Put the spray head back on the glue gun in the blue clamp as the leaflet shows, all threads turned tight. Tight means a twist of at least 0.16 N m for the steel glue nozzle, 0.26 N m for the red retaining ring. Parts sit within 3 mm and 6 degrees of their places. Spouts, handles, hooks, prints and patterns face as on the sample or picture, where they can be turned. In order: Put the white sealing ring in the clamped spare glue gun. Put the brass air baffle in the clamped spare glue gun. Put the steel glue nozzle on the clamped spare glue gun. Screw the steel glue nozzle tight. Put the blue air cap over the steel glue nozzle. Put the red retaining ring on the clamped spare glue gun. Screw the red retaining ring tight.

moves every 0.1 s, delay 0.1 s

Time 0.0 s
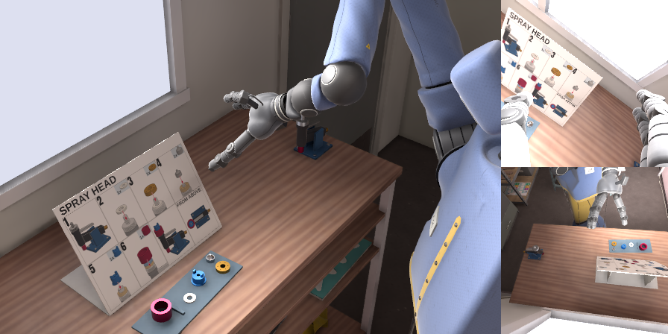C537 R487715572431559542522462590152t500408677i515590678m485590678e574601617

R501499499
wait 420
R501498498
R500498496 B500500499
R500499494500499500500 B500500496
R499499492 B500500494
R498498490500498500500 B500500492
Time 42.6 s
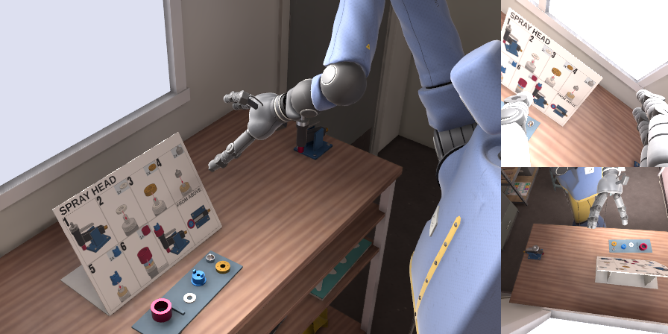C537 R487715572431560542522462590152t500408677i515590678m485590678e574601617

R496498488500498500500 B500500490
R495499486500497500500 B500500487
R495499483500497500500 B500500485
R494499481500497501500 B500500484
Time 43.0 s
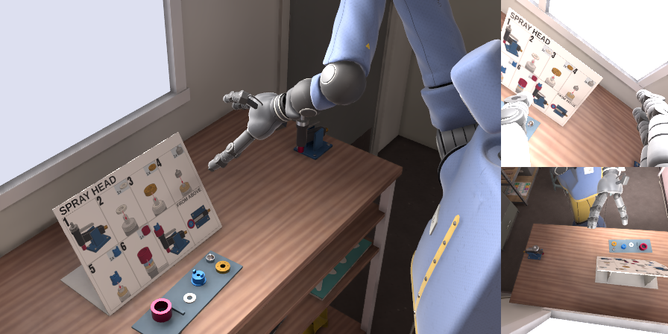C537 R487715571431560542522462590152t500408677i515590678m485590678e575601617

R493499479500496501500e492499490 B500500483
R493499478500496500500e493500491 B500500481
R493499477500495500500e492501492 B500500479
R492499476500495500500 B500500478
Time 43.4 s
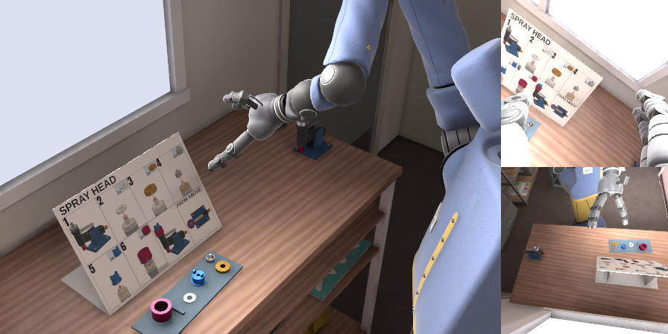C537 R487715571431559542522462590152t500408677i515590678m485590678e578600614

R491498475500495500500 B500500477
R491499473500495500500 B500500476
R491499473500495500500 B500500476
R491499473500495500500e491501490 B500500476
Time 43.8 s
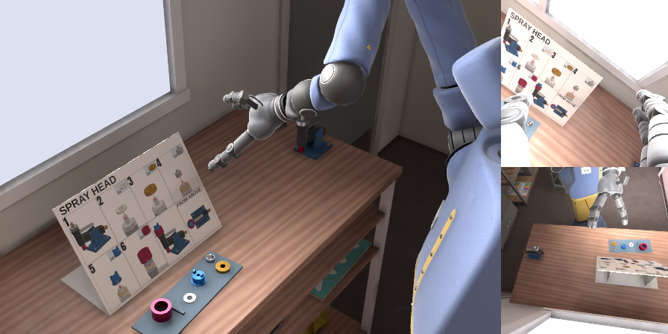C537 R487715571431559542522462590152t500408677i515590678m485590678e581601613

R490498473500495500500e491500489 B500500475
R491498473500495501500e490501490 B500500475
R491499473500495501500e490501492 B500500476
R491499474500495500500e490502493 B500500477
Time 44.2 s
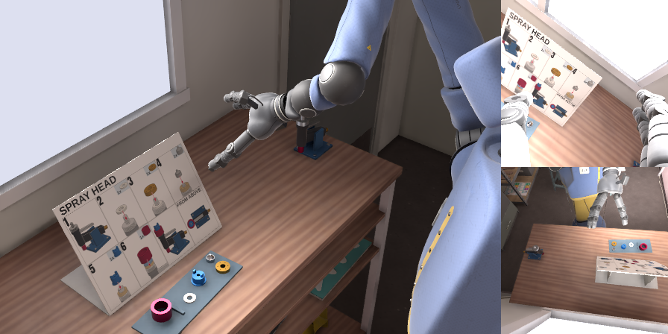C537 R487715572431559542522462590152t500408677i515590678m485590678e584600612

R491499475500495500500e491502494 B500500478
R492499476500495500500e491502494 B500500479
R493499477500496500500e491502494 B500500480
R493499479500496500500e492502495 B500500481
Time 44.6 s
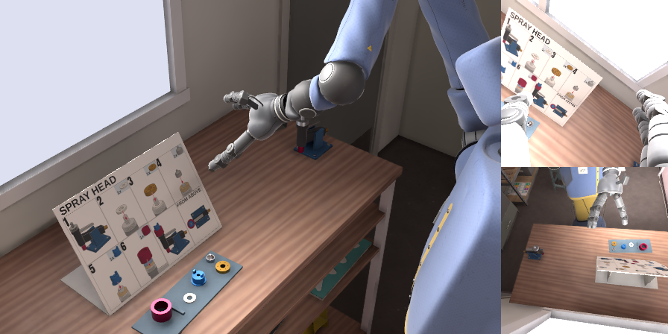C537 R487715571431559542522461590152t500408677i515590678m485590678e587600610

R493499480500496500500e493502496 B500500482
R494499482500497500500e493502496 B500500484
R495499484500497501500e494501497 B500500486
R495499487500497501500 B500500488
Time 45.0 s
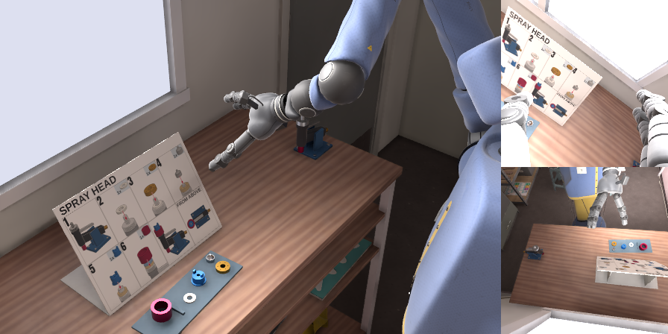C537 R487715572432559542522462590152t500408677i515590678m485590678e590601609

R496498489 B500500490
R498499491500499500500 B500500493
R499499493500499500500 B500500495
R499499495
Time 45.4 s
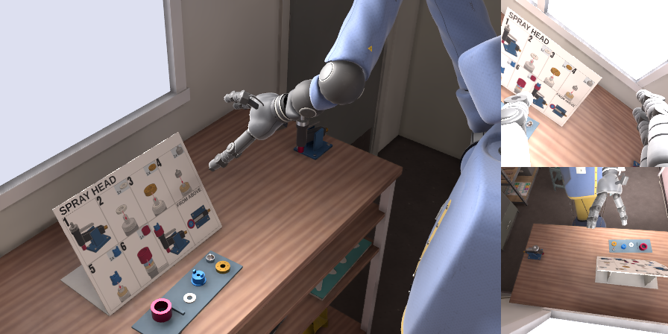C537 R487715572431559542522462590152t500408677i515590678m485590678e591601609

hold
hold
hold
hold
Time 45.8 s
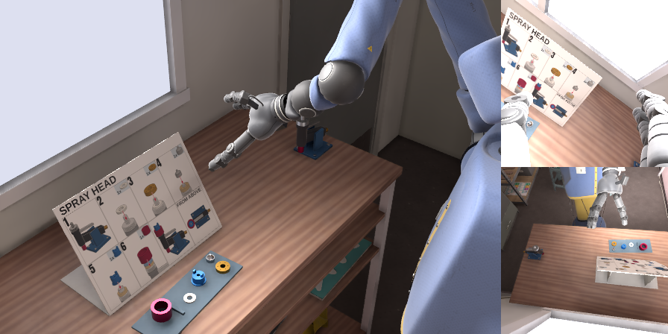C537 R487715572431559542522462590152t500408677i515590678m485590678e591601609

hold
hold
hold
hold
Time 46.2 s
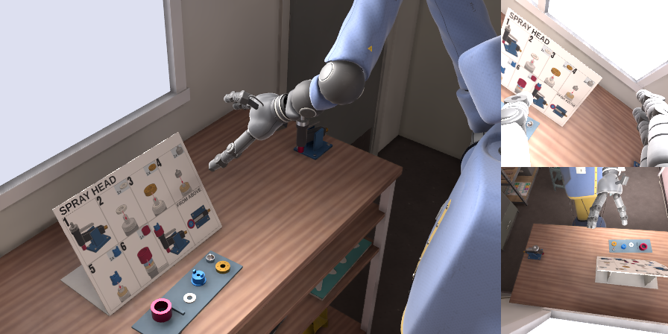C537 R487715572431559542522462590152t500408677i515590678m485590678e591601609

hold
hold
hold
hold
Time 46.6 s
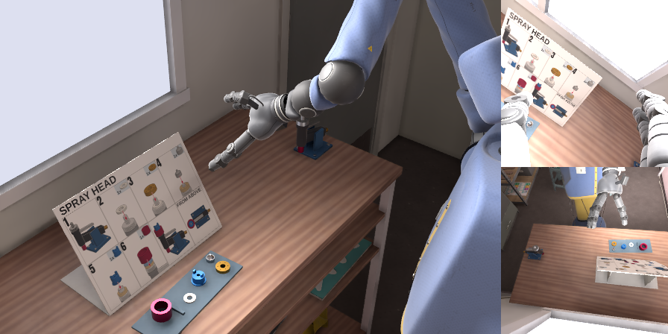C537 R487715572431559542522462590152t500408677i515590678m485590678e591601609

hold
hold
hold
hold
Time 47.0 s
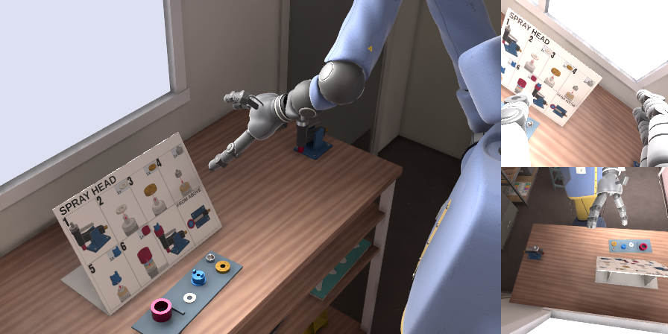C537 R487715572431559542522462590152t500408677i515590678m485590678e591601609

hold
hold
hold
hold
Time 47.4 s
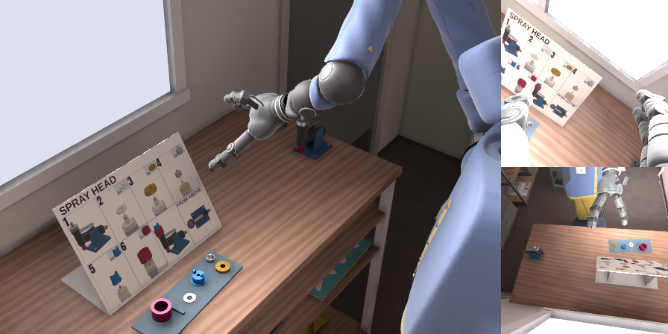C537 R487715572431559542522462590152t500408677i515590678m485590678e591601609

hold
hold
hold
hold
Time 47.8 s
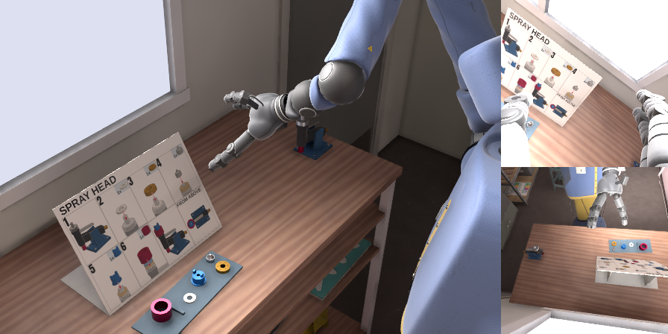C537 R487715572431559542522462590152t500408677i515590678m485590678e591601609

hold
hold
hold
hold
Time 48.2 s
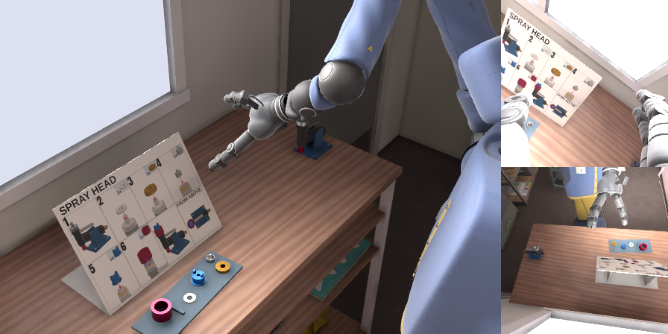C537 R487715572431559542522462590152t500408677i515590678m485590678e591601609

hold
hold
hold
hold
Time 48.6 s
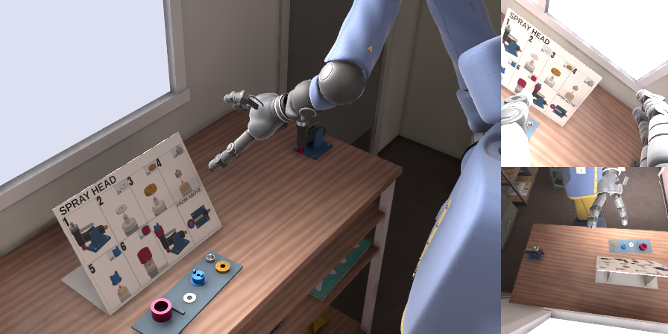C537 R487715572431559542522462590152t500408677i515590678m485590678e591601609

hold
hold
hold
hold
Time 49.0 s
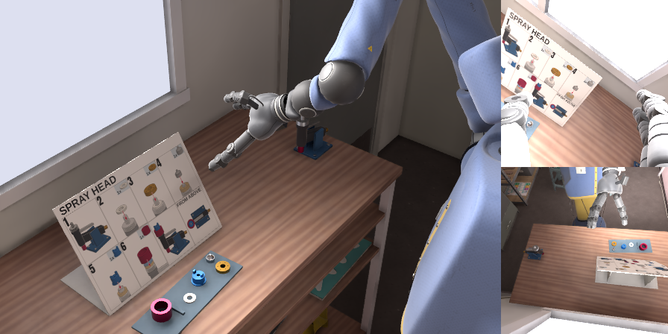C537 R487715572431559542522462590152t500408677i515590678m485590678e591601609

hold
hold
hold
hold
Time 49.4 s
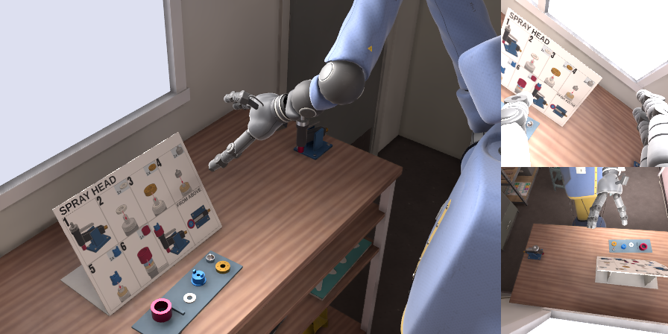C537 R487715572431559542522462590152t500408677i515590678m485590678e591601609

hold
hold
hold
hold
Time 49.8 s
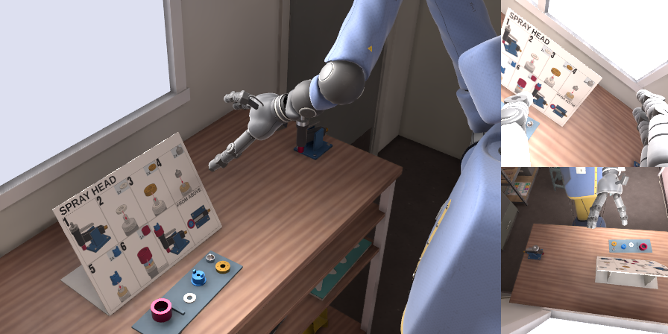C537 R487715572431559542522462590152t500408677i515590678m485590678e591601609

hold
hold
hold
hold
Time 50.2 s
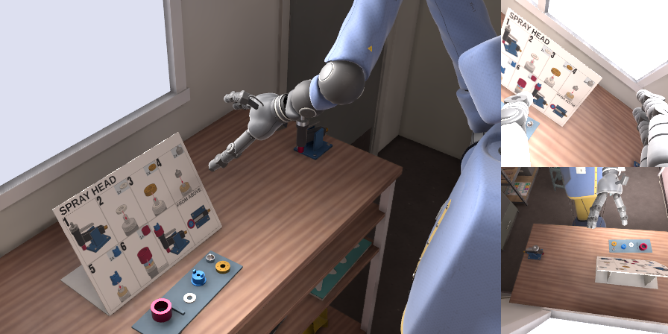C537 R487715572431559542522462590152t500408677i515590678m485590678e591601609

hold
hold
hold
hold
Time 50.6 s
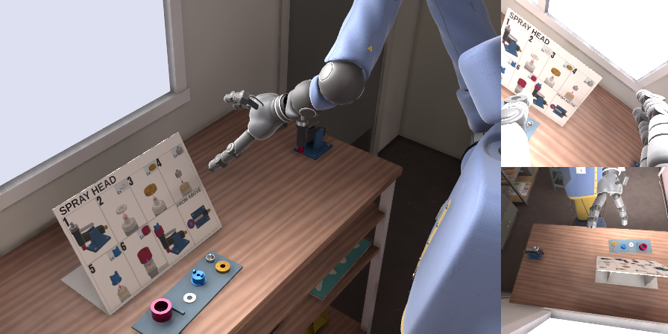C537 R487715572431559542522462590152t500408677i515590678m485590678e591601609

hold
hold
hold
hold
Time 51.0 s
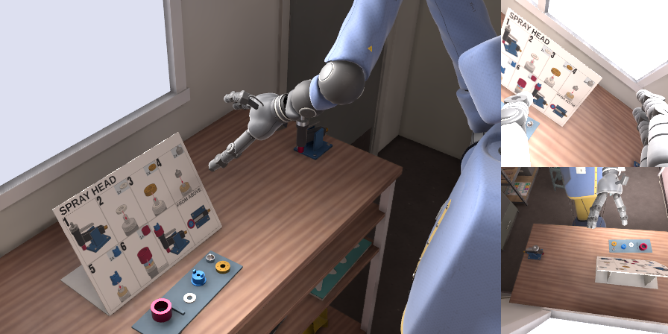C537 R487715572431559542522462590152t500408677i515590678m485590678e591601609

hold
hold
hold
hold
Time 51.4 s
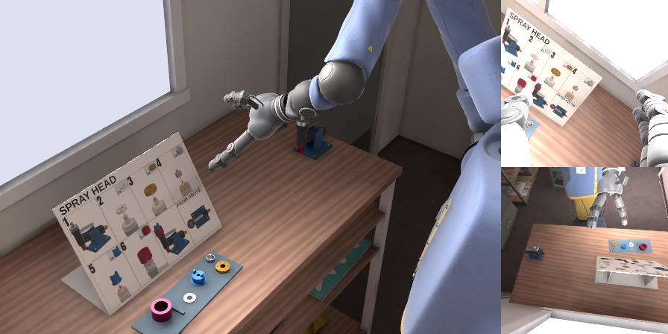C537 R487715572431559542522462590152t500408677i515590678m485590678e591601609

hold
hold
hold
hold
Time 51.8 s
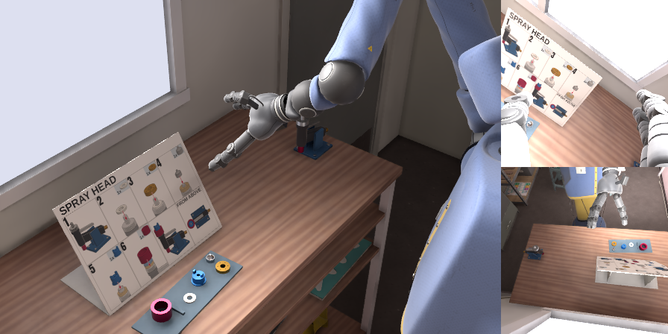C537 R487715572431559542522462590152t500408677i515590678m485590678e591601609

hold
hold
hold
R498507492502498499500t500505500i500495500m500495500
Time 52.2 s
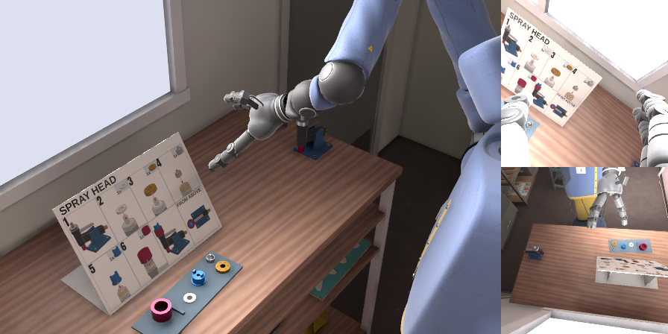C537 R487715572431559542522462590152t500408677i515590678m485590678e591601609

R495516485504496497500t500512500i500488500m500488500
R490527475507494494500t500511500i500489500m500489500
R487535469508492491500t500510499i500490499m500490499e462513471
R486540466507490489500t500507499i500490499m500490499e461517474
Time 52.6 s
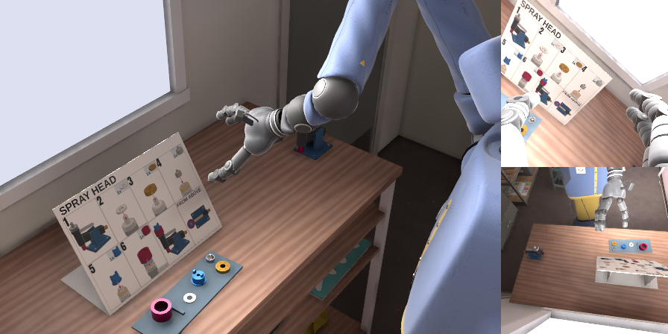C537 R484724565432560542513454588136t500420677i515578679m485578679e583603603

R487539467506490488500t500506500i500489500m500489500
R488538469504490486500t500506500i500488500m500488500
R487536469503490485500t500507500i500488500m500488500
R487535470501489485500t500508500i500488500m500488500
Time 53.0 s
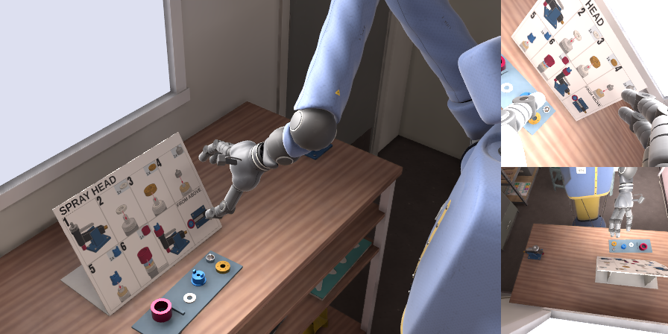C537 R478741551439570538492447584113t500429677i515564678m485564678e568610593

R487534470500489484500t500508500i500488500m500488500e472524499
R488532472499490484500t500508500i500488500m500488500
R489530474498490484500t500509500i500488494m500488494
R489529477496490484500t500509500i500488489m500488489
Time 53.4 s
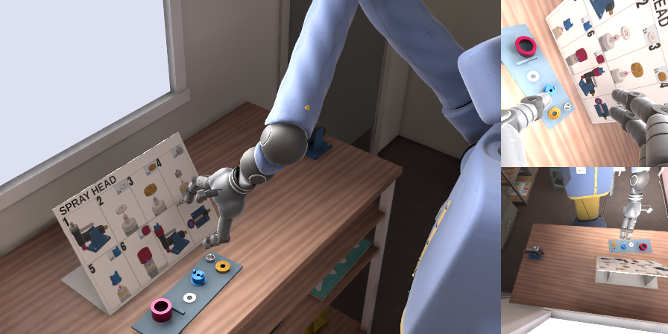C537 R473756539452582530467451581088t500439677i515549678m485549678e555620590

R489529478495490483500t500510500i500487484m500487484
R490528479495490484500t500510499i500489488m500489488
R491527479494490484500t500512491i500490493m500490493
R491525481493490484500t500512486i500498498m500498498
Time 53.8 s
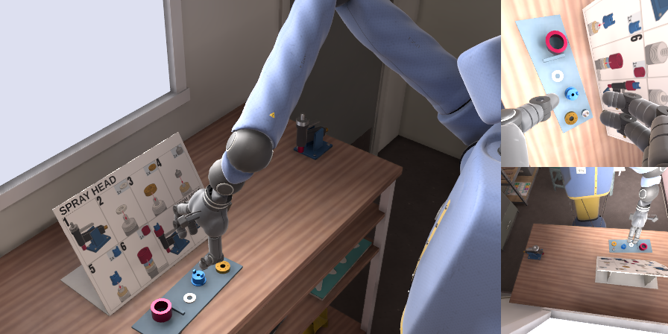C537 R468769530470594519445467577059t500451676i515532661m485532661e545632592

R491525483493491485500t500512484i500496499m500496499
R492525485492491486500t500511490i500497500m500497500
R494523487492492486500t500508496
R496518492493494489500t500502502i500499500m500499500
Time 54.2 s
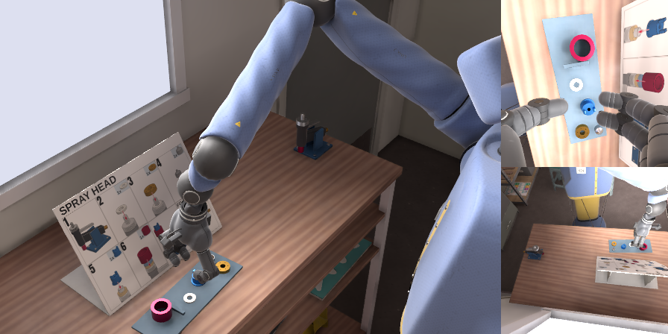C537 R465779524488599508432486572040t500466659i515528660m485528660e536644594

R498513495495496493500t500499502i500496498m500496498
R500506498498498497500t500495500i500499500m500499500
Rt500504497
Rt500505498i500502501m500502501
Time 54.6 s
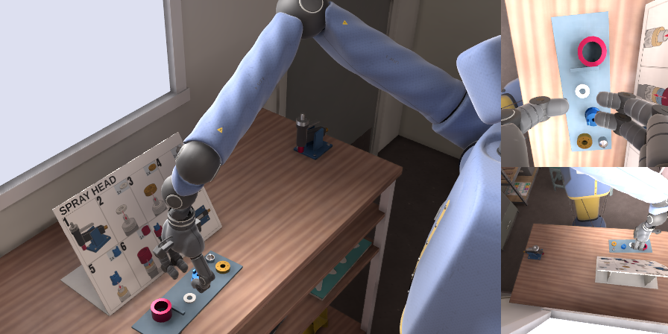C537 R464786521500600500426500567037t500466660i515526659m485526659e532651595

R501498499500500500500
Ri500501500m500501500
R500499499
hold
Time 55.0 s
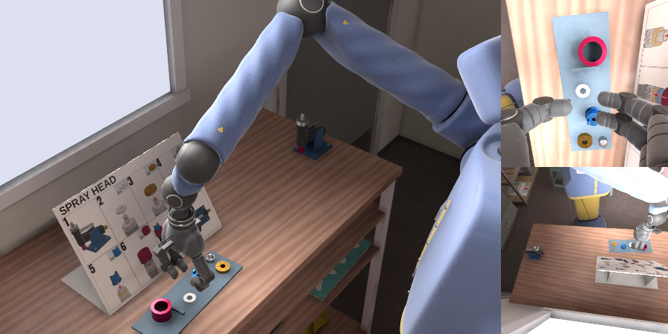C537 R464786521500600500426500567033t500472658i515527660m485527660e532651595

hold
hold
hold
hold
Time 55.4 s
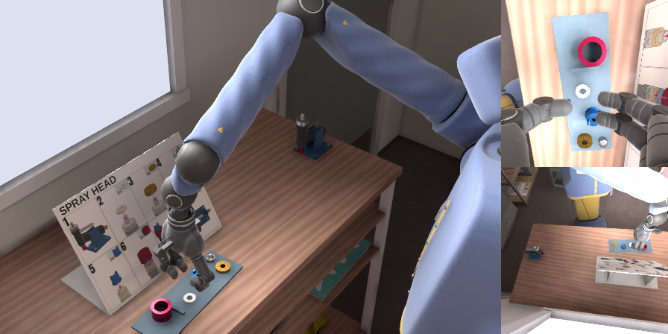C537 R464786521500600500426500567033t500472658i515527660m485527660e532651595

hold
hold
hold
hold
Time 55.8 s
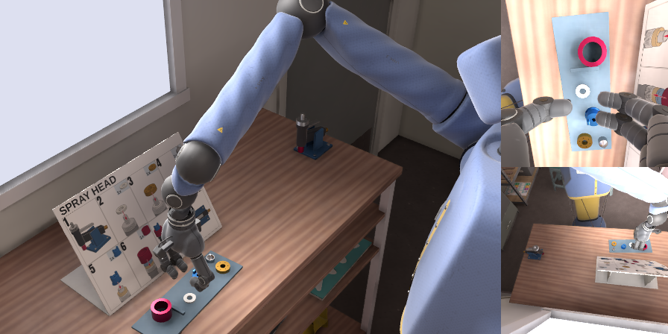C537 R464786521500600500426500567033t500472658i515527660m485527660e532651595

hold
hold
hold
hold
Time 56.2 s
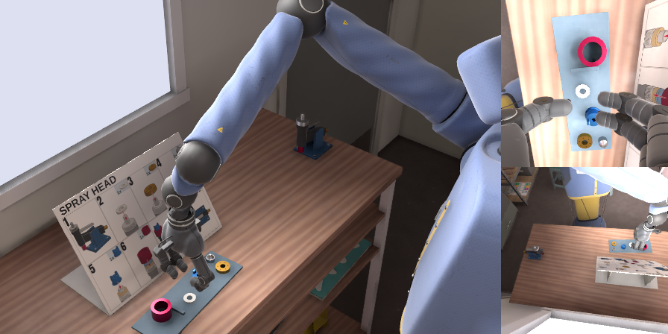C537 R464786521500600500426500567033t500472658i515527660m485527660e532651595

hold
hold
hold
hold
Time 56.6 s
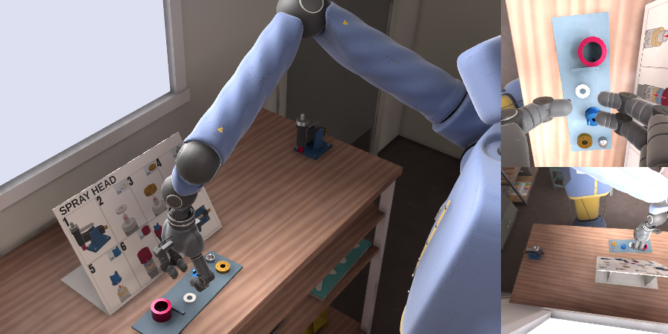C537 R464786521500600500426500567033t500472658i515527660m485527660e532651595

hold
hold
hold
hold
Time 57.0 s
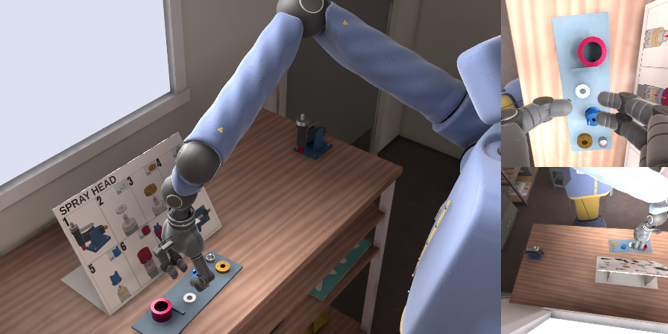C537 R464786521500600500426500567033t500472658i515527660m485527660e532651595

hold
hold
hold
hold
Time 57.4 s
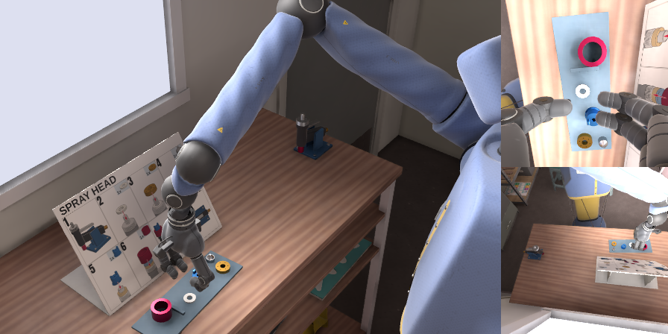C537 R464786521500600500426500567033t500472658i515527660m485527660e532651595

hold
hold
R502509498
R503520498e493512498
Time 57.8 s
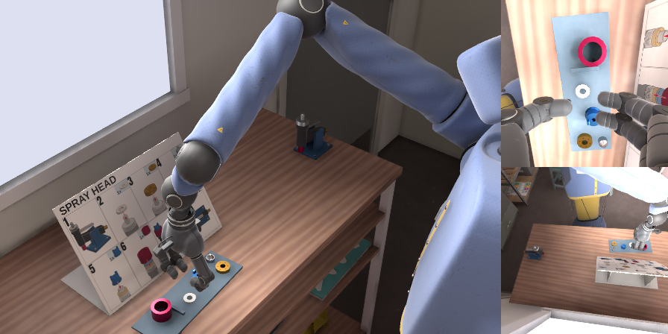C537 R464786521500600500426500567033t500472658i515527660m485527660e532651595

R503527498
R501526499
R501521499
R501514499
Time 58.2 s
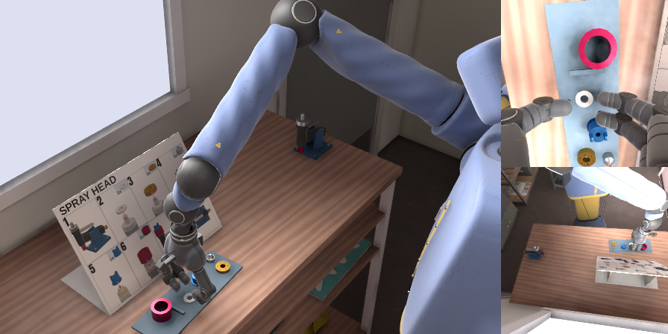C537 R465797521500600500426500567033t500472658i515527660m485527660e529657595

R501509499
R501505500
R500502500
hold
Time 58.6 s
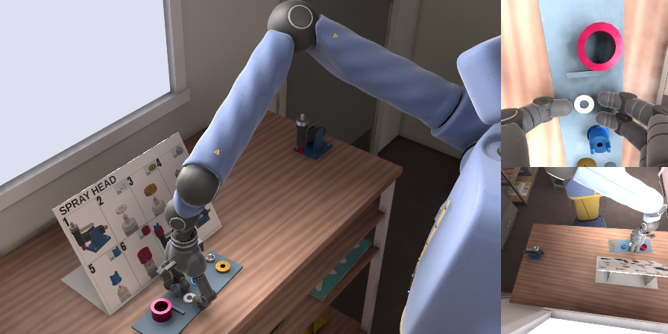C537 R465801521500600500426500567033t500472658i515527660m485527660e527660595

hold
hold
hold
hold
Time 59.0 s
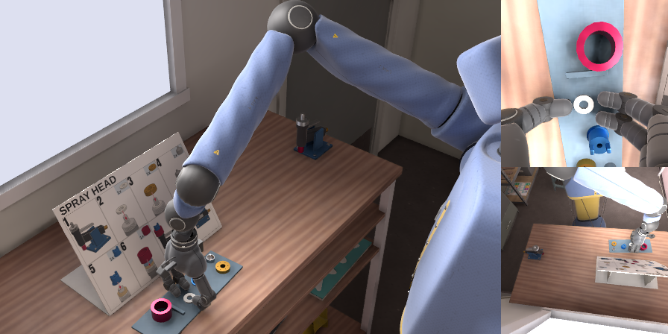C537 R465801521500600500426500567033t500472658i515527660m485527660e527660595

R502498499
hold
R501498499
hold
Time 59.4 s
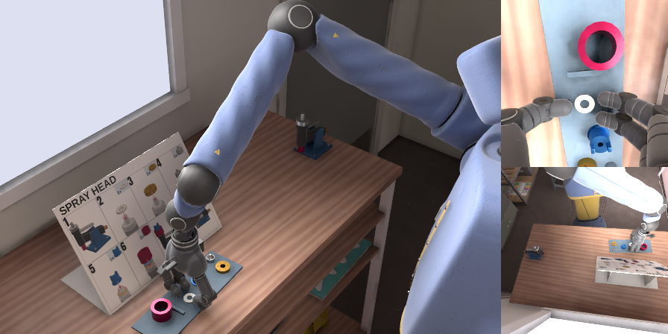C537 R465801521500600500426500567033t500472658i515527660m485527660e527660595

hold
hold
hold
hold
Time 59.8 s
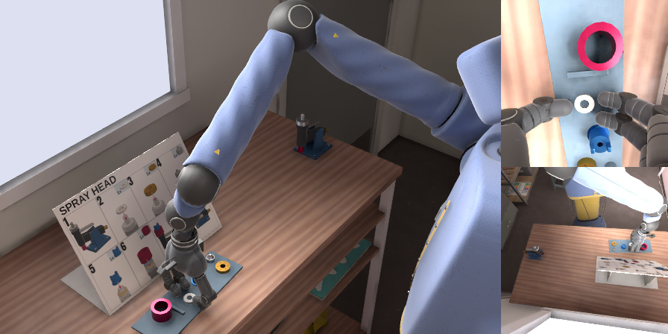C537 R465801521500600500426500567033t500472658i515527660m485527660e527660595

R501500499
R501501499
R500501499
R500501499
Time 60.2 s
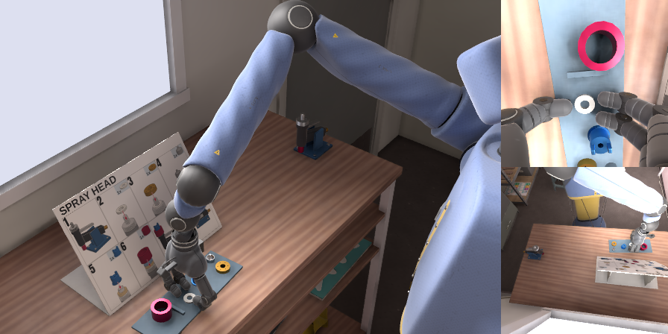C537 R465801521500600500426500567033t500472658i515527660m485527660e527660595

R501502499
R501502499
hold
R500501499
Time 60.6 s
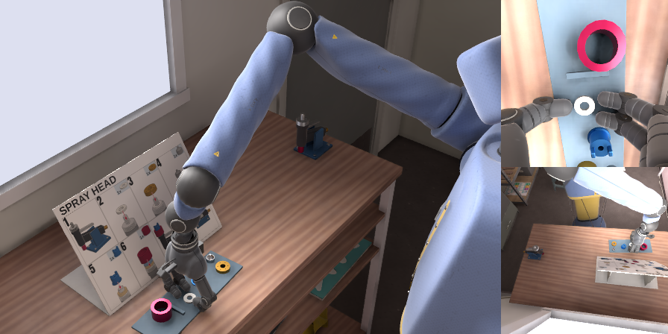C537 R465802521500600500426500567032t500472658i515527660m485527660e527661594

R500502499
R501499499
hold
hold
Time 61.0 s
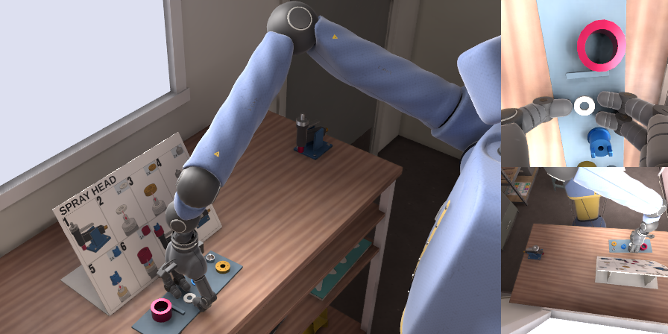C537 R465802521500600500426500567032t500472658i515527660m485527660e527661594

hold
hold
Ri500500501m500500501
hold
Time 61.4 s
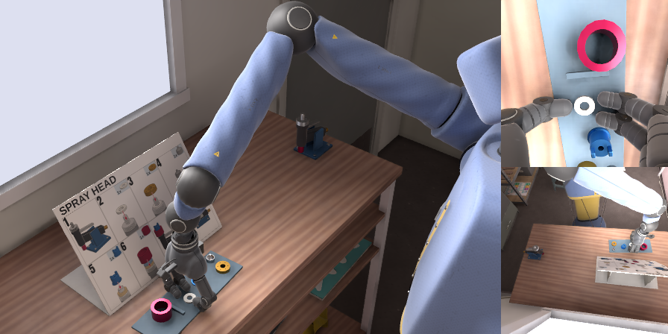C537 R465802521500600500426500567032t500472658i515527660m485527660e527661594

hold
Rt500502500i500498500m500498500
Rt500505500i500495500m500495500
Ri500495500m500495500
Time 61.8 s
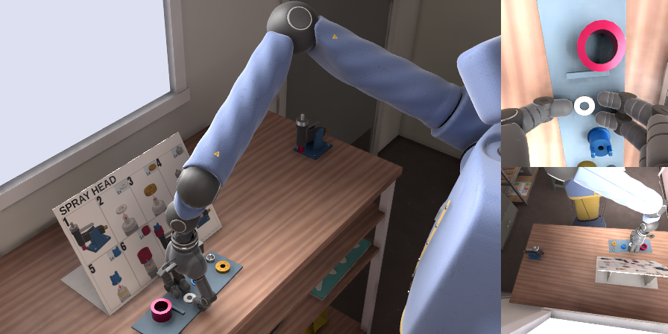C537 R465802521500600500426500567032t500472658i515526660m485526660e527661594

Ri500495500m500495500
Rt500502500i500495500m500495500
Rt500502500i500495500m500495500
Rt500503500i500495500m500495500
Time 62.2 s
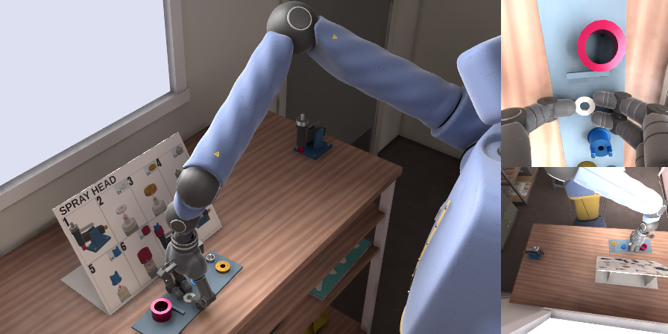C537 R465802521500600500426500567021t500477658i515520660m485521660e527661594

Rt500499500i500499500m500499500
Rt500501499i500499499m500499499
Rt500502498i500498498m500498498
hold
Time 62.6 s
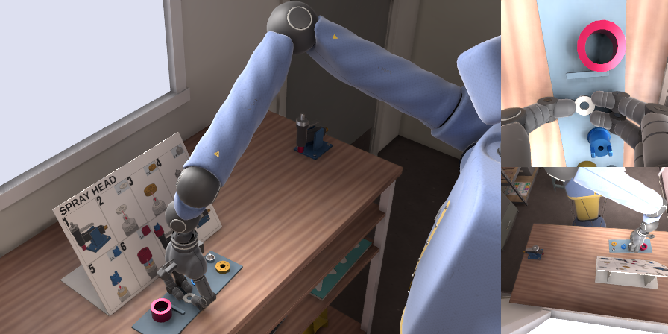C537 R465802521500600500426500567019t500477658i515519660m485519660e527661594

Rt500503499i500497499m500497499
R500500500
hold
hold
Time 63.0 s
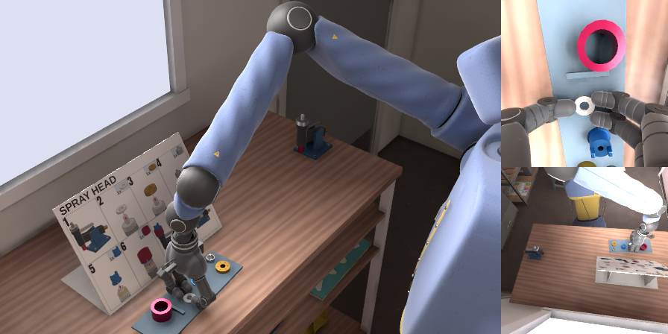C537 R465802521500600500426500567019t500477658i515518660m485519660e527661594

hold
R501501499
hold
hold
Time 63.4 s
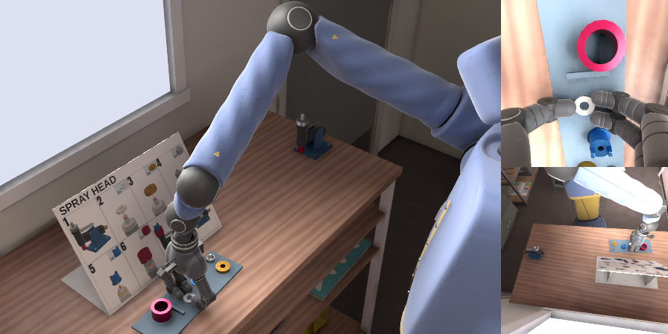C537 R465802521500600500426500567019t500477658i515518660m485519660e527661595

hold
hold
hold
hold
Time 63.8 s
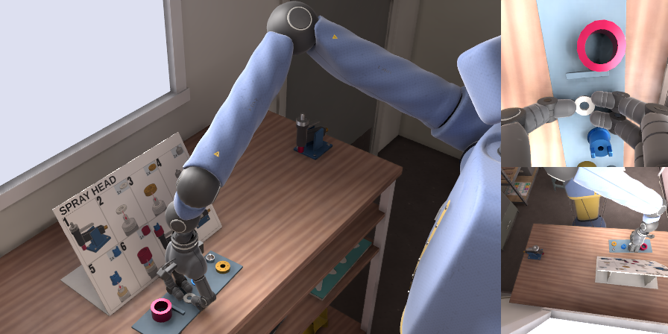C537 R465802521500600500426500567019t500477658i515518660m485519660e527661595

R501490500
R502479502500500501500
R507466509499504507500
R513460518498508513500
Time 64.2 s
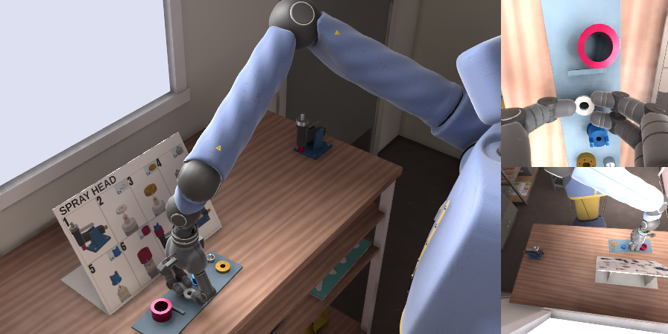C537 R465797522498600500426499568019t500477658i515518660m485519660e528658595

R520462530496510517500
R524471539496510518500
R526477544495511517500
R526481544495511516500e540488557
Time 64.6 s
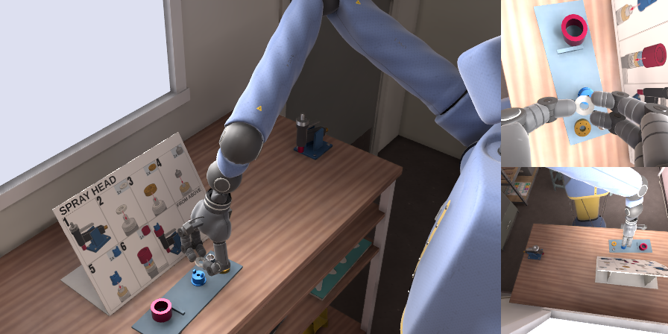C537 R473783535473596497439485578019t500477658i515518660m485519660e542647616

R527484544495511516500e542491554
R528485544495510516500e542496552
R527486545495510515500e543502553
R527486545494510514500e545506553
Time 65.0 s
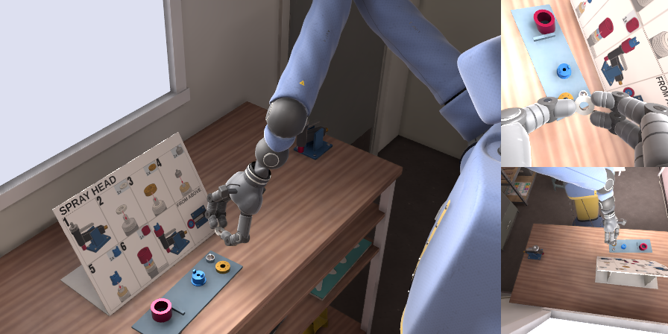C537 R484775555450587496456479588019t500477659i515518660m485519660e560642639

R527488546494510513500e548510553
R527487546494509512500e552513553
R527487546494509510500e557517553
R526487545494509508500e561520551
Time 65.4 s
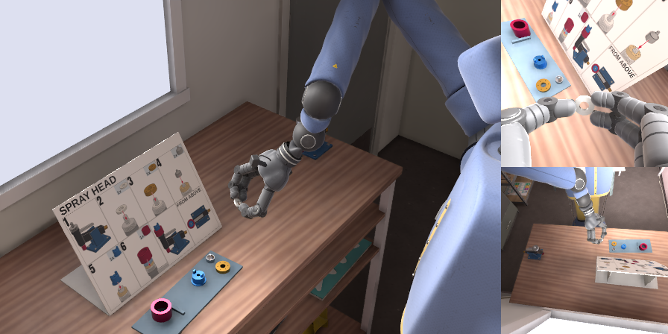C537 R494771573436576496471481594019t500477659i515518660m485519660e581645661

R526487545494509505500e564520546
R524488542495509502500e562513536
R517492526497506500500e543486508
R508497511499503498500e522458479
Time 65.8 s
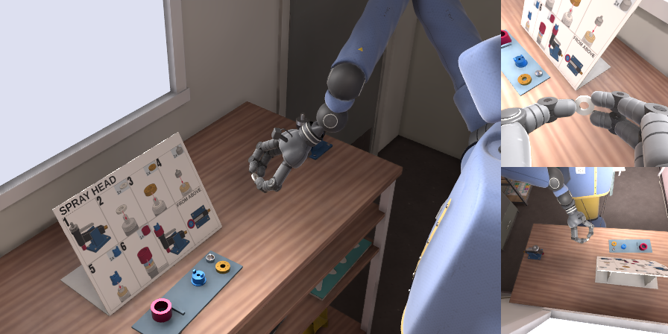C537 R505765592429570498485488598019t500477659i515518660m485519660e607651680

R503496506500502498500e514443464
R503496507e513451466
R505496508500502499500e512462472
R505496509500502499500e510470474
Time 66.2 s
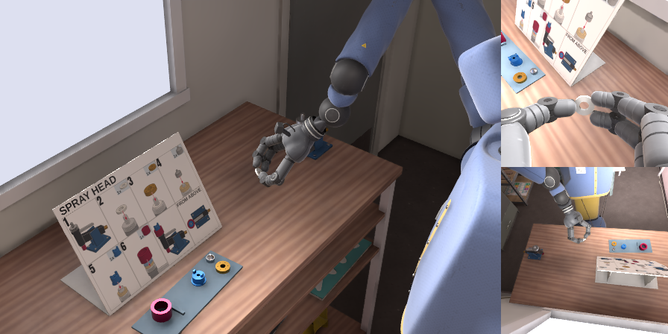C537 R507764597430572500489489599019t500477659i515518660m485519660e614631667

R504496509500502499500e510481484
R504496507500502499500e510494498
R504497506e511503507
R504497506500501499500e511505510
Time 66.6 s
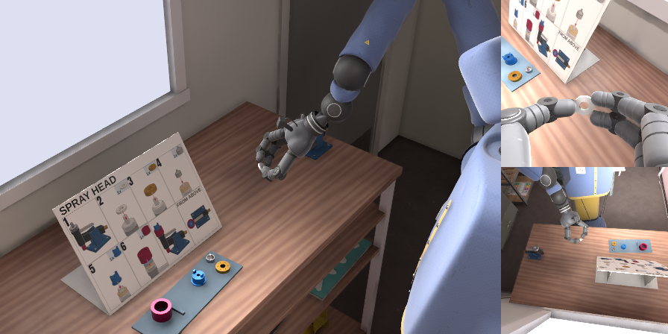C537 R509763601431572501491490599019t500477659i515518660m485519660e617622659

R504497506499502499500e511505510
R504496506e511505509
R509495513500503497500e521507513
R518490528499507494500e539512521
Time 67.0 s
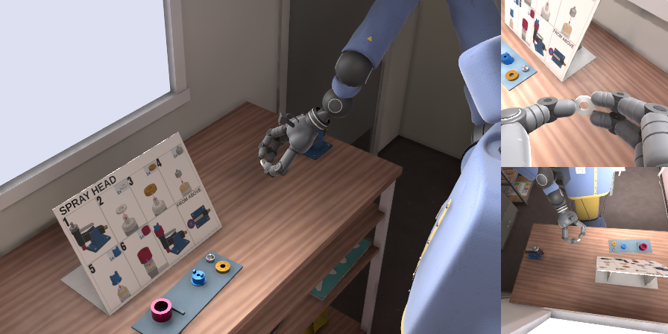C537 R511762605432573502493491599019t500477659i515518660m485519660e622623662

R524486540497510491500e553521530
R526486546496511488500e553532536
R524487547496511485500e544541538
R523487547497511484500e534545535
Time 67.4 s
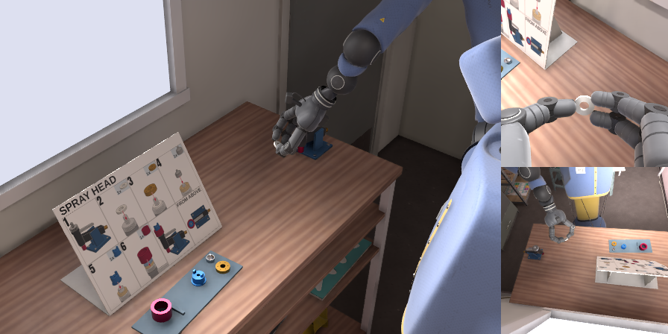C537 R521758622443582506506496600019t500477659i515518660m485519660e641631673

R522488546497511483500e525544532
R523489546496511483500e516542527
R523490546496512482500e508537523
R524493547496512482500e503523513
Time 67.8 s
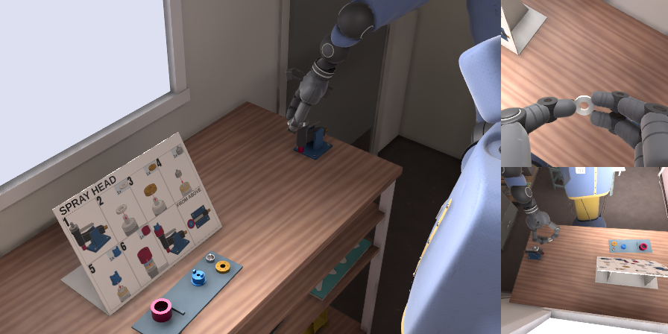C537 R532754643465593507520500598019t500477659i515518660m485519660e653649686

R523497546495511481500e498508504
R522502543495511482500e493500500
R517509535496510484500e487496498
R511514522497507487500e483492496
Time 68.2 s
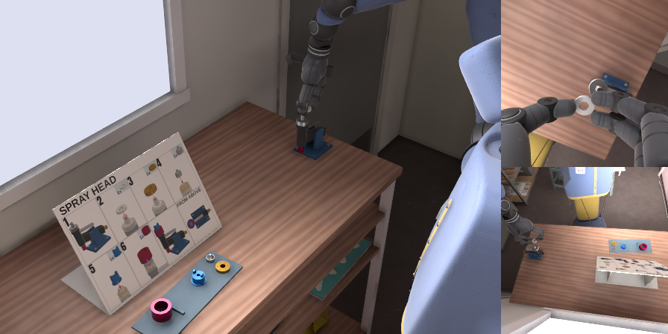C537 R542754662490599502536502593019t500477659i515518660m485519660e654655690

R505513510499504492500e484494497
R502506503500502496500
hold
hold
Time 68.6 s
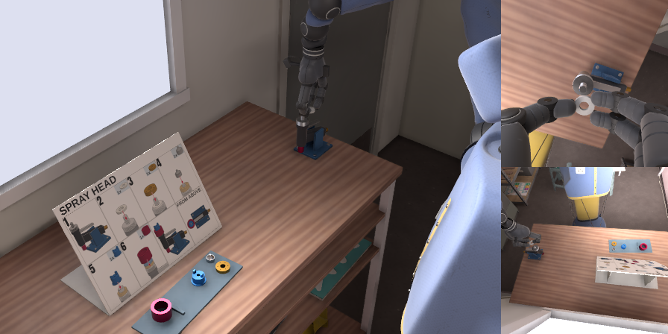C537 R544759666500600499541501591019t500477659i515518660m485519660e649653688

hold
hold
hold
R499498498
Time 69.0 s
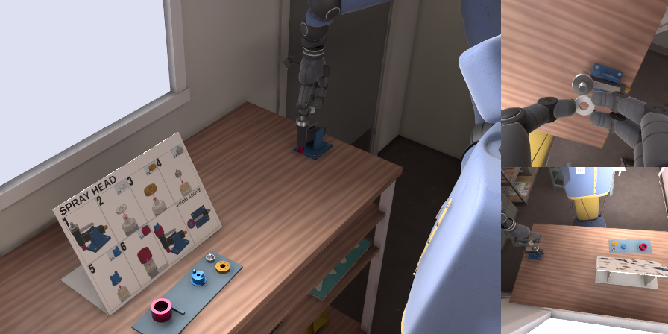C537 R544759666500600500541500591019t500477659i515518660m485519660e649653688

hold
hold
R501499498
hold
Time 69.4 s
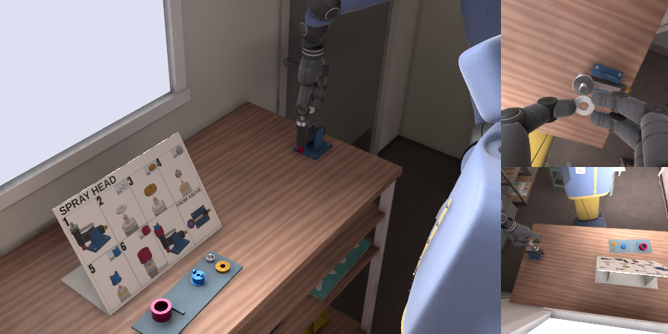C537 R544759666500600500541500591019t500477659i515518660m485519660e649653688

hold
hold
hold
hold
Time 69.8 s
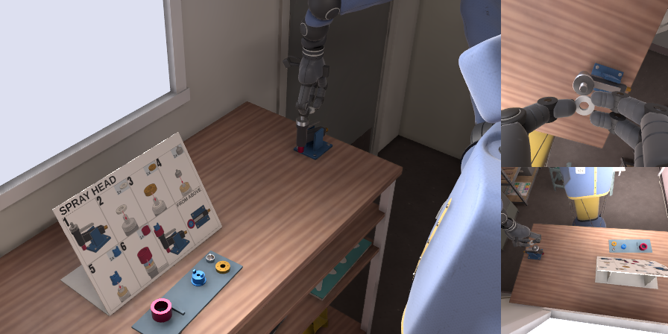C537 R544759666500600500541500591019t500477659i515518660m485519660e649653688

hold
hold
hold
hold
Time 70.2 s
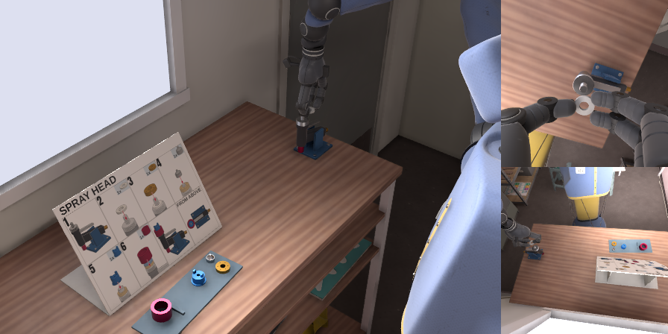C537 R544759666500600500541500591019t500477659i515518660m485519660e649653688

hold
hold
R499498499
R498498499
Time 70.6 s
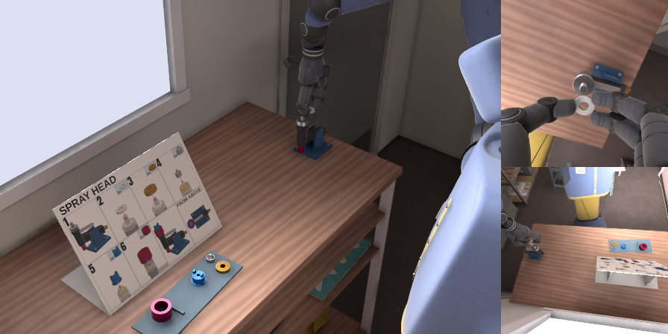C537 R544759666500600500541500591019t500477659i515518660m485519660e649653688

R496499499
R496499500
R496499500499500500500
R496499500
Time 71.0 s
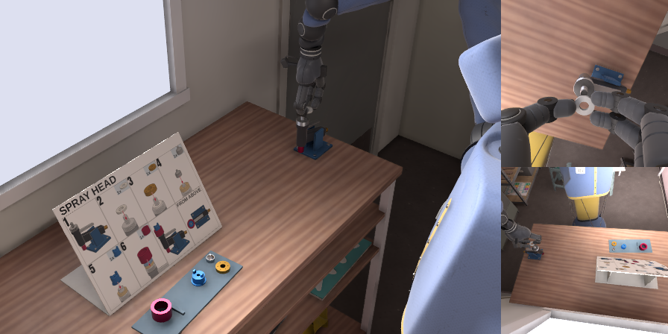C537 R542759667500600499541500591019t500477659i515518660m485519660e647652688

R495499500
R496500500
R496500500
R497501500499500500500
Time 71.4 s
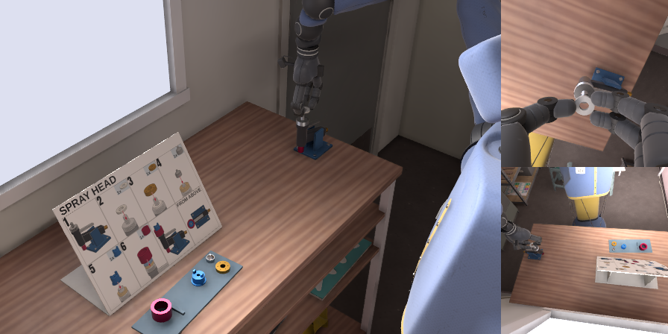C537 R540759667500600499541501591019t500477659i515518660m485519660e645653688

R497502499
R498503499
R499503499
R500503498
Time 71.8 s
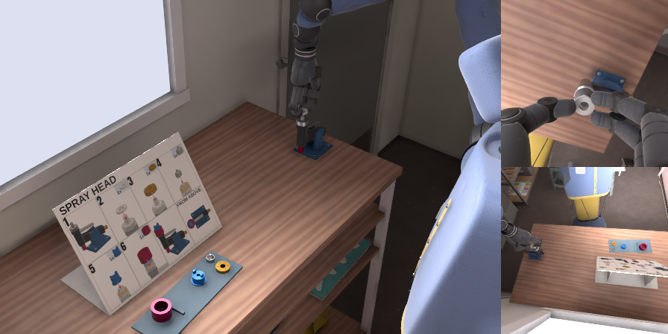C537 R539761668500600498541502591019t500477659i515518660m485519660e644653688

R501503498
R501503499
R500504499
R500504499
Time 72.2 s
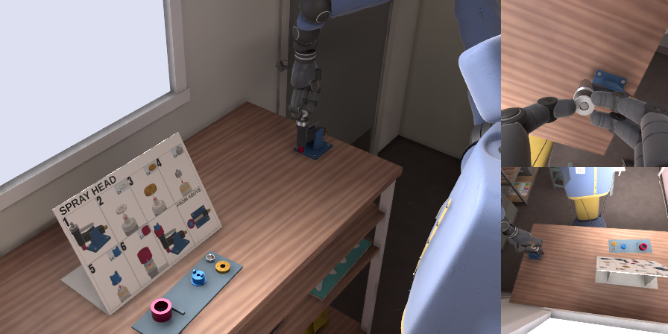C537 R539763668500600498541502591019t500477659i515518660m485519660e644654689

R500503499
R501503498
R500504498
R500504499
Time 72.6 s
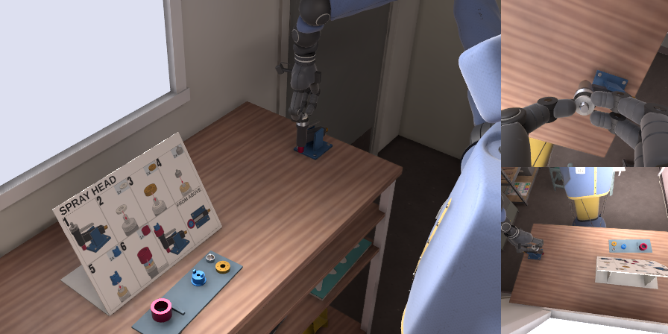C537 R539765667500600498541502591019t500477659i515518660m485519660e643655690

R501503499
R501502498
R500501498
R500501499e500501500
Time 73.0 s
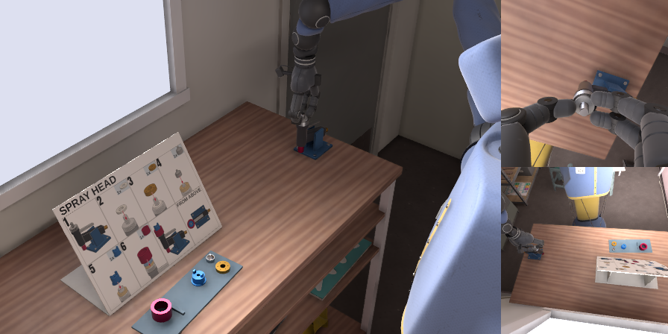C537 R539767667500600498541502591019t500477659i515518660m485519660e643656690

R500501499e502501501
R500498498e500503502
hold
R501499499
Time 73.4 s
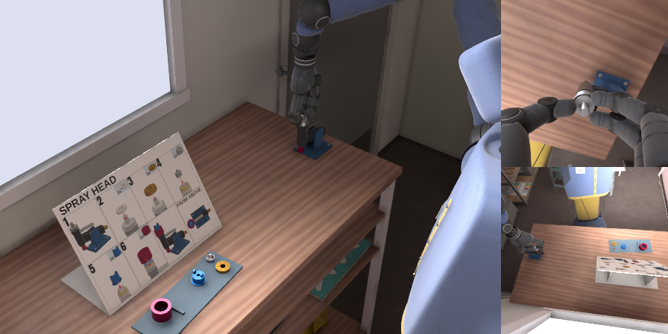C537 R539767667500600498541502591019t500477658i515518660m485519660e643656690

hold
hold
hold
hold
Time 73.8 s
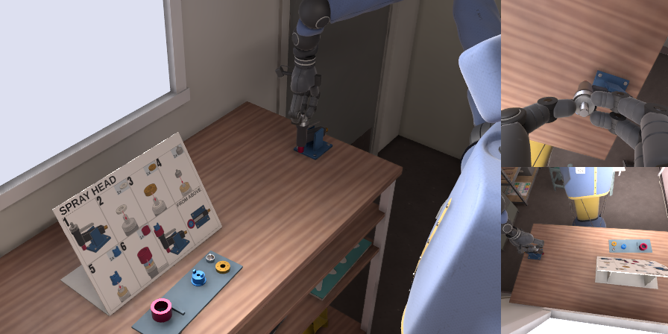C537 R539767668500600498541502591019t500477658i515518660m485519660e643656690

hold
hold
hold
hold
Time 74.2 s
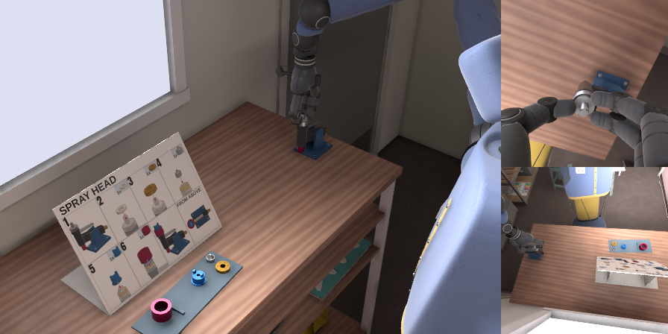C537 R539767668500600498541502591019t500477658i515518660m485519660e643656690

hold
hold
hold
Ri500499500m500496498
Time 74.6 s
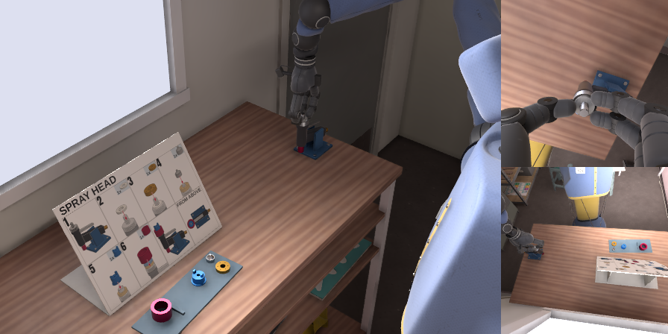C537 R539767668500600498541502591019t500477658i515518660m485519660e643656690

hold
hold
hold
Rm500497498
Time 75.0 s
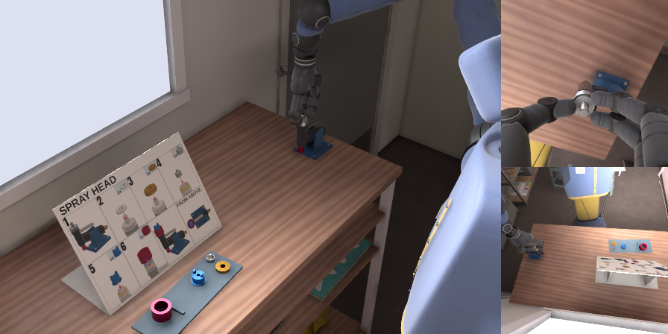C537 R539767668500600498541502591019t500477658i515518660m485519660e643656690

hold
hold
Rt500502499
hold
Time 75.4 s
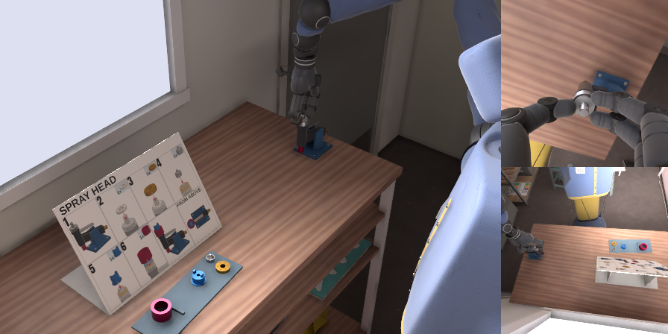C537 R539767668500600498541502591019t500477658i515518660m485519660e643656690

hold
hold
hold
hold
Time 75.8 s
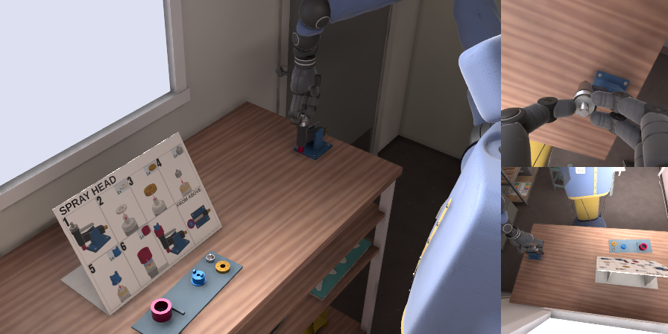C537 R539767668500600498541502591019t500477658i515518660m485519660e643656690

hold
hold
hold
hold
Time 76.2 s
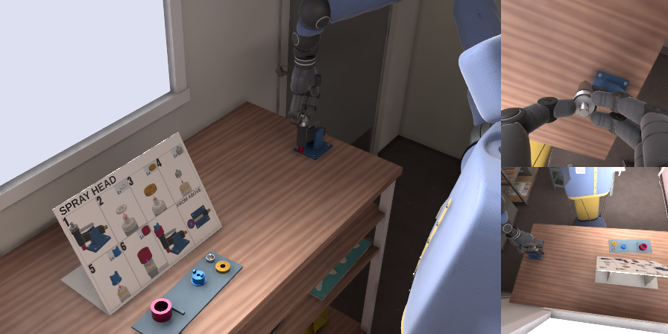C537 R539767668500600498541502591019t500477658i515518660m485519660e643656690

hold
hold
hold
hold
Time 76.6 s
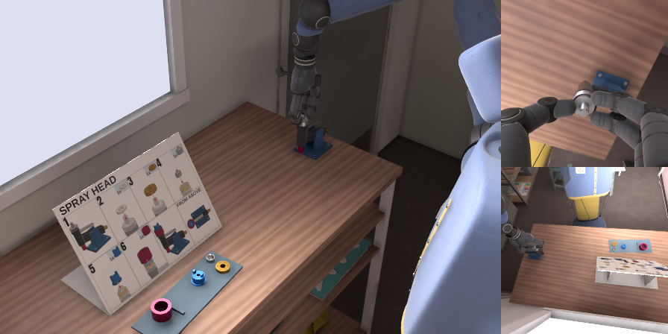C537 R539767668500600498541502591019t500477658i515518660m485519660e643656690

hold
hold
Rm500498499
Rt500501500i500499500m500499500
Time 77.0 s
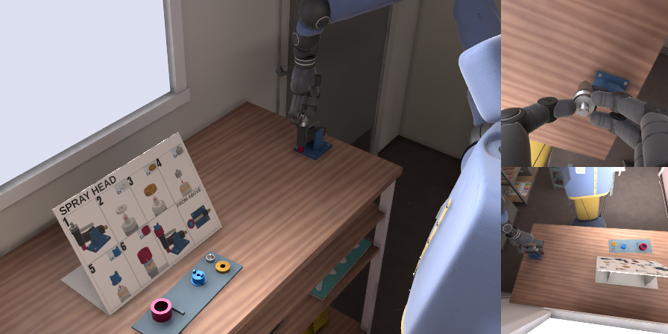C537 R539767668500600498541502591019t500477658i515518660m485519660e643656690

Rt500499500i500501500m500501500
Rt500497500i500503500m500503500
Rt500495500i500505500m500505500
Rt500493500i500509500m500507500
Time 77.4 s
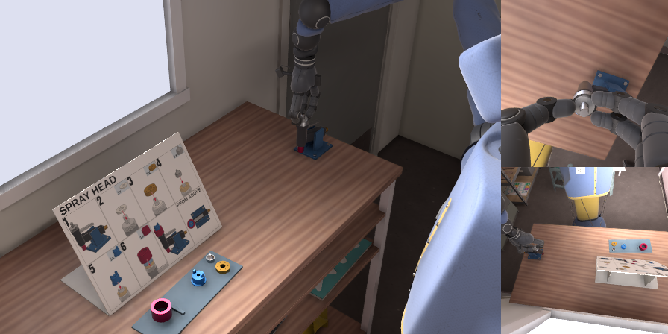C537 R539767668500600498541502591022t500475658i515519660m485521660e643656690

Rt500494500i500512500m500508500
Rm500507500
Ri500504500m500504500
Rm500501500
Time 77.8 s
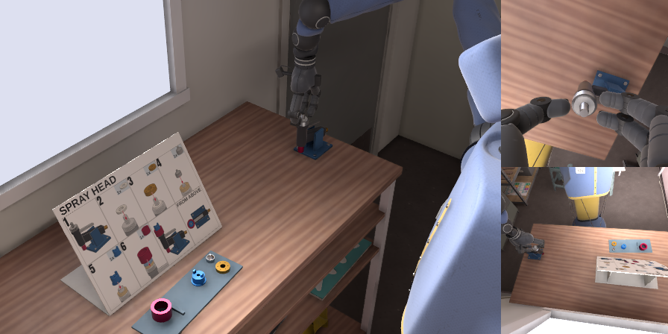C537 R539767668500600498541502591038t500469658i515530660m485528660e643656690

Ri500499500
hold
Rt500501500
hold
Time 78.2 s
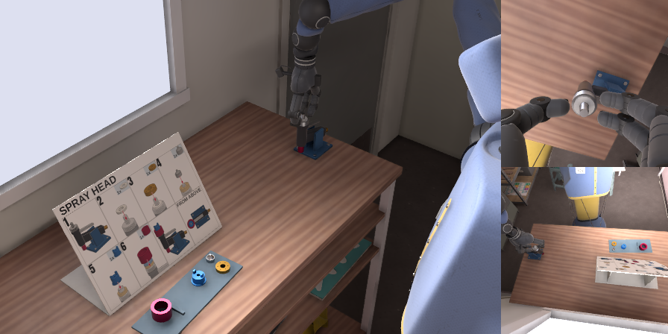C537 R539767668500600498541502591039t500468658i515530660m485530660e643656690

R500494498
R500485498
R499478494501501502500
R496477485503504505500
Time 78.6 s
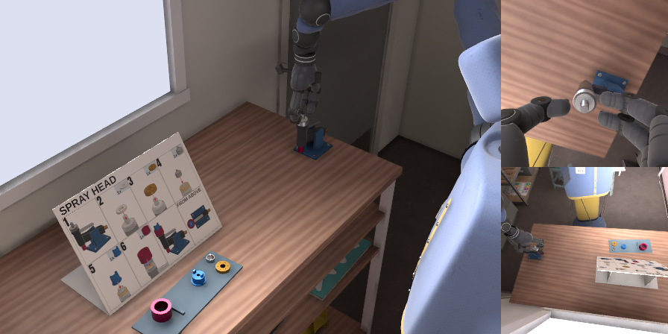C537 R539764667500600498541502591038t500469658i515530660m485530660e643656690

R492481475505507508500
R487486465506509510500e500492495
R484492458506510512500e494491494
R482496455506510513500
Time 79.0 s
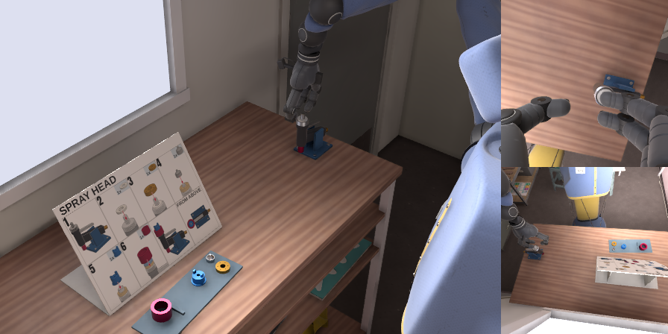C537 R534757656488599506551501586038t500469658i515530660m485530660e645652688

R483498455505510514500
R483500455504510514500e480491493
R483502455504510514500e473488490
R483503455503509515500e467487485
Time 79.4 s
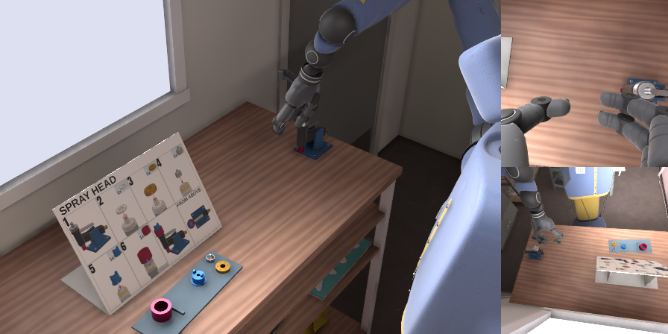C537 R526757638470594517563505578038t500469658i515530660m485530660e637647684

R483504455502509515500e462487483
R483505454501509515500e455486479
R482507453500509514500e447486473
R481509453499509513500e442487468
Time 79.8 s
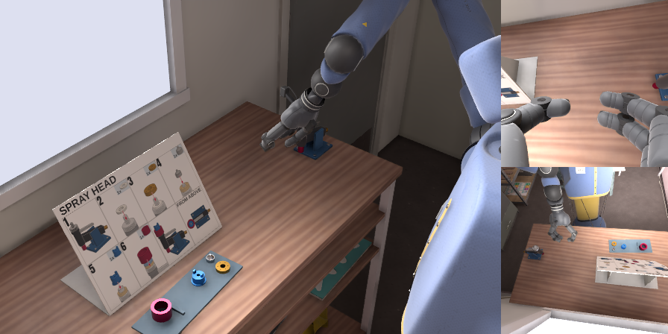C537 R518759620454585526570517569038t500469658i515530660m485530660e619638675

R480510452497509511500e438497471
R480510452493508507500
R480511453490508502500e453513484
R480512456488508498500
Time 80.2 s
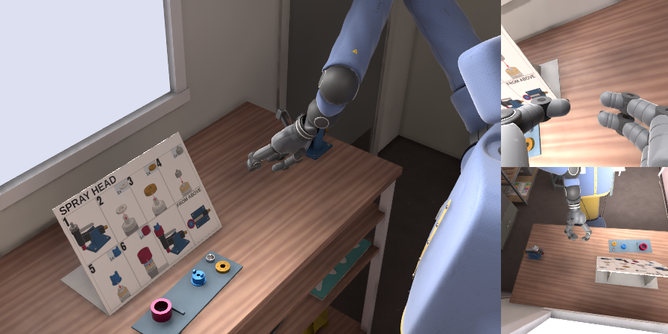C537 R509763600447581527576531558038t500469658i515530660m485530660e592635660

R481513456487508495500
R481512457487508493500
R481512458488508491500e471514487
R481514459488508490500e470515486
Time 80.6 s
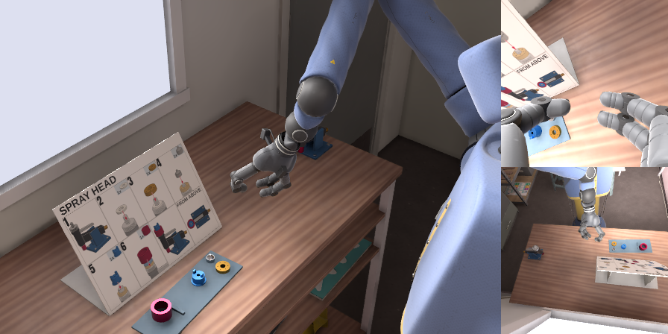C537 R500769582457588518585533541038t500469658i515530660m485530660e576640653

R481515460489509489500e468518486
R481515461490509488500e467520484
R481517461491509488500e466523482
R482518461492509488500e465524480
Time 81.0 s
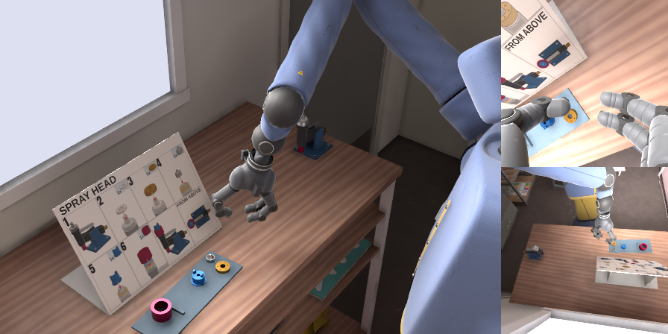C537 R493776567472596509593525527038t500469658i515530660m485530660e562646644

R483520463493509488500
R484521466495509488500
R486521472496508489500
R491519481497507492500
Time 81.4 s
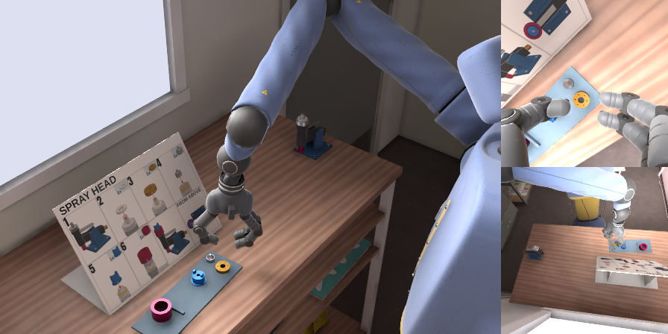C537 R485786550493600502599507510038t500469658i515530660m485530660e546656634

R496514490499504495500
hold
R500500498500500500500
hold
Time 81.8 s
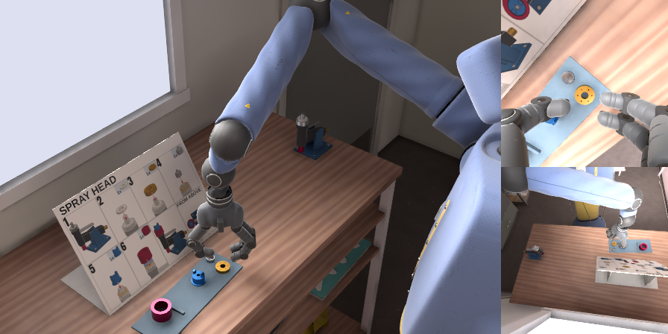C537 R484791547500600500600500505038t500469658i515530660m485530660e540662629

hold
hold
hold
hold
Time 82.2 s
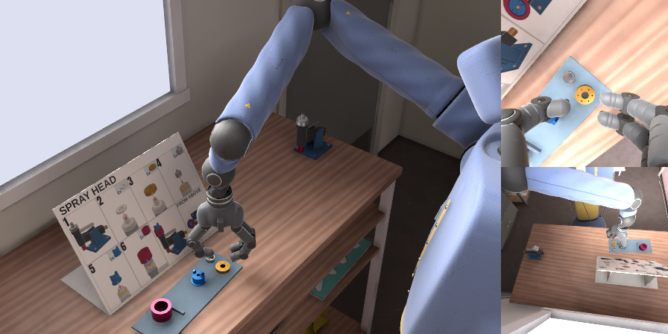C537 R484791546500600500600500505038t500469658i515530660m485530660e540662629

hold
hold
hold
hold
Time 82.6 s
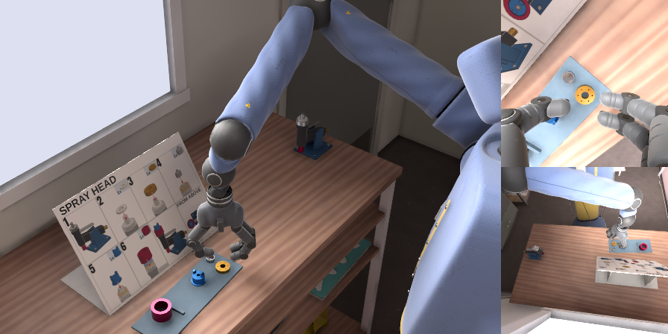C537 R484791546500600500600500505038t500469658i515530660m485530660e540662629

hold
hold
hold
hold
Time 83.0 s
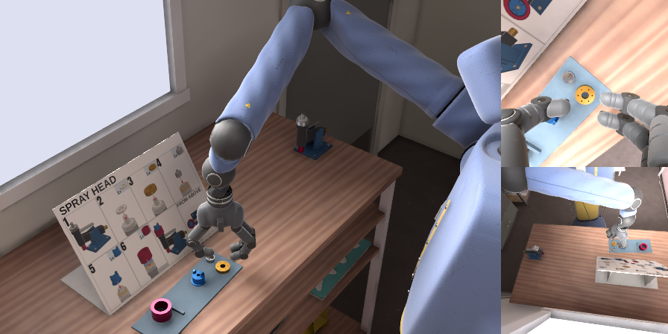C537 R484791546500600500600500505038t500469658i515530660m485530660e540662629

R501506499
R501514499
R501520499e494513500
R500519499e494512500
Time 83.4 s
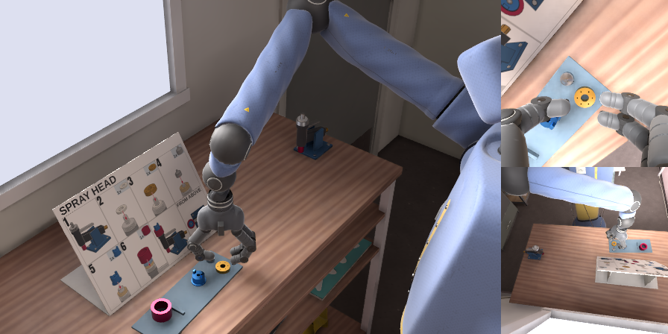C537 R484795546500600500600500505038t500469658i515530660m485530660e539664630

R500515499e495511500
R500510499e496509501
R501507499e497507501
R501504499
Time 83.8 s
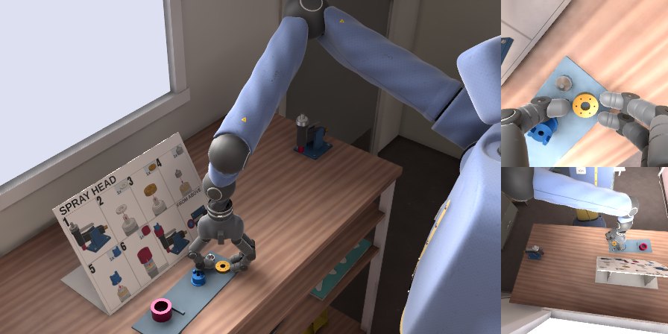C537 R484801547500600500600500505038t500469658i515530660m485530660e537668629

hold
hold
hold
hold
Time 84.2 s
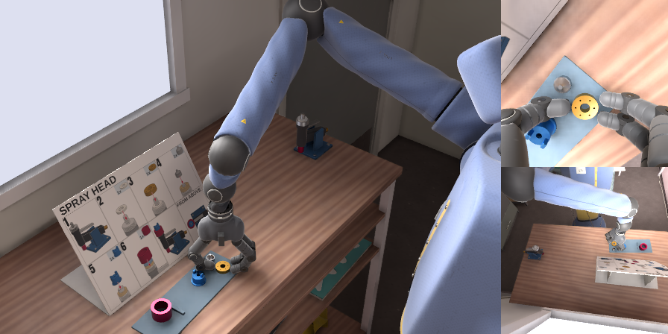C537 R484802547500600500600500505038t500469658i515530660m485529660e536669629

hold
Ri500499500
Rt500505500i500495500m500495500
hold
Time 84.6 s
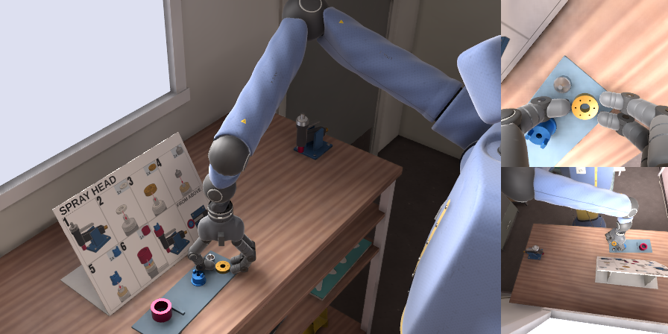C537 R484802547500600500600500505037t500469658i515529660m485529660e536669629

Ri500495500m500495500
Rt500499500i500495500m500499500
Rt500498500i500500501
Rt500500499i500500499m500499499
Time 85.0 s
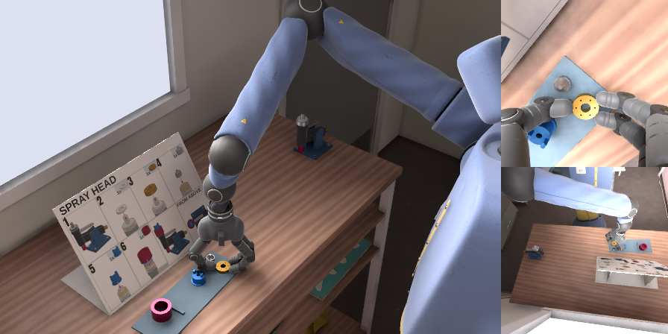C537 R484802547500600500600500505030t500472659i515524660m485525660e536669629

Rt500502499i500500499m500498499
Rt500501499
Rt500502500i500498500m500498500
hold
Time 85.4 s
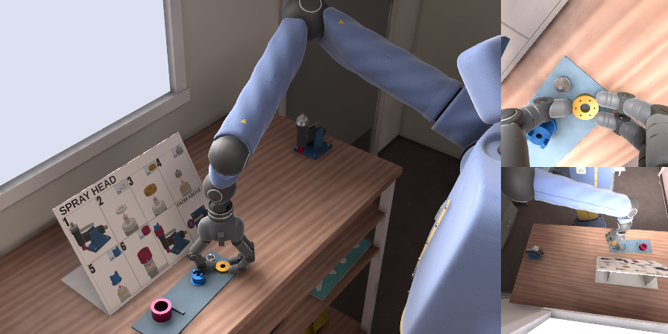C537 R484802547500600500600500505030t500472658i515524660m485525660e536669629

hold
hold
Rt500502499m500498499
hold
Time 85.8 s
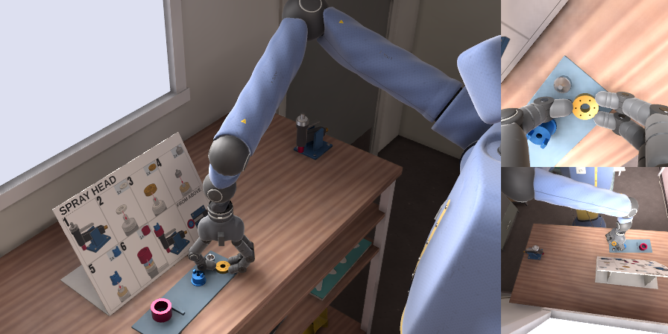C537 R484802547500600500600500505029t500473658i515524660m485524660e536669629

Rt500503499i500498499m500497499
hold
R501499499
hold
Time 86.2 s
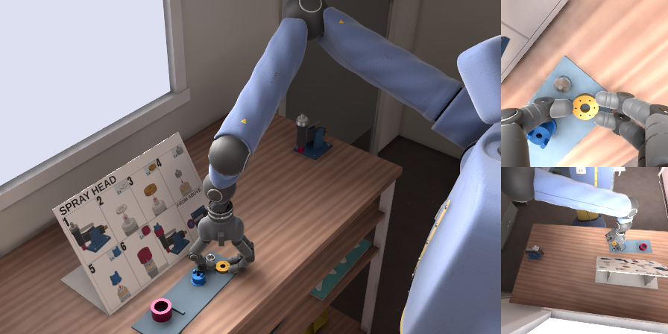C537 R484802547500600500600500505028t500473658i515524660m485524660e536669629

hold
Ri500497499
hold
hold
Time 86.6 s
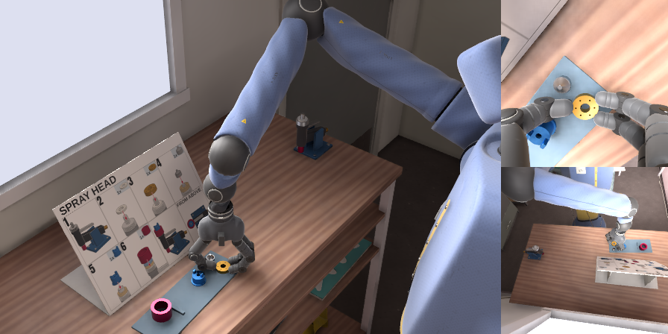C537 R484802547500600500600500505028t500473658i515523660m485524660e536669629

Rt500503499m500497499
R501498499
R501490499
R501480500500500501500
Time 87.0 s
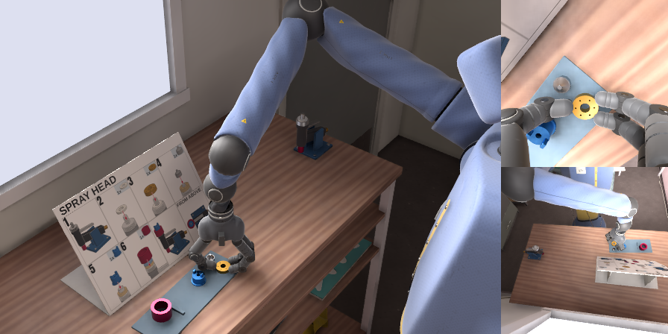C537 R484802547500600500600500505028t500473658i515523660m485524660e536669629

R506472508500498505500
R512469518500496509500
R517471529501494513500m500497499e537477536
R521477535501493514500e542481541
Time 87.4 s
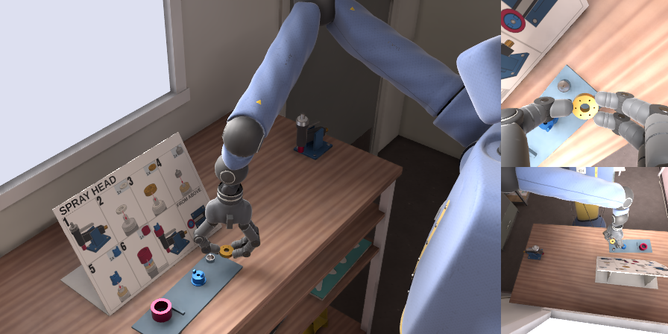C537 R487791552490600500599510509028t500473658i515523660m485524660e544662636

R523482538502492515500e545487544
R523485540503492515500e547492545
R523485540503493515500e549495544
R523485540504494514500e550499544
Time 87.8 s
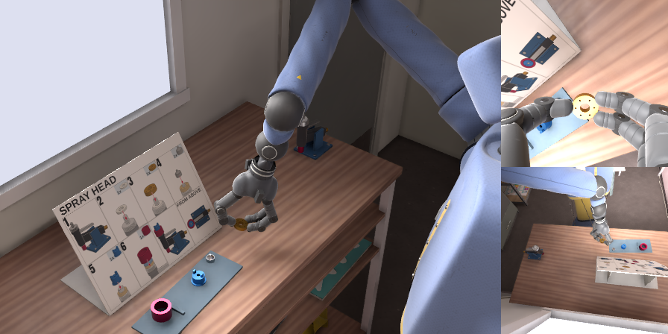C537 R496783569468595501593531521028t500473658i515523660m485524660e563655653

R523486541505494514500e552503543
R523486541506493514500e555508543
R524485542506493514500e561512544
R523486541506494512500e562516542
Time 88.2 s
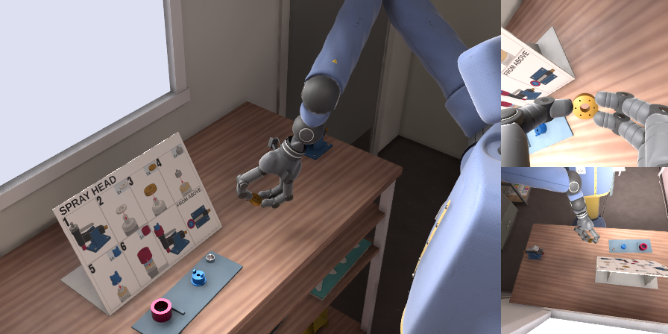C537 R505777587449586503582548533028t500473658i515523660m485524660e585655671

R519489533506496507500e550514532
R513492524505497503500e538512522
R510493518504498501500e532509517
R509492518504498501500e534496511
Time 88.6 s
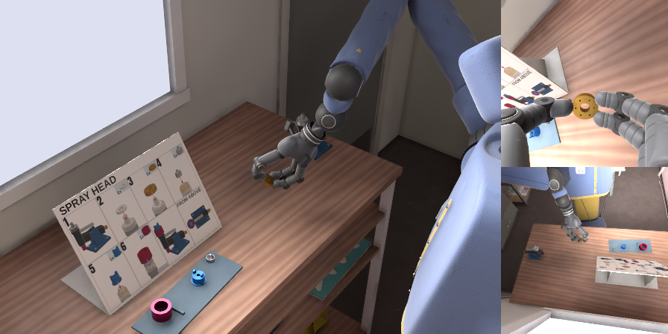C537 R512773601440580505574553541028t500473658i515523660m485524660e606660684

R513490525505497499500e541493509
R518487534506496494500e550499513
R522485542507495489500e553504515
R521484543506495487500e547502510
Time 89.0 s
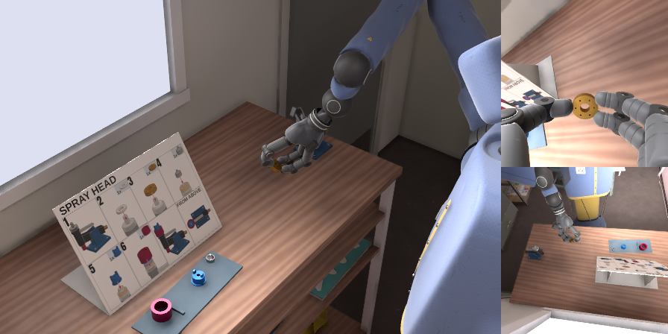C537 R519769614444582508574546549028t500473658i515523660m485524660e622658688

R519484542505494485500e539501506
R519485541504494483500e532500504
R519485541503494483500e526500503
R519485541502494483500e521499502
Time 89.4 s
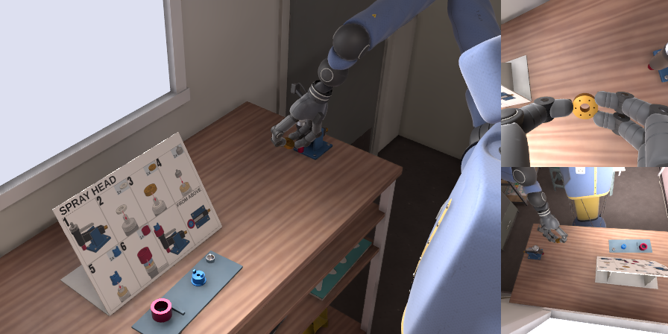C537 R528764633462592508577527558027t500473658i515523660m485524660e640659691

R520487542501494483500t500503499i500498499m500497499e516499501
R520488542500493484500i500498500m500498500e512497499
R518490540499493485500t500502501i500498501m500498501e508492496
R511494524499496490500t500503501i500497501m500497501e502493496
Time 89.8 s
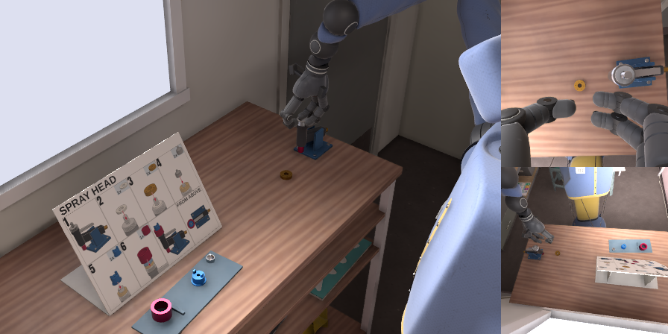C537 R537759651482598505574510566020t500477657i515520659m485520659e648658691

R504497508t500504501i500496501m500496501
Rt500504501i500496501m500496501
Rt500504500i500495500m500495500
R501499499500500500500t500504500i500495500m500495500
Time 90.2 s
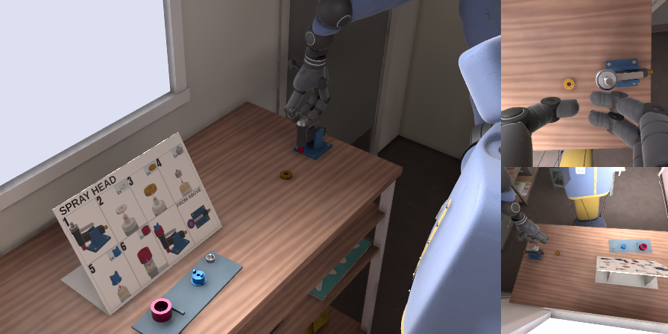C537 R539758655488599504573506568012t500481659i515516660m485516660e649656690

Rt500504500i500495500m500495500
Rt500504500i500495500m500495500
R500498498t500504500i500495500m500495500
Rt500504500i500496500m500496500
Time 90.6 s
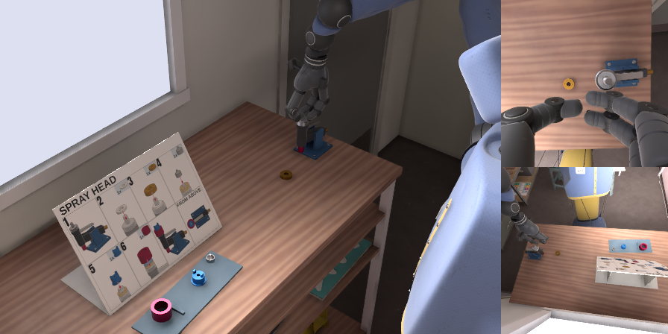C537 R539758655488599504573506568003t500486659i515511660m485511660e649656690

Rt500504500
Rt500500499
Rt500502499i500497499m500497499
Rt500503498i500497498m500497498
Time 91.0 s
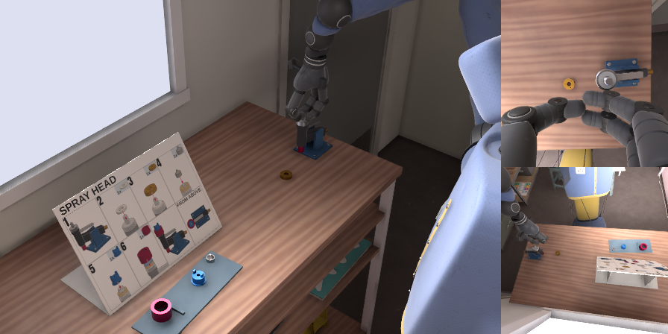C537 R539758655488599504573506568000t500489658i515507660m485507660e649656690

hold
Rm500498499
Rt500499500i500500501m500500501
Rt500499500
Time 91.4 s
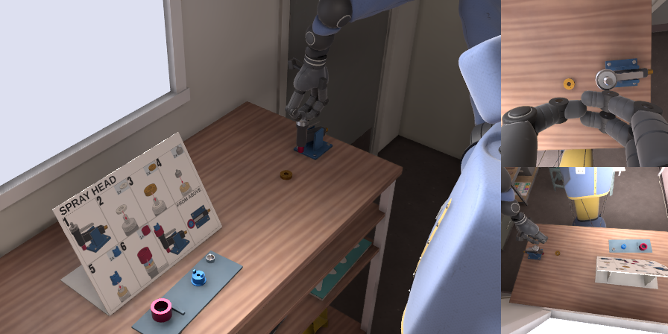C537 R539758655488599504573506568000t500491657i515505659m485505659e649656690

Rm500499500
Rt500502499i500499499m500499499
Rt500503499i500498499m500498499
hold
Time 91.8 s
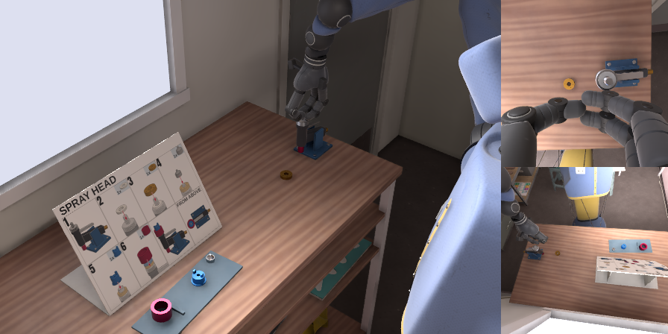C537 R539758655488599504573506568000t500491657i515505660m485505659e649656690

Rt500500501i500500499m500501500
Ri500501500
hold
Rt500501500i500499500m500499500
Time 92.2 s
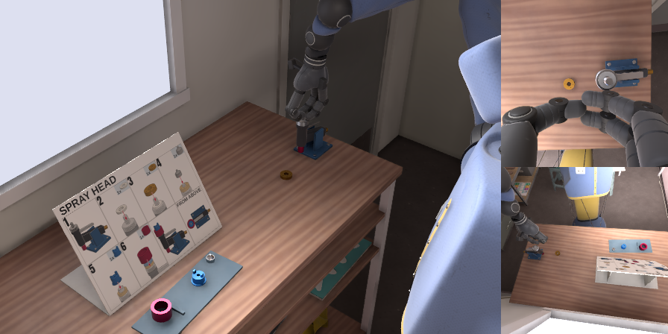C537 R539758655488599504573506568000t500491658i515506659m485506660e649656690

Rt500502499i500498499m500498499
hold
Rt500500499i500500499m500500499
Rt500499500i500501500
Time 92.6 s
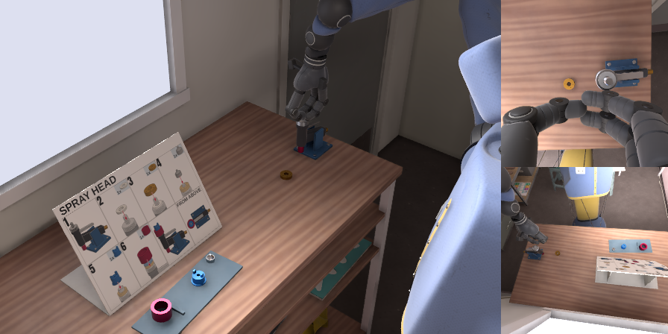C537 R539758655488599504573506568000t500492658i515505659m485505659e649656690

Rt500500499i500499500
Rt500501500i500499500
Rt500502499i500498499m500498499
Rm500499500
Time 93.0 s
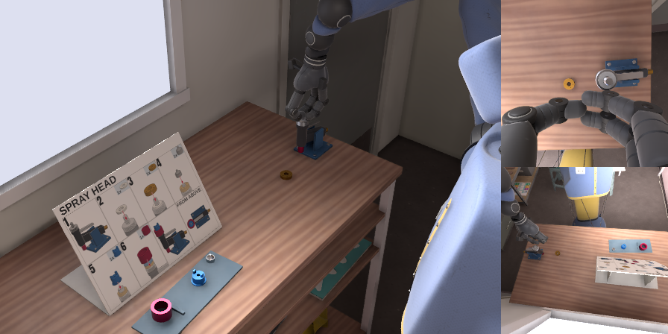C537 R539758655488599504573506568000t500491657i515505659m485506659e649656690

Rt500500501i500499500
Rt500500501i500500501
Ri500499500
Ri500500499
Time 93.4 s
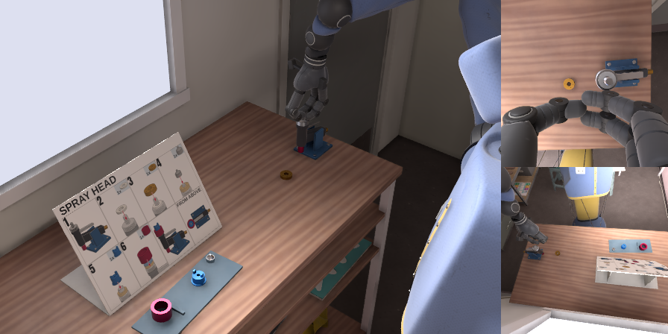C537 R539758655488599504573506568000t500491658i515505660m485505659e649656690

Ri500500499
hold
Rt500500499
hold
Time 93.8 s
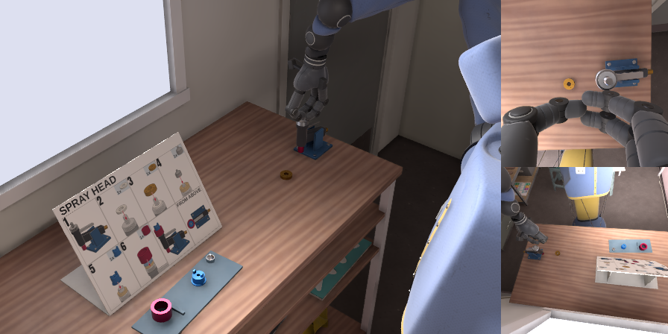C537 R539758655488599504573506568000t500491658i515506659m485506659e649656690

hold
hold
hold
hold
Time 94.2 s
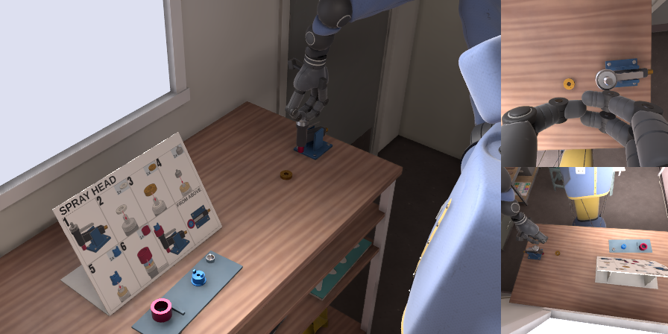C537 R539758655488599504573506568000t500491658i515506659m485505659e649656690

hold
hold
hold
hold
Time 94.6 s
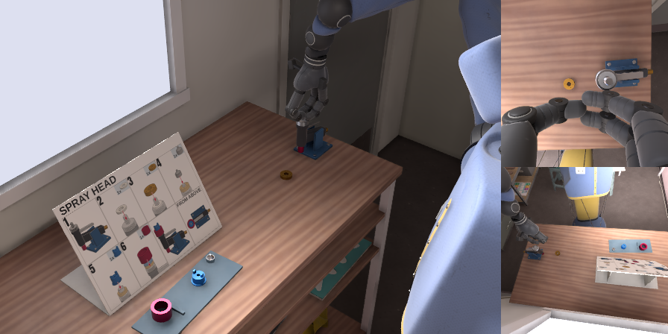C537 R539758655488599504573506568000t500491658i515506659m485505659e649656690

hold
hold
hold
hold
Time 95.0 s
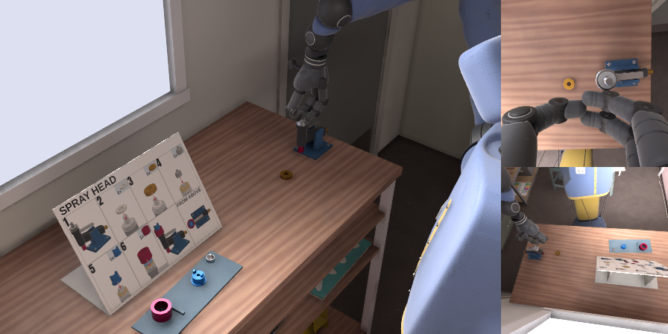C537 R539758655488599504573506568000t500491658i515506659m485505659e649656690

hold
hold
hold
hold
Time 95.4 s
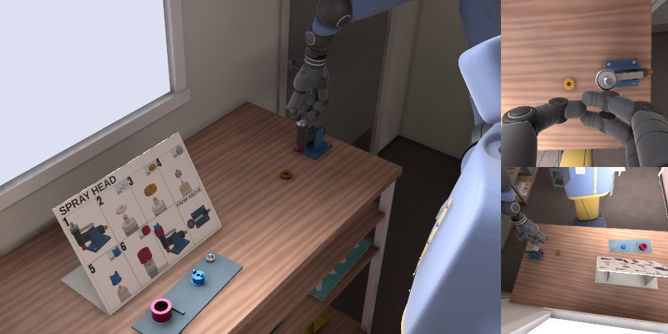C537 R539758655488599504573506568000t500491658i515506659m485505659e649656690

hold
hold
hold
hold
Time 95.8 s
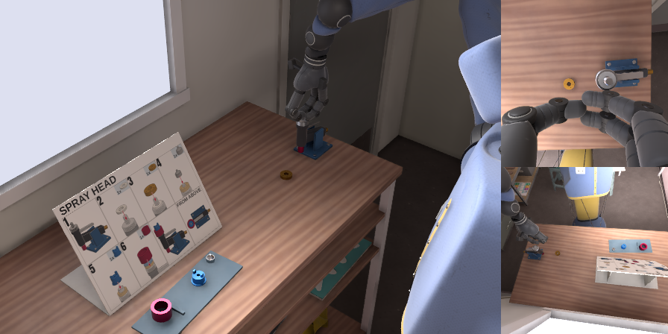C537 R539758655488599504573506568000t500491658i515506659m485505659e649656690

hold
hold
hold
hold
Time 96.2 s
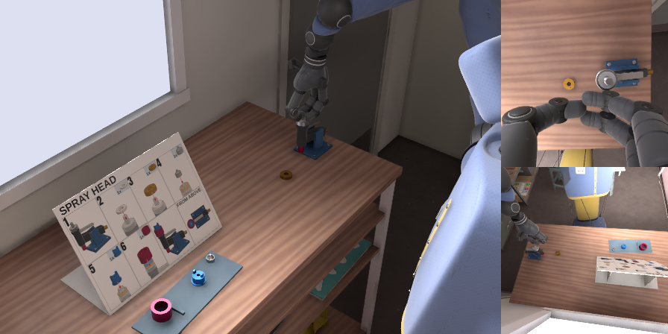C537 R539758655488599504573506568000t500491658i515506659m485505659e649656690

hold
hold
hold
hold
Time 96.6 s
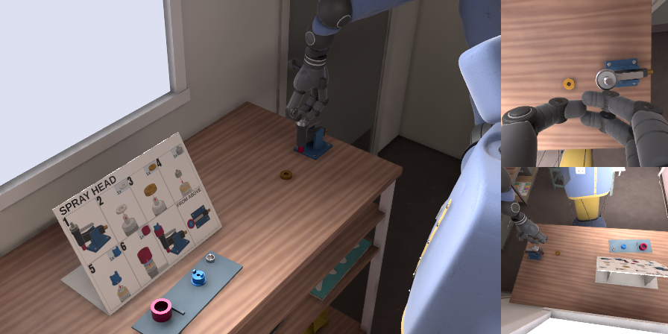C537 R539758655488599504573506568000t500491658i515506659m485505659e649656690

hold
hold
hold
hold
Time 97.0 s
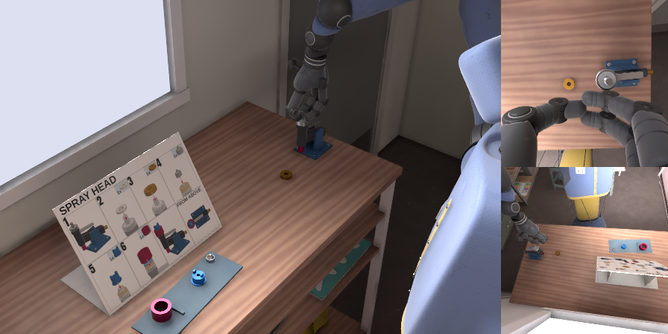C537 R539758655488599504573506568000t500491658i515506659m485505659e649656690

hold
hold
hold
hold
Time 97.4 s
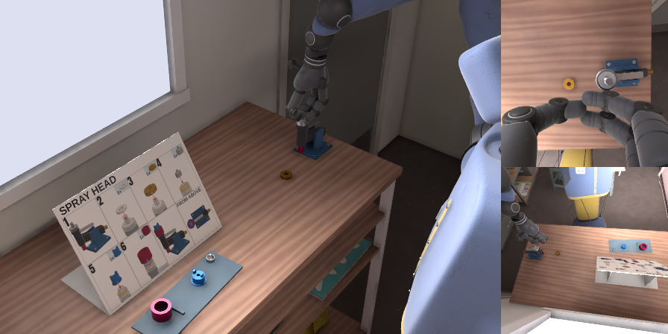C537 R539758655488599504573506568000t500491658i515506659m485505659e649656690

hold
hold
hold
hold
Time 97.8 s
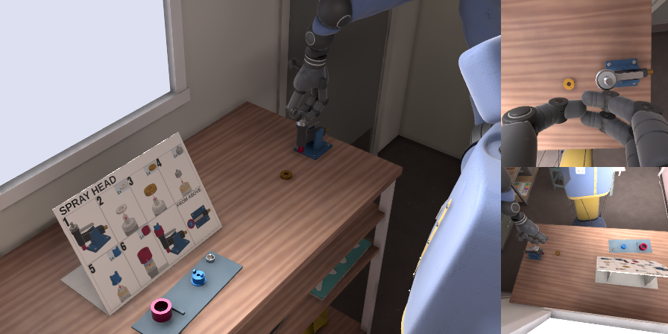C537 R539758655488599504573506568000t500491658i515506659m485505659e649656690

hold
hold
hold
hold
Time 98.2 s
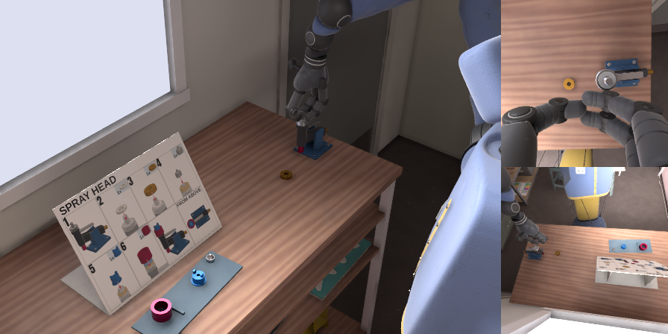C537 R539758655488599504573506568000t500491658i515506659m485505659e649656690

hold
hold
hold
hold
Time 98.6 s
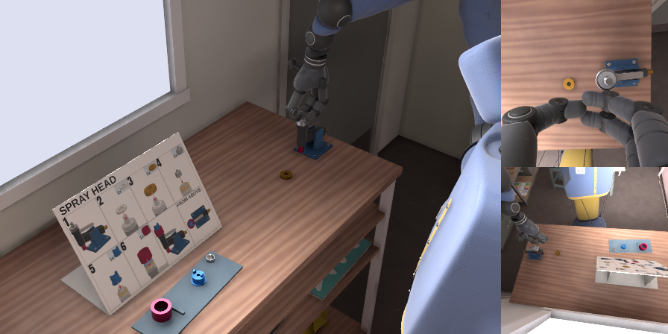C537 R539758655488599504573506568000t500491658i515506659m485505659e649656690

R495498494499507499500m500501500
R488499488498514497500t500494501i500506501m500507501
R480505482498517496500t500485503i500515501m500515501
R477513478498518496500t500480502i500520500m500520500
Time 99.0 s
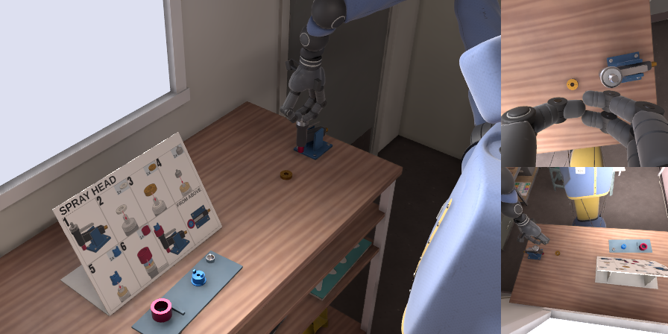C537 R535759652491600503582505558000t500488658i515509660m485509660e644654689

R481525481498518497500t500484501i500518500m500518500e462502496
R487535487498517497500m500511500e468510500
R494541493498517497500e474519505
R497543496498516497500e478524508
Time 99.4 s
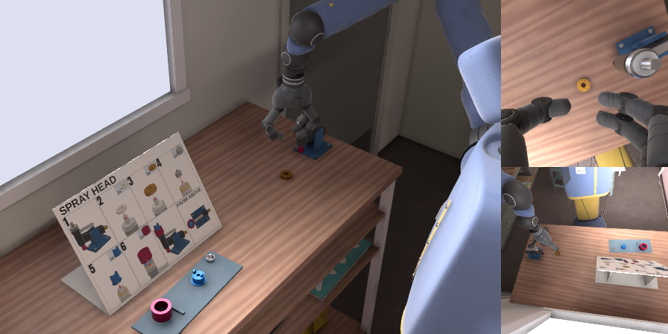C537 R528771646498600502594502534037t500469660i515528660m485529660e627654686

R499541498498510499500t500500499e485523508
R500537498499504500500
R501528498
R501519498
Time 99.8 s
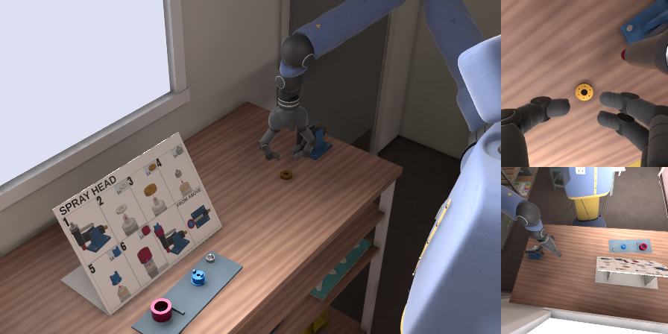C537 R527788645500600500598500522038t500469659i515529660m485529660e619662689

R501509498
hold
hold
R500498499
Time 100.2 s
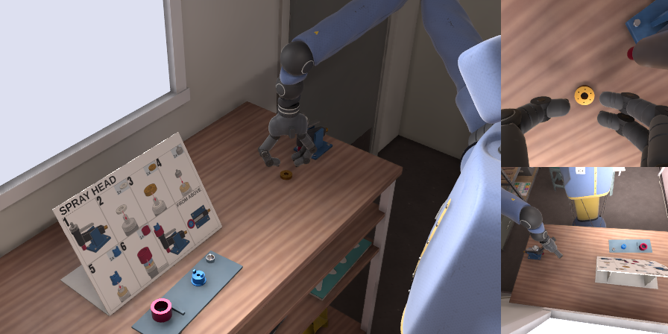C537 R527792645500600500598500522038t500469659i515529660m485529660e617665690

hold
hold
hold
R501506498e499513505
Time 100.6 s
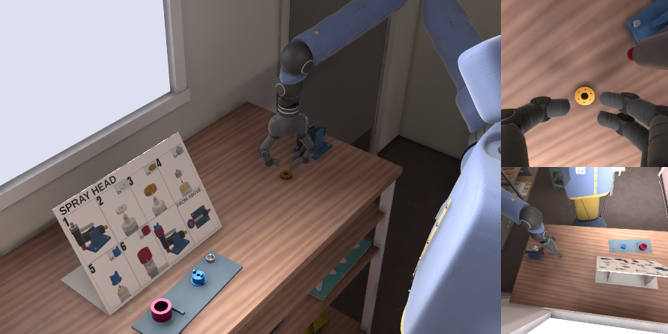C537 R527792645500600500597500522038t500469659i515529660m485529660e617665690

R501514498e497524509
R501519499e496525509
R500519499
R500515498
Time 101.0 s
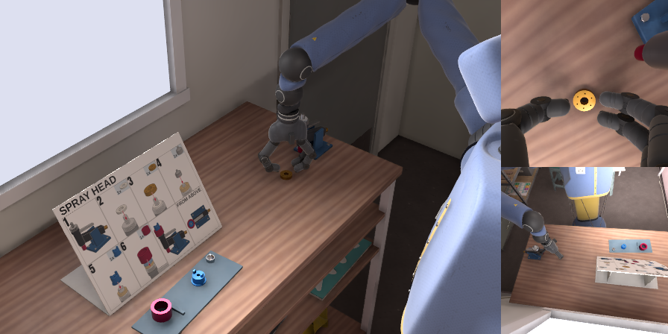C537 R527799645500600500597500522038t500469659i515529660m485529660e616672692

R500510498
R501506498
R501503499
hold
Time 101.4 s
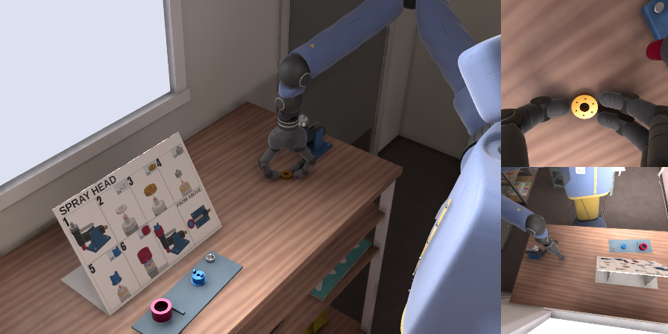C537 R527803645500600500597500522038t500469659i515529660m485529660e614675693

R500499499
hold
hold
hold
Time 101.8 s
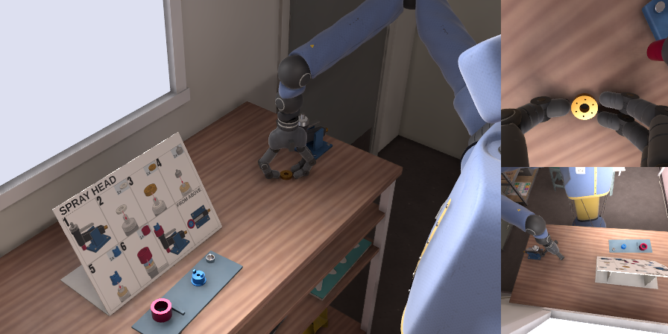C537 R527804645500600500597500522038t500469659i515529660m485529660e614676693

hold
Rt500506500i500495500m500495500
hold
Ri500495500m500495500
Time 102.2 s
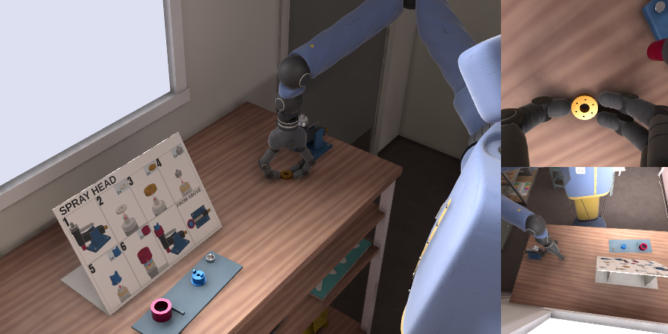C537 R527804645500600500597500522033t500472659i515527660m485527660e614676693

Rt500498500i500495500m500500501
Ri500495500
Rt500500499i500500499m500499499
Rt500503498i500501499m500497499
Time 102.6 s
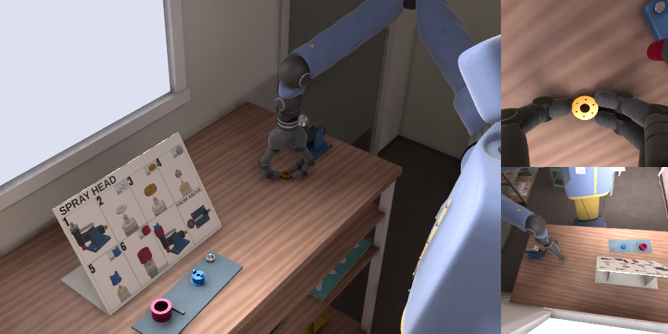C537 R527804645500600500597500522030t500471659i515523660m485526660e614676693

Rt500503499m500498499
Ri500499500m500498500
hold
hold
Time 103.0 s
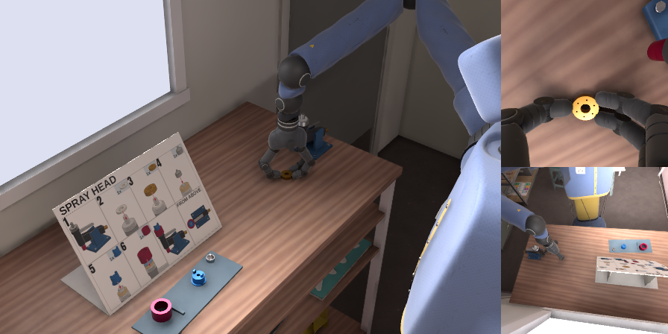C537 R527804645500600500597500522029t500473658i515524659m485525660e614676693

hold
R501495499t500502500
R501491499m500497499
R500487498t500502500i500498500
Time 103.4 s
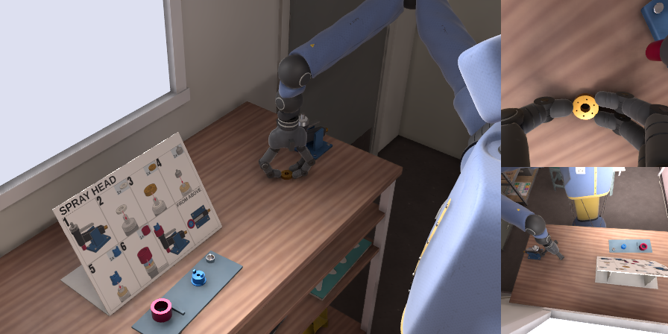C537 R528803645500600500597500522028t500474658i515523660m485525660e615675693

R500486498t500502499m500497499
R500490498t500502499i500498499
Rt500502499i500498499m500498499
Rt500504501i500496501m500496501
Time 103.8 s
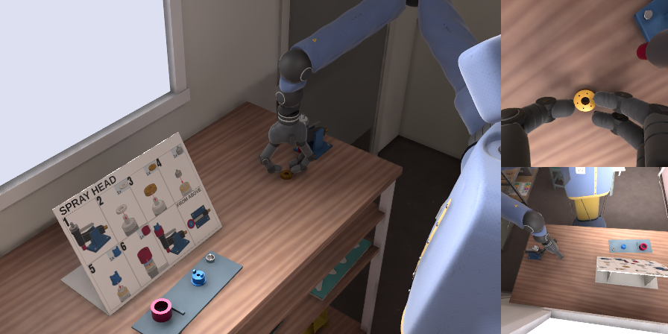C537 R527799645500600500597500522023t500476657i515521659m485521659e616673693

hold
Rt500504501i500496501m500496501
Rt500504500i500495500m500495500
Ri500495500m500495500
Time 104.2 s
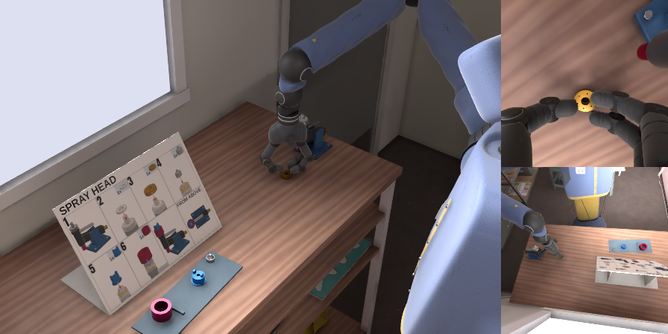C537 R527799645500600500597500522016t500480658i515517660m485518660e616673693

Rt500504500i500495500m500495500
Rt500504500i500495500m500495500
Rt500504500i500495500m500495500
Rt500504500i500495500m500495500
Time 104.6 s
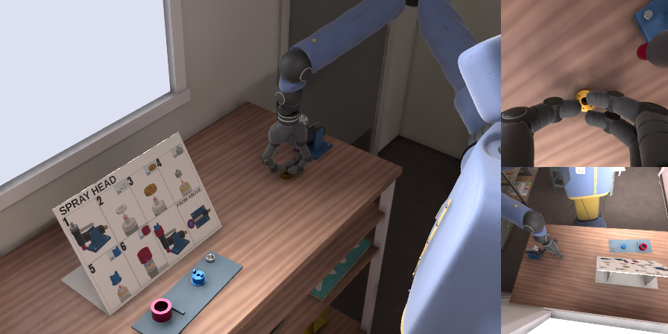C537 R527799645500600500597500522004t500485659i515511660m485511660e616673693

Rt500504500
Rt500504500
Rt500499500
Rt500501499i500498499m500498499
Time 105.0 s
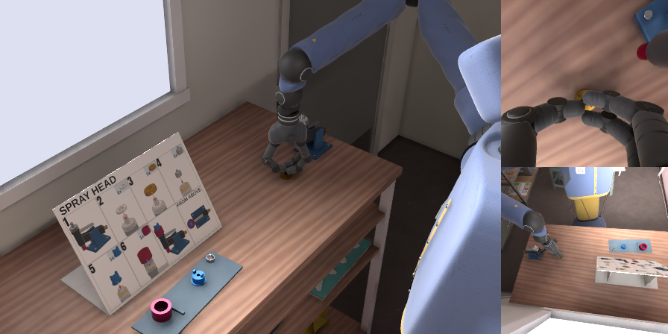C537 R527799645500600500597500522000t500490659i515507660m485507660e616673693

Rt500503498i500497498m500497498
hold
Rm500498499
Ri500499500m500499500
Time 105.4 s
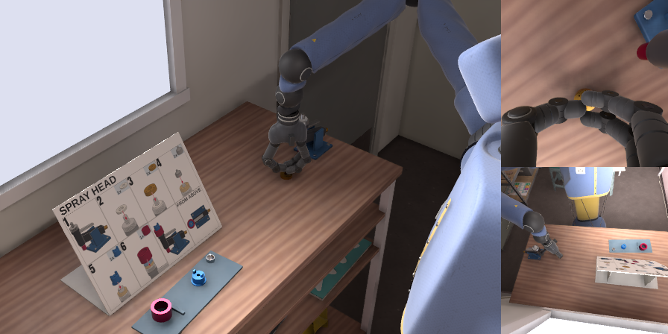C537 R527799645500600500597500522000t500491657i515505659m485505659e616673693

Rt500499500i500500501m500500501
hold
hold
Rt500502499i500499499m500499499
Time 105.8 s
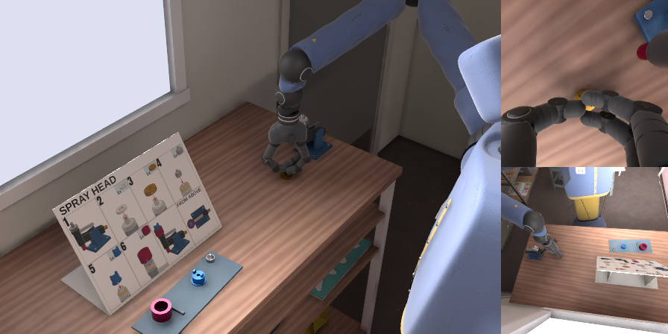C537 R527799645500600500597500522000t500490658i515505660m485505660e616673693

Ri500498499m500498499
hold
Ri500499499
Rt500500501i500501500m500501500
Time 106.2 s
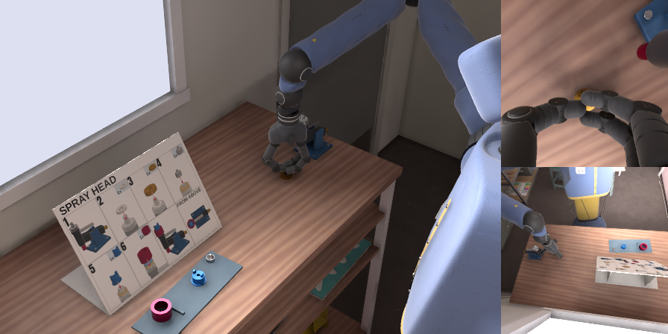C537 R527799645500600500597500522000t500491657i515504659m485505659e616673693

hold
hold
R501499499
R501500500t500494501i500507501m500507501
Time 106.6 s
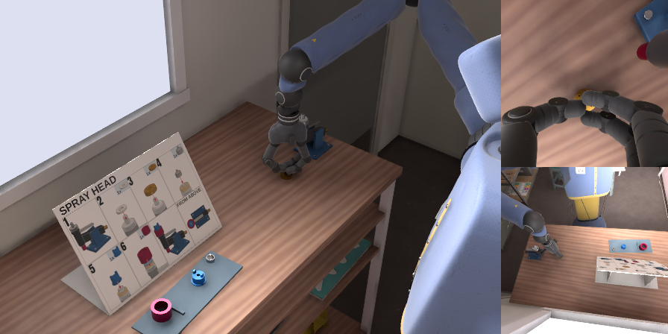C537 R527799645500600500597500522000t500490658i515506660m485506659e616673693

R501501500t500485501i500515501m500515501
R501502499t500481502i500520501m500520501
R501502499t500485501i500517500m500517500
Rm500510500
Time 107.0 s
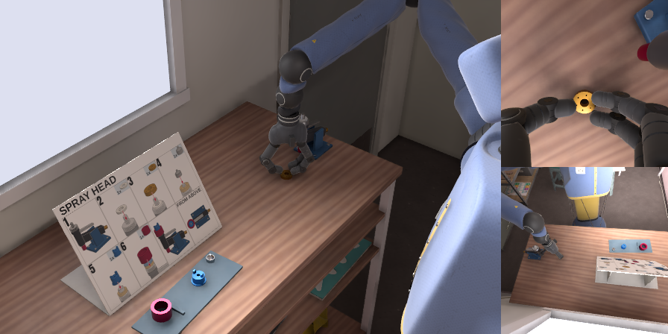C537 R528800645500600500597500522025t500474660i515522661m485522660e616674693

R500500499t500497500
R500499498t500500499
hold
hold
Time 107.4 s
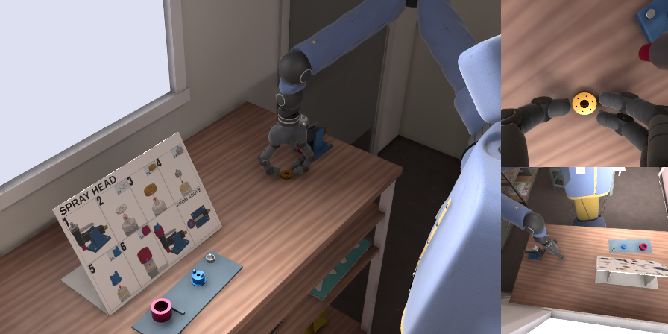C537 R528800645500600500597500522036t500470659i515529660m485528660e616674693

hold
hold
hold
R501501499
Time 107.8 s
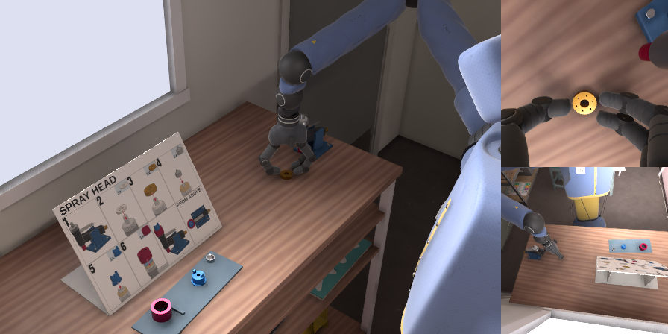C537 R528800645500600500597500522036t500470659i515529660m485529660e616674693

R501504499
R500504499
R500502499
hold
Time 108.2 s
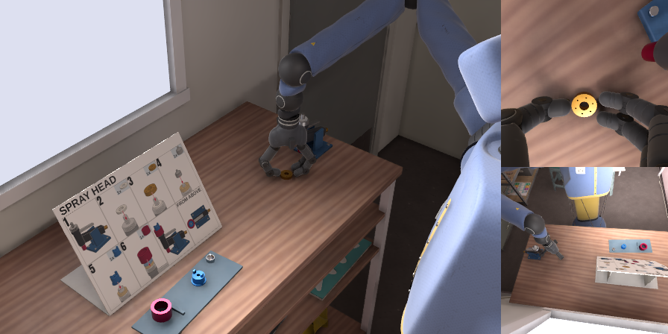C537 R528802645500600500597500522036t500470659i515529660m485529660e615675694

hold
hold
hold
hold
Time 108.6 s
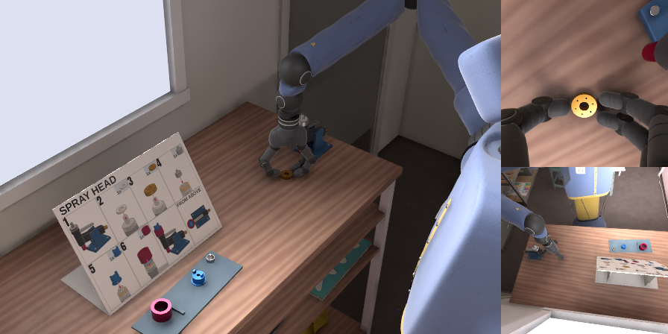C537 R528802645500600500597500522036t500470659i515529660m485529660e615676694

hold
hold
Rt500506500i500495500m500495500
hold
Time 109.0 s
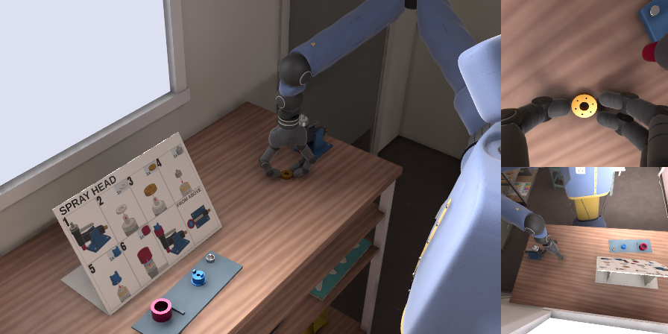C537 R528802645500600500597500522036t500470659i515529660m485528660e615676694

Ri500495500m500495500
Rt500502500i500495500m500495500
Rt500497500i500495500m500499500
Rt500498499i500500499m500499499
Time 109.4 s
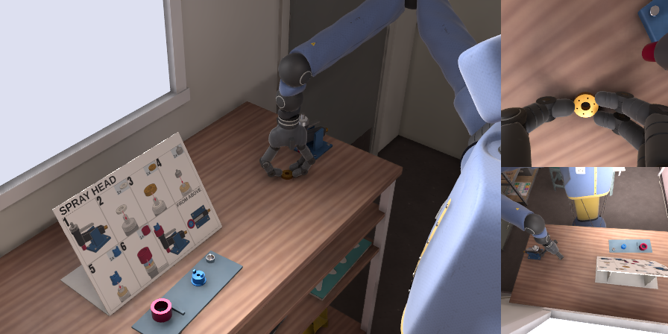C537 R528802645500600500597500522026t500475659i515523661m485524661e615675694

Rt500501499i500499499m500498499
Rt500504498i500498498m500496498
Rt500503499i500498499m500497499
Rt500503499
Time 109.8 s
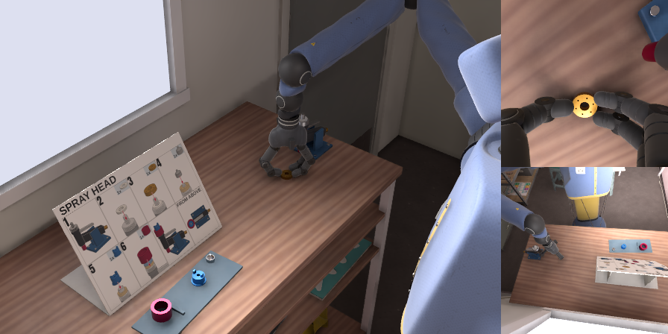C537 R528802645500600500597500522026t500474658i515522660m485523660e615676694

Rt500504499m500496499
hold
Ri500497499
hold
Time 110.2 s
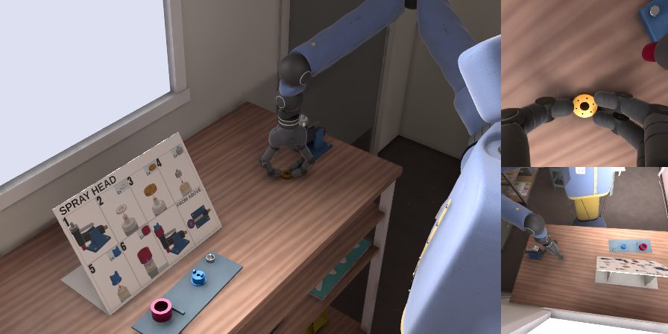C537 R528802645500600500597500522026t500474659i515522660m485523660e615676694

Rt500504498m500496498
hold
hold
R500496498
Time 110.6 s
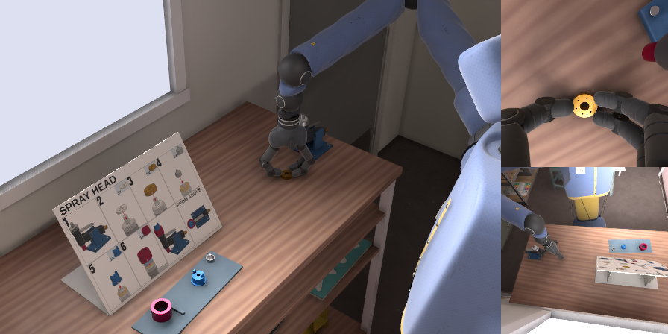C537 R528802645500600500597500522026t500474659i515522660m485523660e615676694

R500492498
R501489499
R501491499
R501494499
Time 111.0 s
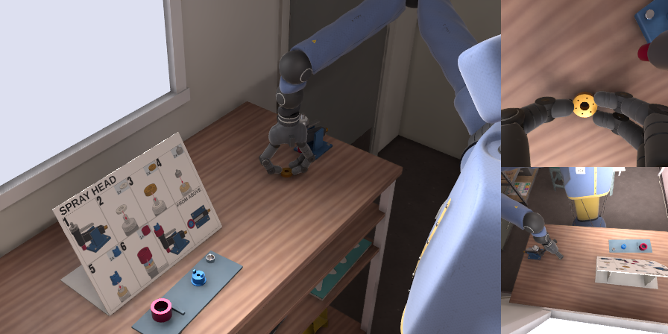C537 R528800645500600500597500522026t500474659i515522660m485523660e616675694

Rt500505498i500496499m500495498
hold
hold
hold
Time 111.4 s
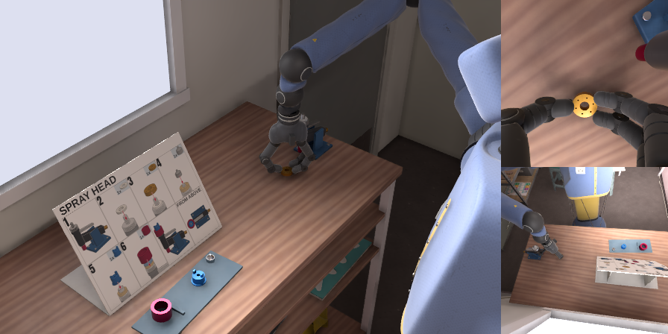C537 R528799645500600500597500522026t500474659i515522660m485523660e617674693

hold
hold
hold
hold
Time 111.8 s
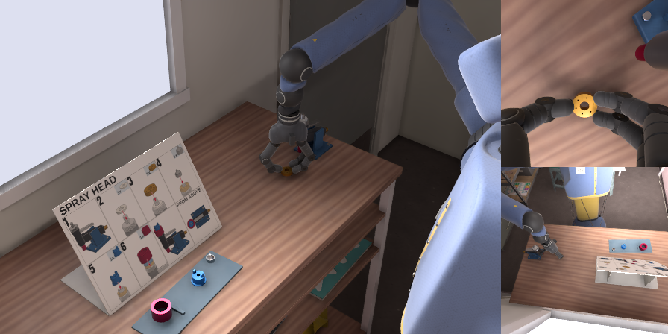C537 R528799645500600500597500522026t500474659i515521660m485523660e617674693

hold
hold
hold
hold
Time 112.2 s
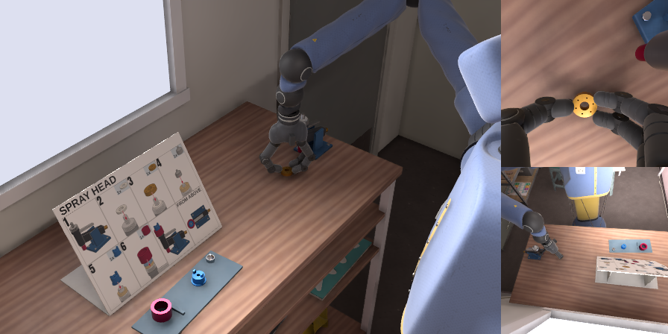C537 R528799645500600500597500522026t500474659i515521660m485523660e617674693

hold
hold
hold
hold
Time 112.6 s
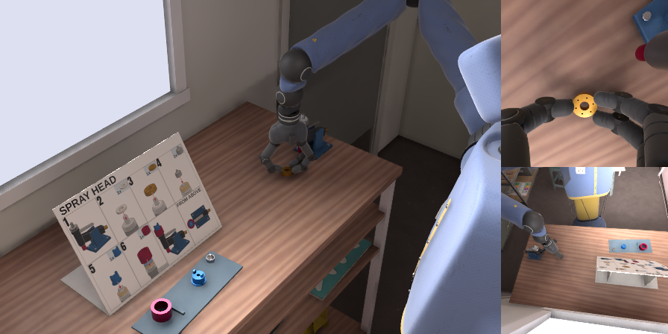C537 R528799645500600500597500522026t500474659i515521660m485523660e617674693

hold
hold
hold
hold
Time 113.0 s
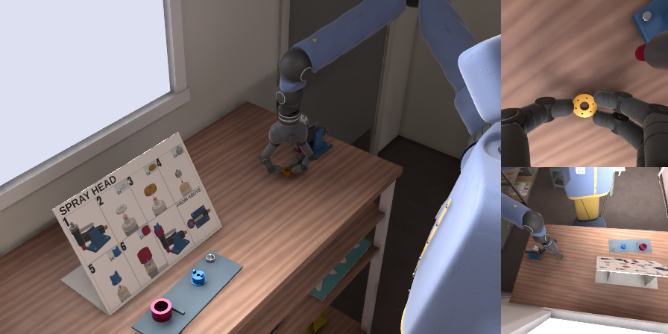C537 R528799645500600500597500522026t500474659i515521660m485523660e617674693

hold
hold
hold
hold
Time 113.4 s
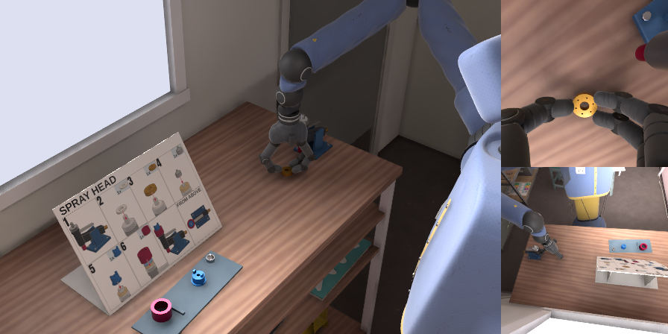C537 R528799645500600500597500522026t500474659i515521660m485523660e617674693

hold
hold
hold
hold
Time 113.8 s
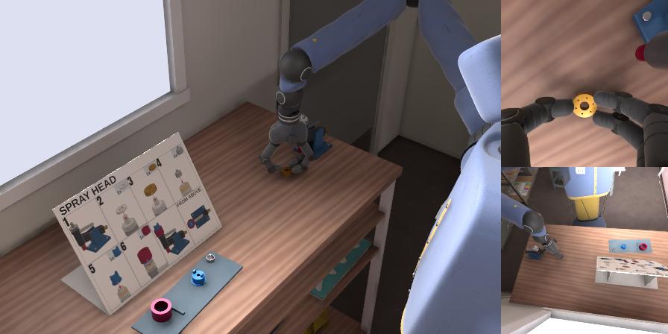C537 R528799645500600500597500522026t500474659i515521660m485523660e617674693

hold
hold
hold
hold
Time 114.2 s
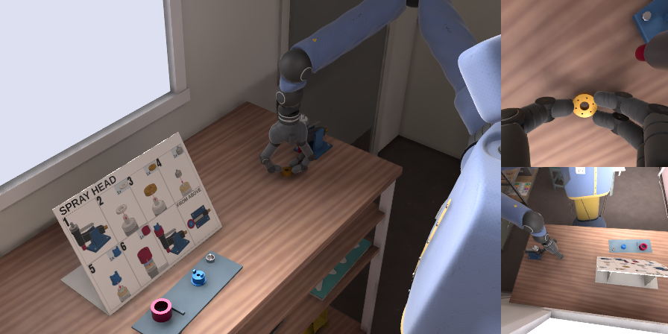C537 R528799645500600500597500522026t500474659i515521660m485523660e617674693

hold
hold
hold
hold
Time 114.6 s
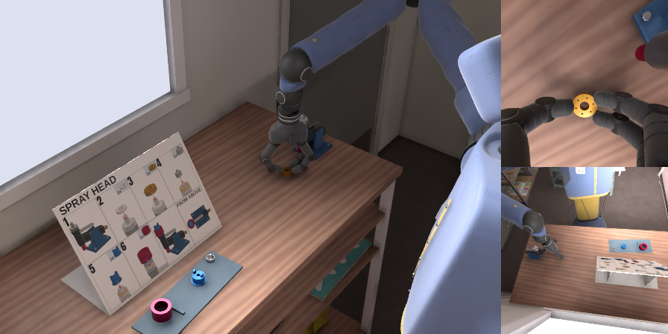C537 R528799645500600500597500522026t500474659i515521660m485523660e617674693

hold
hold
hold
hold
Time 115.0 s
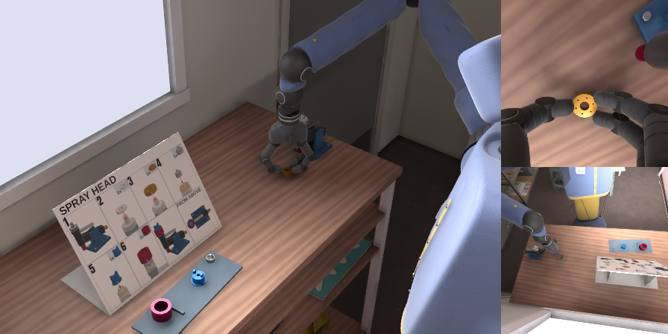C537 R528799645500600500597500522026t500474659i515521660m485523660e617674693

hold
hold
hold
hold
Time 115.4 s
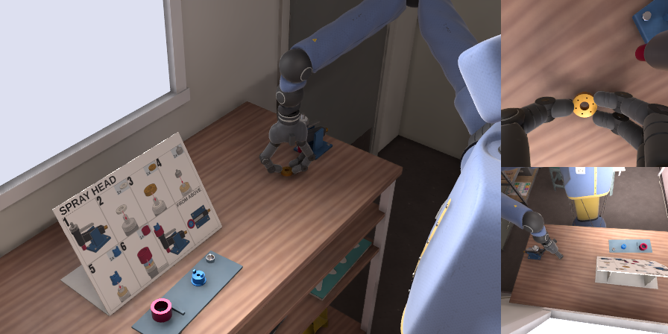C537 R528799645500600500597500522026t500474659i515521660m485523660e617674693

hold
hold
hold
hold
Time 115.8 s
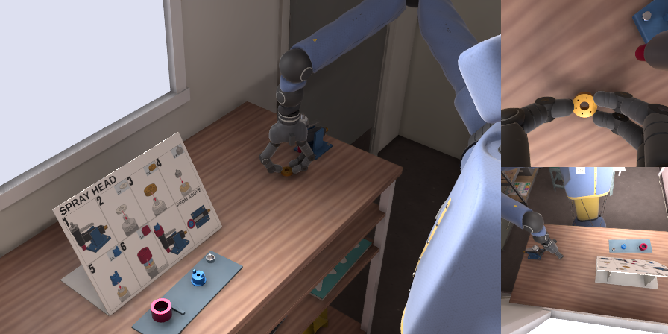C537 R528799645500600500597500522026t500474659i515521660m485523660e617674693

R500491498
R500483498
R500470499e507486496
R500461499e510481495
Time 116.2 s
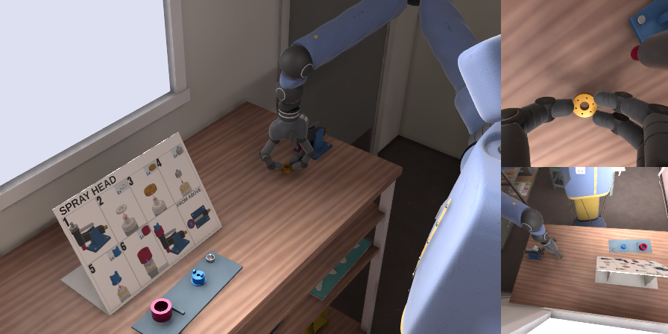C537 R528795645500600500598500522026t500474659i515521660m485523660e617673693

R500456498e512480495
R501455498
R501455499
R502456501501499499500e511480493
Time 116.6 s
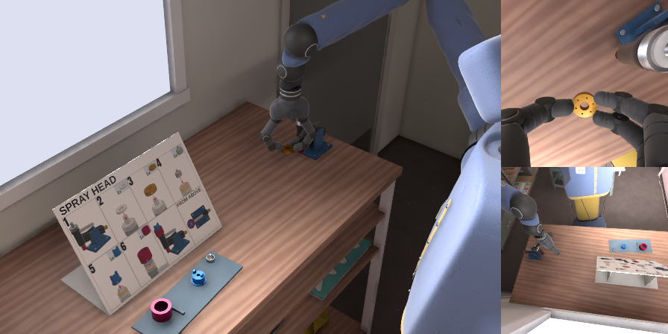C537 R528776645499600500597501522026t500474659i515521660m485523660e622664691

R504456503501494499500e514469487
R506458506500489500500e518469487
R513467515500488500500e525483495
R521479525500488499500e530498504
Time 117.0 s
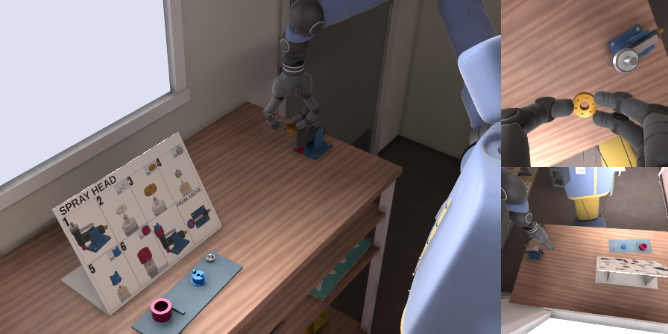C537 R530759648499600500595501533025t500474659i515521660m485523660e629652686

R525491530500487499500e532508508
R524498530500487500500e531511509
R519504522501490500500
R513507513501493499500
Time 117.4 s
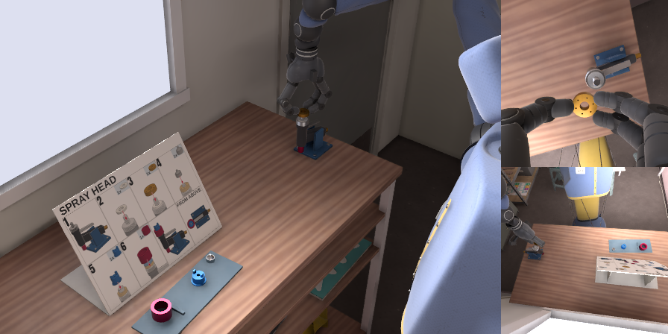C537 R540756660499600499587501549025t500474659i515521660m485523660e643653688

R505505505
R501500500501499500500
hold
R501498498
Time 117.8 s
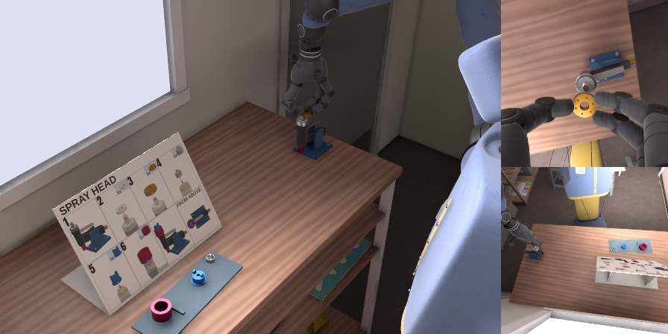C537 R542758663500600500585500553025t500474659i515521660m485523660e646656690

hold
hold
hold
hold
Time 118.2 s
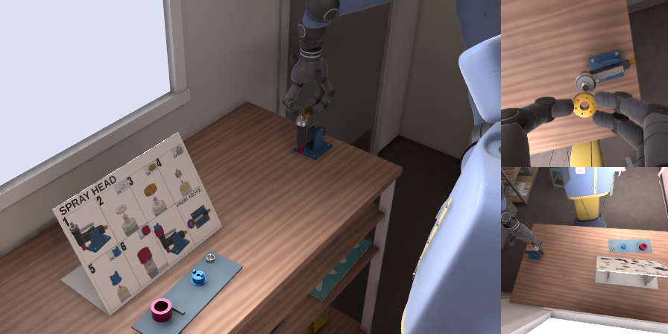C537 R542758663500600500585500553025t500474659i515521660m485523660e646656690

hold
hold
hold
R500498499
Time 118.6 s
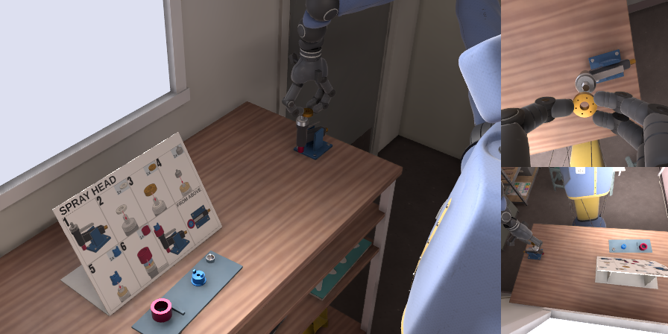C537 R542758663500600500585500553025t500474659i515521660m485523660e646656690

R499498501
R498499503
R498499503
R498499503
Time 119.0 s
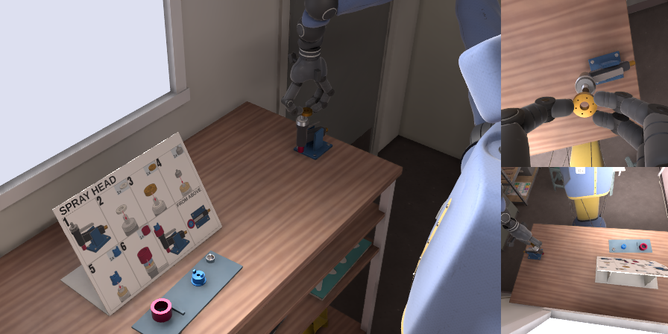C537 R541758664500600500585500553025t500474659i515521660m485523660e645656690

R498499503
R497499504500499501500
R497500503
R498500503
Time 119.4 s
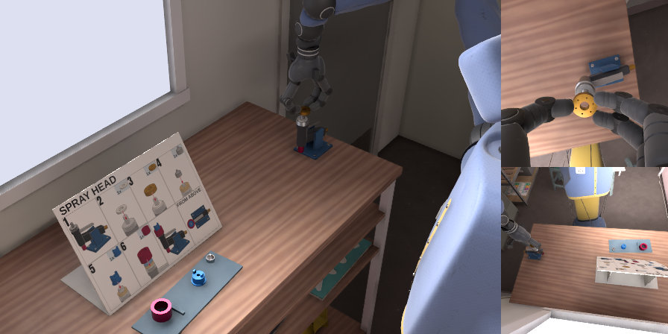C537 R540758666499600500584501554025t500474659i515521660m485523660e645656690

R499501502
R499502501
R500503500
R500503499
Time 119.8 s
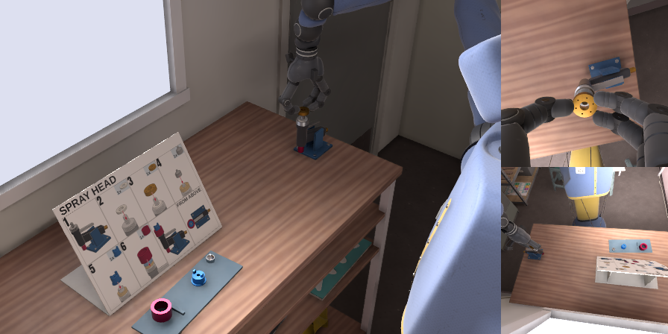C537 R539760667499600500584501554025t500474659i515521660m485523660e645657690

R500504498
R501504498
R501503499
R501503499
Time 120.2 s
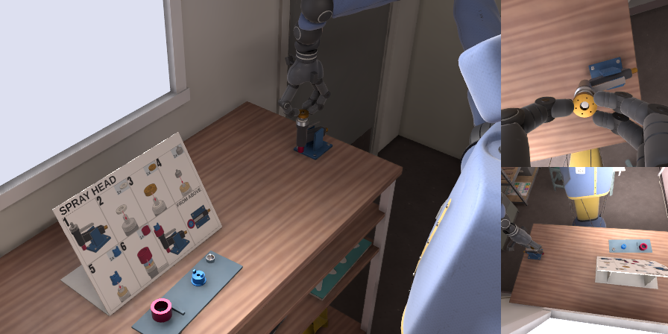C537 R539762667499600500584501554025t500474659i515521660m485523660e644658691

R500503498
R500503498
R500503498
R501502499
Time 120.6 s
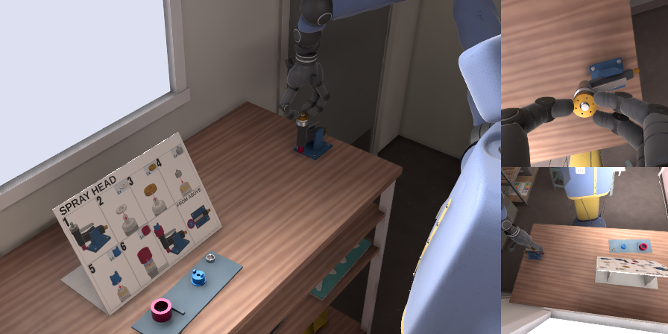C537 R539764667499600500584501554025t500474659i515521660m485523660e644659691

R501501499e501500500
R500498498e500503501
R500498498
hold
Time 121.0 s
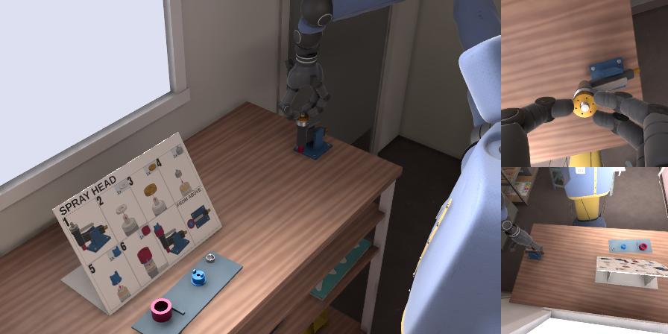C537 R539765667499600500584501554025t500474659i515522660m485523660e644659691

hold
hold
hold
hold
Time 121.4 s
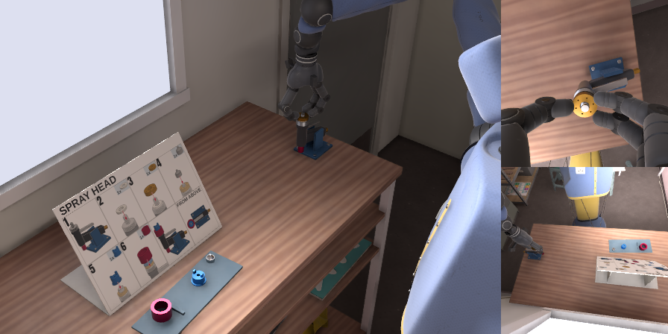C537 R539765667499600500584501554025t500474659i515522660m485523660e644660692

hold
hold
hold
hold
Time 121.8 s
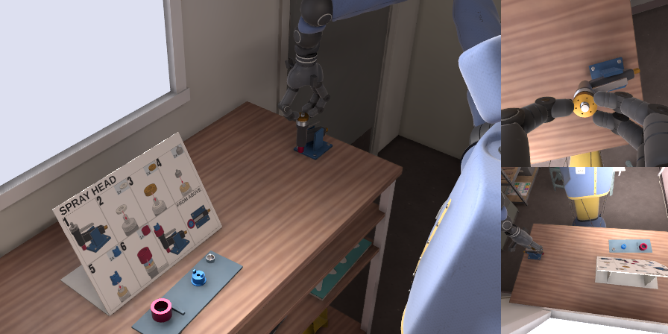C537 R539765667499600500584501554025t500474659i515522660m485523660e644660692

hold
hold
hold
hold
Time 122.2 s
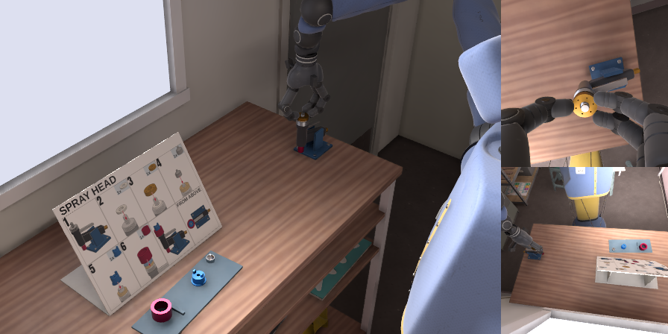C537 R539765667499600500584501554025t500474659i515522660m485523660e644660692

hold
hold
hold
hold
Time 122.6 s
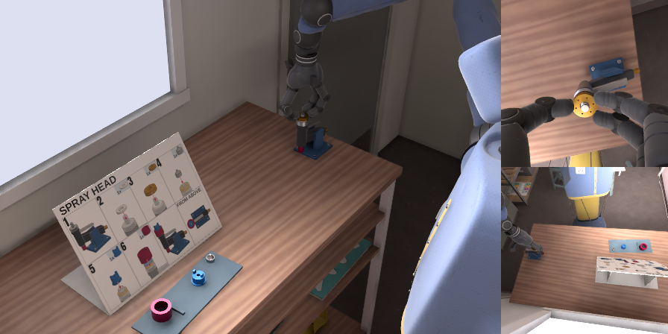C537 R539765667499600500584501554025t500474659i515522660m485523660e644660692

hold
hold
hold
hold
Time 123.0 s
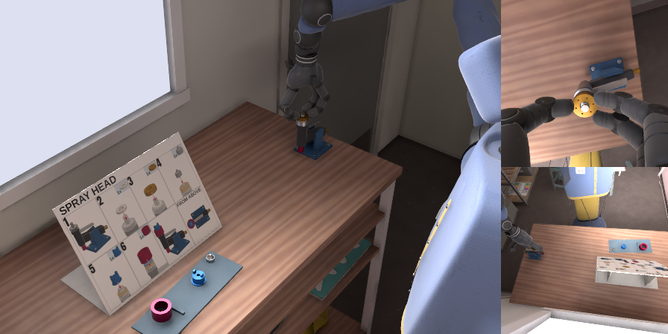C537 R539765667499600500584501554025t500474659i515522660m485523660e644660692

hold
hold
hold
hold
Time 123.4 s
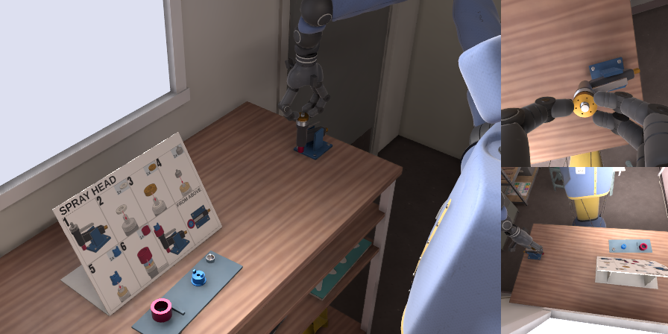C537 R539765667499600500584501554025t500474659i515522660m485523660e644660692

hold
hold
hold
hold
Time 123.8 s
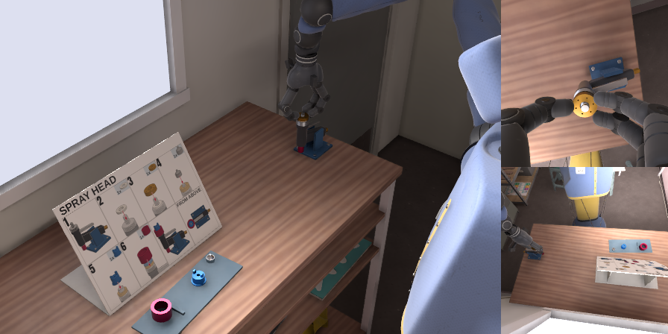C537 R539765667499600500584501554025t500474659i515522660m485523660e644660692

hold
Rt500505497i500495497
hold
hold
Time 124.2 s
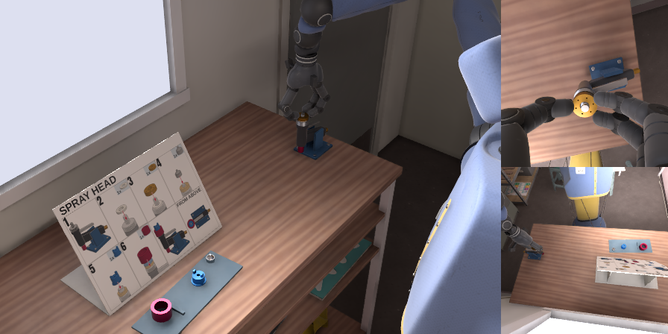C537 R539765667499600500584501554025t500474659i515521660m485523660e644660692

hold
Rt500503499i500498499m500498500
Rt500501500i500499500m500499500
R501499499t500499500i500501500m500502500
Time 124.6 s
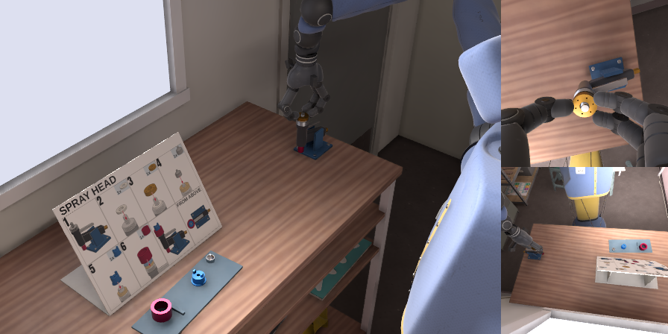C537 R539765667499600500584501554026t500474659i515521660m485523661e644660692

Rt500497500i500503500m500503500
Rt500495500i500505500m500505500
R500499498i500507500m500505500
hold
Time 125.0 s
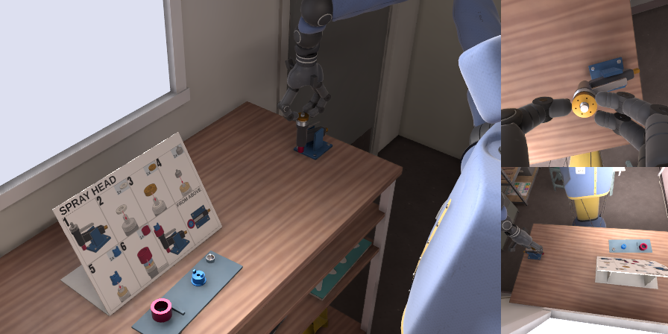C537 R539765668499600500584501554033t500470659i515525660m485526661e644660692

hold
hold
hold
hold
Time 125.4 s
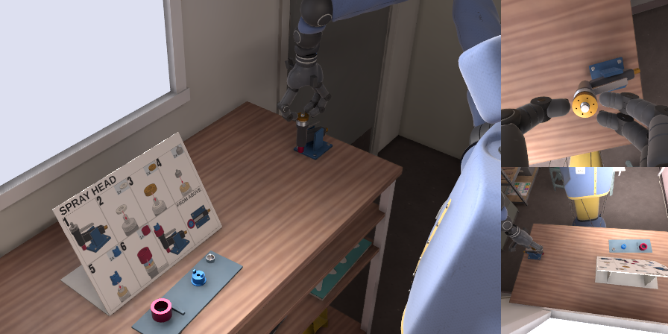C537 R539765667499600500584501554037t500469659i515529660m485529661e644660692

R501497499
R500493498
R500484498
R498479493502500502500
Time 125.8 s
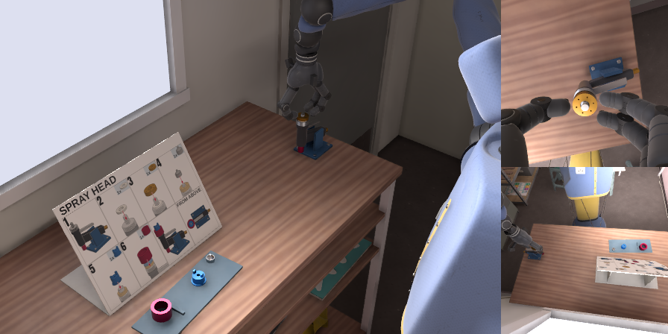C537 R539764667499600500584501554038t500469659i515529660m485529661e644660692

R494480484504500506500
R489487473507499510500e503494497
R484496465509499513500e497494497
R480503458509499514500e490495497
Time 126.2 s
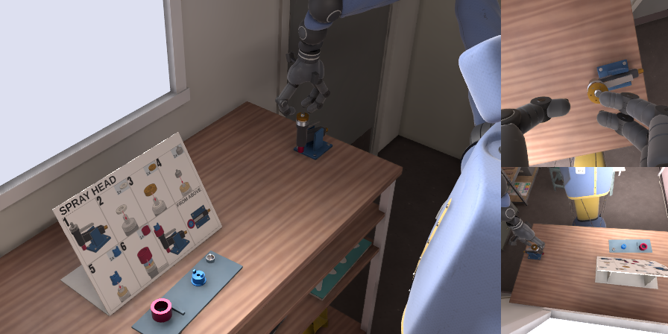C537 R535757660489599508584505555038t500469659i515529660m485529661e645656690

R479507456509499515500e484497497
R479509456509499516500e478496496
R479509455509499517500e470493493
R480510455509499516500e461491490
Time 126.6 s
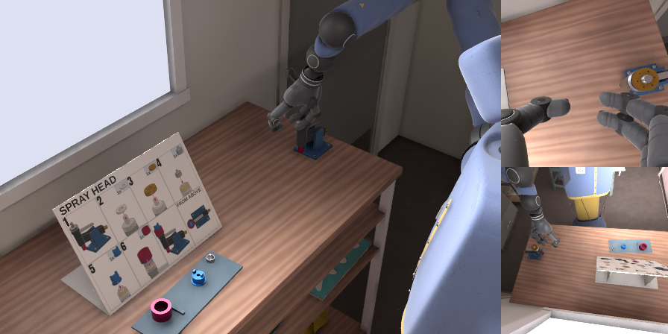C537 R527760645471594520581514557038t500469659i515529660m485529661e637652687

R479511455508498516500e452491484
R479511456508498516500e444489479
R480511459507498514500e439494476
R481510460505499512500e436500475
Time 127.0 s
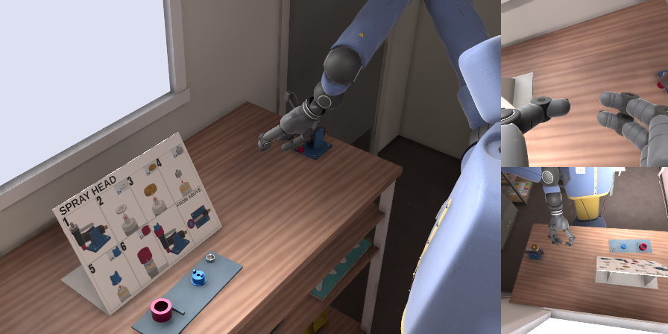C537 R517764627450581530576524561038t500469659i515529660m485529661e615645679

R480510459503499509500e435501469
R478511456502498507500e436498462
R476511454499497501500e449501467
R475511453494497495500e466507480
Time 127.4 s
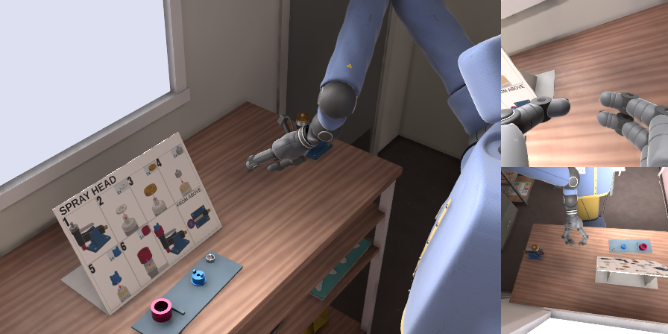C537 R508769610439572533571531564038t500469659i515529660m485529661e586643663

R475509454491498490500
R475509456490498487500
R475509457490497486500
R475510458490497485500e479516493
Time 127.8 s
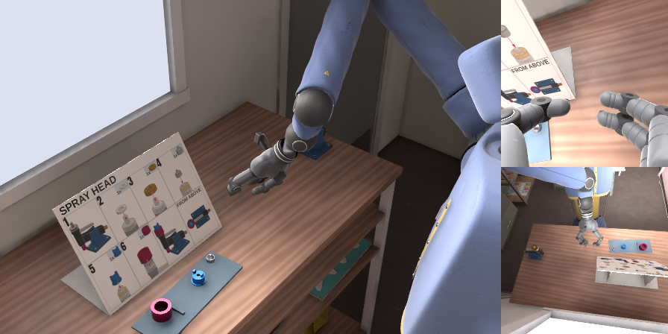C537 R495774588449583523573528562038t500469659i515529660m485529661e572645654

R475510459491498484500
R476510459492498483500
R476512460492498483500
R477514461493499483500e466520477
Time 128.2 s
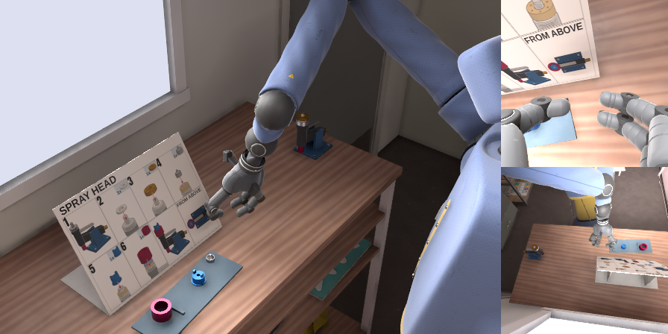C537 R487779573468594512577519561038t500469659i515529660m485529661e560651647

R478515463494499484500e466520473
R480517465494499485500e467522472
R485517474495499488500e473522479
R491515485497499491500e481518486
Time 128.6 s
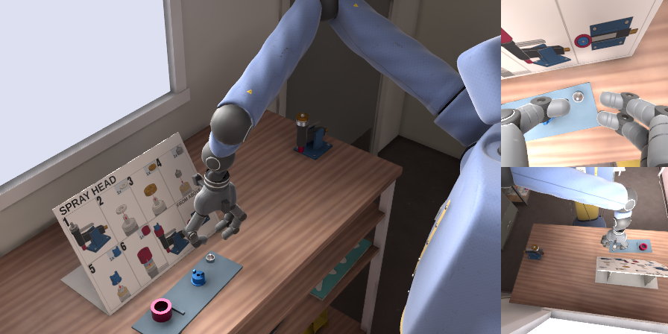C537 R477788556494600502579504561038t500469659i515529660m485529661e545659635

R497509493e489513494
R500503498500500499500
R501499499
hold
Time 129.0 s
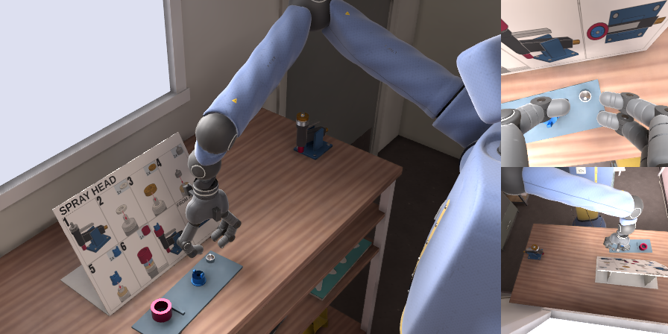C537 R475791554500600500579500562038t500469659i515529660m485529661e540663631

hold
hold
hold
hold
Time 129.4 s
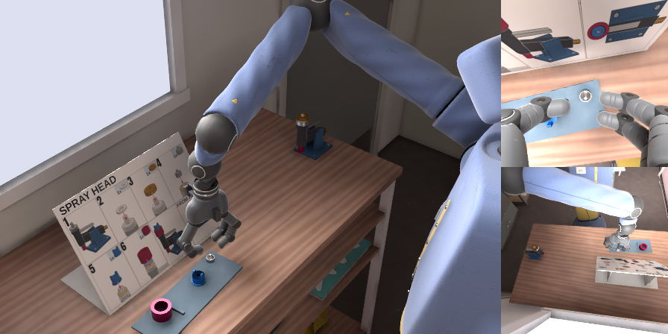C537 R475791554500600500579500562038t500469659i515529660m485529661e540663631

hold
R501506498t500507500i500495500m500494499
R501514498
R500520499i500495500m500494500
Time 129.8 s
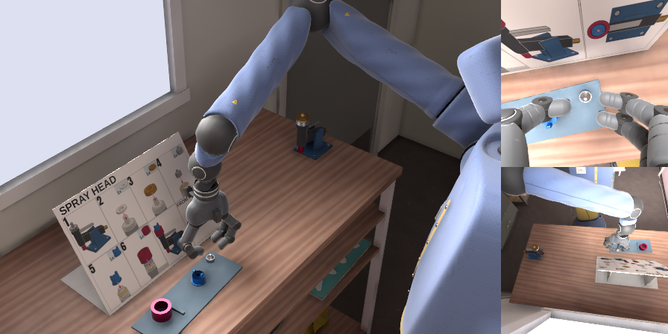C537 R475793554500600500579500562032t500472659i515527660m485526660e540664631

R500519499t500499500i500500499m500499500
R500515499t500500498i500499499m500499499
R501511499t500498499i500499500m500499499
R501506499t500501499i500498500m500498499
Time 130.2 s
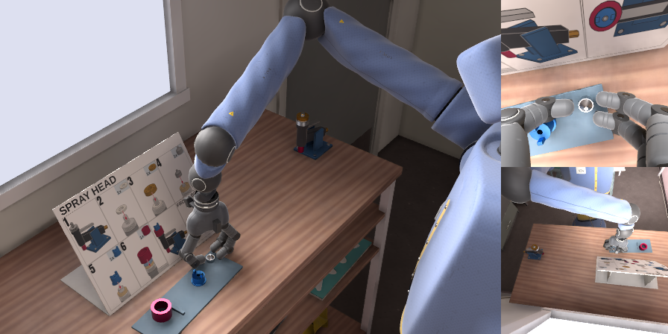C537 R475800554500600500579500562027t500474658i515525659m485523660e537669631

R501503499t500502501i500498501m500500501
R500501499t500502500i500499500m500499500
Rt500501501m500500501
Rt500501500i500499500m500499500
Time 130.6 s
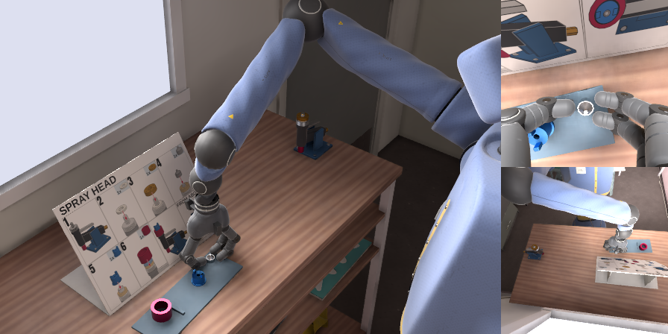C537 R475802554500600500579500562024t500476658i515523660m485522660e537671631

Rt500503499i500497499m500497499
hold
hold
Rt500502500i500498500m500498500
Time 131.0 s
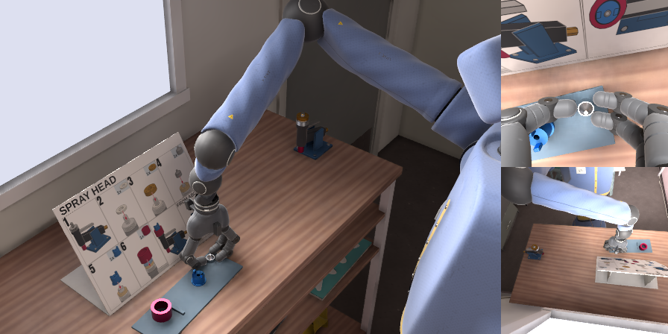C537 R475803554500600500579500562019t500478657i515520659m485520659e536671631

Rt500504499i500497500m500497500
Ri500497499m500496499
Rt500504498i500496499m500496499
Rt500503500
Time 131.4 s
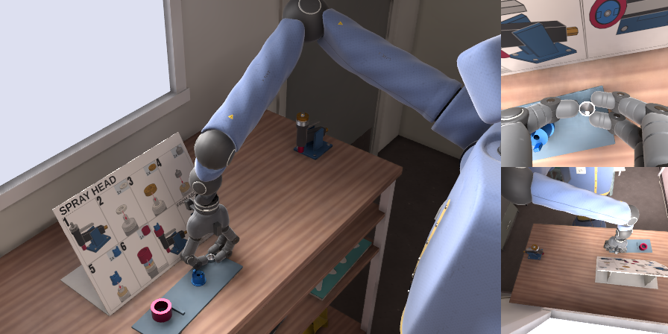C537 R475803554500600500579500562014t500481657i515518658m485517659e536671631

Rt500501500i500499500m500499500
Rm500498500
Rt500502499i500499500
Ri500498500m500497499
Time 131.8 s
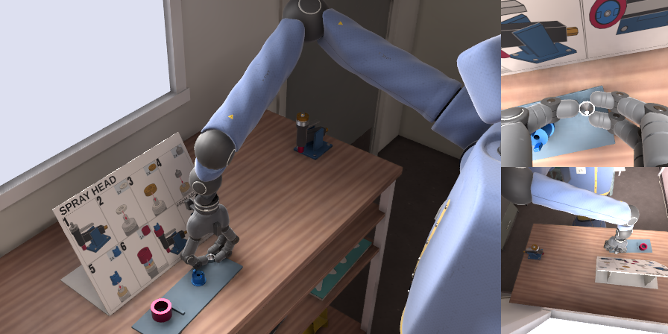C537 R475802554500600500579500562013t500482657i515517659m485517659e536671631

hold
hold
R501489499t500503499m500497499
R502478501500499501500
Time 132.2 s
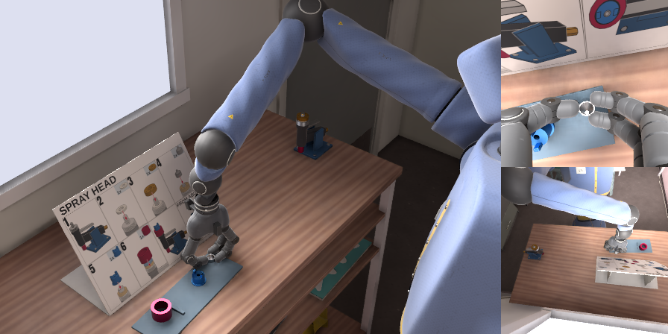C537 R475802554500600500579500562012t500482657i515516659m485517659e537671631

R507468508500496505500i500498499e519477513
R513464517501492509500m500496499
R518464527502490511500
R522468532502489512500
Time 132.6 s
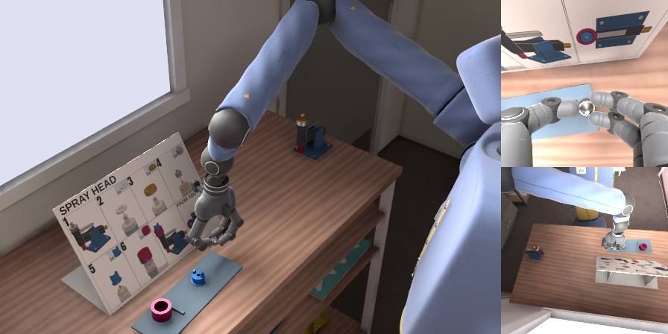C537 R478791558493600501575505566012t500482657i515516659m485517660e545662637

R523472535502488513500
R524474536504488513500e550483540
R524475537505489512500e551484537
R525476537505489511500e553489537
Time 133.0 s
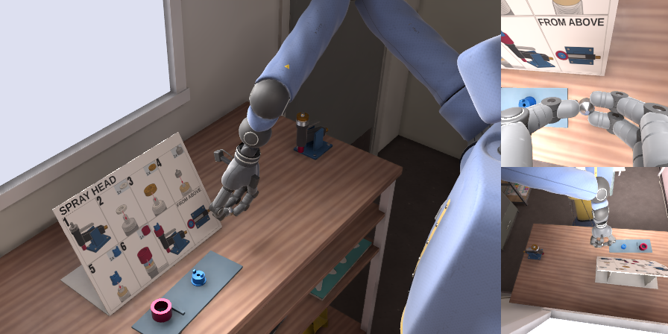C537 R488777575471596502558516580012t500482657i515516659m485516660e564653653

R525478538506489511500e554495538
R526480539507489511500e556500538
R526480540508489511500e559503537
R526481541508489509500e563507537
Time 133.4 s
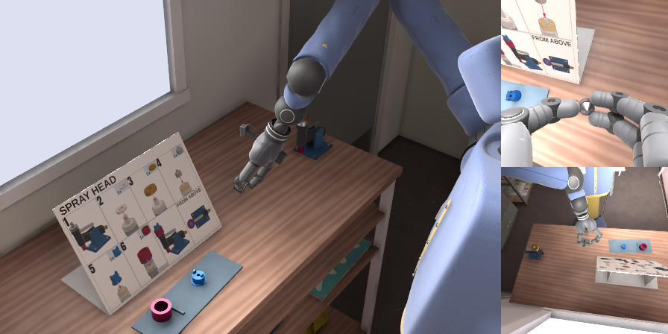C537 R499768592455589504541516590012t500482657i515516659m485516660e588649669

R526482542508490506500e562511533
R526483543509490502500t500504500i500496499m500496498e561512529
R526485543509490497500t500504499i500496498m500495497e556510523
R526486543509490492500e549507517
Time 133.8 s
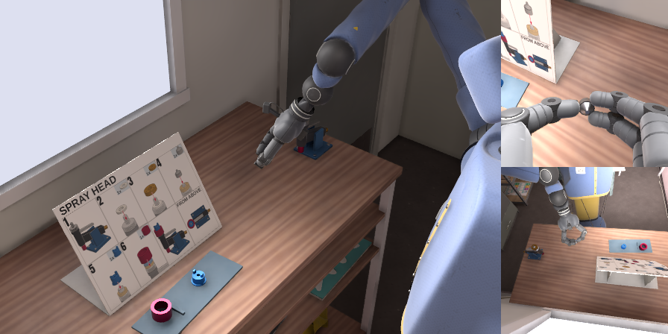C537 R510761611448585507525508596012t500482658i515516659m485516660e614652682

R525488543508490489500t500505498i500495498m500494497e542506512
R524490542507490487500e537506510
R524491542505490486500e532506507
R524492543504490486500e528506506
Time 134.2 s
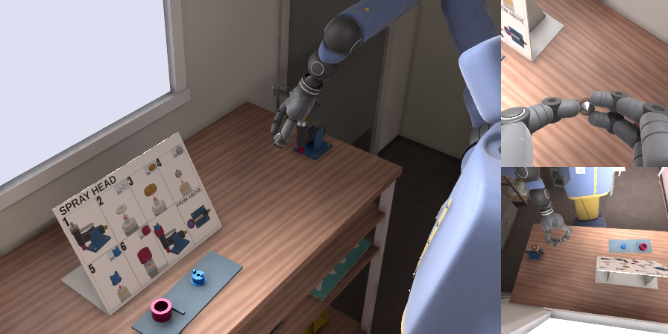C537 R519758627458591509512496599011t500483658i515516660m485516660e633655688

R524493543503490485500e522505505
R524494543502490485500e517505504
R524497542501490485500e514505503
R523499542500489486500e511504502
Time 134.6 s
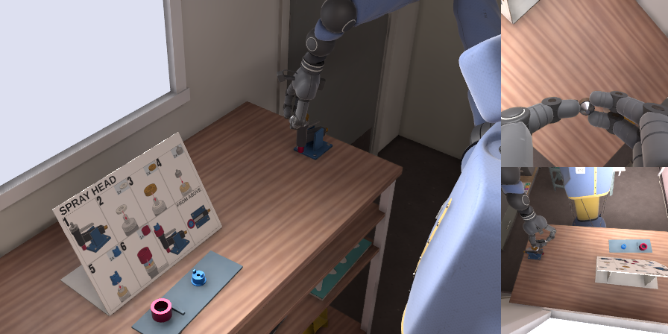C537 R532755648478597506493492599011t500483658i515516660m485516660e645657690

R522502541499489486500
R521505538499490487500
R515508527499492490500e497496498
R509509516499495493500e496488494
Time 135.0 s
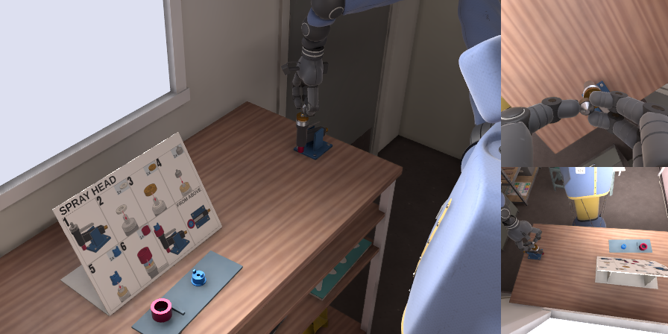C537 R541758665495600501476498597011t500483658i515516660m485516660e649659692

R504505506e496490495
hold
hold
hold
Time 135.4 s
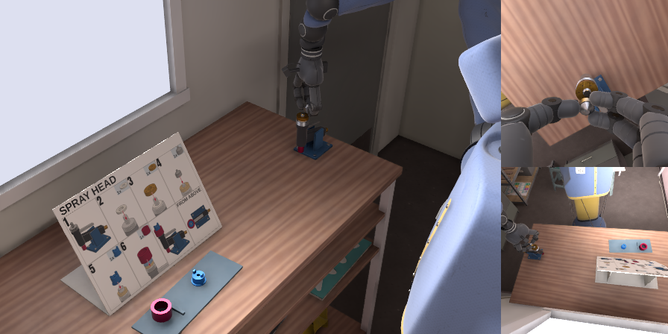C537 R543760667500600500473500596011t500483658i515516660m485516660e648655690

hold
hold
hold
R501498498500499500500
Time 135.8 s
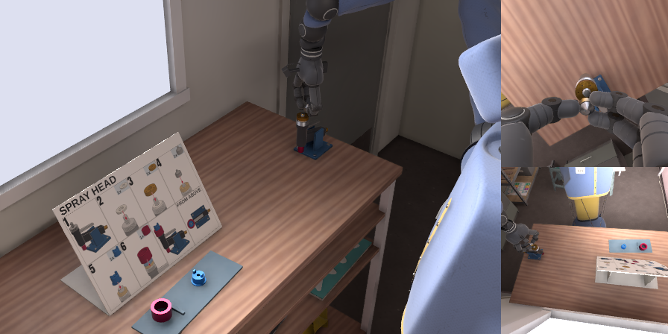C537 R543760668500600500473500596011t500483658i515516660m485516660e648655690

hold
R500499499500500500500
hold
R498499498
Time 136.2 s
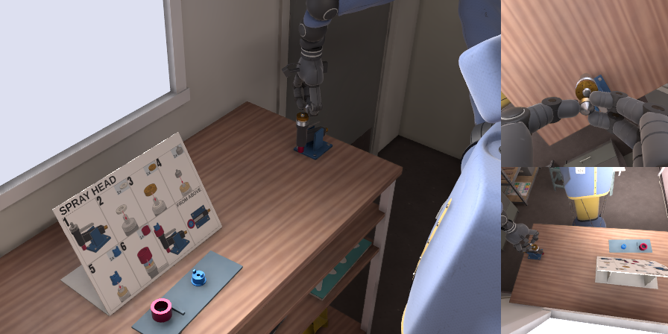C537 R543760668500600500473500596011t500483658i515516660m485516660e648655690

R496498497
R495499496
R496500496
R497500497
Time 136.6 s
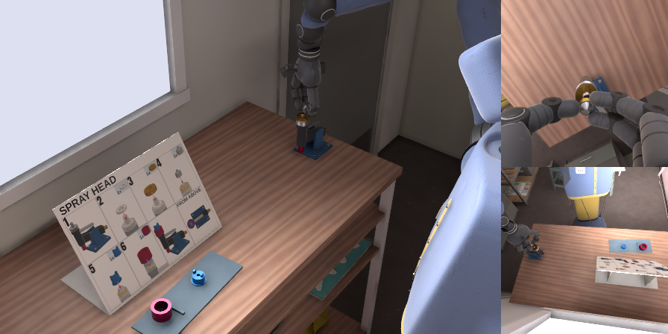C537 R541760667500600500473500596011t500483658i515516660m485516660e646655689

R497501498
R498502498
R499503498
R500502498
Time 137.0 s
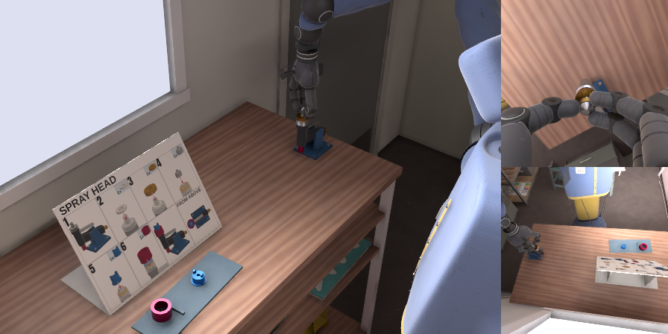C537 R540762667500600500473500596011t500483658i515516660m485516660e644655689

R500501498
R501501498
R501498499
hold
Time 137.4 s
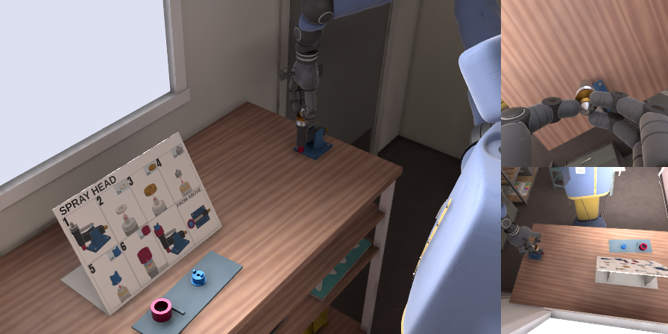C537 R540762666500600500473500596011t500483658i515516660m485516660e644656690

hold
R500499498t500504499i500495497m500495498
hold
hold
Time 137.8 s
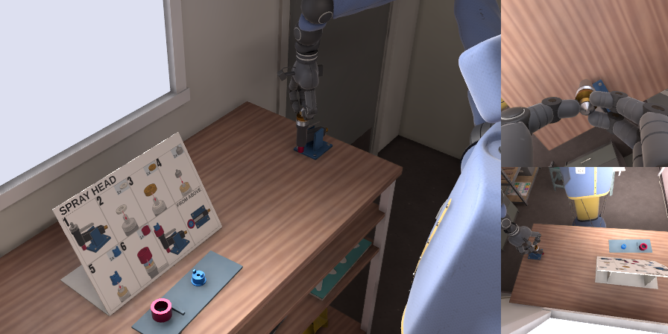C537 R540762666500600500473500596011t500482658i515516660m485516660e644656690

hold
hold
hold
hold
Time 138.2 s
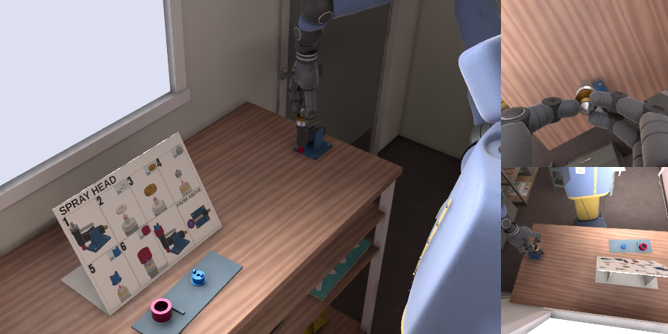C537 R540762666500600500473500596011t500482658i515516660m485516660e644656690

R501498499
hold
hold
hold
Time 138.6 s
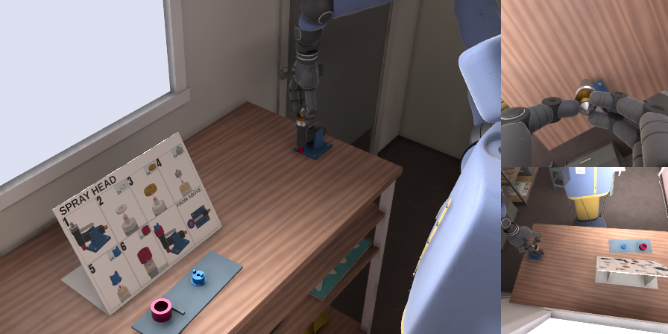C537 R540762667500600500473500596011t500482658i515516660m485516660e644656690

R500499499
R500500499
hold
R501500498
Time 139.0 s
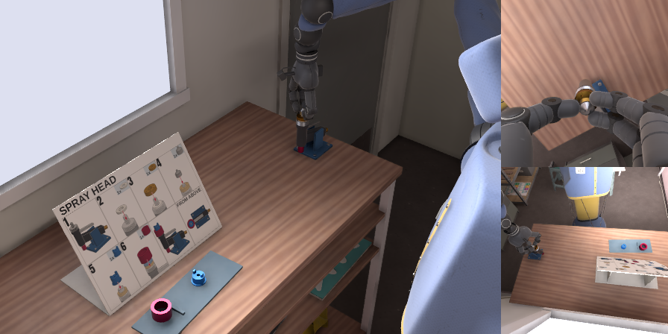C537 R540762667500600500473500596011t500482658i515516660m485516660e644656690

R501501498
hold
R501498498
hold
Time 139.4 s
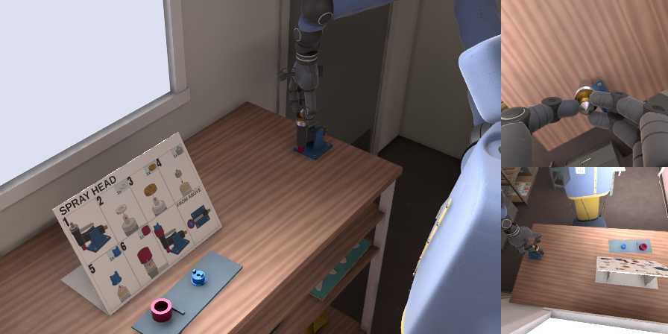C537 R540763667500600500473500596012t500482659i515516659m485516660e644656690

hold
hold
hold
hold
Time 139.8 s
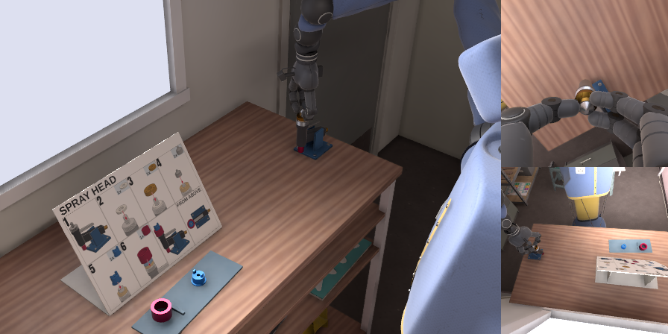C537 R540763667500600500473500596012t500482659i515516660m485516660e644656690

hold
hold
hold
hold
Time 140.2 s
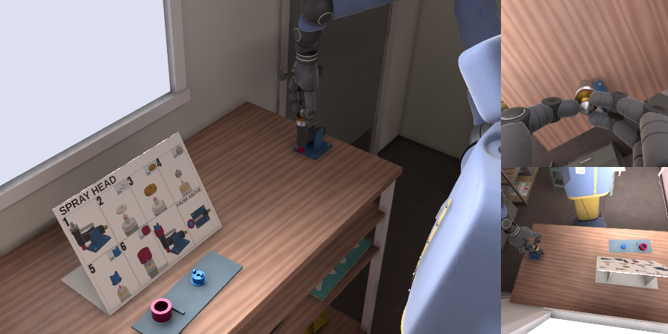C537 R540763667500600500473500596012t500482659i515516660m485516660e644656690

hold
hold
hold
hold
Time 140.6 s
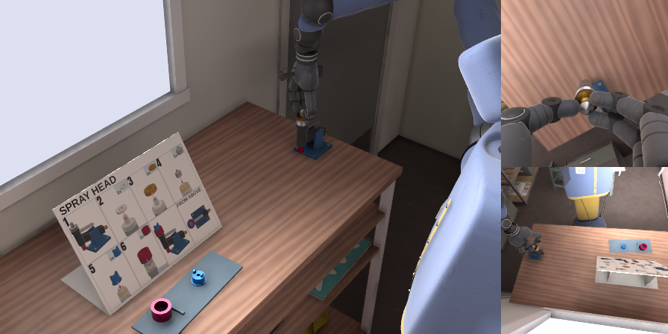C537 R540763667500600500473500596012t500482659i515516660m485516660e644656690

hold
hold
hold
hold
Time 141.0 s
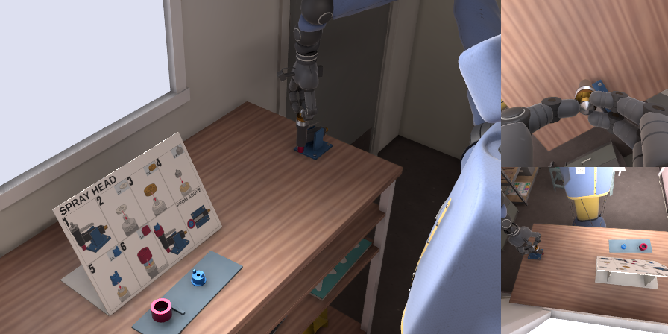C537 R540763667500600500473500596012t500482659i515516660m485516660e644656690

hold
hold
hold
hold
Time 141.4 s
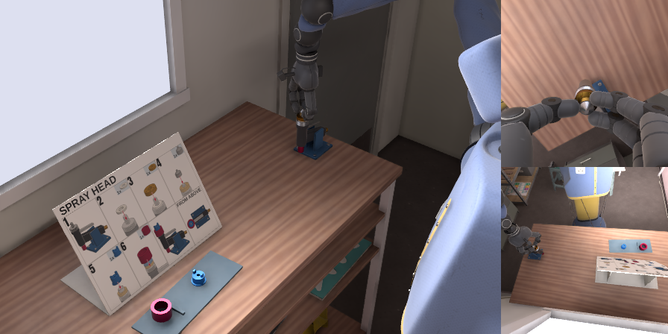C537 R540763667500600500473500596012t500482659i515516660m485516660e644656690

hold
hold
hold
hold
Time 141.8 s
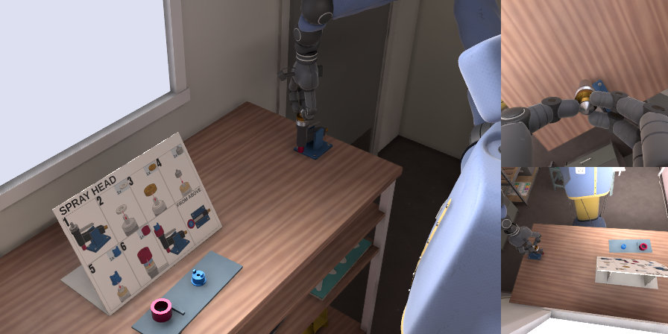C537 R540763667500600500473500596012t500482659i515516660m485516660e644656690

hold
hold
hold
hold
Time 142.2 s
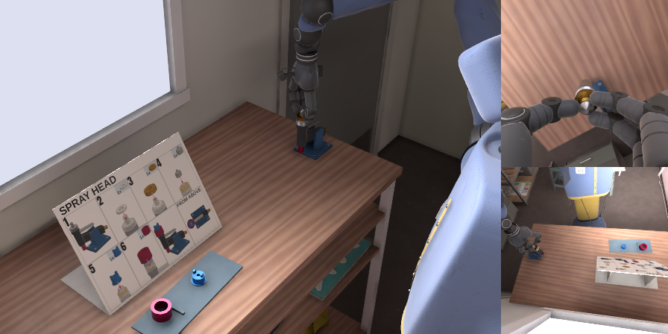C537 R540763667500600500473500596012t500482659i515516660m485516660e644656690

R500498499500514500500t500506497i500494496
R500499499500529500500i500493496m500494497
R500499499500540500500e500506503
R500498499500546500500
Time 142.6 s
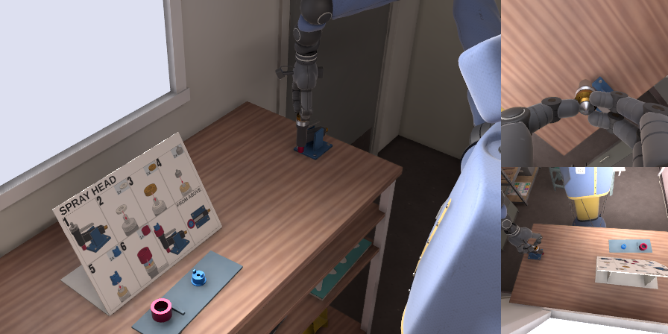C537 R539763667500600500500500600011t500482658i515516659m485516660e644657690

R500498499500550500500
R500499499500551500500e500507504
R500499499500550500500
R500498499500550500500e501506503
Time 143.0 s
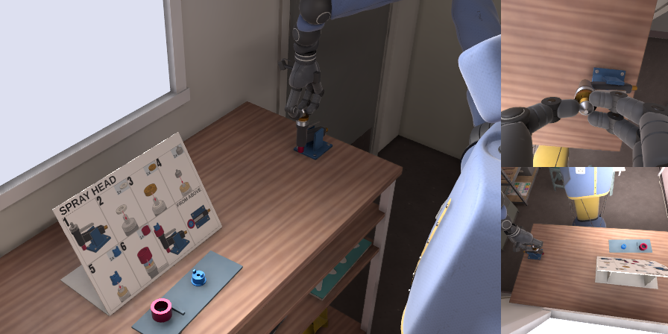C537 R539763667500600500566500575011t500482658i515515659m485516660e643659691

R500498499500550501500
R500498499500550500500e501506503
R500498500500550500500
R500499500500550500500
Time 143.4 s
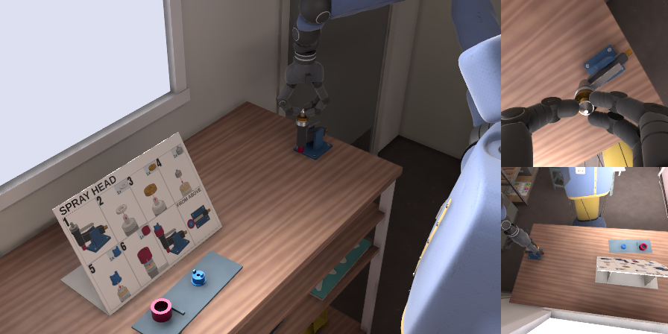C537 R539763667500600500599500511011t500482658i515515659m485516660e643661692

R501498500500550500500e502507503
R501498500500550500500
R501499499501550500500e502506503
R501499499500550500500
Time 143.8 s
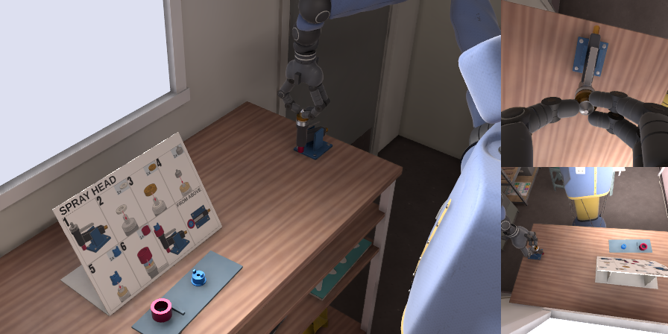C537 R539763668500600500581500441011t500482658i515515659m485516660e643663693

R501499499500550500500e502506503
R501499499500549500500
R501498499501548500500e501504502
R501498499501548500500
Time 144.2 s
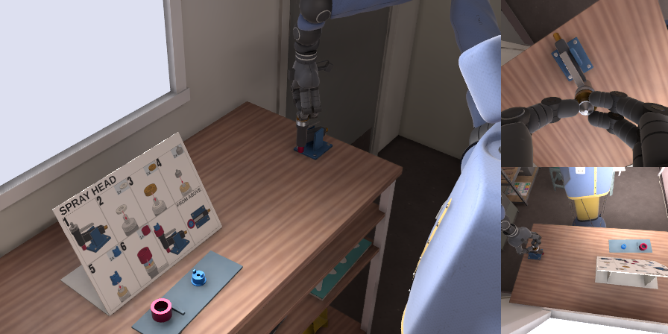C537 R540763668500600500522500402011t500482658i515515659m485516660e644665694

R501499499500548500500e501505502
R501499499500548500500e502502501
R501499498500547500500e502492497
R501499498500546500500e502493497
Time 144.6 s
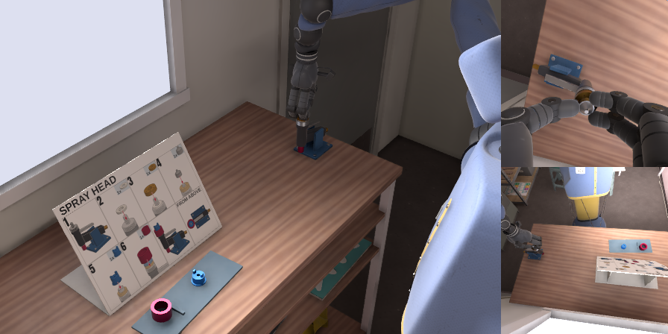C537 R540763668500600500453500412011t500482658i515515659m485516660e644666694

R501498498500546500500
R501498498500547500500e500505502
R501499498500548500500
R501499498500548499500e499505502
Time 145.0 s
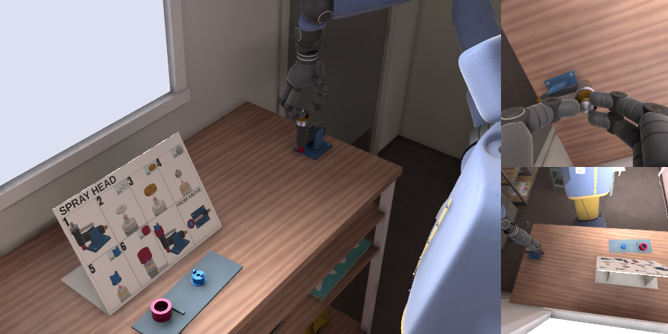C537 R540763668499600500408500461011t500482658i515515659m485516660e644664694

R501498498500548499500
R501498498500548500500e500505502
R501499498500548500500
R500499498500547500500t500507496i500495497e500504502
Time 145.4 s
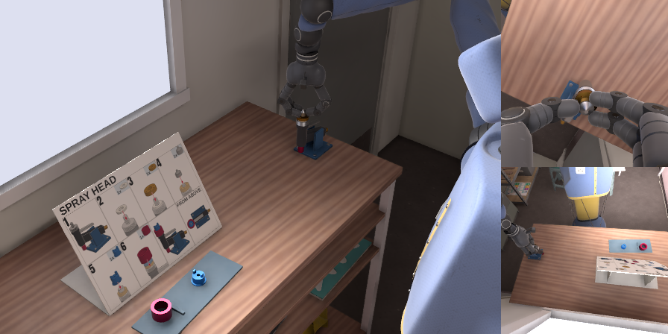C537 R540763667500600500402500522011t500482658i515515659m485516660e644666695

R500499498500547500500
R500498498500539500500
R501498498500521500500
hold
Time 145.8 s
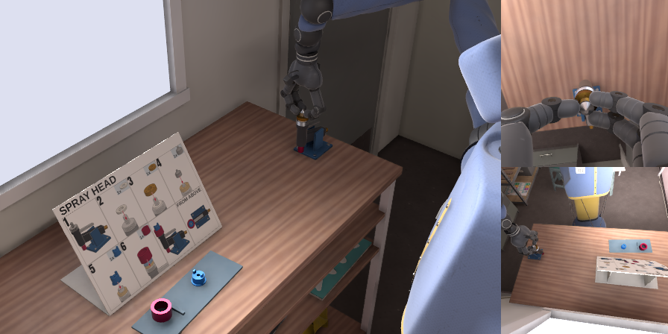C537 R540763667500600500439500579011t500482658i515516659m485516660e643667695

hold
hold
hold
hold
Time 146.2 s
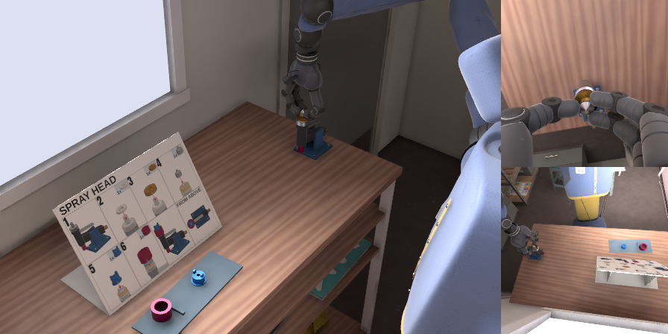C537 R540763667500600501440499580011t500482658i515516659m485516660e643668695

hold
R500499499t500503499i500497499m500497499e501495498
R500499499500499500500t500499500i500499500m500499500e501493497
R500499499500496500500t500499500i500502500m500502500e501491496
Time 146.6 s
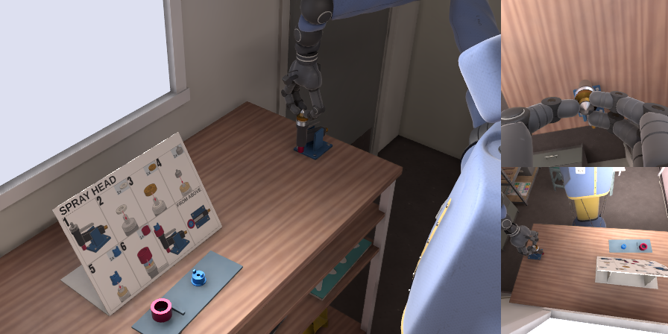C537 R540763667500600501440499580012t500482658i515516659m485516660e643667695

R500499499499491500500t500498500i500503500m500503500e501493497
R501499499500477500500t500497500i500504500m500504500
R501499499500462500500e501498499
R501498499500453500500m500502500
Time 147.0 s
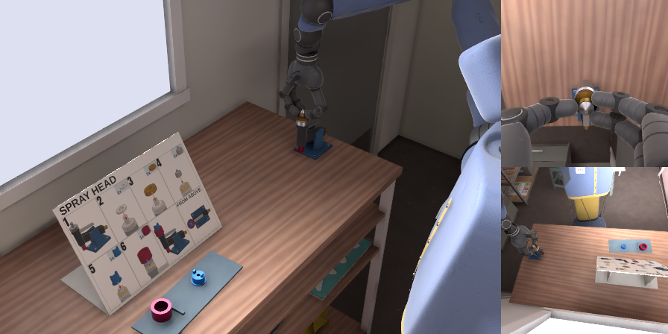C537 R540763667500600500423500563018t500479659i515519659m485519660e644663693

R500497499500451500500e501496498
R501498499500451500500
R501499499500451500500i500501501e501497499
R501499499500450500500
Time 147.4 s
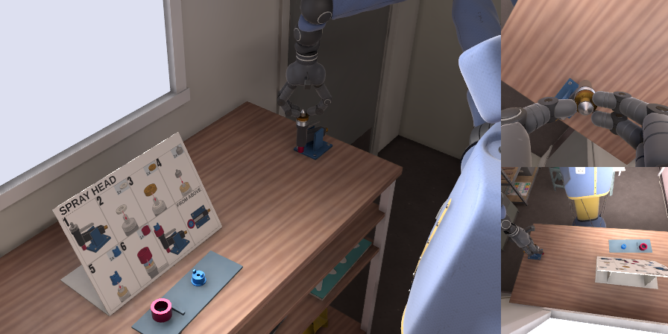C537 R540763667500600500400500497020t500478658i515520659m485521660e644661692

R500498499501450500500e501497499
R500498499500451501500
R500498499500451500500e502497499
R501499500500451500500
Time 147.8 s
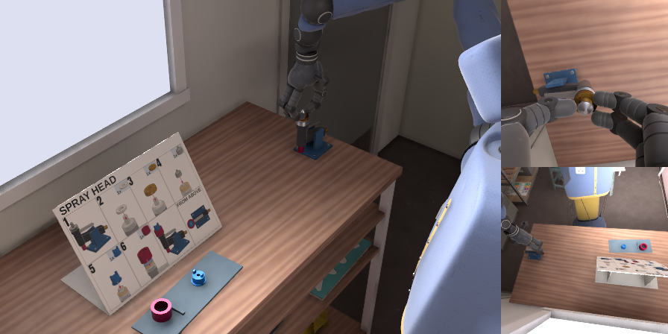C537 R540763667500600500428499431021t500478658i515521660m485521660e644659692

R500498499501451500500e500495498
R499499499500451500500
R499498499500450500500e501495498
R500499499500451500500
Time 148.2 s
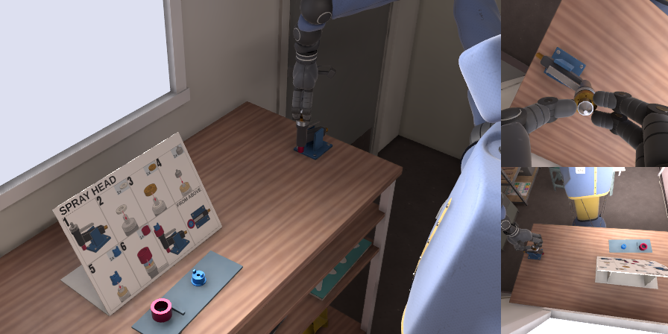C537 R540763668500600500492500400021t500478658i515521660m485521660e644657690

R500498499501452501500e501496498
R500498499500452501500
R500498498500452500500e500504502
R500499498500452500500
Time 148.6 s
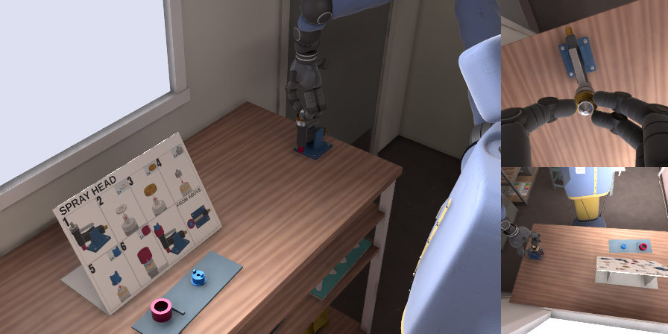C537 R540763668500600500559500419021t500478658i515521660m485521660e644655689

R499499498501451500500e499499499
R500498498501451500500
R500498498500451500500e500495498
R500498498500451500500
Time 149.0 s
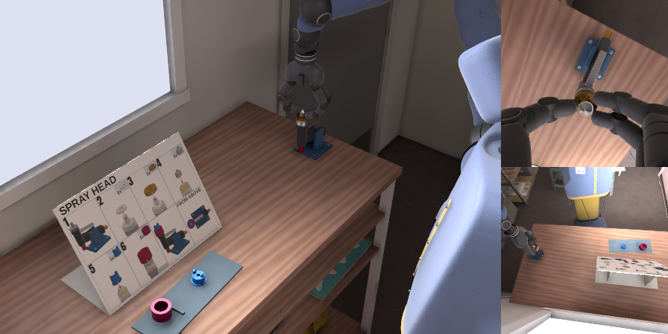C537 R539763668500600500598500478021t500478658i515521660m485521660e643654689

R500498498500451501500e501496498
R501499498500451500500
R501498498500451500500e500495497
R500498497500451500500
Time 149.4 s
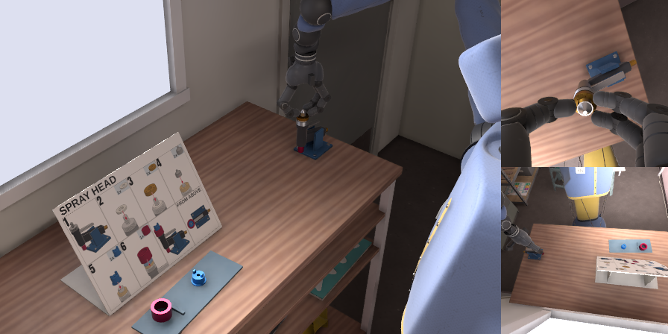C537 R539763667500600500588500548021t500478658i515521660m485521660e643651687

R501498498500450500500e501495497
R501499498500450501500
R501498498500451501500e501495497
R502499498500451500500
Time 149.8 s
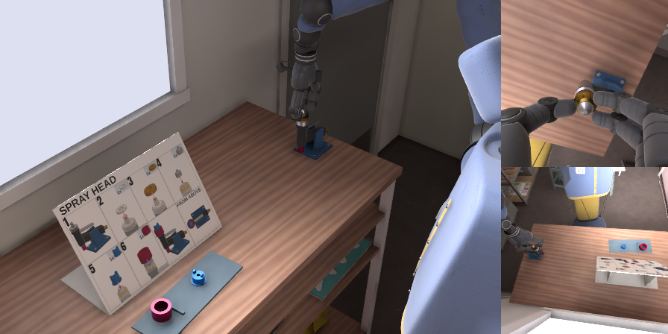C537 R539763667500600500533500594021t500478658i515521660m485521660e643649686

R501498498500451500500
R501499499500455500500e500495497
R501498499500473500500
hold
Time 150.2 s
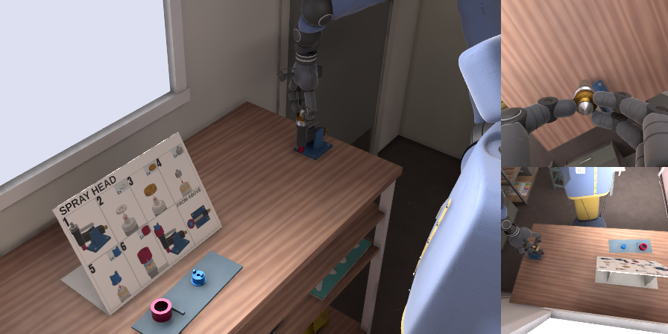C537 R540763667500600500473500596021t500478658i515521660m485521660e643646684

R500499498500499500500
R500499499
hold
hold
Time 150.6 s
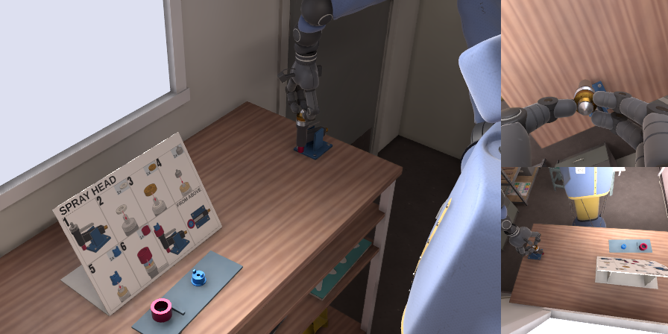C537 R539763667500600500465500594021t500478658i515521660m485521660e643645683

hold
R501498498
hold
hold
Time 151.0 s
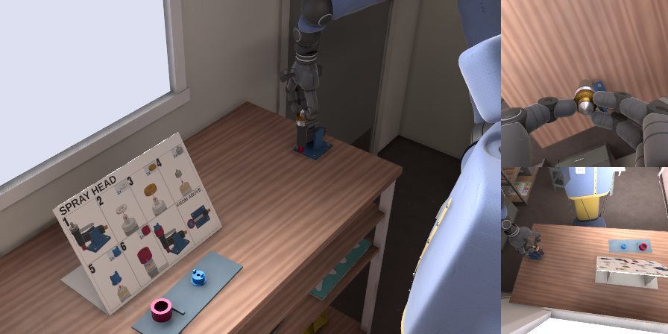C537 R540763667500600500465500594021t500478658i515521660m485521660e643645683

hold
hold
hold
R500498498t500504500i500496500m500496500e500506504
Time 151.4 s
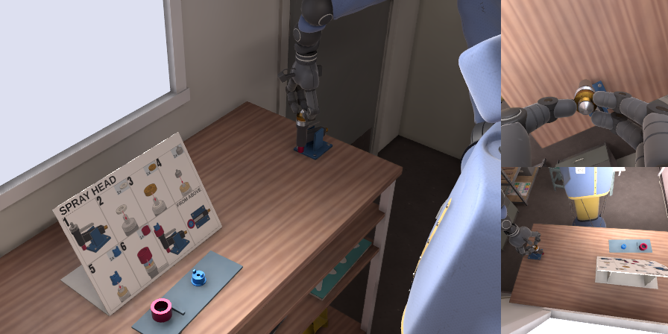C537 R540763667500600500465500594021t500478658i515521660m485521660e643645683

R500498498500501500500t500505500i500495500m500495500e501511507
R500498498500502500500t500505500i500495500m500495500e501513508
R500498499501502500500t500499500i500495500m500495500e501512507
R500498499501505500500t500499499i500499499m500499499
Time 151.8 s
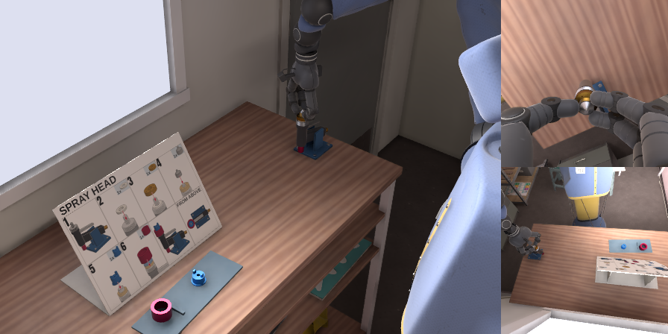C537 R539763667500600500466500594013t500481659i515516661m485517661e643648685

R500499498500511500500t500503498i500498498m500497498
R500499498500525500500t500507496i500497497m500496497
R500498499500540500500t500506497e500507504
R500498499500547500500i500496498m500495497
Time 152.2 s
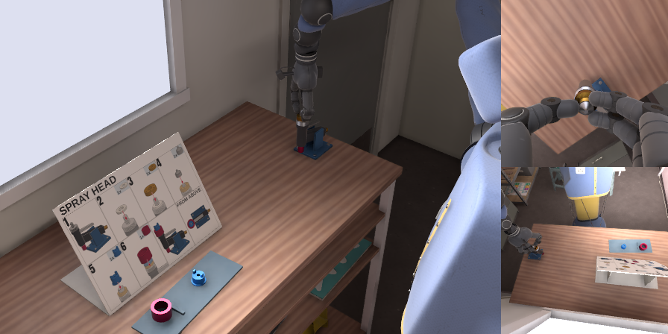C537 R539763667500600500493500600011t500482658i515515659m485516660e643650687

R500498499500548500500
R500498499500549500500t500506497i500495498m500494497e500508505
R500498499500549500500
R500498499500548500500e500506503
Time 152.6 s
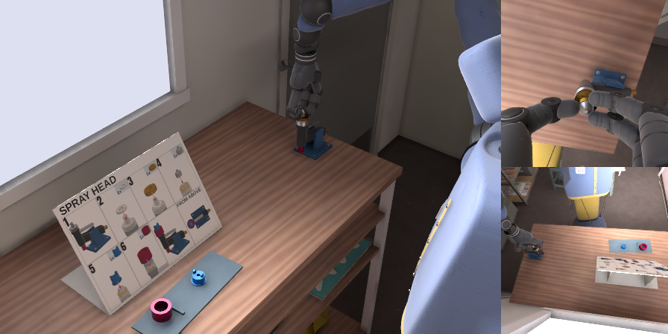C537 R539763667500600500552500585011t500482658i515515659m485516660e643653688

R500498499500548500500
R501498499500549500500
R501499499500548500500e500504502
R501499499500547500500e500498499
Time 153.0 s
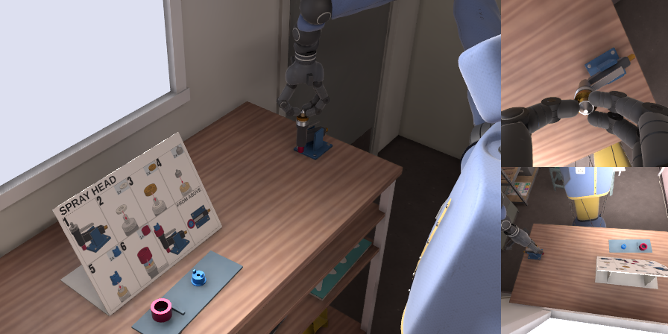C537 R539763667500600500598500521011t500482658i515515660m485516660e644656690

R501498499500547500500
R501498499500548500500e501506503
R501499499500549500500
R501499499500549500500e501508504
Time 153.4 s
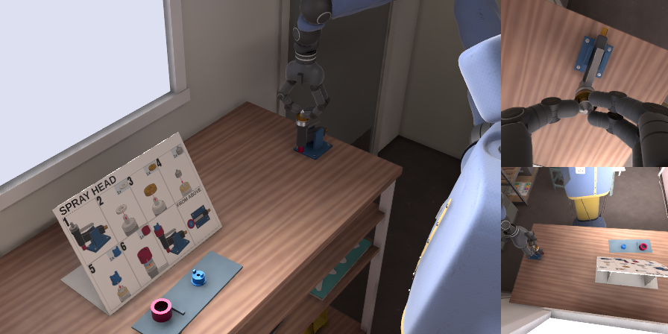C537 R539763668500600500589500453011t500482658i515515660m485516660e644656690

R501499499500549500500
R502499498500548499500e500506503
R501498498500548500500
R501498498500549500500e501507503
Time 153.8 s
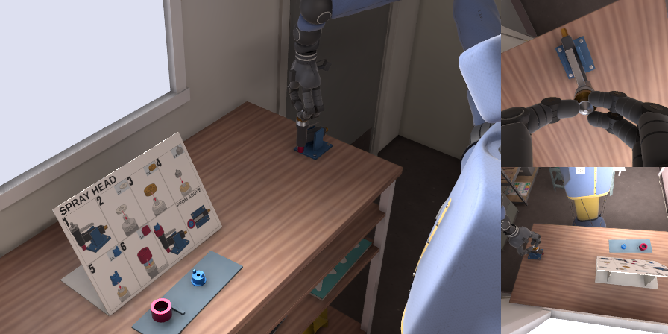C537 R539763668500600500536500407011t500482658i515514660m485515660e644658691

R502499498500549500500
R501499498500549499500e500506503
R501499498500548500500
R501498497501548500500e501505503
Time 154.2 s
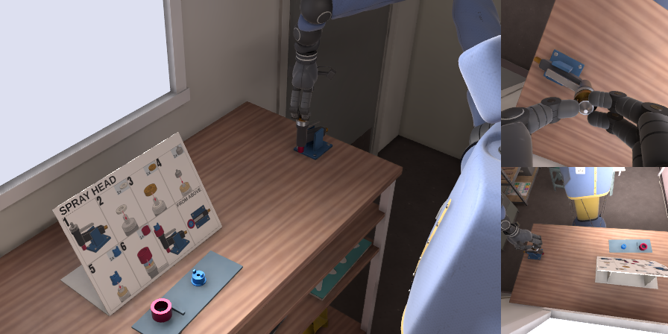C537 R540763668500600500466500406011t500482658i515514660m485515660e644660692

R501498497500549500500
R501499497500549500500e499506503
R501499497500549500500
R501499497500548499500e499505502
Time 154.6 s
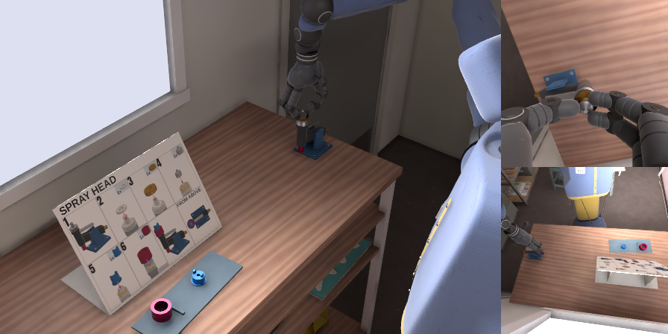C537 R540763667500600500412500452011t500482658i515514660m485516660e644662693

R500499497500548500500
R500499497500549500500e500507503
R500498497500549500500
R500499498500548500500e499504502
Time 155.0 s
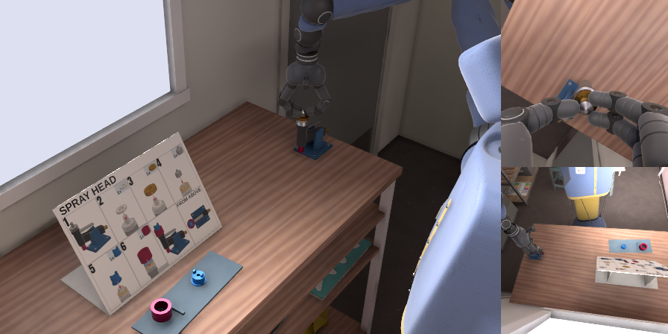C537 R540763667500600500402500521011t500482658i515514660m485516660e644664694

R500499498500548500500
R500498498500546500500
R500499498500531500500e499504501
R500499498500512500500
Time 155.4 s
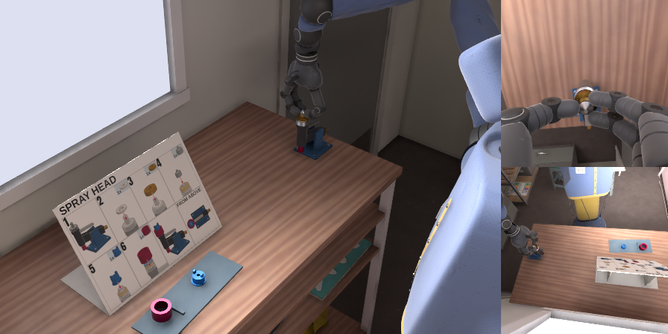C537 R540763667500600500437500577011t500482657i515514660m485516660e643666695

hold
R500498498500500500500
hold
hold
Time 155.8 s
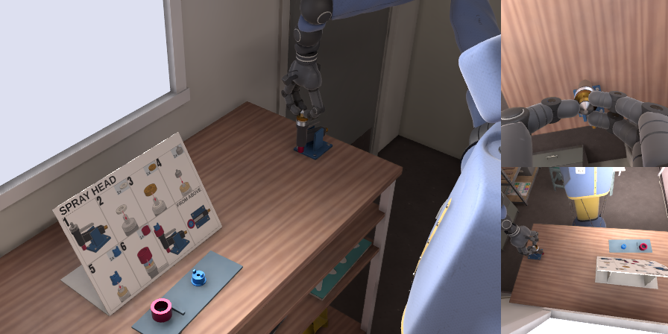C537 R540763667500600500441500581011t500482657i515515660m485516660e643665694

hold
hold
hold
R500499498500499500500t500503499i500497499m500496498
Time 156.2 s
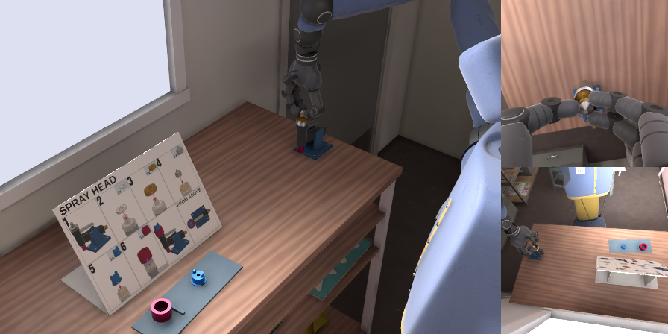C537 R540763667500600500441500580011t500482657i515515660m485516660e643665694

R500499498500498500500t500501500i500499500m500499500e501495498
R500499498500496500500t500499500i500501500m500501500e501491496
R500499498500492500500t500497500i500503500m500503500e501492496
R501499499500477500500t500496500i500504500m500504500
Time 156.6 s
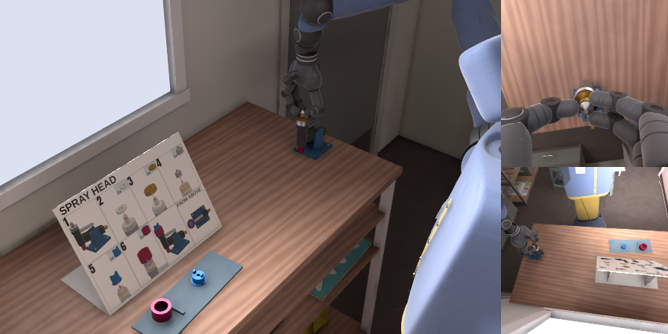C537 R540763667500600500437500578013t500481658i515516660m485517660e643663693

R501499499500461500500e502497499
R501499499500453500500t500499500i500503500m500502500
R501498499500452500500i500502500e501497499
R501498500500451500500i500502500m500501500
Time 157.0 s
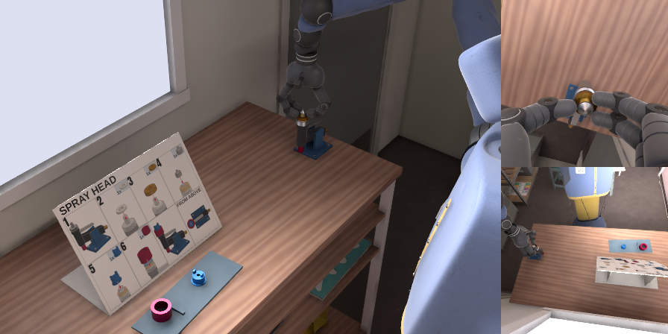C537 R540764667500600500405500532020t500478658i515519660m485520660e644660692

R501498500500450500500e502496498
R501499499500451500500t500500501
R501498499501451500500e501497499
R500498499501451501500e500496498
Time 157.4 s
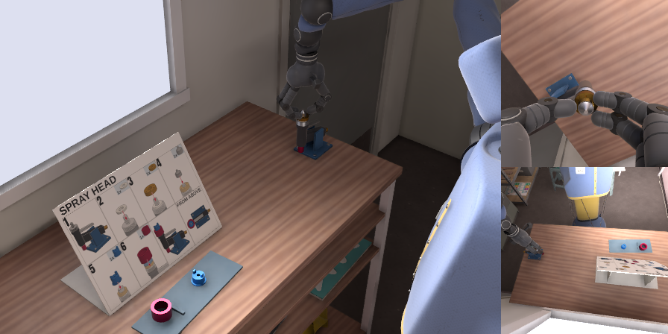C537 R540764667500600500408500462021t500478658i515521660m485521660e644658691

R500498499500450500500
R500499499500451500500e500497498
R500499500500451500500
R500498499500451500500
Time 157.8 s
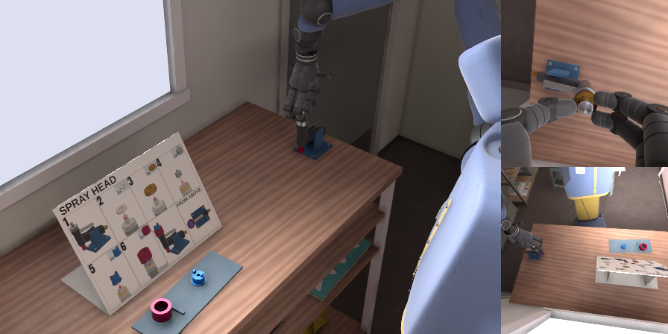C537 R540764667500600500449500414021t500478659i515521660m485521660e644656690

R500498499500452500500
R500499499500452501500
R500499499500452501500
R500499498501451500500e499497499
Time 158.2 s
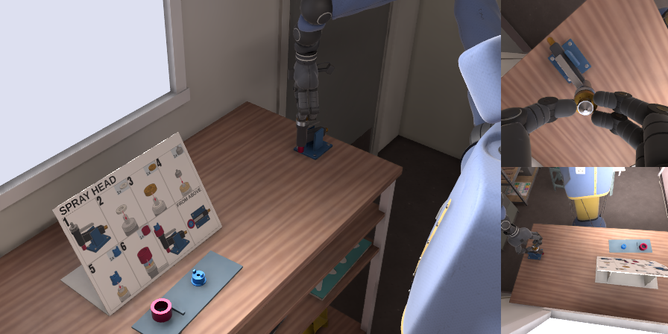C537 R540764668500600499526500403021t500478659i515521660m485521660e644656690

R499498498501451500500
R499498498500451500500e499494497
R500498498500451500500
R500498498500451500500e500494497
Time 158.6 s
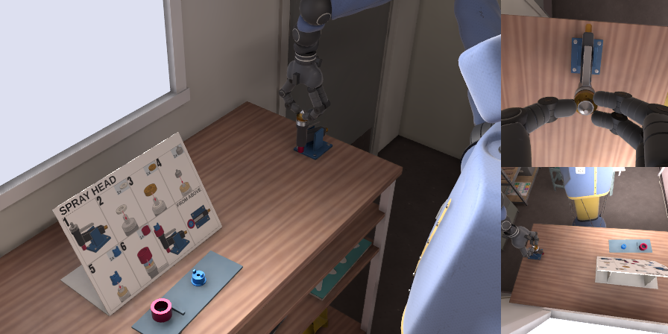C537 R539764668500600500584500445021t500478659i515521660m485521660e643653688

R500498498500451501500
R500498498500451501500
R501499498500451500500e500495497
R501499498501451500500
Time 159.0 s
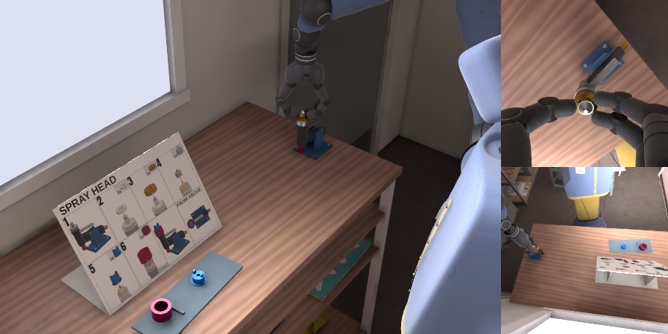C537 R539763667500600500600500505021t500478659i515521660m485521660e643651687

R500498497501450500500e499494497
R501498498500450500500
R501498498500451500500e500494497
R501499498500451500500
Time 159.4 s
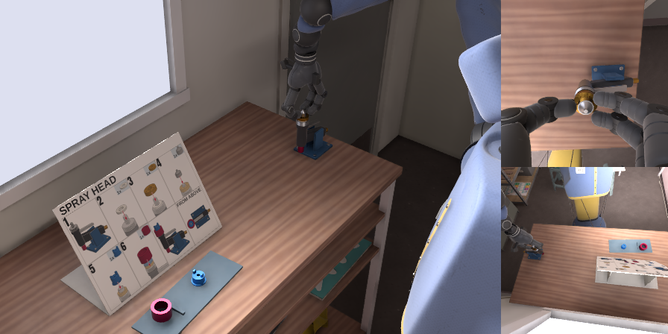C537 R539763667500600500564500577021t500478659i515521660m485521660e643648685

R500498498500451500500e500493496
R501498498500451500500
R501498498500451501500e501494496
R501499498500455500500
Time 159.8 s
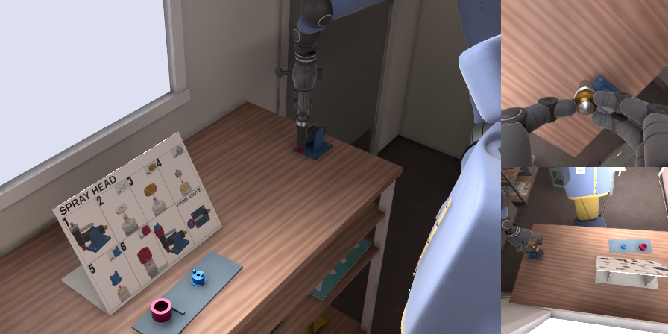C537 R539763667500600500507500600021t500478659i515521660m485521660e642644683

R501498499500473500500
R500498499500491500500
hold
hold
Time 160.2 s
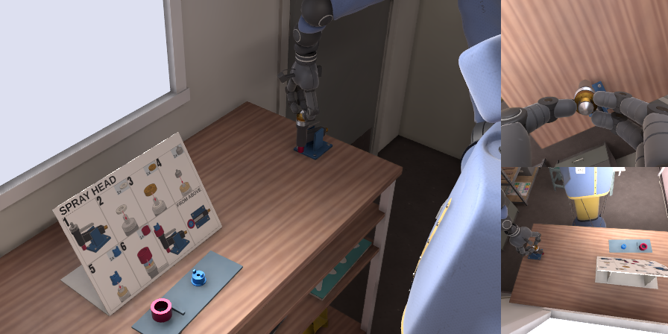C537 R539763667500600500465500594021t500478659i515521660m485521660e643642682

hold
hold
hold
Rt500505500i500495500m500495500e501507504
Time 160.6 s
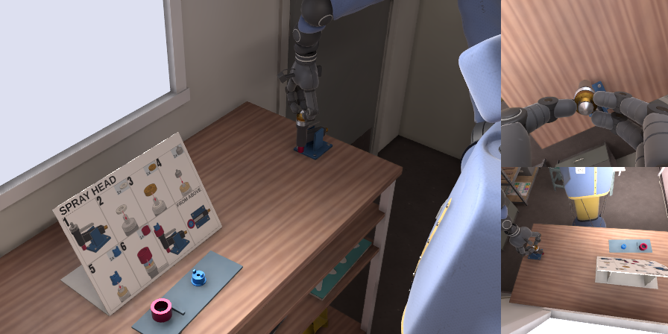C537 R539763667500600500465500594021t500478659i515521660m485521660e642642682

R501499498500501500500
R501499499500502500500t500505500i500495500m500495500e501509506
R500498499500502500500t500498500i500495500m500498500
R500499499500505500500i500495500m500500499
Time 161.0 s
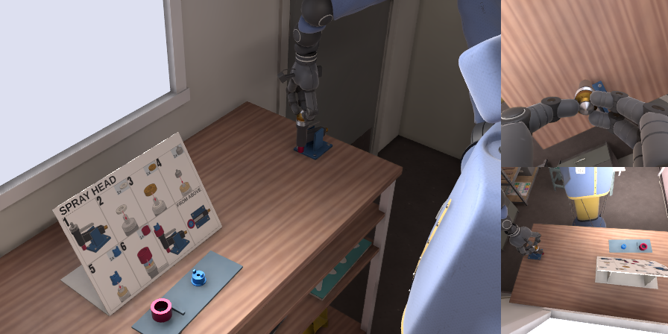C537 R539763667500600500466500594013t500481659i515517660m485517661e643644683

R500499499500510500500t500500499i500500499m500499499
R500499498500525500500t500506497i500498498m500496498
R500499498500540500500t500508497i500497498m500494498e500508505
R500499499500547500500t500508496i500496498m500493497
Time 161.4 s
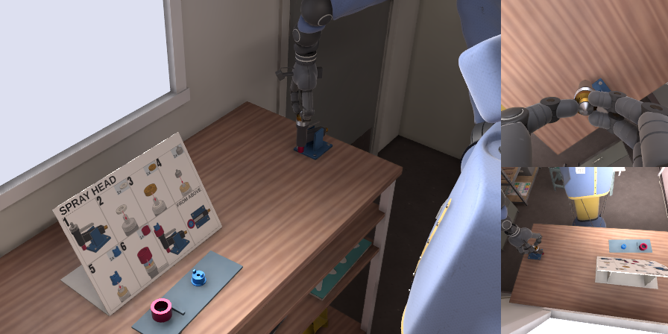C537 R539764667500600500493500600012t500481658i515514660m485517660e643646684

R500498499501548500500t500508496i500495497m500492496
R500498499500549500500t500508496i500494497m500491496e500509505
R500498499500549500500t500509495i500493496m500490495
R500498499500549500500t500510495
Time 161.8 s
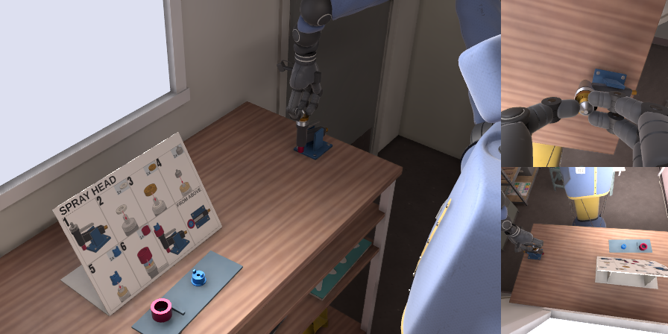C537 R539764667500600500560500580011t500482658i515514660m485516660e643649686

R501499499500549500500t500511495i500492496m500489495e501509505
R501499499500549500500
R501499499500549500500e501508504
R501499499500548500500
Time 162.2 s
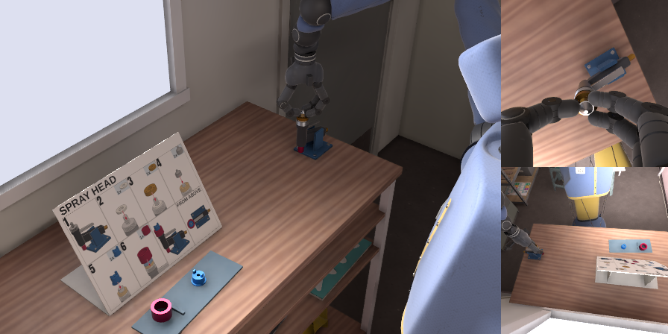C537 R539764667500600500598500521010t500483658i515514660m485516661e643651687

R501499499500548500500
R501499499500549500500e501509505
R501499498501549500500
R501499498501549500500e502507504
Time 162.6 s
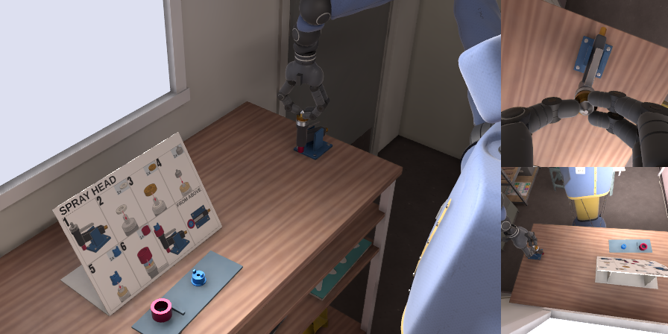C537 R539764668500600500587500452010t500483658i515514660m485516661e643654689

R501499498500549500500
R501499498500549500500e502508505
R501499498500548500500
R501499498501548500500e502507504
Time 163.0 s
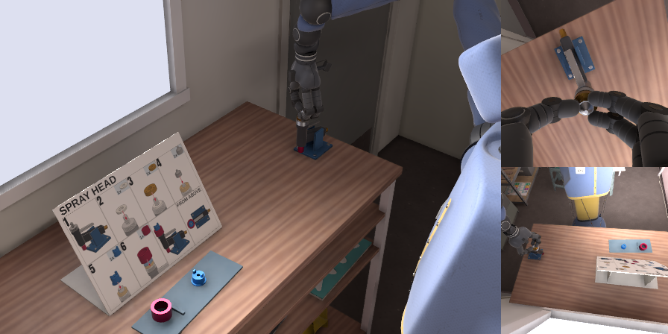C537 R539764668500600499542499409010t500482658i515514660m485516661e644657690

R501499498501549500500
R501499497501549500500e501506503
R501499497500548500500
R501499497500548500500e500506503
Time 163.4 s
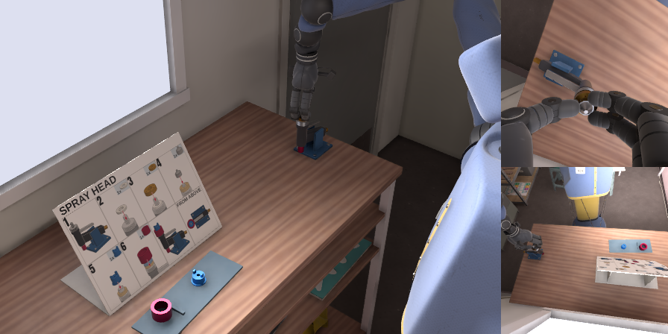C537 R540764668500600500464500407010t500482658i515514660m485516661e644659691

R501499497500549500500
R500499497500549499500e499506503
R500499497500548499500
R500499497500549500500t500510495i500492495m500489493e499505502
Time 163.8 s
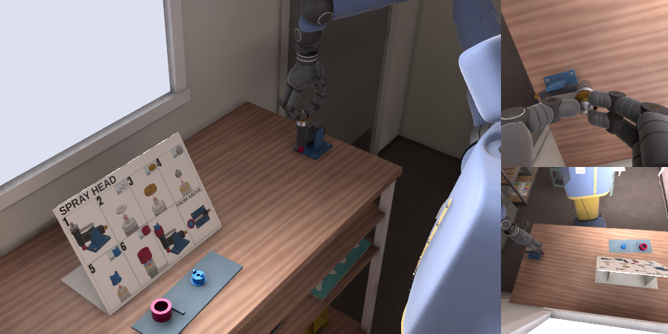C537 R540764667500600500412500453010t500482658i515514660m485516661e644661692

R500499497500549500500
R500499497500549500500
R500499498500548499500e498505502
R500499498500548499500
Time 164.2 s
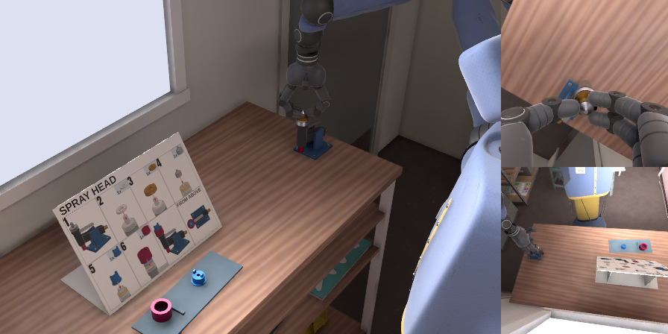C537 R540764667499600500403499523010t500482658i515514660m485516660e644663694

R499499498500549500500e499505502
R499499498500546500500
R500499498500529500500
hold
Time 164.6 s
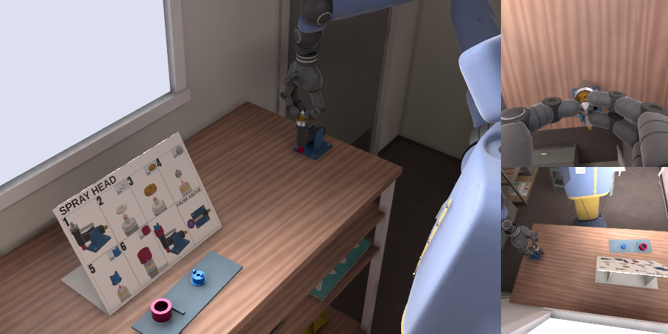C537 R540764667500600500434500575010t500482658i515514660m485516660e643664694

hold
hold
hold
hold
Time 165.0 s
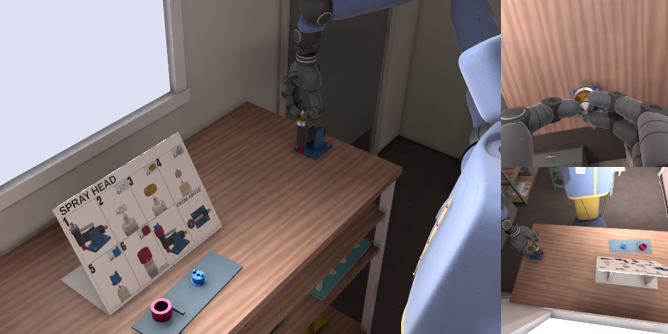C537 R540764667500600500440500580010t500482658i515514660m485516660e643665694

hold
hold
Rt500506497i500494497m500492496e500496498
Rt500502499i500499499m500498499
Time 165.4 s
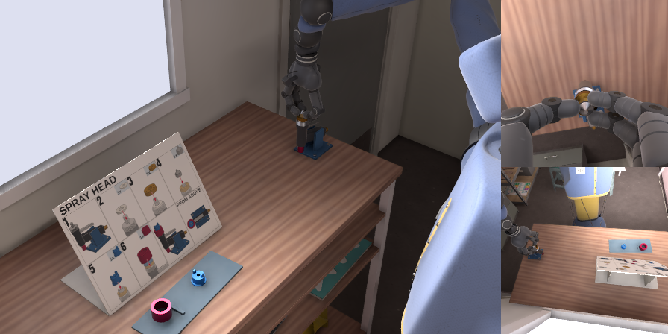C537 R540764667500600500440500580010t500482658i515514660m485516660e643665694

R500499499500499500500t500499500i500501500m500501500e501493497
R500499499500498500500t500498500i500503500m500502500e503492497
R501499499500496500500t500497500i500504500m500504500e501495498
R501499499500492500500t500497500i500504500m500504500e501500500
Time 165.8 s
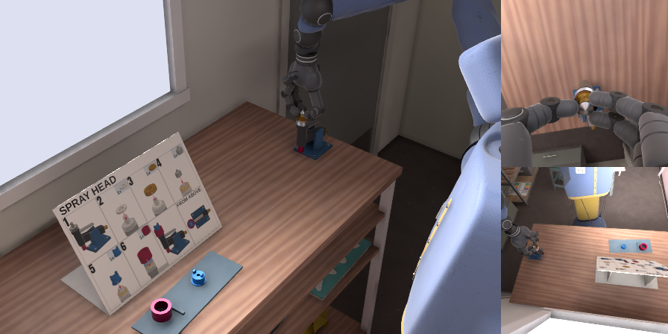C537 R540764667500600500439500579013t500480658i515515660m485517660e643661692

R501498499500477500500t500497500
R501498499500461500500t500499500m500503500e501499499
R501498499500453500500
R501498499500452500500i500502500m500501500e501497499
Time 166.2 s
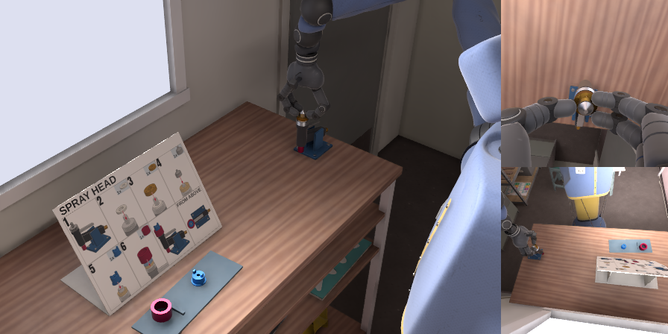C537 R540764667500600500412500548020t500477658i515519660m485521660e644660692

R501499499500452500500m500499500
R500499499500452500500e500496498
R500499499500452500500
R500498499500452500500e501496498
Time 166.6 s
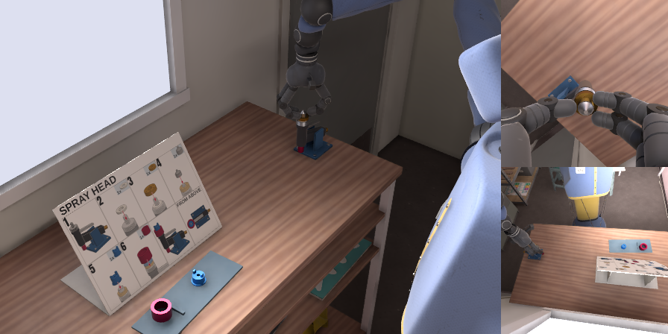C537 R540764667500600500402500479021t500478658i515520660m485521660e644658691

R501498499500452500500
R501498499501452501500e502498499
R500499499501452501500e501503502
R500499499500453500500
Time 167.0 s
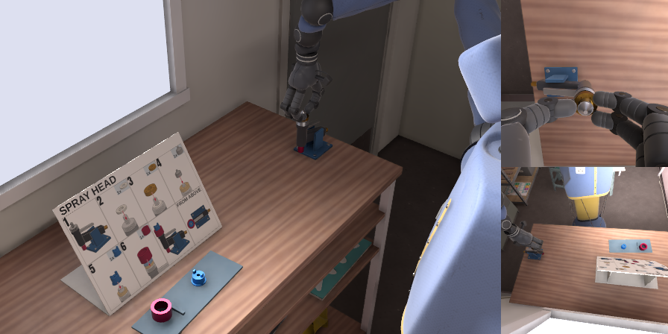C537 R540764667500600500439500420021t500478658i515521660m485521660e644656690

R500499499500453500500
R500498499500455500500e500498498
R500498499500470500500
R500498499500488500500
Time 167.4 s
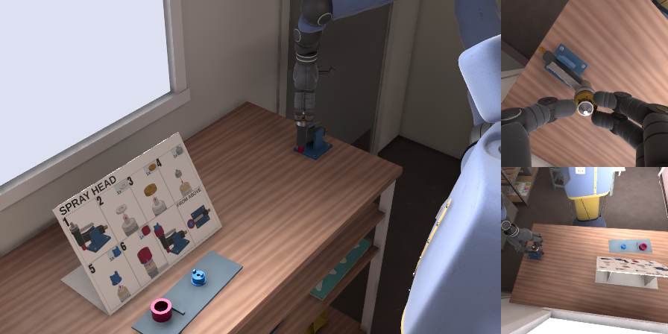C537 R540764668500600500501500400021t500478658i515521660m485521660e644655690

hold
hold
R500499498501500500500
hold
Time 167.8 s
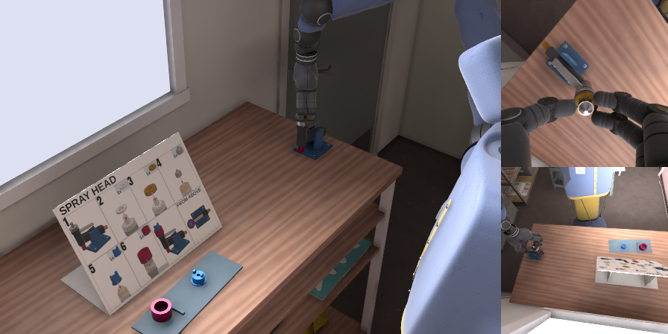C537 R540764668500600500505500400021t500478658i515521660m485521660e644655689

hold
R501498499500501500500t500503500i500497500m500497500
Rt500505500i500495500m500495500
R501498499500501500500m500495500
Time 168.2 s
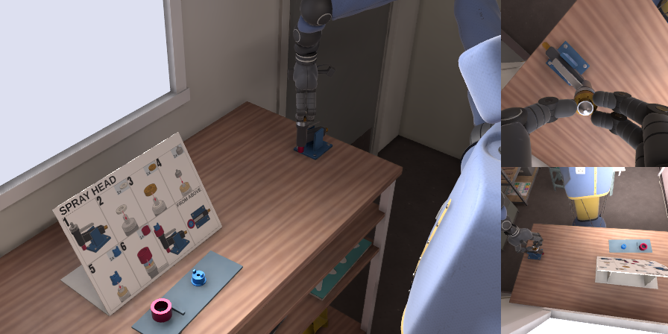C537 R540764668500600500505500400018t500479658i515519660m485519660e644655689

R500499499500502500500t500499500i500495500m500495500
R500499498500505500500i500495500m500501500
R501499498500511500500t500500499i500500499m500499500
R501499499500525500500t500505497i500499498m500497498e501505503
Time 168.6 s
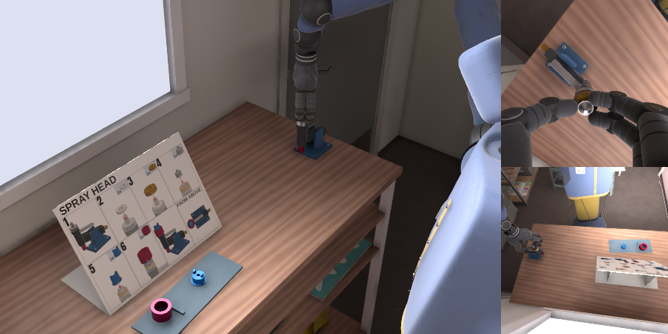C537 R540764668500600500499500400014t500479659i515514660m485517660e644655689

R501499499500540500500t500508496i500497497m500494497
R501498498500547500500i500496498m500493497e501507504
R501498498500549500500t500507497i500495498m500492496
R500498498500549500500t500508497i500495498m500490495e500506503
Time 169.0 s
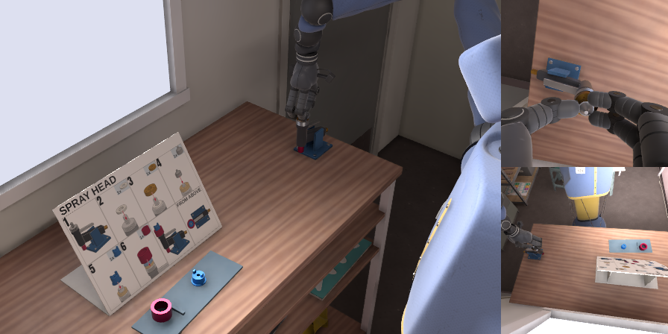C537 R540764668500600500445500417010t500482657i515513658m485517661e644657690

R499499498500549500500t500508496m500489494
R499499498500549500500e499507503
R499499499500549499500t500509496i500497499m500486493
R499499499500548499500e498505502
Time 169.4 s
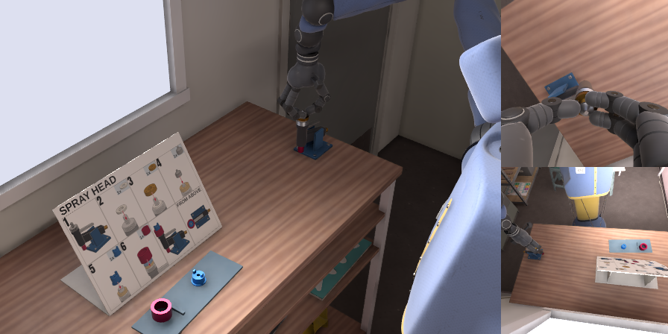C537 R540764667499600500406499465009t500483657i515510658m485518661e644659692

R500499499500492500500
hold
Rt500510496i500501501m500487493
hold
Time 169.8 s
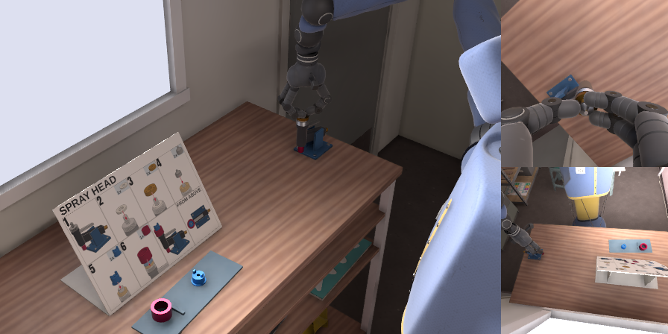C537 R540764667500600500403500476008t500483657i515508657m485518661e644660692

R500499499
hold
hold
hold
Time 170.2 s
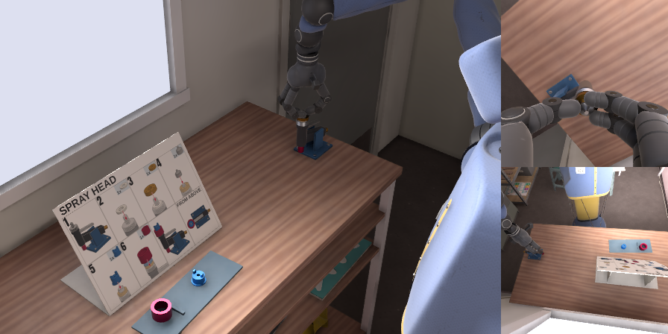C537 R540764667500600500403500476007t500483658i515509657m485518661e644660692

R500499499500514500500t500511495i500499501m500483490e501502501
R500500498500528500500t500512493i500498500m500482489
R500500499499533500500t500514493i500497500m500480488
R500500499499531500500e501505503
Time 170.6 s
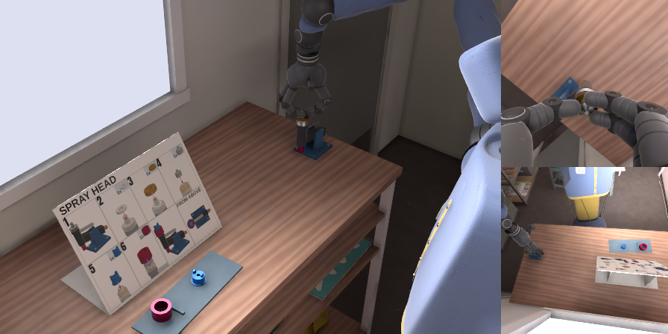C537 R540764667499600501400499501007t500483658i515508657m485518662e644660692

R500500499500527500500
R500500500500521500500
R500500500499513500500i500500501m500479487
hold
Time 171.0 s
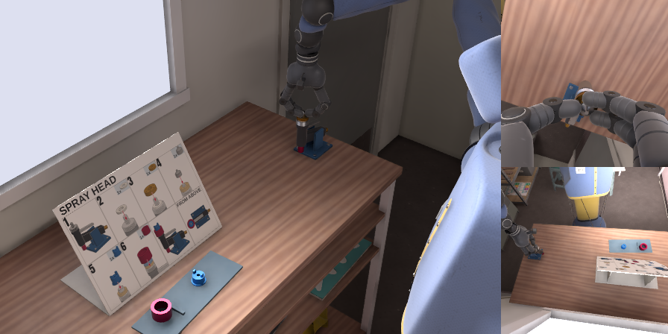C537 R540763666499600500407499536006t500484658i515506657m485518662e644661693

hold
hold
hold
Ri500501502m500478486
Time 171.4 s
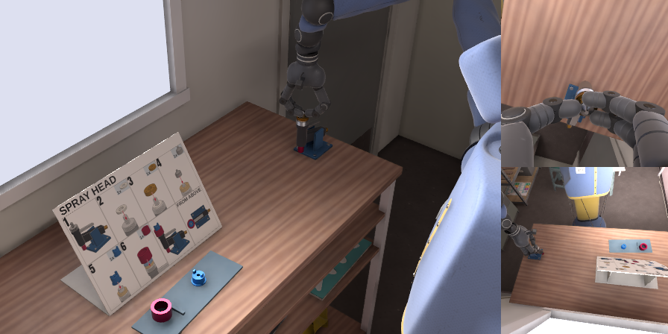C537 R540763666499600500407499537006t500484658i515506657m485518662e644662693

hold
hold
hold
hold
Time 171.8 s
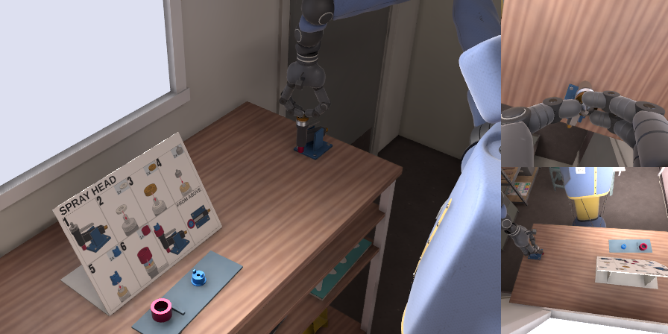C537 R540763666499600500407499537006t500484658i515506657m485518662e644662693

hold
Ri500502503m500478485
hold
hold
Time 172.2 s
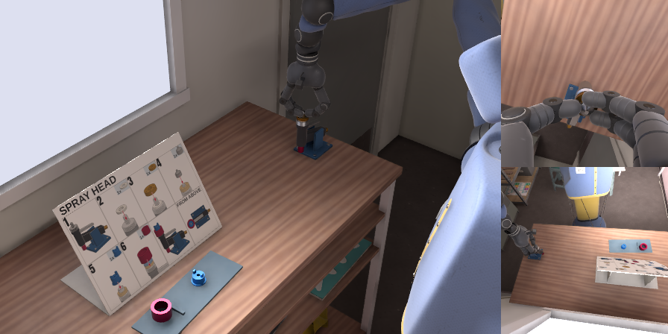C537 R540763666499600500407499537006t500484658i515506657m485518662e644662693

hold
hold
hold
Ri500503504m500477484
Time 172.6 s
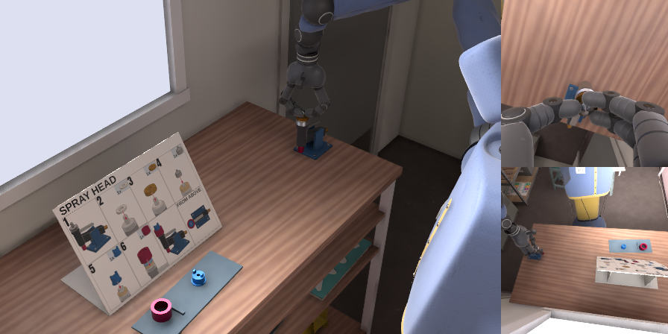C537 R540763666499600500407499537006t500484658i515506658m485518662e644662693

hold
hold
hold
hold
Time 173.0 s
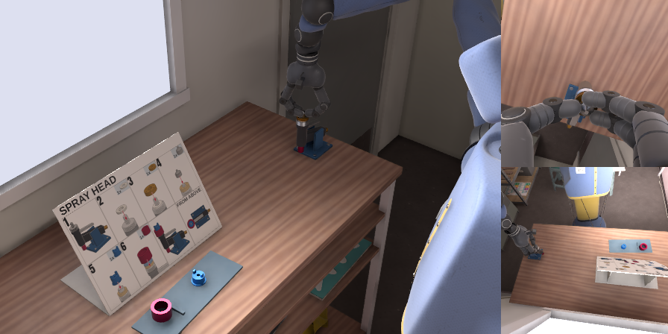C537 R540763666499600500407499537006t500484658i515506658m485518662e644662693

hold
Ri500504504m500477483
hold
hold
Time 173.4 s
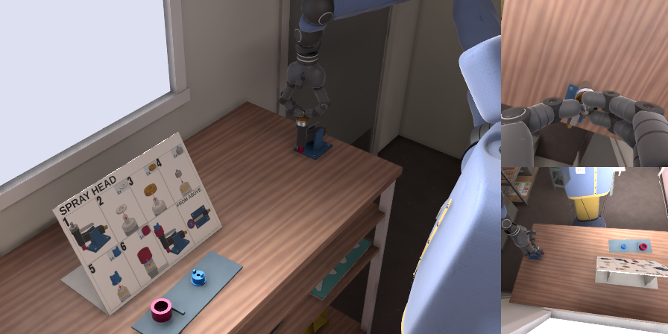C537 R540763666499600500407499537006t500484658i515506658m485518662e644662693

hold
hold
Ri500505505m500476482
hold
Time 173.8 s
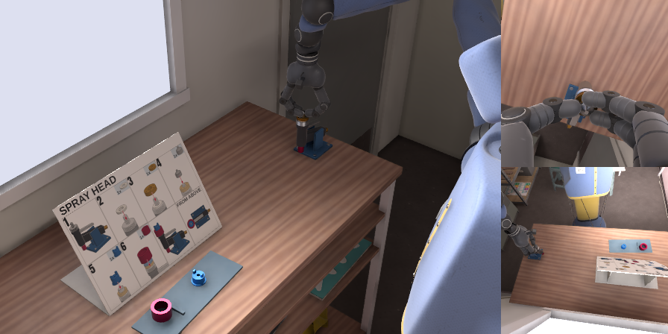C537 R540763666499600500407499537006t500484658i515506658m485518662e644662693

hold
hold
R500499499500500500500
hold
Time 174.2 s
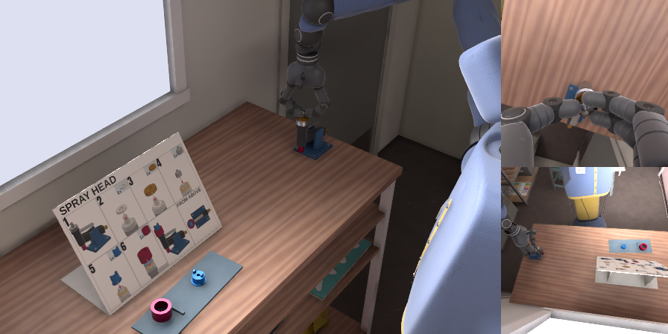C537 R540763666499600500407499537006t500484658i515506658m485518662e644662693

Ri500506506
hold
R500498498
hold
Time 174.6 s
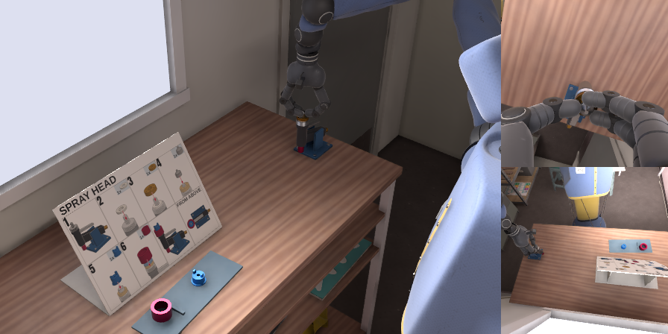C537 R540763666499600499407499537006t500484658i515506658m485518662e645662693

hold
hold
hold
hold
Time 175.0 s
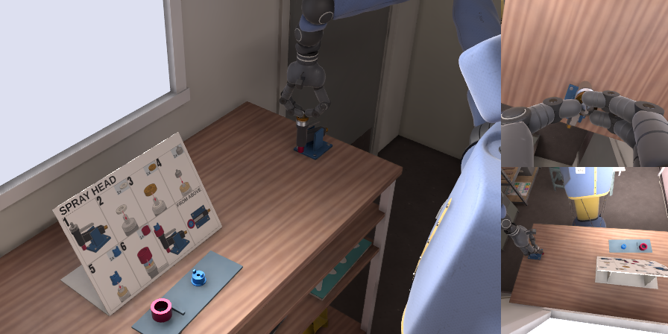C537 R540763666499600499407499537006t500484658i515506658m485518662e645662693

hold
hold
hold
R501499499t500507497i500503503m500487492
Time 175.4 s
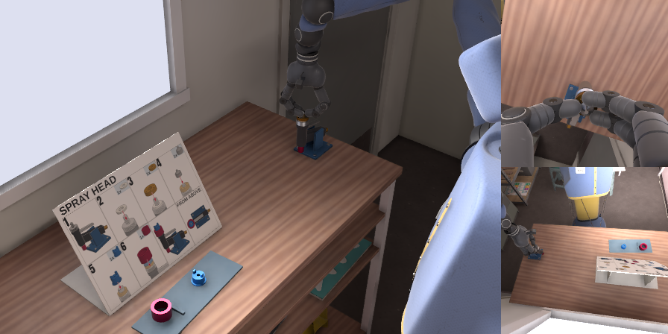C537 R540763666499600499407499537006t500484658i515506658m485518662e645662693

R501501499t500501500i500499500m500499500
R501502500501501499500t500498500i500502500m500501500
Rt500497500i500503500m500503500
Rt500496500i500505501m500504500
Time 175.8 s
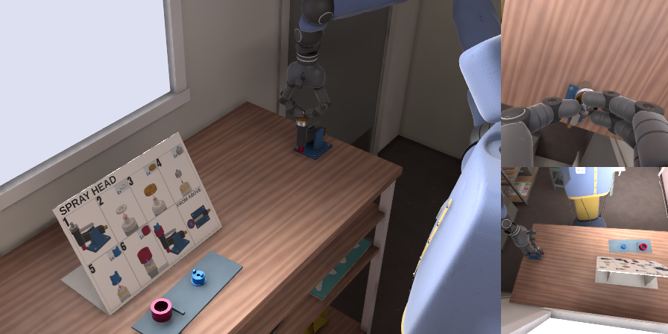C537 R540763666499600500407499537007t500483659i515506658m485519662e644662693

Rt500492500i500515502m500508499
Rt500485500i500523503m500516499
Rt500490500i500524503m500516498
Ri500516501m500510499
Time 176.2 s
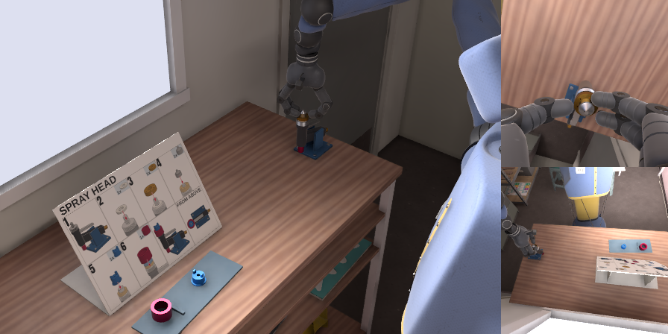C537 R540764667500600500407500538027t500473659i515518659m485527661e644662693

Ri500505501m500498500
Rt500501500i500499500m500494500
hold
Rm500497500
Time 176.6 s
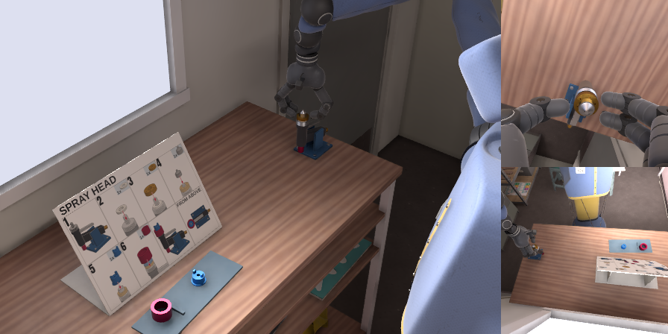C537 R540764667500600500407500538041t500468658i515531660m485533660e644662693

Ri500499500
hold
R500497498
R500491498
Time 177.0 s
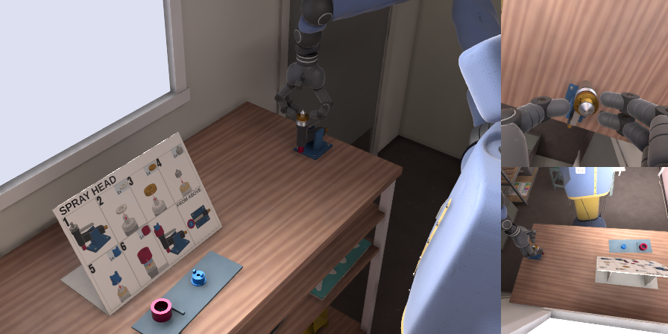C537 R540764667500600500407500538038t500469659i515530660m485530660e644662693

R500482498500499501500e505492496
R500473496499490502500e509486493
R498466492498475504500e513487494
R494466486498465506500e512491496
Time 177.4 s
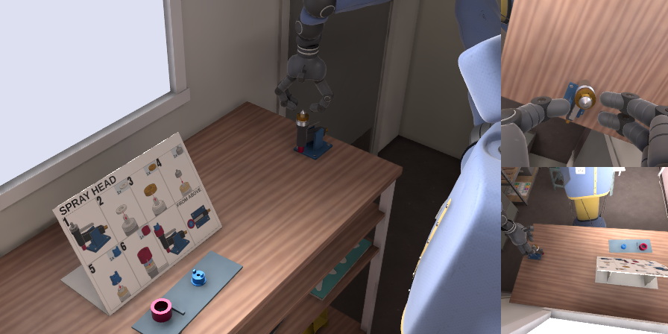C537 R540756666498600499404498528038t500469659i515530660m485530660e646658691

R490470479499461507500e507493497
R486478471499461507500e501495497
R483485467500461508500e497497498
R482492465500461508500e496498499
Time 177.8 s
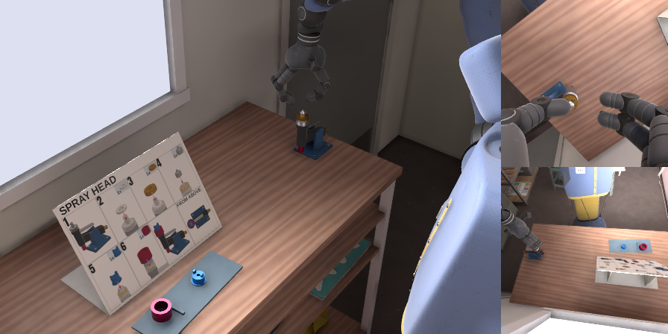C537 R534745656490599494405489472038t500469659i515530660m485530660e649653689

R482496464501461509500e495500500
R483499463502461510500e494502501
R483501464502461511500e493503501
R482503464503461511500e491503501
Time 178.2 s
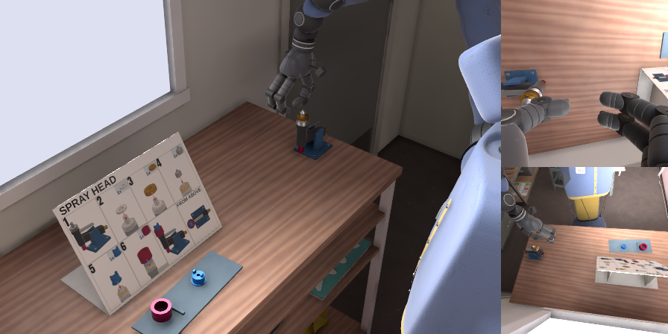C537 R527744642482598489438480424038t500469659i515530660m485530660e645651687

R482504464504462511500e489503501
R482504463505462512500e488503501
R483504464505462512500e488503501
R483505464506463513500e487503500
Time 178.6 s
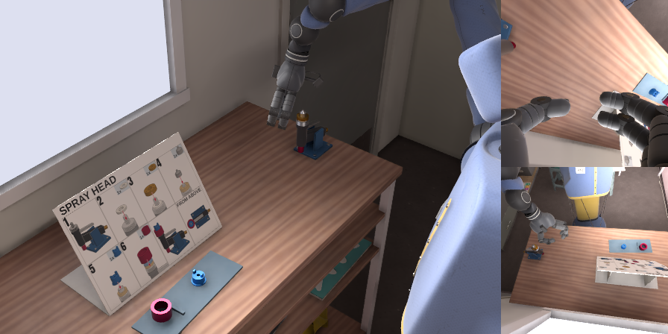C537 R518746627475595483492481402038t500469659i515530660m485530660e639650686

R482506464507463513500e485502499
R482506464508463514500e484502498
R482506464508463514500e482502498
R483506464509463514500e481502498
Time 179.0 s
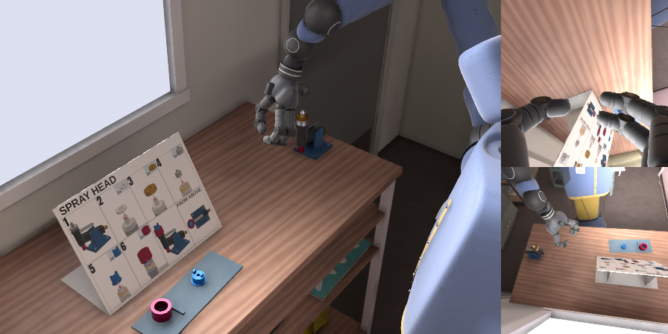C537 R510749612469593479547496412038t500469659i515530660m485530660e632649684

R483506464510464515500e479501496
R482507464510464515500e478501496
R482507464511465515500e476501495
R482507464512465515500e475501493
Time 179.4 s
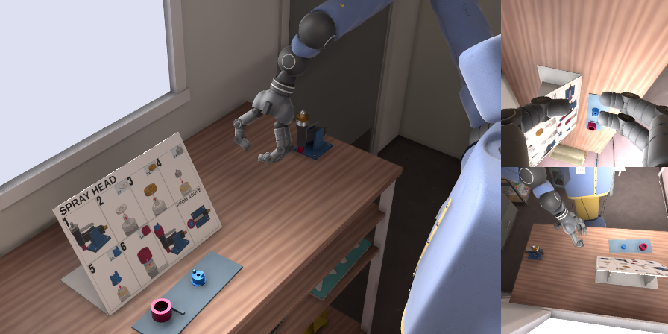C537 R503752597463589474584520449038t500469659i515530660m485530660e621647682

R482507464512465516500e475501492
R482506464513465516500e474500491
R483506464513466516500e473500490
R483507464514466517500e471501489
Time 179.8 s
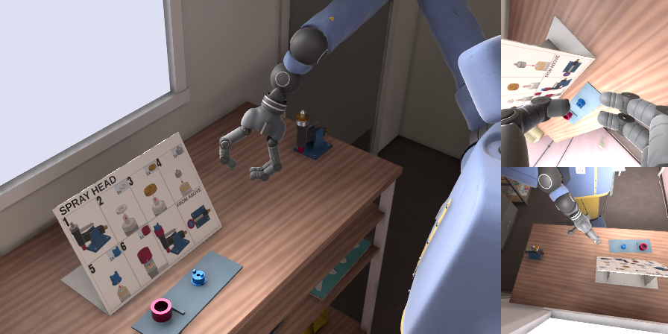C537 R495755582458586471590544502038t500469659i515530660m485530660e609645676

R482508464515466517500e470501488
R482509464515467517500e469501486
R483510464515467517500e470502485
R483510465516468517500
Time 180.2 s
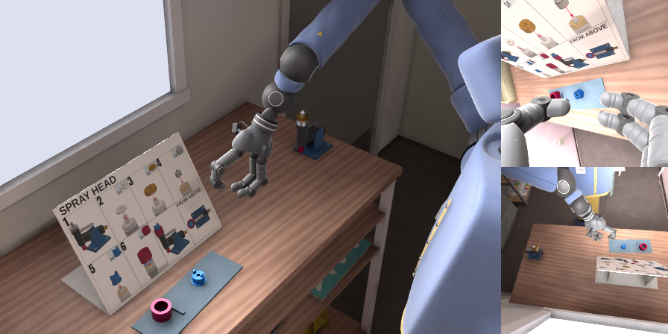C537 R486759567453582467563557553038t500469659i515530660m485530660e596644669

R483510466517468517500
R482512466517468517500e468503480
R483514466518468518500e467503478
R484516467518469518500e467504478
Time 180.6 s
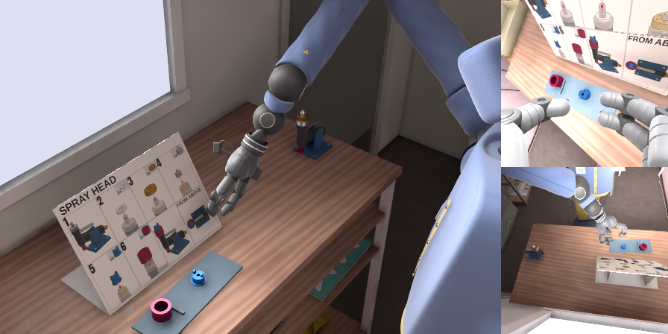C537 R480763555451580465523550583038t500469659i515530660m485530660e582643660

R485518468518469517500e467506477
R485521470519469517500
R486524472519470518500
R489528476519470517500e470513479
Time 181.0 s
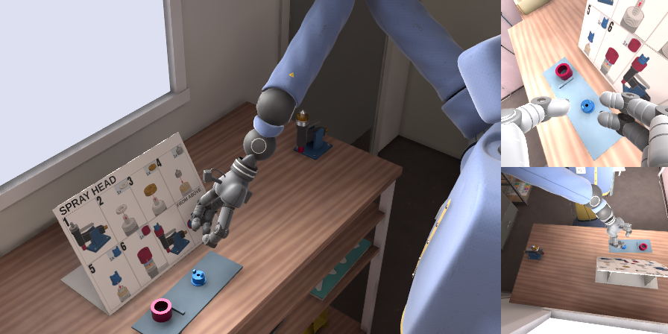C537 R472772540447577463465520592038t500469659i515530660m485530660e567644649

R492532482519471516500e472513480
R495528488517476514500
R498522494513482511500
R500513498508489507500
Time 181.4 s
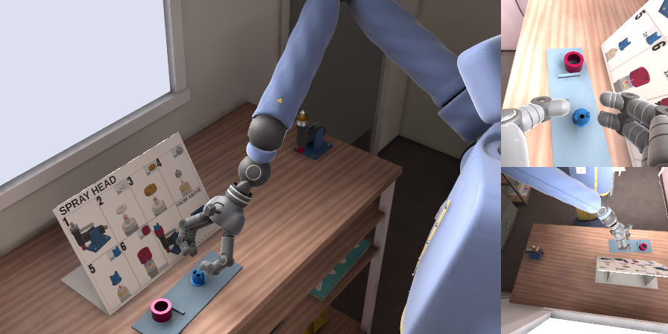C537 R468784534446575462434490574038t500469659i515530660m485530660e555648640

R501505499
hold
hold
hold
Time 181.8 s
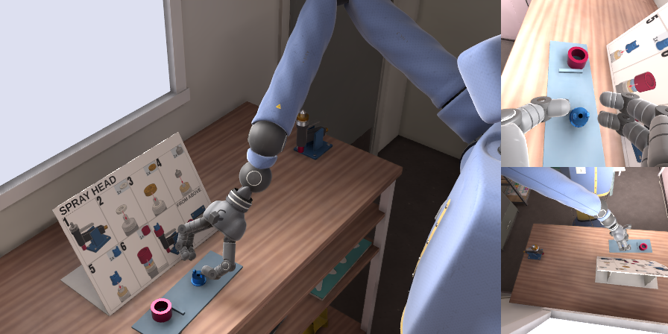C537 R468787533445574462428481567038t500469659i515530660m485530660e553650639

hold
hold
R498507499
R496515499
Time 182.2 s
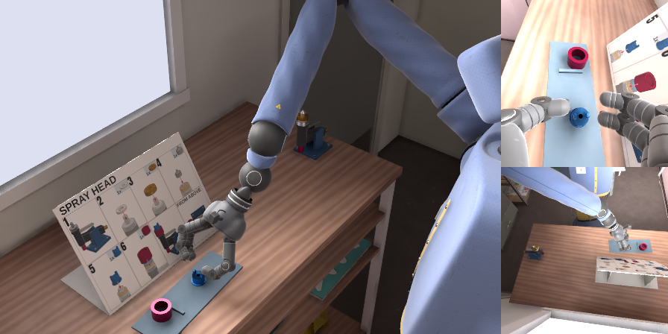C537 R468787533445574462428481567038t500469659i515530660m485530660e553650639

R497520499
R499519499
R501516499e492513500
R501511499
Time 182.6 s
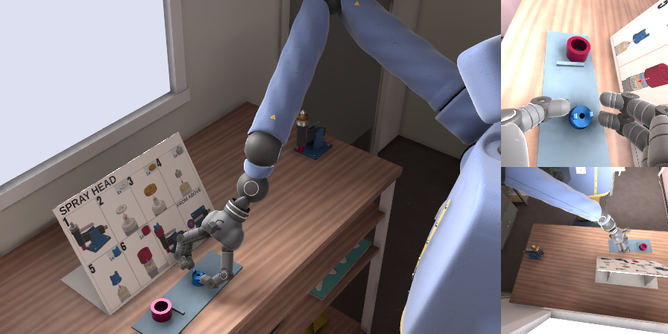C537 R467796533445575462428481567038t500469659i515530660m485530660e549656639

R501506498
R500503498
R500501499
hold
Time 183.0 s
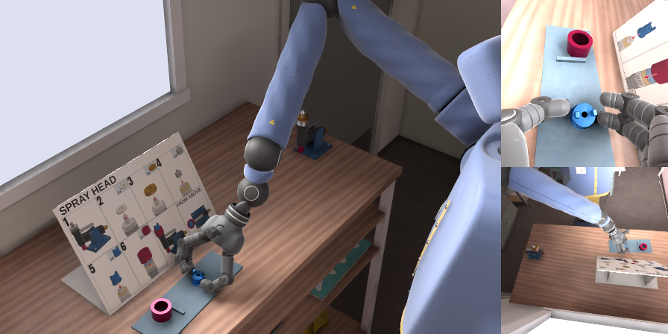C537 R467799533445575462428481567038t500469659i515530660m485530660e548659639

hold
hold
hold
hold
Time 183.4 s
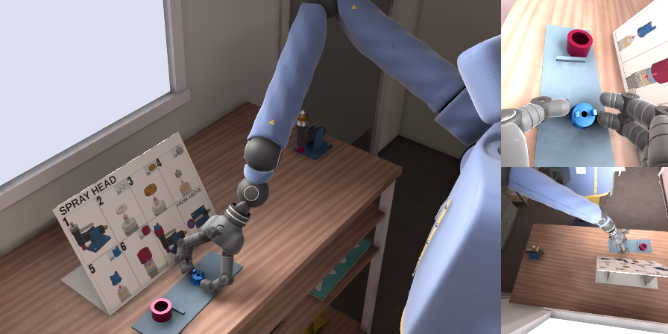C537 R467799533445575462428481567038t500469659i515530660m485530660e548659639

Rt500504500i500496500m500496500
Rt500511500i500488500m500488500
Rt500511500i500488500m500488500
Rt500502500i500501500m500501500
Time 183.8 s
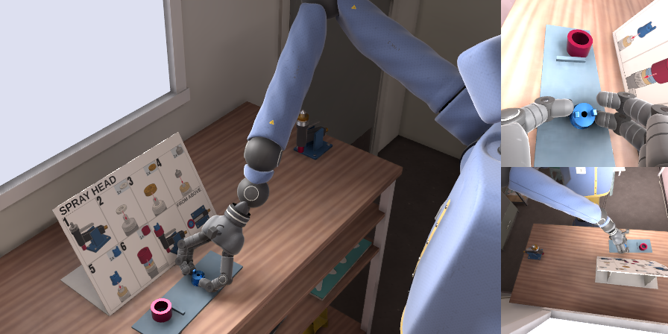C537 R467799533445575462428481567025t500476659i515523660m485523660e548659639

Rt500497498i500503499m500501498
Rt500499498i500502499m500498498
Rt500501498i500498499
Rt500504499i500496499m500495499
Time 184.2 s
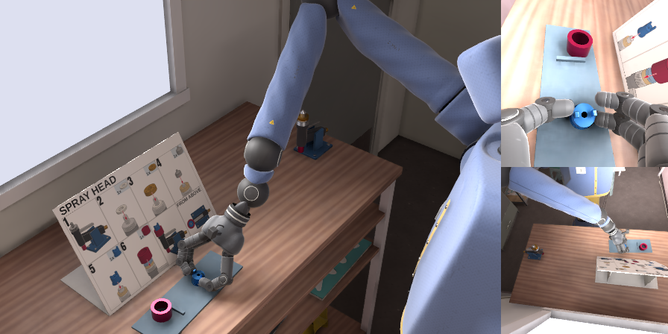C537 R467799533445575462428481567026t500475658i515523659m485524659e548659639

Rt500504499i500496499
Rm500496499
Rt500503499i500498500m500495499
Rt500504499
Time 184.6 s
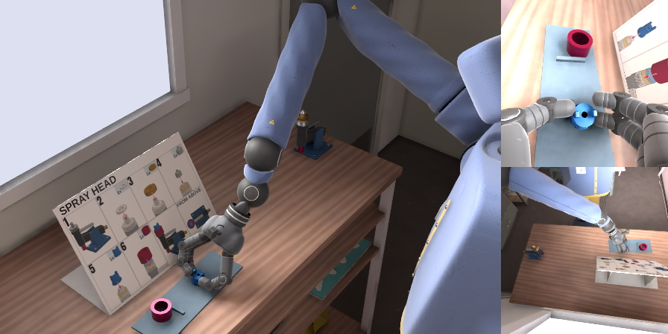C537 R467799533445575462428481567022t500476658i515519658m485523660e548659639

Ri500498500
R501500499m500494499
Rm500494498
R500500499t500504498i500499500
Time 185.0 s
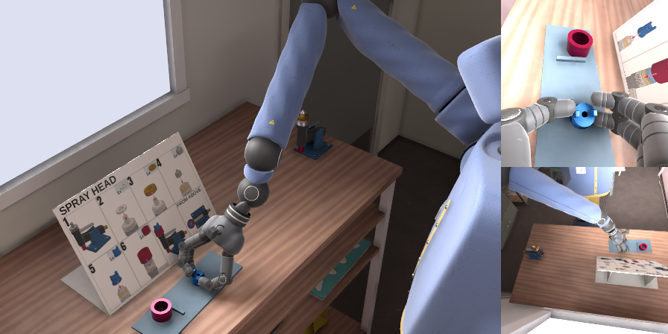C537 R467799533445575462428481567021t500477658i515517658m485522660e548659639

R500500499
hold
hold
hold
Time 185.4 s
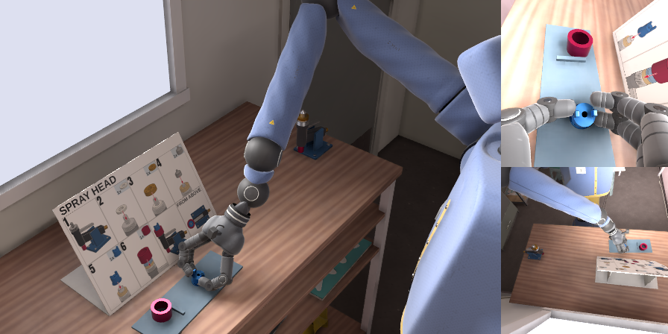C537 R467799533445575462428481567020t500477658i515516658m485522660e548659639

hold
hold
hold
hold
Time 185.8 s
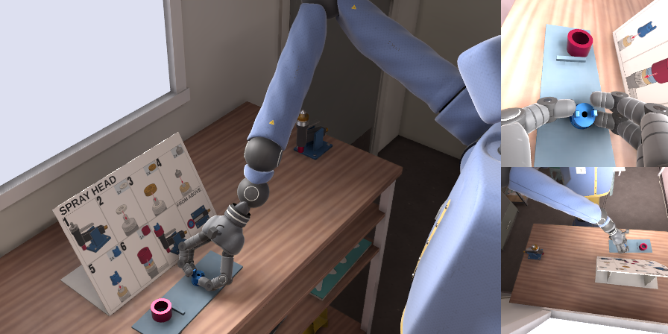C537 R467799533445575462428481567020t500477658i515516658m485522660e548659639

R501489499
R502479502499501499500
R508470512498505499500
R515467524496510500500e531481522
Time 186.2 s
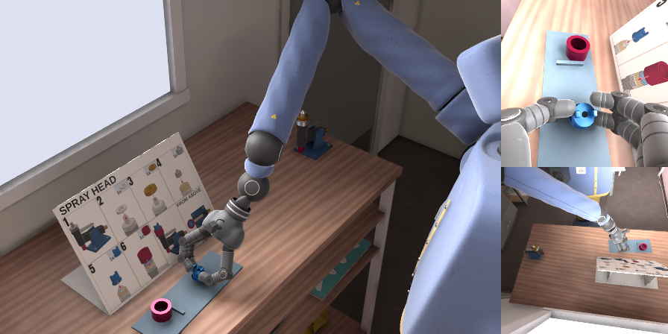C537 R468794535445575462429482568020t500477658i515516658m485522660e550656639

R521471534494513500500e538485532
R525477541493514499500e542491537
R526481545493514498500e545493539
R527483545493514497500e547494537
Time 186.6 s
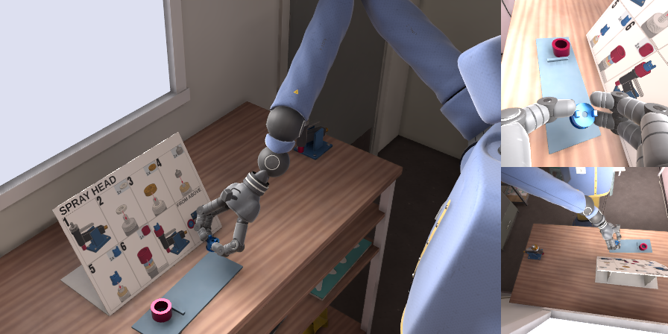C537 R477782550439572467443489581020t500477658i515516658m485522660e565649651

R527484545494514497500e549495534
R527484545495514497500e551495532
R527483545495514497500e553495529
R527484545495514496500e554494526
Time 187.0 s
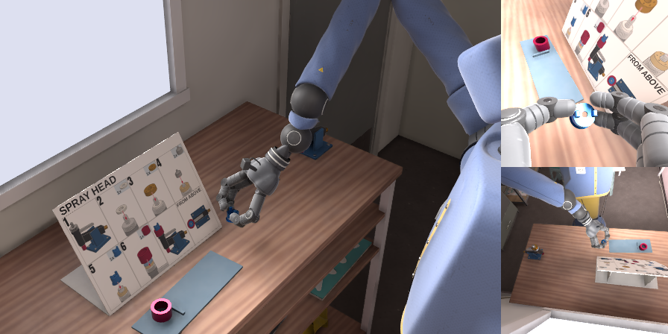C537 R487776568436571472458498591020t500477658i515516658m485522660e586646666

R527485545496515496500e553494521
R526485545497515496500e553495519
R527485545498516495500t500504499m500493497e553509525
R527484545499516495500e551525531
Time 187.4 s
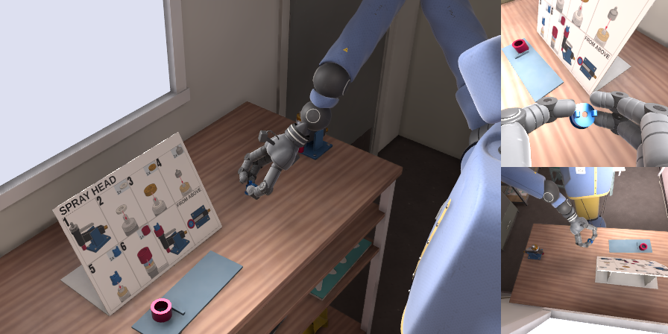C537 R500769590434573482481507598020t500477658i515516658m485522660e609643675

R526485545501517496500e545531531
R526485545503518496500e535529524
R526485544505519496500e526523517
R526484544506519496500e521505505
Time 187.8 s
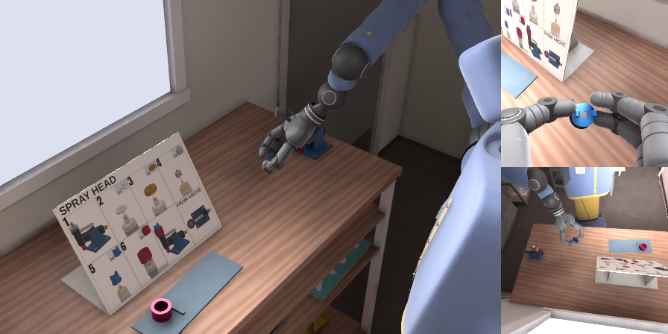C537 R510764608435576496503508600020t500477658i515516658m485522660e629655687

R526485544507520496500e516490497
R526484544508520496500e511487494
R525485544508520496500e508486494
R525486545508520496500e506482491
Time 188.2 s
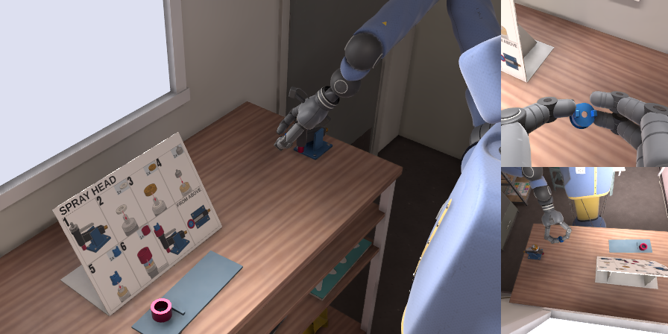C537 R523758630442578521533499594020t500477658i515516658m485522660e638654688

R526487545508521496500e503480490
R526488545508521497500e501482489
R525490544508520497500e498481488
R523493541508518497500e496473482
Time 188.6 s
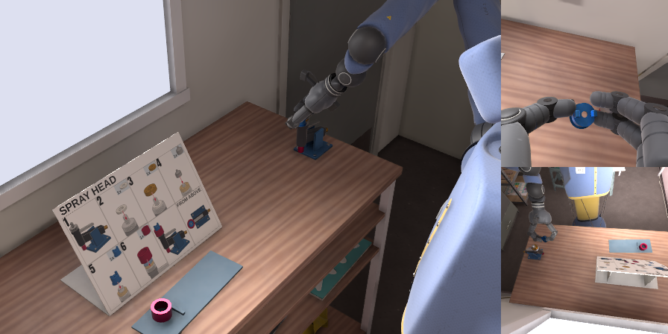C537 R533754648452578541555490583020t500477658i515516658m485522660e641647685

R517499531507514497500e490475482
R511503519505510497500
R506503509503506498500
hold
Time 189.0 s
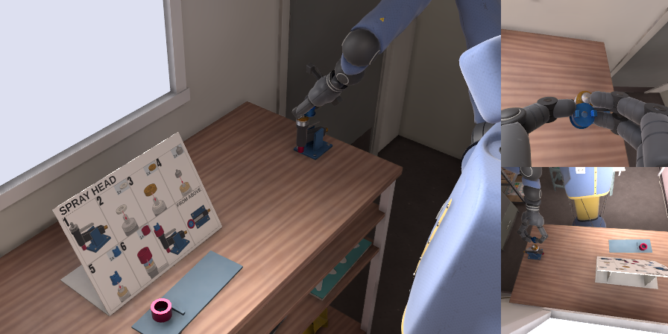C537 R541754662466575556571482568020t500477658i515516658m485522660e639639679

hold
hold
hold
hold
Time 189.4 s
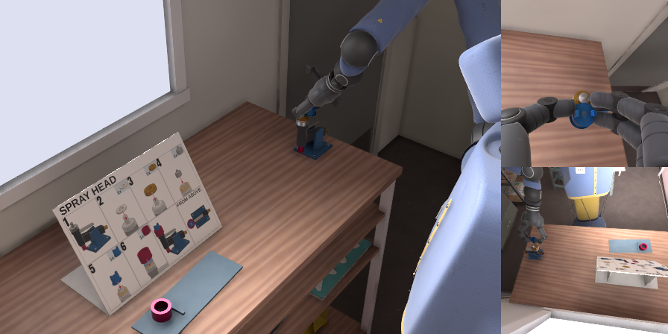C537 R542754663466575557572481567020t500477658i515516658m485522660e638638678

hold
R500498498
hold
hold
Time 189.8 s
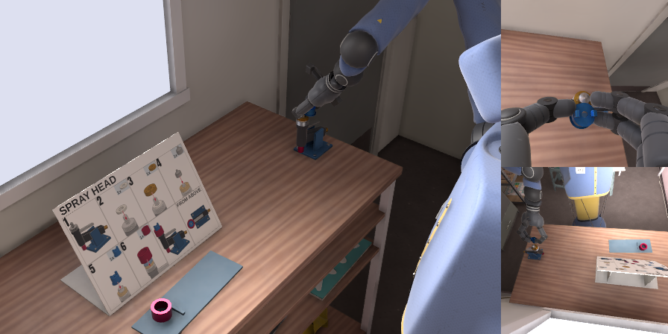C537 R541754663466575557572481567020t500477658i515516658m485522660e637638678

R500499498
hold
hold
hold
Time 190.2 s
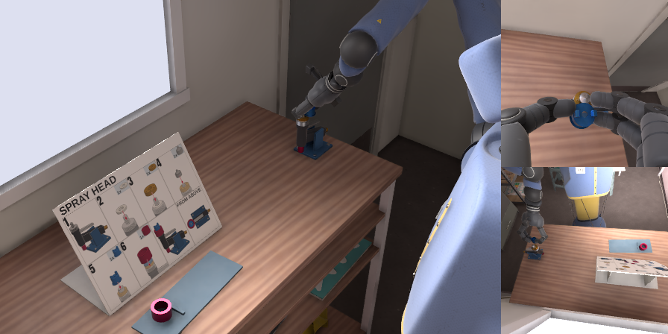C537 R541754663466575557572481567020t500477658i515516658m485522660e637638678

hold
hold
R497498503
R494498508500500499500
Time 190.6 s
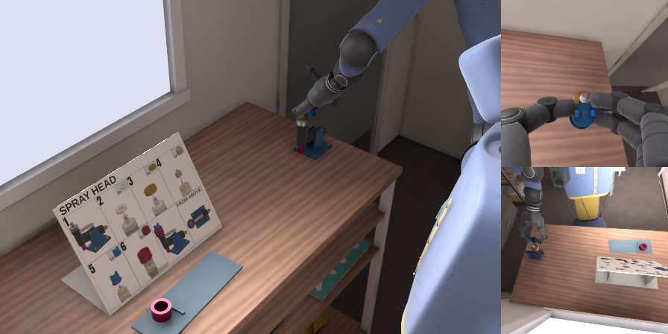C537 R541754663466575557571481567020t500477658i515516658m485522660e637638678

R493499511
R494500511500500499500
R494501510
R494501508
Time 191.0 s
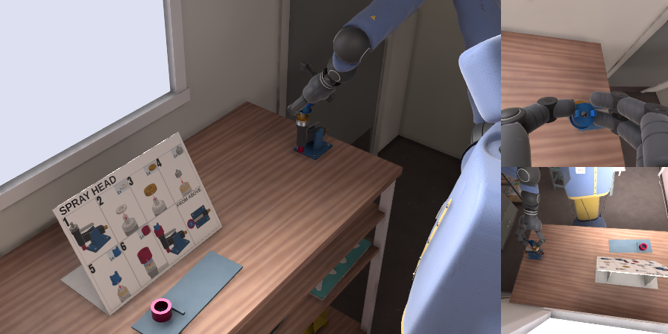C537 R538754668468576557571480567020t500477658i515516658m485522660e638641680

R496503504500500500500
R499504501
hold
R501500498
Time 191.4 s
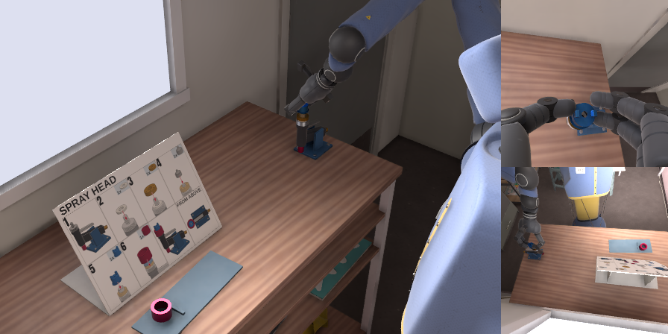C537 R537756670468576557571480567020t500477658i515516658m485522660e638643682

hold
hold
hold
hold
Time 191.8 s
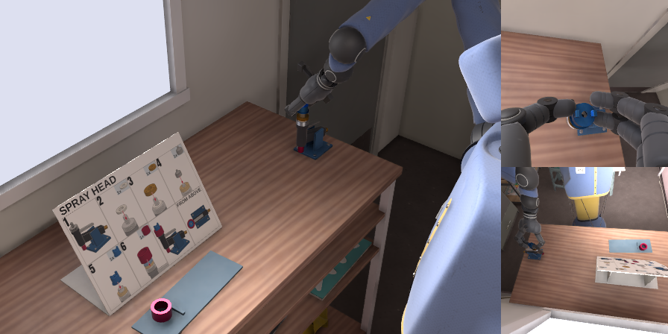C537 R537756670468576557571480567020t500477658i515516658m485522660e638643682

hold
hold
R501499498
R501500498e502502501
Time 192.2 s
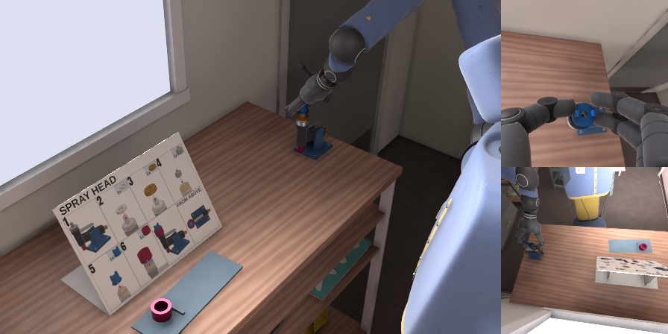C537 R537757670468576557571480567020t500477658i515516658m485522660e638643682

R500502498e501503502
R500503498e501505504
R500503499e501506504
R501503499e501505504
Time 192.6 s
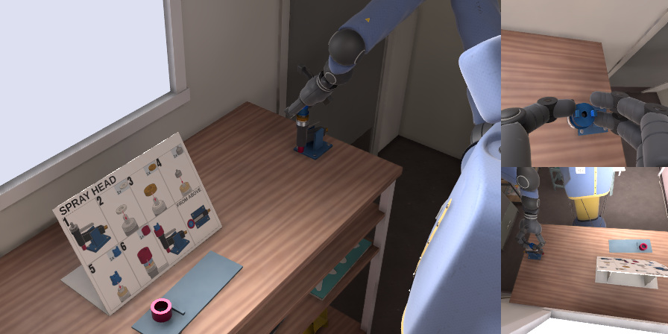C537 R537758670468576557571480567020t500477658i515516658m485522660e637643682

R501503499
R500502498
R500502498
R500501498
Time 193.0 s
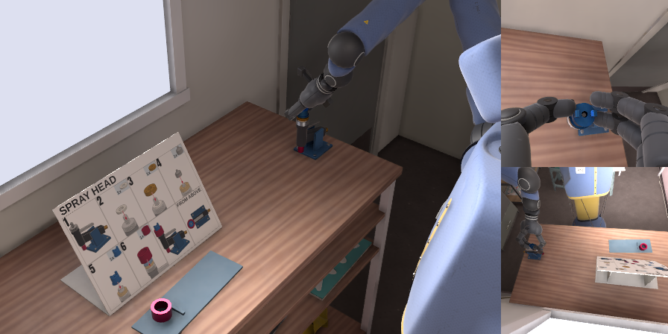C537 R537760670468576557571480567020t500477658i515516658m485522660e636644682

R501501499
R501501499
hold
R500498499
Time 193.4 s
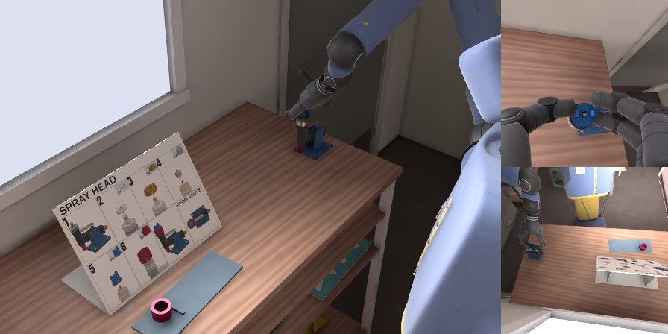C537 R537761670468576557571480567020t500477658i515516658m485522660e635644682

hold
hold
hold
hold
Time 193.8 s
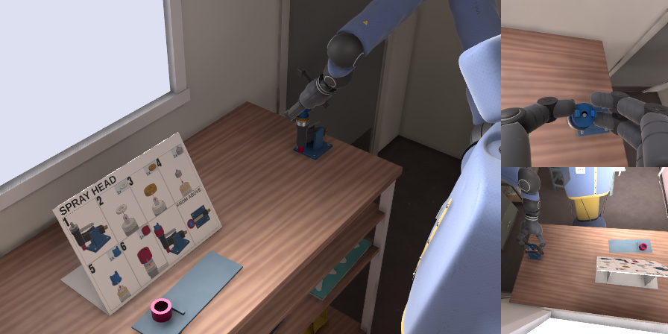C537 R537761670468576557571480567020t500477658i515516658m485522660e635644682

hold
hold
hold
hold
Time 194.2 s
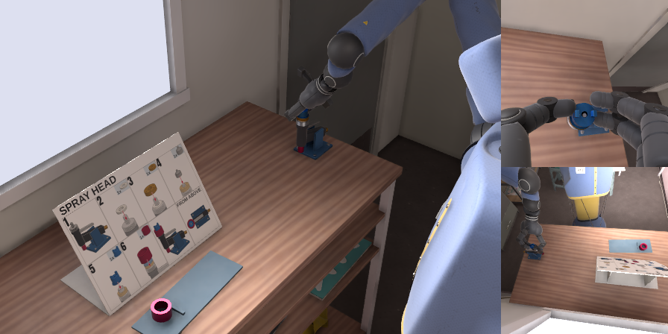C537 R537761670468576557571480567020t500477658i515516658m485522660e635644682

hold
hold
hold
hold
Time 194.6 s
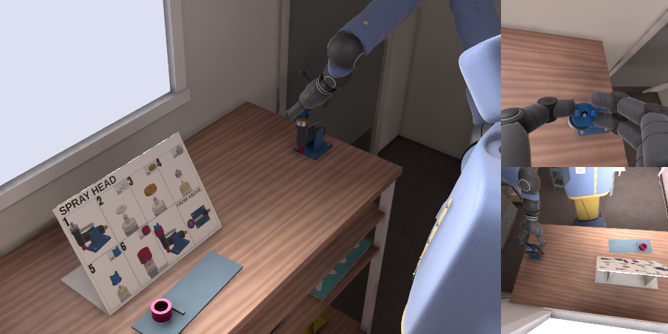C537 R537761670468576557571480567020t500477658i515516658m485522660e635644682

hold
hold
hold
hold
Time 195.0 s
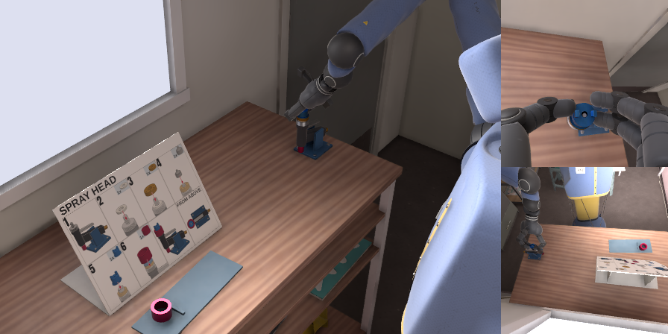C537 R537761670468576557571480567020t500477658i515516658m485522660e635644682

hold
hold
hold
hold
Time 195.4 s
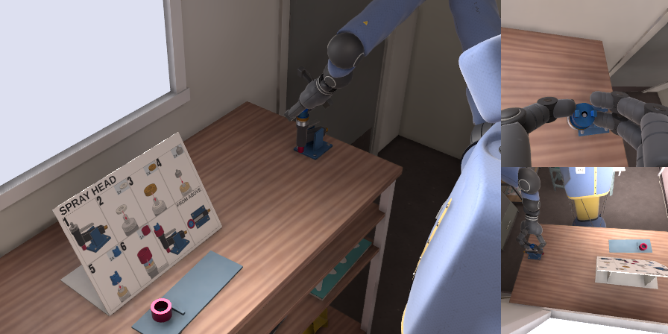C537 R537761670468576557571480567020t500477658i515516658m485522660e635644682

hold
hold
hold
hold
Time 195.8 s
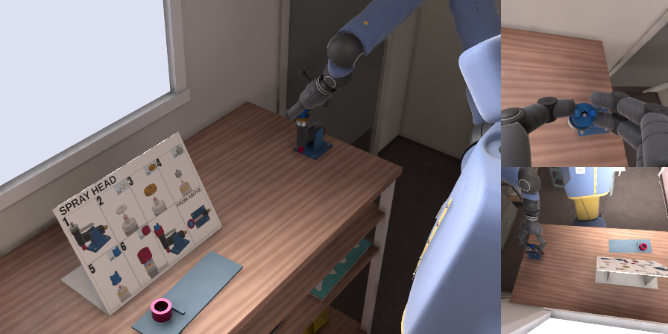C537 R537761670468576557571480567020t500477658i515516658m485522660e635644682

hold
hold
hold
hold
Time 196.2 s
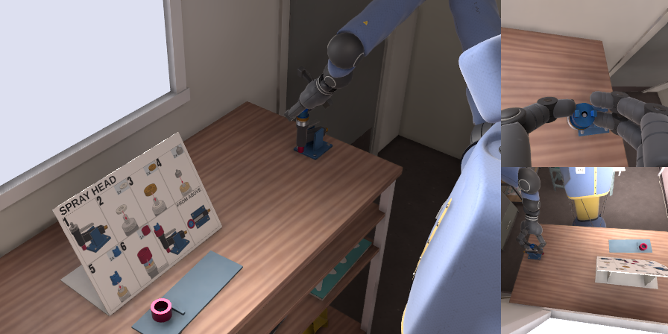C537 R537761670468576557571480567020t500477658i515516658m485522660e635644682

hold
hold
hold
hold
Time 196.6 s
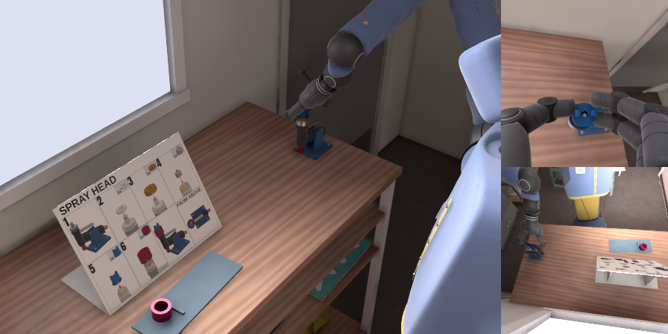C537 R537761670468576557571480567020t500477658i515516658m485522660e635644682

hold
hold
Rt500503499m500495498
Rt500501500m500498500
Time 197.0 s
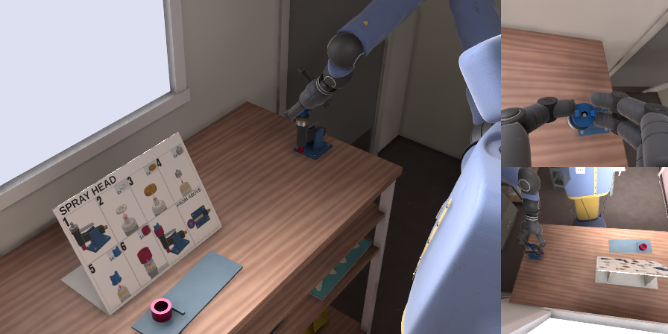C537 R537761670468576557571480567020t500477658i515516658m485522660e635644682

R501498498t500499500i500501500m500501500
Rt500498500i500502500m500502500
Rt500497500i500504500m500503500
Rt500496500i500505500m500504500
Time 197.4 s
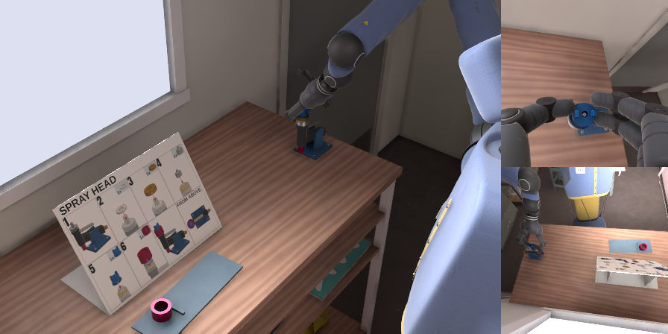C537 R537760670468576557571480567023t500475659i515518658m485524660e636644682

Rt500489500i500515501m500511502
Rt500489502i500516504m500511502
Rm500508502
Rt500496502
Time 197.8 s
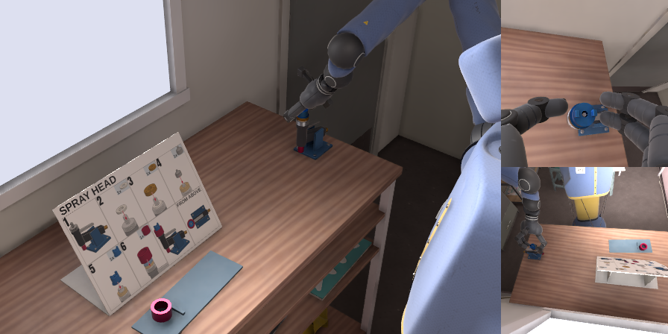C537 R537760670468576557571480567047t500464660i515532661m485535662e635644682

hold
R500499498
hold
hold
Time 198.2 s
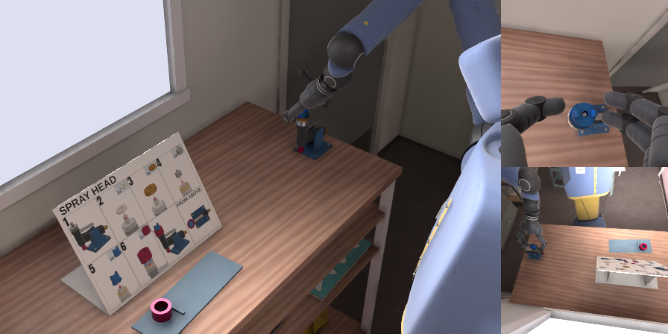C537 R537761670468576557571480567052t500462661i515536662m485536663e635644682

R501496499
R501488499
R499478496500499499500
R494473488501496497500
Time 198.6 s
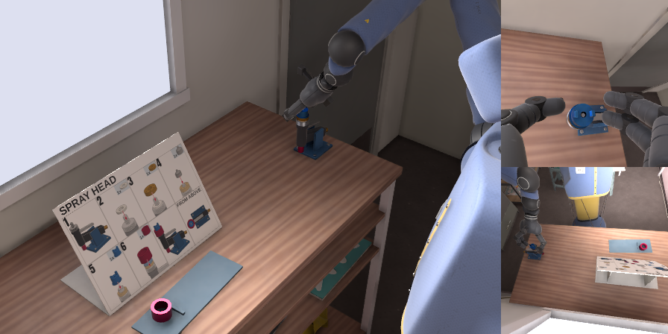C537 R537758670468576556571480567052t500462661i515536662m485536663e636644682

R489475477503494495500e488480485
R482485464504492494500e467475476
R476496454503491493500e452476472
R474503450503490492500e446481470
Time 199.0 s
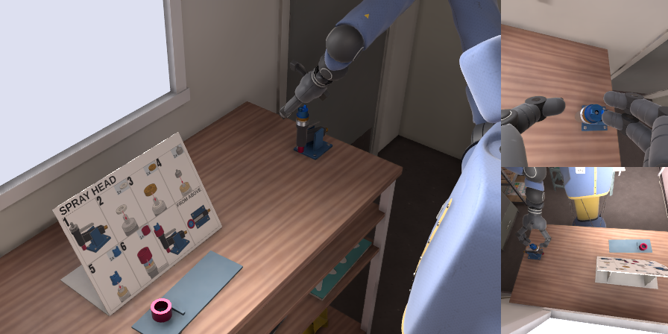C537 R531750659468576556562472573052t500462661i515536662m485536663e630635675

R475506450503490492500e446485469
R475507450502490492500e448490469
R475507450501490492500e451493470
R475508450501490492500e453496470
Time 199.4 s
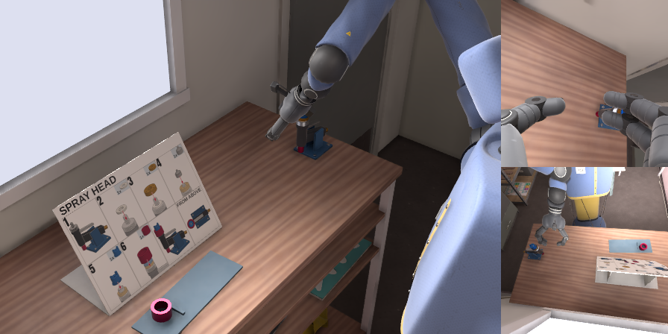C537 R520753638469578555548462580052t500462661i515536662m485536663e606626659

R474508450501489492500e455498470
R474509450500489491500e458501471
R474509450500489491500e461500468
R475509451499489492500e468491457
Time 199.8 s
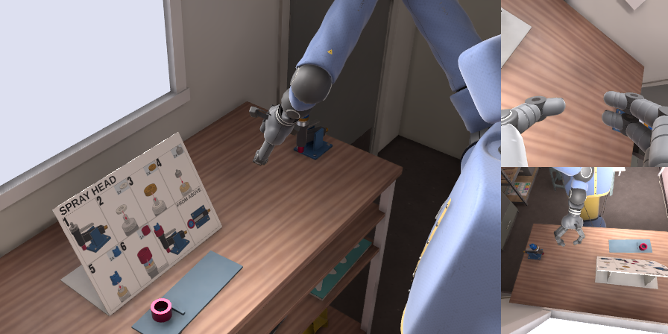C537 R510756620471580552532457584052t500462661i515536662m485536663e585624644

R475508451499489492500e471491456
R475508450499489492500e470500465
R475509450498489492500e470509474
R474509452497489492500e471511477
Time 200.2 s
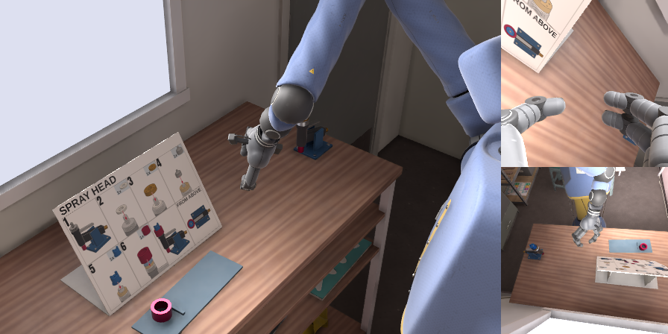C537 R499761599474584548512454588052t500462661i515536662m485536663e571621625

R474510452497489492500e472512477
R474509451497489492500e472513476
R475509450497488492500e473514477
R474509451496488492500e475515478
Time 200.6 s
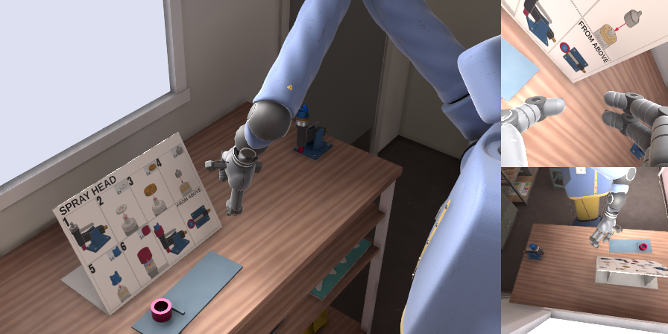C537 R486766576478589540490457590052t500462661i515536662m485536663e559625613

R474510451495488492500
R474510451495488492500
R474509452495488493500e473525485
R475510451494488493500
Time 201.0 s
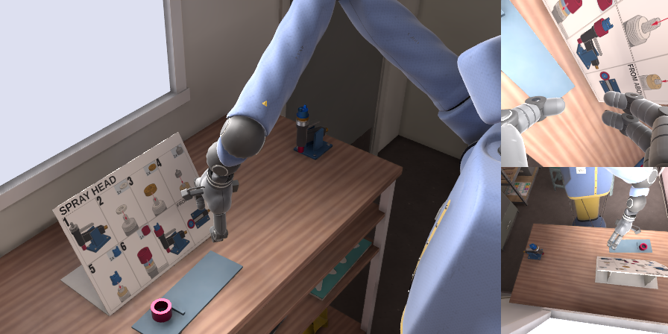C537 R476770558483593532472464589052t500462661i515536662m485536663e548632602

R475511451493487493500
R474511452493487493500
R474512452493487494500
R474513452492487494500
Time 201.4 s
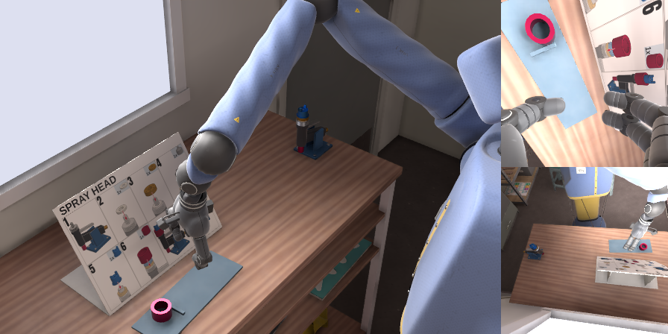C537 R464776535490598520450478584052t500462661i515536662m485536663e537642594

R475515453491487494500
R476516456491488494500
R479518460492489495500
R485517471493491497500
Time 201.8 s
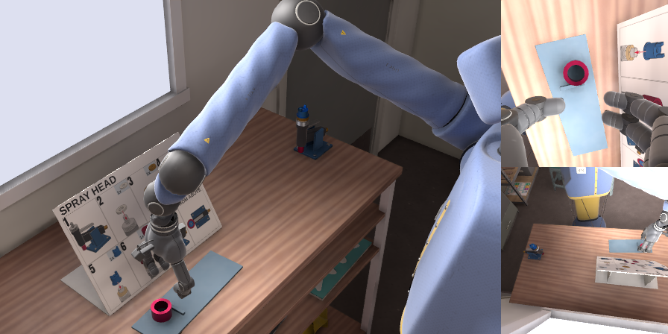C537 R453783515498600507434494575052t500462661i515536662m485536663e529652583

R491515483494494498500
R497508493
hold
R502499500
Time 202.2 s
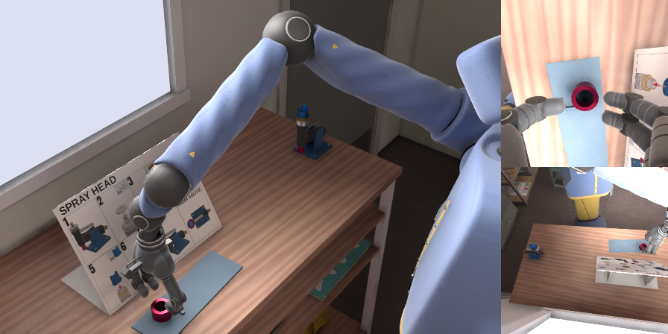C537 R450788508501600500429500570052t500462661i515536662m485536663e524660579

hold
hold
hold
R501499501
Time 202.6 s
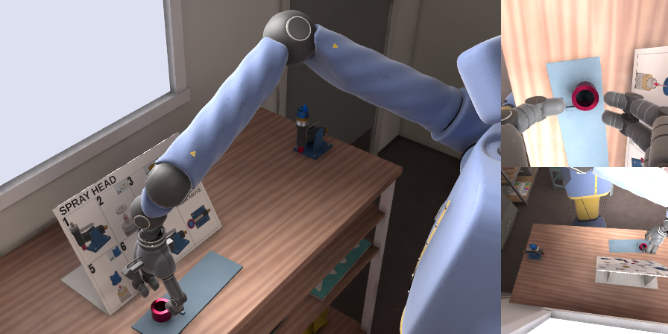C537 R450789508500600500429500570052t500462661i515536662m485536663e524660579

R501499501500499500500
R501499501
hold
hold
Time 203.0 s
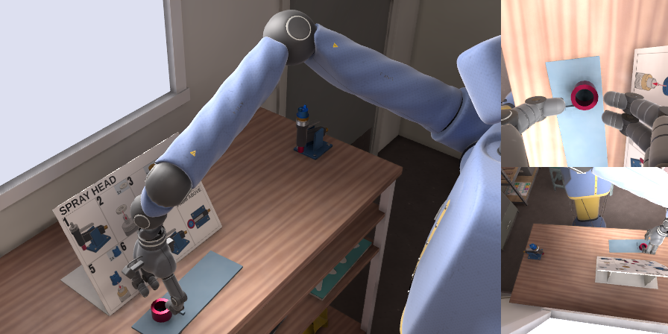C537 R450789509500600500428500570052t500462661i515536662m485536663e524660580

hold
hold
hold
hold
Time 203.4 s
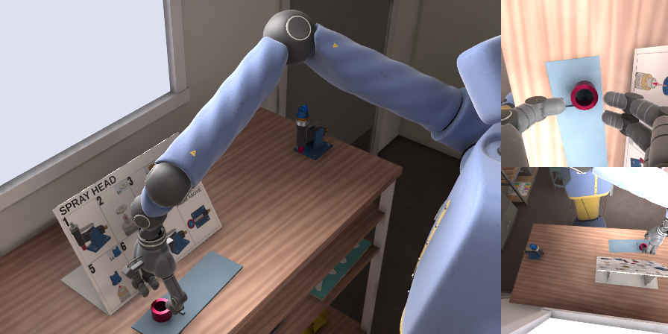C537 R450789509500600500428500570052t500462661i515536662m485536663e524660580

hold
hold
hold
R502507499
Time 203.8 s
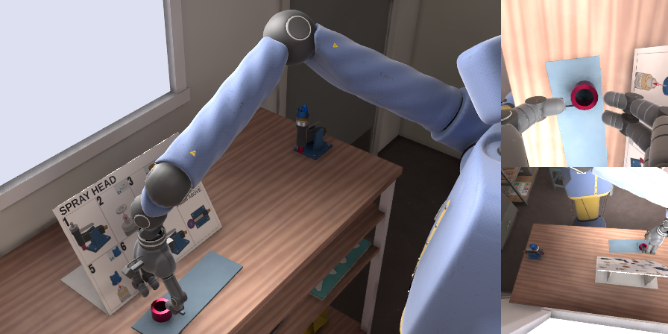C537 R450789509500600500428500570052t500462661i515536662m485536663e524660580

R502514499
R502519499
R501518500
R501515500
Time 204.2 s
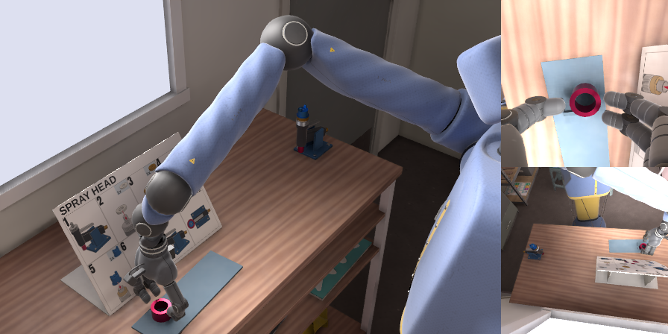C537 R450795509500600500428500570052t500462661i515536662m485536663e523663580

R501510499
R501506499
R501503500
hold
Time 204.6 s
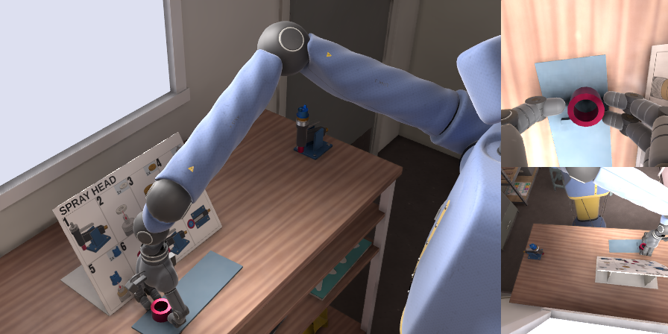C537 R450800508500600500428500570052t500462661i515536662m485536663e521666580

hold
hold
hold
hold
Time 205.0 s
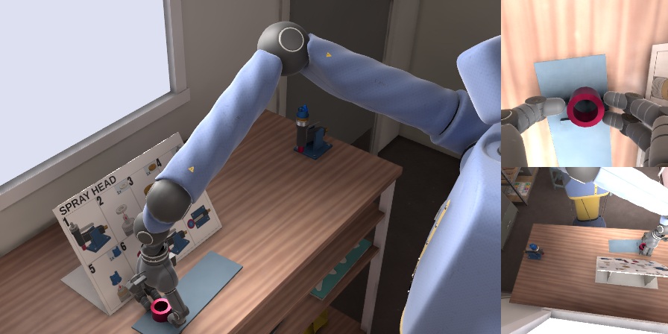C537 R450800509500600500428500570052t500462661i515536662m485536663e521666580

hold
Rt500507497i500495498m500495497
hold
Rt500505498
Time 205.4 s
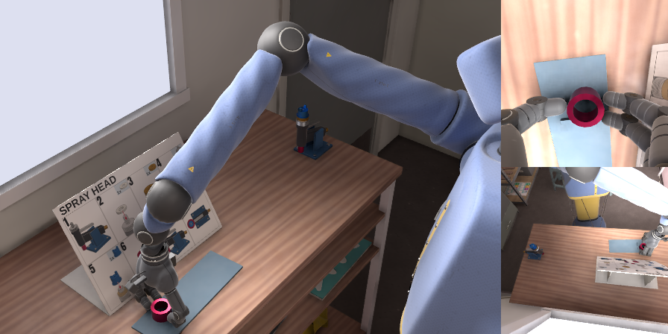C537 R450800509500600500428500570046t500465660i515533661m485534661e521666580

Ri500495499m500495499
Rt500496501i500499499m500495500
Rm500495500
Rt500506498i500498499m500501500
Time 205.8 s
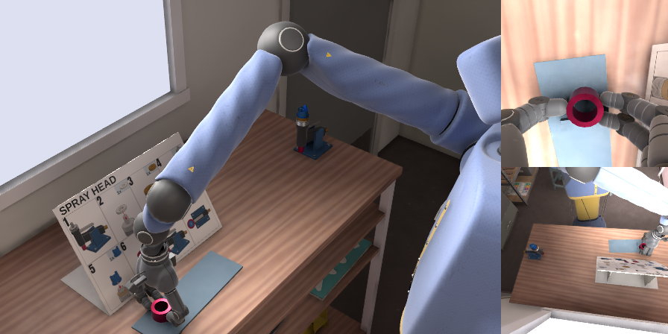C537 R450800509500600500428500570042t500465659i515530660m485529660e521666580

Rt500511497i500496499m500500499
Rt500513496i500494498m500497498
Rt500507498i500495499m500496499
Rt500505498
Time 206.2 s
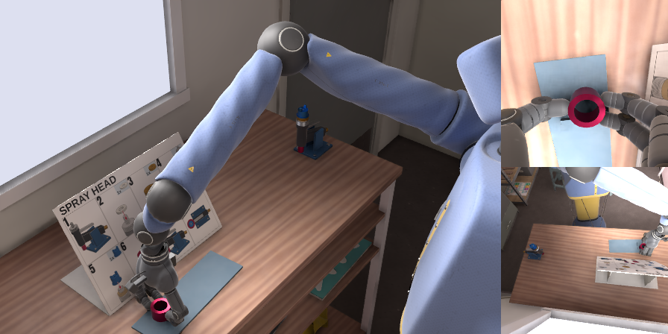C537 R450800509500600500428500570038t500470659i515530660m485530660e521666580

hold
Ri500494498m500496498
hold
Rt500506498
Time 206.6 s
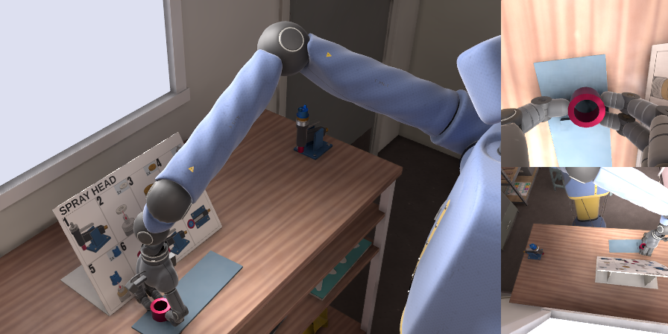C537 R450800509500600500428500570038t500470659i515531660m485530660e521666580

hold
Rm500496499
hold
hold
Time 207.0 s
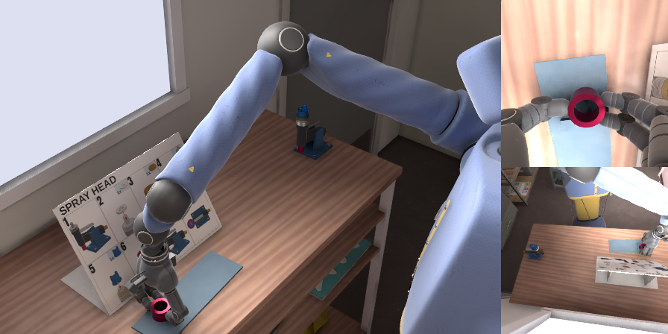C537 R450800509500600500428500570038t500470659i515530660m485530660e521666580

Rm500495498
hold
R501498500t500507497i500493498
R501490500
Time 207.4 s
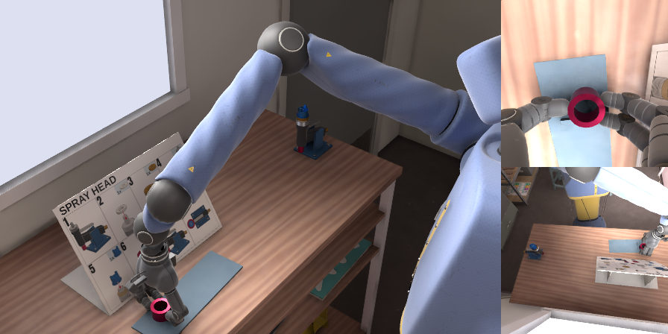C537 R450800509500600500428500570038t500470659i515530660m485530660e521666580

R503479501500501501500
R512471510499502505500
R523468520498503509500
R533472530497503511500
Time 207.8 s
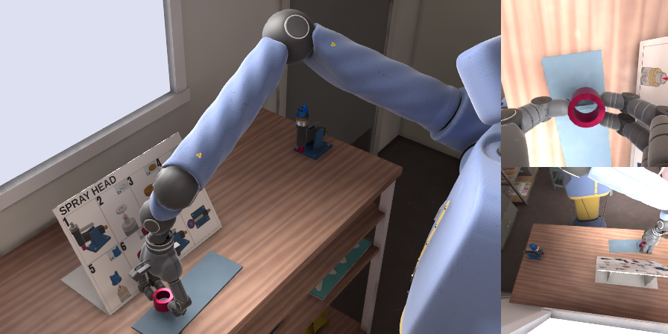C537 R453791511495600499430497571038t500470659i515530660m485530660e524661584

R538477535497504512500
R540482538497504512500e533479562
R541484539497504512500e535482559
R541485539497504511500e536485557
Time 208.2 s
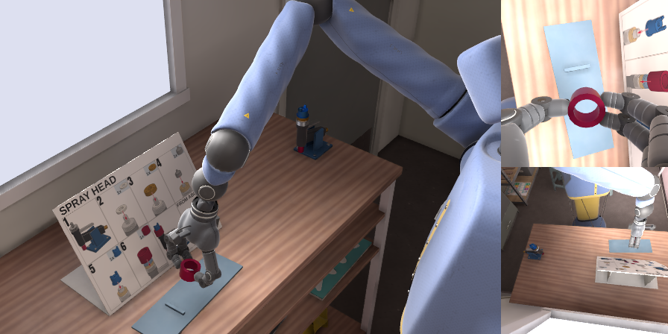C537 R468782526477597496435488575038t500470659i515530660m485530660e537650609

R540486539497505510500e537489554
R538487540497505510500e539491552
R536487541497504509500e541494551
R535486542498504508500e543496550
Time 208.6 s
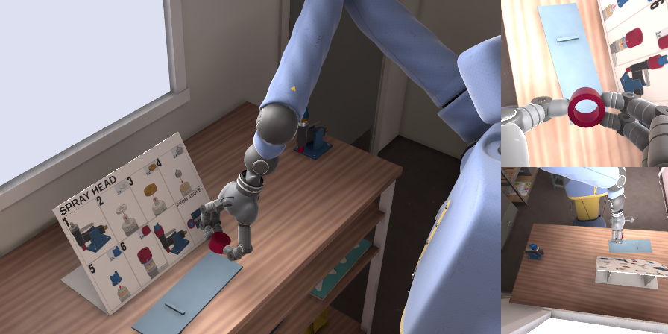C537 R485776544460592493443481580038t500470659i515530660m485530660e554644632

R534487543498504507500e546498549
R533487543498504506500e549501549
R532486544498504505500e554503549
R531487545498504504500e557506547
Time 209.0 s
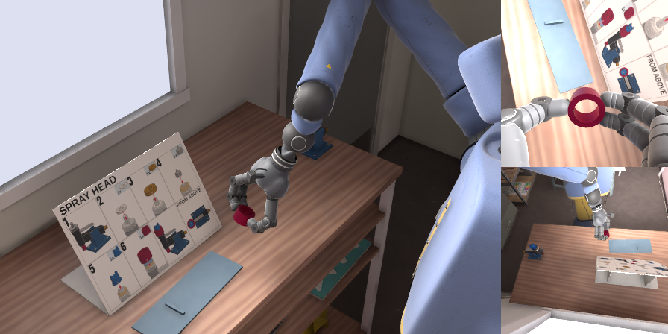C537 R499771563450586493450478584038t500470659i515530660m485530660e574642653

R529487545499504502500e559509545
R527486546500504500500e560509540
R527487547501505499500e561509535
R525486547502505498500e560508530
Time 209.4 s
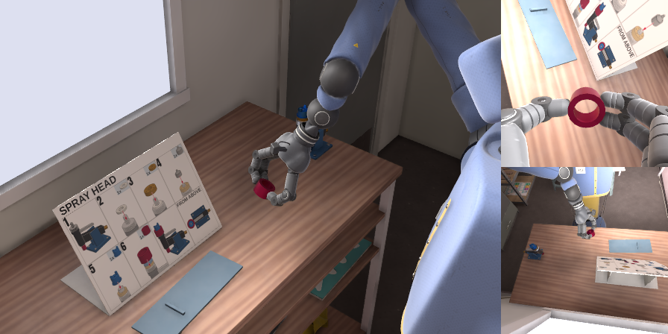C537 R511766583447585494456479587038t500470659i515530660m485530660e599644671

R524486547502505496500e558508525
R522486548502505494500e555508521
R521486549503505493500e552509518
R520487550503505492500e547509514
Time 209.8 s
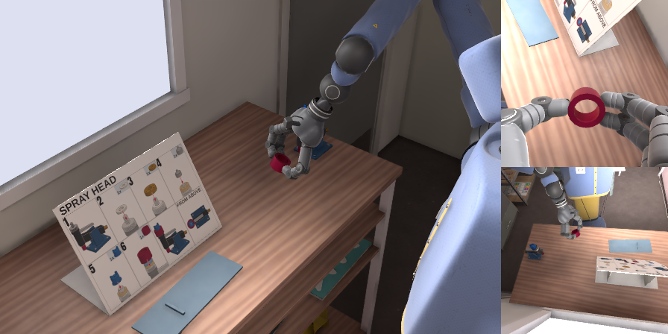C537 R522760604451587499461479590038t500470659i515530660m485530660e624647682

R519487550502505490500e543509511
R518486550501505489500e537508508
R518486551501505488500e531507506
R517486552501505488500e525505504
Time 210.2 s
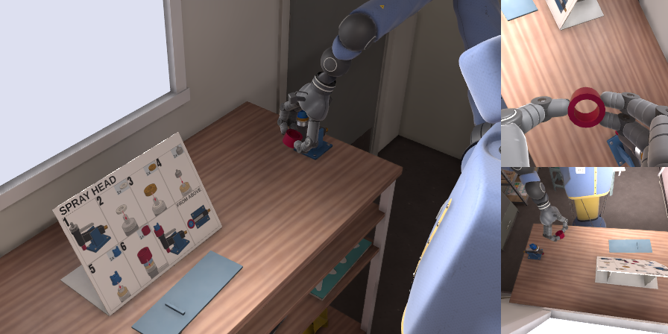C537 R530756626464593502464484592038t500470659i515530660m485530660e643652687

R516488552501505487500e518504503
R516488552500505487500e512502501
R515489552499505486500e507499500
R514491552499505486500e500497498
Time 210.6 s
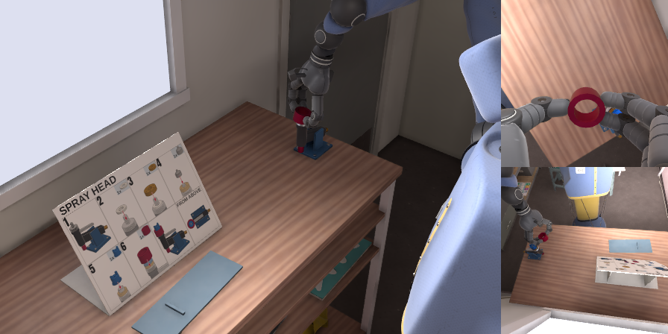C537 R538752648480598503468491594038t500470659i515530660m485530660e652654689

R513494549499505487500e495497498
R510498537499504489500
R507502525499502491500
R503503512
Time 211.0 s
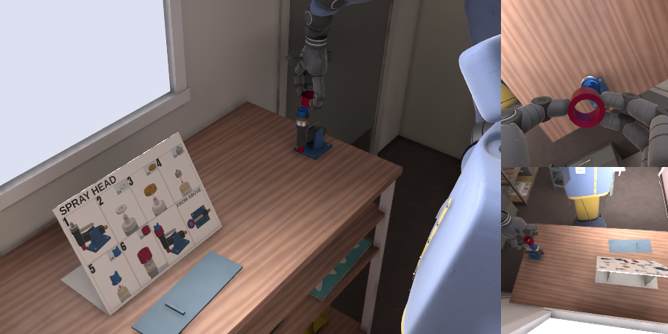C537 R544751667497600499472500596038t500470659i515530660m485530660e653653689

hold
hold
hold
hold
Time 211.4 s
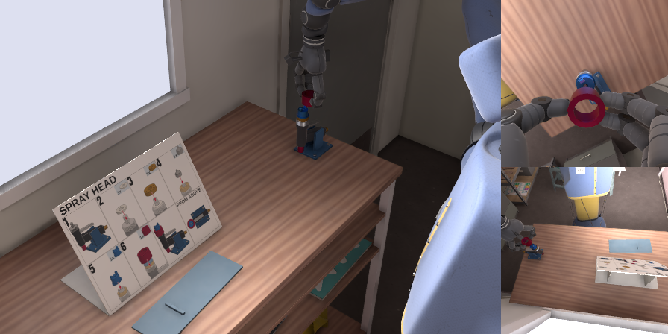C537 R544752669500600499473501596038t500470659i515530660m485530660e651653689

Ri500492497
hold
R500498498
hold
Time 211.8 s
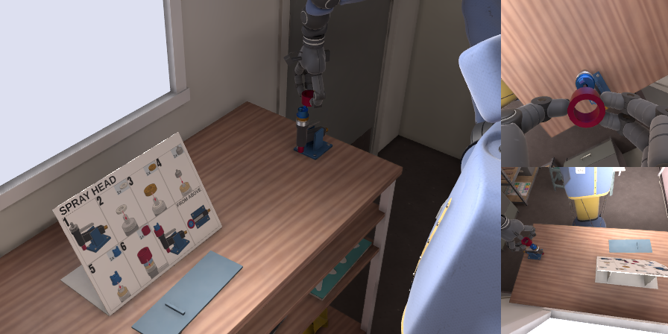C537 R544752669500600500473500596038t500470659i515530660m485530660e650653688

R500498498
R500498498
hold
hold
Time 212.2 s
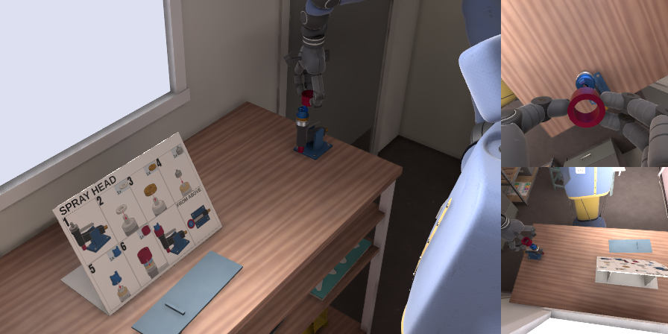C537 R544752669500600500473500596038t500470659i515530660m485530660e650653688

hold
hold
hold
hold
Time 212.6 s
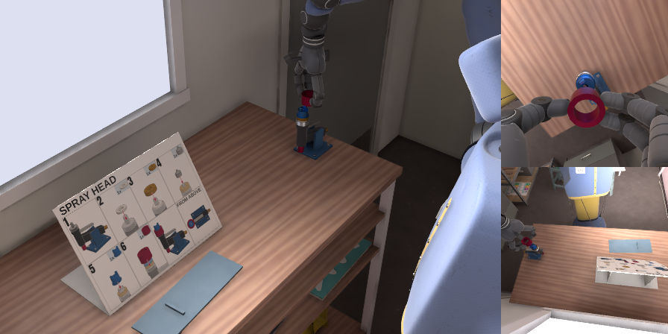C537 R544752669500600500473500596038t500470659i515530660m485530660e650653688

R495499497
R490500495
R489502494
R492505495
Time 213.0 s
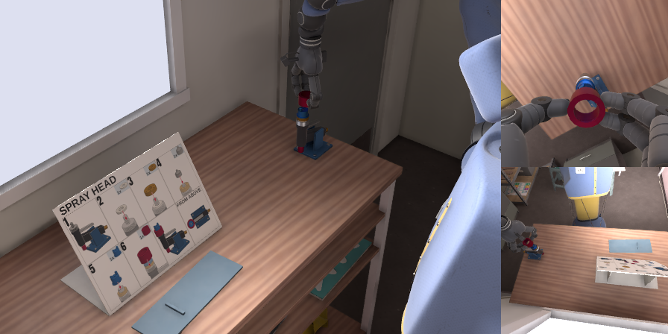C537 R541752668500600500473500596038t500470659i515530660m485530660e648652688

R496507497
R499508498
R501508499
R501508499
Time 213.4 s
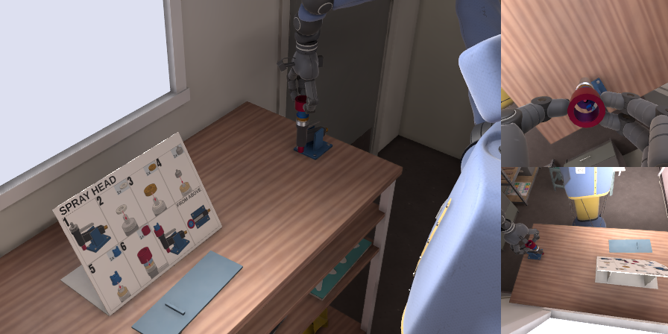C537 R539756667500600500473500596038t500470659i515530660m485530660e645653688

R501509498e499504502
R500508498
R500504498
hold
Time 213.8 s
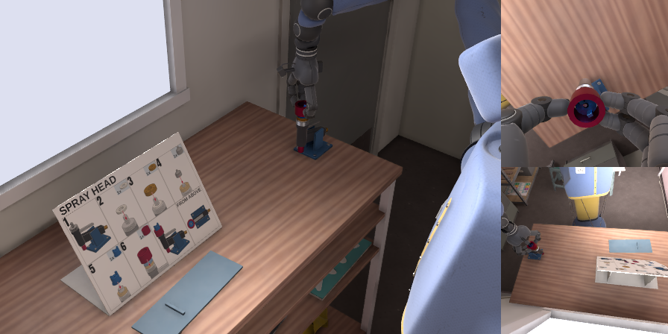C537 R539760667500600500473500596038t500470659i515530660m485530660e644654689

R501498499
hold
hold
hold
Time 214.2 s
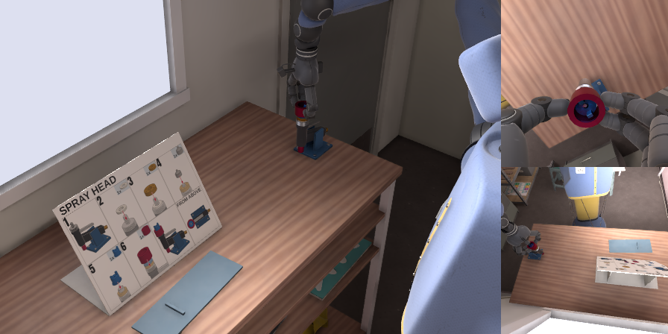C537 R540760667500600500473500596038t500470659i515530660m485530660e644654689

hold
hold
hold
hold
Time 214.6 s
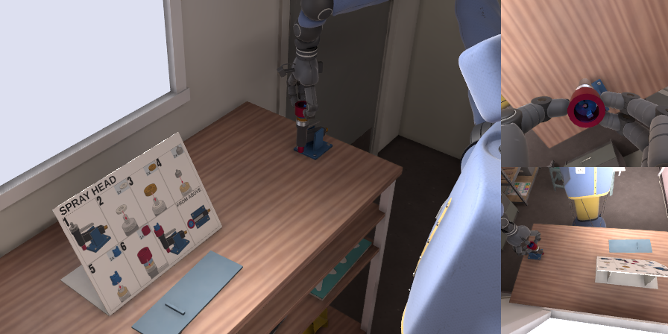C537 R540760667500600500473500596038t500470659i515530660m485530660e644654689

hold
hold
R500499498
R500501498
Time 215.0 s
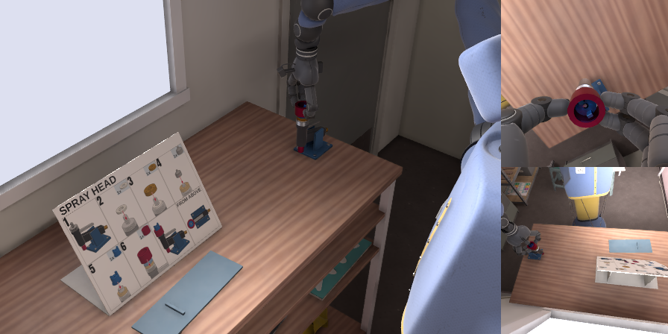C537 R540760667500600500473500596038t500470659i515530660m485530660e644654689

R500502498
R501503498
R501503499
R501503499
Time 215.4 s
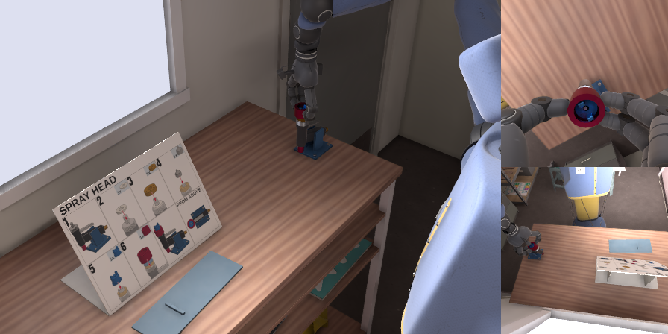C537 R539761667500600500473500596038t500470659i515530660m485530660e644655689

R500503499
R500503498
R500503498
R501503498
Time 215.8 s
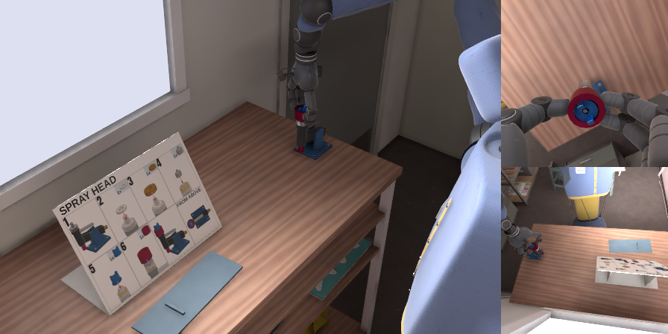C537 R539763667500600500473500596038t500470658i515530660m485530659e644656690

R501498499
hold
hold
hold
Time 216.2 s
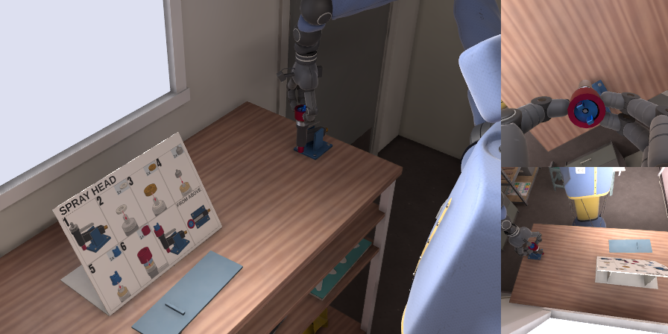C537 R539763667500600500473500596038t500470658i515530660m485530659e644656690

hold
hold
hold
hold
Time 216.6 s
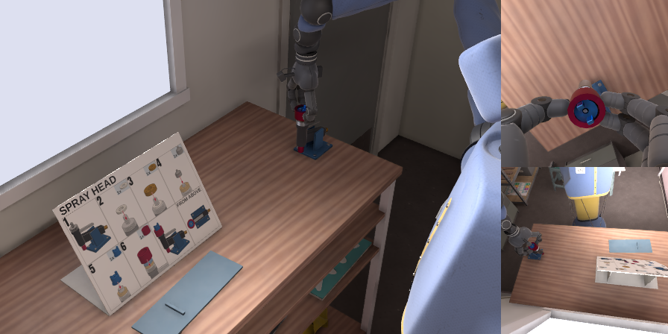C537 R539763667500600500473500596038t500470658i515530660m485530659e644656690

hold
hold
hold
R500498498
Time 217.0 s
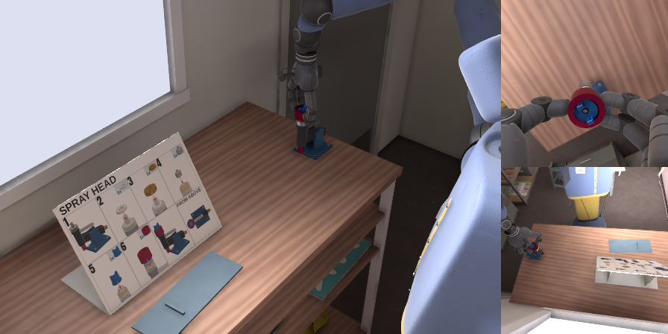C537 R539763667500600500473500596038t500470658i515530660m485530659e644656690

hold
hold
R501499498
R501501498
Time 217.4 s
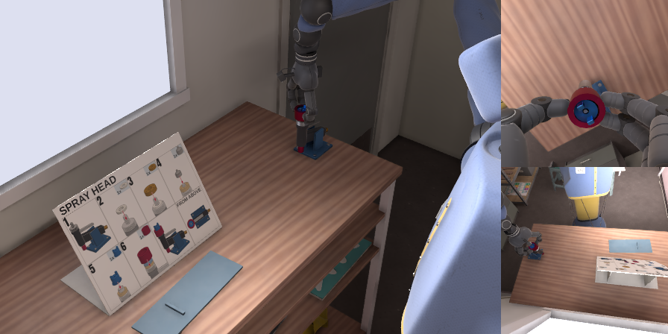C537 R539763667500600500473500596038t500470658i515530660m485530659e644656690

R501503499
R500504499
R500504498
R500503498
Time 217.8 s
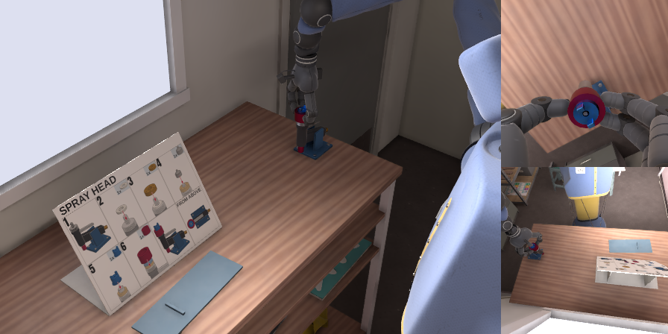C537 R540765667500600500473500596038t500470658i515530660m485530659e643657690

hold
R500501499
R500501499
R500498499
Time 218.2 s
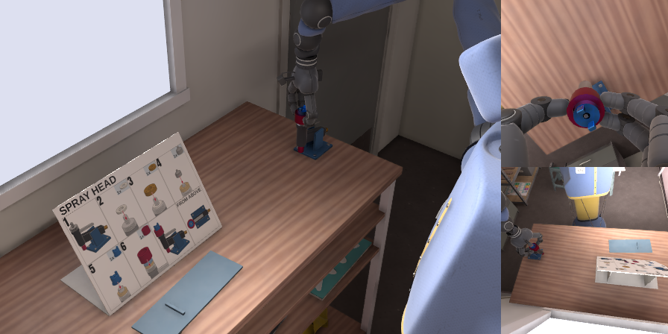C537 R540766667500600500473500596038t500469659i515530659m485530659e643658691

hold
hold
hold
hold
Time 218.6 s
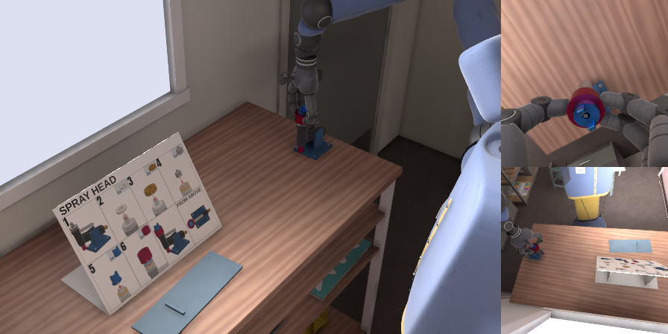C537 R540766667500600500473500596038t500469659i515530659m485530659e643658691

hold
hold
hold
hold
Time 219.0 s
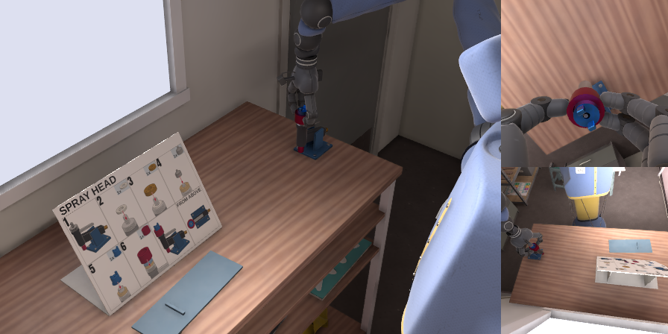C537 R540766667500600500473500596038t500469659i515530659m485530659e643658691

hold
R500499498500514500500
R499499498500529500500
R499499498500541499500e499505503
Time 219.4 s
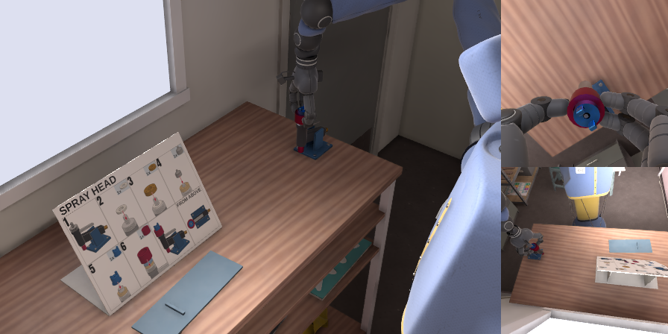C537 R540766667499600500486500599038t500469659i515530659m485530659e643658691

R499499498500547499500
R499499499500550500500e499506503
R499499499500550500500
R499499499500550500500
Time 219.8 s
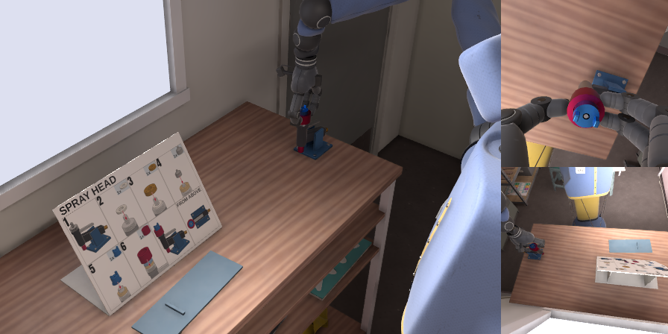C537 R539766667500600500551500586038t500469659i515530659m485530659e643660692

R499499499499550500500e500507503
R500499499499550500500
R500499499500550500500
R500499499500550500500e500508503
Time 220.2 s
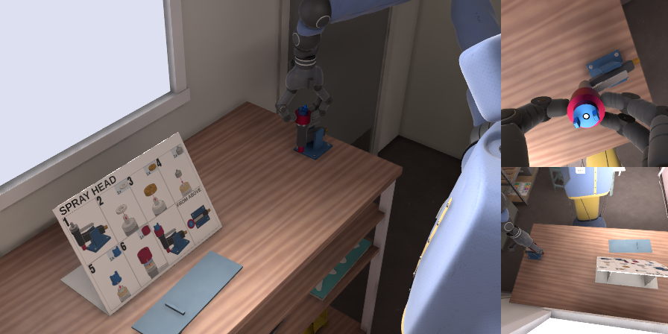C537 R539766667500600500596500529038t500469659i515530659m485530659e643662693

R500499499500550500500
R500499499500550500500e501506503
R500499499500550500500
R500499499500550500500e502506503
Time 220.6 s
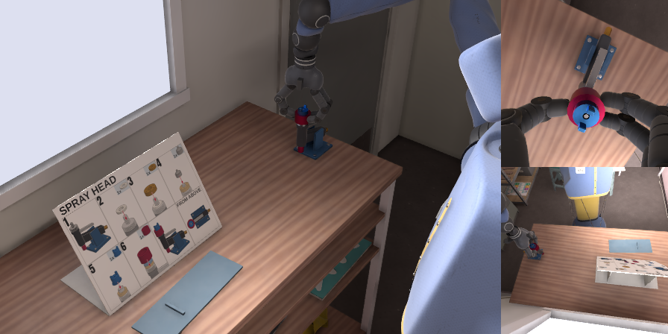C537 R539767668500600500591500457038t500469659i515530659m485530659e642664694

R501499499500550500500t500507498i500492497m500496500
R501499499500550500500e503507503
R501499499500550500500
R501499499500549500500e502506503
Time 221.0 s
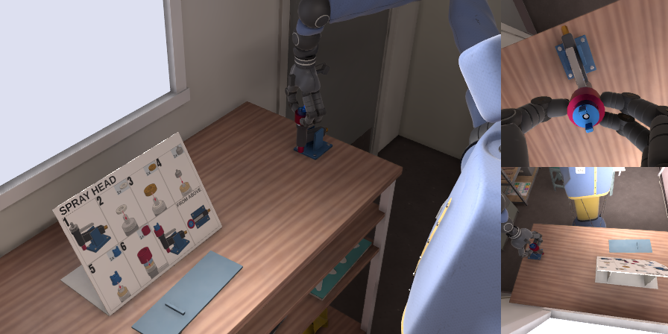C537 R539767668500600500539500408038t500469659i515530659m485530660e642666695

R501499498500548500500
R501499498500547500500e501505502
R501499498500547500500
R501499498501548500500
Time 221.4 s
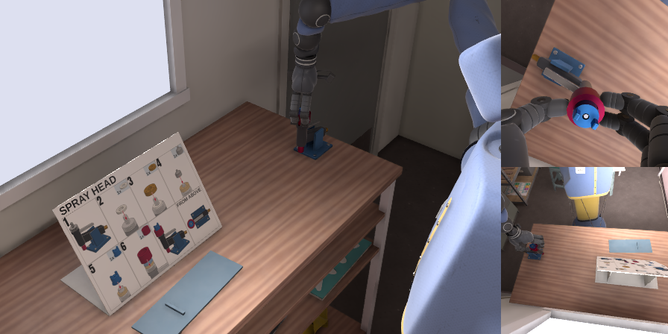C537 R539767668500600500469500405038t500469659i515530659m485529660e643668695

R501499498500548500500e501506502
R501499498500547500500e501491496
R501499498500546500500e500489495
R500499498500547500500
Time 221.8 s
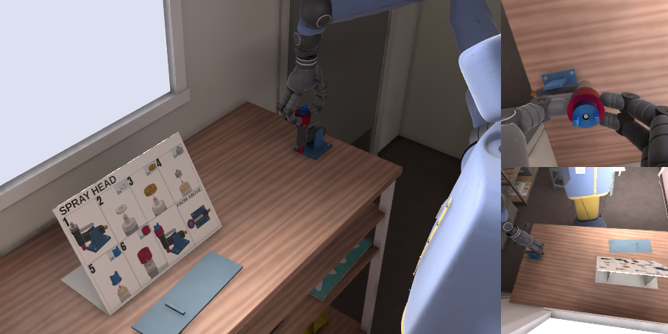C537 R540767668500600500415500447038t500469659i515530659m485530660e643667695

R500499498500547500500e500505502
R500499498500547500500
R500499497500547500500e499505502
R500499497500548500500
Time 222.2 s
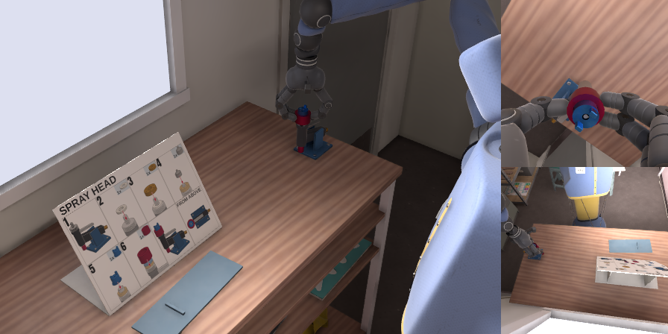C537 R540767667500600500401500513038t500469659i515530659m485529660e643667695

R500499497500548500500e499504501
R500499498500548500500
R500499498500539500500
R500499498500521500500
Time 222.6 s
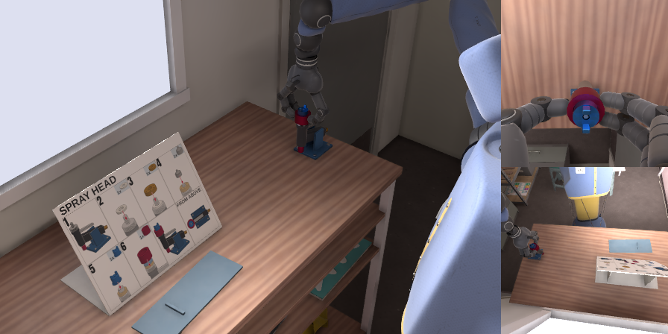C537 R540767667500600500432500573038t500469659i515530659m485529660e643668696

hold
hold
hold
hold
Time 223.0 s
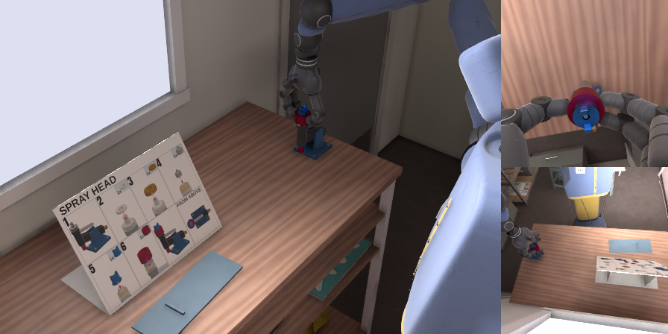C537 R540767667500600500441500581038t500469659i515530659m485530660e643669696

hold
hold
Ri500493497
Rt500504499i500497499m500498499e500496498
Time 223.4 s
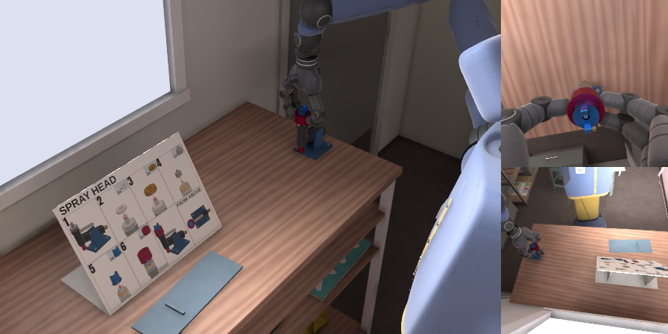C537 R540767667500600500441500581038t500469659i515530659m485530660e643669696

R500499498500498500500t500499500i500500501m500500501e500493497
R500499499500495500500t500498500i500502500m500502500e500491496
R500499499500491500500t500497500i500503500m500503500e501492497
R500499499500477500500t500496500i500504501m500504499
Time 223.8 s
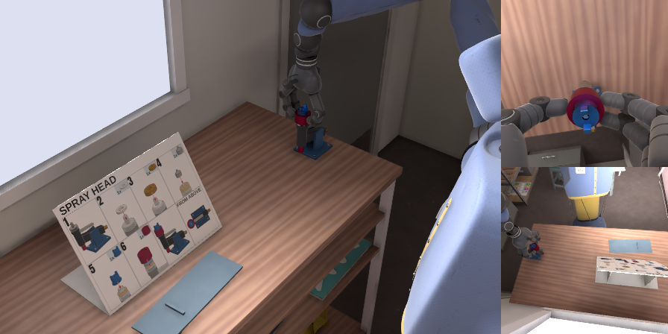C537 R540767667500600500437500578042t500467659i515531660m485531661e643666695

R501498499500461500500t500497501i500503501m500504500e501496498
R501498499500453500500
R501498499500451500500m500501501
R501498499500450500500e501498499
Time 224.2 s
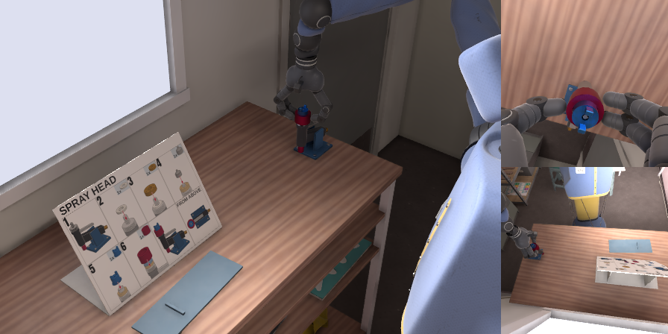C537 R540767667500600500405500532049t500463660i515534660m485535660e643663693

R500498499500450500500
R500498498500451500500e500496498
R501499499500451500500
R501498499500451501500i500501501e501498499
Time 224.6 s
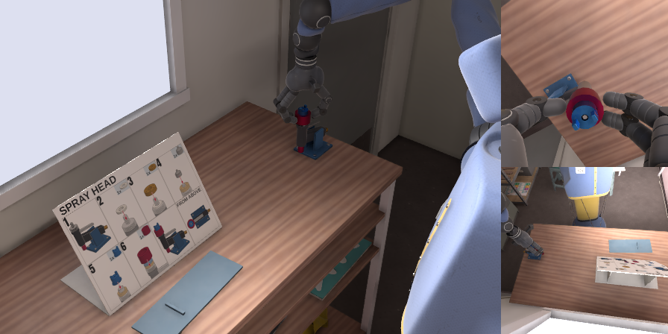C537 R540767667500600500408500461049t500463660i515534660m485535661e643662693

R500499499500451501500
R500499499501451500500e499496498
R500499499501450500500
R499497499500451500500e500495498
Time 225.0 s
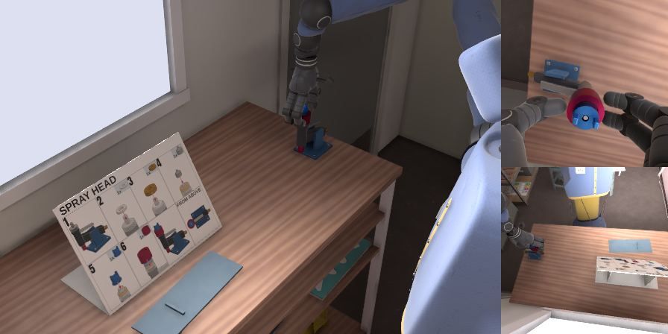C537 R540767668500600500449500414049t500463660i515535661m485535661e643660692

R500498499500452500500
R500499498500454500500
R500499498500454500500
R500498498500452501500
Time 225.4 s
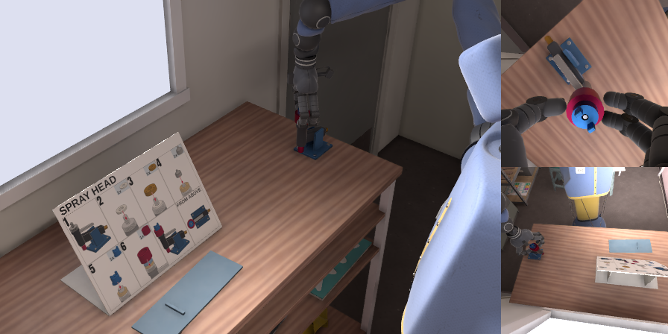C537 R539767668500600500526500403049t500463660i515535661m485535661e643658691

R500498498500451501500
R500498498500451500500e501497499
R500498498501451500500
R500498498501451500500e501495498
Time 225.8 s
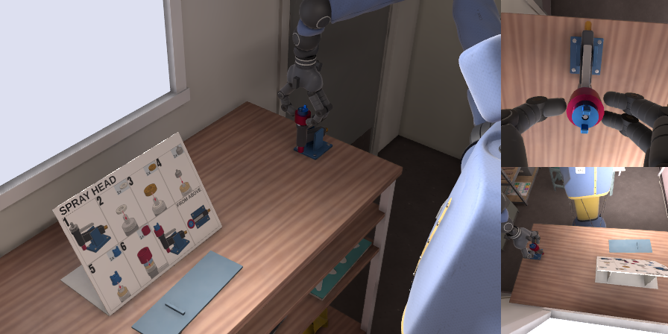C537 R539767667500600500583500445049t500463660i515535661m485535661e643657691

R501499498500451500500
R501499499500450500500e501495498
R501499499500450500500
R500498498500451500500e500495497
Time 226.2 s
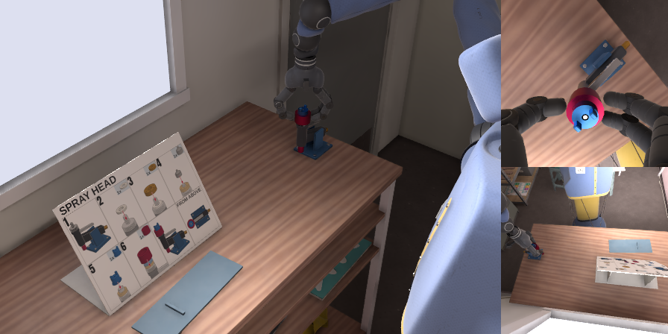C537 R539767667500600500599500514049t500463660i515535661m485535661e642654689

R500498498500451501500
R501498498500451501500e501495497
R501498498500451500500
R501498498500451500500
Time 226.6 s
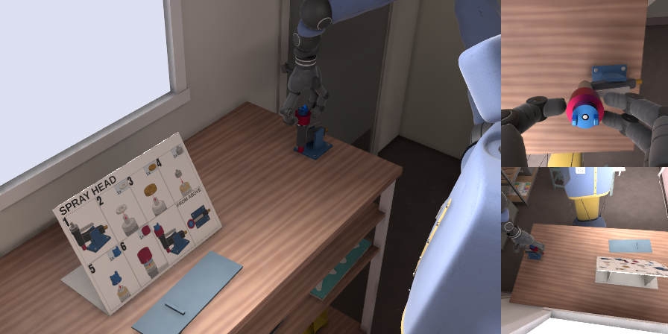C537 R539767667500600500564500576049t500463660i515535661m485535661e643652687

R501499499500451500500e500496498
R501499499500451501500
R500498498500450501500e500494496
R501498499500454500500
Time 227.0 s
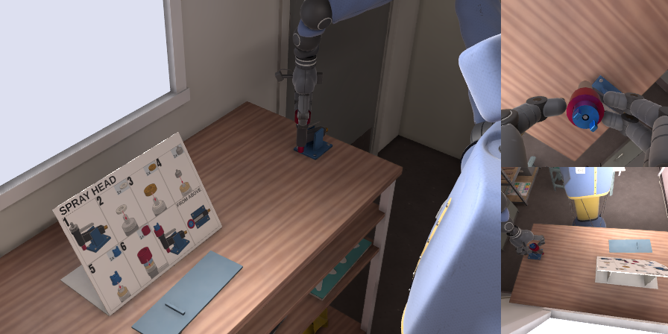C537 R539767667500600500497500600049t500463660i515535661m485535661e643649686

R501498499501471500500
hold
R501499499500498500500
hold
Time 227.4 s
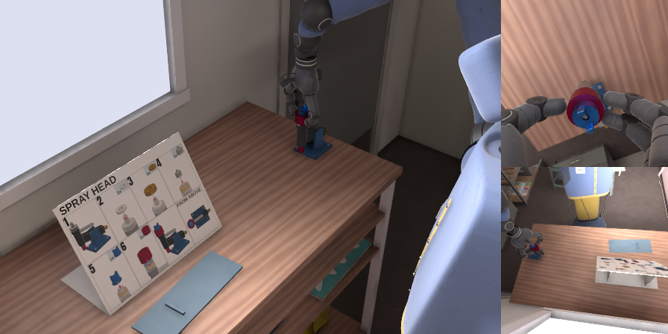C537 R540767667500600500463500593049t500463660i515535661m485535661e642647685

R500498498
R500498498
hold
hold
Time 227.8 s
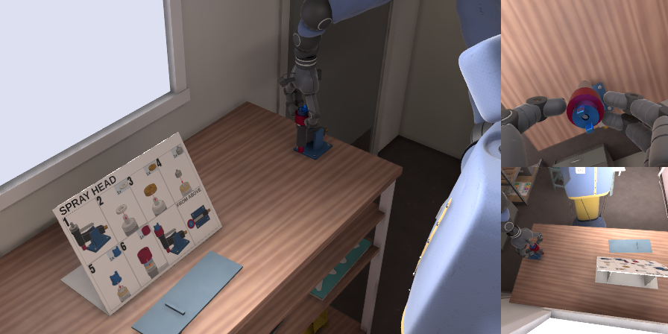C537 R540767667500600500463500593049t500463660i515535661m485535661e642647685

R501498498
hold
hold
hold
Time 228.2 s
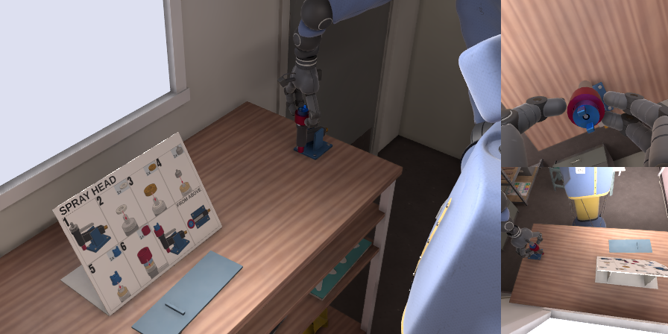C537 R540767667500600500463500593049t500463660i515535661m485535661e642647685

hold
hold
hold
R501499499500501500500t500505499i500495499m500495499
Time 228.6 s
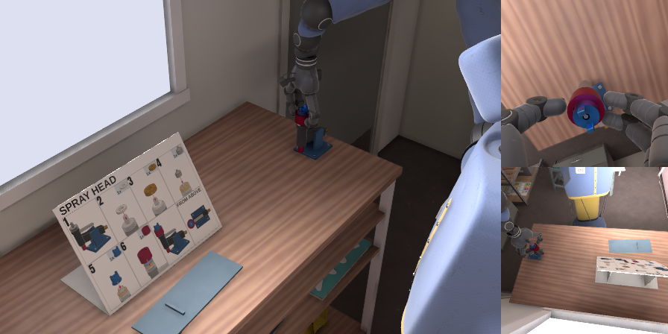C537 R540767667500600500463500593049t500463660i515535661m485535661e642647685

Re501510506
R500498498500502500500t500504499e501514508
R500498498500502500500i500499499m500495500e501513508
R500498498500505500500t500504499i500498499m500498500
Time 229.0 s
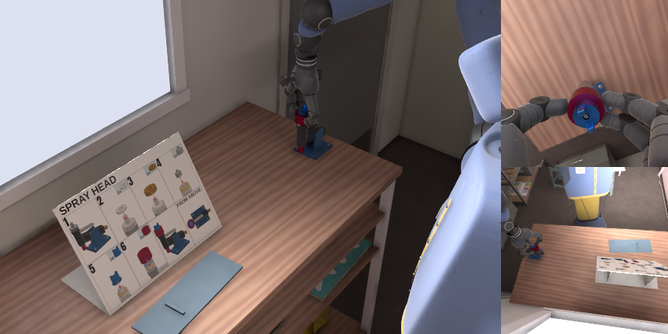C537 R540767667500600500465500594042t500467659i515532661m485531660e643649686

R500498498501510500500t500506497i500495498m500497498
R500499498501525500500t500508497i500494498m500495498
R500498499500540500500t500506497i500495498m500496498
R500498499500548500500t500506498m500495498e501509505
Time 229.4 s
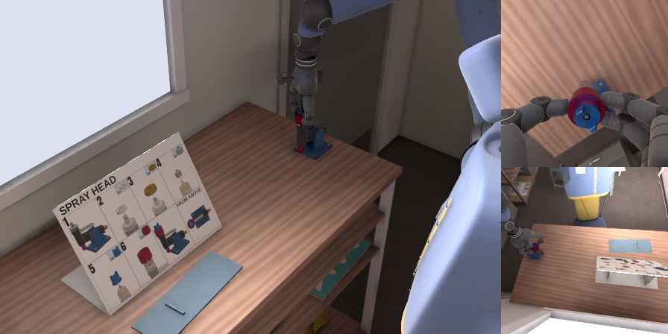C537 R540767667500600500491500600040t500469659i515531660m485531660e643652688

R500498499500549500500t500507497i500494498m500494498
R500498499500549500500t500508497e500507503
R500498499500549500500i500494498
R500498499500549500500e500507504
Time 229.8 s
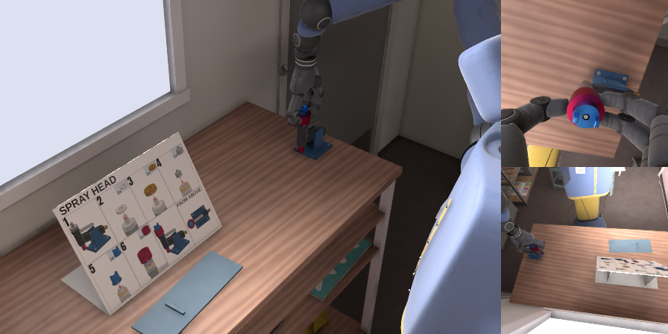C537 R539767667500600500551500586040t500468659i515531660m485530660e643655689

R500498499500549500500
R501498499500549500500e500507504
R501498499500549500500
R501498499500548500500e500507503
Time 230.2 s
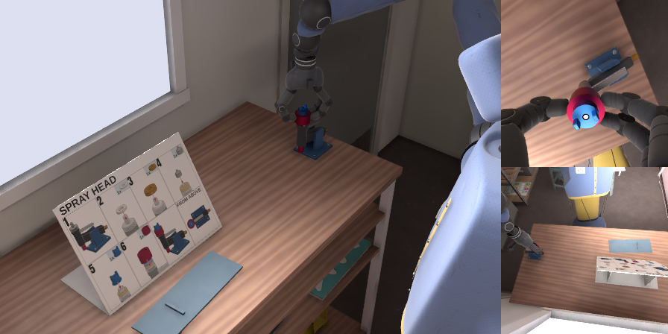C537 R539767667500600500598500522040t500468659i515531660m485530660e643657691

R501498499500547500500e499500499
R502498499500547500500
R502498499500548500500e500503501
R502498499500548500500
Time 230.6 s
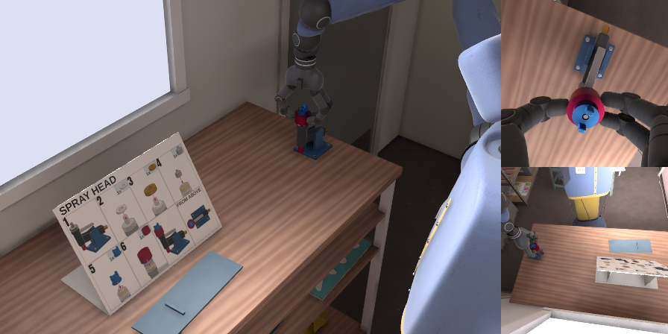C537 R539767667500600500589500454040t500468659i515531660m485530660e643658691

R502498498500549500500
R502498498500549500500e500507503
R502498498500549499500
R502498498500549500500e500507503
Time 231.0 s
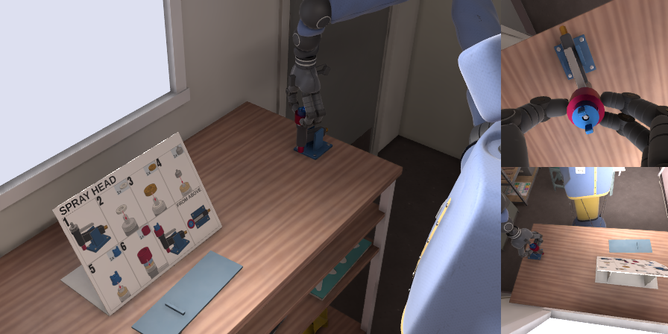C537 R539767668500600500537500407040t500468659i515531660m485530660e643660692

R502498498500549500500
R502498497500548500500e501506503
R501498497500548500500
R501498497500549500500e501506503
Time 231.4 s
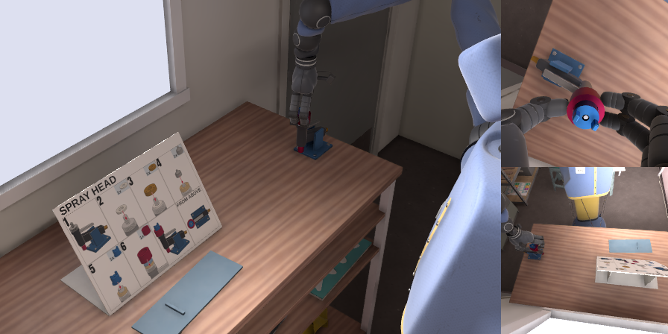C537 R540767668500600500466500406040t500468659i515531660m485530660e643662693

R501498497500549500500
R501498497500549500500e501506503
R501498497500549500500
R501498497500549500500e501506502
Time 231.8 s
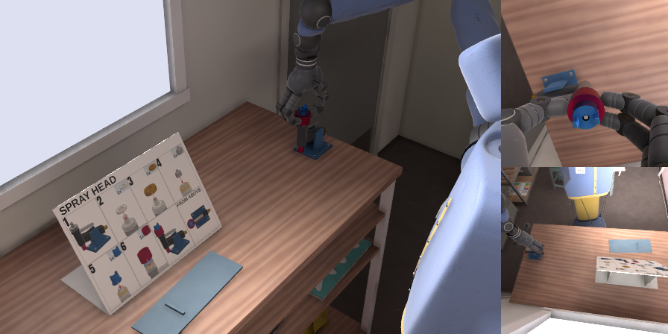C537 R540767668500600500417500444040t500468659i515531660m485530660e643664694

R501498497500549500500
R500498497500548500500e500506502
R500498497500548500500
R500498497500549500500e500505502
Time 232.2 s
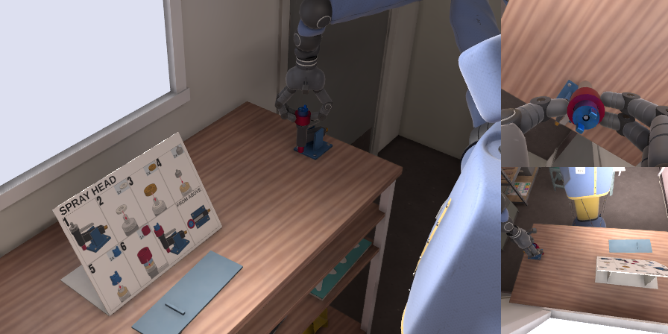C537 R540767667500600500402500521040t500468659i515531660m485530660e643666694

R500498497500549500500
R500498498500547500500e499505502
R500498498500531500500
hold
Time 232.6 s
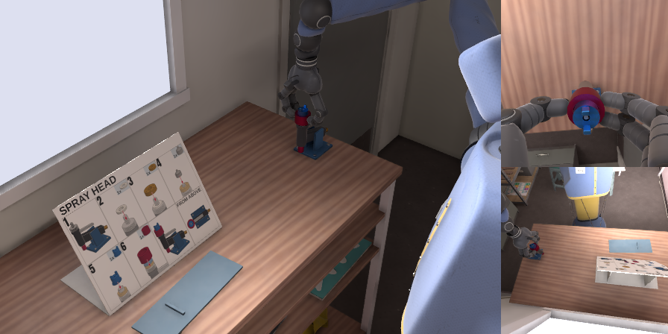C537 R540767667500600500433500574040t500469659i515531660m485530660e643667695

hold
hold
hold
hold
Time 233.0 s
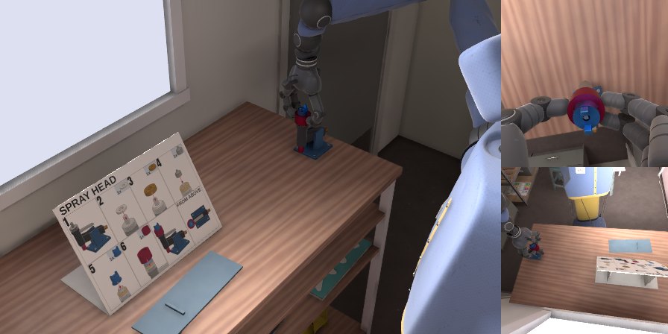C537 R540767667500600500441500581039t500469659i515531660m485530660e643667695

hold
hold
Rt500506498i500496499m500495498e500498499
R500498498500499500500t500502499i500499499m500498499e500494497
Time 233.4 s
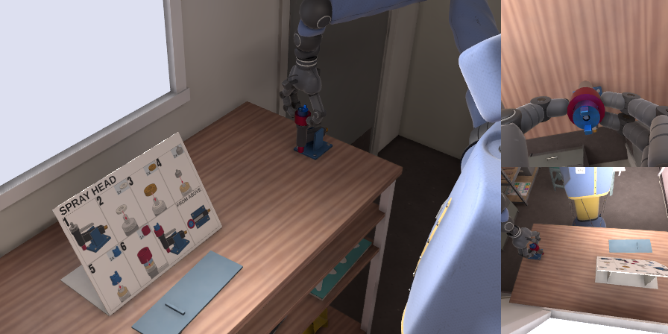C537 R540767667500600500441500581040t500469659i515531660m485530660e643667695

R500498498500496500500t500499500i500501500m500501500e500491496
R500498499500491500500t500498500i500502500m500502500e501492497
R500498499501477500500t500497500i500503501m500503500
R501498499500462500500t500497500i500503502m500504501e501498499
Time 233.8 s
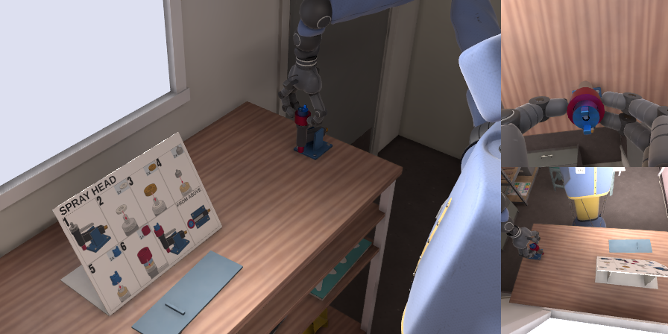C537 R540767667500600500433500574043t500466659i515533660m485532660e643663694

R501499499500453500500i500502501m500503501
R501498499500451500500t500498501e502497499
R501498499500451500500
R501498499500451500500e501496498
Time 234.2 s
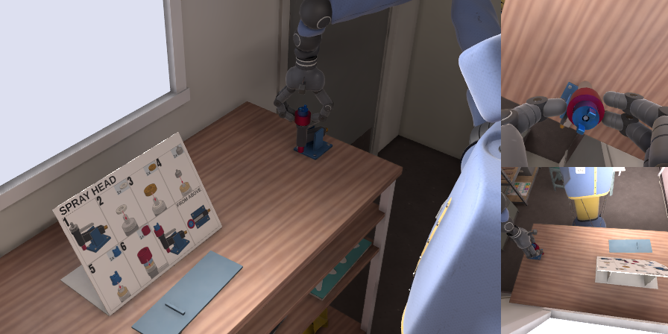C537 R540767667500600500401500515049t500464660i515535661m485535661e643662693

R500499499500450500500
R500499499500450501500e501496498
R500498499500451501500
R501498499501451500500
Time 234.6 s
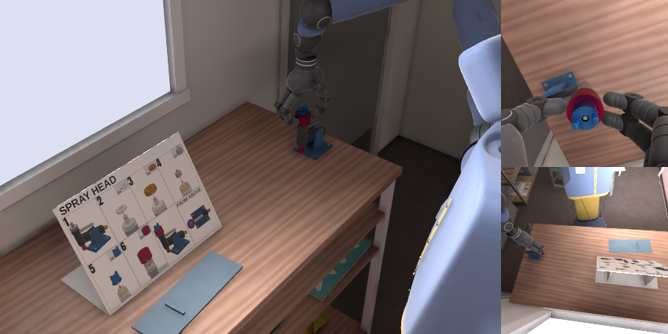C537 R540767667500600499416500445049t500463660i515535661m485535661e643659692

R500499499501451500500e499497498
R499499499500452500500
R500498498500454500500e500504502
R501498498500454500500
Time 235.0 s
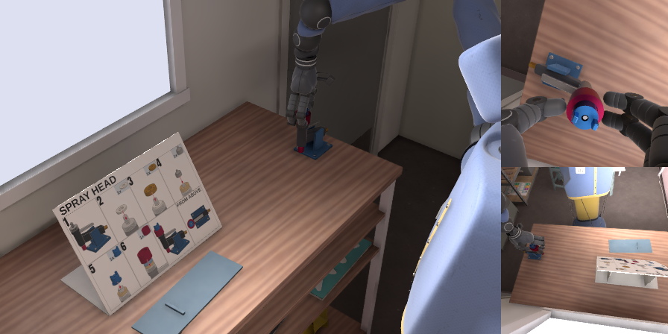C537 R540767668500600500464500407049t500463660i515535661m485535661e643657691

R500499499500452500500e500499500
R500498499500450500500
R500498498500450501500e500496498
R500498498500451501500
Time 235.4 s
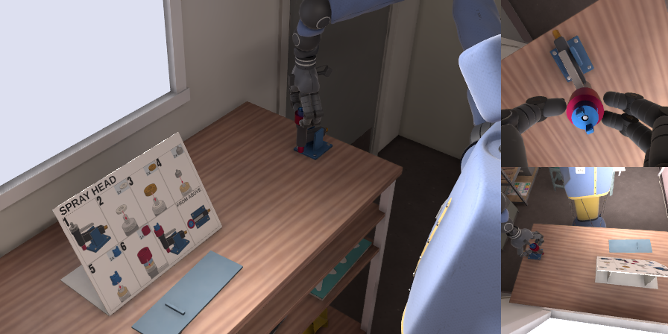C537 R539767667500600500542500409049t500463660i515535661m485535661e643657690

R500498498501451500500e501495498
R500499498501451500500
R500499498500450500500e499495497
R500498498500451500500
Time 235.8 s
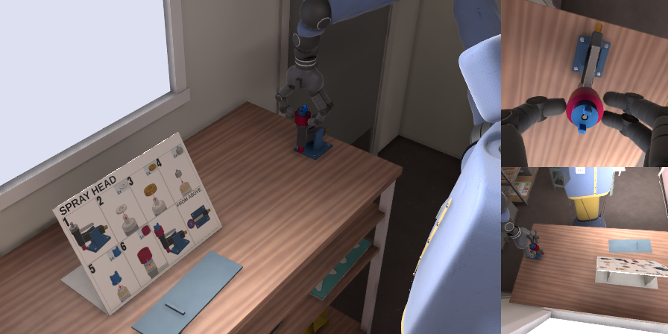C537 R539767667500600500592500460049t500463660i515535661m485535661e643654689

R501497498500451500500e500495497
R501498498500451500500
R500499498500450501500e501496498
R500499499500450501500
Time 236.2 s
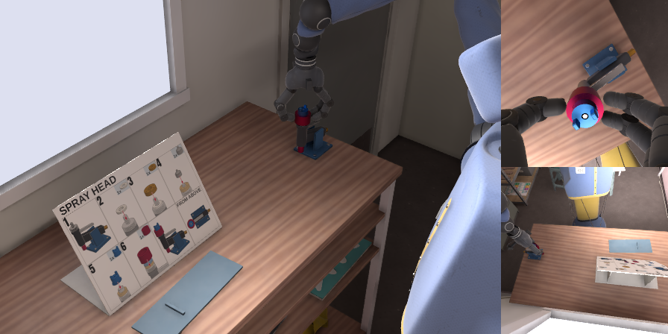C537 R539767667500600500595500531049t500463660i515535661m485535661e642651687

R501498499500451500500e500494497
R501498498500451500500
R501498498500450500500e500494496
R501499499500451500500
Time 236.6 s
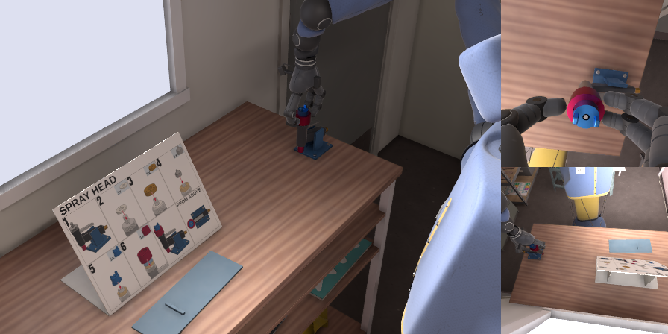C537 R539767667500600500550500587049t500463660i515535661m485535661e642648686

R501498499500451501500e500494496
R501498498500451501500
R501498498500454500500
R501499498500471500500
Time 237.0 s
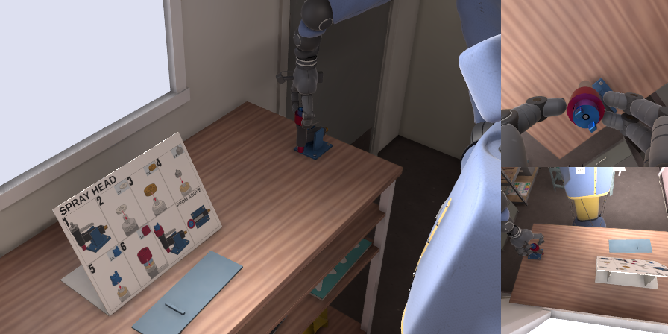C537 R540767667500600500489500599049t500463660i515535661m485535661e642645684

R500499499500489500500
hold
hold
hold
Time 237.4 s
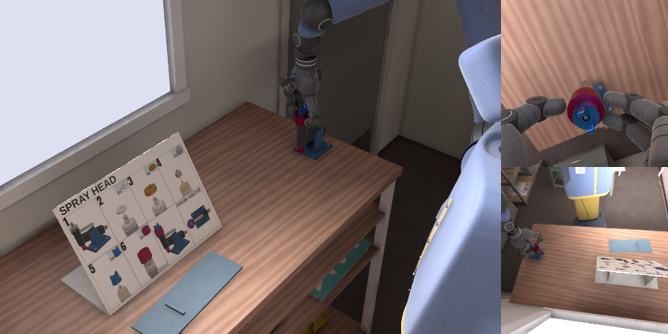C537 R540767667500600500463500593049t500463660i515535661m485535661e642644683

hold
hold
Rt500501499i500500499m500499499
Rt500505499i500495499m500495499
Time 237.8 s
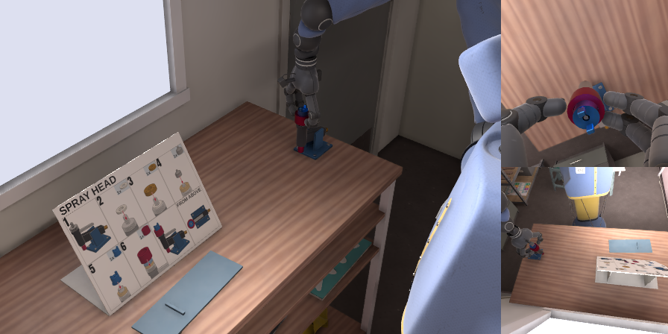C537 R540767667500600500463500593049t500463660i515535661m485535661e642644683

R500498499501501500500e501509506
R500498498501502500500m500495499e501509506
R501499498500502500500i500494500m500495500
R501498499500505500500i500499500m500499500
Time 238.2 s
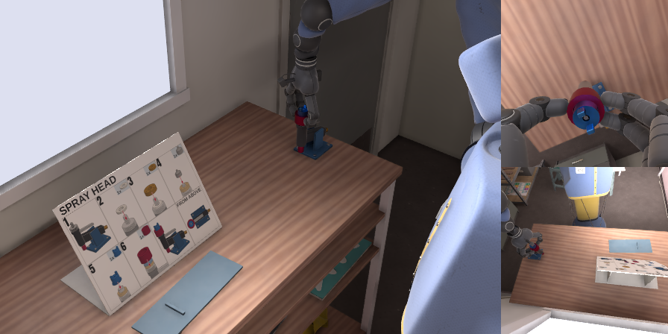C537 R540767667500600500465500594041t500467659i515531661m485531660e642646684

R500498498500511500500t500505498i500498498m500498499
R500499498500525500500t500508497i500496498m500496498
R500499498500540500500t500506498e501508505
R500498499500548500500t500506498i500495498
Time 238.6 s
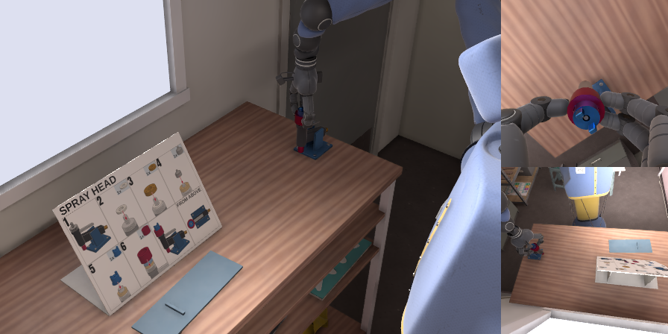C537 R539767667500600500491500600039t500469659i515530660m485530660e642647685

R500498499500549500500m500495498e501508505
R500498499500549500500t500507497i500494498m500494498
R500498499500548500500
R501498499500549500500e501509505
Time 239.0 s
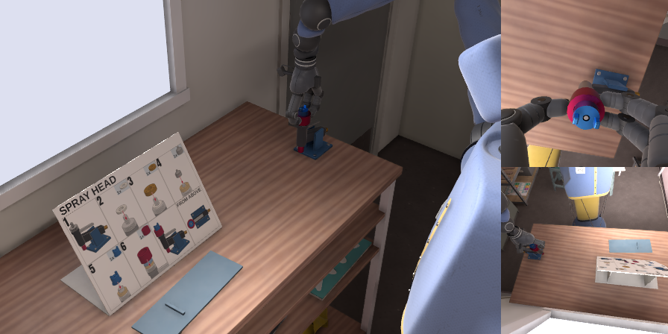C537 R539767667500600500551500586038t500469659i515530660m485530660e642650687

R501498499501549500500
R501498499501549500500
R501498499500549500500e501509505
R501498498500549500500
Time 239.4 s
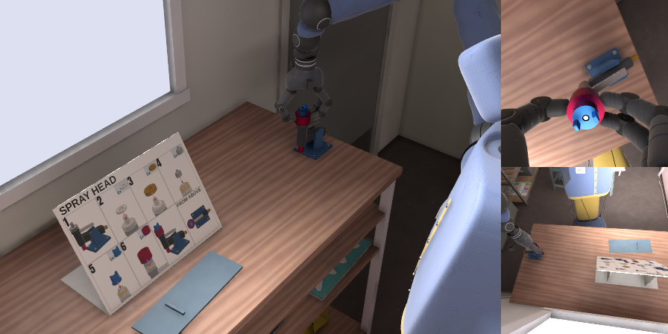C537 R539767667500600500598500522038t500469659i515529660m485530660e643654689

R501498498500549500500e500507503
R501498498500549500500
R501498498500548500500e501507504
R501498498500548500500
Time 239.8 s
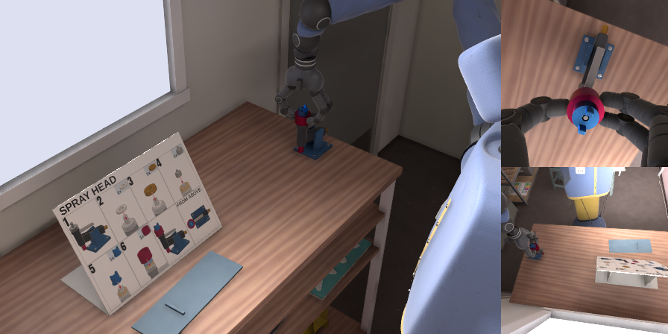C537 R539767668500600500588500452038t500469659i515529660m485529660e643656690

R501498498500549500500e500507504
R501498498500549500500
R501498498500549500500e500507503
R501498498500549500500
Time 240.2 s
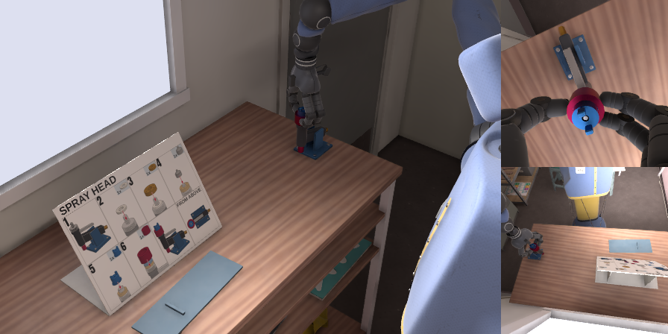C537 R539767668500600500535500406038t500469659i515529660m485529660e643659691

R501498497500549500500e499506502
R501498497500548500500
R501498497500548500500e500507503
R501498498500549500500
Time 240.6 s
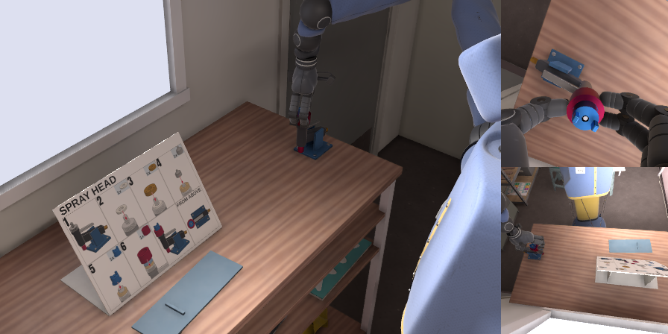C537 R540767668500600500464500407038t500469659i515529660m485529660e643661692

R501498497500549500500e500506503
R501498497500549500500
R500498497500549500500e501506503
R500498497500549500500
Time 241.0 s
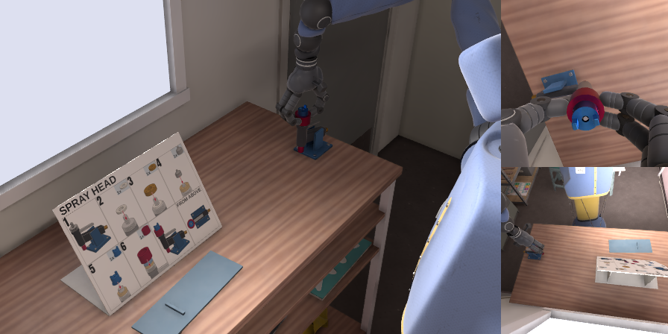C537 R540767667500600500412500453038t500469658i515529660m485530660e643663693

R500498497500548500500e500505502
R500498498500549500500
R500498498500549500500e500507503
R500498498500545500500
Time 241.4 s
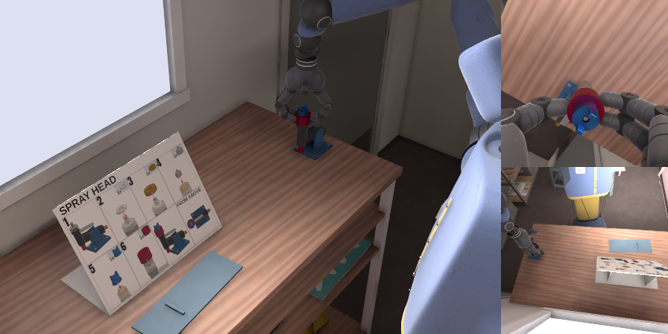C537 R540767667500600500403500523038t500469658i515529660m485530660e643665694

R501499499500492500500e501502501
R501499500
hold
hold
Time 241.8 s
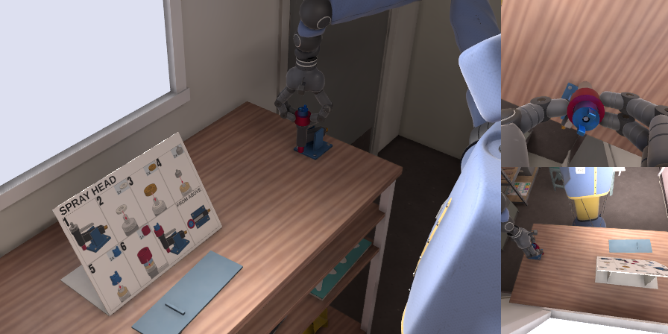C537 R540767667500600500403500525038t500469658i515530660m485530660e643665694

hold
hold
hold
hold
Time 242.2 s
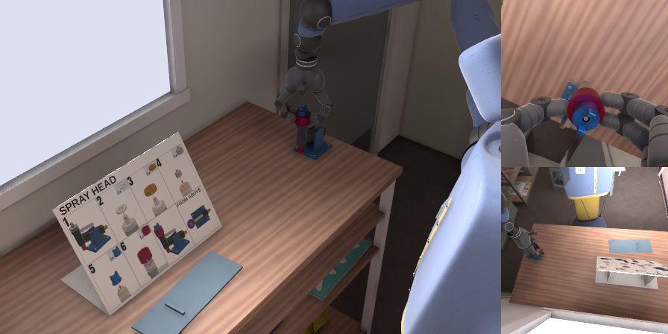C537 R540767667500600500403500525038t500469658i515530660m485530660e643665694

hold
R500499498500507500500t500508497i500493497m500494497e500492496
R500499498500515500500t500509497m500493497e499488494
R500498498500518500500
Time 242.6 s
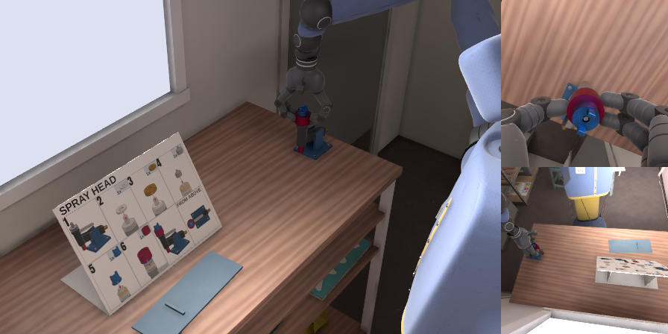C537 R540768667500600500405500532038t500469658i515529660m485530660e643664694

R501498499500517500500
R501499500500515500500t500510496
R501499501500512500500
R502498501500508500500
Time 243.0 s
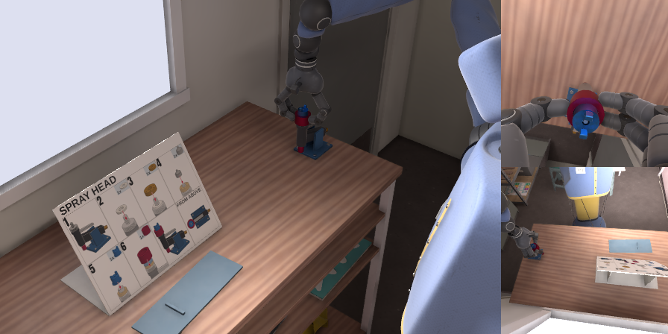C537 R539768666500600500414500551038t500469658i515528659m485531660e643662693

hold
hold
hold
hold
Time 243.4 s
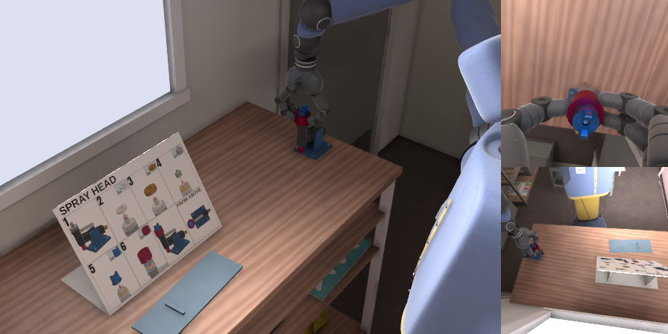C537 R539767666500600500416500554038t500469658i515528659m485532660e643663693

hold
hold
R501498499500500500500
hold
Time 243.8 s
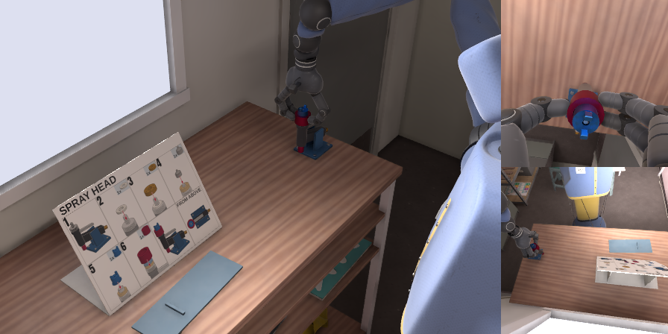C537 R539767666500600500416500554038t500469658i515528659m485532660e643663693

hold
hold
R500498498500500500500
hold
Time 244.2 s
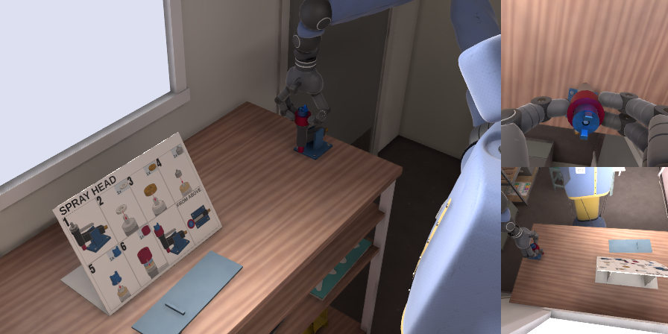C537 R539767666500600500415500553038t500469658i515528659m485532660e643662693

Rm500490497
hold
Rt500508497i500496499m500491497
R501499500500502500500t500503499i500498500m500496499
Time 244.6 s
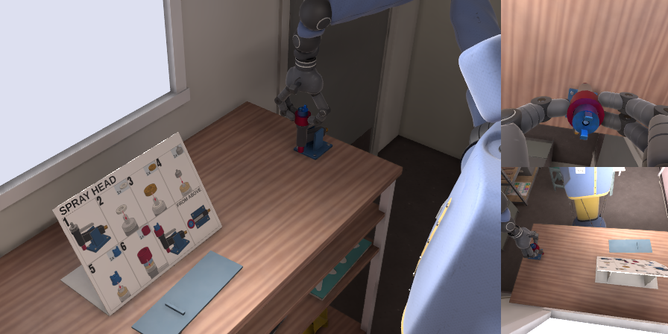C537 R539767666500600500415500553038t500469658i515528659m485531660e642662693

R502499502500503500500t500499500i500501500m500501500
R503499502t500498500i500502500m500502500
Rt500497500i500504500m500503502
Rt500497501i500504500m500504504
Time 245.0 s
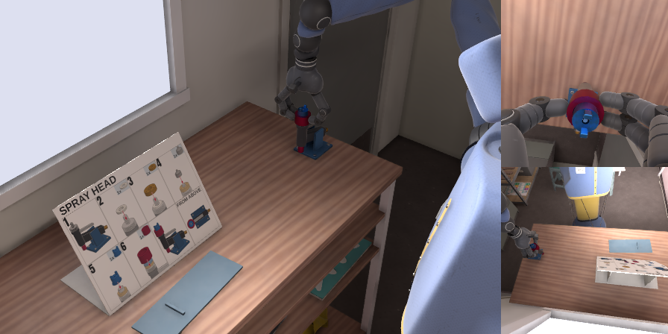C537 R539767667500600500416500555041t500467659i515529660m485533660e643663693

Rt500496502i500506503m500504504
Rm500501501
hold
R500498498t500499501
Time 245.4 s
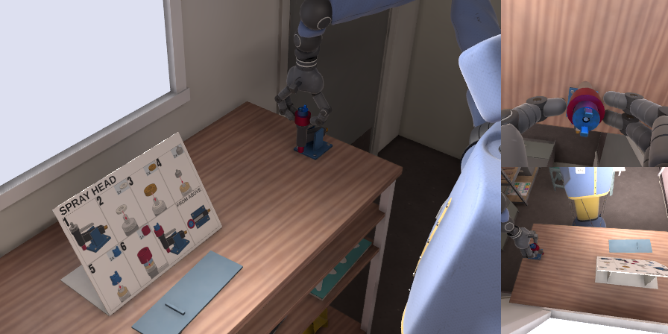C537 R540768667500600500417500555051t500463660i515536662m485537663e643663693

R500497499
R500489499
R501480498
R502470496502500501500e508486494
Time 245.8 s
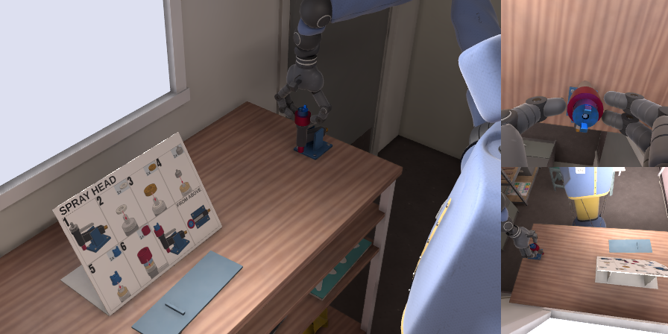C537 R540765667500600500417500555051t500462661i515536663m485536663e643663693

R504463495504499503500e514474488
R506466494507496507500e522478489
R507474493510494510500e527491495
R509482491512493511500e529502500
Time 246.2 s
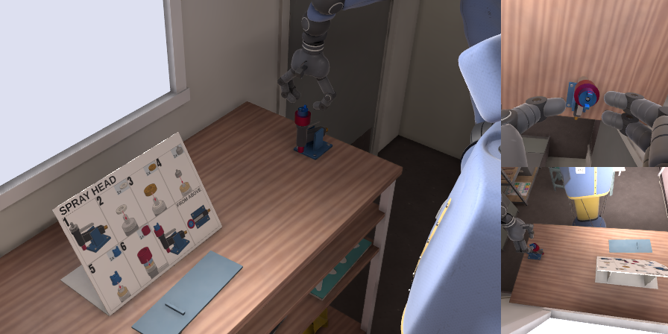C537 R541752666492599507415490552051t500462661i515536663m485536663e650654689

R510483491512493512500e529506501
R512484488513493511500
R514484485513492510500e525511504
R516486483513492509500
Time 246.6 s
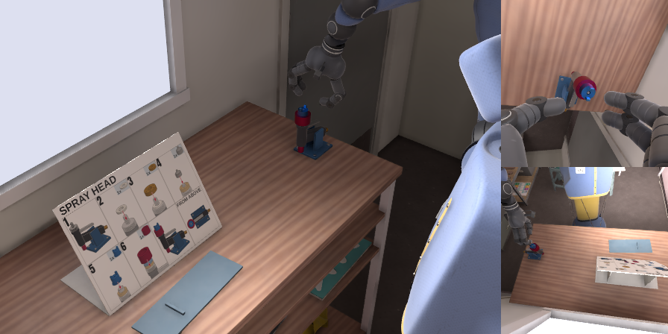C537 R545745662475594524414467539051t500462661i515536663m485536663e661654689

R518488483512492508500
R517491484510492505500
R513493486507494502500
R507496491503497500500
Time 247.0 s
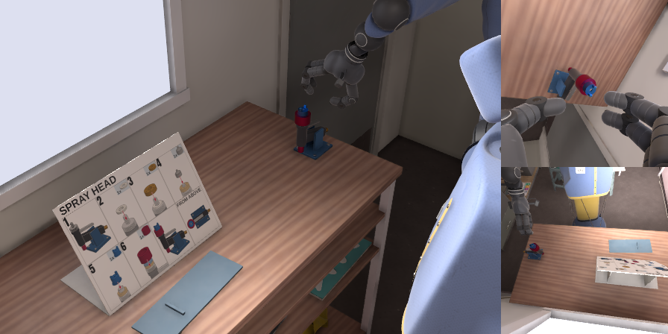C537 R552741656462586534414453522051t500462661i515536663m485536663e669656689

R503498496
hold
R501498499500500500500
hold
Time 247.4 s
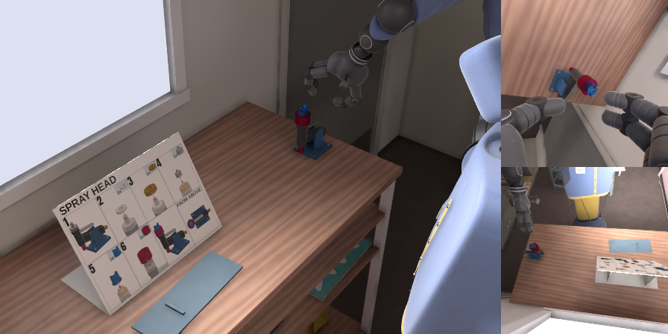C537 R553740655461585535414453520051t500462661i515536663m485536663e670656688

hold
hold
hold
hold
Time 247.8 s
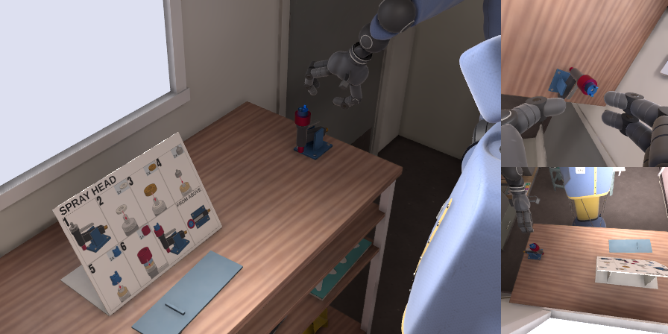C537 R553740655461585535414453520051t500462661i515536663m485536663e670656688

hold
hold
hold
hold
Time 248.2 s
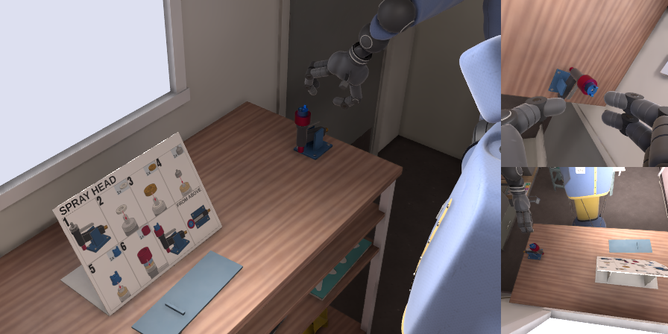C537 R553740655461585535414453520051t500462661i515536663m485536663e670656688

hold
hold
hold
hold
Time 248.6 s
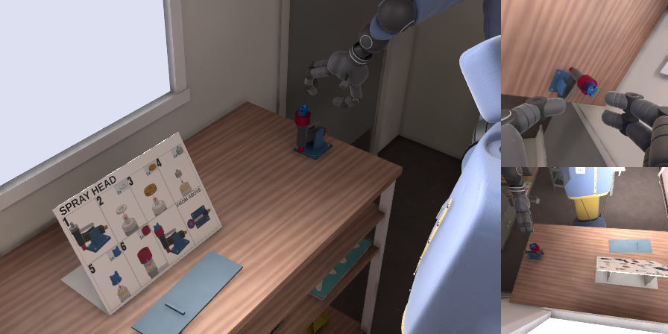C537 R553740655461585535414453520051t500462661i515536663m485536663e670656688

hold
hold
hold
hold
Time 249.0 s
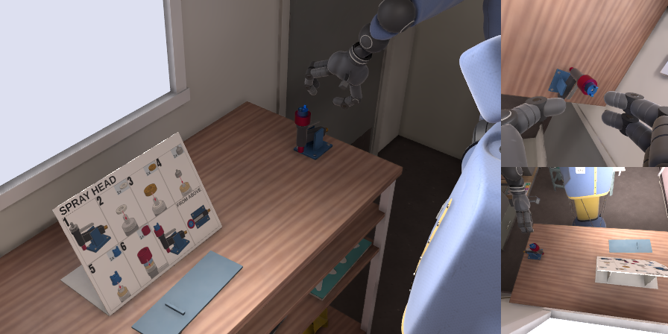C537 R553740655461585535414453520051t500462661i515536663m485536663e670656688

hold
hold
hold
hold
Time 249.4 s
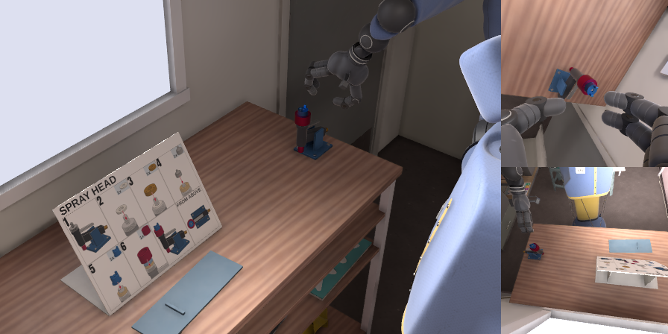C537 R553740655461585535414453520051t500462661i515536663m485536663e670656688

hold
hold
hold
hold
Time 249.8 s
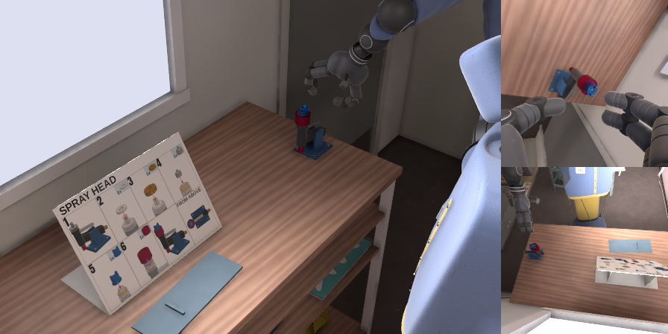C537 R553740655461585535414453520051t500462661i515536663m485536663e670656688

done
